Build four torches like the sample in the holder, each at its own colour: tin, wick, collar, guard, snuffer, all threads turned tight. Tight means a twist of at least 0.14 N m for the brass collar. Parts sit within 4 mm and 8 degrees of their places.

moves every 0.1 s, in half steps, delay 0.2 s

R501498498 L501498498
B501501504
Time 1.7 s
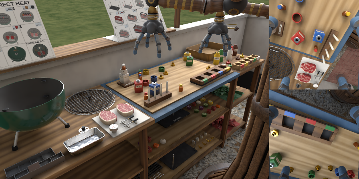C527 R632607596500600500403500475195t500390679i609500679m500609679r391500679e721541542 L524594561500600500597500525195t500610679i610500679m500390679r390500679e621528524

B502504513
L497500497 B505509525
B507514537
B509518549
B511521559
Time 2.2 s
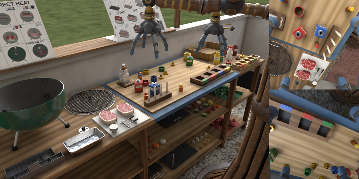C527 R619607595499600499405499468195t500390679i609500679m500609679r391500679e711541548 L513593553499600500595501532195t500610679i610500679m500390679r390500679e612528522

B512523566
R500498496 B512525571
B513526574
B513527575
B513526574
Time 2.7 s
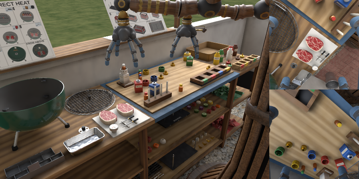C527 R568607584500600499416500445195t500390679i609500679m500609679r391500679e670541562 L477593517500600500584500555195t500610679i610500679m500390679r390500679e581528512

B512525571
B511523566
B510521558
B509517548
B507512537
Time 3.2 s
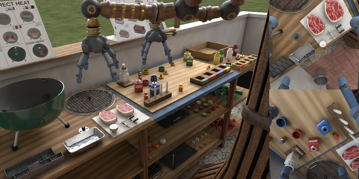C527 R522607559501600500433500426195t500390679i609500679m500609679r391500679e627541564 L451594471500600500567500574195t500610679i610500679m500390679r390500679e553528494

B505508525
B502504512
hold
hold
hold
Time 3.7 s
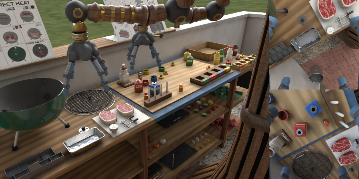C527 R509607550501600500439500420195t500390679i609500679m500609679r391500679e613541563 L446594456500600500561500580195t500610679i610500679m500390679r390500679e546528487

hold
hold
hold
hold
hold
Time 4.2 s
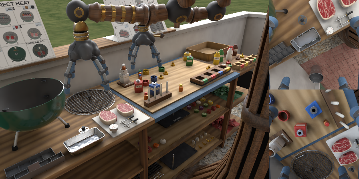C527 R510607550500600500439500420195t500390679i609500679m500609679r391500679e613541563 L446594456500600500561500580195t500610679i610500679m500390679r390500679e546528487

hold
hold
hold
hold
Re493506504 L501498497e495506503
Re492510507 Le493510504
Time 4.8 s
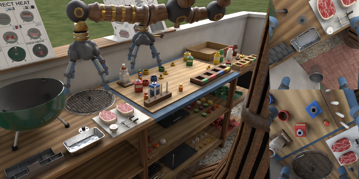C527 R510607550500600500439500421195t500390679i609500679m500609679r391500679e613541563 L446593456500600500561500580195t500610679i610500679m500390679r390500679e546528487

R502496499e492512507 Le493512504
Re492512507 Le493512504
Re492516507 Le492514507
Re491518508 L502498499e491516508
Re492520510 Le491518508
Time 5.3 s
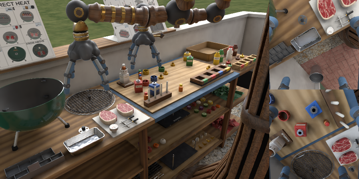C527 R510607550500600500439500421195t500390679i609500679m500609679r391500679e613545564 L446593456500600500561500579195t500610679i610500679m500390679r390500679e545532488

Re492520510 Le490520506
Re489522509 Le490522506
Re489526509 Le489524509
Re488528512 Le487526510
Re487528513 Le486526508
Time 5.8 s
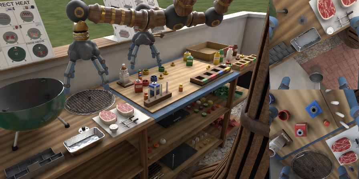C527 R510607550500600500439500420195t500390679i609500679m500609679r391500679e612552566 L446593456500600500561500580195t500610679i610500679m500390679r390500679e544538490

Re487528513 Le486526508
Re487528513 Le485526509
Re487528513 L501498497e485528509
Re484528512 Le485528509
R501498497e484528512 Le485526509
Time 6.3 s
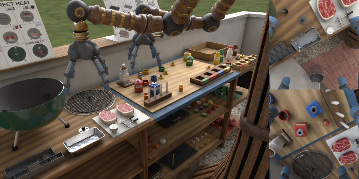C527 R510607550500600500439500421195t500390679i609500679m500609679r391500679e609561569 L446593456500600500561500579195t500610679i610500679m500390679r390500679e541546492

Re484528512 Le485526509
Re484528512 Le485526509
Re484528512 Le485526509
Re483524515 Le485526509
Re483518522 Le485524509
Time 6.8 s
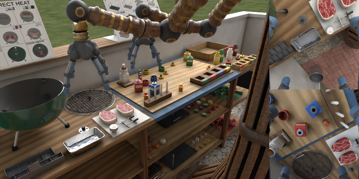C527 R510607550500600500439500421195t500390679i609500679m500609679r391500679e606569572 L446593456500600500561500579195t500610679i610500679m500390679r390500679e538554495

Re483510531 Le485524509
Re484504535 Le482524509
Re484504535 Le484520512
Re484502535 Le484512516
Re484502533 Le485506521
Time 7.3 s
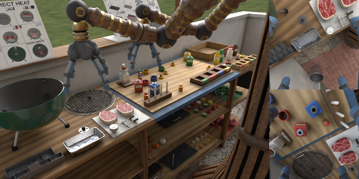C527 R510606550500600500439500421195t500390679i609500679m500609679r391500679e602573579 L446593456500600500561500580195t500610679i610500679m500390679r390500679e534560497

Re485502530 Le485504521
Re484502528 L502500499e486504520
Re485504525 Le486504520
Re484506524 Le485506518
Re486508523 Le484508516
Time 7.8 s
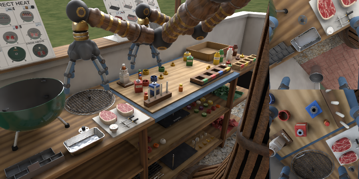C527 R510607550500600500439500421195t500390679i609500679m500609679r391500679e599574587 L446593456500600500561500579195t500610679i610500679m500390679r390500679e531562502

Re486506520 Le485508514
R501500497e489504516 Le488504512
Re491502512 Le492502510
Re493502511 Le492502507
Re493500511 Le492502507
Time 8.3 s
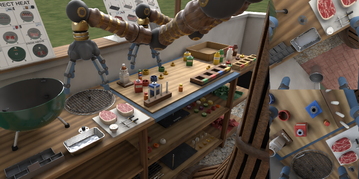C527 R510607550500600500439500420195t500390679i609500679m500609679r391500679e596575592 L446593457500600500561500579195t500610679i610500679m500390679r390500679e528563506

Re493502509 Le494502506
hold
Re496500505 L501502497e497502502
hold
hold
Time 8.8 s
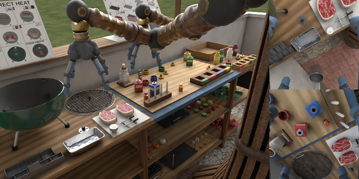C527 R510607550500600500439500421195t500390679i609500679m500609679r391500679e595576594 L446593456500600500561500580195t500610679i610500679m500390679r390500679e526564507

hold
hold
R506506499500502500500t500503500i498500500m500498500r502500500e506498506 L492500475t500497500i497500500m500503500r503500500e482470509
R513512499501504502500t500508500i492500500m500492500r508500500e514494512 L481500449t500492500i491500500m500509500r509500500e464438514
R516514500501504502500t500512500i488500500m500488500r512500500e518492515 L474502429t500488500i488500500m500512500r512500500e447414513
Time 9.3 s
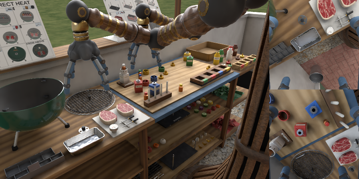C527 R510607550500600500439500421195t500391679i609500679m500609679r391500679e595576595 L445594454500600500561500579195t500609679i609500679m500391679r391500679e525562508

R518516499500504500500t500510500i489500500m500489500r511500500e520492514 L468502419t500490500i489500500m500511500r511500500e436402506
R520520502499506498500t500507500i489500500m500489500r511500500e522486517 L466502411t500492500i489500500m500511500r511500500e426396493
R523522503500506500500t500505500i489500500m500489500r511500500e525476522 L461502404t500495500i489500500m500511500r511500500e418418476
R526524501500504500500t500505500i489500500m500489500r511500500e527474526 L460502398t500495500i489500500m500511500r511500500e413462456
R526526501500504500500t500506500i489500500m500489500r511500500e527474526 L459502392t500494500i489500500m500511500r511500500e412496443
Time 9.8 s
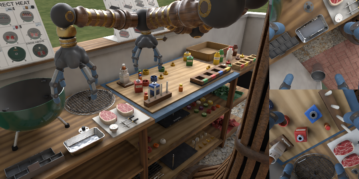C527 R515613551500600500435500424165t500406679i591500679m500591679r409500679e601572600 L436594433501600501561499579164t500594679i591500679m500409679r409500679e506537507

R527530502500506500500t500507500i489500500m500489500r511500500e528472523 L457502393t500492500i489500500m500511500r511500500e413504436
R529532501500506500500t500508500i489500500m500489500r511500500e529472522 L458502395t500492500i489500500m500511500r511500500e417504431
R527534502497506499500t500509500i489500500m500489500r511500500e526472520 L460502398t500491500i488500500m500512500r512500500e425504428
R523534503497506499500t500509500i489500500m500489500r511500500e520474518 L462502401t500491500i488500500m500512500r512500500e432502429
R520532502500504500500t500509500i488500500m500488500r512500500e515490510 L465502409t500491500i488500500m500512500r512500500e440500431
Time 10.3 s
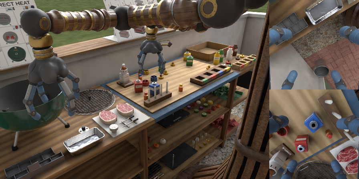C527 R522621552500600500431500427137t500418679i574500679m500574679r426500679e610565607 L425595405501600500561499579136t500582679i574500679m500426679r426500679e483536489

R517530501500504500500t500509500i488500500m500488500r512500500e513508499 L467502417t500491500i488500500m500512500r512500500e448502436
R512528500500506500500t500509500i488500500m500488500r512500500 L472502430t500491500i488500500m500512500r512500500e459504443
R507526500500506500500t500511500i487500500m500487500r513500500 L481500444t500489500i488500500m500512500r512500500e469498456
R505524501500504500500t500512500i487500500m500487500r513500500 L490500468t500488500i487500500m500513500r513500500e483498475
R505522501500504500500t500512500i487500500m500487500r513500500 L498498489t500488500i487500500m500513500r513500500e496502493
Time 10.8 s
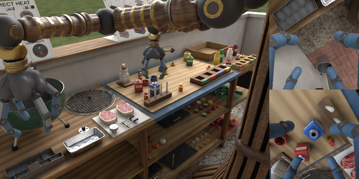C527 R525630552500600500428500431104t500433679i556500679m500556679r444500679e614565607 L416596384501600500561499579103t500567679i555500679m500445679r445500679e469535472

R503516501t500513500i488500500m500488500r512500500 Lt500487500i488500500m500512500r512500500e504508502
R503512501t500513499i494500499m500494499r506500499 Lt500487500i494500500m500506500r506500500
R503508501t500513499i496500499m500496499r504500499 Lt500487500i496500500m500504500r504500500
Rt500503499i494500498m500494498r506500498 Lt500497499i494500498m500506498r506500498
Rt500509497i482500494m500482494r518500494 Lt500490496i482500493m500518493r518500493
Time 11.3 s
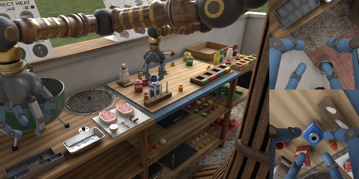C527 R526634552500600500426500432068t500453679i542500679m500542679r458500679e615567606 L416596383500600500561500579068t500546679i541500679m500459679r459500679e469535471

Rt500503501i500500501m500500501r500500501 Lt500495500i501500500m500500499r499500500
Rt500502501i505500502m500505502r495500502 Lt500492498i494500498m500507498r507500498
Ri508500503m500508503r492500503 Lt500503502i509500504m500491504r491500504
R503498498t500501500i504500501m500504501r496500501 L504496500t500501501i506500502r494500502
Rt500502500 Lm500493502
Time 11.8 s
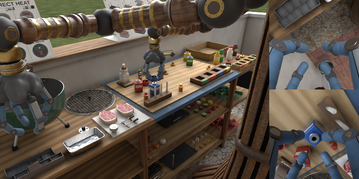C527 R526634552500600500426500432061t500458679i539500679m500539679r461500679e615568606 L416596382500600500561500579051t500538677i533500677m500467677r467500677e469535471

R504498500
hold
hold
hold
R502520499
R502542499i499500500m500499500r501500500
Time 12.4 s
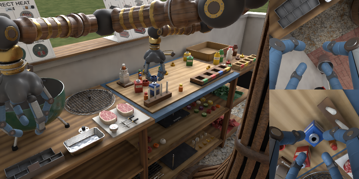C527 R526634552500600500426500432060t500460679i540500679m500540679r460500679e615567606 L416596383500600500561500579059t500539679i540500679m500461679r460500679e469535471

R503552501i499500500m500499500r501500500
R503548501t500502500i498500500m500498500r502500500
R502538499i496500499m500496499r504500499
R502524499t500506498i491500497m500491497r509500497
R502512499t500504500i496500500m500496500r504500500
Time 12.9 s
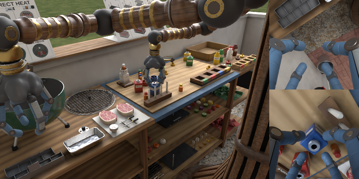C527 R526646552500600500426500432058t500461679i539500679m500539679r461500679e616573604 L416596383500600500561500579059t500539679i540500679m500461679r460500679e469535471

R502506499t500503501i497500501m500497501r503500501
Rt500499500i499500500m500500501r501500500
R503500501t500505497i491500496m500491496r509500496
Rt500510495i484500492m500484492r516500492
Rt500512495i482500491m500482491r518500491
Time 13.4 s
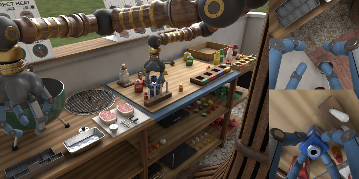C527 R526648552500600500426500432050t500464678i534500679m500534679r465500679e617574603 L416596382500600500561500579059t500539679i540500679m500461679r460500679e469535471

Rm500484492
R502494499
R502488499m500485493
R502470499
R503452501
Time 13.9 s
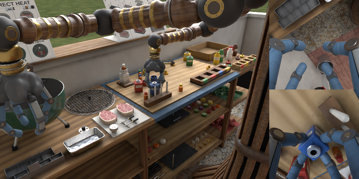C527 R526648552500600500426500432046t500466677i533500677m500532677r467500677e617573603 L416596383500600500561500579059t500539679i540500679m500461679r460500679e469535471

R507434503e496470516
R520428509499500498500e505466520
R548442525e541472522
R577460543e581478522
R597474554e612480519
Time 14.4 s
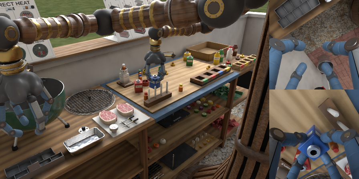C527 R529633554500600500426500432046t500466677i533500677m500532677r467500677e620566608 L416596382500600500561500579059t500539679i540500679m500461679r460500679e469535471

R610482560500502500500e628478512
R614490562e637476502
R615494564
R615496564 L502500499
R614498562499502498500
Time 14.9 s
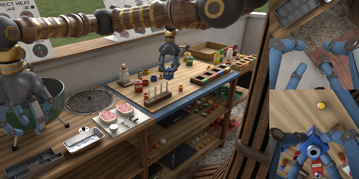C527 R556628570499600500426499433046t500466677i533500677m500532677r467500677e656560610 L416596383500600500561500579059t500539679i540500679m500461679r460500679e469535471

R613500561
R613500561
R613498561501502497500
R614498562
R614500562
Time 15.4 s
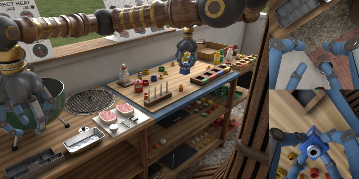C527 R587628587499600499425499434046t500466677i533500677m500532677r467500677e694551598 L416596383500600500561500579059t500539679i540500679m500461679r460500679e469535471

R609500558
R589498547502502499500e566464451
R569500538e546472463
R559500532e533456478
R558500531e521412497
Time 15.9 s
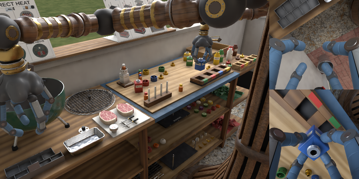C527 R614628603500600499424499435046t500466677i533500677m500532677r467500677e717542582 L416596383500600500561500580059t500539679i540500679m500461679r460500679e469536471

R564502534e513378506
R568504536e506372506 Le501500502
R574506538500502500500e499382503
R580512541e496406498
R584520543e495426496
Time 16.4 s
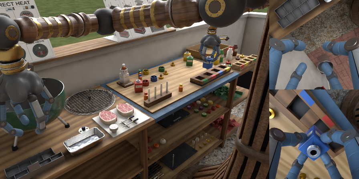C527 R632630613500600500424500435046t500466677i533500677m500532677r467500677e721513581 L416596383500600500561500579059t500539679i540500679m500461679r460500679e469535471

R564530534e486452508
R539532519e479474520
R516520507e484488516
R504504500
hold
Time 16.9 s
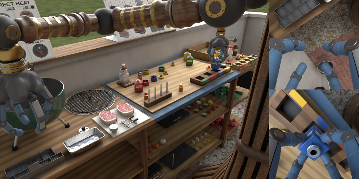C527 R648637622500600499424499435046t500466677i533500677m500532677r467500677e718501582 L416595383500600500561500580059t500539679i540500679m500461679r460500679e469535471

hold
hold
hold
R498498497t500511495m500486494
hold
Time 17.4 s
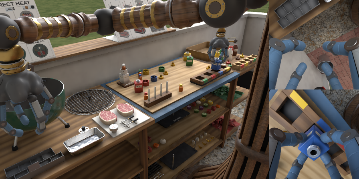C527 R648637622500600499424500435046t500466677i533500677m500532677r467500677e718501582 L416596383500600500561500579059t500539679i540500679m500461679r460500679e469535471

hold
hold
R500500496
R500504496501500502500
R500508496
R501510497
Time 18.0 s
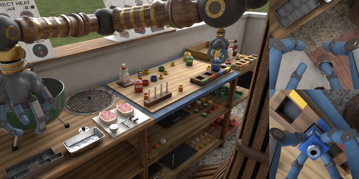C527 R648638621500600500424500435046t500466677i533500677m500532677r467500677e718501582 L416596383500600500561500579059t500539679i540500679m500461679r460500679e469535471

R499510498
R499508498
R501508497
R501508497
R501508497
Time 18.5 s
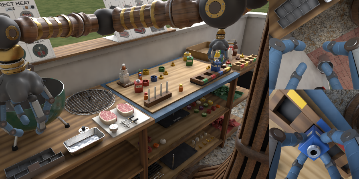C527 R648641621500600500424499435046t500466677i533500677m500532677r467500677e718504583 L416596383500600500561500579059t500539679i540500679m500461679r460500679e469535471

R499508498
R499508498
R501508497
R501510497
R501510497
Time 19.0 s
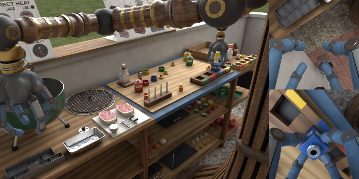C527 R647644622500600500424500435046t500466677i533500677m500532677r467500677e718507583 L416596383500600500561500579059t500539679i540500679m500461679r460500679e469535471

R501508497
R501504497
hold
hold
R501498497
hold
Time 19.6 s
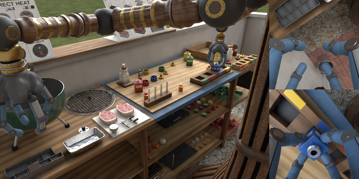C527 R647646622500600500424500435046t500466677i533500677m500532677r467500677e718508584 L416596383500600500561500579059t500539679i540500679m500461679r460500679e469535471

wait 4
Rt500506498i490500496m500491497r510500496
R501498497502500499500t500501499i498500499m500498499r502500499
Rt500499500i501500500m500501500r499500500
Rt500499500i501500500m500501500r499500500
Rt500498500i502500500m500502500r498500500
Rt500498500i502500500m500502500r498500500
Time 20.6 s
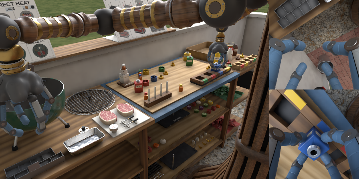C527 R648646622500600500424500435051t500464677i536500678m500535678r464500678e718508584 L416596383500600500561500579059t500539679i540500679m500461679r460500679e469535471

Rt500497500i503500500m500503500r497500500
R501490497i503500500m500504500r497500500
R501466497t500497501i504500501m500504501r496500501
R500440500t500497501i504500501m500505501r496500501
R494432510t500497501i504500501r496500501
R488438526
R476452561500496500500
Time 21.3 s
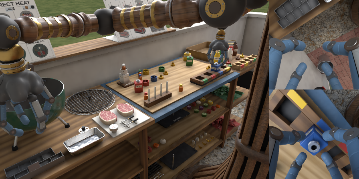C527 R647637622500600501424501435061t500459678i540500678m500540678r459500678e719500582 L416596383500600500561500579059t500539679i540500679m500461679r460500679e469535471

R462464593500488500500t500499500m500501500e451496550
R453476612500484500500e439508562
R451482620500484500500e432524566
R451488620500484500500e434532561
R451490620503482501500e428536559
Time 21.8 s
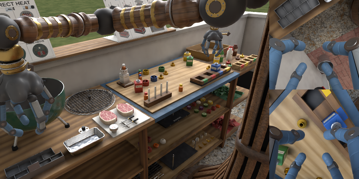C527 R638627644500600500430500429065t500458679i542500679m500542679r458500679e706500594 L416596383500600500561500579059t500539679i540500679m500461679r460500679e469535471

R451494620503482501500e423542558
R452496622502482499500e412548559
R452502622503484498500e402552558
R452506619503484498500e395556554
R458512605504486500500e397556545
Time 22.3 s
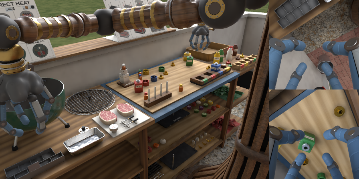C527 R624626678500600499442499418065t500457679i542500679m500543679r458500679e684512609 L416595383500600500561500580059t500539679i540500679m500461679r460500679e469535471

R464514591504488500500e399554534
R471522573504492500500e404556530
R481530553
R490530529
R499512510503500498500
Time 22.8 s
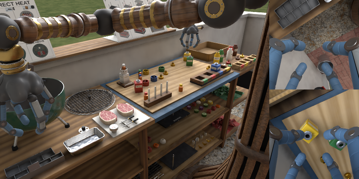C527 R613631704499600499452499412065t500457679i542500679m500543679r458500679e659527618 L416596383500600500561500579059t500539679i540500679m500461679r460500679e469535471

R503500501
hold
hold
R502518492502494499500
R503540486502490499500t500502500i498500500m500498500r502500500
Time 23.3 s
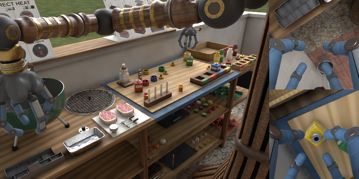C527 R612634707500600500452500412065t500457679i542500679m500543679r458500679e656529618 L416595383500600500561500580059t500539679i540500679m500461679r460500679e469535471

R504556488i497500499m500497499r504500499
R502558496t500506498i491500497m500491497r509500497e472542496
R501544497t500503500i497500500m500496500r503500500e468534501
R501524497t500502500i497500500m500497500r503500500e477522500
R500510496t500505499i492500498m500492498r508500498
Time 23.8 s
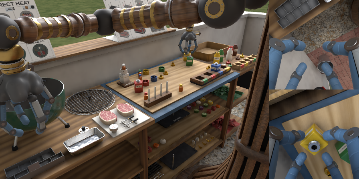C527 R613647706500600500456500410056t500462678i537500677m500537677r463500677e654537617 L416595383500600500561500580059t500539679i540500679m500461679r460500679e469535471

R500502496t500512495i483500493m500484493r517500493
R501498497t500512495i483500493m500483493r517500493
R501498497500498500500r516501493
hold
hold
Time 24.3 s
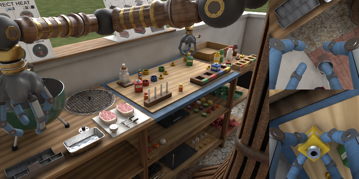C527 R613649706500600501456501410047t500466677i533500677m500533676r467499677e653538617 L416596383500600500561500579059t500539679i540500679m500461679r460500679e469535471

hold
hold
R502496496
hold
R502496496
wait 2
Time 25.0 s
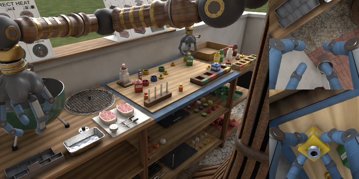C527 R613649705500600500456500410047t500466677i533500677m500533677r467500677e653538617 L416596383500600500561500579059t500539679i540500679m500461679r460500679e469535471

R501492497
R501486497
R501466495
R504446491501502502500
R514426480501506502500e539448502
R524418467498510501500e552434494
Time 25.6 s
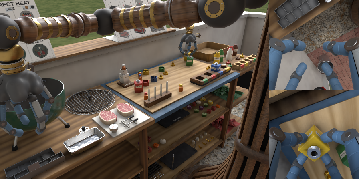C527 R613645705500600501456501410047t500466677i533500677m500533677r467499677e657534617 L416596383500600500561500579059t500539679i540500679m500461679r460500679e469535471

R539424449498514501500e572434485
R551440433498516501500e585438475
R565458417498516501500e596442461
R574472405498518501500e601450451
R580486396498518501500i484502493e598460446
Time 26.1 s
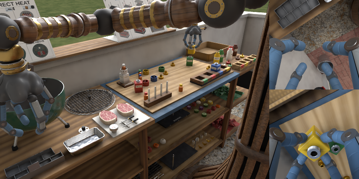C527 R623627693500600501446501416046t500466677i533500677m500533677r467499677e681514611 L416596383500600500561500580059t500539679i540500679m500461679r460500679e469535471

R582496391498518501500e590466444
R582504391498518501500e583472441
R583510393497518502500e579476437
R583518393497516502500e572484436
R582522395497516499500e566486435
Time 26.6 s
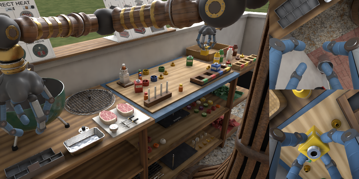C527 R645626665500600502433501426046t500467677i533500677m500533677r467499677e707503593 L416596383500600500561500580059t500539679i540500679m500461679r460500679e469535471

R575528399497516499500e558490437
R564532413498512501500e536480455
R546538440498508501500e514482480
R526538466
R511524484e495508508
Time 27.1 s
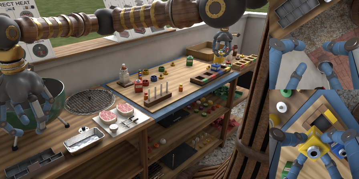C527 R665634640500600501424500435046t500467677i533500677m500533677r467499677e721498579 L416595383500600500561500580059t500539679i540500679m500461679r460500679e469535471

Re496500505
hold
Rt500508497i484501493m500485493r516502493
R501498497
R501502497
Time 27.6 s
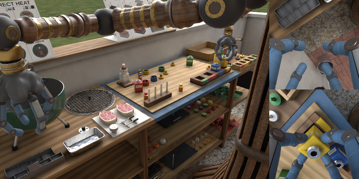C527 R667638637500600500423500436046t500467677i533500677m500533677r467500677e721499579 L416596383500600500561500579059t500539679i540500679m500461679r460500679e469535471

R502506499499498498500
R502508499
R501510497
R501510497
R501508497
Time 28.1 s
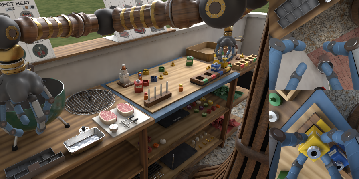C527 R667640638500600500424500435046t500467677i533500677m500533677r467500677e720501580 L416596383500600500561500579059t500539679i540500679m500461679r460500679e469535471

R501508497
R501508497
R501508497
R499508498
R499508498
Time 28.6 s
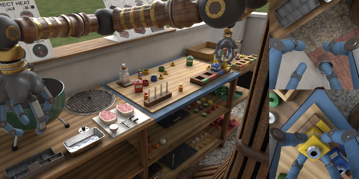C527 R667643638500600500424500436046t500467677i533500677m500533677r467500677e720503581 L416596383500600500561500579059t500539679i540500679m500461679r460500679e469535471

R501508497
R501508497
R501508497
R501506497
R501496497
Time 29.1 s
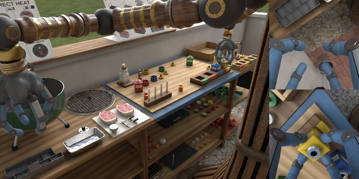C527 R667646638500600500424500436046t500467677i533500677m500533677r467500677e720506581 L416596383500600500561500579059t500539679i540500679m500461679r460500679e469535471

hold
hold
hold
R501498497
hold
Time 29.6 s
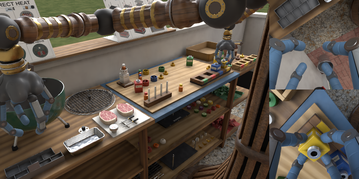C527 R667646638500600500424500436046t500467677i533500677m500533677r467500677e720506581 L416596383500600500561500579059t500539679i540500679m500461679r460500679e469535471

Rt500507497i486501494m500487494r514502494
Rt500503499i494500498m500494498r506501498
Rt500499500i501500500m500501500r499500500
R501498497501500502500
Rt500498500i501500500m500501500r498500500
Rt500498500i502500500m500502500r498500500
Rt500498500
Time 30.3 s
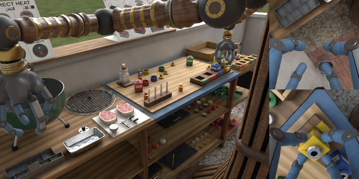C527 R667646637500600500424500436050t500465677i535500677m500535677r465500677e721506581 L416596383500600500561500579059t500539679i540500679m500461679r460500679e469535471

R501496497
R501492497t500497501i503500501m500503501r497500501
R501470497t500496501i504500501m500504501r496500501
R499444498t500496501i505500501m500504501r495500501e497456495
R491428493t500497501i504500501m500504501r496500501e491438496
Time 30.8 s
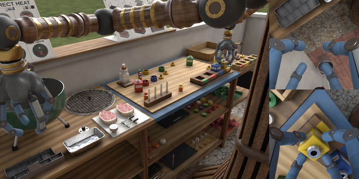C527 R667644638500600500424500436058t500461678i538500678m500539678r462500678e721504580 L416596383500600500561500579059t500539679i540500679m500461679r460500679e469535471

R478428487t500498501e486438499
R448442475500504500500e479450508
R416460461500508500500t500499500e468468524
R391476451500510500500i501500500r499500500e458482539
R380484448500510500500e448490550
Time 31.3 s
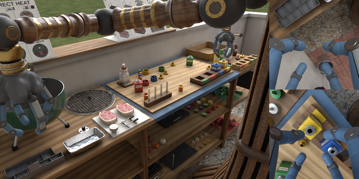C527 R656628633500600501422500438064t500458679i542500679m500542679r458500679e716490581 L416596383500600500561500580059t500539679i540500679m500461679r460500679e469536471

R377488445498510501500e441500556
R376492444498512501500e440510559
R376496441498512501500e428518564
R375498442498512501500
R376498444500514500500
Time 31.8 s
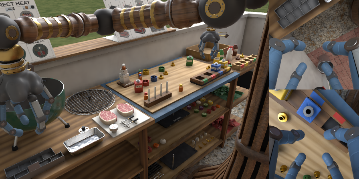C527 R623626618500600501415501447065t500457679i543500679m500542679r457500679e701489595 L416596383500600500561500579059t500539679i540500679m500461679r460500679e469535471

R376498444501514502500e411532562
R376498444499512503500e400534559
R376498444498514501500e389536557
R376498444500514500500e386538552
R377498446501514502500e381538543
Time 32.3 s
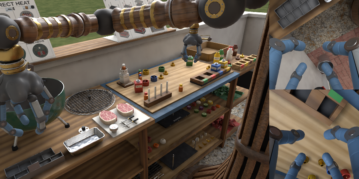C527 R588626603500600500409500458065t500457679i543500679m500542679r457500679e675498611 L416596383500600500561500579059t500539679i540500679m500461679r460500679e469535471

R377498443499514503500e376540534
R377498443498512501500e372536527
R376498444500512500500e367538519
R377498445501512502500e368536509
R378500444501512502500e370532501
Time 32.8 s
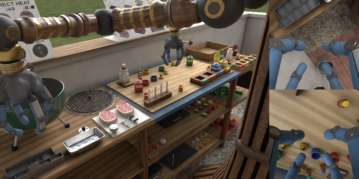C527 R554626588501600500405501470065t500457679i543500679m500542679r457500679e641507620 L416596383500600500561500579059t500539679i540500679m500461679r460500679e469535471

R378500444501512502500e369530492
R378504444499512503500e368534481
R377506445499510503500e372532474
R383514449501510502500e378536468
R391520451501510502500e389542462
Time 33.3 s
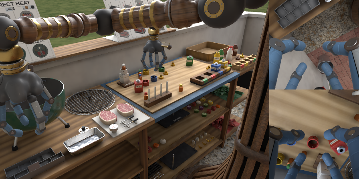C527 R520627573501600500402501481065t500457679i543500679m500542679r457500679e605515616 L416596383500600500561500579059t500539679i540500679m500461679r460500679e469535471

R416528461e414540465
R448534475499502503500e445536474
R476524491
R497510499
hold
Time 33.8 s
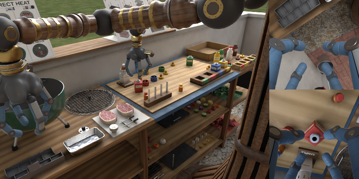C527 R500634564501600500401501486065t500457679i543500679m500542679r457500679e585523608 L416596382500600500561500579059t500539679i540500679m500461679r460500679e469535471

hold
hold
hold
hold
R502500503
hold
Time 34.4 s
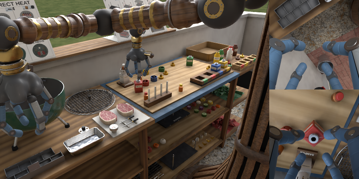C527 R500634564500600500401500486065t500457679i543500679m500542679r457500679e586524608 L416596382500600500561500580059t500539679i540500679m500461679r460500679e469535471

hold
hold
R504520500
R506542499t500502500i498500500m500498500r503500500
R506554499t500502499i496500499m500497499r504500499
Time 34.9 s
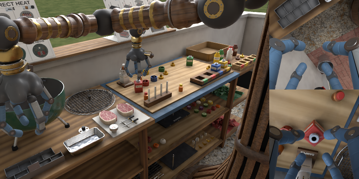C527 R500636565500600500401500486065t500457679i543500679m500542679r457500679e586525608 L416596382500600500561500579059t500539679i540500679m500461679r460500679e469535471

R503554501t500506498i491500497m500491497r509500497e493534492
R503542501t500504500i496500500m500497500r503500500e490526492
R502526499t500501500i498500500m500497500r503500500e494520494
R503512501t500498502i502500502m500502502r498500502e495510496
R503504501t500503501i497500501m500497501r503500501
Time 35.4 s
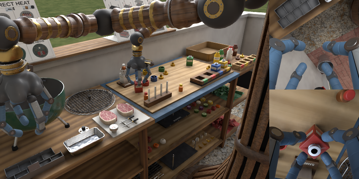C527 R500649565500600500401500486055t500462678i537500678m500537678r463500678e585533607 L416596383500600500561500579059t500539679i540500679m500461679r460500679e469535471

hold
Rt500505500i495500500m500495500r505500500
Rt500503499i495500498m500495498r505500498
Rt500507497i488500495m500488495r511500495
Rt500512494i481500491m500481491r518500491
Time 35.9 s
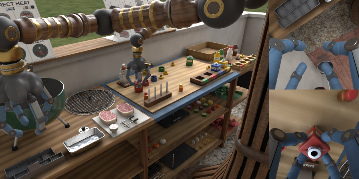C527 R500649565500600500401500486049t500465679i535500679m500534679r466500679e584533607 L416596382500600500561500579059t500539679i540500679m500461679r460500679e469535471

R504496500t500512494
R504490500i481501491
R505472501r517500492
R514456503
R537450511500496500500
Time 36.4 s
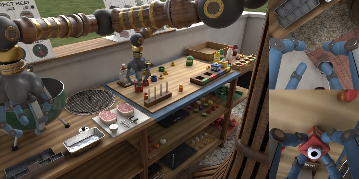C527 R501647565500600500401500486046t500467678i533500678m500533678r467500678e585531607 L416596383500600500561500579059t500539679i540500679m500461679r460500679e469535471

R564450518500490500500e550460526
R591456527498488501500e579454534
R611466534498486501500e595462534
R622476537499486498500e606468532
R623482538499486498500e610470525
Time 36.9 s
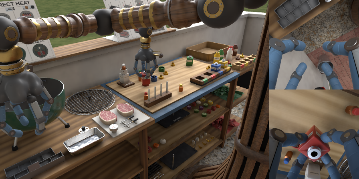C527 R519635571499600500403499478046t500467678i533500678m500533678r467500678e603520615 L416596382500600500561500579059t500539679i540500679m500461679r460500679e469535471

R623488538499484498500e611468518
R624492536501484497500e609466512
R624494536501484497500e611472503
R622494537499484498500e612468496
R624496536499484498500e612464489
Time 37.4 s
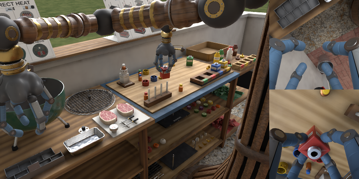C527 R553632581499600500407499463046t500467678i533500678m500533678r467500678e636511620 L416596383500600500561500579059t500539679i540500679m500461679r460500679e469535471

R622492537500484500500e607458480
R624494536500484500500
R622494537501484497500
R623498534501486497500
R622498537502486499500e593456454
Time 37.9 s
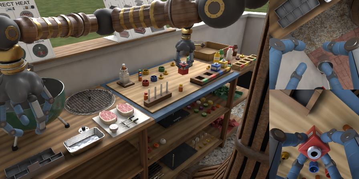C527 R586631592499600500414499449046t500467678i533500678m500533678r467500678e669499614 L416596383500600500561500579059t500539679i540500679m500461679r460500679e469535471

R622502537500486500500e589454449
R619504536499486498500i482500491m501482491e581466449
R613512533501488497500e595502445
R601520528502490499500e584514450
R571528518502494499500e546518472
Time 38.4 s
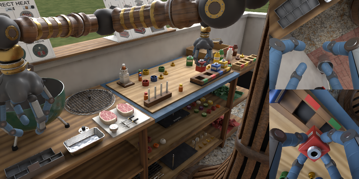C527 R619632602500600500421500438046t500467678i533500678m500533678r467500678e696491599 L416596383500600500561500580059t500539679i540500679m500461679r460500679e469535471

R539530511
R514522503
hold
hold
hold
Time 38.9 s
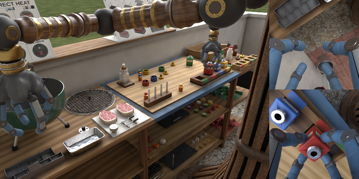C527 R629639605500600500423500436046t500467678i533500678m500533678r467500678e703495595 L416596383500600500561500579059t500539679i540500679m500461679r460500679e469535471

R502496496500498500500
hold
R500500500
R498504501
R498508501500498500500
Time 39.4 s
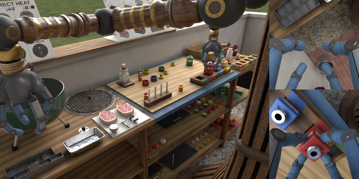C527 R629638605500600500424500436046t500467678i533500678m500533678r467500678e703495595 L416596383500600500561500579059t500539679i540500679m500461679r460500679e469535471

R500508500
R499508498
R500508496
R500510496
R501510497
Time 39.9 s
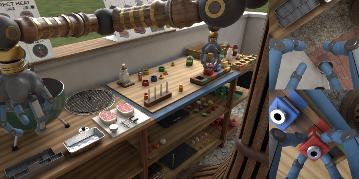C527 R629641606500600500424500435046t500467678i533500678m500533678r467500678e703498596 L416596383500600500561500579059t500539679i540500679m500461679r460500679e469535471

R501508497
R501508497
R501510497
R501510497
R501508497
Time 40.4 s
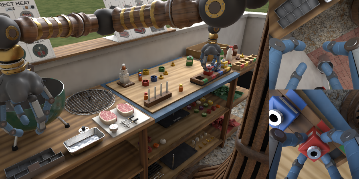C527 R629645606500600500424500435046t500467678i533500678m500533678r467500678e703501596 L416596383500600500561500579059t500539679i540500679m500461679r460500679e469535471

R499508498
R499508498
R501504497
R501498497
hold
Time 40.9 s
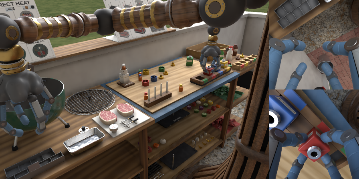C527 R629647605500600500424500435046t500467678i533500678m500533678r468500678e703503597 L416596383500600500561500579059t500539679i540500679m500461679r460500679e469535471

hold
R502498499
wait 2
Rt500509496i485500494m501486494r514501494
Rt500504499i494500498m500495498r505500498
Rt500499500i501500500m500501500r499500500
Rt500499500
Rt500498500i501500500m500501500r499500500
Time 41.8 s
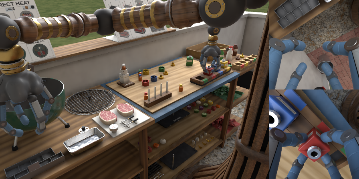C527 R629647606500600500424500435049t500466678i535500678m500535678r466500678e703503597 L416596383500600500561500579059t500539679i540500679m500461679r460500679e469535471

Rt500498500i502500500m500502500r498500500
Rt500495500i505500500m500505500r495500500
Rt500495500i505500500m500505500r494500500
Rm500504500
Rm500503501r497500501
Rt500499501i501500501
hold
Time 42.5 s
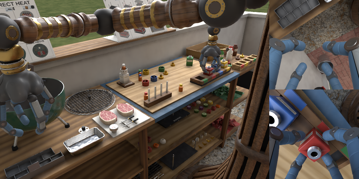C527 R629647606500600500424500435061t500459678i541500678m500540678r459500678e703503597 L416596383500600500561500579059t500539679i540500679m500461679r460500679e469535471

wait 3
R501496497
R501492497
R501470497
R502444499t500499500i501500500m500501500r499500500
R499428505
R495424519
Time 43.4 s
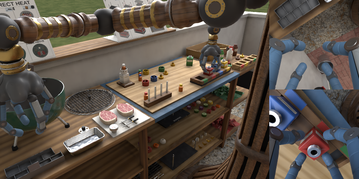C527 R629642606500600500424500435063t500458679i541500679m500541679r459500679e703497595 L416596383500600500561500579059t500539679i540500679m500461679r460500679e469535471

R489440551498490501500
R483458585498480501500
R475474610500472500500
R472486621500468500500e456514536
R472494624500468500500e454526539
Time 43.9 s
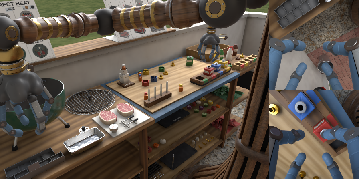C527 R626627620500600500431500428065t500458679i542500679m500542679r458500679e698486596 L416596383500600500561500580059t500539679i540500679m500461679r460500679e469535471

R473496626503468501500
R473498626503468501500
R473504623503468501500e450556541
R474514616502470499500e441560542
R475522606503474498500e438568541
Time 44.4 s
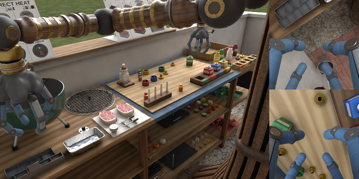C527 R617626655499600498456498410065t500458679i542500679m500542679r458500679e686497606 L416596383500600500561500579059t500539679i540500679m500461679r460500679e469535471

R482532578504484500500e452558529
R491538547504494500500e461546521
R500526519
R502508503
hold
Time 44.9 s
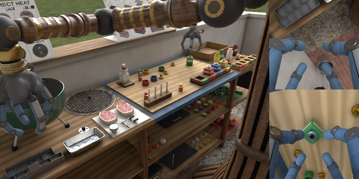C527 R612634677499600498471498404065t500458679i542500679m500542679r458500679e676511613 L416596383500600500561500579059t500539679i540500679m500461679r460500679e469535471

hold
hold
hold
R500496496
R499496494
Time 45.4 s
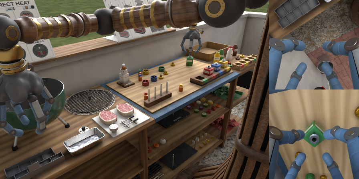C527 R612634677500600500471500404065t500458679i542500679m500542679r458500679e676511613 L416596383500600500561500580059t500539679i540500679m500461679r460500679e469535471

hold
hold
hold
R499518498500498500500
R498540497t500503500i497500500m500497500r503500500
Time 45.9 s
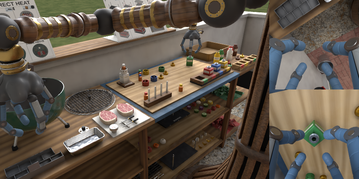C527 R612634677500600500471500404065t500458679i542500679m500542679r458500679e676511613 L416596383500600500561500579059t500539679i540500679m500461679r460500679e469535471

R500554496t500505498i494500498m500494498r506500498e485542506
R501554497t500503500i497500500m500498500r502500500e481536507
R501542497t500502499i497500499m500498499r502500499
R500526496t500505499i493500498m500493498r507500498
R501510497t500504500i496500500m500496500r504500500
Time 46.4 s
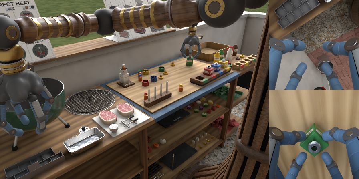C527 R612647677500600499472499404057t500462679i538500679m500539678r461500678e673520614 L416596383500600500561500579059t500539679i540500679m500461679r460500679e469535471

R501502497t500503501m500498501r502500501
Rt500498501i502500501m500503501r497500501
Rt500503498i494500497m500494498r505500498
R501498497t500511496i484500494m500484494r515500494
Rt500515494i479500491m500479491r520500491
Rt500513495i481500492m500482492r519500492
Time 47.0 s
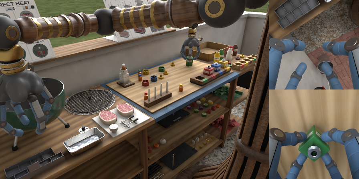C527 R612649677500600500472500404049t500466678i534500678m500534678r465500678e673521614 L416596383500600500561500579059t500539679i540500679m500461679r460500679e469535471

hold
hold
R501496497
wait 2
R501492497
R501486495503500501500
R500470488
R500452477e510462497 Le501500502
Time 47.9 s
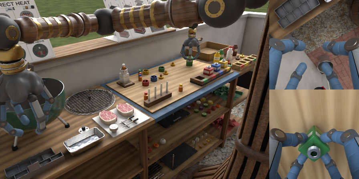C527 R612649677500600500472500404046t500467678i533500678m500533678r467500677e674520614 L416596383500600500561500579059t500539679i540500679m500461679r460500679e469535471

R499438444500508500500e520438490
R497436409500516500500e529424483
R497440385500520500500e535426477
R496446372497520499500e530428475
R497452367496522500500e533446473
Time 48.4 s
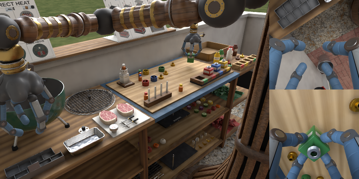C527 R612635662500600502464502407046t500467678i533500678m500533678r467500677e682502609 L416596383500600500561500579059t500539679i540500679m500461679r460500679e469535471

R496458365497524499500e541468471
R496462365498524501500
R495466363498524501500
R495474363497524502500
R495488366496524500500e506488494
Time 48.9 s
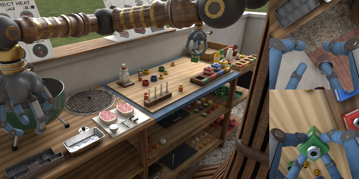C527 R611624627500600502445502416046t500467678i533500678m500533678r467500677e692489601 L416596383500600500561500579059t500539679i540500679m500461679r460500679e469535471

R496506379497524499500
R497524397497522499500
R498544422498520501500
R498560443498518501500
R500562465
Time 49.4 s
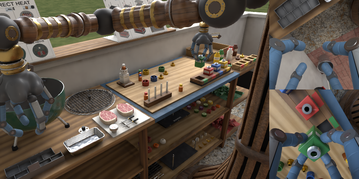C527 R610625595500600501428501430046t500467678i533500678m500533678r467500677e694494601 L416596383500600500561500579059t500539679i540500679m500461679r460500679e469535471

R500554484
R500532493500500500500
hold
hold
hold
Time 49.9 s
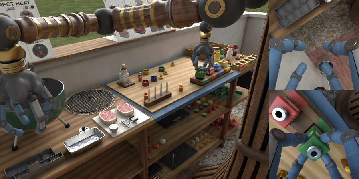C527 R610638589500600501424500435046t500467678i533500678m500533678r467500677e693507604 L416596383500600500561500579059t500539679i540500679m500461679r460500679e469535471

R502498499
R502504499500502500500
R500508500
R500510500
R502508499
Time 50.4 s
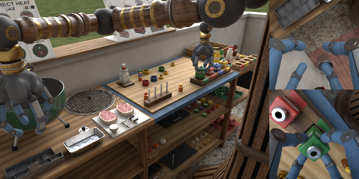C527 R610639589500600500423500436046t500467678i533500678m500533678r467500677e693508604 L416596383500600500561500579059t500539679i540500679m500461679r460500679e469535471

R501508497
R501508497
R502510499
R502510499
R501510497e488506507
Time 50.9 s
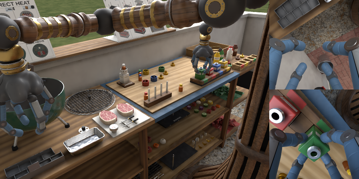C527 R610642589500600500423500436046t500467678i533500678m500533678r467500677e693511604 L416596383500600500561500579059t500539679i540500679m500461679r460500679e469535471

R501510497
R501508497
R501508497
R501508497
R501510497
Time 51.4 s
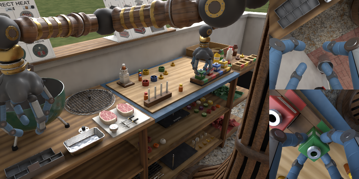C527 R610645589500600500423500436046t500467678i533500678m500533678r467500677e692513605 L416596383500600500561500579059t500539679i540500679m500461679r460500679e469535471

R501506497
R501498497
hold
hold
hold
hold
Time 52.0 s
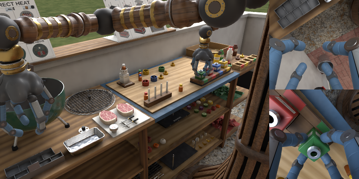C527 R610646589500600501423500436046t500467678i533500678m500533677r467500677e692514605 L416596383500600500561500579059t500539679i540500679m500461679r460500679e469535471

hold
Rt500511495i484501493m500484493r516500493
R502500499497500499500t500505498i493500497m500493497r507500497
Rt500499500i500499500m500500501r500500501
R500498500i501500500m500501500r499500500
Rt500498500i501500500m500501500r498500500
Rt500498499i502500499m500502499r498500499
R501498497t500496500i503500500m500503500r496500500
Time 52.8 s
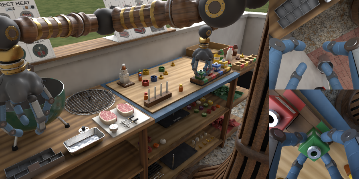C527 R610646589500600499423500436050t500465678i535500678m500535678r465500678e692513605 L416596383500600500561500579059t500539679i540500679m500461679r460500679e469535471

R501492497t500495500i506500500m500505500r495500500
R501470497t500496501i505500501m500505501r496500501
R501446497t500497501r497500501
R494430494i502500501
R486428488t500502500i499500500m500498500r502500500
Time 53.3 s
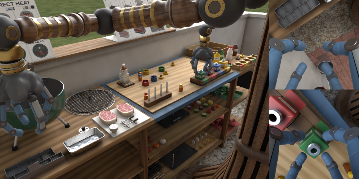C527 R610640589500600499423500436061t500459679i540500678m500540678r459500678e692508604 L416596383500600500561500579059t500539679i540500679m500461679r460500679e469535471

R462438471500490500500t500508500i493500500m500492500r508500500
R437452454500480500500t500512500i489500500m500489500r511500500
R416464438500474500500t500512500i489500500m500489500r511500500e400496548
R405470431500472500500t500511500i488500500m500488500r512500500
R400476427500470500500t500505500i495500500m500495500r505500500
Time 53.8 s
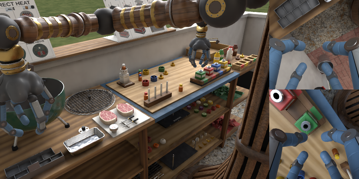C527 R597625580500600500432500427041t500470679i532500679m500531679r469500679e680500610 L416596383500600500561500580059t500539679i540500679m500461679r460500679e469535471

R401482424498468501500t500504500i495500500m500495500r505500500
R404484425498468501500t500503499i497500499m500497499r504500499e355520531
R402488426500470500500t500507497i490500496m500490496r510500496e348518523
R400492427500470500500t500501499i498500499m500498499r502500499e348524511
R400496427498470501500t500498501i500500501m500501501r499500501e356526500
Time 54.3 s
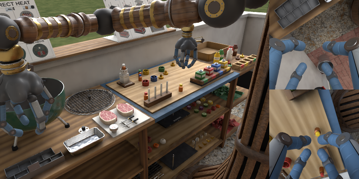C527 R570621560501600500456500410023t500479678i522500678m500522678r479500678e642504619 L416596383500600500561500579059t500539679i540500679m500461679r460500679e469535471

R409502429499474503500e367524491
R419512439499478503500e380526483
R443524455498486501500e414532484
R466530471e450534490
R487520487e478526494
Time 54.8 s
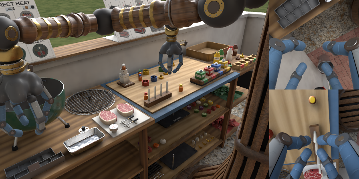C527 R546623543501600500477500403025t500477679i522500679m500522679r478500679e607511616 L416596382500600500561500579059t500539679i540500679m500461679r460500679e469535471

R499506498e497510499
Re502502499
R503500501501500502500
hold
hold
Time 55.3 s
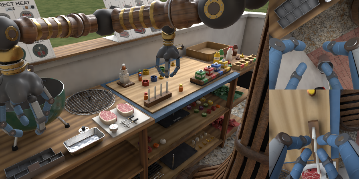C527 R544626541500600500477500403025t500477679i522500679m500522679r478500679e604514616 L416596383500600500561500579059t500539679i540500679m500461679r460500679e469535471

hold
hold
R505500501
hold
R503500501
hold
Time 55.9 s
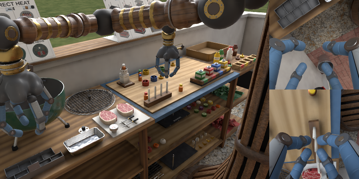C527 R544626542500600500477500403025t500477679i522500679m500522679r478500679e605514616 L416596383500600500561500579059t500539679i540500679m500461679r460500679e469535471

hold
hold
R503520498
R503542498t500503500i498500500m500498500r502500500
R503552498t500502499i497500499m500497499r503500499
R503550501t500505498i493500497m500493497r508500497
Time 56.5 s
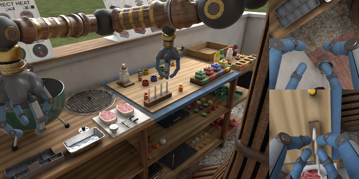C527 R544631542500600500477500403024t500478679i522500679m500522679r478500679e604518616 L416596382500600500561500579059t500539679i540500679m500461679r460500679e469535471

R503540501t500504500i496500500m500496500r504500500
R502526499t500501500i499500500m500499500r501500500
R503512498t500503499i495500498m500495498r504500498
R502504499t500503501i498500501m500498501r502500501
Ri498500502m500498502
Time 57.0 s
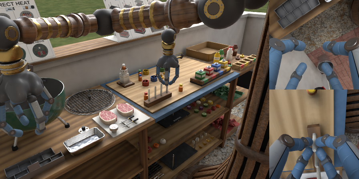C527 R545640542500600500477500403014t500483678i517500677m500517677r484500677e603525615 L416596383500600500561500579059t500539679i540500679m500461679r460500679e469535471

Rt500503501i499500502m500499502r501500502
Rt500502499i497500499m500497499r503500499
Rt500506497i491500495m500491495r509500495
Rt500508495i488500493m500488493r512500493
R502496499t500508496
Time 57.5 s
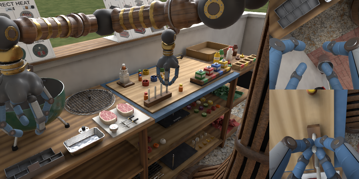C527 R544640542500600500477500403007t500487678i514500678m500514678r487500678e603525615 L416596383500600500561500579059t500539679i540500679m500461679r460500679e469535471

R502490499i489500494m500489494r511500494
R503472501
R505450501m500488494r511500494e504458502
R511432503
R518424510
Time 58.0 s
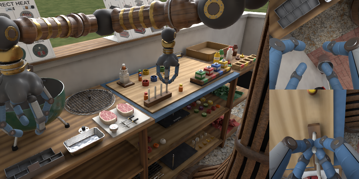C527 R545634542500600500477500403006t500488678i513500678m500513678r487500678e604520616 L416596383500600500561500579059t500539679i540500679m500461679r460500679e469535471

R541432529
R564446548i490500494m500490494r510500494
R586458565500498500500r510500495e621442512
R601468575i490500495r509500495e639438503
R604476577t500506496i491500495m500491495e646442492
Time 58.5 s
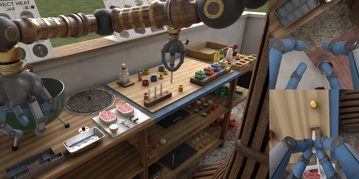C527 R557618552500600500478500403006t500488678i513500678m500513678r487500678e625504619 L416596383500600500561500579059t500539679i540500679m500461679r460500679e469535471

R604482577e649448481
R605484579e648448467
R604486580t500507496i490500494m500490494r510500494e641448455
R603490578t500508496i489500494m500489494r511500494e629450446
R604490577502498499500e615452439
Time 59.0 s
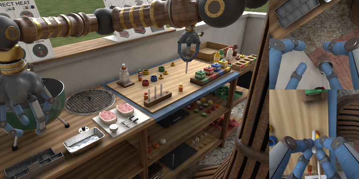C527 R585613574499600500478499402006t500487678i513500678m500513678r487500678e667489612 L416596383500600500561500579059t500539679i540500679m500461679r460500679e469535471

R604490577e604454433
R603490578e592458431
R603490578e580464431
R604488577e568470434
R604488577e561476438
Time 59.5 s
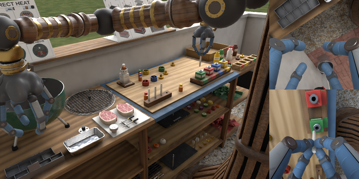C527 R613610596499600500479500402006t500488678i513500678m500513678r487500678e697476593 L416596383500600500561500580059t500539679i540500679m500461679r460500679e469535471

R603490578502498499500e553486445
R603492578e547494451
R604492577e539498456
R604496577e519490470
R602500577e499480487
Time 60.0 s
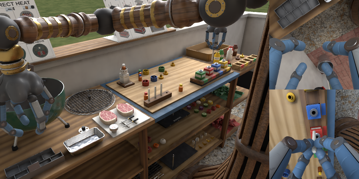C527 R642608618499600500479500402006t500488678i513500678m500513678r487500678e713472576 L416596383500600500561500579059t500539679i540500679m500461679r460500679e469535471

R594506572t500507496i490500494m500490494r510500494e495486499
R585514564e499504505
R563526544502498499500e502522511
R538532524e502528515
R515520510
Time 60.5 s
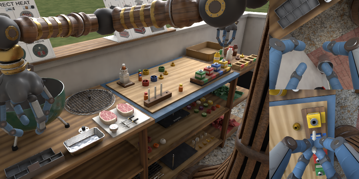C527 R665612636499600499480499402006t500488678i513500678m500513678r487500678e714472575 L416596383500600500561500579059t500539679i540500679m500461679r460500679e469535471

hold
hold
hold
R500498496
hold
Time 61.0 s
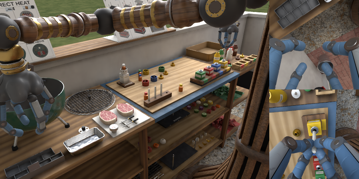C527 R667615638500600500480500402006t500488678i513500678m500513678r487500678e715475576 L416596383500600500561500579059t500539679i540500679m500461679r460500679e469535471

R500498496
R499498494
hold
hold
hold
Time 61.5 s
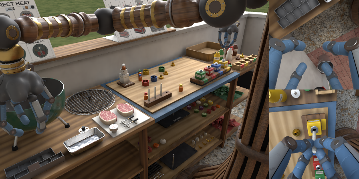C527 R667615638500600500480500402006t500488678i513500678m500513678r487500678e715474575 L416596383500600500561500579059t500539679i540500679m500461679r460500679e469535471

R501502497
R502508499t500508495i489499494m501489494r511501494
R502514499499500498500
R501520497
R498536497
R501550497e497536523
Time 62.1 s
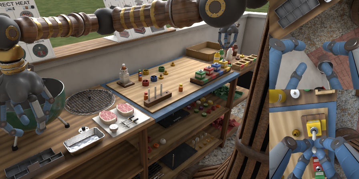C527 R667617638500600500480500402005t500488678i513500678m500513678r487500678e714477577 L416596383500600500561500579059t500539679i540500679m500461679r460500679e469535471

R501556497e497536523
R501554497e495540524
R501546497e497532518
R501534497e494528517
R500522496e497518511
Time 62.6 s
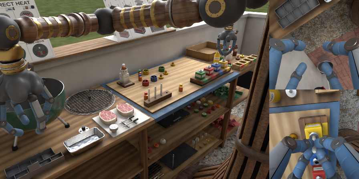C527 R667632638500600499480499402005t500488678i513500678m500513678r487500678e714487582 L416596383500600500561500579059t500539679i540500679m500461679r460500679e469535471

R501512497e499510505
R501504497e498504504
hold
hold
hold
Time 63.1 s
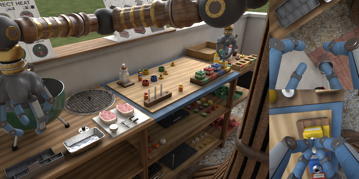C527 R667637638500600500480500402005t500488678i513500678m500513678r487500678e714490584 L416596383500600500561500579059t500539679i540500679m500461679r460500679e469535471

Rt500504498i495500497m500494497r506500497
R501498497501500502500t500499500i499500500m500499500r501500500
Ri501500500m500501500r499500500
Rt500499500i501500500m500502500r498500500
Rt500498499i502500499m500502499r498500499
Rt500497499i503500499m500503499r497500499
R499496498t500494500i506500500m500506500r494500500
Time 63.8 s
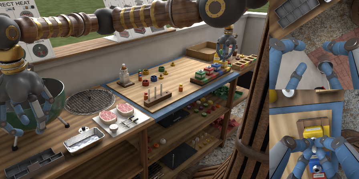C527 R667637638500600500480500402010t500486678i515500678m500515678r485500678e714490583 L416596383500600500561500579059t500539679i540500679m500461679r460500679e469535471

R501490497t500496501i504500501m500504501r496500501
R501466497t500495501i505500501m500505501r495500501
R499440494t500497501r496500501e496458486
R487432487e492448486
R470440474e488452491
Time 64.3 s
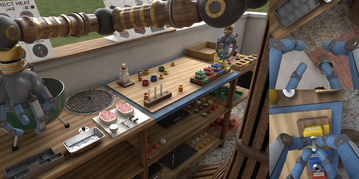C527 R667632638500600500480500402022t500479678i521500678m500521678r480500678e714485581 L416596383500600500561500579059t500539679i540500679m500461679r460500679e469535471

R442454453e476458503
R417468435e471466510
R403478423e484494512
R397484417e480504521
R395492414498498501500e476516533
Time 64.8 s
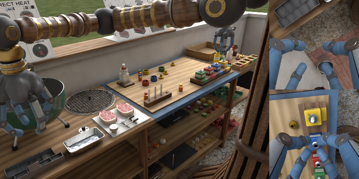C527 R652619626500600501480501402025t500478679i522500678m500522679r477500679e710475580 L416596383500600500561500580059t500539679i540500679m500461679r460500679e469535471

R393494415e480538540
R391496416
R394498416
R393498415500498500500
R393498415
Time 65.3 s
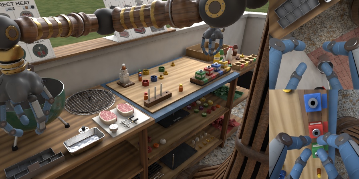C527 R623617603500600500481500402025t500478679i522500678m500522679r477500679e701481592 L416596383500600500561500579059t500539679i540500679m500461679r460500679e469535471

R393498415e404540574
R393498415e387542572
R393498415498498501500e378546568
R395498414e368550560
R393498415e359550552
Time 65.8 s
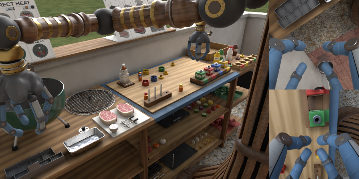C527 R594617581500600501482501402025t500478679i522500678m500522679r477500679e674492611 L416596383500600500561500579059t500539679i540500679m500461679r460500679e469535471

R393500415e350548541
R394500416e343548526
R396500415e342544513
R395504414499498503500e343546498
R396508415e346548485
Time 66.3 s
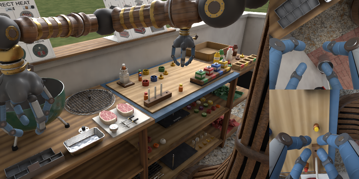C527 R565617558501600500483500401025t500478679i522500678m500522679r477500679e632505619 L416596383500600500561500579059t500539679i540500679m500461679r460500679e469535471

R402514421e356542474
R411522429
R433530447498498501500
R460534468
R485522486
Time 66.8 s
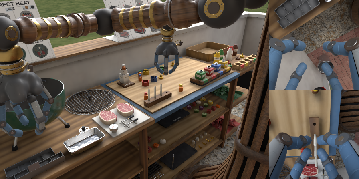C527 R538622537500600500484500401025t500478679i522500678m500522679r477500679e596516613 L416596382500600500561500579059t500539679i540500679m500461679r460500679e469535471

hold
hold
hold
hold
hold
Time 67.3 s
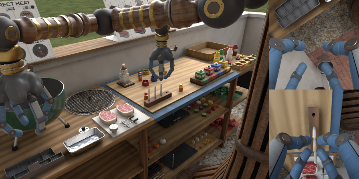C527 R534626534500600500484500401025t500478679i522500678m500522679r477500679e593519612 L416596383500600500561500579059t500539679i540500679m500461679r460500679e469535471

R502500503
hold
R504498502
hold
hold
hold
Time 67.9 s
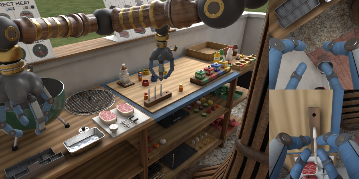C527 R534626534500600500484500401025t500478679i522500678m500522679r477500679e593519612 L416596382500600500561500579059t500539679i540500679m500461679r460500679e469535471

R503522498
R505544497t500503500i498500500m500498500r503500500
R505554497t500502499i498500499m500497499r503500499
R503552501t500505498i493500497m500493497r508500497e491532493
R503542501t500503500i496500500m500496500r504500500
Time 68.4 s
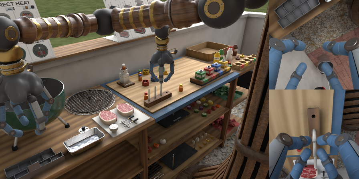C527 R535633534500600500484500401022t500480679i521500678m500521678r479500679e593525611 L416596382500600500561500579059t500539679i540500679m500461679r460500679e469535471

R503526498501500502500t500503501r503500501
R502512499t500502502i499500502m500499502r502500502
R503504501t500504501i497500501m500497501r504500501
Rt500502500i498500500m500498500r501500500
Rt500504498i494500497m500494497r506500497
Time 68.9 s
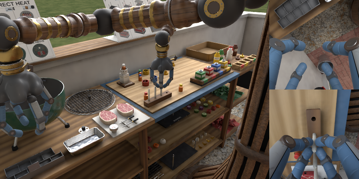C527 R535640534500600500484500401012t500484679i517500679m500517679r484500679e592529611 L416596382500600500561500579059t500539679i540500679m500461679r460500679e469535471

Rt500501500i497500500m500498500r501500500
Rt500501500i499501500m500499500r501500500
Rt500504498i495501497m500495497r506500497
Rt500508496i490500494m500489494r511500494
Rt500506496i493500495m500492495r509500494
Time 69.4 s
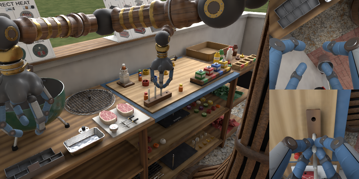C527 R535640534500600500484500401008t500487679i514500679m500514679r486500679e592529611 L416596382500600500561500579059t500539679i540500679m500461679r460500679e469535471

Rt500505497i494500496m500493496r507500495
Rr507500496
Rt500506497i491500496m500491495r509500495
R502496499t500507496i489500494m500489494r511500494
R502492499t500508496r512500494
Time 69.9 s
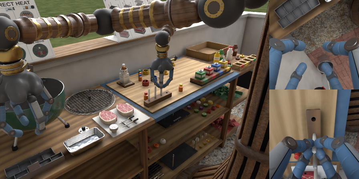C527 R535640534500600500484500401006t500488678i514500677m500513678r487500678e592529611 L416596382500600500561500579059t500539679i540500679m500461679r460500679e469535471

R503474501
R503452501
R508434505
R517426509499500498500t500506496i491499495m500490495r510500494e521444511
R541434529i492499496m500491496r509500495
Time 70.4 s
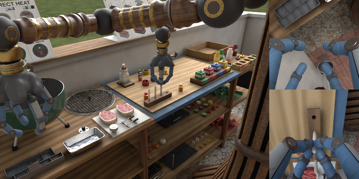C527 R535631534500600500484500401006t500488678i513500678m500513678r488500678e593523612 L416596383500600500561500579059t500539679i540500679m500461679r460500679e469535471

R567450551t500505497m500492496r508500495
R589464568500502500500t500506497m499491495r509500495
R602472577e634452522
R605476579e645446513
R607480578e650448501
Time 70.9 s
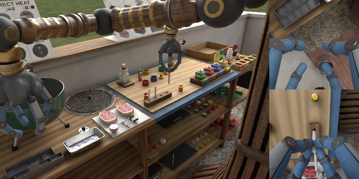C527 R553618548499600500483500401006t500487678i513499678m500513678r488500678e620509619 L416596383500600500561500579059t500539679i540500679m500461679r460500679e469535471

R604484577e653450490
R604486577501502497500e647450477
R605486579t500506497i493500496m500492496r508500496e643450463
R604486577e639448452
R604486577m500493496e628448442
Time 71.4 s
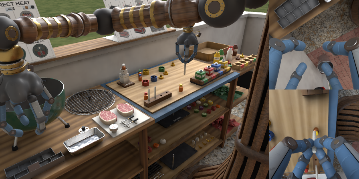C527 R582613570500600500483500402006t500487678i513499678m500513678r487500678e663494614 L416596383500600500561500580059t500539679i540500679m500461679r460500679e469535471

R604486577502502499500t500505497e619450434
R603486578i494500497r507500496e607452429
R604486577e593456426
R604488577500502500500e580462427
R604490577i493500496r508501496
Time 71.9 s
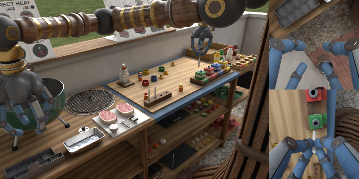C527 R610610592500600500482500402006t500487678i514500678m500513678r487500678e696480595 L416596383500600500561500580059t500539679i540500679m500461679r460500679e469535471

R604492577
R603496576502500499500e549488445
R598504574e536498460
R589510568e522498475
R565522547502502499500e509504492
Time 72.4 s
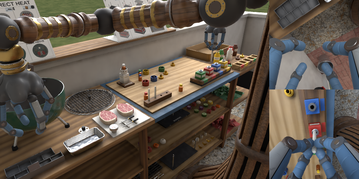C527 R638609614500600499481499402006t500487678i513500678m500513678r487500678e714476578 L416596383500600500561500579059t500539679i540500679m500461679r460500679e469535471

R540530528
R517522509
R503506501
hold
hold
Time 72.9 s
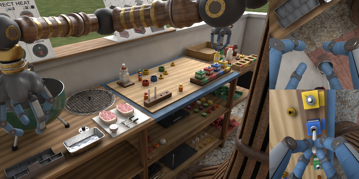C527 R648615622500600500480500402006t500487678i513500678m500513678r487500678e716479576 L416595383500600500561500579059t500539679i540500679m500461679r460500679e469535471

hold
R501498497
R500498496
R499496494
Ri493499496m499492495r508500495
hold
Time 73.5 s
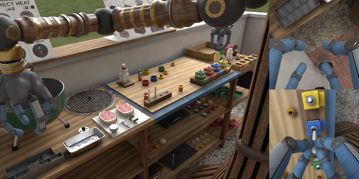C527 R648615622500600500480500402006t500487678i513500678m500513678r487500678e716478576 L416596383500600500561500579059t500539679i540500679m500461679r460500679e469535471

Rt500506497
Rt500507496i492500495m500491495r510500494
R499500498i491500495m500490495r511500494
R498504501
R499512503t500508496i490499495m499489494
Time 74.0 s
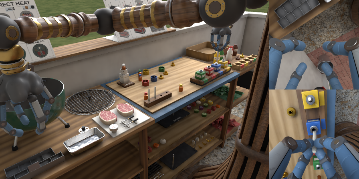C527 R648614621500600500480500402006t500487678i513499677m500513678r488500678e716479576 L416596383500600500561500579059t500539679i540500679m500461679r460500679e469535471

R500520500
R501530497
R501544497
R501554497t500506496i491499495m500491495r510500494e492538526
R501556497i492499496r509500495e492542526
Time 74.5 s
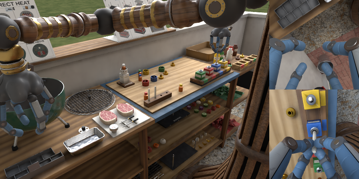C527 R647620622500600500480500402006t500488678i513499678m500513678r488500678e716485580 L416596383500600500561500579059t500539679i540500679m500461679r460500679e469535471

R501552497i493499496m500492495e494542522
R501542497i492500496m500491495r510500495
R501528497t500508496i490500494m499490494r511500494
R501516497m499489494r512500493
R501510497
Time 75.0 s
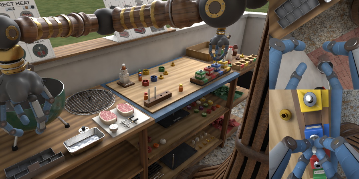C527 R647635622500600500480500402006t500487678i513499678m500513678r488500678e715495584 L416596383500600500561500579059t500539679i540500679m500461679r460500679e469535471

hold
Rm500490495r511500494
Rt500507496i491499495r510500494
hold
Rt500504498i495500497m500495497r506500497
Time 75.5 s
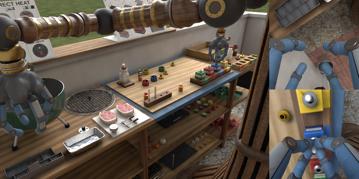C527 R647637622500600500480500402006t500488678i513499678m500513678r488500678e715496585 L416596383500600500561500579059t500539679i540500679m500461679r460500679e469535471

Rt500501500i499500500m500499500r501500500
Rt500499500i501500500m500501500r499500500
Rt500499500i501500500m500502500r499500500
Rt500498499i502500499m500502499r498500499
R501498497t500497499i503500499m500503499r497500499
Rt500493500i507500500m500506500r493500500
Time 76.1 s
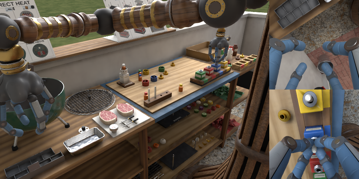C527 R647637622500600500480500402010t500486679i515499678m501515678r486500678e715496584 L416596383500600500561500579059t500539679i540500679m500461679r460500679e469535471

Ri506500501r493500501
Rm500504501
Rt500498500
Rm500501501
hold
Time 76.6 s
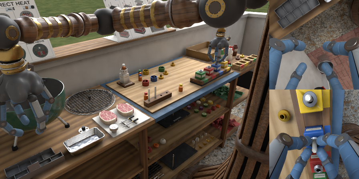C527 R647637622500600500480500402023t500479678i521499678m500521678r478500679e715496584 L416596383500600500561500579059t500539679i540500679m500461679r460500679e469535471

hold
hold
R501496497
hold
R501482497i501501501m499501500r499500500
R501454497
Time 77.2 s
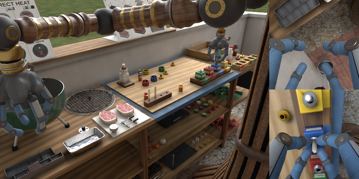C527 R647636622500600500480500402024t500478678i522499678m501522679r478500679e715496584 L416596383500600500561500579059t500539679i540500679m500461679r460500679e469535471

R495434491m500501500
R480432482
R458444465e478458506
R428460443500498500500e463468524
R405474426
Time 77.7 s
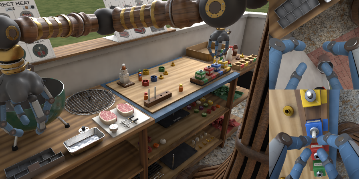C527 R643622618500600500480500402025t500478678i523500679m500523679r477500679e714484581 L416596383500600500561500580059t500539679i540500679m500461679r460500679e469535471

R397482417
R393488415e438514560
R395494414e427524569
R394496412e416534574
R392496413498498501500
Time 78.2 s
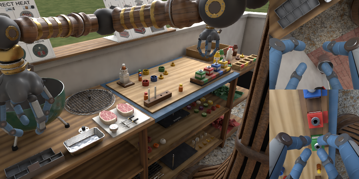C527 R615618597500600501481501402025t500478678i523500679m500523679r477500679e699485595 L416596383500600500561500579059t500539679i540500679m500461679r460500679e469535471

R392498413
R392500413
R393498415e363550563
R395498414e350546552
R392498413e343546542
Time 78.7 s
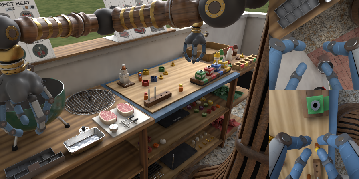C527 R586617574501600501482501402025t500478678i523500679m500523679r477500679e668498614 L416596383500600500561500579059t500539679i540500679m500461679r460500679e469535471

R392500413498498501500
R393500415
R395500414e337544497
R395502414e343536487
R396506415e349536474
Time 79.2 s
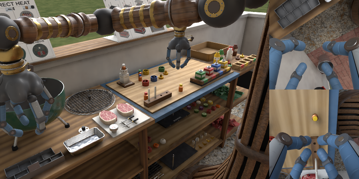C527 R556618550501600500482500402025t500478678i523500679m500523679r477500679e624510619 L416596383500600500561500579059t500539679i540500679m500461679r460500679e469535471

R397510417e356540462
R402516421e371542456
R419524434e398538458
R445534454499498503500e431538467
R470530476e462526479
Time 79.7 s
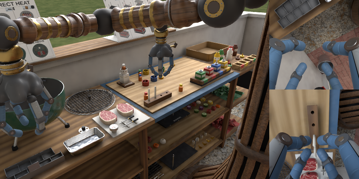C527 R529622528501600500482500402025t500478678i523500679m500523679r477500679e586520609 L416596382500600500561500579059t500539679i540500679m500461679r460500679e469535471

R493516492
R503502501
hold
hold
hold
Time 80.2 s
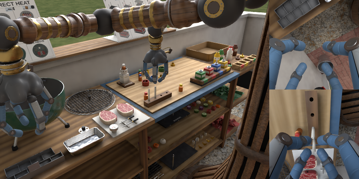C527 R525626525500600500483500401025t500478678i523500679m500523679r477500679e581523606 L416596383500600500561500579059t500539679i540500679m500461679r460500679e469535471

hold
R504500502
hold
R504500502
hold
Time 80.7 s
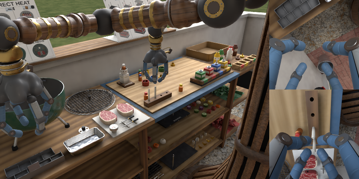C527 R525626525500600500483500401025t500478678i523500679m500523679r477500679e582523606 L416596382500600500561500580059t500539679i540500679m500461679r460500679e469535471

hold
R502520503
R502542503t500502500i497500500m500497500r502500500
R504552502t500501500i496500499m500496499r503500499
R503548501t500504498i492500496m500492496r508500496
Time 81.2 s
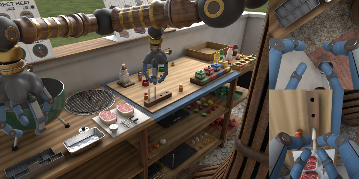C527 R525631526500600500483500401024t500478678i522500679m500522679r477500679e582526606 L416596382500600500561500579059t500539679i540500679m500461679r460500679e469535471

R503538501t500504500i496500500m500496500r504500500
R504524500t500501500i498500500m500498500r501500500
R504512500t500502499i495500498m500496498r504500498
R503506501t500502501i498500501m500498501r502500501
Ri498500501m500498501
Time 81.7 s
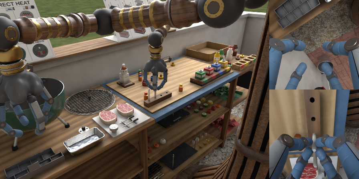C527 R525640526500600500483500401014t500482678i516500677m500516677r483500677e582533605 L416596382500600500561500579059t500539679i540500679m500461679r460500679e469535471

Rt500502501m500499502r501500502
Rm500499500r501500500
Rt500505498i493500497m500493497r506500497
Rt500501499i499500499m500498499r501500499
Rt500503498i495500497m500494497r506500497
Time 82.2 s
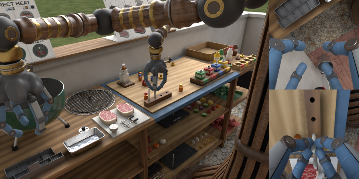C527 R525640526500600500483500401008t500485678i513500678m500514678r485500678e582533605 L416596382500600500561500579059t500539679i540500679m500461679r460500679e469535471

Rt500506496i490500494m500490494r510500494
Rt500508496i488500493m500488493r513500493
Rr512500494
Ri489500494
hold
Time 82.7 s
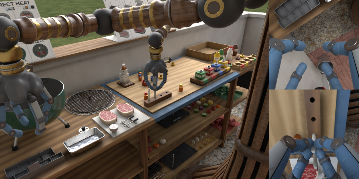C527 R525640526500600500483500401006t500487678i512500677m500512678r487500678e582533605 L416596382500600500561500579059t500539679i540500679m500461679r460500679e469535471

R503494501
R503484501e499484503
R503464501
R505444501
R510430506
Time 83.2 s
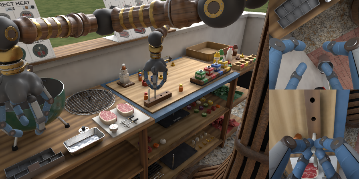C527 R525636526500600500483500401006t500487678i512500678m500512678r487500678e582530606 L416596382500600500561500579059t500539679i540500679m500461679r460500679e469535471

R526428517
R554440540e563452532
R581454559e595452541
R598464570e621456542 Le500500500
R604472577e637456539
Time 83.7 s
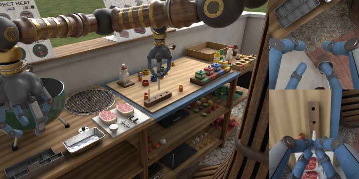C527 R535620534500600500483500401006t500487678i512500678m500512678r487500678e596517613 L416596382500600500561500579059t500539679i540500679m500461679r460500679e469535471

R608478580e645456528
R607480578e649458516
R607484578e654456504
R607486578e657454490
R607486578501502497500e654452478
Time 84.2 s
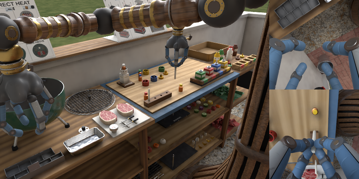C527 R564614556499600500483500401006t500487678i512500678m500512678r487500678e637505620 L416596383500600500561500580059t500539679i540500679m500461679r460500679e469535471

R607486578e651450464
R605486579e645446451
R607486578e637448437
R606486576e626450430
R604488577e614454425
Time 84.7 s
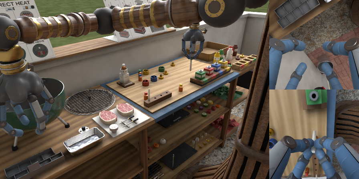C527 R593610578500600499483499402006t500487678i512500678m500512678r487500678e680491608 L416596383500600500561500579059t500539679i540500679m500461679r460500679e469535471

R605492579e601462423
R603498576e581472429
R599506572e564482439
R583516560e551498456
R557526541e528514481
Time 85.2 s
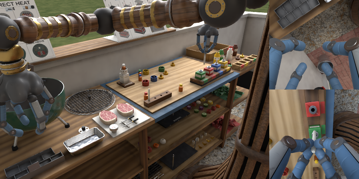C527 R621609599500600499483499402006t500487678i512500678m500512678r487500678e707482587 L416596383500600500561500580059t500539679i540500679m500461679r460500679e469535471

R531528521e511518498
R511516507e503512505
Re499504505
R500498496
hold
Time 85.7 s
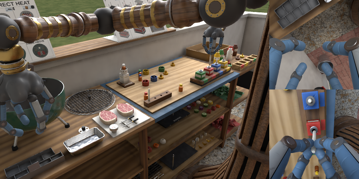C527 R629615606500600500482500402006t500487678i512500678m500512678r487500678e712484583 L416596383500600500561500579059t500539679i540500679m500461679r460500679e469535471

hold
hold
R498498497
hold
hold
hold
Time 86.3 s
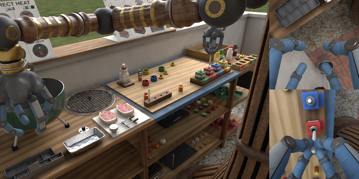C527 R629615605500600500483500402006t500487678i512500678m500512678r487500678e712484584 L416596383500600500561500579059t500539679i540500679m500461679r460500679e469535471

R499502498501502502500
R497508499
R497516499
R499524498
R502538499i490499494m500490494r512501493
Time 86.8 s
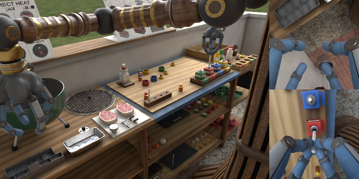C527 R628617606500600500482500402006t500487678i512500678m500512678r487500678e712487585 L416596383500600500561500579059t500539679i540500679m500461679r460500679e469535471

R501550497
R501556497e493546523
R501554497e492542521
R501546497
R499534498
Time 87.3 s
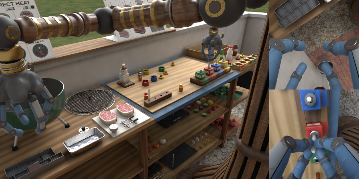C527 R628630606500600500482500402006t500487678i512500677m500512678r487500678e711498589 L416596383500600500561500579059t500539679i540500679m500461679r460500679e469534471

R499522498
R501512497
R501506497
R501500497
hold
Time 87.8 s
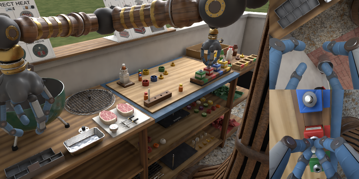C527 R628637606500600500482500402006t500487678i512500677m500512678r487500678e711503590 L416596383500600500561500579059t500539679i540500679m500461679r460500679e469535471

hold
Rt500506497i492500496m500492496r509500495
Rt500502499i497500499m500497499r503500499
Rt500499500i501500500m500501500r499500500
Rt500499500r499500500
Rt500498499i502500499m500502499r498500499
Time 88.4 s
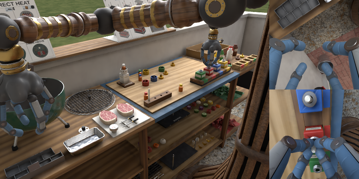C527 R628636606500600500482500402008t500486678i513500678m500513678r486500678e711503590 L416596383500600500561500579059t500539679i540500679m500461679r460500679e469535471

Rt500498499i502500499m500502499r498500499
R501496497t500494500i506500500m500506500r494500500
R501490497t500496501i505500501m500505501r496500501
R501466497t500496501i506500501m500506501r495500501
R497442495t500497501i504500501
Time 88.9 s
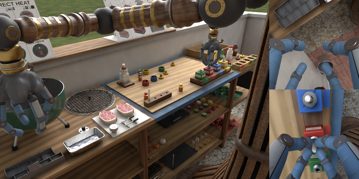C527 R628636606500600500482500402018t500480678i518500678m500518678r481500678e711503590 L416596383500600500561500579059t500539679i540500679m500461679r460500679e469535471

R483434482r497500501
R462442467m500502501
R433458447
R410470430e432506557
R396480420e412520571
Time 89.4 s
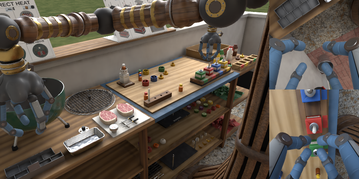C527 R620621599500600501482500402025t500477679i522500678m500522679r478500679e707494591 L416596383500600500561500580059t500539679i540500679m500461679r460500679e469535471

R393488415e399534577
R392492413
R394494412
R392496413
R392496413
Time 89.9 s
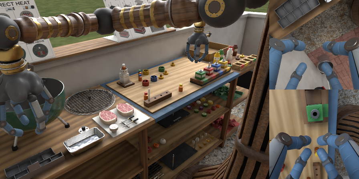C527 R591618577500600501482501402025t500477679i522500678m500523679r478500679e679503611 L416596383500600500561500579059t500539679i540500679m500461679r460500679e469535471

R393496415e335548540
R393498415e333540528
R391498416e333538513
R393498415
R394498412
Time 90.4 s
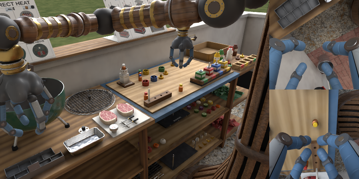C527 R561618554500600501482501402025t500477679i522500678m500523679r478500679e634515620 L416596383500600500561500579059t500539679i540500679m500461679r460500679e469535471

R393500415
R394504416e353530460
R394506416e362524452
R399512421e378528447
R409522429e394534444
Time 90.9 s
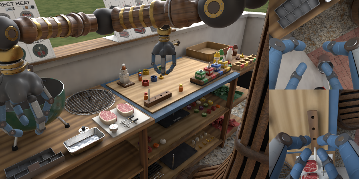C527 R532618530501600501482501402025t500477679i522500678m500523679r478500679e591524611 L416596383500600500561500579059t500539679i540500679m500461679r460500679e469534471

R433530447e428532457
R460534468e457528470
R484522489
hold
hold
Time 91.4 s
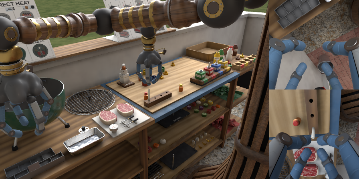C527 R515626517501600501482501402025t500477679i522500678m501523679r478500679e573531600 L416596382500600500561500579059t500539679i540500679m500461679r460500679e469535471

hold
R502500499
hold
R503500501
hold
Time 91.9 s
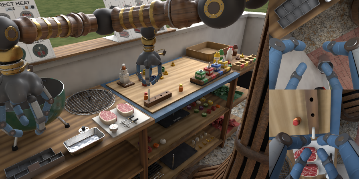C527 R515626517500600500482500402025t500477679i522500678m500523679r478500679e573531600 L416596382500600500561500580059t500539679i540500679m500461679r460500679e469535471

R505500501
hold
hold
hold
R501520502
R500542504t500503500i498500500m500497500r503500500
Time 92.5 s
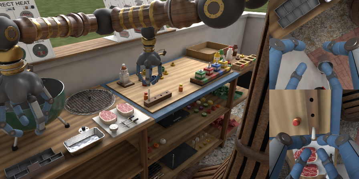C527 R515626518500600500482500402025t500477679i522500678m500523679r478500679e573531600 L416596382500600500561500579059t500539679i540500679m500461679r460500679e469535471

R502552503t500502499i498500499m500497498r504500498
R504548502498500501500t500505498i493500497m500492496r508500496
R504538500t500504500i496500500m500496500r503500500e500518496
R503526501t500501500i499500500m500499500r501500500e497510495
R502512499t500503498i496500498m500496498r504500498e498508497
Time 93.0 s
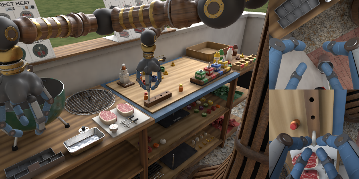C527 R515637518500600500482500402016t500481678i518500677m500517677r483500677e574538599 L416596383500600500561500579059t500539679i540500679m500461679r460500679e469535471

R503504501t500503501i498500501m500498501r502500501e501510497
Re499502498
Ri499500502m500499502r501500502
R504500500500500500500t500501499i498500499m500499499r502500499
Rt500506497i492500496m500493496r508500496
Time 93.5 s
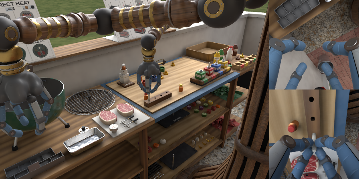C527 R515640518500600500482500402011t500485679i516500679m500515679r485500679e573539599 L416596382500600500561500579059t500539679i540500679m500461679r460500679e469535471

R503498501t500501500i499500500m500499500r501500500
Rt500504499i495500498m500495498r505500498
Rt500507497i490500495m500490495r510500495
R504496502t500509495i487500493m500487493r512500493
Rt500507496i489500494m500489494r511500494
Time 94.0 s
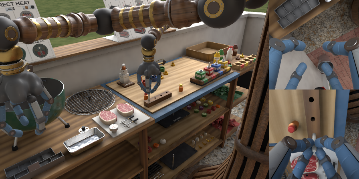C527 R515640518500600500482500402007t500487679i514500678m500514678r487500678e574539599 L416596382500600500561500579059t500539679i540500679m500461679r460500679e469535471

Ri491500495m500491495r509500495
Rt500506496
Ri492500495m500492495r508500495
hold
R503494501i490500494m500490494r509500494
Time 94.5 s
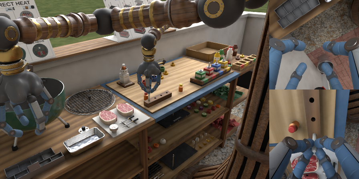C527 R515640519500600500482500402006t500487678i513500678m500513678r487500678e574539599 L416596382500600500561500579059t500539679i540500679m500461679r460500679e469535471

R503480501t500507496i489500494m500489494r511500494
R503458501
R507438503
R513426506
R534430522e528452523
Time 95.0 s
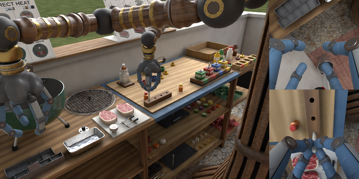C527 R515634519500600500482500402006t500487678i513500678m500513677r488500677e575534601 L416596382500600500561500579059t500539679i540500679m500461679r460500679e469535471

R563442546
R587456564
R602466574500498500500
R608472580e629464549
R610478579e636458540
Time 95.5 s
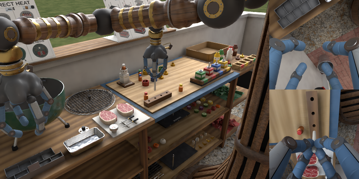C527 R530618530499600500482500402006t500487678i513500678m500513677r488500678e595523612 L416596382500600500561500579059t500539679i540500679m500461679r460500679e469535471

R610480579501498497500
R608482580
R607484578
R607486578e656454493
R606486576e655450480
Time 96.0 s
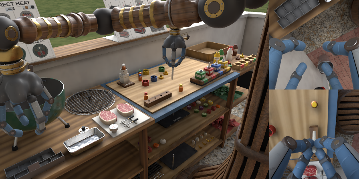C527 R559612551499600500484500401006t500487678i513500678m500513677r488500677e637513620 L416596383500600500561500580059t500539679i540500679m500461679r460500679e469535471

R602486574502498499500e653452467
R603488576e649454453
R606490576
R605496575
R600504573499498498500
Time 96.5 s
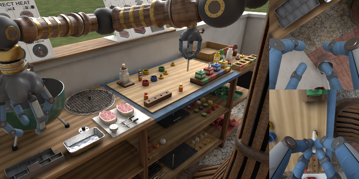C527 R587609573499600500485500401006t500487678i513500678m500513677r488500677e682500609 L416596383500600500561500579059t500539679i540500679m500461679r460500679e469534471

R585514561
R559526540502500499500e543500467
R532528523
R511516510
hold
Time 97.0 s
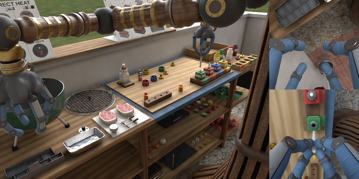C527 R609613589500600499485499401006t500487678i513500678m500513677r488500677e703497595 L416596383500600500561500580059t500539679i540500679m500461679r460500679e469535471

hold
R501498495
hold
hold
R500500496
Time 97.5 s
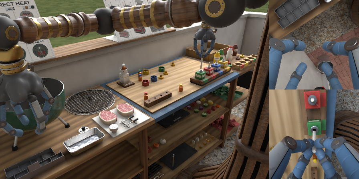C527 R610614590500600500485500401006t500487678i513500678m500513677r488500677e703497595 L416596383500600500561500579059t500539679i540500679m500461679r460500679e469535471

R499500494
hold
hold
R503502501
R504508502
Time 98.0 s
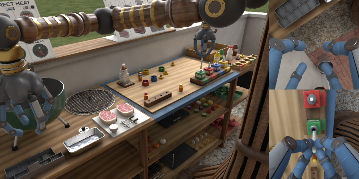C527 R610614589500600500485500401006t500487678i513500678m500513677r488500677e703497596 L416596383500600500561500579059t500539679i540500679m500461679r460500679e469535471

R503516501
R502522499
R499536498
R499550498
R501558497
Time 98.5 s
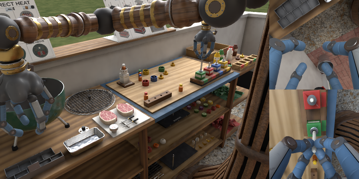C527 R610619590500600500485500401006t500487678i513500678m500513677r488500677e703502597 L416596383500600500561500579059t500539679i540500679m500461679r460500679e469535471

R503556498
R503546498
R501534497
R501522497
R501512497
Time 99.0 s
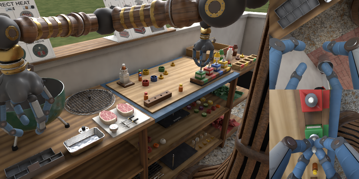C527 R610633590500600500485500401006t500487678i513500678m500513677r488500677e701514599 L416596383500600500561500579059t500539679i540500679m500461679r460500679e469535471

R501504497
hold
hold
Rt500506497i492500496m501492496r508501496
Rt500502499i497500499m500497499r503500499
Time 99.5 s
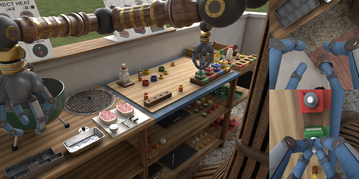C527 R610636590500600500485500401006t500487678i513500678m500513677r488500678e701516599 L416596383500600500561500579059t500539679i540500679m500461679r460500679e469535471

Rt500499500i501500500m500501500r499500500
Rt500499500
Rt500498499i502500499m500502499r498500499
Rt500498499i502500499m500502499r498500499
R499496498t500494500i506500500m500506500r494500500
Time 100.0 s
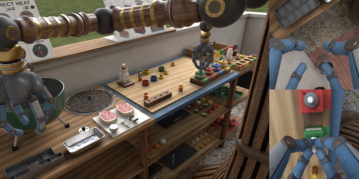C527 R610636590500600500485500401010t500485678i515500678m500515678r486500678e701516599 L416596383500600500561500579059t500539679i540500679m500461679r460500679e469535471

R499490498t500496501i504500501m500504501r496500501
R502470499t500492501i509500501m500509501r491500501
R500452500t500488501i513500501m500513501r487500501
R487448510500504500500t500486500i514500501m500514501r485500501
R468456521500508500500
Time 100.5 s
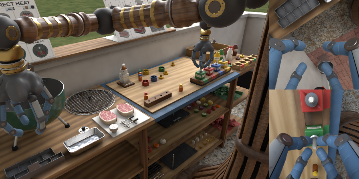C527 R610630590500600500485500401029t500475679i525500678m500524678r476500678e702511599 L416596383500600500561500579059t500539679i540500679m500461679r460500679e469535471

R444478543500510500500
R422498561498510501500e424512548
R409514570498510501500
R406522572500512500500
R408528571502512499500
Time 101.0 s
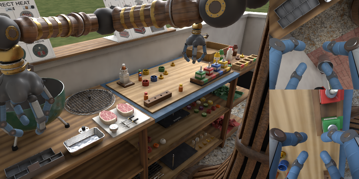C527 R593626603500600499476499403049t500465678i534500679m500534679r465500679e687511608 L416596383500600500561500579059t500539679i540500679m500461679r460500679e469535471

R408530571503512501500e406542537 Le501500502
R408536569503512501500e407544532
R410540568503510501500e404544527
R419546563503510501500e414550519
R429550556504508502500e421552512
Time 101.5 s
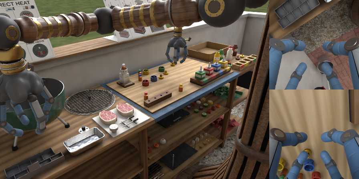C527 R567636623501600499466499406049t500465678i534500679m500534679r465500679e662522617 L416596383500600500561500579059t500539679i540500679m500461679r460500679e469534471

R451548539504506502500e439544506
R473542521e462532502
R492526507
R501506502
hold
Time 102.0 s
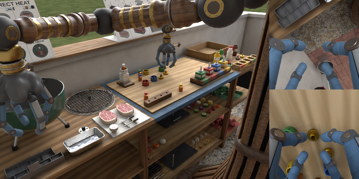C527 R555647632500600499462500408049t500465678i534500679m500534679r465500679e649532619 L416596383500600500561500579059t500539679i540500679m500461679r460500679e469534471

hold
R502520499
R502542499t500502500i498500500m500499500r502500500
R502550499t500502499i495500498m500496498r504500498
R500546500t500501500i497500500m500498500r502500500
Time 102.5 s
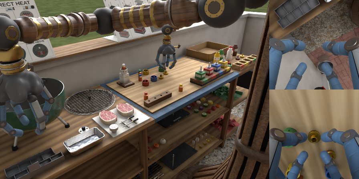C527 R555652632500600500461500408048t500466678i534500679m500534679r466500679e648535618 L416596383500600500561500580059t500539679i540500679m500461679r460500679e469534471

R501536497i499500499r501500499
R501522497t500503499i495500498m500495498r505500498e487514498
R501510497t500503500i496500500m500496500r504500500e488504500
R501504497t500503500i498500501r502500501
Rt500502501i498500501m500498501r501500501
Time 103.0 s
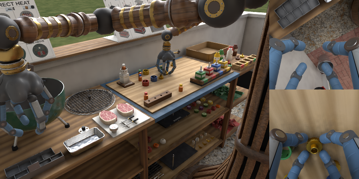C527 R555661632500600500462500408040t500469678i528500677m500529677r471500677e646540617 L416596383500600500561500579059t500539679i540500679m500461679r460500679e469534471

Rt500503501i497500501m500497501r503500501
Rt500504501r504500501
Rt500501499i498500499m500497499r502500499
Rt500504497i493500496m500492496r507500496
R502498499t500507495i487500493m500488493r512500493
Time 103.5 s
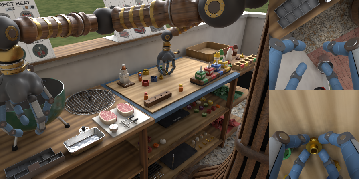C527 R555661632500600500462500408035t500473679i527500679m500527679r473500679e646540617 L416596383500600500561500579059t500539679i540500679m500461679r460500679e469534471

R502490499t500508496i487500494m500488494r512500494
R502470499i487500494
R503452498
R513440499
R531438500500498500500e532458502
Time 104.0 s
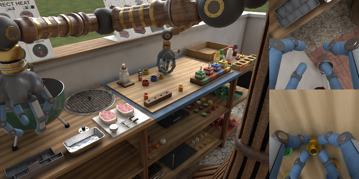C527 R555656632500600500462500408032t500474677i525500678m500525678r474500678e648537618 L416596383500600500561500579059t500539679i540500679m500461679r460500679e469534471

R562440503500490500500e555452498
R592446501500482500500e580452490
R611454503498480501500e595456480
R621458504497478499500e596460473
R624462505499474498500e594460467
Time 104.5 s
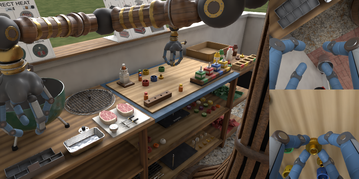C527 R574641633499600501472501404032t500474677i525500678m500525678r474500678e667524616 L416596383500600500561500579059t500539679i540500679m500461679r460500679e469535471

R623466503500474500500e595458460 Le501500502
R623468503500474500500e593456454
R626468504499472498500
R626470504499472498500
R624472505499474498500
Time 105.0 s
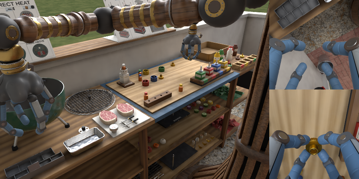C527 R608632635499600501497501400032t500474677i525500678m500525678r474500678e695512603 L416595383500600500561500580059t500539679i540500679m500461679r460500679e469534471

R623472503499474498500e571464439
R625474502500474500500e568460434
R626476504500476500500e562466433
R625480502499476498500e545454443
R618490502499478498500e517428462
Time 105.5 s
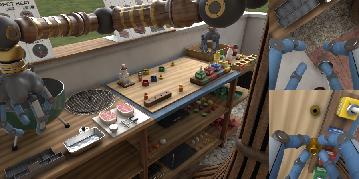C527 R642625637499600500521500402032t500474677i525500678m500525678r474500678e717502584 L416596383500600500561500579059t500539679i540500679m500461679r460500679e469534471

R605498505501480497500e492420484
R576512503e491452493
R545522501500496500500e495492503
R521518497
hold
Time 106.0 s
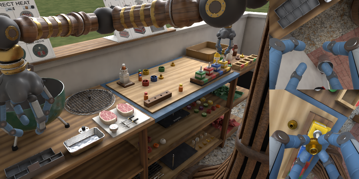C527 R666627638500600500535500406032t500474677i525500678m500525678r474500678e719489578 L416596383500600500561500579059t500539679i540500679m500461679r460500679e469534471

hold
Rm499489495r512499494
hold
hold
R499498498
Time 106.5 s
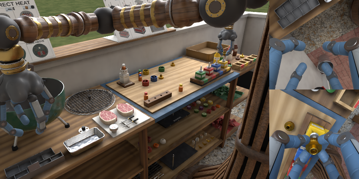C527 R667628638500600500535500406032t500473677i525500678m500525678r474499678e719489578 L416596383500600500561500579059t500539679i540500679m500461679r460500679e469534471

hold
hold
hold
R500498496500496500500
R500500493502490499500
R502502492502488499500
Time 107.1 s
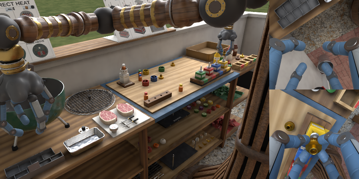C527 R667628638500600500535500406032t500473677i525500678m500525678r474499678e719489578 L416596383500600500561500579059t500539679i540500679m500461679r460500679e469534471

R501506495500490500500e498500504
R500508496500494500500
R501508497500496500500
R501508497500494500500
R501508497500494500500
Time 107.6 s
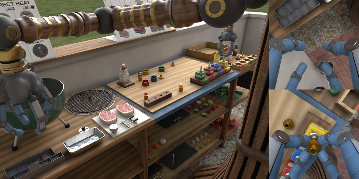C527 R667630637500600500543500410032t500473677i525500678m500525678r474499678e719490579 L416596383500600500561500579059t500539679i540500679m500461679r460500679e469534471

R501508497500496500500
R501508497500496500500
R499510498503494501500i487499493m500490495r512500494
R499510498503494501500
R500508496500496500500
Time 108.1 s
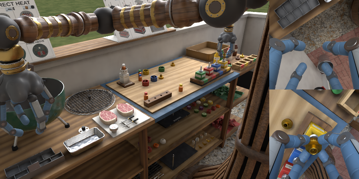C527 R667633638500600500547500412032t500473677i525500678m500525678r474499678e719493579 L416596383500600500561500579059t500539679i540500679m500461679r460500679e469534471

R501508497500496500500
R501508497500494500500
R501508497
R501508497
R501508497
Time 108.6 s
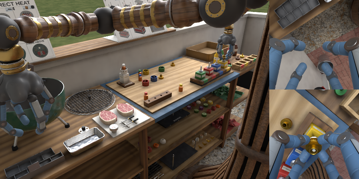C527 R667636638500600500552500414032t500473677i525499677m500525677r474499678e719496580 L416596383500600500561500579059t500539679i540500679m500461679r460500679e469534471

R501508497
R501508497
hold
R501498497
hold
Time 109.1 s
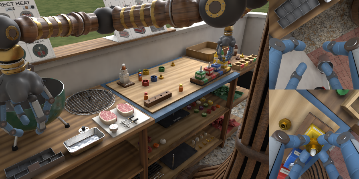C527 R667639638500600500552500414031t500473677i525499677m500525677r474499678e719498581 L416596383500600500561500579059t500539679i540500679m500461679r460500679e469534471

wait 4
R499498498500506500500
R499498498500540500500i488499495m500491496r511500495
R501498497500574500500t500506497i489499495r510500495e496500505
R501498497500592500500m500492496
R501498497500594500500t500505498i489500495r509499496e496500505
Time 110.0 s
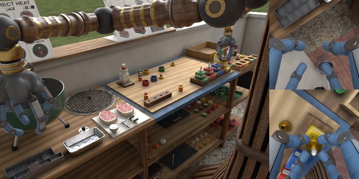C527 R667639638500600500533500406032t500473677i525499678m501525677r474500678e719498581 L416596383500600500561500579059t500539679i540500679m500461679r460500679e469534471

R501498497500594500500m499492497
R502498499500594500500e494496506
R501498497500596500500
R501498497500596500500e494496506
R501500497500594500500
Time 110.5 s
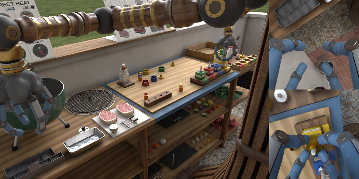C527 R667639638500600500448500415032t500473678i525499678m501525678r474500678e719497581 L416596383500600500561500579059t500539679i540500679m500461679r460500679e469534471

R501500497500594500500e492500510
R501500497500594500500
R501500497500594500500e494500506
R501500497500596500500
R501498497500596500500e494498506
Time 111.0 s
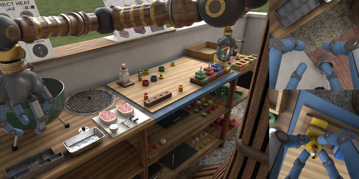C527 R667639638500600500401500488032t500473678i525499678m500525678r474500678e718496582 L416596383500600500561500580059t500539679i540500679m500461679r460500679e469534471

R501498497500594500500
R501500497500594500500e494494506
R501500497500594500500
R501498497500594500500e492496507
R502498496500594500500
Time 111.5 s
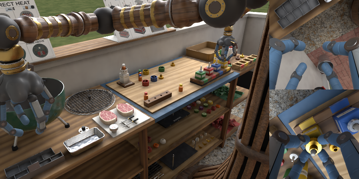C527 R667639638500600500429500570032t500473678i525499678m500525678r474500678e717495582 L416596383500600500561500579059t500539679i540500679m500461679r460500679e469534471

R502498496500594500500e494496506
R502498496500594500500
R501500497500596500500e494496506
R501500497501596502500
R501498497500594500500i490501495r509498496e491494508
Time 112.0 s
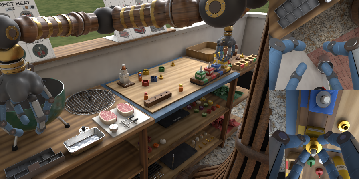C527 R667639638500600500511500599032t500473678i525499678m500525678r474500678e716494583 L416596383500600500561500579059t500539679i540500679m500461679r460500679e469534471

R501500497500594500500
R499500498500594500500e491492508
R500498496500594500500
R500498496500594500500e489492509
R500498496502594499500i491500496m499493497
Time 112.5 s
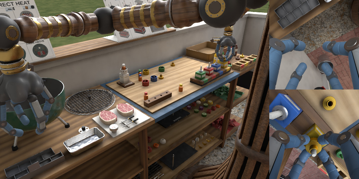C527 R667639638500600500584500554032t500473678i525499678m500525678r474499678e714492584 L416596383500600500561500579059t500539679i540500679m500461679r460500679e469534471

R501500497500594500500t500502499i495500498m500497498r504499498e489494509
R501500497500594500500t500499500i500501500m501500500r499500500
R501500497500574500500i501500500m500501500
R500498496500536500500t500498500i502500500m500502500r498500500
Rt500498500i502500500m499502500r498500500
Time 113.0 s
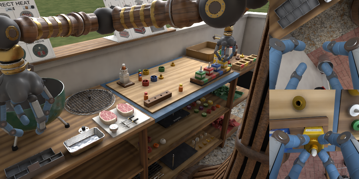C527 R667639638500600500595500469034t500472678i526499678m501526678r473499678e712490585 L416596383500600500561500579059t500539679i540500679m500461679r460500679e469534471

R499498498t500498500m499502500r498500500
Rt500499500
R501498497502478499500i502500500m500502500r499500500
R501498497502440499500t500499500i502501500m500503500r498500500
R501498497500414500500t500499501i503501501r498500501
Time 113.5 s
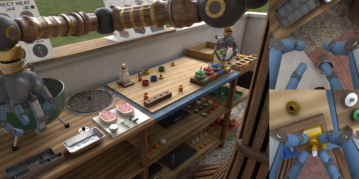C527 R667639638500600500593500463039t500470678i529499678m500528678r470499678e712491585 L416596383500600500561500579059t500539679i540500679m500461679r460500679e469534471

R502498499500404500500t500499501m500503501r498501501
R502496499500404500500
R501498497500406500500t500499500i501500500e503510501
R499498498500406500500
R499498498500404500500e499506503
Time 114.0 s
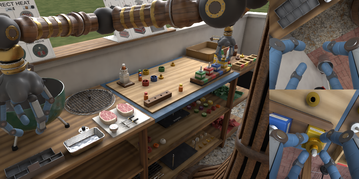C527 R667639638501600500590500543044t500468679i531500679m500532679r468500679e716494583 L416595383500600500561500579059t500539679i540500679m500461679r460500679e469534471

R501498497500404500500
R501496497500406500500e503506498
R501498497500406500500
R501498497500404500500e499508503
R501498497500404500500
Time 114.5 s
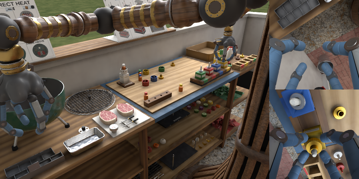C527 R667639638500600500522500597045t500468679i532500679m500532679r468500679e717495582 L416596383500600500561500579059t500539679i540500679m500461679r460500679e469534471

R501496497500406500500e498504504
R501498497500406500500
R499498498500404500500e498504504
R499498498500404500500
R499498498502406499500e498504504
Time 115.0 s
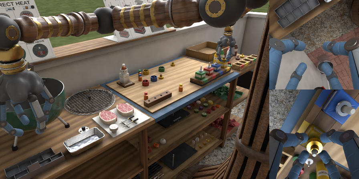C527 R667639638500600500437500578045t500468679i532500679m500532679r468500679e718496582 L416596383500600500561500579059t500539679i540500679m500461679r460500679e469534471

R501498497502406499500
R500498496500404500500e498504504
R501498497500404500500
R501498497500406500500e498504504
R502498496500406500500
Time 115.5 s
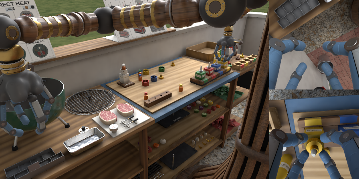C527 R667639638500600500400500498045t500468679i532500679m500532679r468500679e718497581 L416596383500600500561500579059t500539679i540500679m500461679r460500679e469534471

R501496497502406499500e500500500
R501496497502406499500
R501496497500404500500e496502505
R501498497500404500500
R501498497502404499500e498504504
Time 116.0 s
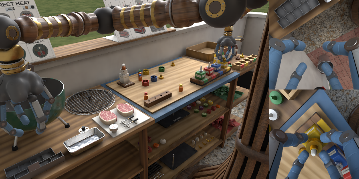C527 R667639638500600500439500421045t500468679i532500679m500532679r468500679e719498581 L416596383500600500561500579059t500539679i540500679m500461679r460500679e469534471

R501498497500406500500
R502498499500406500500t500503500i497500500m500496500r503500500e498502504
R501498497500406500500t500505500i495500500m500495500r505500500
R499496498500412500500t500505500i495500500m500495500r505500500e498504504
R501498497500444500500t500501499i498500499m500498499r502500499
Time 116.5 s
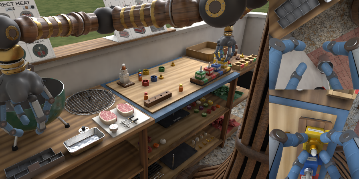C527 R667639638500600500525500403041t500469679i531500679m500531679r469500679e719498581 L416596383500600500561500579059t500539679i540500679m500461679r460500679e469534471

R501498497t500504498i494500497m500494497r506500497
Rt500506497i490500495m500490495r510500495
Rt500505498i493500497m500492497r508500497
R501496497501504502500r507500497
R501496497501536502500m500494497
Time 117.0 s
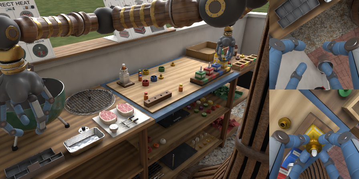C527 R667639638500600500556500417033t500473678i526500678m500526678r473500678e719499581 L416596383500600500561500579059t500539679i540500679m500461679r460500679e469534471

R501496497500574500500e494496506
R499498498500592500500t500505498i493500497m500493497r508500497
R499498498502596499500i491501496m500491496r509500496e494498506
R501498497500596500500t500506497r510500495
R501496497500596500500e494498506
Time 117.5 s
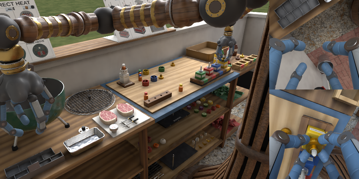C527 R667640638500600500504500400033t500473678i526500678m500526678r474500678e719498581 L416596383500600500561500579059t500539679i540500679m500461679r460500679e469534471

R501496497500596500500
R501498497500594500500i490500496m499490496e494494506
R501498497500594500500
R501496497500596500500e494498506
R501498497500596500500
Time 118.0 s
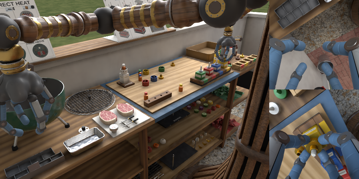C527 R667640638500600500424500435032t500474678i526500678m500526678r474500678e719498581 L416595383500600500561500579059t500539679i540500679m500461679r460500679e469534471

R501498497500596500500e496498505
R501498497500596500500
R502498499500594500500e494496506
R501498497500594500500
R501496497500596500500e494496506
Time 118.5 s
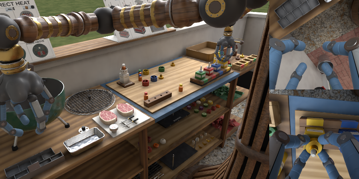C527 R667640638500600500402500520032t500473678i526500678m500526678r474500678e718497582 L416596383500600500561500579059t500539679i540500679m500461679r460500679e469534471

R501498497500596500500
R501498497500596500500e494498506
R501498497500596500500
R501498497500594500500e494496506
R501498497500594500500
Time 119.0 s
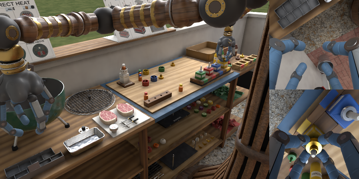C527 R667640638500600500455500590032t500473678i526500678m500526678r474500678e718496582 L416596383500600500561500579059t500539679i540500679m500461679r460500679e469534471

R501498497500596500500e492496507
R501498497500596500500
R501498497500594500500
R502496496500594500500e492494507
R502496496500596500500
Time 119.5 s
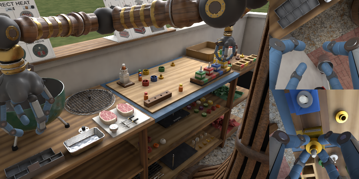C527 R667640638500600500543500590032t500473678i526500678m500525678r474500678e717496582 L416596383500600500561500579059t500539679i540500679m500461679r460500679e469534471

R500498496500596500500
R498498497500596500500i490501495r509499496e492496507
R501498497500596500500
R501498497500596500500t500503499i495501498m500495498r505500498e489492509
R501498497500594500500t500501500i500500501m501500500r500501500
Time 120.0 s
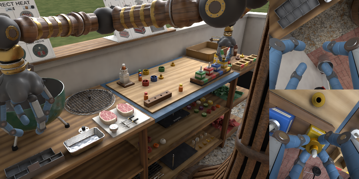C527 R667640638500600500597500522032t500473678i526500678m500525678r474500678e715494583 L416596383500600500561500579059t500539679i540500679m500461679r460500679e469534471

R501498497500576500500t500499500i501500500m500501500r499501500
R501498497500540500500t500498500i502500500m500502500r499500500
Rt500498499i502500499m500502499r498500499
Rt500498500i502500500m500502500
Rt500499500r498500500
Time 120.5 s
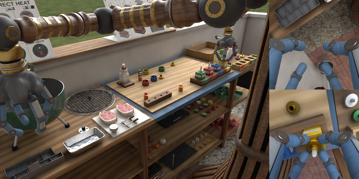C527 R667640638500600500592500460036t500471678i528499678m500527678r472500678e715493584 L416596383500600500561500579059t500539679i540500679m500461679r460500679e469534471

R498498497502482499500i502500500m500503500
R500496496502444499500t500499501i503500501m500503501r498500501e498502504
R501496497500414500500t500498501
R502498499500406500500r498500501e501510502
R501500497500406500500m500501500
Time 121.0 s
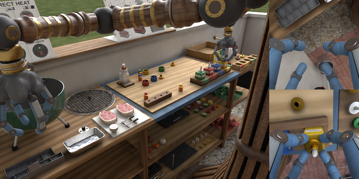C527 R667640638500600500600500497042t500469679i531499679m500531679r469500678e715493584 L416596383500600500561500579059t500539679i540500679m500461679r460500679e469534471

R499498498500404500500e499506503
R501496497500404500500
R501496497500404500500e503506498
R501498497500406500500
R501498497500406500500e498506504
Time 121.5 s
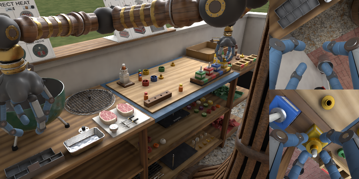C527 R667640638500600500564500577044t500468679i532499679m500532679r468500679e716495583 L416596383500600500561500579059t500539679i540500679m500461679r460500679e469534471

R501498497500404500500
R501498497500404500500e498504504
R501498497500406500500
R499496498500406500500
R501498497500406500500e498504504
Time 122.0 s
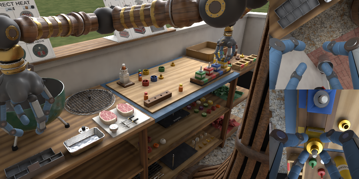C527 R667640638500600500479500598044t500468679i532499679m500532679r468500679e717496582 L416596383500600500561500579059t500539679i540500679m500461679r460500679e469534471

R501498497502404499500
R499498498502404499500
R499498498500406500500e498506504
R501498497500406500500
R501498497500404500500e498504504
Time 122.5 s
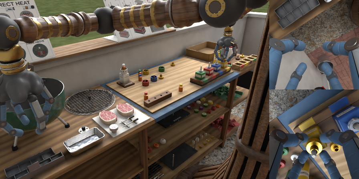C527 R667640638500600500410500544044t500468679i532499679m500532679r468500679e718497582 L416596383500600500561500579059t500539679i540500679m500461679r460500679e469534471

R501498497500404500500
R501496497500406500500e498504504
R501498497502406499500
R501498497502404499500e496502505
R501498497500404500500
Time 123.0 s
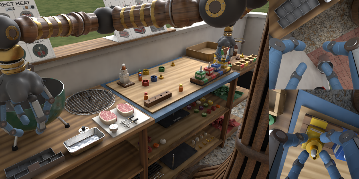C527 R667640638500600500410500457044t500468679i532499679m500532679r468500679e719498581 L416596383500600500561500579059t500539679i540500679m500461679r460500679e469534471

R501496497500406500500e498504504
R501496497500406500500
R501498497502404499500e496502505
R501498497502404499500
R501496497500406500500t500503500i497501500m500497500r503500500e500500500
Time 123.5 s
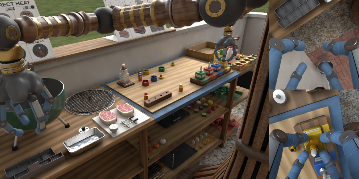C527 R667640638500600500478500402044t500468679i532499679m500532679r468500679e719498581 L416596383500600500561500579059t500539679i540500679m500461679r460500679e469534471

R501498497500406500500t500505500i495501500m500495500r505500500
R501498497500410500500t500505500i494500500r505500500e496502505
R501498497500442500500t500502499i497500499m500497499r503500499
R501498497500478500500t500505498i493500497m500494497r507500497
Rt500507496i490500494m500490495r511500494
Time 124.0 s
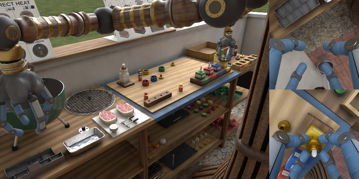C527 R667640638500600500554500416036t500472679i527500679m500528679r472500679e719498581 L416596383500600500561500579059t500539679i540500679m500461679r460500679e469534471

Rt500508496i489500494m500489495r512500494
hold
Ri490499496
R501494497t500506497
hold
hold
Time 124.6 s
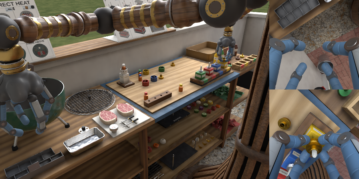C527 R667640637500600500555500417033t500474678i526500678m501526678r473500678e719499581 L416596383500600500561500579059t500539679i540500679m500461679r460500679e469534471

hold
R501496497500540500500
R501496497500580500500e496500505
R501498497501594502500
R501498497501594502500i490501495m498491496e494498506
R501498497500596500500
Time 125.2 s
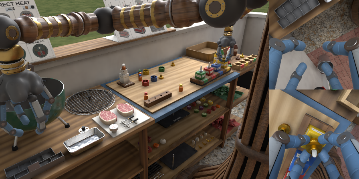C527 R667640638500600500520500402033t500474678i526499678m501526678r474501678e719499580 L416596383500600500561500579059t500539679i540500679m500461679r460500679e469534471

R499496498500596500500
R501496497500596500500e496500505
R501496497500594500500
R501496497500594500500e494498506
R501498497500596500500
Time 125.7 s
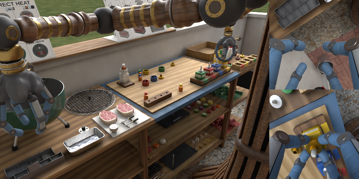C527 R667640638500600500435500424033t500474678i526499678m501526678r474501678e719498581 L416596383500600500561500579059t500539679i540500679m500461679r460500679e469534471

R501498497500596500500e494498506
R501498497500594500500i490502495m498491496r510498495
R501496497500594500500e494498506
R501496497500596500500
R501498497500596500500e496498505
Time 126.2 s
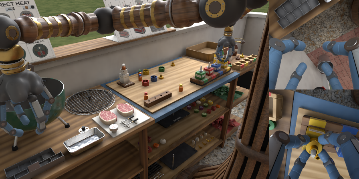C527 R667640638500600500400500503033t500474678i526500678m501526678r474500678e718497581 L416596383500600500561500579059t500539679i540500679m500461679r460500679e469534471

R501498497500596500500
R501496497500594500500e494496506
R501498497500594500500
R499498498500596500500e494496506
R499496498500596500500
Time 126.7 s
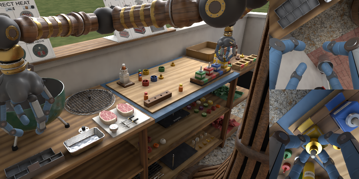C527 R667640638500600500441500581033t500474678i526500678m500526678r473500678e718497582 L416596383500600500561500579059t500539679i540500679m500461679r460500679e469534471

R501496497500594500500e492494507
R501498497500594500500
R501498497500596500500e492496507
R502496496500596500500
R502496496500594500500
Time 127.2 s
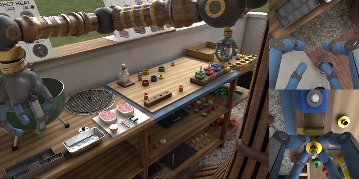C527 R667640638500600500527500596033t500474678i526500678m500526678r473500678e717496583 L416596383500600500561500579059t500539679i540500679m500461679r460500679e469534471

R501496497500594500500e492494507
R501498497500596500500i491500496r511500495
R501496497500596500500
R500496496500596500500e491494508
R501496497502594499500t500503499i496500498m499496498r505500498
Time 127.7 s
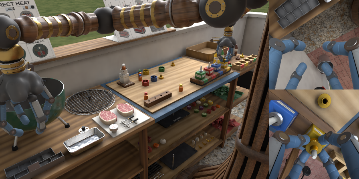C527 R667640638500600500592500538033t500474678i526500678m500526678r473500678e716495583 L416596383500600500561500579059t500539679i540500679m500461679r460500679e469534471

R501498497500594500500t500499500i500501500m499500500r500499500e491492508
R500498496500574500500i501500500m500501500r499500500
R501498497500536500500t500498500i501501500m500502500r498500500
Rt500498500i502500500m500503500r498500500
Rt500498500r497500500
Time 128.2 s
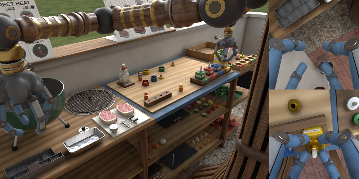C527 R667640637500600500593500462035t500472678i527500678m500527678r472500678e715493584 L416596383500600500561500579059t500539679i540500679m500461679r460500679e469534471

Rr498500500
R499496498500478500500t500499500i502500500m500502500
R499496498502442499500t500499500i503500500r499500500
R501498497502416499500t500499500r499500500e499508503
R500498496500408500500t500499500m500502500
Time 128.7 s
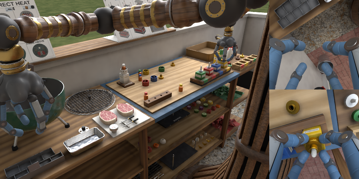C527 R667640638500600500596500473041t500469678i530500678m500530678r470500678e715494584 L416596383500600500561500579059t500539679i540500679m500461679r460500679e469534471

R501498497500406500500m500501501r499500501e499508503
R501498497500406500500m500501501
R502496499500408500500r499500500e499508503
R501498497500408500500
R501498497500408500500e499508503
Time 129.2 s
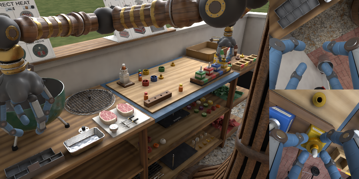C527 R667640637500600500582500557044t500468678i532500678m500532679r468500679e716495583 L416596383500600500561500579059t500539679i540500679m500461679r460500679e469534471

R501498497500408500500
R501496497502406499500e498506504
R501498497500406500500
R501498497500408500500t500501500i499500500m500497500r502500500e498506504
R501498497500408500500t500504500i496500500m500495500r504500500
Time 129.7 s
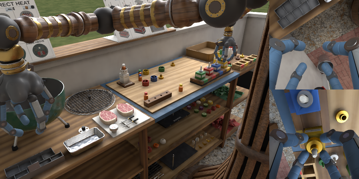C527 R667640638500600500508500600044t500468678i532500678m500532679r468500679e717496582 L416596383500600500561500579059t500539679i540500679m500461679r460500679e469534471

R498496497500410500500m500495500r504500500e496502505
R499498498500440500500t500504500i496500500m500496499r505500500
R499498498500476500500t500501500i498500499m500496498r503500499
Rt500504498i492500496m500490495r508500496
Rt500507495i487500493m500486493r512500493
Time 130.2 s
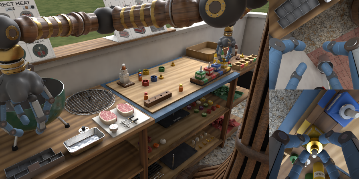C527 R667640638500600500441500581035t500473678i528500679m500528679r473500679e718497582 L416596383500600500561500579059t500539679i540500679m500461679r460500679e469534471

R501498497502504499500t500507496i489500494m500488494r511500494
R501496497502532499500i489501495
R501496497500568500500t500507497i489501495m500488495e494498506
R501498497500588500500t500508496i487501494m500487494r512500494
R501498497500594500500t500510495i485501493m500485492r514500493e496498505
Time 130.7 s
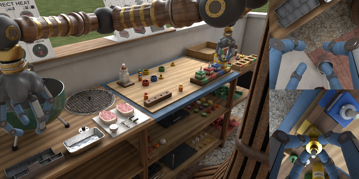C527 R667640638500600500455500589032t500474677i526499677m500525677r475500677e717496582 L416596383500600500561500579059t500539679i540500679m500461679r460500679e469534471

R501498497501594502500i484501492m500484491r515500492
R501498497500594500500t500510495e494498506
R502498496500592500500
R501498497500592500500e492496507
R501498497500594500500
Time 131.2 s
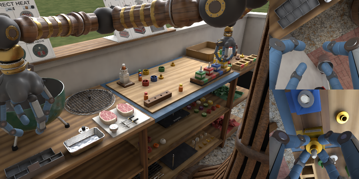C527 R667640638500600500541500591031t500474677i526499677m500525677r475500677e717496583 L416596383500600500561500579059t500539679i540500679m500461679r460500679e469534471

R501498497500594500500e492496507
R501498497502592499500
R501498497502592499500e492494507
R501498497500592500500
R501498497500594500500m498484492r514498493e492496507
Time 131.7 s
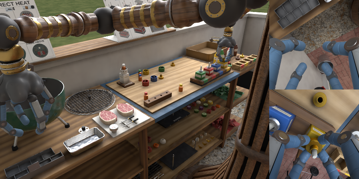C527 R667641638500600500596500527031t500474677i526499677m501525677r475500677e716495584 L416596383500600500561500579059t500539679i540500679m500461679r460500679e469534471

R501498497500586500500
R501498497500550500500t500511495i484505492m495484492r514496493
R501498497500518500500i484508492m492484492r514492493
Ri486510493m491484492r514490493
Ri486511493r515489493
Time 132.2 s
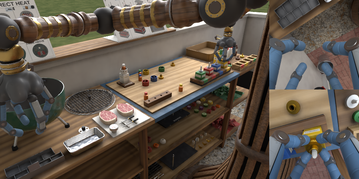C527 R667641638500600500593500462031t500474677i525494677m505525677r475505677e715494584 L416596383500600500561500579059t500539679i540500679m500461679r460500679e469534471

Ri486512493m490484492r515488493
Ri486510493m492484492r515490493
Rt500505498i493504497m496493497r507496497
R501498497502502499500t500499500i500499500m501500500r500501500
Ri501500500m500501500r499500500
Rt500498500i502501500m499502500r498499500
Rt500498500i502501500m499502500r498499500
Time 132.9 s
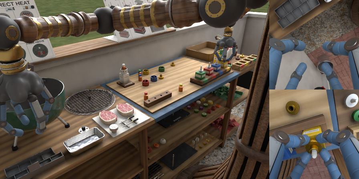C527 R667641638500600500593500462034t500472678i526493677m506526678r474506677e715494584 L416596383500600500561500579059t500539679i540500679m500461679r460500679e469534471

R501498497t500497500i503501500m499503500r497499500
Rt500492501i507503501m498508501r493498501
R501496497t500491501i507504501m497508501r493497501
R501482497t500491501i506504501m497507501r494496501
R501460497t500497501m497504501r496497501e495472496
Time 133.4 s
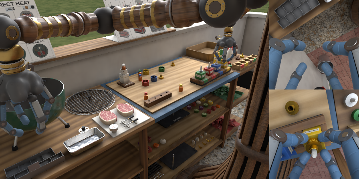C527 R667640637500600500592500462048t500465678i533497678m503533678r467503678e715494584 L416596383500600500561500579059t500539679i540500679m500461679r460500679e469534471

R499442498t500501500i502502500e497456488
R497434499t500501500i501501500m499500500r500499500e496454486
R483444503500482500500t500501500e491470496
R464460514500452500500t500504499i494501499m500493498r506500498e484490512
R440480524498432501500t500503500i499500501m500499500r501500500e475510531
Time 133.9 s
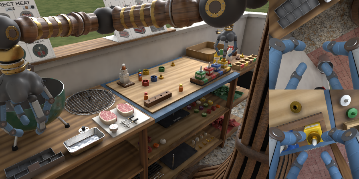C527 R666627638500600501594500467054t500462679i536500678m500536679r464500679e714484581 L416596383500600500561500579059t500539679i540500679m500461679r460500679e469534471

R421492535500422500500t500504498i496500498m500495498r505500498e463524548
R410502540500416500500t500508497i489500496m500488496r512500496e454530555
R402506540500412500500t500500501i501500501m500502501r498500501
R402510540500410500500
R401512541502408499500i507500503e438546560
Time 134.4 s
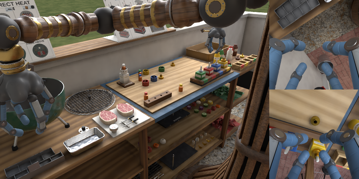C527 R644626648500600500592500539038t500470677i528500676m500527676r473500676e705490592 L416596383500600500561500579059t500539679i540500679m500461679r460500679e469534471

R404516541502406499500e431546560
R402516542502404499500t500499500e428544555
R402518540500404500500e426552551
R402518540500406500500e425554547
R404520541503408501500e419550544
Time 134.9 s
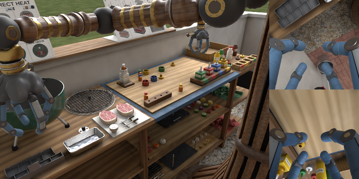C527 R617630659501600500527500596049t500465679i534500679m500535679r465500679e687503607 L416596383500600500561500579059t500539679i540500679m500461679r460500679e469534471

R405524540503408501500e414550540
R404526539503412501500e412558536
R404528539502416499500e405556531
R412532536502420499500e405554524
R423536532503426501500e415558518
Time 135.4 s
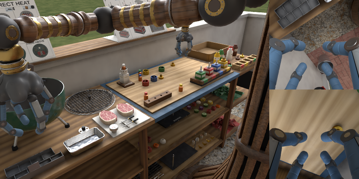C527 R591638671500600500445501584050t500465679i535500679m500535679r465500679e664516617 L416595383500600500561500579059t500539679i540500679m500461679r460500679e469533471

R443532525503448501500
R465536512503478501500
R484522508503496501500
R496510500
hold
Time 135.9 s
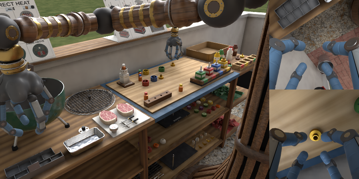C527 R577647677501600500418501557050t500465679i535500679m500535679r465500679e649528619 L416596383500600500561500579059t500539679i540500679m500461679r460500679e469534471

hold
R502500496
R500518496
R498538492t500502500i498500500m500498500r502500500
R498546492t500503498i495500498m500495498r504500498e482536497
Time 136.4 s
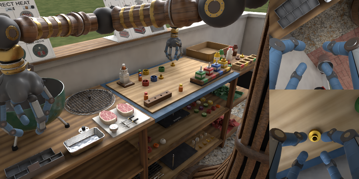C527 R577649677500600500418500557050t500465679i535500679m500535679r465500679e649530619 L416596383500600500561500579059t500539679i540500679m500461679r460500679e469534471

R501542497501500502500t500502500i497500500m500498500r502500500e480530498
R501532497t500501500i498500500m500499500r501500500
R501522497t500503499i495500498m500495498r505500498
R502512496t500503500i496500500m500496500r503500500
R500504496500500500500t500503501i496500501m500497501r503500501
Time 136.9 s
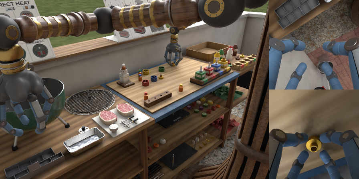C527 R576660677500600500418500557043t500468678i530500678m500531678r469500678e646537618 L416596383500600500561500579059t500539679i540500679m500461679r460500679e469534471

Rt500502501m500498501
Rt500504501i497500501m500497501r503500501
Rt500502499i497500498m500497499r502500499
Rt500505497i492500496m500492496r508500496
Rt500508495i487500493m500487493r513500493
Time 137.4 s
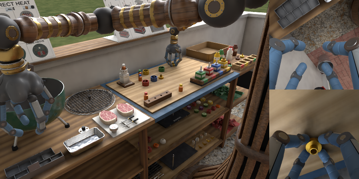C527 R576661676500600500418500557035t500472679i526500679m500527679r471500679e646537618 L416596383500600500561500579059t500539679i540500679m500461679r460500679e469534471

R502494499i487501494r513500494
R502488499
R504474495i487501494
R510460489500494500500
R528446476500466500500e536458502
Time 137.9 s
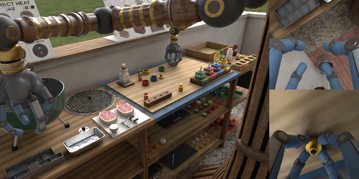C527 R577659676500600500418500557032t500473678i525499678m501526678r473500678e647536618 L416596383500600500561500579059t500539679i540500679m500461679r460500679e469534471

R546440461500438500500e559448497
R566440447500420500500e578448491
R578444439499410498500e585446482
R582450435499404498500e588450476
R582454435499402498500e585454470
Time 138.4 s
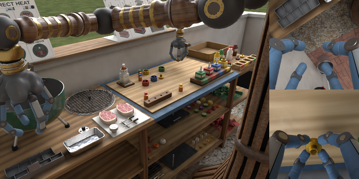C527 R590645666500600501400500503032t500474678i525499678m501526678r473500678e667521616 L416596383500600500561500580059t500539679i540500679m500461679r460500679e469534471

R583460432497400499500e582458465
R580458436497400499500e578458463
R580464436499402498500e571458460
R578462439499404498500e569458456
R579468437499406498500e567466453
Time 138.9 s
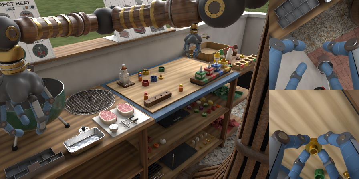C527 R612633649500600501439501421032t500474678i525499678m501526678r473500678e690507606 L416595383500600500561500579059t500539679i540500679m500461679r460500679e469534471

R577464438499408498500e561454450
R582470435497410499500m498488494e559458446
R583472432497410499500e561458438
R580478436500414500500e556462438
R574488440499418498500e546470445
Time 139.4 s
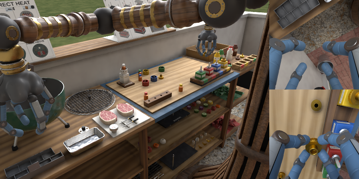C527 R634625632500600501521501402032t500473678i525499678m500526678r473500678e709495590 L416595383500600500561500579059t500539679i540500679m500461679r460500679e469534471

R557500455499438498500e531488463
R535518470497472499500e519506482
R518520487
R506510494
R501500497500500500500
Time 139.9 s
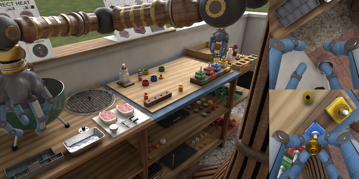C527 R647627622500600500561500421032t500473678i525500678m500526678r473500678e718492580 L416596383500600500561500580059t500539679i540500679m500461679r460500679e469534471

hold
hold
R502498496502494496500
R502500496507482491500
R500502496506474490500
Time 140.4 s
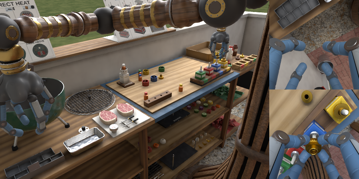C527 R648627622501600500562500422032t500473678i525500678m500526678r473500678e718492580 L416596383500600500561500579059t500539679i540500679m500461679r460500679e469534471

R498504497501472495500
R499504498501478497500
R501506497500490500500
R502508496
R502510496
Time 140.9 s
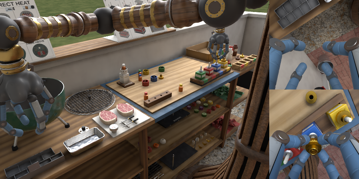C527 R648629622505600503577498436032t500473678i525500678m500526678r473500678e716492583 L416596383500600500561500579059t500539679i540500679m500461679r460500679e469534471

R501508497m500489494r513500494
R499508498
R499508498
R501508497
R501508497
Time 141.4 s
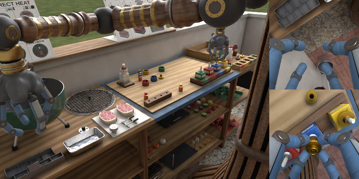C527 R648632622505600503576498436032t500473678i525500678m500526677r473500678e716495583 L416596383500600500561500579059t500539679i540500679m500461679r460500679e469534471

R501510497
R501510497
R501508497
R501508497
R501508497
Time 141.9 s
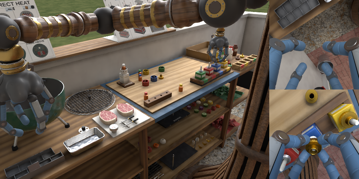C527 R648636622505600503576498435032t500473678i525500678m500526677r473500678e716497584 L416596383500600500561500579059t500539679i540500679m500461679r460500679e469534471

R499508498
R499508498
R500510496
R500508496e493504509
hold
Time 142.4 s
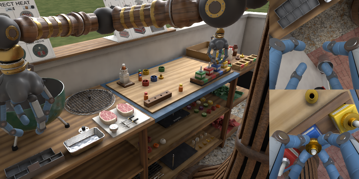C527 R648639622505600503576498436032t500473678i525500678m500526677r473500678e716500585 L416596383500600500561500579059t500539679i540500679m500461679r460500679e469534471

R501496497
hold
hold
hold
hold
hold
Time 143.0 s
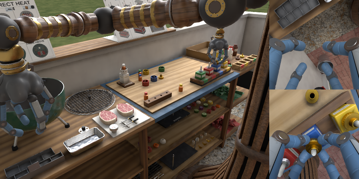C527 R648639622505600503576498436032t500474678i525500678m500526677r473500678e715499585 L416596383500600500561500579059t500539679i540500679m500461679r460500679e469534471

R501498497499540505500t500506498i488500494m499490496r512500495e497494502
R503498498497582511500e508500490
R502498499498596508500t500505497i489501494m499491496r510499495
R501498497500598504500t500505497e514524489
R501498497501598502500i489501495
R499498498500596500500t500505498i490501495
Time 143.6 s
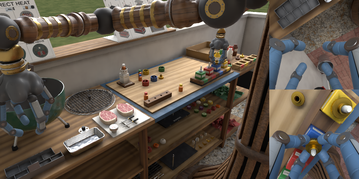C527 R648639622500600500529500404033t500473678i525499678m501526678r473500678e718501583 L416596383500600500561500579059t500539679i540500679m500461679r460500679e469534471

R499498498500594500500m498492496
R499498498501594502500e505516497
R501500497501594502500e502506499
R501500497500594500500e498504504
R501498497500592500500e496502505
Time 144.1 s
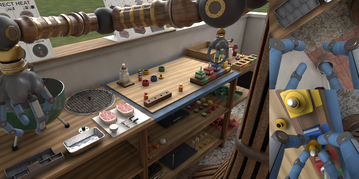C527 R648639622500600500442500418033t500473678i525499678m500526677r473500678e721506580 L416595383500600500561500580059t500539679i540500679m500461679r460500679e469534471

R500498500500592500500e498504504
R501500497500594500500e496504505
R501498497500594500500e498500504
R501498497501592502500e498500501
R501500497501592502500e498502501
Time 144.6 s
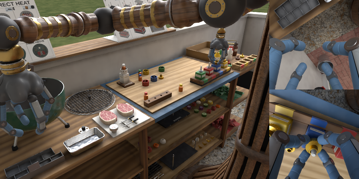C527 R648639622500600500400500493033t500473678i525499678m500526677r473500678e721507580 L416596383500600500561500579059t500539679i540500679m500461679r460500679e469534471

R501498497500592500500m499492497r509499496e498502504
R502498499500594500500e498502504
R502500499500594500500e498504504
R501498497500592500500e498504504
R501500497500592500500e498502504
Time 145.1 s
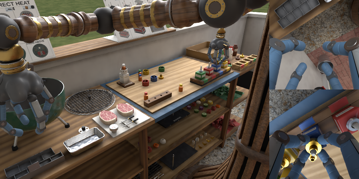C527 R648639622500600500431500573033t500473678i525499678m500526678r473500678e721507580 L416596383500600500561500579059t500539679i540500679m500461679r460500679e469535471

R501500497501594502500e494500506
R501498497500594500500e498500504
R502500496500592500500e498502504
R501500497500592500500e498502504
R502498496500594500500e496500505
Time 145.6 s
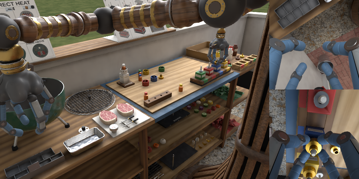C527 R648639622500600500512500599033t500473678i525499678m500526678r473500678e721507580 L416596383500600500561500579059t500539679i540500679m500461679r460500679e469534471

R501498497501594502500e500502500
R501500497503592501500e500504500
R501500497500592500500t500504498i492501497m499493497r508499497e499502503
R501498497500594500500t500502499i497501499m499497499r503500499e498502504
R500500496500592500500t500499500i501500500m500501500r499500500e498504504
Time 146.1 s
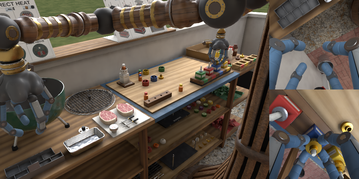C527 R648639622500600501584499554033t500473678i525499678m500526678r473500678e721507580 L416596383500600500561500579059t500539679i540500679m500461679r460500679e469535471

R500500496500562500500t500499500r499500500e499502503
Rt500498500i501500500m500502500r498500500
R501498497t500498500i502500500m500502500r497500500
R501498497500500500500r498500500
R501496497500498500500i501500499r499500500
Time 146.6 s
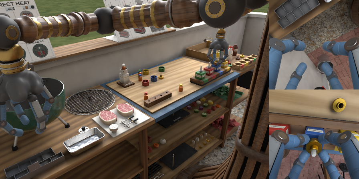C527 R648640622500600500600500502037t500471678i527499678m501528678r471500678e721507580 L416596383500600500561500579059t500539679i540500679m500461679r460500679e469534471

R501496497500468500500t500499500i502501500m500502500e490486511
R501498497500428500500t500498501i503501501r499500501
R499498498500408500500m500503501e481478518
R499498498500406500500i502500501r499500501
R502496499500406500500t500499500r499500500e480474517
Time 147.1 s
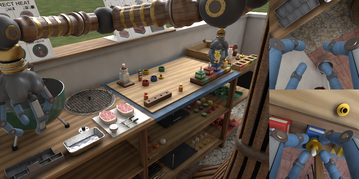C527 R648640621500600500593500536041t500469678i530500678m501530678r469500678e719504582 L416596383500600500561500579059t500539679i540500679m500461679r460500679e469534471

R501498497500404500500i501500500
R501496497500404500500e482478513
R500498496500404500500e482478513
R499498498500406500500
R501498497500406500500e480480517
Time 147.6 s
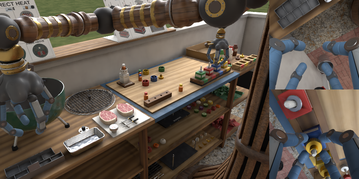C527 R648639622500600500529500596044t500468679i532500679m501532679r468500679e715497585 L416596383500600500561500579059t500539679i540500679m500461679r460500679e469535471

R501498497500404500500
R500496500500404500500
R501498497500406500500e478484513
R501498497502406499500
R501498497502404499500
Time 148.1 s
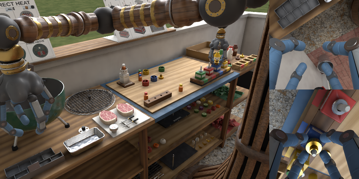C527 R648639622500600500442500582044t500468679i532500679m501532679r468500679e710492588 L416596383500600500561500579059t500539679i540500679m500461679r460500679e469534471

R501496497499404498500e479484515
R501498497499406498500
R501498497500406500500e478484513
R501498497500406500500
R499496498500404500500
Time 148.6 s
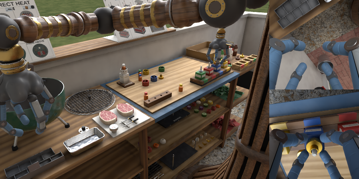C527 R648640622500600500400500506044t500468679i532500679m501532679r468500679e706488591 L416596383500600500561500579059t500539679i540500679m500461679r460500679e469534471

R500498496500404500500e481488511
R501498497502406499500
R501496497502406499500
R501498497500404500500e481490511
R501498497500404500500
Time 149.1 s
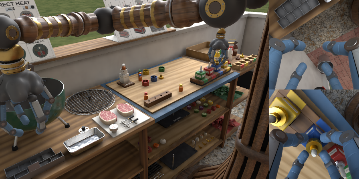C527 R648639622500600501434500425044t500468679i532500679m501532679r468500679e702484592 L416596383500600500561500579059t500539679i540500679m500461679r460500679e469534471

R499498498500406500500
R501498497502406499500e480490510
R501498497502404499500
R501496497500404500500
R501498497499408498500t500505500i495500500m499495500r505500500e485494509
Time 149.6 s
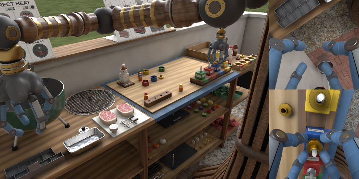C527 R648639622500600501518501402044t500468679i532500679m501532679r468500679e698481594 L416596383500600500561500579059t500539679i540500679m500461679r460500679e469534471

R502498496500410500500e498504504
R501498497500420500500t500505500i495500500m500495500e516514495
R501498497500454500500t500501500i497500499m500497499r502500499
Rt500504498i494500497m500493497r506500497
Rt500506497i491500495m500491495r509500496
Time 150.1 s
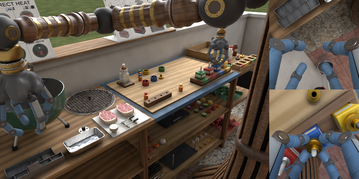C527 R648639622500600500583500445035t500473679i527500679m500527679r472500679e699482594 L416596383500600500561500579059t500539679i540500679m500461679r460500679e469534471

hold
R501496497502508499500t500504498i494500497m500494497r506500497e513512495
R501496497500544500500i495500498m500495498e537532485
R503498498501578502500
R502498499501592502500i494500497
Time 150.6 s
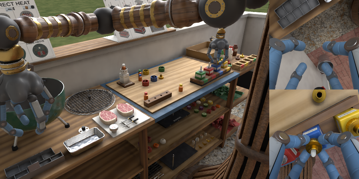C527 R648639621500600500581500441032t500473678i526499678m500526678r474500678e703485592 L416596383500600500561500579059t500539679i540500679m500461679r460500679e469534471

R499498498500594500500t500505497i492500496m499493496r507499497
R498498497500596500500t500506497i491501496m499492496r508499497
R499498498500594500500m499491496r509499496e511514496
R501498497500594500500
R501496497502594499500i491500496
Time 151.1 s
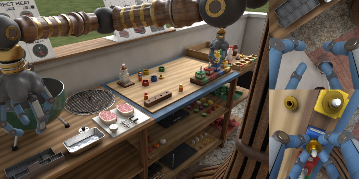C527 R648640622500600500507500400032t500474678i526500678m500526678r474500678e708490589 L416596383500600500561500579059t500539679i540500679m500461679r460500679e469534471

R501496497502594499500e512516493
R501498497501594502500
R501498497501592502500e502506499
R501498497500588500500e496500505
R499498498500588500500
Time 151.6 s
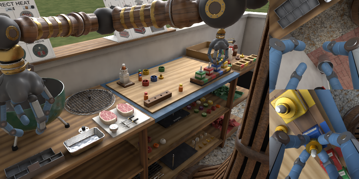C527 R648640622500600500427500432032t500473678i526500678m500525678r474500678e712494587 L416596383500600500561500579059t500539679i540500679m500461679r460500679e469535471

R501498497500592500500e511518496
R501498497500594500500
R501496497501594502500e512520493
R501498497501594502500
R501496497500594500500
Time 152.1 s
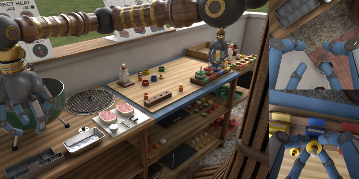C527 R648640622500600500401500511032t500473678i526500678m500525678r474500678e715498585 L416596383500600500561500579059t500539679i540500679m500461679r460500679e469534471

R501498497500594500500e510522494
R501498497500596500500
R499498498501596502500
R501498497501594502500e511524491
R501496497500594500500
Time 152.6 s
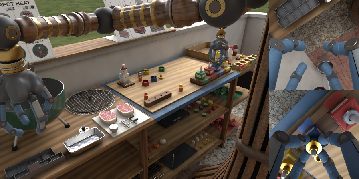C527 R648640622500600500447500585032t500473678i526500678m500525678r474500678e720505581 L416596383500600500561500579059t500539679i540500679m500461679r460500679e469534471

R501496497500594500500e500512500
R501498497500594500500e500506500
R501498497500594500500e496498505
R500498496501594502500e496498505
R501498497503594501500e496498505
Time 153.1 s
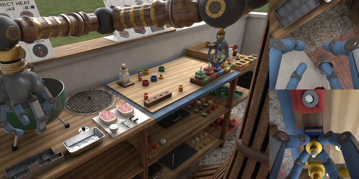C527 R648640622500600500533500594032t500473678i526500678m500525678r474500678e721508580 L416596383500600500561500579059t500539679i540500679m500461679r460500679e469534471

R501498497500594500500e498504504
R499496498500594500500i493500497m500494497r507499496e498504504
R501496497500594500500t500502499i497500499m500498499r503499499e500504500
R501498497501590502500t500499500i501500500m500501500r499500500e498500501
R501498497501560502500i501500500m500501500r499500500
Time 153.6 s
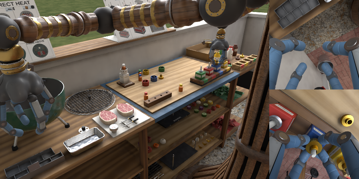C527 R648640622500600500594500533032t500473678i526500678m500526678r474500677e721508580 L416596383500600500561500579059t500539679i540500679m500461679r460500679e469534471

R501496497502522499500t500498500i502500500m500502500r498500500
Rt500498500i502500500m500502500r498500500
Rt500498500
Ri502500500m500502500
Rt500498500i502500500m500503500r498500500
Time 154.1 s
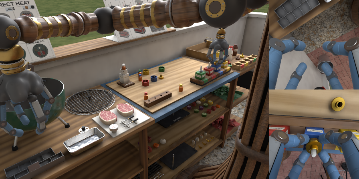C527 R648640622500600501600500498038t500470678i529499678m500529678r471500678e721508580 L416596383500600500561500579059t500539679i540500679m500461679r460500679e469534471

R501498497500482500500i503500501r498500501
R501498497500444500500m500502501r498500501e488486512
R499498498500416500500t500499501e481474518
R498498497500406500500r499500500
R501498497500404500500e481476516
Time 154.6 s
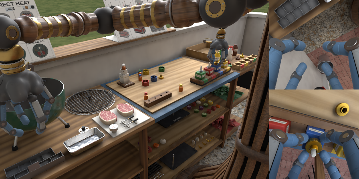C527 R648640622500600501594500534044t500468678i532499679m500532679r469500679e719505582 L416596383500600500561500579059t500539679i540500679m500461679r460500679e469534471

R501498497500404500500
R499496498500404500500e478476518
R501498497499406498500
R501498497499406498500e480480517
R501498497500406500500
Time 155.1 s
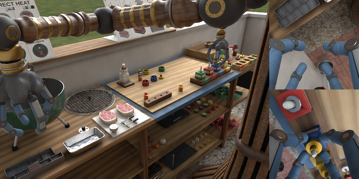C527 R648640622500600500531500595044t500468679i532499679m500532679r468500679e715498585 L416596383500600500561500579059t500539679i540500679m500461679r460500679e469534471

R501496497500404500500e480480514
R501498497500404500500
R501498497500406500500e477480516
R501498497500406500500
R499496498500404500500
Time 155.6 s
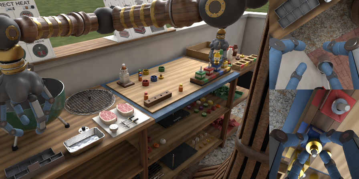C527 R648640622500600500444500583044t500468679i532499679m500532679r468500679e710493588 L416596383500600500561500579059t500539679i540500679m500461679r460500679e469534471

R501498497502404499500e478484513
R501498497502406499500
R501498497499406498500
R499496498499404498500e479486515
R501496497500404500500
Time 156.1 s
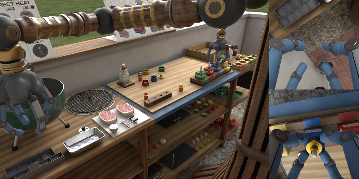C527 R648640622500600500400500508044t500468679i532499679m500532679r468500679e706488590 L416596383500600500561500579059t500539679i540500679m500461679r460500679e469534471

R501498497500406500500e481486511
R501498497500406500500
R501496497502404499500e478488511
R501498497502404499500
R501498497500406500500
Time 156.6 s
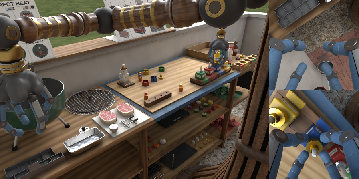C527 R648640622500600500433500426044t500468679i532499679m500532679r468500679e702484593 L416596383500600500561500579059t500539679i540500679m500461679r460500679e469534471

R501498497500406500500e481490511
R501498497500404500500
R501498497502406499500
R499498498502410499500e482492509
R501496497500412500500t500502500i498501500m500498500r501500500e489494504
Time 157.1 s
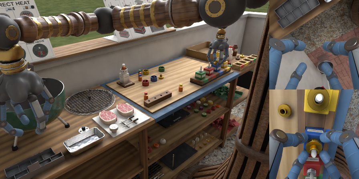C527 R648640622500600500516500401044t500468679i532499679m500532679r468500679e698482594 L416596383500600500561500579059t500539679i540500679m500461679r460500679e469534471

R501496497499410498500t500506500i495501500m500495500r505500500
R501498497500408500500i495500500m500495500
R501498497500434500500t500504500i496500500m500496500r505500500
R501498497500472500500t500503498i496500498m500496498r503500498
Rt500506497i492500496m500492496r507500496
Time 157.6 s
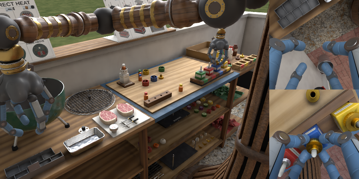C527 R648640622500600500581500442036t500473680i528500679m500528679r472500679e696480595 L416596383500600500561500579059t500539679i540500679m500461679r460500679e469534471

Rt500507496i490500495m500489495r509500495
R501498497500502500500t500507496i490500495m500489494r510500495
R501498497500530500500m500489495r510500496e538532486
R501496497500568500500t500507497e557546475
R502496496501590502500
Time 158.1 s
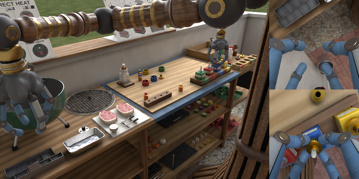C527 R648640622500600500578500437032t500474678i526500678m500526678r473500678e699483594 L416596383500600500561500579059t500539679i540500679m500461679r460500679e469534471

R501498497503596501500
R499498498502596499500
R498498497500596500500e512518497
R499498498500594500500
R501498497500594500500e513518495
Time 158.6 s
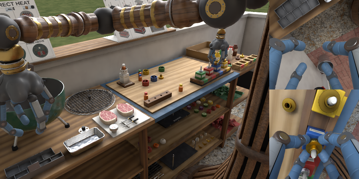C527 R648640622500600500500500400032t500474678i526500678m500526678r473500678e707490590 L416596383500600500561500580059t500539679i540500679m500461679r460500679e469534471

R501498497501596502500
R501496497501596502500e514516492
R501498497500596500500
R501498497500594500500
R501498497500594500500e514520492
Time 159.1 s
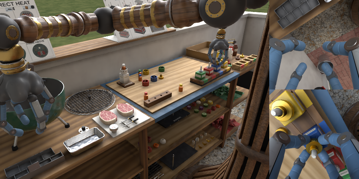C527 R648640622500600500422500438032t500474678i526500678m500526678r473500678e712495587 L416595383500600500561500579059t500539679i540500679m500461679r460500679e469534471

R501498497501596502500
R501498497500596500500e514522492
R501496497500596500500
R499496498500594500500e514524492
R498498497501594502500e510522494
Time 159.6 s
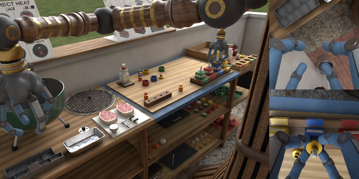C527 R648640622500600500403500523032t500474678i526500678m500526678r473500678e717501584 L416595383500600500561500580059t500539679i540500679m500461679r460500679e469534471

R501498497501596502500
R501498497500596500500
R501498497500596500500e511526491
R499498498500594500500e505514497
R501498497501594502500e500504500
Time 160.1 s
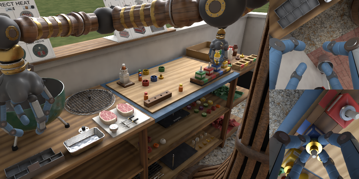C527 R648640622500600500458500591032t500474678i526500678m500526678r473500678e721507581 L416596383500600500561500579059t500539679i540500679m500461679r460500679e469534471

R501498497501596502500e500502500
R501498497500596500500e496500505
R501496497500594500500e496498505
R501496497500594500500e496500505
R501498497500596500500e498500504
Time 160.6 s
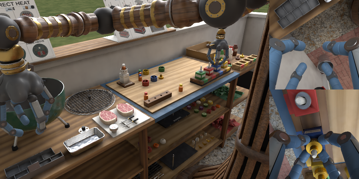C527 R648640622500600500545500589032t500474678i526500678m500526678r473500678e721508580 L416596383500600500561500580059t500539679i540500679m500461679r460500679e469534471

R501498497503596501500e500504500
R501498497503596501500t500504498i495500498m500494497r506500497e498506501
R501496497500594500500t500501500i499500500m500499500r501500500e496500505
R501498497500582500500t500499500i501500500m500501500r499500500e498502504
R501498497500548500500t500499500i501500500m500501500r498500500
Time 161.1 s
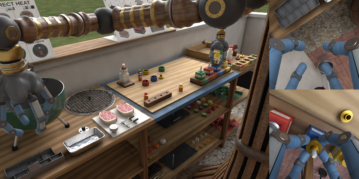C527 R648640622500600500598500520034t500473679i527500678m500527679r473500678e721508580 L416595383500600500561500579059t500539679i540500679m500461679r460500679e469534471

Rt500498499i502500499m500502499
Rt500497500i502500500m500502500r497500500
Rt500497500i503500500m500503500
R501498497500488500500e492492510
R501498497500452500500
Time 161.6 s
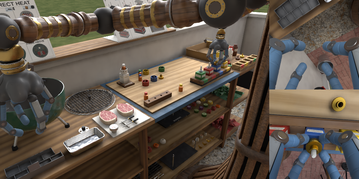C527 R648640622500600500600500499040t500470679i529500678m501530678r470500678e721509580 L416596383500600500561500579059t500539679i540500679m500461679r460500679e469534471

R499498498502420499500t500499500r499500500e482476517
R499498498500406500500i501500500
R501496497500404500500m500501500e480474517
R501496497500406500500
R499498498500406500500e481478516
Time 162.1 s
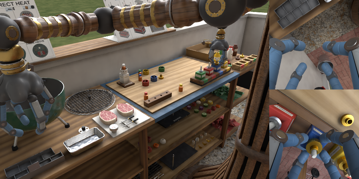C527 R648640622500600500578500563043t500468678i531500678m500531678r468500678e718502583 L416596383500600500561500579059t500539679i540500679m500461679r460500679e469534471

R501498497500406500500
R501498497500406500500e479478515
R501498497500404500500
R501496497500404500500e479480515
R501498497500406500500
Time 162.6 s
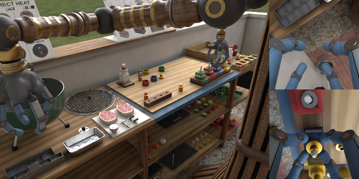C527 R648640622500600500499500600044t500468678i532500678m500532678r468500678e713496586 L416596383500600500561500579059t500539679i540500679m500461679r460500679e469535471

R501498497499406498500e478482518
R501498497500406500500t500504500i496500500m500496500r504500500
R499496498502406499500e478482513
R501498497502426499500t500504500i496500500m500496500r504500500
R499496498500464500500t500501500i499500500m500499500r501500500
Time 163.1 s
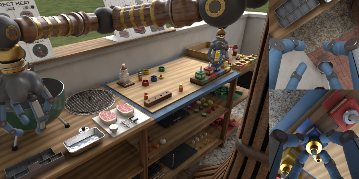C527 R648640622500600500421500561038t500471678i529500679m500529679r471500679e709491589 L416596383500600500561500579059t500539679i540500679m500461679r460500679e469534471

R501498497t500505497i492500496m500492496r508500496
Rt500510495i485500493m500485493r515500493
Rt500508496i487500494m500487494r513500494
Ri489500495m500489495
R501496497500508500500
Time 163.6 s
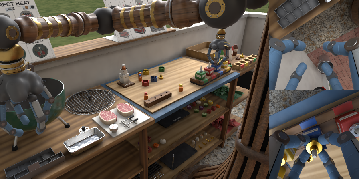C527 R648640622500600500412500548032t500474678i526500677m500526677r474500678e708490589 L416595383500600500561500579059t500539679i540500679m500461679r460500679e469534471

R501498497500540500500e516522492
R501498497500576500500
R501498497500592500500t500508496i488501494m499488494r512500494
R501498497500594500500t500510495i485501492m499485492r515500492e511522496
R501498497502596499500t500511494i483500491m499483491r517500491
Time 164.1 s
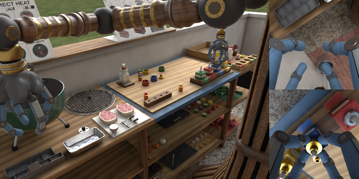C527 R648640622500600500444500583032t500474678i526500677m500526677r474500678e712495587 L416596383500600500561500579059t500539679i540500679m500461679r460500679e469534471

R499498498503596501500e514522492
R501498497501594502500i484500492m500484492
R501498497501594502500t500511495e516524488
R501498497500596500500
R501498497500596500500e510524494
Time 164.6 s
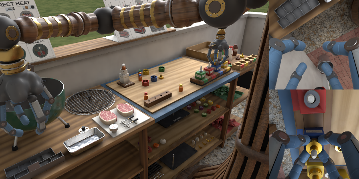C527 R648641622500600500530500595032t500474677i525500677m500526677r474500677e717501584 L416596383500600500561500579059t500539679i540500679m500461679r460500679e469534471

R501500497501594502500
R501500497501594502500e515530486
R501498497500596500500e509526492
R501500497500596500500e503516498
R502500499502580499500t500513493i484506492m494484492r516495492e498506504
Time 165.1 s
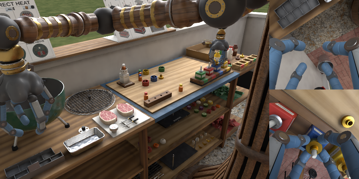C527 R648641621500600500593500536033t500473678i526496677m504526677r474503677e721508580 L416596383500600500561500579059t500539679i540500679m500461679r460500679e469535471

R502500499502544499500i484509492m490484492r514492493
R504500502502516499500i484512492m487484492r511490494
Ri484512492m485483492r511489495
Ri484513492r511489495
R502500499500500500500
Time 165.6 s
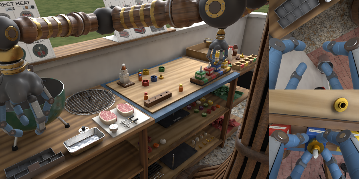C527 R647641621500600500600500501038t500469679i527494677m507527677r477503676e721509580 L416596383500600500561500580059t500539679i540500679m500461679r460500679e469534471

hold
hold
hold
R501498497500500500500
Rt501517491m488483491r511492494
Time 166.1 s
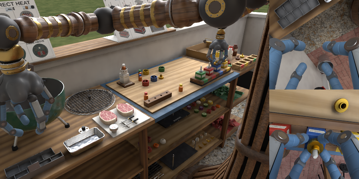C527 R647641621500600499600500503038t500469679i527498677m504527678r476500677e721509580 L416596383500600500561500579059t500539679i540500679m500461679r460500679e469534471

Rt501518491
hold
Rt501514493i487504494m495485493r510496495
R503498498503508501500t500505498i495502498m497494498r502503499
R504500500504514500500t500499500i500499500m500499500r498504501
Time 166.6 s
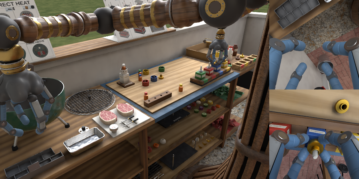C527 R647641621500600499600500505038t500470679i526500677m503528678r477494676e721509581 L416596383500600500561500579059t500539679i540500679m500461679r460500679e469534471

Rt500498500i501500500m499501500r497504501
Rt500498500i502501500m499502500
R503500501t500498500i502501500m499503500r498503500
Rt500496499i505501500m499506500r494502500e496498505
R502498499t500495499i508501501m498508501r490502501
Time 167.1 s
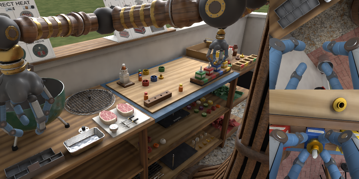C527 R648641621500600500600500499043t500466680i529499678m503529678r473498677e722509580 L416596383500600500561500579059t500539679i540500679m500461679r460500679e469534471

R501494497i509501501m497509501r489502501
R501472497t500499499i508501501m497508501r493501501e491472505
R500448496t500501500i503501501m498502501r498500501e491446501
R495430496i499500500m500499500e487432501
R488428496500498500500i498500500m500499500e486432499
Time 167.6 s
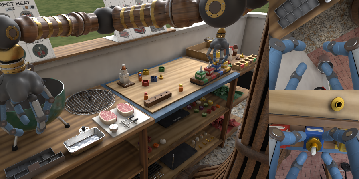C527 R648635622500600501600500499057t500462678i539500679m500539679r462500679e721502580 L416595383500600500561500579059t500539679i540500679m500461679r460500679e469534471

R463446496500470500500t500501500m500499500r502500500e472452519
R434472495500438500500t500505498i492500497m500492497r508500497e457480542
R406490495499418498500t500502500i498500500m500496500r502500500e438498565
R389502494499410498500t500504499i494500498m500494498r506500498e422512577
R378510491500406500500t500499501i502500501m500502501r498500501e413520580
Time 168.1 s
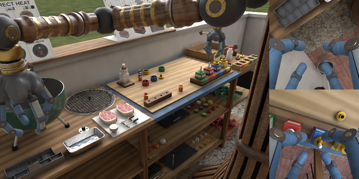C527 R634624621500600501593499538048t500466678i533500677m500534677r467500678e712492587 L416596383500600500561500580059t500539679i540500679m500461679r460500679e469534471

R378512491500402500500m500501501e403522579
R380516490500398500500e393526575
R379520488500396500500i501500501e388528569
R378522491500394500500e388530562
R379520493500394500500e386530554
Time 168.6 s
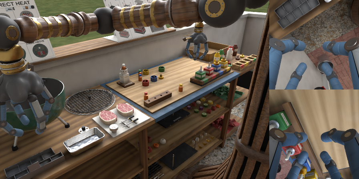C527 R601628619501600501523499597049t500465679i535500678m500535679r466500678e685497607 L416596383500600500561500579059t500539679i540500679m500461679r460500679e469534471

R378522491500396500500e383532546
R380526490500398500500e381534538
R381530492501402502500e383538530
R384530493501408502500e381540522
R391536493500414500500e388544515
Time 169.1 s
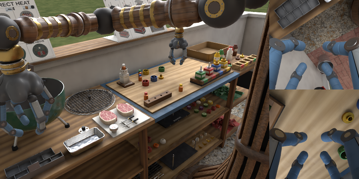C527 R568636617501600500432500574049t500465679i535500679m500534679r465500678e653506618 L416596383500600500561500579059t500539679i540500679m500461679r460500679e469534471

R403540493501422502500e400548508
R429542494501450502500
R459538497
R483524499
hold
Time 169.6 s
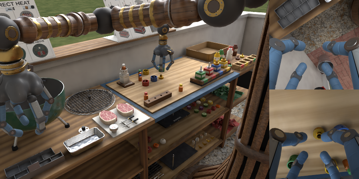C527 R545647616501600500404501527049t500465679i535500679m500534679r465500678e630517620 L416596383500600500561500579059t500539679i540500679m500461679r460500679e469534471

hold
hold
hold
hold
R500500500
R501500502
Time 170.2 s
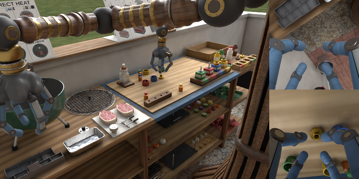C527 R544648616500600500404500527049t500465679i535500679m500534679r465500678e630518620 L416596383500600500561500580059t500539679i540500679m500461679r460500679e469534471

hold
hold
hold
R501504490
R500512481
R499522482
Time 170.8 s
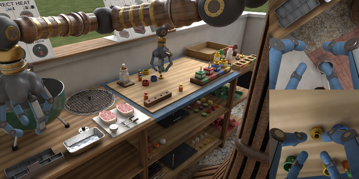C527 R544649615500600500404500527049t500465679i535500679m500534679r465500678e630519620 L416596383500600500561500579059t500539679i540500679m500461679r460500679e469534471

R500528488t500502500i498500500m500498500r502500500
R501534495t500503499i496500499m500496499r503500499e487526498
R502536499t500502500i498500500m500498500r501500500e485528498
R502532499i498500500r501500500e485526498
R502524499t500503499i494500498m500495498r505500498
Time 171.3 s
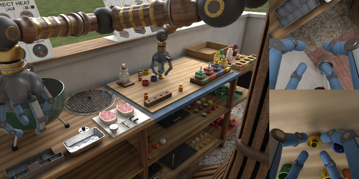C527 R544657613501600500404500527044t500468678i532500678m500532678r467500678e628524620 L416596383500600500561500579059t500539679i540500679m500461679r460500679e469534471

R502512499t500504500i496500500m500496500r503500500
Ri496500501r503500501
R501500497t500503501i497500501m500498501
Rt500504500i497500500m500497500r503500500
R502500499t500501499i497500499m500498499r502500499
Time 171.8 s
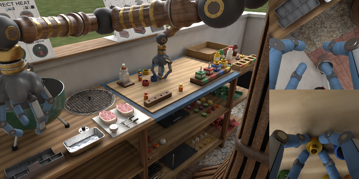C527 R544661613500600500404500527037t500472679i527500679m500528679r470500679e627527620 L416596383500600500561500579059t500539679i540500679m500461679r460500679e469534471

Rt500504498i492500497m500493497r507500497
Rt500507496i487500493m500488494r512500494
R502496499t500509496i486500493m500487494r514500494
R502490499498500501500
R502476499m501488494
R502462499
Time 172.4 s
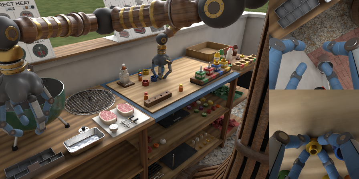C527 R544661613500600500404500527032t500474678i525500678m499526678r473500678e627527620 L416596383500600500561500579059t500539679i540500679m500461679r460500679e469534471

R506446499e508466502
R517438497500494500500e515454502
R538440494500466500500e532448502 Le500502500
R560446492500436500500e551448500
R580450494500420500500e565444496
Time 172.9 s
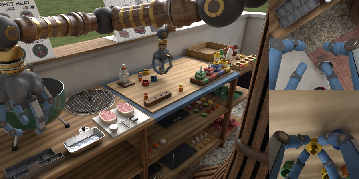C527 R546648613500600500403500522032t500474678i525500678m499526678r473500678e633516620 L416596383500600500561500579059t500539679i540500679m500461679r460500679e469534471

R593456491500412500500e572444492
R594462490500410500500e567446488
R593464491500410500500e562446484
R588470492499410498500e559452481
R585470491501412497500e558454480
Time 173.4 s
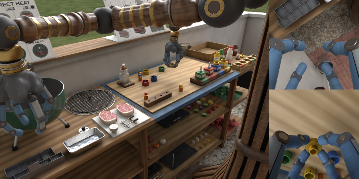C527 R569636611499600500415499447032t500474678i525500678m499526677r473500678e653499617 L416596383500600500561500580059t500539679i540500679m500461679r460500679e469534471

R585472491501414497500e554454477
R585474491500414500500e554452473
R584476489500414500500e550454470
R584476489500414500500e551454468
R585478491499416498500e545456466
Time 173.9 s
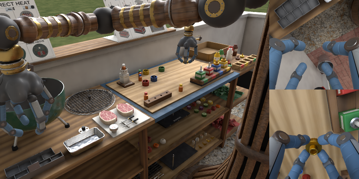C527 R592629609499600500483500402032t500474678i525500678m499526677r473500678e670485610 L416596383500600500561500579059t500539679i540500679m500461679r460500679e469534471

R585480491499420498500e564476462
R585482491500422500500e575488458
R585488491500424500500i488499494m502489494e574492456
R579496492502424499500e569504459
R568504492502432499500e555510467
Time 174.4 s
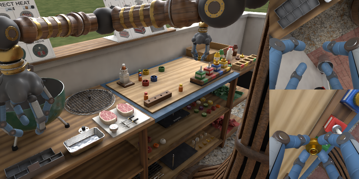C527 R616624607499600500556500417032t500474678i525500678m499526677r473500678e690477598 L416596383500600500561500579059t500539679i540500679m500461679r460500679e469534471

R545514494500460500500e544528481
R525522495e539546491
R510516497e522536498
hold
hold
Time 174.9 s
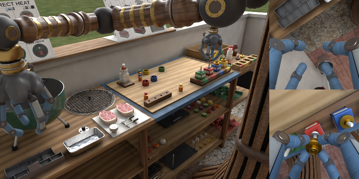C527 R629628606499600500584500445032t500474678i525499678m500526677r473500678e703484592 L416596383500600500561500580059t500539679i540500679m500461679r460500679e469534471

Rt500508496m501490496r513500494
hold
R502498496
R502498496
hold
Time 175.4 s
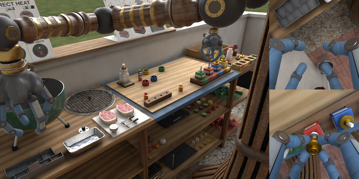C527 R629628606500600500583500445032t500474678i525499678m500526678r473500678e703484592 L416596383500600500561500579059t500539679i540500679m500461679r460500679e469534471

hold
R500498496500498500500
R500502496500490500500
R500506496502484499500
R501510497502486499500
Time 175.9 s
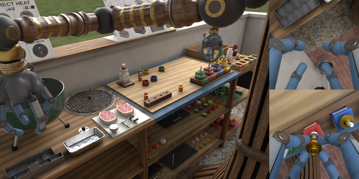C527 R629628606500600500585500448032t500474678i525499678m500526678r473500678e702484592 L416596383500600500561500579059t500539679i540500679m500461679r460500679e469534471

R501510497500490500500
R501510497500492500500
R501508497500492500500i488501494m500489495
R501508497500494500500
R501510497500494500500
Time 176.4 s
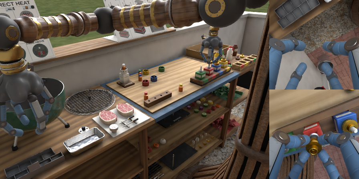C527 R629631606500600500590500457032t500474678i525500678m500526678r473500678e701486594 L416596383500600500561500579059t500539679i540500679m500461679r460500679e469534471

R501510497500492500500
R499508498500492500500
R501508497500494500500
R501510497500494500500
R501510497500494500500
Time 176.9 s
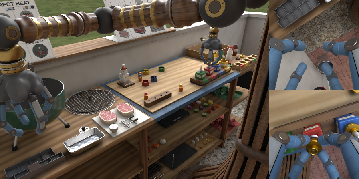C527 R629634606500600500593500463032t500474678i525500678m499526678r473500678e701489595 L416596383500600500561500579059t500539679i540500679m500461679r460500679e469534471

R501508497502494499500
R501508497
R501508497501498502500i488499495m501489495r513500493
R501510497
R502510499500500500500
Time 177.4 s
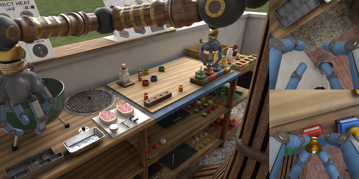C527 R629637606500600500594500467032t500474678i525500678m499526678r473500678e700491596 L416596383500600500561500579059t500539679i540500679m500461679r460500679e469534471

R501498497500500500500
hold
hold
hold
hold
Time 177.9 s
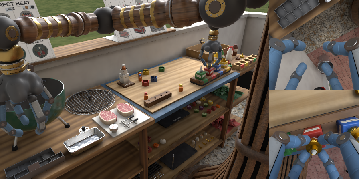C527 R629638605500600500594500467032t500474678i525500678m500526678r473500678e700492596 L416596383500600500561500579059t500539679i540500679m500461679r460500679e469534471

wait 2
R502498499
R502494499
R502494499499496498500
R502496499499488498500
R502500499500488500500
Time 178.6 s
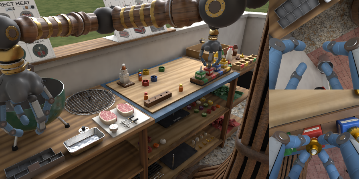C527 R629637606500600500594500467032t500474678i525500678m500526678r473500677e700491596 L416596383500600500561500579059t500539679i540500679m500461679r460500679e469534471

R502504499
R501508497
R501510497i487500493r512500494
R501496497
Rt500506497m501487494r511499495
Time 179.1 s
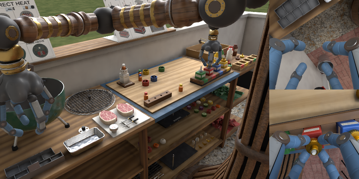C527 R629638606500600500596500473032t500475677i525500678m500526678r474500677e700491597 L416596383500600500561500579059t500539679i540500679m500461679r460500679e469534471

hold
hold
hold
hold
hold
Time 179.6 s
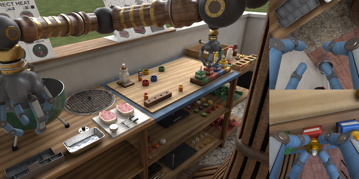C527 R629638606500600500596500473032t500474678i525500678m500526678r473499677e699491597 L416596383500600500561500579059t500539679i540500679m500461679r460500679e469534471

R501494497
R501492497503500501500
hold
R500498496
R498504497
R499508498
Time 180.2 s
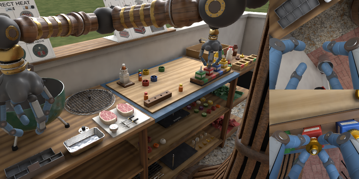C527 R629637606500600501596500473032t500474678i525500678m500526678r473499677e700490596 L416596383500600500561500579059t500539679i540500679m500461679r460500679e469534471

R502510499
R501508497
Rm502489495r511501496
R501498497
hold
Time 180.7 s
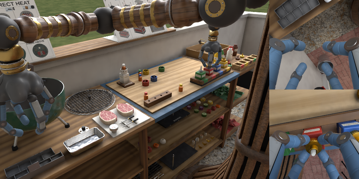C527 R629639606500600501596500473032t500473678i525499678m500525677r473499677e700492597 L416596383500600500561500579059t500539679i540500679m500461679r460500679e469534471

hold
R501498497
hold
hold
R501498497500544500500
R501498497498586501500i487499494m501490496r510501496
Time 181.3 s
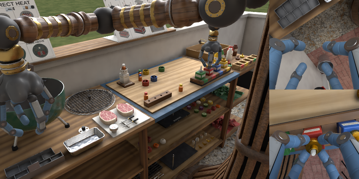C527 R629639606500600500596500473032t500473678i525499678m500525677r473499678e700492597 L416596383500600500561500579059t500539679i540500679m500461679r460500679e469534471

R502500499498598501500t500507497i488500494m501491496r509500496
R502500499500598500500
R499500498502600499500
R499500498502600499500
R502500499502600499500
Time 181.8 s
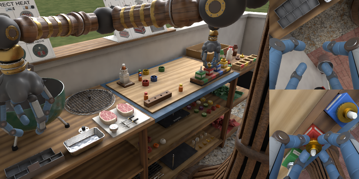C527 R629639606500600499540499409032t500473678i525499678m501526678r473500678e709503592 L416596383500600500561500580059t500539679i540500679m500461679r460500679e469534471

R502500499503600501500
R502500499501600502500
R501500497500600500500t500506498i489500495m500491496r508499497
R500500500500600500500e516546484
R500500500502598499500
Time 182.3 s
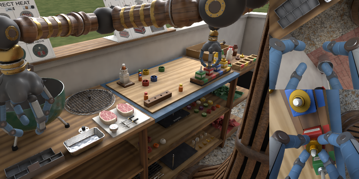C527 R629639606500600500449499414032t500473678i525499678m501526678r473500678e718517585 L416596383500600500561500579059t500539679i540500679m500461679r460500679e469534471

R502500499501598497500
R501500497500596500500e506540487
R501500497500594500500e501516497
R501500497500594500500e496502505
R501500497500596500500e494502506
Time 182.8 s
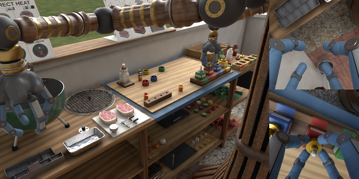C527 R629639606500600500401500488033t500473678i525499678m500526678r473500678e721527580 L416595383500600500561500579059t500539679i540500679m500461679r460500679e469534471

R502500499500596500500e496500505
R502500499500594500500e496500505
R502500499500594500500e496502505
R501500497500596500500e496502505
R501500497500596500500e494502506
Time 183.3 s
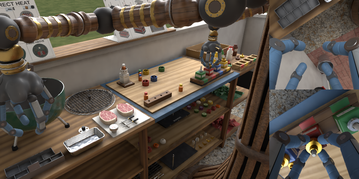C527 R629639606500600500429500571033t500473678i525499678m500526678r473500678e721527581 L416596383500600500561500579059t500539679i540500679m500461679r460500679e469534471

R501500497500594500500e498502504
R501500497500594500500t501506496i489501494m499492496e498502504
R502500499501594502500e497502502
R502500499501596502500e498502501
R501500497500596500500e498502504
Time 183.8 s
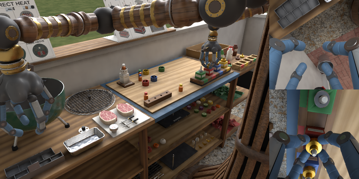C527 R629639606500600500512500599032t500473678i525499678m500526677r473499678e721527581 L416596383500600500561500579059t500539679i540500679m500461679r460500679e469534471

R501500497500594500500e496502505
R501500497501594502500t500504498i493500497m500495498r505500498e497502502
R501500497501596502500t500501500i498500500m500499500r501500500e499498503
R501498497500586500500t500499500i501500500m500501500r499500500e498502504
R501498497500550500500t500499500i501500500m500502500r499500500e498500504
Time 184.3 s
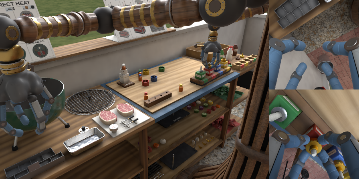C527 R629639606500600500585500552033t500472678i526499678m500526678r473499678e721526581 L416596383500600500561500579059t500539679i540500679m500461679r460500679e469534471

R501500497501516502500t500498500i502500500m500502500r498500500
Rm500502500
R501498497500500500500i501501500
R501498497500490500500i502501500m500502500r499500500
R502498499500454500500r499500500
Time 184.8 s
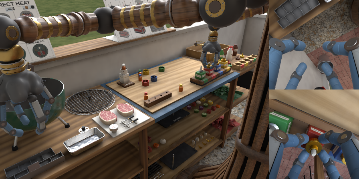C527 R629639606500600500595500531039t500470678i528499678m500529678r470499678e721527580 L416596383500600500561500579059t500539679i540500679m500461679r460500679e469534471

R501498497500418500500t500499500i503500500m500502500r498500500e477458528
R499498498500402500500t500498500m500502501r498501500
R501498497500400500500e470446532
R501498497500400500500
R501496497500400500500i501500500m500501500
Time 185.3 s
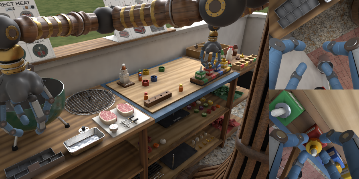C527 R629640606500600500551500586043t500468678i531500678m500531679r468500678e716516586 L416596383500600500561500579059t500539679i540500679m500461679r460500679e469534471

R502496499500400500500e467454527
R502498499500400500500
R499498498500400500500e463454527
R499498498500400500500
R501498497500400500500e459456525
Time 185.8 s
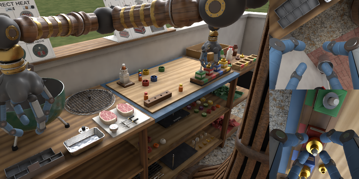C527 R629639606500600500460500592044t500468678i532500678m500532679r468500679e708503592 L416596383500600500561500579059t500539679i540500679m500461679r460500679e469534471

R501498497500400500500
R501496497500400500500
R501496497500402500500e455458522
R501498497500402500500
R501498497500400500500
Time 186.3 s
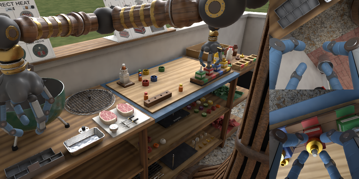C527 R629639606500600500402500521044t500468678i532500678m500532679r468500679e698491597 L416596383500600500561500579059t500539679i540500679m500461679r460500679e469534471

R501498497500400500500
R501498497500400500500e441462521
R501498497500402500500
R499498498502404499500e449474516
R501498497502406499500e473488509
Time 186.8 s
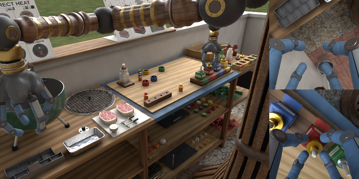C527 R629639606499600500426499433044t500468678i532500678m500532679r468500679e685481602 L416596383500600500561500579059t500539679i540500679m500461679r460500679e469534471

R502498496499406498500e487498505
R503496498500406500500e492502502
R502498499500406500500e495502503
R499498498500404500500e498504504
R499498498500404500500e498504504
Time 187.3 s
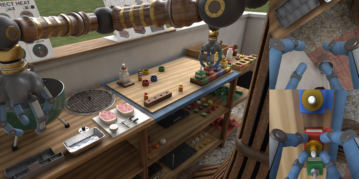C527 R629639606500600500506500400044t500468678i532500678m500532679r468500679e682479603 L416596383500600500561500579059t500539679i540500679m500461679r460500679e469534471

R501498497501406502500e498502501
R501498497501406502500t500499500e498502501
R501498497502404499500t500504500i496500500m500496500r504500500e495502503
R501498497502404499500e495502503
R501498497500426500500i496500500m500496500r504500500e497502502
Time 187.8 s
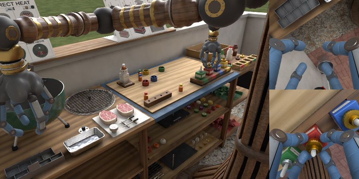C527 R629639606500600500583500444043t500468678i531500679m500532679r469500679e682479603 L416596383500600500561500579059t500539679i540500679m500461679r460500679e469534471

R502498499500466500500i499500500m500499500r501500500
Rt500502499i496500498m500496498r504500498
R501500497500500500500t500505498i492500496m500491496r509500496
Rt500503499i495500498m500494498r506500498
Ri497500499m500496499r505500498
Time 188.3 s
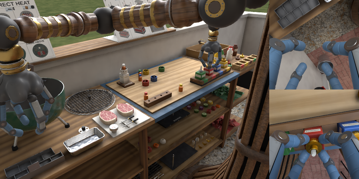C527 R629639606500600500597500474035t500473678i527500678m500527678r472500678e682479603 L416596383500600500561500579059t500539679i540500679m500461679r460500679e469534471

R501498497500522500500t500503498i495500498m500495498r506500497
R501498497500562500500t500504498i494500498m500494497r507500497
R502498499500590500500i493501497m499493497
R502498499501598502500t500505498m499492496r508499496
R501498497501598502500i491501496m499491496r509499496
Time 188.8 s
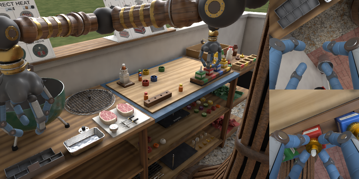C527 R629639606500600499579499439034t500473678i526499678m501526678r473500678e688483601 L416596383500600500561500579059t500539679i540500679m500461679r460500679e469534471

R501500497500598500500t500506498r510499496
R499498498500598500500
R501498497500598500500t500506497
R501500497500598500500
R501500497502598499500
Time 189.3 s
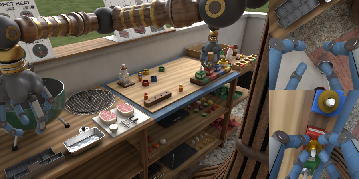C527 R629639606500600499498499400033t500473678i526500678m500526678r473500678e701494596 L416596383500600500561500579059t500539679i540500679m500461679r460500679e469534471

R501498497502598499500e525542487
R501498497500598500500
R499500498500598500500
R500498500500598500500
R502498499500598500500e522548482
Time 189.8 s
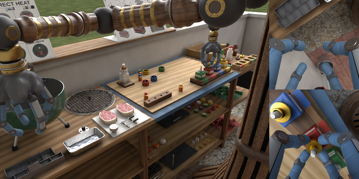C527 R629640606500600500419500442033t500473678i526500678m500526678r473500678e711506591 L416596383500600500561500579059t500539679i540500679m500461679r460500679e469534471

R501500497500598500500
R501500497500596500500
R501500497502598499500m498491496
R501500497502598499500e515550482
R502498499500598500500
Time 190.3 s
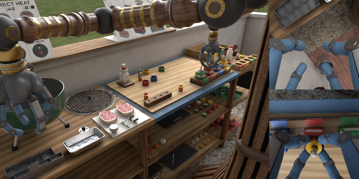C527 R629640606500600499405500531033t500473678i526500678m500526678r473500678e718520584 L416596383500600500561500579059t500539679i540500679m500461679r460500679e469534471

R502500499500596500500e511540484
R501500497502594499500e502518496
R501498497502594499500e498502504
R501500497500594500500e498500504
R501500497500594500500e496502505
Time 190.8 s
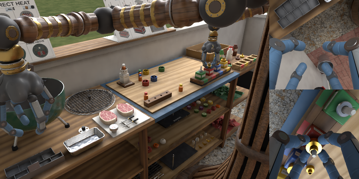C527 R629640606500600500466500594033t500473678i526500677m500526678r473500678e721527581 L416596383500600500561500580059t500539679i540500679m500461679r460500679e469534471

R502498499500592500500e498498504
R501498497501592502500e497502502
R501500497500594500500e498500504
R501500497500594500500t500504498i494501497m499494497r507499496e496502505
R502498499500592500500t500501499i498500499m500498499r502500499e497504502
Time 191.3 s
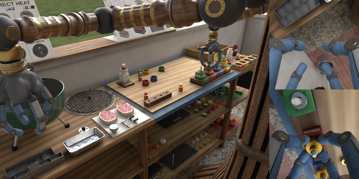C527 R629640606500600500551500586033t500473678i526500678m500526678r473500678e721527581 L416596383500600500561500579059t500539679i540500679m500461679r460500679e469534471

R501498497500586500500t500499500i501500500m500501500r499500500e499500503
R501500497502554499500t500499500i501500500m500502500r499500500
R501498497502520499500t500498500i502500500m500502500r498500500
Rm500502500
hold
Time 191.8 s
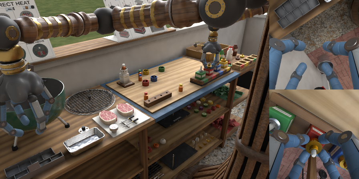C527 R629640606500600500591500542037t500471678i528499678m500528678r471500678e721528581 L416596383500600500561500579059t500539679i540500679m500461679r460500679e469534471

R501498497500492500500i502500500m500502500r498500500
R501498497500456500500t500499501i502501501m500502501e489476516
R501498497500420500500t500498501i503501501m500502501r498500501e481450527
R501498497500402500500m500502501
R499498498500400500500e475450529
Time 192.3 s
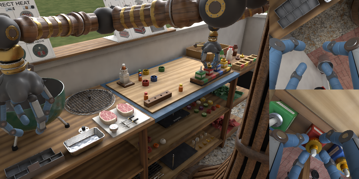C527 R629640606500600500573500568041t500469678i530500678m500531678r469500678e719522583 L416596383500600500561500579059t500539679i540500679m500461679r460500679e469534471

R499498498498400501500t500499500
R502498499500400500500e468452528
R502498499500400500500
R501496497500400500500e469450526
R501498497500400500500
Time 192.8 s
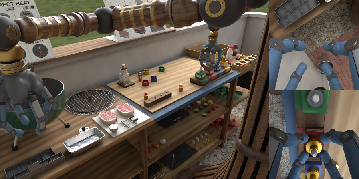C527 R629640606500600500487500599044t500468679i532500679m500532679r468500679e712509590 L416596383500600500561500579059t500539679i540500679m500461679r460500679e469534471

R501498497500400500500e460456526
R501498497500402500500
R501496497500402500500e458456523
R501498497500400500500
R501498497500400500500
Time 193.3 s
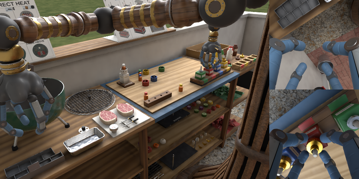C527 R629640606500600500412500547044t500468679i532500679m500532679r468500679e703496596 L416596383500600500561500579059t500539679i540500679m500461679r460500679e469534471

R501498497500400500500e449460524
R501498497500400500500
R499498498500400500500
R499498498500400500500
R501496497502402499500e440464520
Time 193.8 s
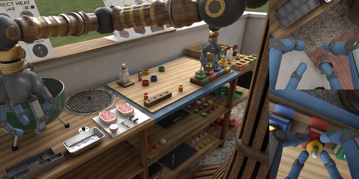C527 R629640606499600500410499455044t500468679i532500679m500532679r468500679e691485601 L416596383500600500561500579059t500539679i540500679m500461679r460500679e469534471

R502496496502406499500e451472515
R501496497499406498500e475488508
R501498497499406498500e491500505
R502498499500404500500e495502503
R502500499501404502500e497502502
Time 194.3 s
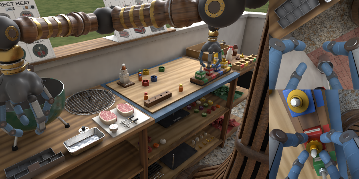C527 R629640606500600500480500402044t500468679i532500679m500532679r468500679e682480603 L416596383500600500561500579059t500539679i540500679m500461679r460500679e469534471

R501500497500406500500e498502504
R501498497500406500500e499502503
R501498497500404500500e495502503
R501498497500404500500e497502502
R501498497501406502500t500504500i495500500m500495500r506500500e497502502
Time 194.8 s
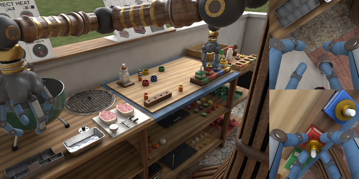C527 R629640606500600499565499424044t500468679i532500679m500532679r468500679e682480603 L416596383500600500561500579059t500539679i540500679m500461679r460500679e469534471

R501498497501406502500e497502502
R501498497502422499500t500504500i495500500m500495500e499502503
R501498497500460500500t500501499i498500499m500498499r503500498
Rt500503498i494500497m500494497r507500496
Rt500506497i490500495m500490495r511500495
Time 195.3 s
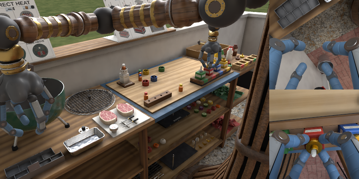C527 R629640606500600500599500486036t500472679i528500679m500527679r473500679e682480603 L416596383500600500561500579059t500539679i540500679m500461679r460500679e469534471

Rt500504499i493500497m500493497r508500497
R501496497502520499500r507500497
R501496497502560499500
R501498497500590500500t500504498i493500497
R501500497500600500500t500505497i492501496m499493497r508500496
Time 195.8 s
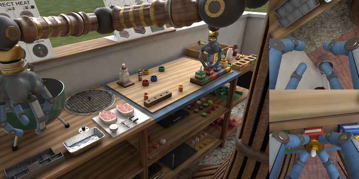C527 R629640606500600500594500466033t500473678i527500678m501526678r474500678e685482602 L416596383500600500561500579059t500539679i540500679m500461679r460500679e469534471

R502498499501600502500t500506497i490501495m499492496r510499495
R500498500501600502500m499491496
R499498498500600500500
R501498497500600500500
R501498497500600500500
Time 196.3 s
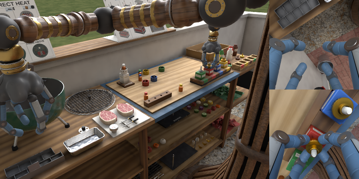C527 R629640606500600499527500404032t500473678i526500678m501525678r475500678e699493597 L416596383500600500561500580059t500539679i540500679m500461679r460500679e469534471

R501498497500600500500e529542485
R501498497502600499500
R499498498502600499500
R501498497500600500500
R501498497500600500500
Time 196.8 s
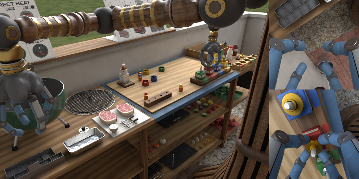C527 R629640606500600500437500422032t500473678i526500678m501525678r475500678e709504592 L416596383500600500561500579059t500539679i540500679m500461679r460500679e469534471

R501498497500600500500e524548481
R501498497500600500500
R499498498502600499500
R499498498502600499500t500506497r509498496
R501500497500598500500e517552478
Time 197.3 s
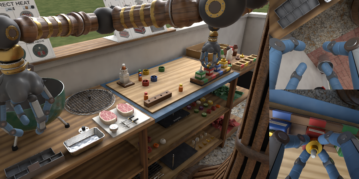C527 R629640606500600500400500506032t500473678i526500678m501525678r474500678e717518585 L416596383500600500561500579059t500539679i540500679m500461679r460500679e469534471

R501498497500598500500e512546481
R501498497500596500500e506528490
R501498497502596499500e500510500
R501498497502596499500e496502505
R501498497500594500500e496498505
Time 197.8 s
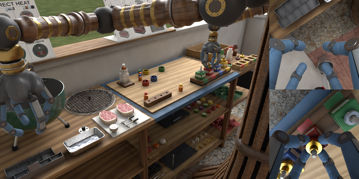C527 R629640606500600500445500583032t500473678i526500678m500525678r474500678e721528580 L416596383500600500561500579059t500539679i540500679m500461679r460500679e469534471

R501498497500594500500e496500505
R501498497500596500500e498500504
R501498497501596502500e497502502
R501496497501596502500e497500502
R501496497500596500500t500505498i492501497m499494497r508498497e498500504
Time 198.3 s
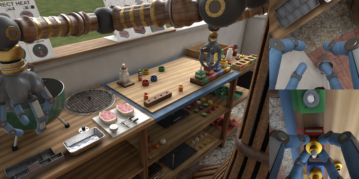C527 R629640606500600500531500595032t500473678i526500678m500525678r474500678e721528580 L416596383500600500561500579059t500539679i540500679m500461679r460500679e469534471

R501498497500596500500t500502499i497501499m500498499r503499499e496500505
R499498498500592500500t500499500i501500500m500501500r499500500e498500504
R499498498500562500500t500499500m500501500r499500500e498502504
R502498499500526500500t500498500i502500500m500502500r498500500
Rt500498500i502500500
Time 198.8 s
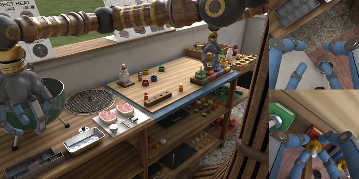C527 R629640606500600499590500543035t500472678i528499678m501527678r473501679e721528581 L416596383500600500561500579059t500539679i540500679m500461679r460500679e469534471

Rr498499500
R501498497503496501500m500501500
R501498497503464501500i501500500m500502500r498500500
R501498497500424500500i502500500m500503500r498500500e480454528
R500498496500404500500t500499500r498500500
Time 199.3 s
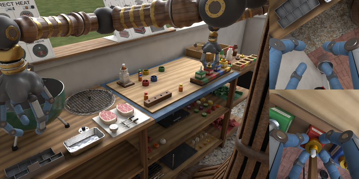C527 R629640606500600500586500551039t500470678i529499678m501529678r470500679e721526581 L416596383500600500561500579059t500539679i540500679m500461679r460500679e469534471

R499498498500400500500
R499498498500400500500t500499501m499501501r499500500e472446531
R502496499500400500500i501501501
R502496499500400500500
R500500500500400500500e465456528
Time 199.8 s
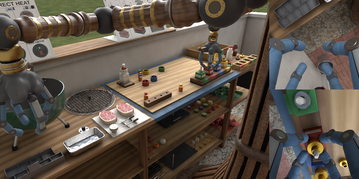C527 R629640605500600500511500599044t500468679i531500678m500532679r466497679e714511588 L416595383500600500561500579059t500539679i540500679m500461679r460500679e469534471

R499500498500400500500m501499499r503505499
R499498498500400500500r502503499e458456527
R501498497500400500500r501500500
R501498497500398500500t500502500i498500500m500499500r501499500e457456526
R501496497500400500500t500505500i494500500m500496501r504499501
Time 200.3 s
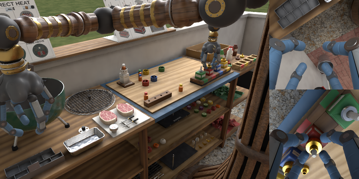C527 R629640606500600500425500566043t500468679i532500679m500531678r468501679e705499595 L416596383500600500561500579059t500539679i540500679m500461679r460500679e469534471

R501496497500404500500t500505500r500499500
R502498499500434500500t500501499i499499499m500495500r499500500
R503500501500472500500t500505497i490496495m501495497r507500497
Rt500510495i483495492m501490494r515501494
Rt500516493i476494489m500484491r521501490
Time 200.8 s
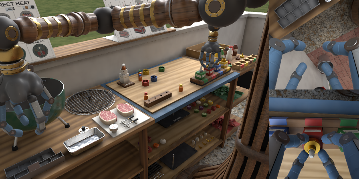C527 R628640605499600500400499504036t500470679i532506680m500525678r469499679e697491598 L416596383500600500561500579059t500539679i540500679m500461679r460500679e469534471

R503500501502502499500t500515493i475494488r521500490
R503500501502532499500i476493488m499487493r520499490e504510500
R503500501502572499500i477491488r520498490
R503500501501596497500i479492489
R502500499500602500500i480494490r520497490e535548484
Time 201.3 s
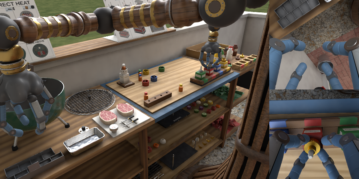C527 R629640606500600500404500529030t500472679i528505679m501522676r471502678e700494597 L416596383500600500561500579059t500539679i540500679m500461679r460500679e469534471

R503500498500602500500i481500490m497487493
R503500498502600499500i483504491r520496490
R502502499502600499500i487500493m496486493r519495490e531552482
R500502500500600500500
R502502499500600500500e529554478
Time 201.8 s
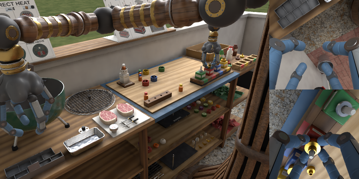C527 R629640606500600500469500595030t500473678i523500676m502523676r472502678e710506591 L416596383500600500561500579059t500539679i540500679m500461679r460500679e469534471

R502502499502602499500m495486492r519495490e527550479
R502500499502602499500
R501502497502600499500e525558476
R501502497503600501500m494486493r519494490e521560473
R501502497503600501500e518554475
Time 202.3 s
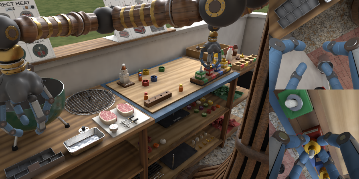C527 R629640606500600499559501581030t500473678i523499676m502523676r472502678e718520585 L416596383500600500561500579059t500539679i540500679m500461679r460500679e469534471

R501502497500572500500i488502494m493487493
R501502497500530500500
R501502497502508499500i488504494m490487493r519491491
hold
Rt500515492i488505494m488487493r518489491
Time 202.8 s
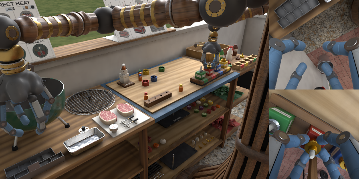C527 R629641606500600500591501542031t500472679i523497676m504523676r473504677e721528580 L416596383500600500561500579059t500539679i540500679m500461679r460500679e469534471

R501498497500500500500
Ri488506494m487487493r518488490
hold
Rt500516492i489507495r518487491
Ri489505495m487488494
R501498497500500500500
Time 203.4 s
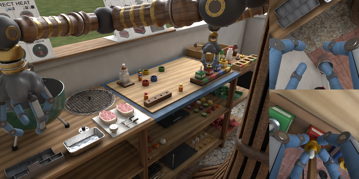C527 R629641606500600499590501543032t500471679i523500676m503523676r472503678e721527580 L416596383500600500561500579059t500539679i540500679m500461679r460500679e469534471

hold
Rt500517491m498488494r519487490
hold
R501498497502504499500t500515492i489503495m500489495r518487491
R501500497502506499500e491490512
R501500497502506499500t500515492i490502495m501489494r517494492e485480518
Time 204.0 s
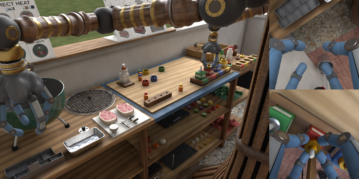C527 R629641606500600499590501544032t500472679i523501677m495523676r473498678e721527580 L416596383500600500561500579059t500539679i540500679m500461679r460500679e469534471

Rt500514493i489501495m501488494r515498493e485478518
R501500497t500515493r515499493
Ri488500494e490492511
Rt500514493m501488494r514500493
R501498497t500513493i489499494
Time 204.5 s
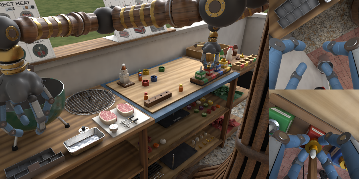C527 R629641606500600500591500542032t500472679i524501677m496524677r474496677e719522583 L416596383500600500561500579059t500539679i540500679m500461679r460500679e469534471

R501492497i489499495m502488494r513500494
R501482497
R501468497r512501494
R501454497
R501448497i488498494m503488493r512502494
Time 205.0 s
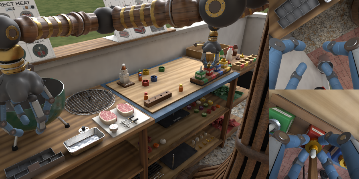C527 R629637606500600500591500542032t500472679i525501678m497524677r474497677e719520583 L416596383500600500561500579059t500539679i540500679m500461679r460500679e469534471

R502448499e493456504
R503454505500490500500t499513493i484497491m503483491r515502493e484438512
R508464516499462498500t499513493e483436515
R512474528500436500500t499513493r514502493e485450509
R516486539500424500500t499513493e486464508
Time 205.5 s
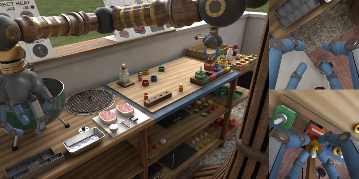C527 R630625608500600500585500553031t500474678i525499677m498524676r474498677e718506583 L416596383500600500561500580059t500539679i540500679m500461679r460500679e469534471

R519494547500422500500e467446519
R521500550500422500500e445416533
R522502552500424500500e450434530
R523504554502424499500t499513494i483499492m503483491r514503494e474476518
R524510551502424499500e488506512
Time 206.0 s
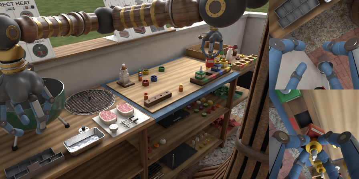C527 R634624621500600500528500596030t500474677i525499677m499524676r474499677e710490588 L416596383500600500561500580059t500539679i540500679m500461679r460500679e469534471

R524512548502424499500e491516512
R523514549502424499500i484500491r510501495e490520515
R523516549502424499500t499508496i486498493m501484491e490522515
R524524548501422497500i485495492m496492496r512503493e490526515
R520526549502420499500t500502500i494501498m498497500r508499496e488534519
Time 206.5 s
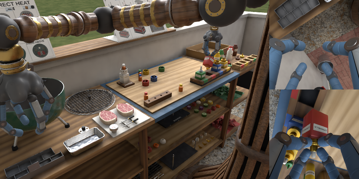C527 R640628635500600500458500591006t500485672i513499672m502511670r484501673e709493590 L416596383500600500561500580059t500539679i540500679m500461679r460500679e469534471

R519530547502418499500t500490507i512502508m500515510r490499507e490536518
R512522528502442499500t500491505i509502506m500512507r492499505
R504508507t500500501i499501500m500500501r501500500
Rt500500501i502500501m500502501r498500501
Rt500504498i495500498m500495498r505500498
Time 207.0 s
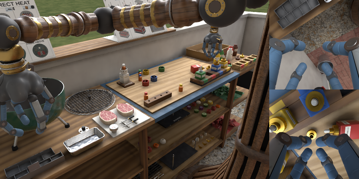C527 R644635645500600500416500555021t500478677i519500676m500520676r481500676e708500593 L416595383500600500561500579059t500539679i540500679m500461679r460500679e469534471

R501498497500500500500t500507497i491500496m500491496r509500496
R496500498501498497500t500491502i512500503m500511503r489500503
R485502495504498488500t500482503i521500504m500520504r480500504
R473506490507498480500t500477503i526500504m500525504r475500504
R464508487507496473500t500481501i522500502m500522502r478500502
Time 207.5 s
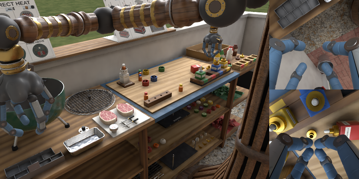C527 R643635645504600501416503554031t500473678i524500677m500524677r476500677e705499595 L416595383500600500561500579059t500539679i540500679m500461679r460500679e469534471

R461510486507496468500t500482500i520500501m500520501r480500501
R461508489508496467500t500483500i519500500m500519500r481500500e416524555
R464510487508496467500e432548545
R466510486508496470500i507500500m500507500r493500500e431556541
R470508488507496473500e431548537
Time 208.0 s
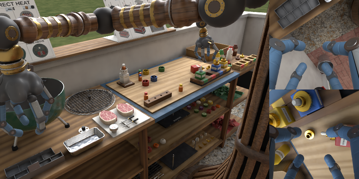C527 R633638642531595509418522552090t500445679i554500679m500555679r446500679e686503608 L416596383500600500561500579059t500539679i540500679m500461679r460500679e469534471

R476506491506498478500
R484504493503498486500
hold
hold
hold
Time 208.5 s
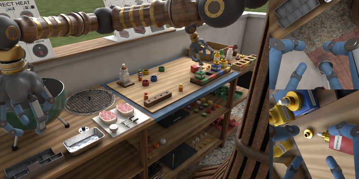C527 R628640641546588513421534551094t500443679i557500679m500557679r443500679e673509613 L416596383500600500561500579059t500539679i540500679m500461679r460500679e469534471

hold
R502512499e503532501
R502526499499500498500e513558499
R503538498
R502540499
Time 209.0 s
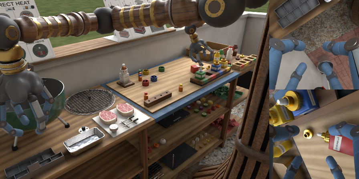C527 R629643641546588513421534551094t500443679i557500679m500557679r443500679e675515613 L416596383500600500561500580059t500539679i540500679m500461679r460500679e469534471

R499540498
R498536497
R500528496
R501520497t500503500i497500500m500497500r503500500e501534497
R502512499t500508500i491500500m500492500r508500500
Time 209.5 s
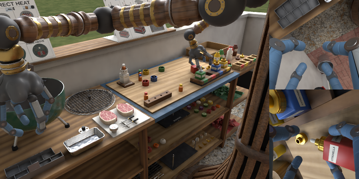C527 R629653641547588513421535551094t500443679i557500679m500557679r443500679e674524613 L416596383500600500561500579059t500539679i540500679m500461679r460500679e469534471

R503504498t500512500i488500500m500488500r512500500
Rt500512500i488500500m500488500r512500500
Rt500500499i499500499m500499499r501500499
Rt500496500m501501499
Rr496500500
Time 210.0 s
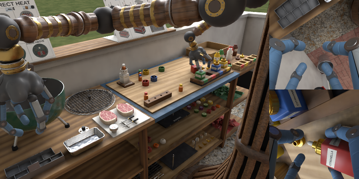C527 R629655641547588513421534551072t500456679i547499680m499547679r455500679e675527613 L416596383500600500561500579059t500539679i540500679m500461679r460500679e469534471

hold
hold
Rt500501500i498501500m500498500r501500500
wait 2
R497494495502500496500
R492488495505500492500
R485480495505500485500
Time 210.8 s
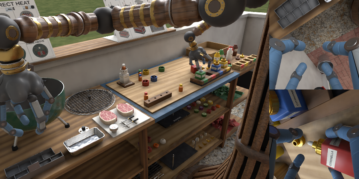C527 R629655641547587513421535551076t500452679i548499679m499549679r452500678e674527613 L416596383500600500561500579059t500539679i540500679m500461679r460500679e469534471

R481472492506500478500
R475468489508500474500
R471470490508500474500
R470472488506500483500
R470474488
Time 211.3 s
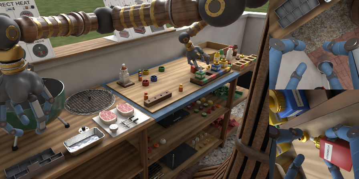C527 R625649640561577518428545553076t500452679i548499679m499548679r452500678e659527617 L416596383500600500561500579059t500539679i540500679m500461679r460500679e469534471

R471478490499500498500
R470482488
R468488489t500501500i498500500r501500500
R465492488m501499500e464500505
R468496489t500502500m501498500e465504504
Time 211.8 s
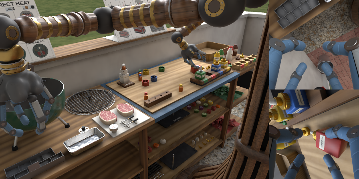C527 R616643637565573519430548554075t500452679i547500678m499548679r452500678e652527619 L416596383500600500561500580059t500539679i540500679m500461679r460500679e469534471

R472498491t500505500i496500500m500496500r504500500e469512502
R479500492m500496500e473508502
R483500491m500496500r504500500e478506502
Rm500498500r501500500e487506501
Rt500501500i499500500r501500500
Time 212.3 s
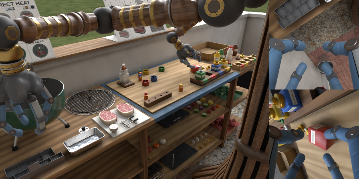C527 R608643635565573519431548554066t500458679i543500678m500544679r456500678e645527619 L416596383500600500561500579059t500539679i540500679m500461679r460500679e469534471

Rm500499500
Ri499500500r501500500
R502496499t500496500i503500500m500503500r497500500
R513484502500500504500t500490500i509500500m500509500r492500500
R529472506499500510500t500485500i514500500m500515500r486500500
R551480511496500516500t500489500m500512500
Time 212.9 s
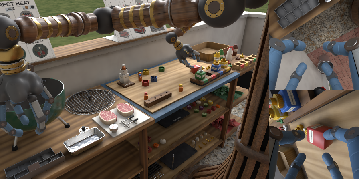C527 R608642635565574519430548553067t500456679i543500678m500543679r456500678e647526619 L416596383500600500561500580059t500539679i540500679m500461679r460500679e469534471

R566498517493500523500
R574516519492500526500
R571526521494500525500
R556534516495500519500e571510474
R536540509497500514500e539516484
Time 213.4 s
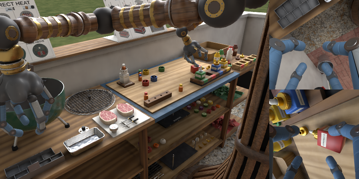C527 R623642639550585515423537551094t500443679i556500678m500557679r443500678e674522614 L416596383500600500561500580059t500539679i540500679m500461679r460500679e469534471

R516540504
R504538500
R501530497
R501522497t500503500i498500500m500498500r502500500
R500512496t500508500i492500500m500492500r508500500
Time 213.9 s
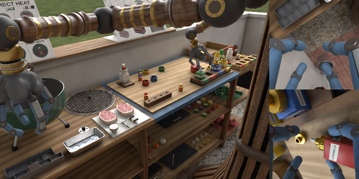C527 R629653641543589512420532550094t500443679i556500678m500557679r443500678e679527611 L416596383500600500561500580059t500539679i540500679m500461679r460500679e469534471

R501506497t500512500i489500500m500488500r511500500
Rt500511500i489500500m500488500r511500500
Rt500500499i499500500m500499500r501500500
Rt500499499i496501498m500497498r502500499
Rt500501498i494501497m501495497r503500498
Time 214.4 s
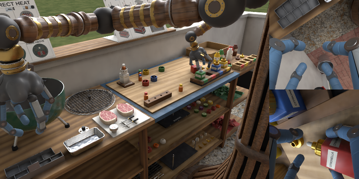C527 R629656641543589513420532550071t500456679i548499679m499547679r454500679e678529611 L416596383500600500561500579059t500539679i540500679m500461679r460500679e469534471

Rt500503499
Rt500505499i492501498m501493498r506500498
Rt500503500r504500500
Rr503500500
R500496496r501500500
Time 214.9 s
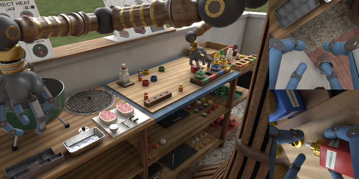C527 R629656641543589513420532550068t500458677i545498677m498546677r458500676e678529611 L416596383500600500561500579059t500539679i540500679m500461679r460500679e469534471

R497490495501500495500
R494484494503500489500m503494499
R490480494505500481500
R486478492507500473500
R481478492508500467500i495503499
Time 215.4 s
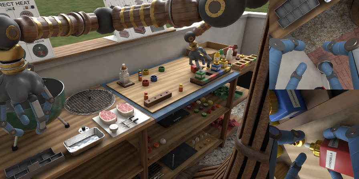C527 R628654641548586514422536551067t500458677i545497677m497545678r460500676e673529613 L416596383500600500561500579059t500539679i540500679m500461679r460500679e469534471

R480478491510500466500e402512523
R479478492510500466500e397514519
R479478492510500466500
R478482490508500467500
R478484490509500469500
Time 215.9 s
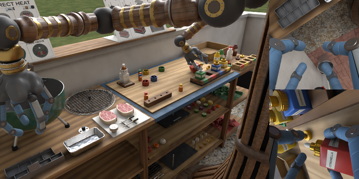C527 R624648640571567521435553555067t500458677i545497678m497545678r460500676e649531619 L416596383500600500561500579059t500539679i540500679m500461679r460500679e469534471

R479486492509500472500
R481488492508500474500
R489492493
R498496497501500495500
hold
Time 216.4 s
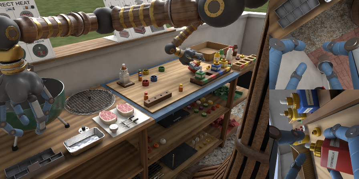C527 R619644638586544525450563559066t500458677i545497678m497545678r460500676e631538618 L416596383500600500561500579059t500539679i540500679m500461679r460500679e469534471

hold
hold
hold
hold
hold
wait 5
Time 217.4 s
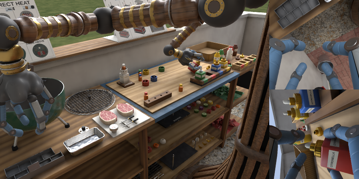C527 R619644638587543525451564559066t500458677i545497678m497545678r460500676e631538618 L416596383500600500561500579059t500539679i540500679m500461679r460500679e469534471

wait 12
R492494495i495503499m503496499r499500500
R484490493501502502500t500499500i496503499r498500500
R479488492m503497499
R476490491i497503499r498500500
R473492490r499500500e468502498
R473494490m503497499r499500500
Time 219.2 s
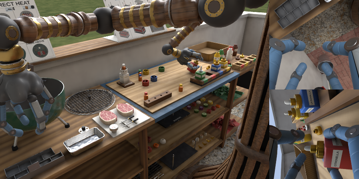C527 R615642637586544524451563560068t500458677i545497678m497545678r458500676e629538618 L416596383500600500561500579059t500539679i540500679m500461679r460500679e469534471

R474496492t500499501r499500501
R477500493i498503500
R479500492i497503499m503498499
R481500492
Ri497503499
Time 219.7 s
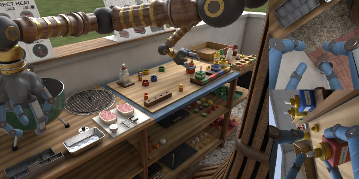C527 R607642635586544524451563560069t500456678i545497678m497545678r457500677e623539617 L416596383500600500561500579059t500539679i540500679m500461679r460500679e469534471

hold
hold
hold
hold
hold
hold
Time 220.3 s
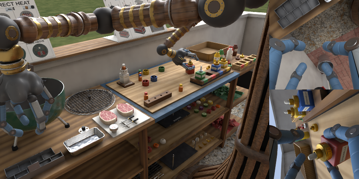C527 R606642634587544524451563560069t500456678i545497678m497545677r457500677e622540617 L416596383500600500561500579059t500539679i540500679m500461679r460500679e469534471

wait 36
R499500498500498500500i498503500m503498500
Rt500496500i502503500m503502500r496500500
Rt500491501i508503501m503508501r491500501
R502498499t500488501i511503501m503511501r488500502
Ri510502501m501510501
R502496499498500501500t500495500i506501500m500505500
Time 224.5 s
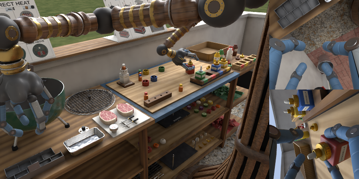C527 R606642634586544525451563559080t500450679i550499678m499550678r451500678e622540617 L416596383500600500561500579059t500539679i540500679m500461679r460500679e469534471

R501494497496500509500i502500500m500502500r497500500
R501492497493500520500
R502490499492500533500
R502486499489500544500
R502482499485500553500e616452503
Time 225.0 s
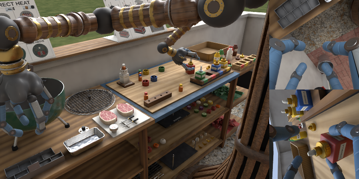C527 R606642634581553523444560557094t500443679i557500679m500557679r443500679e631535619 L416596383500600500561500579059t500539679i540500679m500461679r460500679e469534471

R501480497485504558500e629458493
R499482498499526561500e638478481
R500484500512550563500t500503500i497500500m500498500r503500500e646502467
R502490499512560558500t500508500i492500500m500492500r509500500e633524458
R502494499507560554500t500512500i488500500m500488500r512500500e622532451
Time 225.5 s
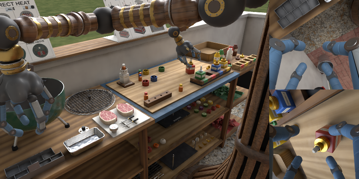C527 R604639634546588513428529563094t500443679i557500679m500557679r443500679e667526616 L416596383500600500561500580059t500539679i540500679m500461679r460500679e469534471

R502496499501556548500t500503500i497500500m500497500r503500500
R501498497497550541500t500504499i493500498m500494499r507500498
R501500497496540533500t500502500i498500500m500498500r503500500
R501500497497530523500t500504500i496500500m500496500r504500500
R499498498498516513500t500502500i498500500m500497500r502500500
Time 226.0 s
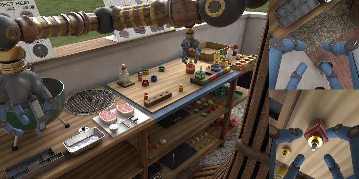C527 R603638633508600501463502593075t500453678i547500678m500547678r454500678e694536602 L416596383500600500561500580059t500539679i540500679m500461679r460500679e469534471

Rt500507498i489500497m500489497r511500497
Rt500501500i499500500m500499500r502500500
Rt500505499i493500498m500493498r508500498
R502500496t500497502i504500502m500504502r496500502
R504514495t500498501m500502501
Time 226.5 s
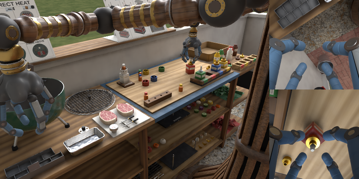C527 R602638633500600500472500596062t500459678i540500677m500540677r461500678e697538600 L416596383500600500561500579059t500539679i540500679m500461679r460500679e469534471

R504528495500498500500t500500501i501500502m500501502r498500502
R502534496t500503499i497500499m500497499r504500499
R502534499t500508497i490500496m500490497r511500496e492514502
R501530497t500503500i497500500m500497500r503500500
R501522497t500502499i496500499m500496499r504500499
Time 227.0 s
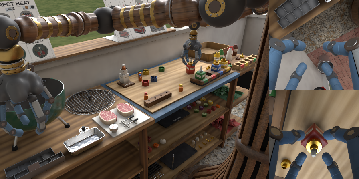C527 R603644633500600500471500596060t500460678i540500678m500540678r461500678e696542599 L416596383500600500561500579059t500539679i540500679m500461679r460500679e469534471

R501512497t500505498i491500497m500492497r509500497
Rt500511495i483500492m500483492r518500491
R501498497t500511495i483500492m500483492r518500491
R501498497t500509496r518501492
Ri484501493
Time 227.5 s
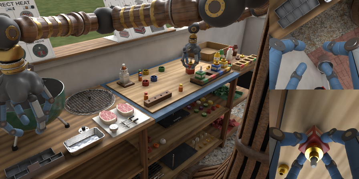C527 R603649633500600500471500596047t500466676i533499676m500533676r467499676e696544599 L416596383500600500561500579059t500539679i540500679m500461679r460500679e469534471

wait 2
R501494497r517501492
R501488497
R504470495
R509452488
R529438466503490501500
R550438443501480502500e554452470
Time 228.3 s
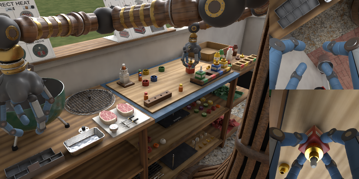C527 R603645633500600500472500596047t500467676i533499676m500533676r467500676e698541598 L416596383500600500561500579059t500539679i540500679m500461679r460500679e469534471

R571446423500474500500e568448455
R580462412499470498500e569448447
R578482412499470498500e553420459
R568502422497470499500e529392478 Le501502502
R547522446497472499500e501414502
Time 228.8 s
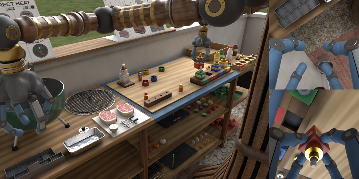C527 R620632615500600501452499588046t500467676i533499676m500533676r467500676e716525586 L416596383500600500561500580059t500539679i540500679m500461679r460500679e469534471

R525534471497476499500e484450516
R510522489e482476517
R505506497500496500500e491492508
Re498496504
hold
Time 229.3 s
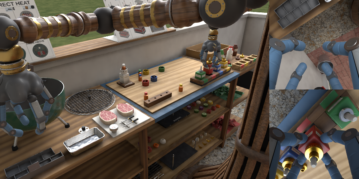C527 R628638605500600500436500577046t500467676i533499676m500533676r467500676e716512587 L416596383500600500561500579059t500539679i540500679m500461679r460500679e469534471

hold
hold
hold
hold
R499498498
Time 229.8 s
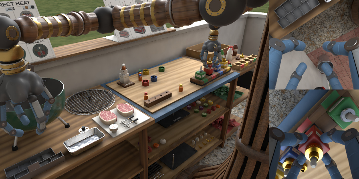C527 R629638605500600501436499577046t500467676i533499676m500533676r467500676e716512587 L416596383500600500561500579059t500539679i540500679m500461679r460500679e469534471

hold
R499496498
hold
hold
R501500497
R502504496500498500500
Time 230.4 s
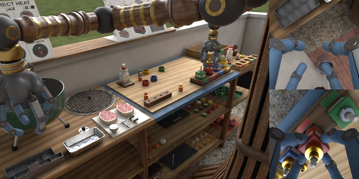C527 R628638606500600501436499577046t500467676i533499676m500533676r467500676e715512587 L416596383500600500561500579059t500539679i540500679m500461679r460500679e469534471

R502508496497498499500
R502508496i484502493m498485494
R501508497500500500500
R501508497
R501510497
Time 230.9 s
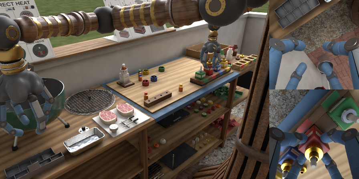C527 R629640605500600499435501576046t500467676i533500676m500533676r467499676e715514588 L416596383500600500561500579059t500539679i540500679m500461679r460500679e469534471

R501510497
R501508497
R502508499
R501508497
R501508497
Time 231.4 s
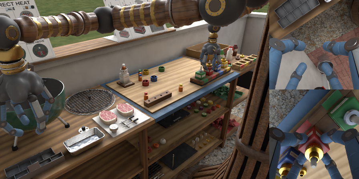C527 R629643605500600499435500576046t500467676i533500676m500533676r467499676e715516588 L416596383500600500561500579059t500539679i540500679m500461679r460500679e469534471

R501508497
R501508497
R501508497m500484493r517502493
R501504497
R501498497
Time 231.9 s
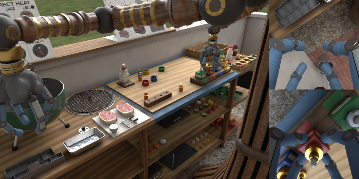C527 R629646605500600499435500576046t500467676i533500676m500533676r467499676e715519588 L416596383500600500561500579059t500539679i540500679m500461679r460500679e469534471

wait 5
Rt500505498i489501496m500490496r511501495
Rt500501499i497500499m500497499r503500499
Rt500499500i501500500m500501500r499500500
R501496497t500495502i503500502m500503502r498501501
R501482497t500500501i497501500m500497500r504501499
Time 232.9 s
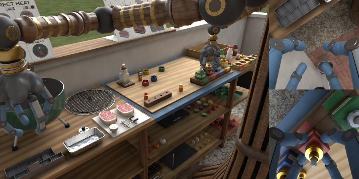C527 R629646605500600500435500576049t500465676i534500676m500534677r466499677e715519588 L416596383500600500561500579059t500539679i540500679m500461679r460500679e469534471

R501470497t500505499i491500497m500490497r511500497
R501472497t500508497i488500495m500488495r513500495
R499478498t500506498
R501488497i494500499m500495499r506500498
Rm500498500r503500499
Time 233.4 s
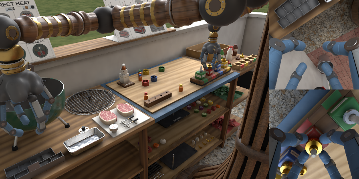C527 R629640605500600500435500576036t500470675i527500674m500526674r474500675e715515587 L416596383500600500561500579059t500539679i540500679m500461679r460500679e469534471

Rt500503500i495500499m500497500r505500499
Rt500504499i493500497m500495498r507500498
Rt500505499i492500497
Rm500495498r507500497
hold
Ri492499496
Rr507499497
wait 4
R501500497
hold
hold
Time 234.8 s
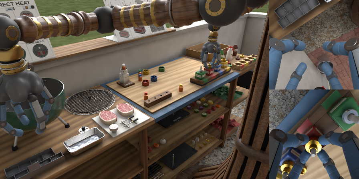C527 R629640605500600500435500576034t500471676i526500676m500524675r474500675e715514587 L416596383500600500561500579059t500539679i540500679m500461679r460500679e469534471

R502500496503530501500t500506497i490499495m500492497r510499496e505512497
R502500496503560501500t500508496i487499493m500490495r512499494e498500504 Le500500500
R501500497500570500500m499489495r512498494e499504503
R501502497500570500500i487502494m497490495r513495494e494504506
R501502497501570502500i488505495r513492494e496498505
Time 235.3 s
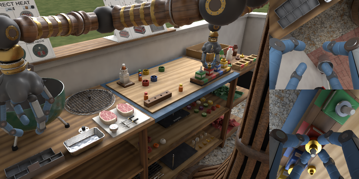C527 R629640605500600500465500594031t500472676i525497675m502523674r475505675e716515587 L416596383500600500561500580059t500539679i540500679m500461679r460500679e469534471

R501502497501566502500i488507495m494490496r513492494
R502502496500542500500i489509495m492490495r512491494
R503502493500516500500i490510495m491490495r513489494
Ri490511495m489489495r513486494
R502504496t500505498i490512495
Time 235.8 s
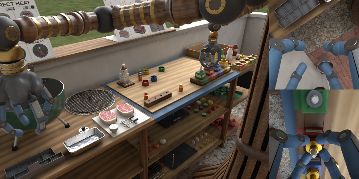C527 R629640606500600501508499600031t500473675i524495674m505524675r475506675e717516586 L416596383500600500561500580059t500539679i540500679m500461679r460500679e469533471

R501498497500500500500m488489495r513485493
Rr513484493
Ri488509494m490490495
Rm493490494r513488493
R501498497500500500500t500507497r514493493
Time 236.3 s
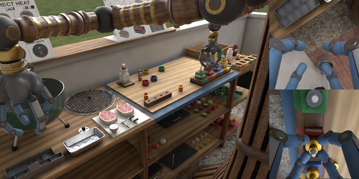C527 R629640606500600502507498600032t500472676i526499675m500524675r474499676e717516586 L416596383500600500561500579059t500539679i540500679m500461679r460500679e469533471

hold
hold
Ri491498495m494491495r513495493
R500498496i493496497m496491496r513496494
R500502496498502501500t500504498i497498499m498496498r506498497
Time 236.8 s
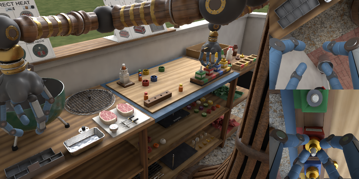C527 R629640606500600502506498600032t500471677i522508674m499523674r475498676e717516586 L416596383500600500561500579059t500539679i540500679m500461679r460500679e469533471

R500506493496504500500t500500499i500501500m502500500r499500500
R502508492t500499500i500501500m502501500
R500506493497504499500t500498500i501500500m501501500r498499500
Rt500497501i502499500m500501500r498499500
R501500497500500500500t500498500m500501500r498499500
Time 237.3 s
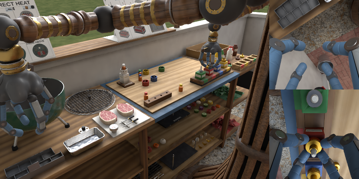C527 R629641605500600499509501600036t500470677i525509674m499526675r473499676e717517586 L416596383500600500561500579059t500539679i540500679m500461679r460500679e469533471

R501498497
R501496497i501499500m500501499
R501482497e490474511 Le501500502
R501462497e480440517
R500444500e482424513
R500432500t500496503i507494504m501509505r495502503e493432500
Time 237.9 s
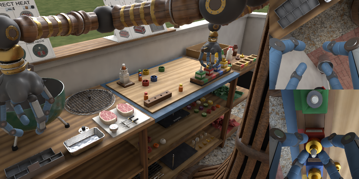C527 R629638605500600499509501600039t500468677i527508674m499527674r471498676e715511587 L416595383500600500561500579059t500539679i540500679m500461679r460500679e469533471

R508438516500480500500t500501503i502492505m501503505r500502503
R518458538500452500500t500508501i495494503m500496503r507502502
R525476557500434500500t500511500m500490501r506501500e471438510
R528494567498432501500t500505498i494499497m500494498r506500497e465442519
R528504574500434500500t500501500i498500500m500499500r503500500e474472518
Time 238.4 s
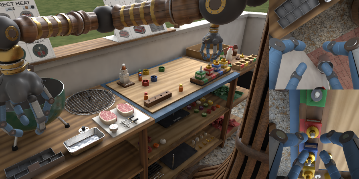C527 R631624611500600500486500599037t500472679i527501679m500529679r472500679e712493587 L416596383500600500561500579059t500539679i540500679m500461679r460500679e469533471

R530510573500432500500t500502500i498500500m500497499r502500500e487500513
R530514570500432500500t500507497i491500496m500490496r509500496e493518511
R529518569501432502500t500501500i501500500m500500501r500501500e494526513
R529526569503430501500t500503499i495500498m500495498r506500498e493532516
R529534569502430499500t500497502i505500503m500504503r495500503e491542520
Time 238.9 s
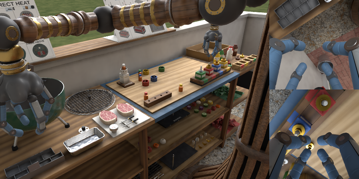C527 R639627632500600499429501571021t500479677i519500676m500520676r480500676e709492590 L416596383500600500561500579059t500539679i540500679m500461679r460500679e469533471

R526546559502430499500t500501500i499500500m500498499r501500500e489550521
R521556548502432499500t500505497i493500496m500492496r507500496e487558522
R513556530502452499500t500499501i502500501m500502501r499500501e493564516
R507546512e496556509
R503528501r494500503
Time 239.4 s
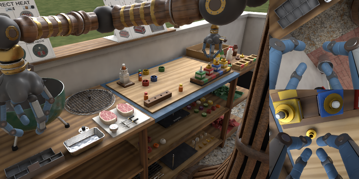C527 R645639648500600498401500515016t500481676i517500675m500517675r483500675e707506594 L416596383500600500561500579059t500539679i540500679m500461679r460500679e469532471

R500508496503500501500
Ri501500501
hold
R499500498
R498516501502500499500
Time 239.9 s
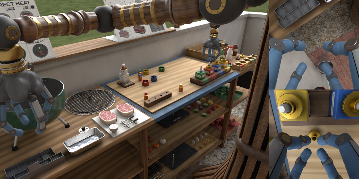C527 R646645649500600499401500511026t500477679i523500679m500523679r477500679e708510594 L416596383500600500561500579059t500539679i540500679m500461679r460500679e469533471

R494534501t500501500i499500500r501500500
R494542501
R499540498t500502500i498500500m500499500
R500532496503500501500t500502499i497500499m500497499r502500499e487522510
R501522497t500505498i492500497m500493497r507500497
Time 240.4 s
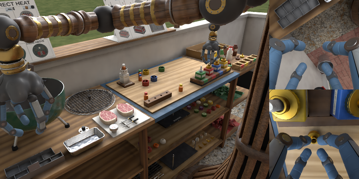C527 R645652650500600499401500511025t500478679i522500679m500523679r478500679e706517596 L416596383500600500561500579059t500539679i540500679m500461679r460500679e469533471

R501512497t500504500i496500500m500497500r503500500
R501506497t500503501i497500501m500497501r502500501
Rt500498501i503500501r496500502
Rt500502498i497500498m500499499r501500499
R501500497t500506496i492500495m500494496r507500496
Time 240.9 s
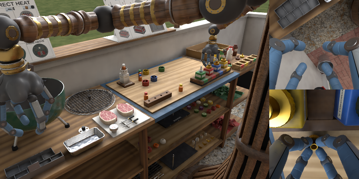C527 R645657650500600500401500511017t500482679i518500679m500518679r481500679e705519596 L416596383500600500561500579059t500539679i540500679m500461679r460500679e469533471

Rt500510495i486500493m500490493r513500493
Rt500510495i487499493m500488493r512500493
Rt500506497i491499496m500493496r507500496
Ri492499496m500494497
R501496497i492500496r506499497
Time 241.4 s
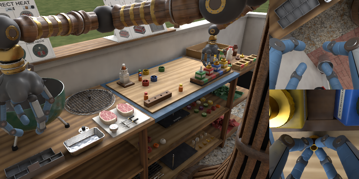C527 R645657650500600501401500511013t500483678i516500677m500517677r483500677e705519596 L416596383500600500561500579059t500539679i540500679m500461679r460500679e469533471

Rr507499497
hold
hold
R501494497
R501490497499500498500
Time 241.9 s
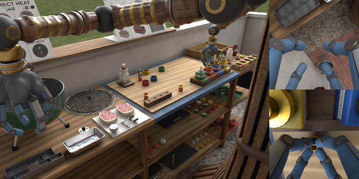C527 R645657650500600501401500511014t500483678i516500678m500517677r483500677e705519596 L416596383500600500561500579059t500539679i540500679m500461679r460500679e469533471

R501480497
R499468498
R499452498
R500442496500494500500
R495442487498468501500t500506497i490500495m500492496r509499495e504460495
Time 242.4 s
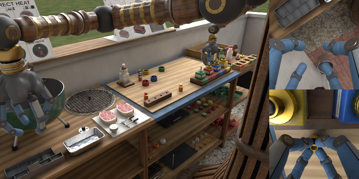C527 R645652650501600500401501511014t500483678i516500678m500517677r483500677e706515596 L416596383500600500561500579059t500539679i540500679m500461679r460500679e469533471

R488448477498440501500t500507496i489500494m500491495r510499494e499460498
R477448462500424500500t500508496i487500493m500489495r512499494e501456495
R468448447500418500500e498458497
R464452435500412500500m500490495e495454496
R461456430500408500500e492456498
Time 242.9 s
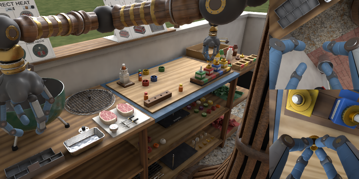C527 R641638644501600500406501465013t500483678i516500678m500517677r483500677e707502593 L416596383500600500561500579059t500539679i540500679m500461679r460500679e469533471

R459458427498404501500e490460499
R457458428498402501500e488462503
R459464427498402501500e482464506
R458466425497402499500e476466510
R458466425499402498500e469466511
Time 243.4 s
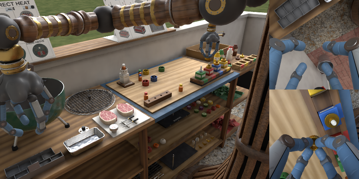C527 R630627625500600501469501405013t500483678i516500678m500517678r483500677e705490593 L416595383500600500561500580059t500539679i540500679m500461679r460500679e469533471

R456468426500402500500e466466513
R456472422498404501500e465470516
R457476423498406501500e462476518
R459484427498410501500e476510519
R463494434498414501500e480528521
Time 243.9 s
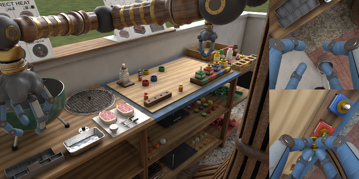C527 R618619605500600500558500418013t500483678i516500678m500517678r483500677e697481596 L416596383500600500561500579059t500539679i540500679m500461679r460500679e469533471

R472508445498420501500e473524525
R477520458500430500500
R486526473500458500500
R495526487
R500516496
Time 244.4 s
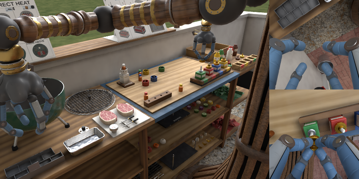C527 R610621590500600501598500479013t500483678i516500678m500517678r483500677e691487602 L416596383500600500561500579059t500539679i540500679m500461679r460500679e469533471

hold
hold
hold
R501498497500498500500
R503502498500492500500
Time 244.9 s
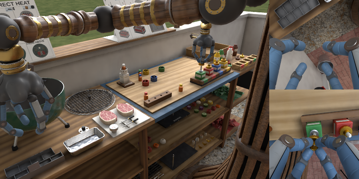C527 R609624589500600500598500480013t500483678i516500678m500517678r483500677e691489602 L416596383500600500561500579059t500539679i540500679m500461679r460500679e469533471

R503508498500488500500
R503510498500490500500
R501510497500492500500
R501508497500494500500
R501508497500494500500
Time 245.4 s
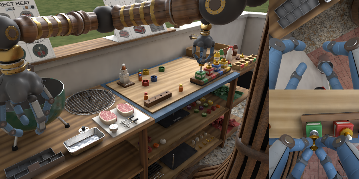C527 R610626589500600500599500488013t500483678i516500678m500517678r483500677e690490603 L416596383500600500561500579059t500539679i540500679m500461679r460500679e469533471

R502510499500494500500
R502510499500496500500
R501510497500496500500
R501510497500494500500
R501508497501494502500
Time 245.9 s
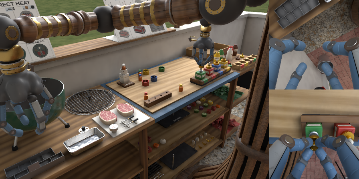C527 R610629590500600500600500493013t500483678i516500678m500517678r483500677e689492604 L416596383500600500561500579059t500539679i540500679m500461679r460500679e469533471

R501508497501496502500
R501508497500496500500
R501510497500494500500i487501493m501491495r512499493
R501510497500494500500
R501510497
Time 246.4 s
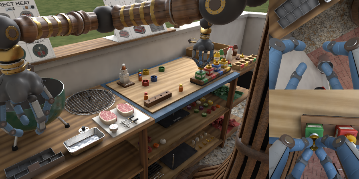C527 R610632589500600500600500498013t500483678i516500678m500517678r483500677e688495605 L416596383500600500561500579059t500539679i540500679m500461679r460500679e469533471

R502510499
R502510499
R501508497
R501506497
R501498497
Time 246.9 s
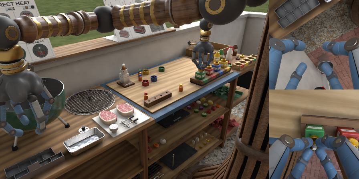C527 R610635589500600500600500500013t500484678i516501678m501517678r483500677e688497606 L416596383500600500561500579059t500539679i540500679m500461679r460500679e469533471

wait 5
Rt500506496i489500494m500493496r510499494
Rt500502499i496500498m500497499r504500498
Rt500499500i501500500m500501500r499500500
Rt500499500m500501500r499500500
Rt500498500i502500500m500502500r498500500
R501500497t500498500i502500500m500502500r498500500
R501508497t500495500i506500500m500505500r495500500
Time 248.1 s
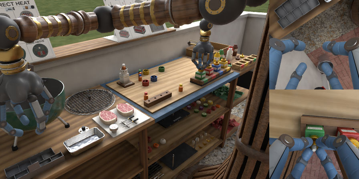C527 R610635589500600500600500500017t500482678i518501678m501519678r481501677e688497606 L416596383500600500561500579059t500539679i540500679m500461679r460500679e469533471

R501516497t500497500i505500500m500504500r497500500
R502520499t500492500i512500501m500512501r490500501
R502522499t500497501i510500503m499509503r492500503
Ri511499505m499510505r490499505
Ri511499506m498511506r489499506
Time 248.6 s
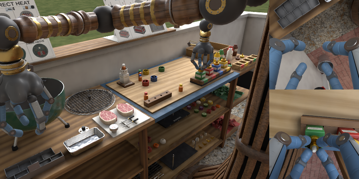C527 R610636589500600500600500500027t500474678i521501674m501521674r480501674e687499606 L416596382500600500561500579059t500539679i540500679m500461679r460500679e469533471

Ri512498507m498512507r487499507
Ri507499505m499507505r493499505
Rt500504498i504499502m499504502r496499502
R504520500t500508497i498499500m499498500r502499500
Rt500510495i495499498m499495498r506499498
Rt500503498i500500501m499500501r501500501
Rt500502499i500500501m499500501r501500501
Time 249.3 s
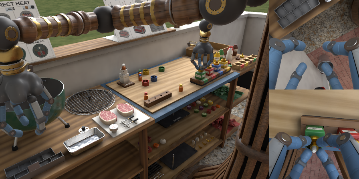C527 R610636589500600500600500500019t500480677i519500674m501519674r481500674e687499606 L416596382500600500561500579059t500539679i540500679m500461679r460500679e469533471

Rt500502500i500500501m500499501r501500501
Rt500503499i498500500m500498500r502500500
Rt500504498i497500499m499497499r503500499
R504516500t500503499i498500500m499498500r502500500
R504504500t500502499i499500500m499499500r501500500
R504492500t500501500
R502488499m500500499r500500499
R501486497t500500499i500500499m500500499r500500499
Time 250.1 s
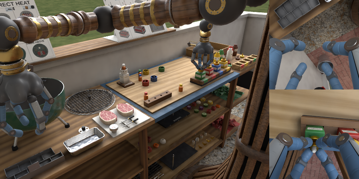C527 R610636589500600500600500500017t500482676i518500674m500518674r482500674e688498606 L416596383500600500561500579059t500539679i540500679m500461679r460500679e469533471

Rt500499500i501500500m501501500
Rt500498500i502500500m500502500r498500500
R502498499t500497500i503500500m500503500r497500500
Rt500491501i508500502m500508502r491500502
Rt500489502i511500504m500511504r489500504
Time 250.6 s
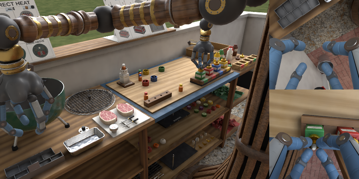C527 R610634589500600500600500500020t500480676i520500674m500520673r481500673e688496606 L416596383500600500561500579059t500539679i540500679m500461679r460500679e469533471

Rt500490502i510500504m500510504r490500504
Rt500494502i507500503m500507503r493500503
Rm500504502r495500502
Ri503500501
Rm500502501
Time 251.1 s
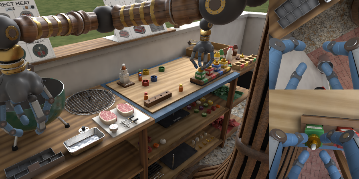C527 R610634589500600500600500500045t500467679i532500678m500532678r468500678e688496606 L416596383500600500561500579059t500539679i540500679m500461679r460500679e469533471

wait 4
R501500497
hold
hold
hold
R499510498
R497520499t500502500i498500500m500498500r502500500
R499520498t500503499i496500499m500496499r503500499
R501514497t500502500i498500500m500498500r501500500
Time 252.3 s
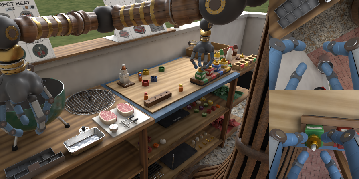C527 R610636589500600500600500500047t500467679i533500679m500533679r467500679e687498606 L416596383500600500561500579059t500539679i540500679m500461679r460500679e469533471

R501508497t500503499i497500499m500496499r503500499
Rt500500501i500500501m500500501r500500501
hold
Rt500501501i499500501m500498501r501500501
R502498499t500506500i495500500m500495500r505500500
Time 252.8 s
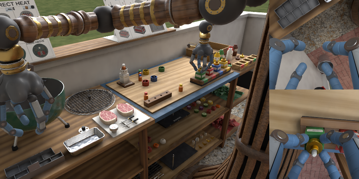C527 R609639589500600500600500500042t500469679i531500679m500531679r469500679e687501607 L416596383500600500561500579059t500539679i540500679m500461679r460500679e469533471

hold
Rt500504498i495500498m500494497r505500498
R501500497t500501499i498500500m500497499r503500500
hold
Ri498500499r502500499
Rt500505498i492500496m499492496r507500496
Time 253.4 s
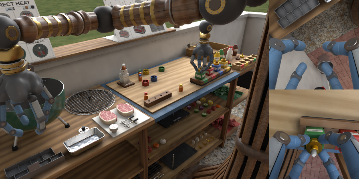C527 R609639589500600500600500500034t500473679i527500679m501527680r473500679e687501607 L416596383500600500561500579059t500539679i540500679m500461679r460500679e469533471

Rt500508496i488500494m499487494r512500494
R501498497502506499500i489500495r511500495
R501498497503542501500t500506497i491500496m500490495r509500496
R501498497501580502500m500491496
R502498499500596500500i492500496
R502498499500598500500e544570476
R501500497501598502500
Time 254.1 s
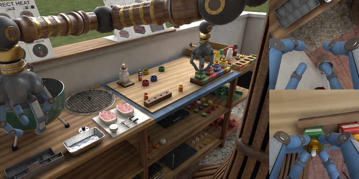C527 R610639589500600500592500461032t500474678i526500678m501526679r474500679e694509604 L416596383500600500561500579059t500539679i540500679m500461679r460500679e469533471

R501500497503600501500
R501498497502600499500
R499498498500598500500
R499498498500598500500
R501498497500600500500
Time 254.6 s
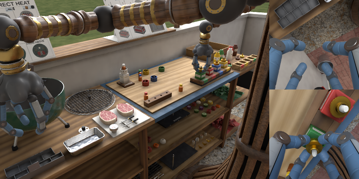C527 R610639589500600500522500403032t500474678i526500678m501526679r474500679e705528595 L416596383500600500561500580059t500539679i540500679m500461679r460500679e469533471

R501498497501600502500
R501500497503598501500
R501500497500598500500
R499498498500598500500i491501496m498490496r509499496
R502498499500600500500e503578459
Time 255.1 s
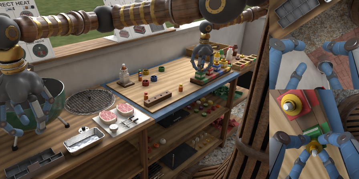C527 R610639589500600501435500424032t500474678i526500678m501526679r474500679e712547584 L416596383500600500561500579059t500539679i540500679m500461679r460500679e469533471

R501498497500600500500
R501498497500596500500e496558470
R499498498502594499500e495524491
R501500497502594499500e495504503
R501500497500594500500e496500505
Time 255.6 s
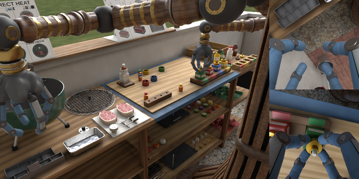C527 R609639589500600500400500507032t500474678i526500678m500526679r474500679e713563575 L416596383500600500561500579059t500539679i540500679m500461679r460500679e469533471

R502498499501594502500e498500504
R502498499501594502500t500505498i492501497m499491496r508500496e498498504
R501498497500594500500e496500505
R501498497500594500500e496500505
R500498500501594502500m499492496e498500504
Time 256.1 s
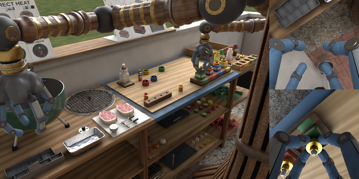C527 R610639589500600501443500582032t500474679i526500679m500526679r474500679e712563575 L416596383500600500561500579059t500539679i540500679m500461679r460500679e469533471

R502498499501594502500e498500504
R501498497501596502500t500504498i493501497m499493496r507500497e498500504
R501498497501596502500e497500502
R502498499498594501500t500502499i496501498m500496498r504500498e497500502
R502498499498594501500t500501500i499500500m500499500r501500500e498500504
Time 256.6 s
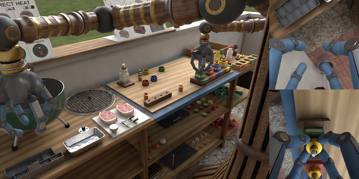C527 R609639589500600501530499596032t500474679i526500679m500526679r474500678e712563575 L416596383500600500561500579059t500539679i540500679m500461679r460500679e469533471

R501498497501580502500t500499500i501500500m500501500r499500500e496500505
R501498497503542501500t500498500i502500500m500501500r499500500
R502498499500512500500t500498500i502500500m500502500r498500500
Rt500497500i503500500m500503500r497500500
Rt500497500i504500500m500504500r496500500
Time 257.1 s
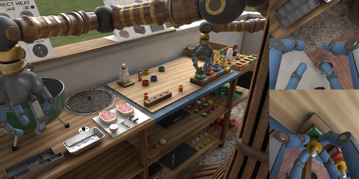C527 R609639589500600501581500559036t500472679i528500679m501528679r472500679e713563575 L416596383500600500561500579059t500539679i540500679m500461679r460500679e469533471

R501500497500484500500t500497500r497500500
R501500497502444499500
R501498497502412499500m499501500e492430549
R499498498500402500500
R502498499500400500500
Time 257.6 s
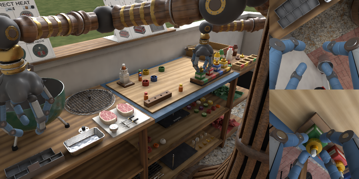C527 R609639589500600501561499579044t500468679i532500679m501532679r468500679e712555580 L416596383500600500561500579059t500539679i540500679m500461679r460500679e469533471

R502498499500400500500e485424546
R501498497497400499500
R501498497499400498500
R501498497500400500500
R502496499500400500500e469430537
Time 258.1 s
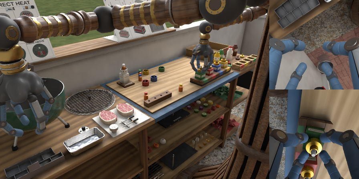C527 R609640589501600501471500596044t500468679i532500679m500532679r468500679e707535592 L416596383500600500561500579059t500539679i540500679m500461679r460500679e469533471

R502496499500400500500
R501498497499400498500
R499498498499402498500e454436537
R499498498500402500500
R501498497500400500500
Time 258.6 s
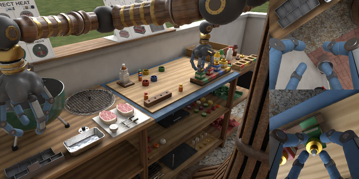C527 R609639589500600501405500532044t500468679i532500679m500532679r468500679e698516601 L416596383500600500561500579059t500539679i540500679m500461679r460500679e469533471

R502498496499400498500e443436529
R502498499499400498500
R502498499500400500500
R501498497500402500500
R501496497499402498500e426440521
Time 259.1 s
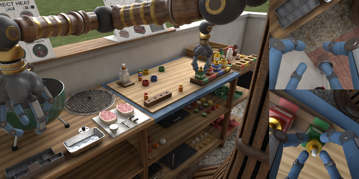C527 R609639590500600501419501442044t500468679i532500679m500532679r468500679e685499608 L416596383500600500561500579059t500539679i540500679m500461679r460500679e469533471

R501496497499400498500
R501498497500400500500
R501498497500402500500
R502498499500404500500e435462508
R502498499500404500500e465482504
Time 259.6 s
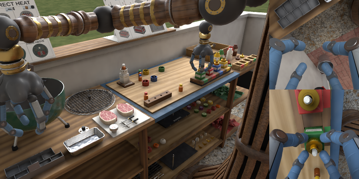C527 R609639589500600501500501400044t500468679i532500679m500532679r468500679e667484611 L416596383500600500561500579059t500539679i540500679m500461679r460500679e469533471

R502498499502404499500e488498503
R501498497502406499500e492502502
R501498497499406498500e492502502
R501500497499404498500t500503500i497500500m500497500r503500500e495502503
R502500499500404500500t500505500i495500500m500494500r505500500e497502502
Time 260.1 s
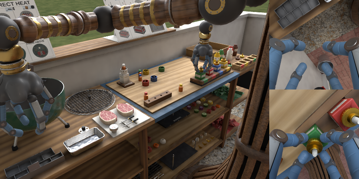C527 R609639589500600501579500438044t500468679i532500679m500532679r468500679e663482612 L416596383500600500561500579059t500539679i540500679m500461679r460500679e469533471

R502500499500410500500t500505500i495500500r505500500e497502502
R502498499500442500500t500502499i496500498m500496498r504500498e498502501
R501498497500478500500t500505497i492500496m500492496r508500496
Rt500507496i489500494m500489494r511500494
hold
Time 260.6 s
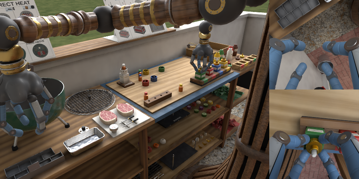C527 R609639590500600500600500505035t500473679i527500679m500527679r473500678e663482612 L416596383500600500561500579059t500539679i540500679m500461679r460500679e469533471

R501498497500506500500i490500496r510500496
R501498497501538502500m500491496
R502498499501574502500
R503498498500592500500t500507497
R502498499500596500500
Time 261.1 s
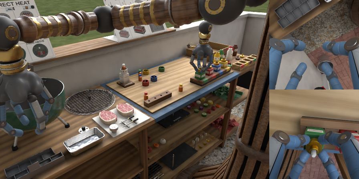C527 R609639589500600500599500486032t500474678i526499678m500526678r474500678e669486611 L416596383500600500561500579059t500539679i540500679m500461679r460500679e469533471

R499498498501596502500
R501498497501596502500
R501498497500596500500
R501500497500596500500
R501500497501596502500
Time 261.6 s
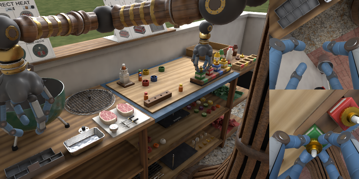C527 R610639589500600500550500413032t500474678i526499678m500526678r474500678e686501607 L416596383500600500561500579059t500539679i540500679m500461679r460500679e469533471

R501498497501596502500
R501498497500596500500
R499498498500596500500
R499498498502596499500
R501498497502596499500
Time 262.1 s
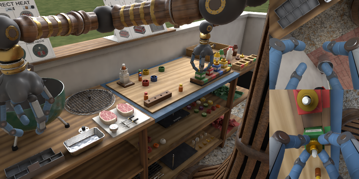C527 R610639589500600500462500408032t500474678i526499678m500526678r474500678e700518600 L416596383500600500561500579059t500539679i540500679m500461679r460500679e469533471

R501498497501596502500
R502500499501596502500i490501495m499491496r510498495
R502500499500596500500
R501498497500596500500
R501498497501596502500
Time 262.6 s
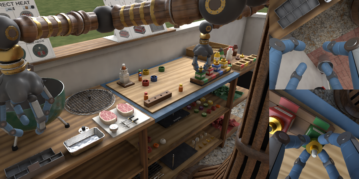C527 R610640590500600500403500474032t500474678i526500678m500526678r474500678e708536591 L416596383500600500561500579059t500539679i540500679m500461679r460500679e469533471

R501498497501594502500
R501498497500594500500
R499500498500596500500
R499500498500596500500
R501498497500596500500e495552473
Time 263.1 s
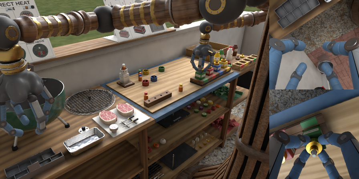C527 R610640589500600500420500560032t500474678i526500678m499526678r474500678e713556579 L416596383500600500561500579059t500539679i540500679m500461679r460500679e469533471

R502498499502596499500e495522491
R501498497502596499500e495504503
R501498497501596502500e496498505
R501498497501596502500t500505498i492500497m500493497r508500497e498498504
R502498499500596500500t500502499i497500499m500497499r503500499e496500505
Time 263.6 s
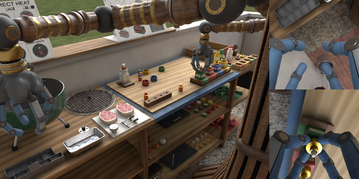C527 R609640589500600500499500600032t500474678i526500678m499526678r474500678e712563575 L416596383500600500561500579059t500539679i540500679m500461679r460500679e469533471

R502498499500592500500t500499500i501500500m500501500r499500500e496500505
R501498497501560502500t500499500m500501500e498498504
R501498497501522502500t500498500i502500500m500502500r498500500
Rt500498500i502500500m500502500r498500500
hold
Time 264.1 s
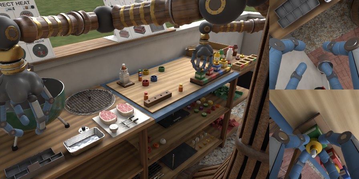C527 R609640589500600501565500576036t500472678i528500678m500528678r472500678e713563575 L416596383500600500561500579059t500539679i540500679m500461679r460500679e469533471

R501498497500494500500i502500500m500502500r498500500
R501498497500462500500t500498500i502500500m500502500r498500500
R502498499500422500500i502500500m500502500r498500500
R500498500500404500500i502500500
R500498500500400500500t500499500e487422552
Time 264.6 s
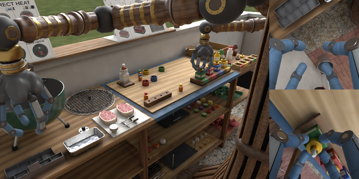C527 R609640589500600500549500587041t500470678i530500678m500531678r469500678e713556579 L416596383500600500561500579059t500539679i540500679m500461679r460500679e469533471

R501498497500400500500r499500500
R501498497500400500500m500501500
R501498497500400500500e471428545
R501498497499400498500
R501498497499400498500
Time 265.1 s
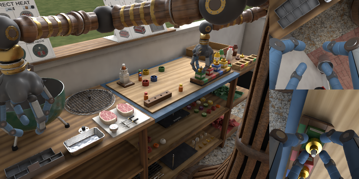C527 R609640589500600501458499591044t500468678i532500678m500532678r468500678e708536591 L416596383500600500561500579059t500539679i540500679m500461679r460500679e469533471

R502498499500402500500
R502498499500402500500e462434534
R501498497500400500500
R501498497500400500500
R501498497499400498500
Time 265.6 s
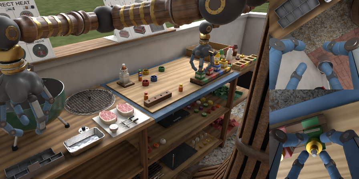C527 R610640590500600501402500519044t500468678i532500678m500532678r468500678e699517601 L416595383500600500561500579059t500539679i540500679m500461679r460500679e469532471

R500496500499400498500e442430532
R500498500500400500500
R501498497500400500500
R502496496499402498500
R502498496499402498500
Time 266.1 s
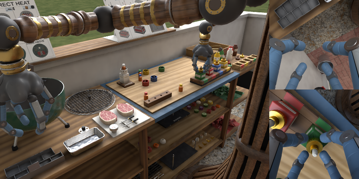C527 R609640590500600501428501430044t500468678i532500678m500532678r468500678e685500608 L416596383500600500561500579059t500539679i540500679m500461679r460500679e469533471

R501498497500400500500e427444518
R499498498500400500500
R499498498500400500500
R501498497500402500500e435462508
R503498498500404500500e467482503
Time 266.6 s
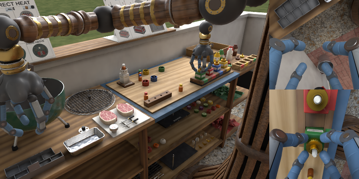C527 R609640589500600501515501401044t500468678i532500678m500532678r468500678e667485612 L416596383500600500561500579059t500539679i540500679m500461679r460500679e469533471

R503498498501406497500e486494504
R502498499500406500500e494502501
R501498497500406500500e494504501
R501498497500406500500e494502501
R501498497500404500500t500504500i496500500m500496500r504500500e494502501
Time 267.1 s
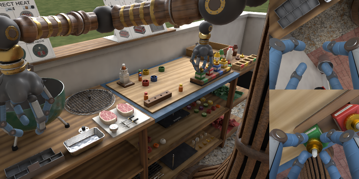C527 R610640590500600500587500451044t500468678i532500678m500532678r468500678e663483612 L416596383500600500561500579059t500539679i540500679m500461679r460500679e469533471

R500498500500404500500e494500501
R501500497500428500500i496500500m500496500r504500500e497504502
R501500497500466500500i499500500m500499500r501500500
Rt500502499i496500498m500496498r504500498
Rt500505498i492500496m500492496r508500496
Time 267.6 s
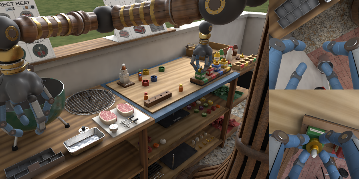C527 R609640589500600500597500526037t500472678i528500679m500529679r472500679e663483612 L416596383500600500561500579059t500539679i540500679m500461679r460500679e469533471

Rt500504498i493500497r507500497
R502498499500522500500
R502498499500562500500
R502498499500592500500t500504498i493501497m500493497r507500497e568552492
R501498497501600502500i492501497m500492497r508500497
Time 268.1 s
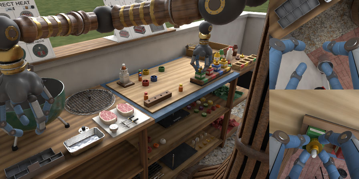C527 R609640590500600500600500506034t500473678i527499678m500527678r473500678e667485611 L416596383500600500561500579059t500539679i540500679m500461679r460500679e469533471

R503498498503600501500t500505498i490501496m500491496r509500496
R501498497502600499500
R499498498500600500500
R501500497501600502500r509499496
R502500496501600502500
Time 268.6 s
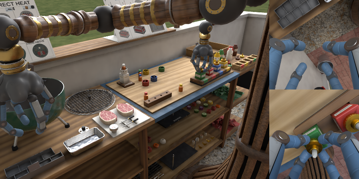C527 R609640590500600500563500422033t500474678i526499678m500527678r474500678e686501607 L416596383500600500561500580059t500539679i540500679m500461679r460500679e469533471

R501498497500598500500
R501498497500598500500
R499498498501600502500
R501498497501600502500
R501498497500600500500
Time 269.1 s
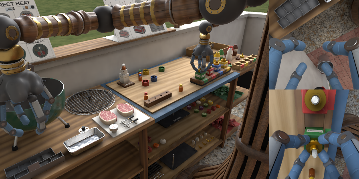C527 R609640590500600500474500404033t500474678i526499678m500527678r474500678e700519600 L416596383500600500561500579059t500539679i540500679m500461679r460500679e469533471

R501500497500600500500
R499500498500600500500
R499498498500600500500
R501498497502598499500
R501498497503598501500
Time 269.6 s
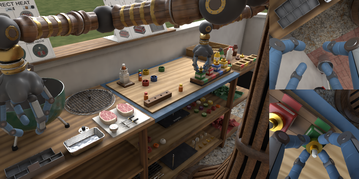C527 R609640589500600500406500466033t500474678i526499678m500527678r474500678e709538590 L416596383500600500561500579059t500539679i540500679m500461679r460500679e469533471

R501498497501600502500
R499500498501600502500
R501500497500600500500
R502498499500598500500e495566464
R500498500500596500500e496536481
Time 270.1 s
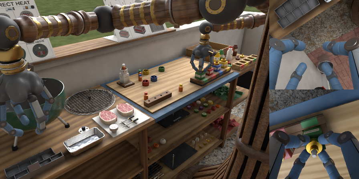C527 R610640589500600500417500556033t500474678i526499678m500527678r474500678e713558578 L416596383500600500561500579059t500539679i540500679m500461679r460500679e469533471

R499498498501596502500e495510499
R501498497502596499500e497500507
R501498497500594500500e496500505
R502498499501594502500e497500502
R502500499501596502500t500504498i494501497m500495498r506501497e499498503
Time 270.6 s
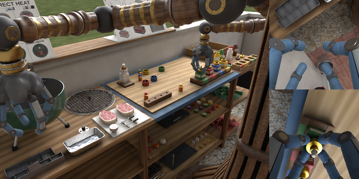C527 R609640589500600500493500600033t500474678i526499678m500527678r474500678e712563575 L416596383500600500561500579059t500539679i540500679m500461679r460500679e469533471

R501498497501596502500t500501500i498500500m500499500r501500500e498498504
R501498497500586500500t500499500i501500500m500501500r499500500e496500505
R502500499500550500500t500498500i501500500m500501500r499500500
R502500499500516500500t500498500i502500500m500502500r498500500
Ri502500500m500502500
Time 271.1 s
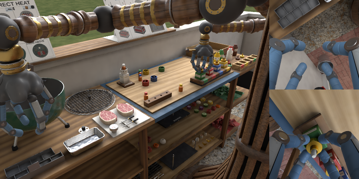C527 R609640589500600500564500577036t500472678i528499678m500528678r472500678e712563575 L416596383500600500561500579059t500539679i540500679m500461679r460500679e469533471

R501498497t500499500m500501500
R501498497500490500500
R499498498500456500500t500498500i502501500m500501500r498500500e497462530
R499498498500424500500m500502500
R502498499500410500500t500498501m500502501r498500501
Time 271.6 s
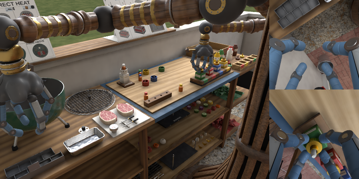C527 R609640589500600500553500585040t500470678i530499678m500530678r470500678e712560577 L416596383500600500561500579059t500539679i540500679m500461679r460500679e469533471

R502498499500406500500i501500501e490432546
R502498499500406500500
R501498497500406500500i501500500r499500500e480430545
R501498497500408500500
R501498497500408500500
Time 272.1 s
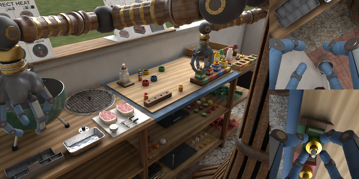C527 R609640590500600501469499595044t500468679i532500679m500532679r468500679e709541589 L416596383500600500561500579059t500539679i540500679m500461679r460500679e469533471

R501498497500408500500e470432539
R501498497499408498500
R502498499499406498500
R502498499500406500500
R501498497500408500500
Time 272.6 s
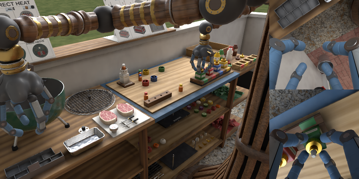C527 R609640590500600501407500536044t500468679i532500679m500532679r468500679e702523599 L416596383500600500561500579059t500539679i540500679m500461679r460500679e469533471

R501498497499408498500t500504500i497500500r503500500
R502498496499406498500t500505500i501500500r504500500e448436531
R504498495499416498500t500505500i499500500r505500500
R501498497500450500500t500501500i499500500m502497499r501500500
Rt500506497i490500496m500489496r508500496
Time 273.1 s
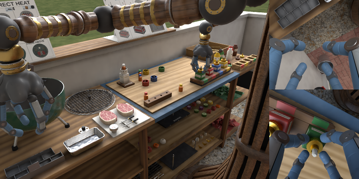C527 R610640590500600501412501453040t500472679i532500679m500533679r471500679e691506605 L416596383500600500561500579059t500539679i540500679m500461679r460500679e469533471

Rt500511494i482500492m500482492r515500492
Rt500511494i483500492m500483492r516500492
R501498497500510500500t500507496i490500496m500489495r511500495
R501498497500542500500t500507497i490500496
R501498497500576500500m500489495
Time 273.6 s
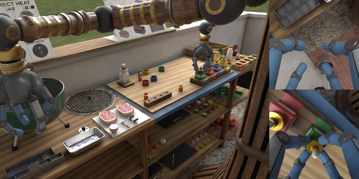C527 R609640590500600501414500449032t500475677i526500677m500527677r475500677e690506606 L416596383500600500561500579059t500539679i540500679m500461679r460500679e469533471

R501498497500592500500t500509496i488500494m500487494r512500494e540558481
R502500499501594502500t500510495i486500493m500485493r514500493
R502500499501594502500t500511494i484500492m500483492r516500492
R501498497500594500500m500484492e529566474
R499500498500592500500
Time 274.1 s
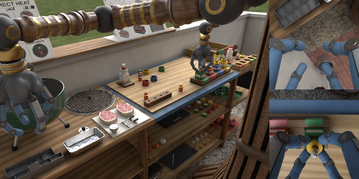C527 R610640590500600501404500528031t500475678i526500677m500526677r475500677e702522599 L416596383500600500561500579059t500539679i540500679m500461679r460500679e469533471

R499500498501592502500
R501500497501594502500e523564468
R501500497501594502500
R501500497500592500500
R499500498500592500500
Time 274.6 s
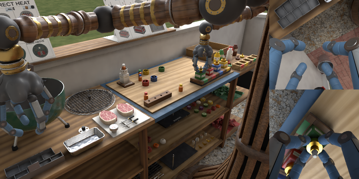C527 R610640589500600500461500592031t500475677i526500677m500526677r475500677e709539590 L416596383500600500561500579059t500539679i540500679m500461679r460500679e469533471

R499500498501592502500
R499500498503594501500e504570460
R500500500502594499500
R500502500500584500500i483503492m496484492r515496493e497562464
R500502500501552502500
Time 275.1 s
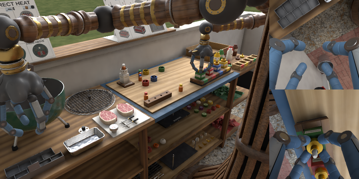C527 R610640589500600500546500589032t500475678i527497677m503527677r475503677e712558578 L416596383500600500561500579059t500539679i540500679m500461679r460500679e469533471

Ri484510492m492484492r515491492
hold
Ri485512493m490484492r516489492
Rt500508497i489507495m496488495r512495495
R502500499502502499500t500502499i497502499m498497499r504498499e493488516
Rt500499500i501500500m501500500r499500500e492478526
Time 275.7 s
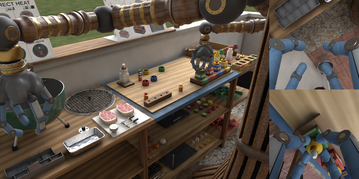C527 R609641589500600500564500577031t500475677i525494677m504526677r475504677e713563574 L416596383500600500561500579059t500539679i540500679m500461679r460500679e469533471

Rt500499500i501500500m500501500e494474522
R500500500500500500500t500498500i502501500m500502500r498499500e492470526
Rt500498500i502501500m500503500r498499500e494470525
Rt500493500i507502500m499507500r493499500e493474520
R502498499t500492500i507504501m497508501r490497501e493474520
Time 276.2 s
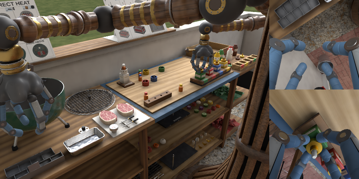C527 R609641589501600500565499576036t500472678i527494677m505528678r473505677e712556580 L416596383500600500561500579059t500539679i540500679m500461679r460500679e469533471

R501490497i507504501r489496501e494464525
R502466496t500497501i504504501m497503501r495497501e492432537
R501442497t500496501i505502501m498504501r496498501e487408545
R497428499t500495501i506502501m499505501r497499501e488420535
R488428503500498500500e488448526
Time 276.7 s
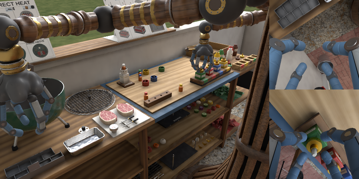C527 R610636589501600501565499576053t500464679i536499678m501536679r462501678e711541588 L416596383500600500561500579059t500539679i540500679m500461679r460500679e469533471

R467446515500494500500r498500500e466472537
R441470530500488500500
R414490544497484499500
R398502552499484498500e396510571
R391510556500482500500e386510566
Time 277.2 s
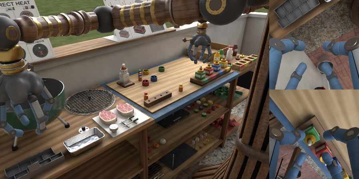C527 R600622594501600501560499580062t500459679i541500679m500541679r459500679e699534599 L416596383500600500561500580059t500539679i540500679m500461679r460500679e469533471

R391512556501482502500e388512555
R393514555501482502500e392514546
R393518555503482501500e386514540
R391520556503480501500e387514533
R391522556502480503500e389514524
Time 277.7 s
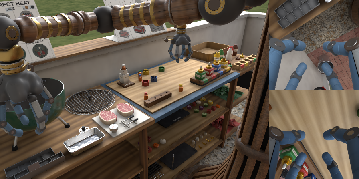C527 R570626610502600499546500589062t500459679i541500679m500541679r459500679e668536613 L416596383500600500561500579059t500539679i540500679m500461679r460500679e469533471

R391524556502482503500e387514518
R394526556503482501500e383516511
R394528556503482501500e384518504
R397532554502484503500e384520497
R405538552502484503500e387522490
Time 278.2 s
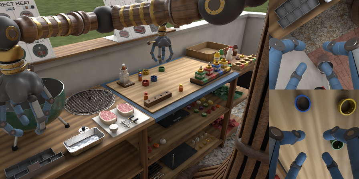C527 R540633625502600499529500596062t500459679i541500679m500541679r459500679e637540618 L416596383500600500561500579059t500539679i540500679m500461679r460500679e469533471

R418542546504486502500e397524484
R444544531e423526483
R469538518
R490522511
hold
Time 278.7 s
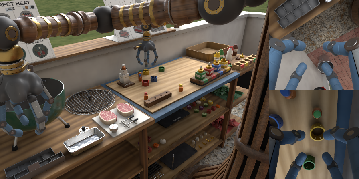C527 R517644636501600499519501598062t500459679i541500679m500541679r459500679e614545614 L416596383500600500561500579059t500539679i540500679m500461679r460500679e469533471

hold
hold
hold
R502502499
R501520495
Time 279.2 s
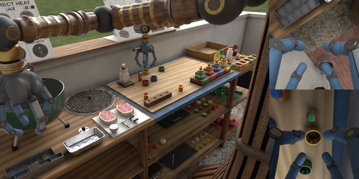C527 R517646637501600500519500598062t500459679i541500679m500541679r459500679e614546614 L416596383500600500561500580059t500539679i540500679m500461679r460500679e469533471

R500538493t500502500i498500500m500498500r502500500
R501542495t500504498i495500498m500494498r505500498
R502538499t500503500i498500500m500497500r502500500
R502530499t500502499i498500499m500497499r502500499
R502520499t500504498i494500498m500494497r506500498e484510493
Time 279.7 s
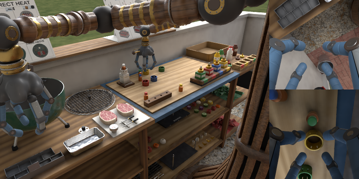C527 R516654636501600500519500598056t500462678i538500678m500537678r462500678e613551612 L416596383500600500561500579059t500539679i540500679m500461679r460500679e469533471

R501510497t500504500i497500500m500496500r503500500e488504496
R502504499t500502501i498500501r502500501e491504496
Rt500501502i499500502m500504502r501500502e491504496
Rt500499501i497500501r503500501
Rt500501500i499500500m500499500r501500500
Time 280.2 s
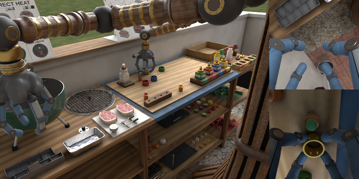C527 R516658637501600500519499598048t500466679i535500678m500534679r465500678e612553611 L416596383500600500561500579059t500539679i540500679m500461679r460500679e469533471

Rt500507498i492500497m500489497r508500497
Rt500511495i486500493m500482493r514500493
Rt500512494i483500492m500482492r517500492
hold
Ri485500493m499484493
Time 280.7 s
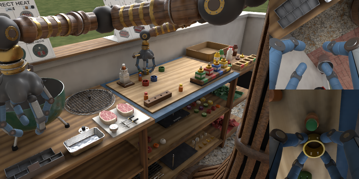C527 R516658637501600500519499598044t500468678i532500678m501532678r468500678e612553611 L416596383500600500561500579059t500539679i540500679m500461679r460500679e469533471

hold
hold
R501496497498500501500
R502490499
R502472499
R502450499
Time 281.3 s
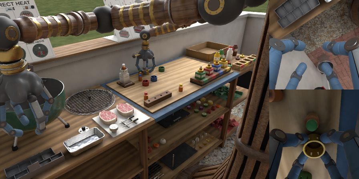C527 R516658637500600500519500598043t500468678i532500678m501532678r468500678e612552611 L416596383500600500561500579059t500539679i540500679m500461679r460500679e469533471

R503430498e509466511
R509418499e511458514
R532426499e533462516
R563442500m499483492r515499493e560472515
R594454502e590476514
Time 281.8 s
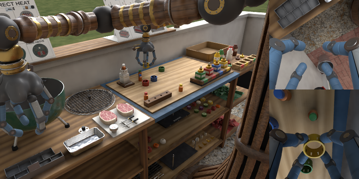C527 R519640636500600500519500598043t500468678i532500678m501532678r468500678e619543615 L416596383500600500561500579059t500539679i540500679m500461679r460500679e469533471

R617460500e610478509
R628466500e618482502
R630470499497502499500e620482494
R632476498e616482487
R631478501e613482479
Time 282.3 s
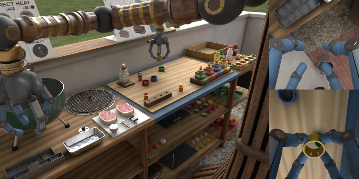C527 R549630637499600500519500598043t500468678i532500678m500531678r468500678e650537617 L416596383500600500561500580059t500539679i540500679m500461679r460500679e469533471

R633480500499502498500e614480472
R633480500e608482466
R632480498e608480459
R632480498e601480454
R632480498499502498500e601476447
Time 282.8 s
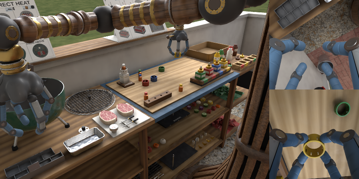C527 R585624637499600500520500598043t500468678i532500678m500531678r468500678e684531608 L416596383500600500561500580059t500539679i540500679m500461679r460500679e469533471

R630480499e592478443
R630480499e589476438
R627480499e584476434
R610482497499502498500e567480441
R590486498e548482455
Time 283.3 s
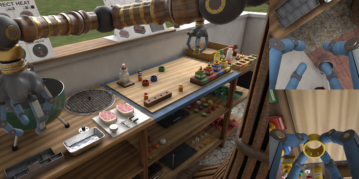C527 R620620638499600500521500598043t500468678i532500678m500531678r468500678e711525591 L416596383500600500561500579059t500539679i540500679m500461679r460500679e469533471

R581490498e535466465
R572492499r514498494e520418479 Le501498502
R564494499e501384495
R559496497e490388499
R559494497e488402496
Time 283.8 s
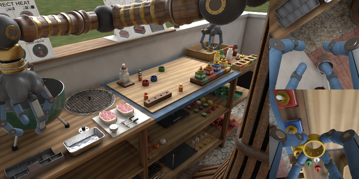C527 R642618638500600500522500598043t500468678i531500678m500531678r468499678e721508581 L416595383500600500561500579059t500539679i540500679m500461679r460500679e469533471

R563498497e489414490
R581506498500502500500e487422489
R590518498e488440491
R571536497e496482498
R540550497e501524509
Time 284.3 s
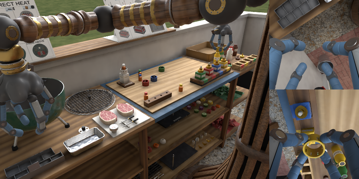C527 R662620638500600500523500597043t500468678i531500678m500531678r468499678e718485578 L416596383500600500561500579059t500539679i540500679m500461679r460500679e469533471

R517554497e499540517
R503548498e495536519
R498526497e496520512
Re495508508
R500496496
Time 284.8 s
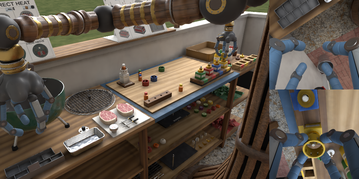C527 R667632638500600499523501597043t500468678i531500678m500531678r468499678e719492580 L416596383500600500561500579059t500539679i540500679m500461679r460500679e469533471

hold
hold
hold
R501500497m501483493r515500494
R500504493
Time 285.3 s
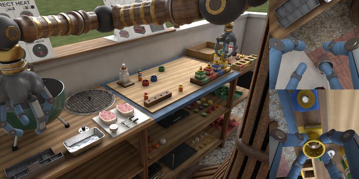C527 R667632638500600500523500597043t500468678i531500678m500531678r468499678e719492580 L416596383500600500561500579059t500539679i540500679m500461679r460500679e469533471

R500506493
R500508496
R499508498
R499510498
R501510497
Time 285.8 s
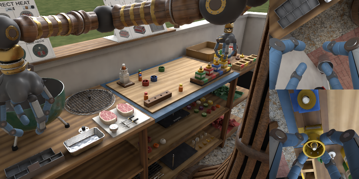C527 R667635638500600500523500597043t500468678i532500678m501531678r468500678e719494580 L416596383500600500561500579059t500539679i540500679m500461679r460500679e469533471

R501508497
R501508497
R501508497
R501508497
R501506497
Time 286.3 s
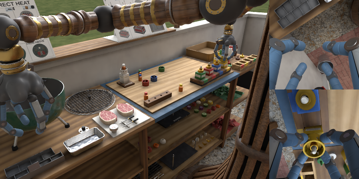C527 R667638638500600500523500597043t500468678i532500678m501531678r468500678e719496581 L416596383500600500561500579059t500539679i540500679m500461679r460500679e469533471

R501498497
Ri486500494m499484492r514498494
hold
hold
hold
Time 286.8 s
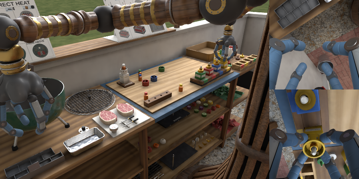C527 R667638638500600500523500597043t500467678i532499678m501530678r468499678e719497581 L416596383500600500561500579059t500539679i540500679m500461679r460500679e469533471

hold
Rt500510496i488501495m500486494r512499495
R500498496501500502500t500504499i495500498m500494498r505500498
Rt500499500i501500500m500501500r499500500
R501498497r499500500
Rt500498500i501500500m500501500r498500500
Rt500498500i502500500m500502500r498500500
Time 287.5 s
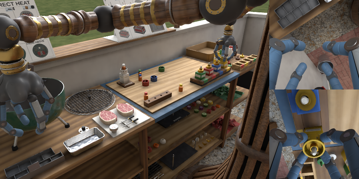C527 R667638638499600500523500597047t500465679i534499678m501532678r467499678e719497581 L416596383500600500561500579059t500539679i540500679m500461679r460500679e469533471

R501496497t500496500i504500500m500505500r495500500
R501490497t500495500i506501500m499507500r495500500
R501466497r495501500
R501442497m499504501
R492434495t500499500i502500501m500503501r498501501e491450493
R479440492e484448500
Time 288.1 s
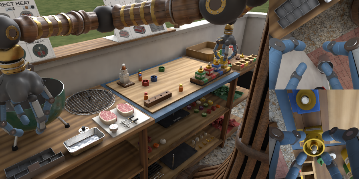C527 R667633638499600500523500597059t500460679i539500678m500539678r461500678e720492579 L416596383500600500561500579059t500539679i540500679m500461679r460500679e469533471

R448454487e473464516
R417472477e465478530
R393488473500498500500e452490548
R379498469e442502558
R376506467e436512564
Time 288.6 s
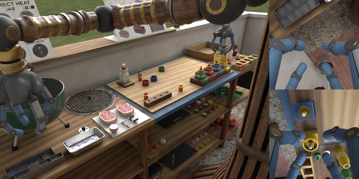C527 R653621634499600500523500597062t500459679i541500679m500541679r459500679e712483584 L416596383500600500561500580059t500539679i540500679m500461679r460500679e469533471

R376508467e430518565
R375510465500498500500e423524567
R375514465e416528566
R376514467e412532564
R376514467e408536560
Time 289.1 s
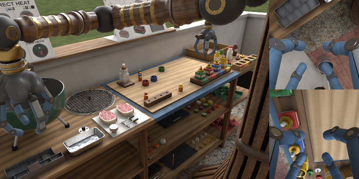C527 R619624626500600500521500598062t500459679i541500679m500541679r459500679e692487601 L416596383500600500561500579059t500539679i540500679m500461679r460500679e469533471

R374514468501498502500e405538555
R374514468e397540550
R376514467e391536544
R376514467e390540538
R377516469498498501500e386544531
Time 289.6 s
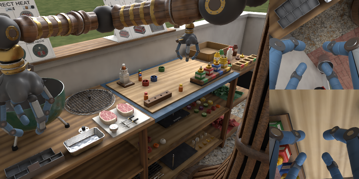C527 R584629618500600501520499598062t500459679i541500679m500541679r459500679e665496615 L416596383500600500561500579059t500539679i540500679m500461679r460500679e469533471

R377518469e386544524
R377520469501498502500e379546516
R378524468e384546509
R387530470e384550501
R400536473501498502500e397554496
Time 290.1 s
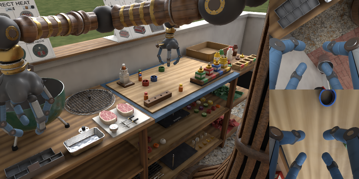C527 R550634609500600500519500598062t500459679i541500679m500541679r459500679e634508620 L416596383500600500561500579059t500539679i540500679m500461679r460500679e469533471

R426538481e421544493
R457540486
R481522495
hold
hold
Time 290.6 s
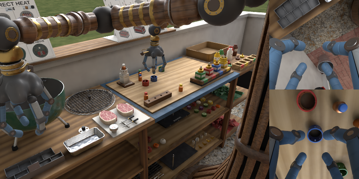C527 R529644604500600500518500598062t500459679i541500679m500541679r459500679e616518619 L416596383500600500561500579059t500539679i540500679m500461679r460500679e469533471

hold
R504520500
R505542501t500502500i498500500m500498500r502500500
R504550500t500503499i494500498m500495498r506500498
R503544501t500502500i497500500m500498500r503500500e485534495
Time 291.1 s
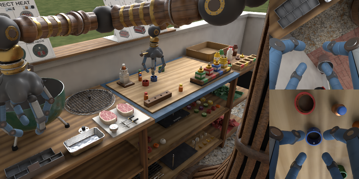C527 R530648604500600500518500598062t500459679i541500679m500541679r459500679e616521618 L416596382500600500561500580059t500539679i540500679m500461679r460500679e469533471

R503534498i498500499m500498499r502500499e485526495
R502522499t500504499i494500498m500494498r506500498e491520496
R502512499t500504500i496500500m500496500r504500500e493516497
R502504499t500504500m500498501e492506498
Rt500503501i504500502m500499502r497500502
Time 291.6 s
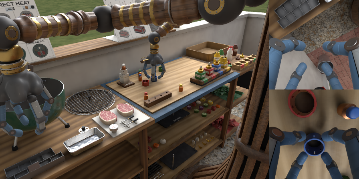C527 R530658604500600500518500598052t500463678i535500677m500535677r466500677e615527618 L416596383500600500561500579059t500539679i540500679m500461679r460500679e469532471

R502500499t500503501m500497501
Rt500502500i496500499m500497499r504500499
Rt500506497i487500496m500490496r513500496
Rt500511494i481500492m500484492r519500492
Rt500511494i483500492m500484492
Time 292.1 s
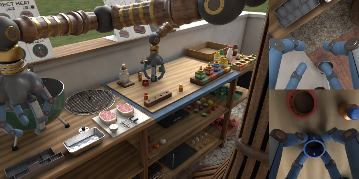C527 R530658604500600500518500598047t500467679i534500679m500533679r467500679e614527618 L416596383500600500561500579059t500539679i540500679m500461679r460500679e469532471

Rt500510495
Ri484500493m500485493
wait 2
R502494499
R502490499499500498500
R502472499
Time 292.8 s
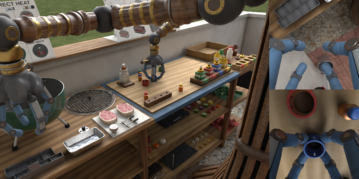C527 R530658604500600500518500598044t500468678i532499678m500532678r469500678e614527618 L416596383500600500561500579059t500539679i540500679m500461679r460500679e469532471

R504452500
R527442502
R554440505e550450510
R585442510e575444509 Le501502502
R609446514e599446506
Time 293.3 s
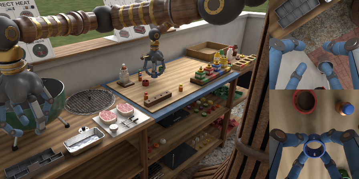C527 R533648605500600500518500598044t500468678i532499678m500532678r469500678e622518619 L416596383500600500561500579059t500539679i540500679m500461679r460500679e469533471

R621450516498498501500e607448499
R626456516e611448492
R627460517e609450484
R629462516e607452476
R629464516499498498500i484501493r516499493e604452468
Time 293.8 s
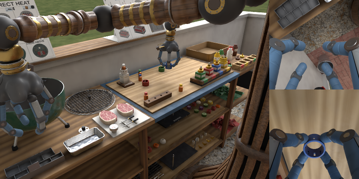C527 R564634609499600500517500598044t500468678i532499678m500532678r469500678e652502618 L416596383500600500561500579059t500539679i540500679m500461679r460500679e469532471

R629466516e605452461
R628466515e601452454
R628466515e597452447
R629468516501498497500e591452441
R629470516e588456436
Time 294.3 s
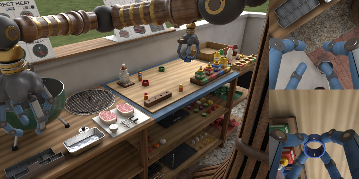C527 R599625614499600500516500599044t500468678i532500678m500532678r469500678e683487606 L416596383500600500561500579059t500539679i540500679m500461679r460500679e469532471

R630474515e583462432
R629480516e576468432
R619492513e564482439
R605506512e550494451
R575526509500498500500e532514476
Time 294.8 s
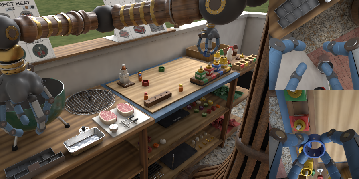C527 R634618619500600500515500599044t500468678i532500678m500532678r469500678e706477587 L416596383500600500561500579059t500539679i540500679m500461679r460500679e469532471

R544542504
R519552500
R504552500
R499532498
R500510496
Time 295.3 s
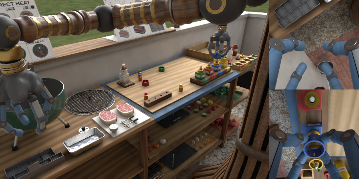C527 R648629621499600499514501599044t500468678i532500678m500532678r469500678e712486585 L416596383500600500561500579059t500539679i540500679m500461679r460500679e469532471

hold
hold
R501496497
hold
hold
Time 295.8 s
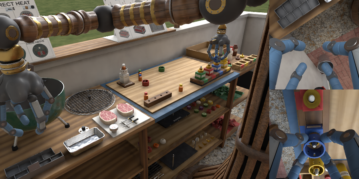C527 R648631621500600500515500599044t500468678i532500678m500532678r469500678e712487585 L416596383500600500561500579059t500539679i540500679m500461679r460500679e469532471

R499496498
Ri484500493m500486494r517500492
R501496497
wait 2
R501500497
R501504497
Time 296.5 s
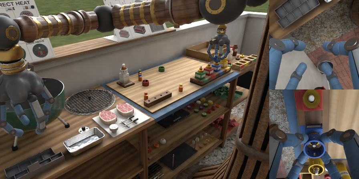C527 R648631621500600500515500599044t500468678i532500678m500532678r469500678e712487585 L416596383500600500561500579059t500539679i540500679m500461679r460500679e469532471

R500508496
R500510496
R501510497e490506511
R501508497e490506511
R501508497
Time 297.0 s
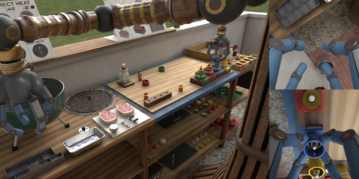C527 R648634621500600500515500599044t500468678i532500678m500532678r469500678e712488586 L416596383500600500561500579059t500539679i540500679m500461679r460500679e469532471

R501508497
R501510497
R501508497
R501508497
R501508497
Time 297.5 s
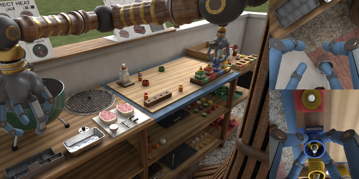C527 R648637621500600500515500599044t500468678i532500678m500532678r469500678e712491587 L416596383500600500561500579059t500539679i540500679m500461679r460500679e469532471

R501508497
hold
R501498497
hold
hold
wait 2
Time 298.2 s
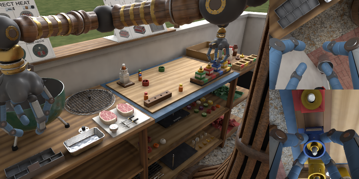C527 R648638621500600500515500599044t500468678i532500678m500532678r469500678e712492587 L416596383500600500561500579059t500539679i540500679m500461679r460500679e469532471

hold
Rt500505498i491500496m500492497r510499496
R501498497502500499500t500501500i499500500m500499500r501500500
Rt500499500i501500500m500501500r499500500
Rt500499500i501500500m500501500r499500500
Rt500498499i502500499m500502499r498500499
R499498498t500497500i502500500m500502500r498500500
R499496498t500494500i506500500m500506500r493500500
R501490497
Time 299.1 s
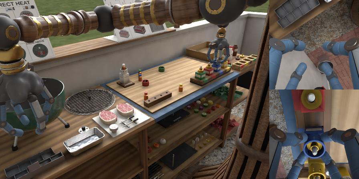C527 R648638621500600500515500599050t500465678i535499678m500535678r466500678e712492587 L416596383500600500561500579059t500539679i540500679m500461679r460500679e469532471

R501468497t500496501i504500501r495500501
R498446497m500502501
R491438493
R478442490i501501500r499500500e483456499
R450458486m500501500e467472519
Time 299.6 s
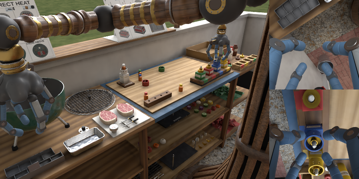C527 R647629621500600501514499599061t500459679i541499679m500541679r459500679e712485584 L416596383500600500561500579059t500539679i540500679m500461679r460500679e469532471

R415476479e450492541
R393492473
R381498468
R377504466e416532571
R377508466e409534570
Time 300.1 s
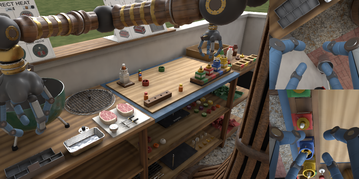C527 R624623615501600501515499599062t500459679i541500679m500541679r459500679e699483595 L416596383500600500561500579059t500539679i540500679m500461679r460500679e469533471

R378512468e404542566
R378514468e401546561
R377514466e394546556
R377514466e390546549
R378516468e387546542
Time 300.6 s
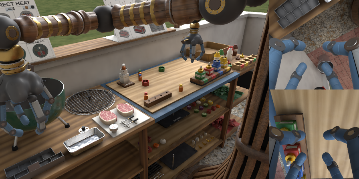C527 R590627607501600500515499599062t500459679i541500679m500542679r459500679e673493612 L416596383500600500561500579059t500539679i540500679m500461679r460500679e469532471

R378516468e385544534
R378514468e383544526
R381514468e378542517
R379516470e378540510
R378518468e383544502
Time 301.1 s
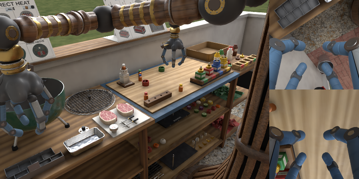C527 R557631598501600500515499599062t500459679i541500679m500542679r459500679e641504620 L416596383500600500561500579059t500539679i540500679m500461679r460500679e469532471

R381522468e383548495
R384526469e386550489
R389530471e391544481
R402538472e402550477
R429534482e429542479
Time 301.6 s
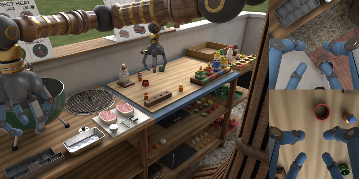C527 R524639590501600500515500599062t500459679i541500679m500542679r459500679e610516617 L416596383500600500561500579059t500539679i540500679m500461679r460500679e469533471

R461536489e456536484
R486524497
R498506501
hold
hold
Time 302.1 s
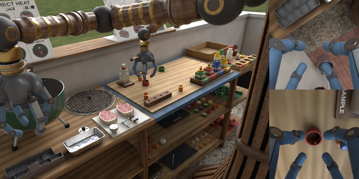C527 R513646587501600501515499599062t500459679i541500679m500542679r459500679e599523614 L416596383500600500561500579059t500539679i540500679m500461679r460500679e469532471

hold
R502500499
hold
R503502501
hold
hold
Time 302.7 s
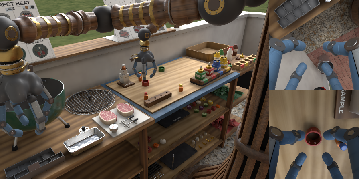C527 R513646587500600501514499599062t500459679i541500679m500542679r459500679e599523614 L416596383500600500561500579059t500539679i540500679m500461679r460500679e469532471

hold
R505518497498500501500
R506540494t500502500i497500500m500497500r503500500
R504544495t500504499i495500499m500495499r505500499
R502534499t500502500i498500500m500498500r502500500e489524493
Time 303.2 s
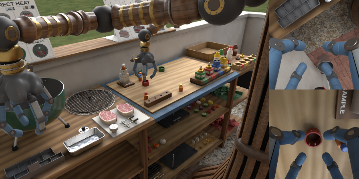C527 R513651587500600500515500599062t500460679i541500679m500541679r459500679e599527614 L416596382500600500561500579059t500539679i540500679m500461679r460500679e469532471

R503526498t500502499i498500499m500498499r502500499e489520493
R503520498t500505499i493500498m500493498r507500498e490514494
R502512499t500504500i496500500m500496500r504500500e492514495
R503504501t500503501m500497501e496510498
R503500501t500503501i498500501m500503501r502500501
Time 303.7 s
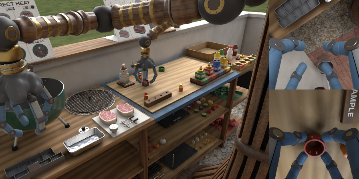C527 R513658586500600500514500599049t500466678i534500677m500534678r466500677e598531612 L416596383500600500561500579059t500539679i540500679m500461679r460500679e469532471

Rt500501500i500499500m500499500r500500501
Rt500505497i493500497m500492497r507500497
Rt500509495i486500494m500485494r514500494
Rt500511495i484500493m500483493r517500493
R502496499r515500493
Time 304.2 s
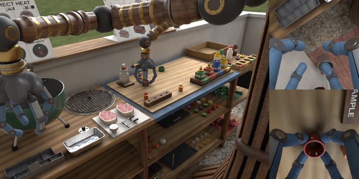C527 R513658587500600500514500599044t500469678i532500677m500533678r468500678e598531612 L416596383500600500561500579059t500539679i540500679m500461679r460500679e469532471

R502488499
R502468499
R506450499
R522436501e521458511
R544430507e537450515
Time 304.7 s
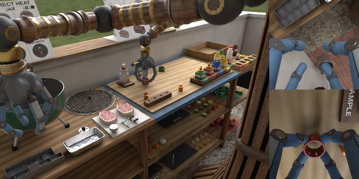C527 R514652587500600500514500599043t500469678i532500677m500532678r469500678e600528614 L416596383500600500561500579059t500539679i540500679m500461679r460500679e469532471

R575434513e566448521
R605444516e592448525
R622452518e606450518
R626456520499498498500e612450512
R628462519e612450505
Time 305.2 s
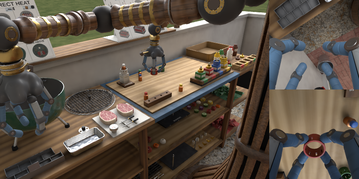C527 R535636590499600501514500599043t500469678i532500677m500532678r469500678e621512619 L416596383500600500561500579059t500539679i540500679m500461679r460500679e469533471

R628462519e615448497
R630468518499500498500e618456488
R628466519499498498500e620452479
R628468519e615448471
R630470518e615448462
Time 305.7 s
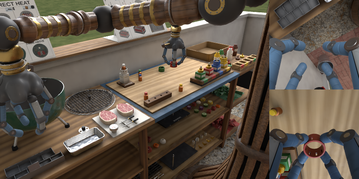C527 R570626596499600500513500599043t500469678i532500677m500532678r469500678e655498617 L416596383500600500561500579059t500539679i540500679m500461679r460500679e469532471

R629470516e611448452
R630472518499498498500e606448444
R630478518e600452438
R627486517e600464433
R617498516e604502433
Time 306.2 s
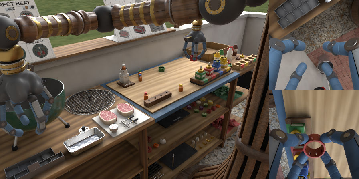C527 R605619601499600500512500599043t500469678i532500677m500532678r469500678e687483602 L416596383500600500561500579059t500539679i540500679m500461679r460500679e469532471

R601510514e589520442
R571528509e552526469
R541546506e519534496
R515554502e501544513
R503550498e497544518
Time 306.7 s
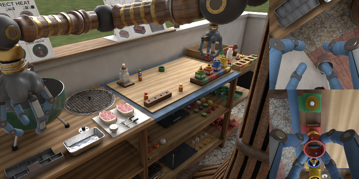C527 R629624605499600499512501599043t500469678i532500677m500532678r469500678e707487590 L416596383500600500561500580059t500539679i540500679m500461679r460500679e469532471

R501528497
R500508496
hold
Rt500509496i485499493m500484493r514499494
hold
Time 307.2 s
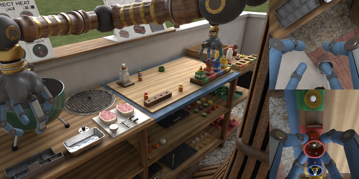C527 R629632605500600499512501599043t500469678i532500677m500532678r469500678e707493592 L416596383500600500561500579059t500539679i540500679m500461679r460500679e469532471

hold
hold
R499496498
hold
hold
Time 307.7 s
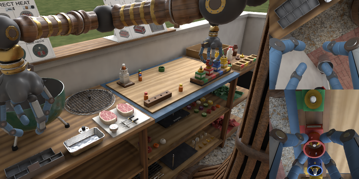C527 R629631605500600499512501599043t500469678i532499677m500532678r469499678e707493592 L416596383500600500561500579059t500539679i540500679m500461679r460500679e469532471

hold
R501500497
R501504497503498501500
R501508497
R501510497
R501510497
R501510497
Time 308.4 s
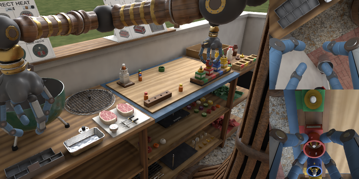C527 R629633605500600500511500599043t500469678i532499677m500531678r469499678e707495592 L416596383500600500561500579059t500539679i540500679m500461679r460500679e469532471

R501508497
R501508497
R501510497
R501510497
R502510499
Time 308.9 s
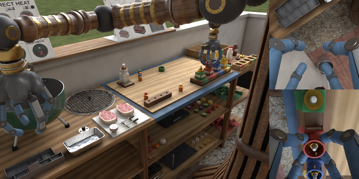C527 R629636605500600500511500599043t500469678i532499677m500531678r469499678e707498593 L416596383500600500561500579059t500539679i540500679m500461679r460500679e469532471

R502508499
R501504497
R501498497
hold
hold
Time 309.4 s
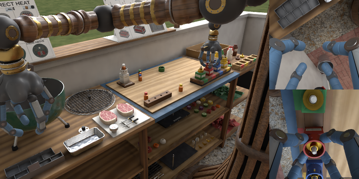C527 R629638605500600500511500599043t500469678i532499677m500531678r469499678e707500593 L416596383500600500561500579059t500539679i540500679m500461679r460500679e469532471

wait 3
Rt500507497i490500496m500489495r510500496
Rt500502499i497500499m500497499r503500499
Rt500499500i501500500m500501500r499500500
Rt500499500i501500500m500501500r499500500
Rt500498500i502500500m500502500r498500500
Rt500498500i502500500m500502500r498500500
R501496497t500494500i505500500m500505500r494500500
R501490497i505500500m500505500
R501466497t500496501i504501501m500505501r495500501
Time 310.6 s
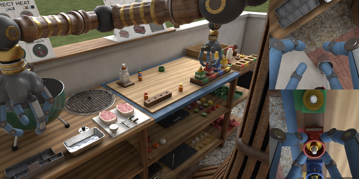C527 R629638605500600500511500599050t500465678i535499678m500535678r466499678e708500593 L416596383500600500561500579059t500539679i540500679m500461679r460500679e469532471

R497440499t500497501i503501501r497501501
R489432504m500502501
R474440511i502500500e473454509
R443462529m500501500r499500500e447480536
R412484548i501500500e424510559
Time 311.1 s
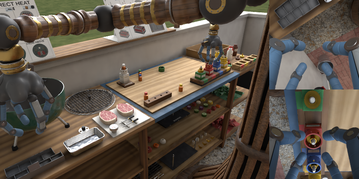C527 R627626606500600501511499599061t500459679i540500679m500540679r460500679e706489591 L416596383500600500561500579059t500539679i540500679m500461679r460500679e469532471

R391504560e412532571
R385512564e399544572
R384518562500498500500e397548566
R385522561e395550558
R385524561e393552550
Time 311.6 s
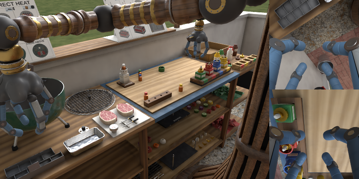C527 R601625621500600500511500599062t500459679i541500678m500541679r459500679e683496608 L416596383500600500561500579059t500539679i540500679m500461679r460500679e469532472

R385526561e388554543
R385530561e391556535
R388534562e386560528
R393542559e389562522
R403546553504498502500e395562511
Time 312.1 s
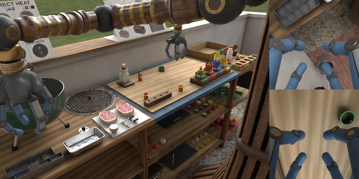C527 R569633638501600499510501599062t500459679i541500678m500541679r459500679e653511619 L416596383500600500561500579059t500539679i540500679m500461679r460500679e469532471

R432546538
R460542524
R486526511503500501500
hold
hold
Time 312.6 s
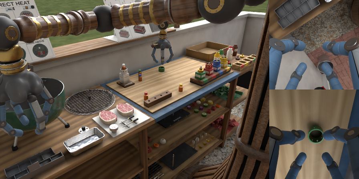C527 R549645649500600499509501600062t500459679i541500678m500541679r459500679e635523620 L416596383500600500561500579059t500539679i540500679m500461679r460500679e469532471

R503498498
hold
hold
R501520497
R501540497501500502500t500502500i498500500m500498500r502500500
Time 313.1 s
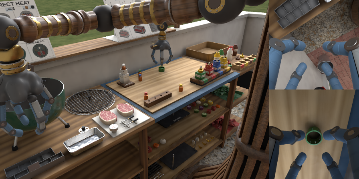C527 R549645649500600500509500600062t500459679i541500678m500541679r459500679e635523620 L416596383500600500561500580059t500539679i540500679m500461679r460500679e469532471

R501548497t500503499i497500499m500496499r504500499e482534497
R502542499t500507498i492500498m500491497r509500497
R501532497t500503500i497500500m500497500r503500500
R501520497t500502500i498500500m500498500r503500500
R501510497t500499501i502500502m500502502r498500502
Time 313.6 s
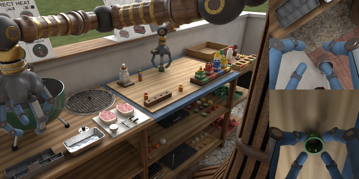C527 R549657649500600500509500600051t500464678i536500677m500535677r465500677e633531619 L416596383500600500561500579059t500539679i540500679m500461679r460500679e469532471

R501504497t500504501i497500501m500497501r503500501
Rr504500501
Rt500504500i495500500m500496500r504500500
Rt500504498i494500498m500494498r506500498
Rt500508496i489500495m500488494r512500494
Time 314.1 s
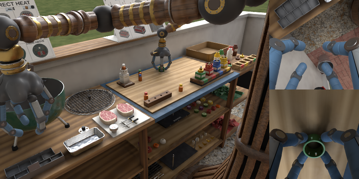C527 R549658649500600500509500600047t500467679i534500679m500533679r467500680e633532619 L416596383500600500561500579059t500539679i540500679m500461679r460500679e469532471

Rt500508496i489500495m500487494r513500494
R501496497m500489495
R501488497t500509496i487500494m499486494r514500494
R502470499t500510495i486500493m499485493r515500493
R504452495r516500492e500472504
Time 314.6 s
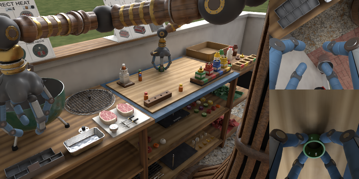C527 R549658649500600500509500600043t500468678i532500678m500532678r468500678e633531619 L416596383500600500561500579059t500539679i540500679m500461679r460500679e469532471

R518438480t500510495m500484493e519452505
R537432464i486500494
R558432445
R574436428e572440496 Le501504502
R582442419e575438490
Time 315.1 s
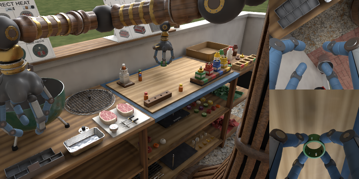C527 R556642642499600501509499600043t500469678i531500678m501532678r469500678e644518620 L416596383500600500561500579059t500539679i540500679m500461679r460500679e469532471

R584446415e577442484
R584450415e572446480
R586452414e572450476
R586456414496502498500e570452472
R588458413e569454468
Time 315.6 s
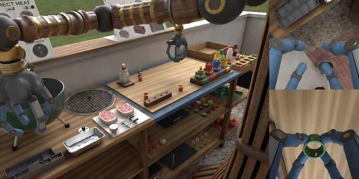C527 R578628620499600501509499600043t500469678i531500678m501531678r469500678e667500615 L416596383500600500561500580059t500539679i540500679m500461679r460500679e469532471

R589464412e567458464
R588470413e568462462
R583484416e562476463
R574500425e553492468
R552524446e531518486
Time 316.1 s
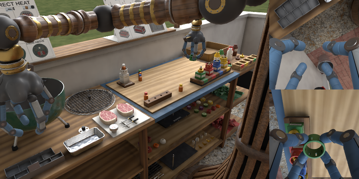C527 R602619597499600501510499599043t500469678i532500678m501531678r469500678e687489604 L416596383500600500561500579059t500539679i540500679m500461679r460500679e469532471

R528544469e514540503
R511554487e501552513
R502550496e489548516
R502528499m498484493r516499493
R502508496
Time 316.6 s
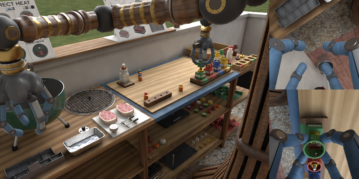C527 R609630589500600500510500599043t500469678i532500678m501531678r469500678e692498603 L416596383500600500561500579059t500539679i540500679m500461679r460500679e469532471

R502498496
hold
hold
hold
R500500500
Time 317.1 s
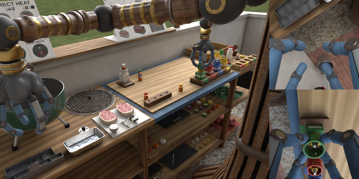C527 R610632589500600500510500599043t500469678i531500678m500531678r469500678e692499604 L416596383500600500561500579059t500539679i540500679m500461679r460500679e469532471

R500504500
R500508500
R500510500
R501510497
R501510497
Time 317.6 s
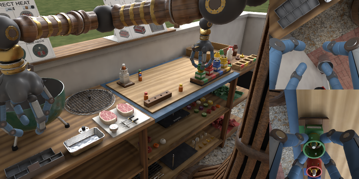C527 R609633590500600500510500599043t500469678i531500678m500531678r469500678e692501604 L416596383500600500561500579059t500539679i540500679m500461679r460500679e469532471

R501510497
R501510497
R501508497503500501500
R501508497
R501510497
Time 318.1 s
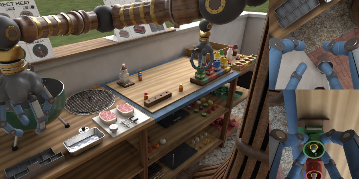C527 R609637590500600500510500599043t500469678i531500678m500531678r469500678e692504604 L416596383500600500561500579059t500539679i540500679m500461679r460500679e469532471

R501510497
hold
R501498497
R502498499
Ri486499494m500484493r516501493
hold
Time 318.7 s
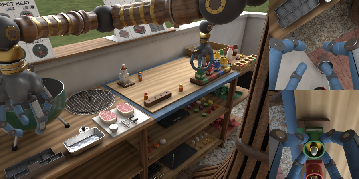C527 R609638589500600501510499599043t500469678i531500678m500531678r469500678e692506605 L416596383500600500561500579059t500539679i540500679m500461679r460500679e469532471

hold
hold
Rt500508497i488500495m499487494r513500494
R500500500497500499500t500503499i495500498m500495498r505500498
Rt500499500i501500500m500501500r499500500
R501498497500500500500r499500500
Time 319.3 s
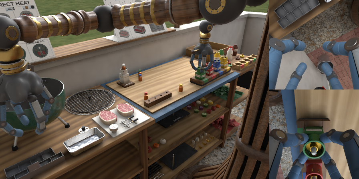C527 R609638590500600500510500599043t500468678i532500678m500531678r468500678e692506605 L416596383500600500561500579059t500539679i540500679m500461679r460500679e469532471

Rt500498500i502500500m500502500r499500500
Rt500498500i502500500m500502500r498500500
Rt500495500i505500500m500505500r494500500
R501492497t500495500i506500500m500506500r494500500
R501470497t500496500r495500500
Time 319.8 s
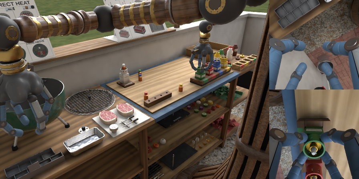C527 R609638590500600500510500600049t500465678i534500678m500534678r466500679e692506605 L416596383500600500561500579059t500539679i540500679m500461679r460500679e469532471

R499448498t500497500i503500500
R494436494i502500501m500502501
R485436486t500502501i499500501m500498501r502500501e484450500
R461458465t500508500i493500500m500493500r508500500e457476521
R436484447t500512500i488500500m500488500r512500500
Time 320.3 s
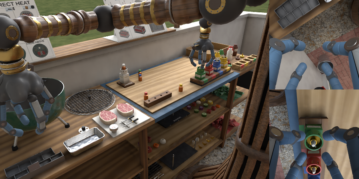C527 R608627589500600500510500599061t500459678i540500678m500540679r460500679e692495603 L416596383500600500561500579059t500539679i540500679m500461679r460500679e469532471

R417506435t500512500i488500500m500488500r512500500
R409520429t500502499i497500499m500496499r504500499e388570558
R407530425t500506497i491500496m500490496r510500496e373580552
R410536428t500501500i499500500m500499500r501500500e376588542
R421544433t500505499i494500498m500494498r506500498e385588526
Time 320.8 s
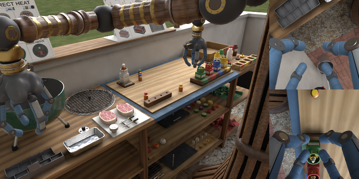C527 R588626574500600500510500600037t500472678i529500678m500528678r472500678e666509616 L416596383500600500561500579059t500539679i540500679m500461679r460500679e469532471

R434550444t500507497i490500496m500490495r510500495e399582514
R456550461t500510495i485500493m500485492r515500492e429564505
R478546478t500496502i505500503m500505503r495500503
R492526491t500497502i504500502m500504503r497500503
Rt500493504i509500505m500510506r489500506
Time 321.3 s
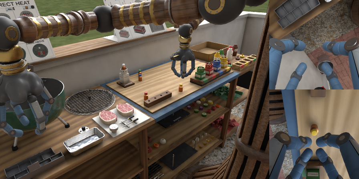C527 R571639559501600500510500599012t500482674i515500673m500514672r486500672e644528619 L416596383500600500561500579059t500539679i540500679m500461679r460500679e469532471

hold
hold
hold
hold
R503500501
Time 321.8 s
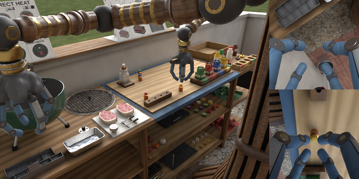C527 R570642559500600500510500600031t500474679i525500678m500525679r474500679e643529619 L416596383500600500561500579059t500539679i540500679m500461679r460500679e469532471

hold
hold
hold
R502520499
R503540498t500503500i498500501m500498500r503500500
R502540499t500502499i498500499m500497499r503500499
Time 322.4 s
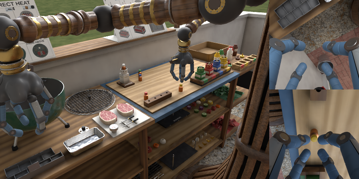C527 R570643559500600500510500600031t500474679i525500678m500525679r474500679e644530619 L416596383500600500561500579059t500539679i540500679m500461679r460500679e469532471

R502528499t500505497i492500496m500491496r509500496e492516498
R502522499t500504500i496500500m500497500r504500500
R502518499t500501500i497500499m500498499r503500499
R502512499t500498502i503500502m500502502r498500502
R502506499t500503501i498500501m500498501r503500501
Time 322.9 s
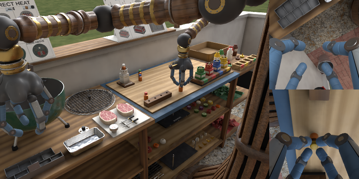C527 R570652559500600500510500600021t500479678i520500678m500520678r480500678e643536618 L416596383500600500561500579059t500539679i540500679m500461679r460500679e469532471

Rt500503501r502500502
Rt500505500m500496500r504500500
Rt500502499i498500499m500497499r503500498
Rt500506496i491500495m500491495r510500494
R502498499t500511494i484500491m500484491r516500491
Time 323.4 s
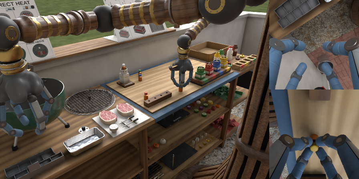C527 R570653559500600500510500600016t500482679i519500679m500518679r482500679e643537618 L416596383500600500561500579059t500539679i540500679m500461679r460500679e469532471

R502496499t500512494i482500490m500482490r518500490
R502490499t500511494
R503470501
R507446503r516500490e506460506
R518426510e523438507
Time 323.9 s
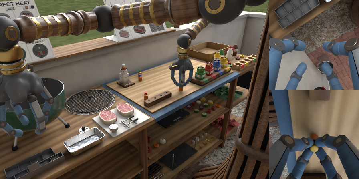C527 R570650559500600500510500600013t500484678i517500678m500516678r484500678e644535618 L416596383500600500561500579059t500539679i540500679m500461679r460500679e469532471

R531416521e543420505
R549418536e571410497
R565424550e591404485 Le501498502
R580434564500500500500e609396472
R591442571e620398456
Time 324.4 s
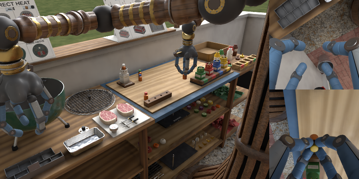C527 R580629567500600500510500600013t500484678i517500678m500516678r484500678e660513618 L416596383500600500561500579059t500539679i540500679m500461679r460500679e469532471

R599452576e624404442
R601460579e613414432
R602468581e597422428
R603472583e584430426
R603474583e571442427
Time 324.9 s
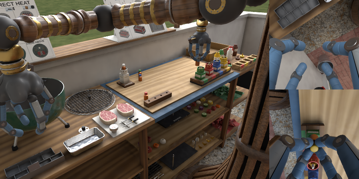C527 R607616589499600500510500600013t500484678i517500678m500516678r484500678e693488601 L416596383500600500561500580059t500539679i540500679m500461679r460500679e469532471

R605474582e563452430
R604476580e554462435
R604478580e547474442
R605482582e540486450
R605486582m500483490r515500492e522480463
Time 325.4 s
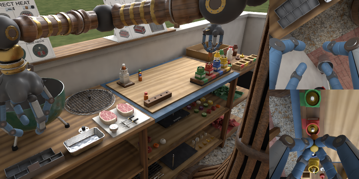C527 R635610612499600499510501600013t500484678i517500678m500516678r484500678e711475581 L416596383500600500561500580059t500539679i540500679m500461679r460500679e469532471

R602496581e501476483
R597504577e494480494
R583518565e499506505
R565532550e504528511
R541544529e504538519
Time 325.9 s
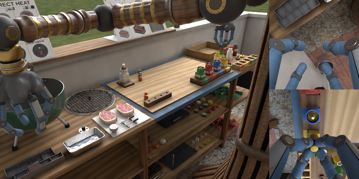C527 R661611633499600499510501600013t500484678i517500677m500516678r484500678e715472575 L416596383500600500561500579059t500539679i540500679m500461679r460500679e469532471

R521546511
R505528501
hold
hold
R500496496502500499500
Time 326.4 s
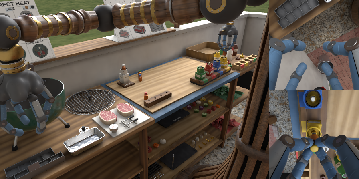C527 R667620638499600499510501600013t500484678i517500677m500516678r484500678e716479578 L416596383500600500561500579059t500539679i540500679m500461679r460500679e469532471

R501498497
hold
hold
R500502496
R501506495
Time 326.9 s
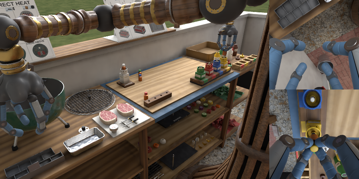C527 R667620638500600500510500600013t500484678i517500677m500516678r484500678e716479578 L416596383500600500561500579059t500539679i540500679m500461679r460500679e469532471

R501508495
R502508496
R501510497
R501510497
R501508497
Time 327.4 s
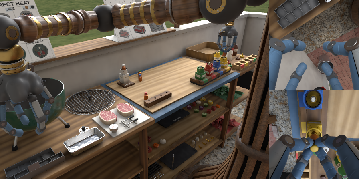C527 R667622638500600500510500600013t500484678i517500677m500516678r484500678e716481579 L416596383500600500561500579059t500539679i540500679m500461679r460500679e469532471

R501508497
R501508497
R501508497
R499508498
R499510498
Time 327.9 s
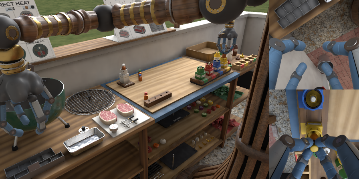C527 R667626638500600500510500600013t500484678i517500677m500516678r484500678e717483579 L416596383500600500561500579059t500539679i540500679m500461679r460500679e469532471

R501510497
R501508497e492504510
R501508497
R501506497
R501498497
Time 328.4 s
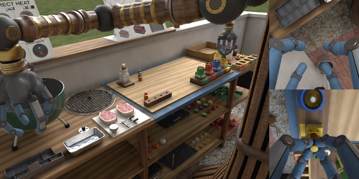C527 R667629638500600500510500600012t500484678i517500677m500516678r484500678e716485581 L416596383500600500561500579059t500539679i540500679m500461679r460500679e469532471

hold
R501498497
hold
hold
Ri484499491r515501492
Ri485499491m501483490
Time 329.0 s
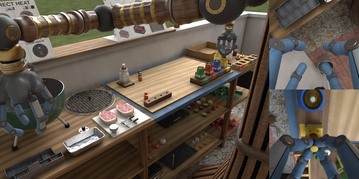C527 R667629638500600500510500600013t500484678i517500677m500516678r484500678e716485581 L416596383500600500561500579059t500539679i540500679m500461679r460500679e469532471

Rt500505497i493500496m500492495r507501496
Rt500499500i500501500m499500500r500499500
Ri501500500m500501500r499500500
Rt500499500i501500500m500501500r498500500
Rt500498500i502500500m500502500r498500500
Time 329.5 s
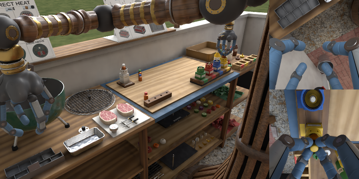C527 R667628638500600500510500600016t500482678i518500678m500517678r483499678e716485581 L416596383500600500561500579059t500539679i540500679m500461679r460500679e469532471

Rt500497500i503500500m500503500r497500500
Rt500493500i507500500m500508500r492500500
R501494497
R501476497i505500501
R500452496i502500501m500502501r498500501
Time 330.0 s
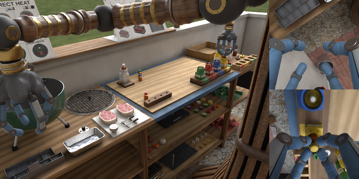C527 R667628638500600500510500600029t500475678i524500678m500524678r476500678e716485581 L416596383500600500561500579059t500539679i540500679m500461679r460500679e469532471

R484444493t500500501
R459450490e478464506
R428468485500498500500e463472527
R397482480e449484544
R378494475500498500500e448508554
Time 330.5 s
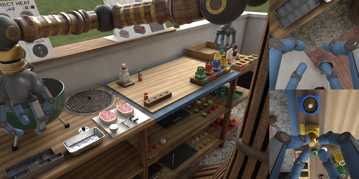C527 R658617636500600501509499600032t500474679i526500679m500526679r474500679e712476580 L416596383500600500561500580059t500539679i540500679m500461679r460500679e469532471

R372502474e457534556
R371506472498498501500
R373510471498496501500
R371512472e436552564
R370514473e435564562
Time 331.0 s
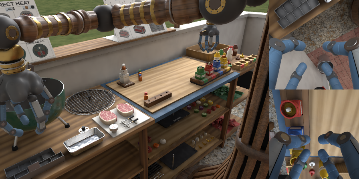C527 R624618629500600500507500600032t500474679i526500679m500526679r474500679e698482595 L416595383500600500561500579059t500539679i540500679m500461679r460500679e469532472

R371514472501498502500e416552562
R372514474501496502500
R372514474
R371514472500498500500e390534549
R371514472500496500500e381530543
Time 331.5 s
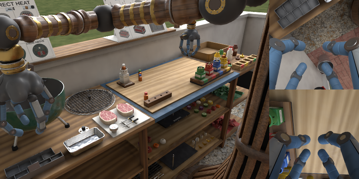C527 R589622623500600500505500600032t500474679i526500679m500526679r474500679e675495611 L416596383500600500561500579059t500539679i540500679m500461679r460500679e469532472

R372512474
R372512474501498502500
R372514474e381536520
R372516474501496502500e374536512
R372516474e379540504
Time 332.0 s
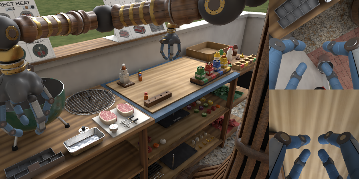C527 R553627616501600499503500600032t500474679i526500679m500526679r474500679e643504619 L416596383500600500561500579059t500539679i540500679m500461679r460500679e469532471

R374520473e381544496
R375522474501498502500e379544488
R381526476e382546482
R389532478e387548474
R412540481502498503500
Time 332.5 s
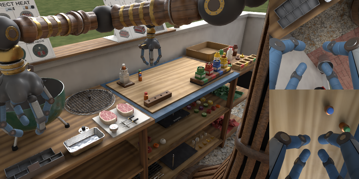C527 R518633609501600499501501600032t500474679i526500679m500526679r474500679e611514617 L416596383500600500561500579059t500539679i540500679m500461679r460500679e469532471

R442540488502498503500
R474530495
R493512500
hold
hold
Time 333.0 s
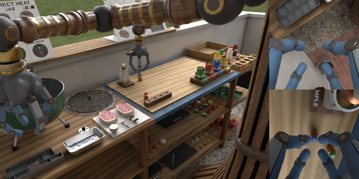C527 R504642606501600500500500600032t500474679i526500679m500526679r474500679e597523613 L416596383500600500561500579059t500539679i540500679m500461679r460500679e469532471

hold
hold
R504520500
R507540500t500503500i497500500m500497500r503500500
R507540500t500503498i497500498m500496498r504500498e489528493
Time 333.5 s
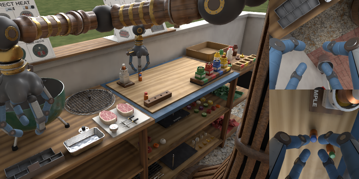C527 R504643606500600500500500600032t500474679i526500679m500526679r474500679e597524613 L416596383500600500561500579059t500539679i540500679m500461679r460500679e469532471

R503528501t500507497i491500496m500491496r510500496
R502522499t500503500i496500500m500496500r504500500
R503520498t500501500i498500500m500498500r502500500
R502510499t500498502i503500502m500503502r498500502
R502504499t500503501i498500501m500498501r503500501
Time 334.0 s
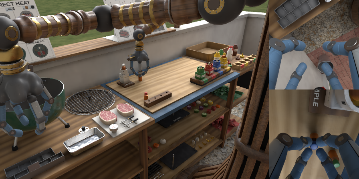C527 R505652606500600500500500600020t500480678i520500678m500520678r480500678e596530612 L416596383500600500561500579059t500539679i540500679m500461679r460500679e469532471

hold
Rt500505500i496500501m500496501r504500500
Rt500502499i498500499m500497499r503500499
Rt500507496i491500495m500491495r510500495
Rt500511493i485500490m500484490r516500490
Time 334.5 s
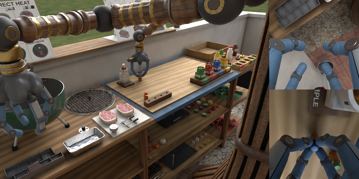C527 R504653606500600500500500600016t500483679i519500679m500518679r483500679e596530612 L416596383500600500561500579059t500539679i540500679m500461679r460500679e469532471

R502496499
R503490498t500511494i484500491m500484490r517500490
R509472499t500511494m500484490
R522454501e515468510
R555444507
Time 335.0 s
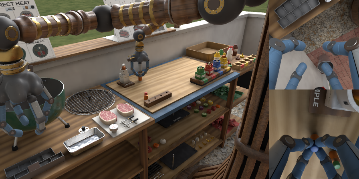C527 R505650606500600500500500600013t500484678i517500677m500517678r484500678e597529612 L416596383500600500561500579059t500539679i540500679m500461679r460500679e469532471

R588444508
R614450511e595452527 Le501500502
R627456513e604450522 Le500500500
R632460514499500498500e609456514
R631464513e614456507
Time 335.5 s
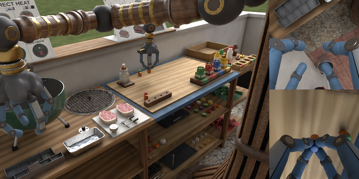C527 R529637609499600501500499600013t500484678i517500677m500517677r484500678e619514619 L416596383500600500561500579059t500539679i540500679m500461679r460500679e469532471

R631468513e614460500
R633470512e611462492
R633470512e612458485
R633472512e614460476
R634470513e613458467
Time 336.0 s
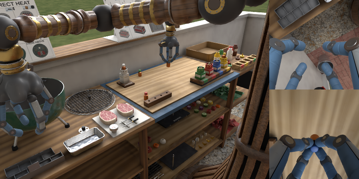C527 R564628612499600501500499600013t500484678i517500677m500517677r484500678e652501618 L416596383500600500561500579059t500539679i540500679m500461679r460500679e469532471

R633470512e611456459
R630470511e607456453
R630470511e598456446
R631472513e594458439
R631474513e591460434
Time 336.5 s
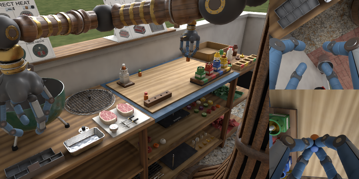C527 R600620616499600500500500600013t500484678i517500677m500517677r484500678e684488605 L416596383500600500561500579059t500539679i540500679m500461679r460500679e469532471

R632476510e584462429
R632480510
R626490511
R613500510
R580516506e533500466
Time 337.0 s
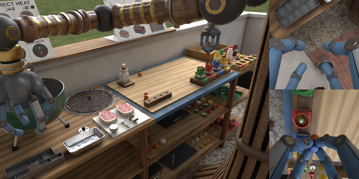C527 R636615620500600500500500600013t500484678i517500677m500517677r484500678e709479585 L416596383500600500561500579059t500539679i540500679m500461679r460500679e469532471

R548526502e514512492
R519518500
R504506500
hold
hold
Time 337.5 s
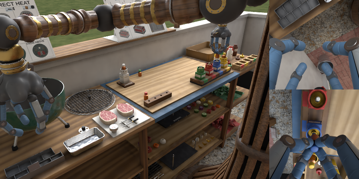C527 R648619622500600500500500600013t500484678i517500677m500517677r484500678e715481580 L416596383500600500561500579059t500539679i540500679m500461679r460500679e469532471

hold
hold
R500496496
hold
hold
hold
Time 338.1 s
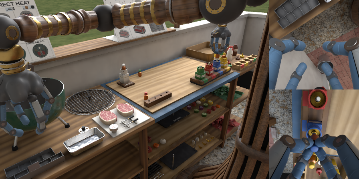C527 R648619621500600500500500600013t500484678i517500677m500517677r484500678e715480579 L416596383500600500561500579059t500539679i540500679m500461679r460500679e469532472

R500500496
R501504495
R501508495
R500510496
R501510497
R501508497
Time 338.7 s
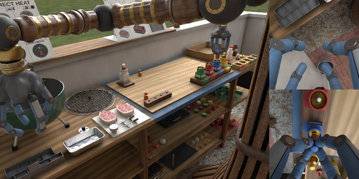C527 R648621621500600500500500600013t500484678i517500677m500517677r484500678e715482580 L416596383500600500561500579059t500539679i540500679m500461679r460500679e469532471

R501508497
R499508498
R499508498
R500508496
R501510497
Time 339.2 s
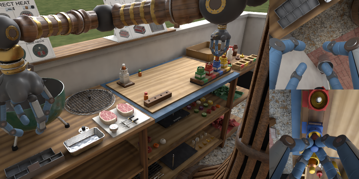C527 R648624621500600500500500600013t500484678i517500677m500517677r484500678e715484581 L416596383500600500561500579059t500539679i540500679m500461679r460500679e469532471

R501510497
R501498497
hold
hold
hold
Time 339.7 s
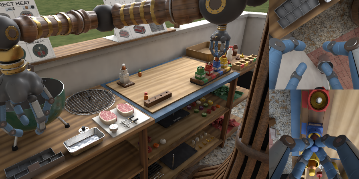C527 R648625621500600500500500600013t500484678i517500677m500517677r485500678e715486581 L416596383500600500561500579059t500539679i540500679m500461679r460500679e469532471

hold
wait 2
R501496497
R501492497
R501492497
R503494498
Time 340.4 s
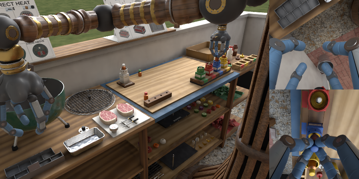C527 R648625621500600500500500600013t500484678i517500677m500517677r484500678e715485581 L416596383500600500561500579059t500539679i540500679m500461679r460500679e469532471

R503500498
R501506497
R499508498
R501510497
R501510497
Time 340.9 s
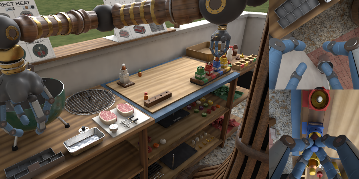C527 R648626621500600500500500600013t500484678i517500677m500517677r484500678e716486581 L416596383500600500561500579059t500539679i540500679m500461679r460500679e469532471

R501510497
R501508497
R501508497t500512493m499485491
hold
hold
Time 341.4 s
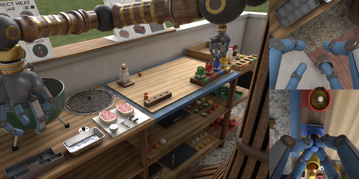C527 R648629621500600500500500600012t500484678i517500677m500517677r485500678e716489582 L416596383500600500561500579059t500539679i540500679m500461679r460500679e469532471

R501502497
hold
R501498497
hold
hold
hold
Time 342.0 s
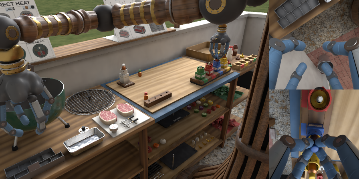C527 R648629621500600500500500600013t500485678i517500677m500517677r485500678e716489582 L416596383500600500561500579059t500539679i540500679m500461679r460500679e469532471

R501498497
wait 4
R501500497t500506497i492500496m500492496r509499495
R501502497t500501500i499500500m500499500r501500500
Rt500499500i501500500m500501500r499500500
Rt500498500i502500500m500501500r498500500
Rt500498499i502500499m500502499r498500499
R501500497t500497500i502500500m500502500r498500500
R501496497t500492500i508500500m500508500r491500500
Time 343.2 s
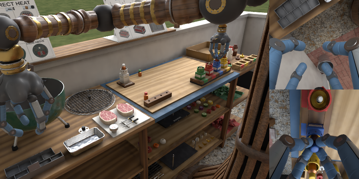C527 R648629621500600500500500600017t500482678i519500678m500519678r482500678e716489582 L416596383500600500561500579059t500539679i540500679m500461679r460500679e469532471

R501490497t500492501i507500501m500507501r492500501
R500470496i505500501m500505501
R496450493t500499501i501500501m500501501r498500501
R479448485
R457460470e478470511
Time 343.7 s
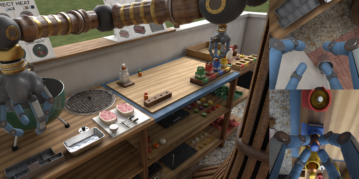C527 R648625621500600500500500600033t500474679i526500678m500526678r474500678e716485580 L416595383500600500561500579059t500539679i540500679m500461679r460500679e469532471

R430476453e466484529
R407488441e458500546
R395498432e447516560
R392504429e439528566
R392508429e428538571
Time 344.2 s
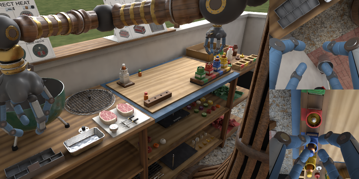C527 R631618610500600500500500600032t500474679i526500679m500526679r474500679e707482589 L416596383500600500561500580059t500539679i540500679m500461679r460500679e469532471

R392510429e416546574
R391512430e407552574
R391512430e400556571
R392514429e390562566
R394514428e383564558
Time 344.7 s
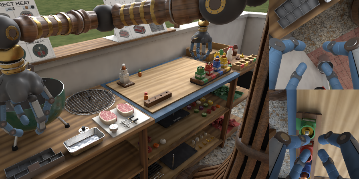C527 R601621591501600500500500600032t500474679i526500679m500526679r474500679e683494608 L416596383500600500561500579059t500539679i540500679m500461679r460500679e469532472

R392514429e369560550
R392514429e363560540
R393514431e360560527
R394514431e361554517
R392514429e360550507
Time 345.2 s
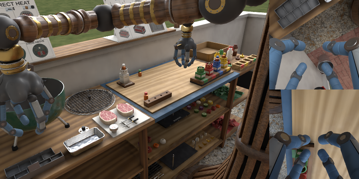C527 R571625572501600500500500600032t500474679i526500679m500526679r474500679e648511619 L416596383500600500561500579059t500539679i540500679m500461679r460500679e469532472

R394514431e362548496
R394514431e365548485
R394518431e370542477
R396522431e373544466
R397524433e380542460
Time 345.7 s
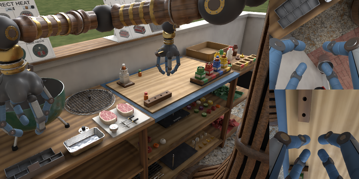C527 R541629553501600500500500600032t500474679i526500679m500526679r474500679e610523617 L416596383500600500561500579059t500539679i540500679m500461679r460500679e469532471

R402530437e392540455
R413536445e407542453
R437538461e435538462
R463536478
R486522492
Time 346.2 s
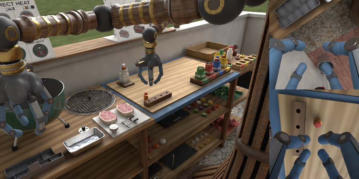C527 R515638536502600500500500600032t500474679i526500679m500526679r474500679e582534605 L416596382500600500561500579059t500539679i540500679m500461679r460500679e469532472

hold
hold
hold
hold
hold
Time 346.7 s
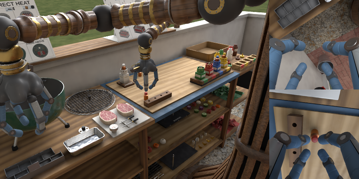C527 R512642534500600500500500600031t500474679i526500679m500526679r474500679e580536603 L416596383500600500561500579059t500539679i540500679m500461679r460500679e469532471

R504500502
hold
hold
hold
R504520502
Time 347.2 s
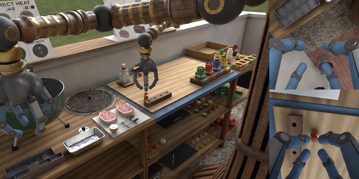C527 R512642534500600500500500600031t500474679i526500679m500526679r474500679e581536604 L416596382500600500561500580059t500539679i540500679m500461679r460500679e469532471

R502540503t500503500i498500500m500497500r503500500
R502538503t500503499i497500499m500496499r504500499
R501524502501500502500t500507497i491500496m500491496r509500496e497512495
R503518498t500503500i496500500m500497500r504500500e495506496
R503518498t500502499i498500499m500498499r503500499
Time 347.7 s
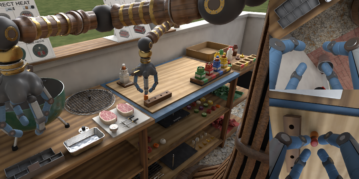C527 R512649535500600500500500600026t500477679i524500678m500523678r477500678e581541602 L416596382500600500561500579059t500539679i540500679m500461679r460500679e469531471

R503512501t500499501i503500502m500502502r498500502
R501504502t500503501i498500501m500498501r503500501
Rr502500501
R503500501t500504500m500496500r504500500
Rt500501499m500498499r502500499
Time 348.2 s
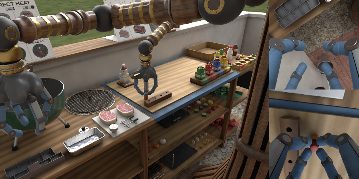C527 R512653535500600501500499600019t500481679i520500679m500520679r481500679e580542602 L416596382500600500561500579059t500539679i540500679m500461679r460500679e469532471

Rt500505497i494500496m500493496r507500496
R503498501t500508495i489500493m500488493r512500493
R503496501t500509495i487500493m500487493r513500493
R503490501498500501500
R508472502
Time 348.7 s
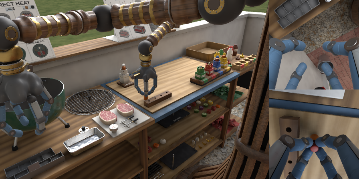C527 R512653535500600501500499600013t500484678i517500677m500517678r484500678e581542602 L416596382500600500561500579059t500539679i540500679m500461679r460500679e469532471

R520456509
R545448524e542464531
R571448541t500509496m499487493r513500493e563456539
R593452554t500510494i486500492m499485491r515500491e588454545
R603456560t500511493i484500491m499484490r517500490e604454545
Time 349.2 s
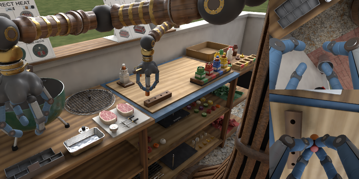C527 R518643539499600500500500600013t500484678i517500677m500517678r484500678e590534609 L416596382500600500561500579059t500539679i540500679m500461679r460500679e469532471

R607462562499502498500e612454540
R610466563t500511494e620452533
R610468563e624452524
R611470564e628450515
R611470564e630448507
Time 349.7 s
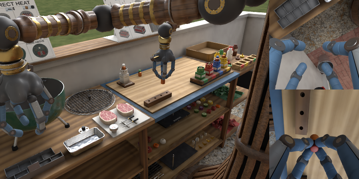C527 R546632555499600500500500600013t500484678i517500677m500516677r484500677e623521619 L416596383500600500561500579059t500539679i540500679m500461679r460500679e469531471

R610472563e632444496
R610472563e628436484
R610472563e628436473
R609470561e626436462
R609472561e620438452
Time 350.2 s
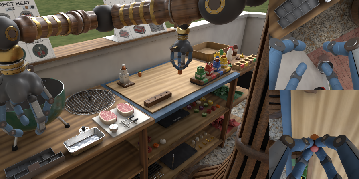C527 R575624573499600499500501600013t500484678i517500677m500516677r484500677e661505617 L416596383500600500561500579059t500539679i540500679m500461679r460500679e469532471

R610472563e612432442
R610476563e604434436
R610478563e596440431
R609482561e582448430
R602490558e567460437
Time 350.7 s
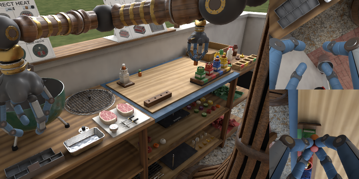C527 R605617591499600499500501600013t500484678i517500677m500516677r484500677e694487600 L416596383500600500561500579059t500539679i540500679m500461679r460500679e469532471

R592500552e555476448
R566516537e535500472
R538526521e513516495
R514520508
R503506501
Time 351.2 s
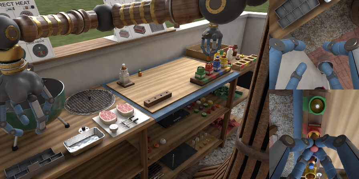C527 R628618604499600499501501600013t500484678i517500677m500516677r484500677e708482587 L416596383500600500561500580059t500539679i540500679m500461679r460500679e469532471

hold
hold
hold
hold
R500498496
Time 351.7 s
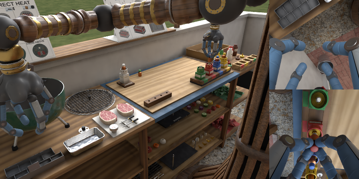C527 R629620605500600499501501600013t500484678i517500677m500516677r484500677e708483588 L416596383500600500561500579059t500539679i540500679m500461679r460500679e469532471

hold
R498496497m499484491r516499490
hold
R501498497
hold
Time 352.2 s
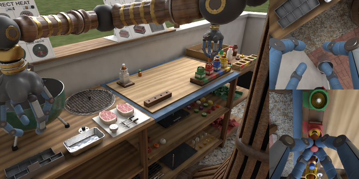C527 R629620605500600499501501600013t500484678i517500677m500516677r484500677e708483588 L416596383500600500561500579059t500539679i540500679m500461679r460500679e469532471

R501500497
R499504498502500499500
R499510498
R501510497
R502510499
R501508497
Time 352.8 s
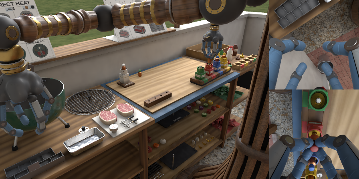C527 R629622605500600500501500600013t500484678i517500677m500516677r484500677e708485589 L416596383500600500561500579059t500539679i540500679m500461679r460500679e469532471

R501508497
R501510497
R501510497
R501510497
R501508497
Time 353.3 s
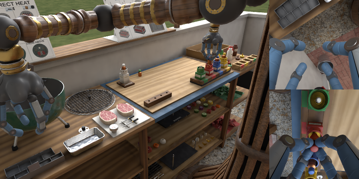C527 R629625605500600500501500600013t500484678i517500677m500516677r484500677e708488590 L416596383500600500561500579059t500539679i540500679m500461679r460500679e469532471

R501508497
R501508497
R501510497
R501510497e493508509
R501506497e497504507
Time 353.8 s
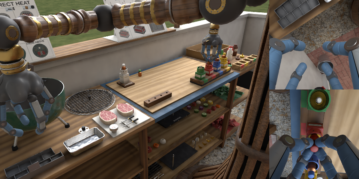C527 R629628605500600500500500600013t500484678i517500677m500516677r484500677e708491591 L416596383500600500561500579059t500539679i540500679m500461679r460500679e469532471

R501498497e499500503
Re499504503
hold
hold
hold
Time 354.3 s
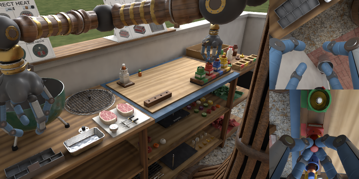C527 R629629605500600500500500600013t500484678i517500677m500516677r484500677e708491591 L416596383500600500561500579059t500539679i540500679m500461679r460500679e469532471

hold
Rt500510495i487500493m499487493r514499493
Rt500504498i494500497m500494497r506500497
Rt500499500i501500500m500501500r499500500
Rt500499500i501500500
Rt500498500i502500500m500501500r499500500
R502498499t500498500i502500500m500502500r498500500
Rt500495500i504500500m500505500r495500500
R501492497t500493500i507500500m500507500r492500500
R501468497i506500501m500506501r493500501
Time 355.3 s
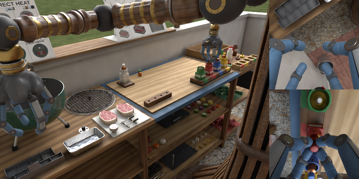C527 R629629605500600500500500600019t500481678i520500678m500519678r482500678e708491591 L416596383500600500561500579059t500539679i540500679m500461679r460500679e469532471

R496446498i503500501m500503501r496500501
R474444499501500502500t500499501
R446458507e462478525
R411478516e429500556
R383492523500502500500e405522575
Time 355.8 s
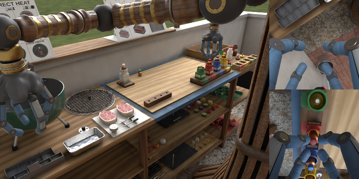C527 R625619605499600501501499600031t500474679i525500678m500525679r474500679e705483591 L416596383500600500561500579059t500539679i540500679m500461679r460500679e469532471

R369504522e394538580
R367508523e388542574
R371514521e386544566
R370516520e380546557
R369518522e375548549
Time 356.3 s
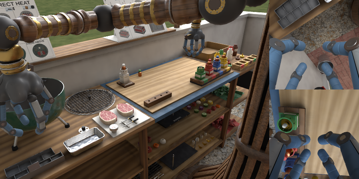C527 R592619612500600500502500600031t500474679i525500678m500525679r474500679e677492610 L416596383500600500561500579059t500539679i540500679m500461679r460500679e469532472

R369518522e379546540
R369518522e379548531
R369518522e378548522
R370520524503502501500e380548513
R370522524e375548505
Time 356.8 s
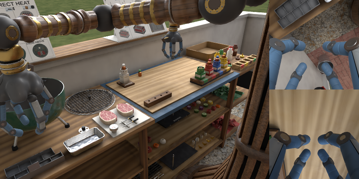C527 R556624618500600500502500600031t500474679i525500678m500525679r474500679e644504619 L416596383500600500561500579059t500539679i540500679m500461679r460500679e469532472

R372524523e377548497
R374528524e377554489
R379534523e381560480
R391540521e389560473
R421542517e412552473
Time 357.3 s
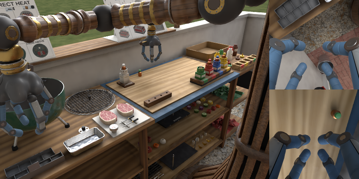C527 R520632625501600500502500600031t500474679i525500678m500525679r474500679e611518617 L416596383500600500561500579059t500539679i540500679m500461679r460500679e469532471

R453540512502500503500e446544479
R482526506e472528489
hold
hold
hold
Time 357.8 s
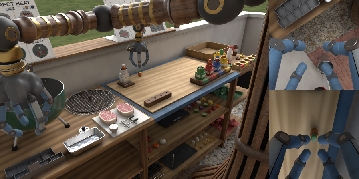C527 R504641627500600500503500600031t500474679i525500678m500525679r474500679e598526613 L416596383500600500561500579059t500539679i540500679m500461679r460500679e469532471

hold
hold
hold
R503498501
hold
hold
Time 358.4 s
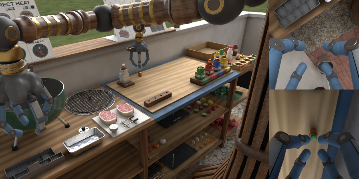C527 R504641628500600500502500600031t500474679i525500678m500525679r474500679e599526613 L416596383500600500561500579059t500539679i540500679m500461679r460500679e469532471

hold
R502520496
R501540495t500503499i498500500m500498500r502500500
R501544495i497500499m500497499r503500499
R502532499500500500500t500506497i492500496m500492496r508500496
R503524501t500503500i497500500m500496500r504500500
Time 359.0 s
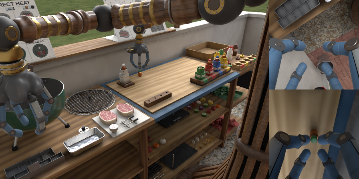C527 R504647627500600500502500600029t500476679i525500678m500525679r475500679e598530612 L416596383500600500561500579059t500539679i540500679m500461679r460500679e469532471

R503520501t500501499i498500499m500498499r502500499
R502512499t500498501i503500502m500503502r497500502
Rt500502501i498500501m500498501r502500501
Ri499500502m500498502r501500502
Rt500504501i497500501m500496501r503500501
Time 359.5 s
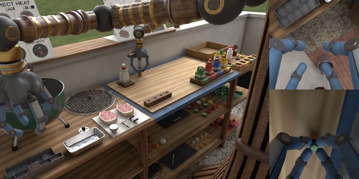C527 R504653627500600500502500600023t500478678i521500677m500521678r479500678e597534611 L416596383500600500561500579059t500539679i540500679m500461679r460500679e469532471

Rt500504500i496500500m500496500r504500500
Rt500504498i493500497m500493497r507500497
Rt500509495i487500493m500486492r514500493
Rt500512493i483500490m500482489r518500490
Rm500482489r517500490
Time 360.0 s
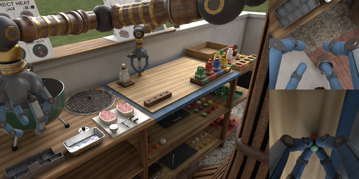C527 R504653627500600500502500600015t500483679i517500679m500517679r483500679e597534612 L416596383500600500561500579059t500539679i540500679m500461679r460500679e469532471

Ri483501490
Rm499483490
hold
R502496499
R503492498e489496497
R510474497
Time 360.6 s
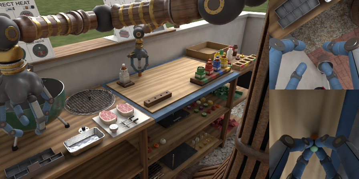C527 R504653627500600500502500600013t500484678i516500678m500516678r484500678e597534612 L416596383500600500561500579059t500539679i540500679m500461679r460500679e469532471

R519456493
R546442484
R578440470e566446526
R601442463e590440526
R613448458497502499500e594444521
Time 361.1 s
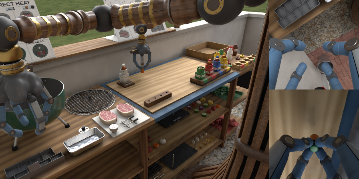C527 R514641624500600501503499600013t500484678i516500678m500516678r484500678e608523616 L416596383500600500561500579059t500539679i540500679m500461679r460500679e469532471

R619454457e597450514 Le501504502
R619458457499502498500e597452507
R621460456e596454501
R621462453e595456495
R621462453e601456489
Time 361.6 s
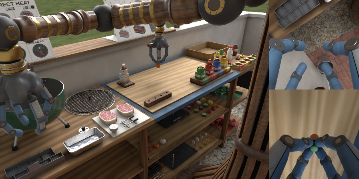C527 R545629613499600501504499600013t500484678i516500678m500516678r484500678e637507620 L416596383500600500561500580059t500539679i540500679m500461679r460500679e469532471

R621464453497502499500e601456482
R622466455e597454475
R622468455e600456468
R621470453e596458461
R621474453499502498500e596458454
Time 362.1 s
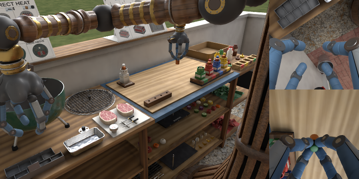C527 R578619601499600501505499600013t500484678i516500678m500516678r484500678e666493614 L416596383500600500561500579059t500539679i540500679m500461679r460500679e469532471

R618482455e594464451
R608492459e582474451
R579510469
R547524481
R521520492
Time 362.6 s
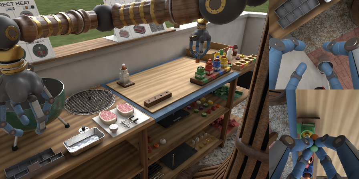C527 R607617590499600501505499600013t500484678i516500678m500516678r484500678e691485601 L416596383500600500561500579059t500539679i540500679m500461679r460500679e469532471

hold
hold
hold
hold
hold
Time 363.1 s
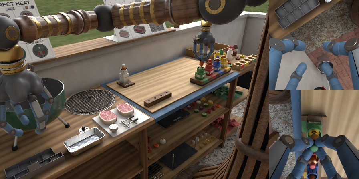C527 R609619589500600500505500600013t500484678i516500678m500516678r484500678e693487600 L416596383500600500561500579059t500539679i540500679m500461679r460500679e469532472

hold
R501500497
hold
hold
hold
R501500497
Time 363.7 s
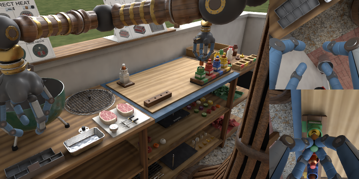C527 R610620589500600500505500600013t500484678i516500678m500516678r484500678e693487600 L416596383500600500561500579059t500539679i540500679m500461679r460500679e469532471

R502504499
R502508499
R502510499
R501510497
R501510497
R501508497t500512493m498483490r516499490
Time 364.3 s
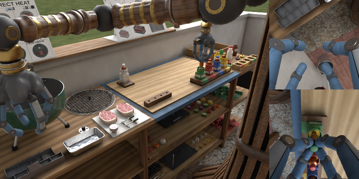C527 R610622589500600500505500600013t500484678i516500678m500516678r484500678e693490601 L416596383500600500561500579059t500539679i540500679m500461679r460500679e469532471

R501508497
R501510497
R501510497
R501510497
R501510497
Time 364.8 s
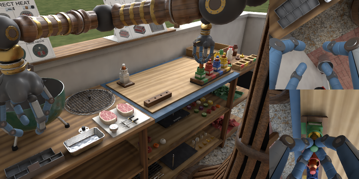C527 R610625589500600500505500600012t500484678i516500678m500516678r484500678e693493602 L416596383500600500561500579059t500539679i540500679m500461679r460500679e469532471

R501510497
R501508497e486504508
R502508499e488504507
R502508499
R501506497
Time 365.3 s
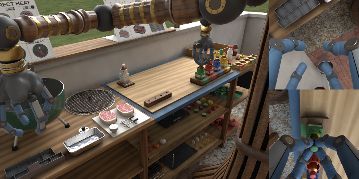C527 R610628589500600500505500600012t500484678i516500678m500516678r484500678e692495603 L416596383500600500561500579059t500539679i540500679m500461679r460500679e469532471

R501498497
hold
hold
hold
hold
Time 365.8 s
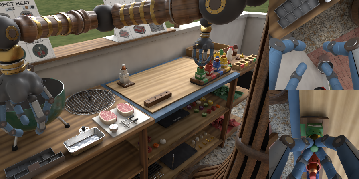C527 R610629589500600500505500600012t500484678i516500678m500516678r484500678e692496603 L416596383500600500561500579059t500539679i540500679m500461679r460500679e469532471

hold
Rt500509495i487500493m500486493r513499493
R502498499499500498500t500504498i495500497m500495497r505500497
Rt500499500i501500500m500501500r499500500
Rt500499500i501500500r499500500
Rt500498500i502500500m500501500r499500500
Rt500498500i502500500m500502500r498500500
R501498497t500495500i505500500m500506500r495500500
R501492497t500498500i502500500m500503500r497500500
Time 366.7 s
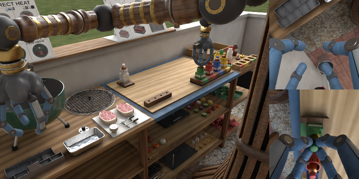C527 R610628589501600500505500600018t500481678i519500678m500519679r481500678e691495603 L416596383500600500561500579059t500539679i540500679m500461679r460500679e469532471

R501468497t500493500i508500500m500508500r492500500
R497442495t500488500i512500500m500512500r488500500
R476418491t500484501i517500501m500516501r484500501
R451406485t500488501m500513501r487500501e479464501
R425408480e459480517
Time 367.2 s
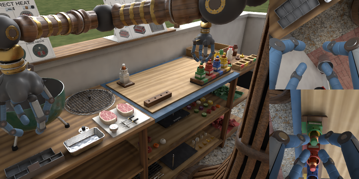C527 R608617589500600500506500600045t500467679i532500678m500532678r468500678e691486601 L416596383500600500561500579059t500539679i540500679m500461679r460500679e469532472

R408420475e435486532
R406438475e431518541
R416458476i501500500e431532541
R440492482
R465518488
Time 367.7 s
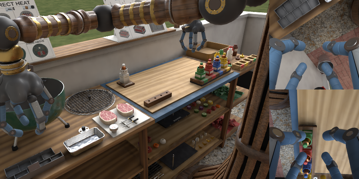C527 R585598583501600500505500600059t500461679i539500679m500540679r461500679e677485608 L416596383500600500561500579059t500539679i540500679m500461679r460500679e469532472

R486520492
hold
hold
R501498497
hold
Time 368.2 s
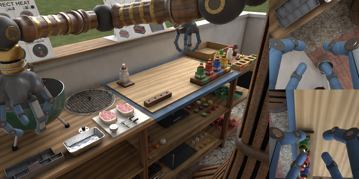C527 R581601581501600500505500600059t500461679i540500679m500540679r461500679e671489611 L416596383500600500561500579059t500539679i540500679m500461679r460500679e469531472

hold
hold
R500500500
hold
hold
R501498497
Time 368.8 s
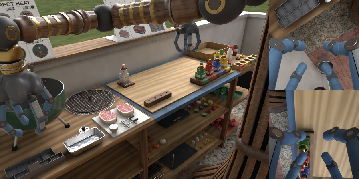C527 R580601582501600500505500600059t500461679i540500679m500540679r461500679e671489611 L416596383500600500561500579059t500539679i540500679m500461679r460500679e469532471

hold
hold
hold
hold
hold
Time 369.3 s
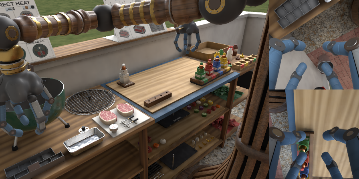C527 R580601582501600500505500600059t500461679i540500679m500540679r461500679e671489611 L416596383500600500561500579059t500539679i540500679m500461679r460500679e469532471

hold
hold
hold
hold
hold
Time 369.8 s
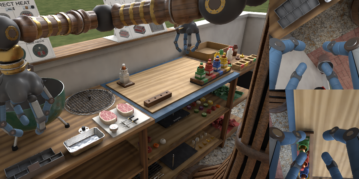C527 R580601582501600500505500600059t500461679i540500679m500540679r461500679e671489611 L416596383500600500561500579059t500539679i540500679m500461679r460500679e469532471

done
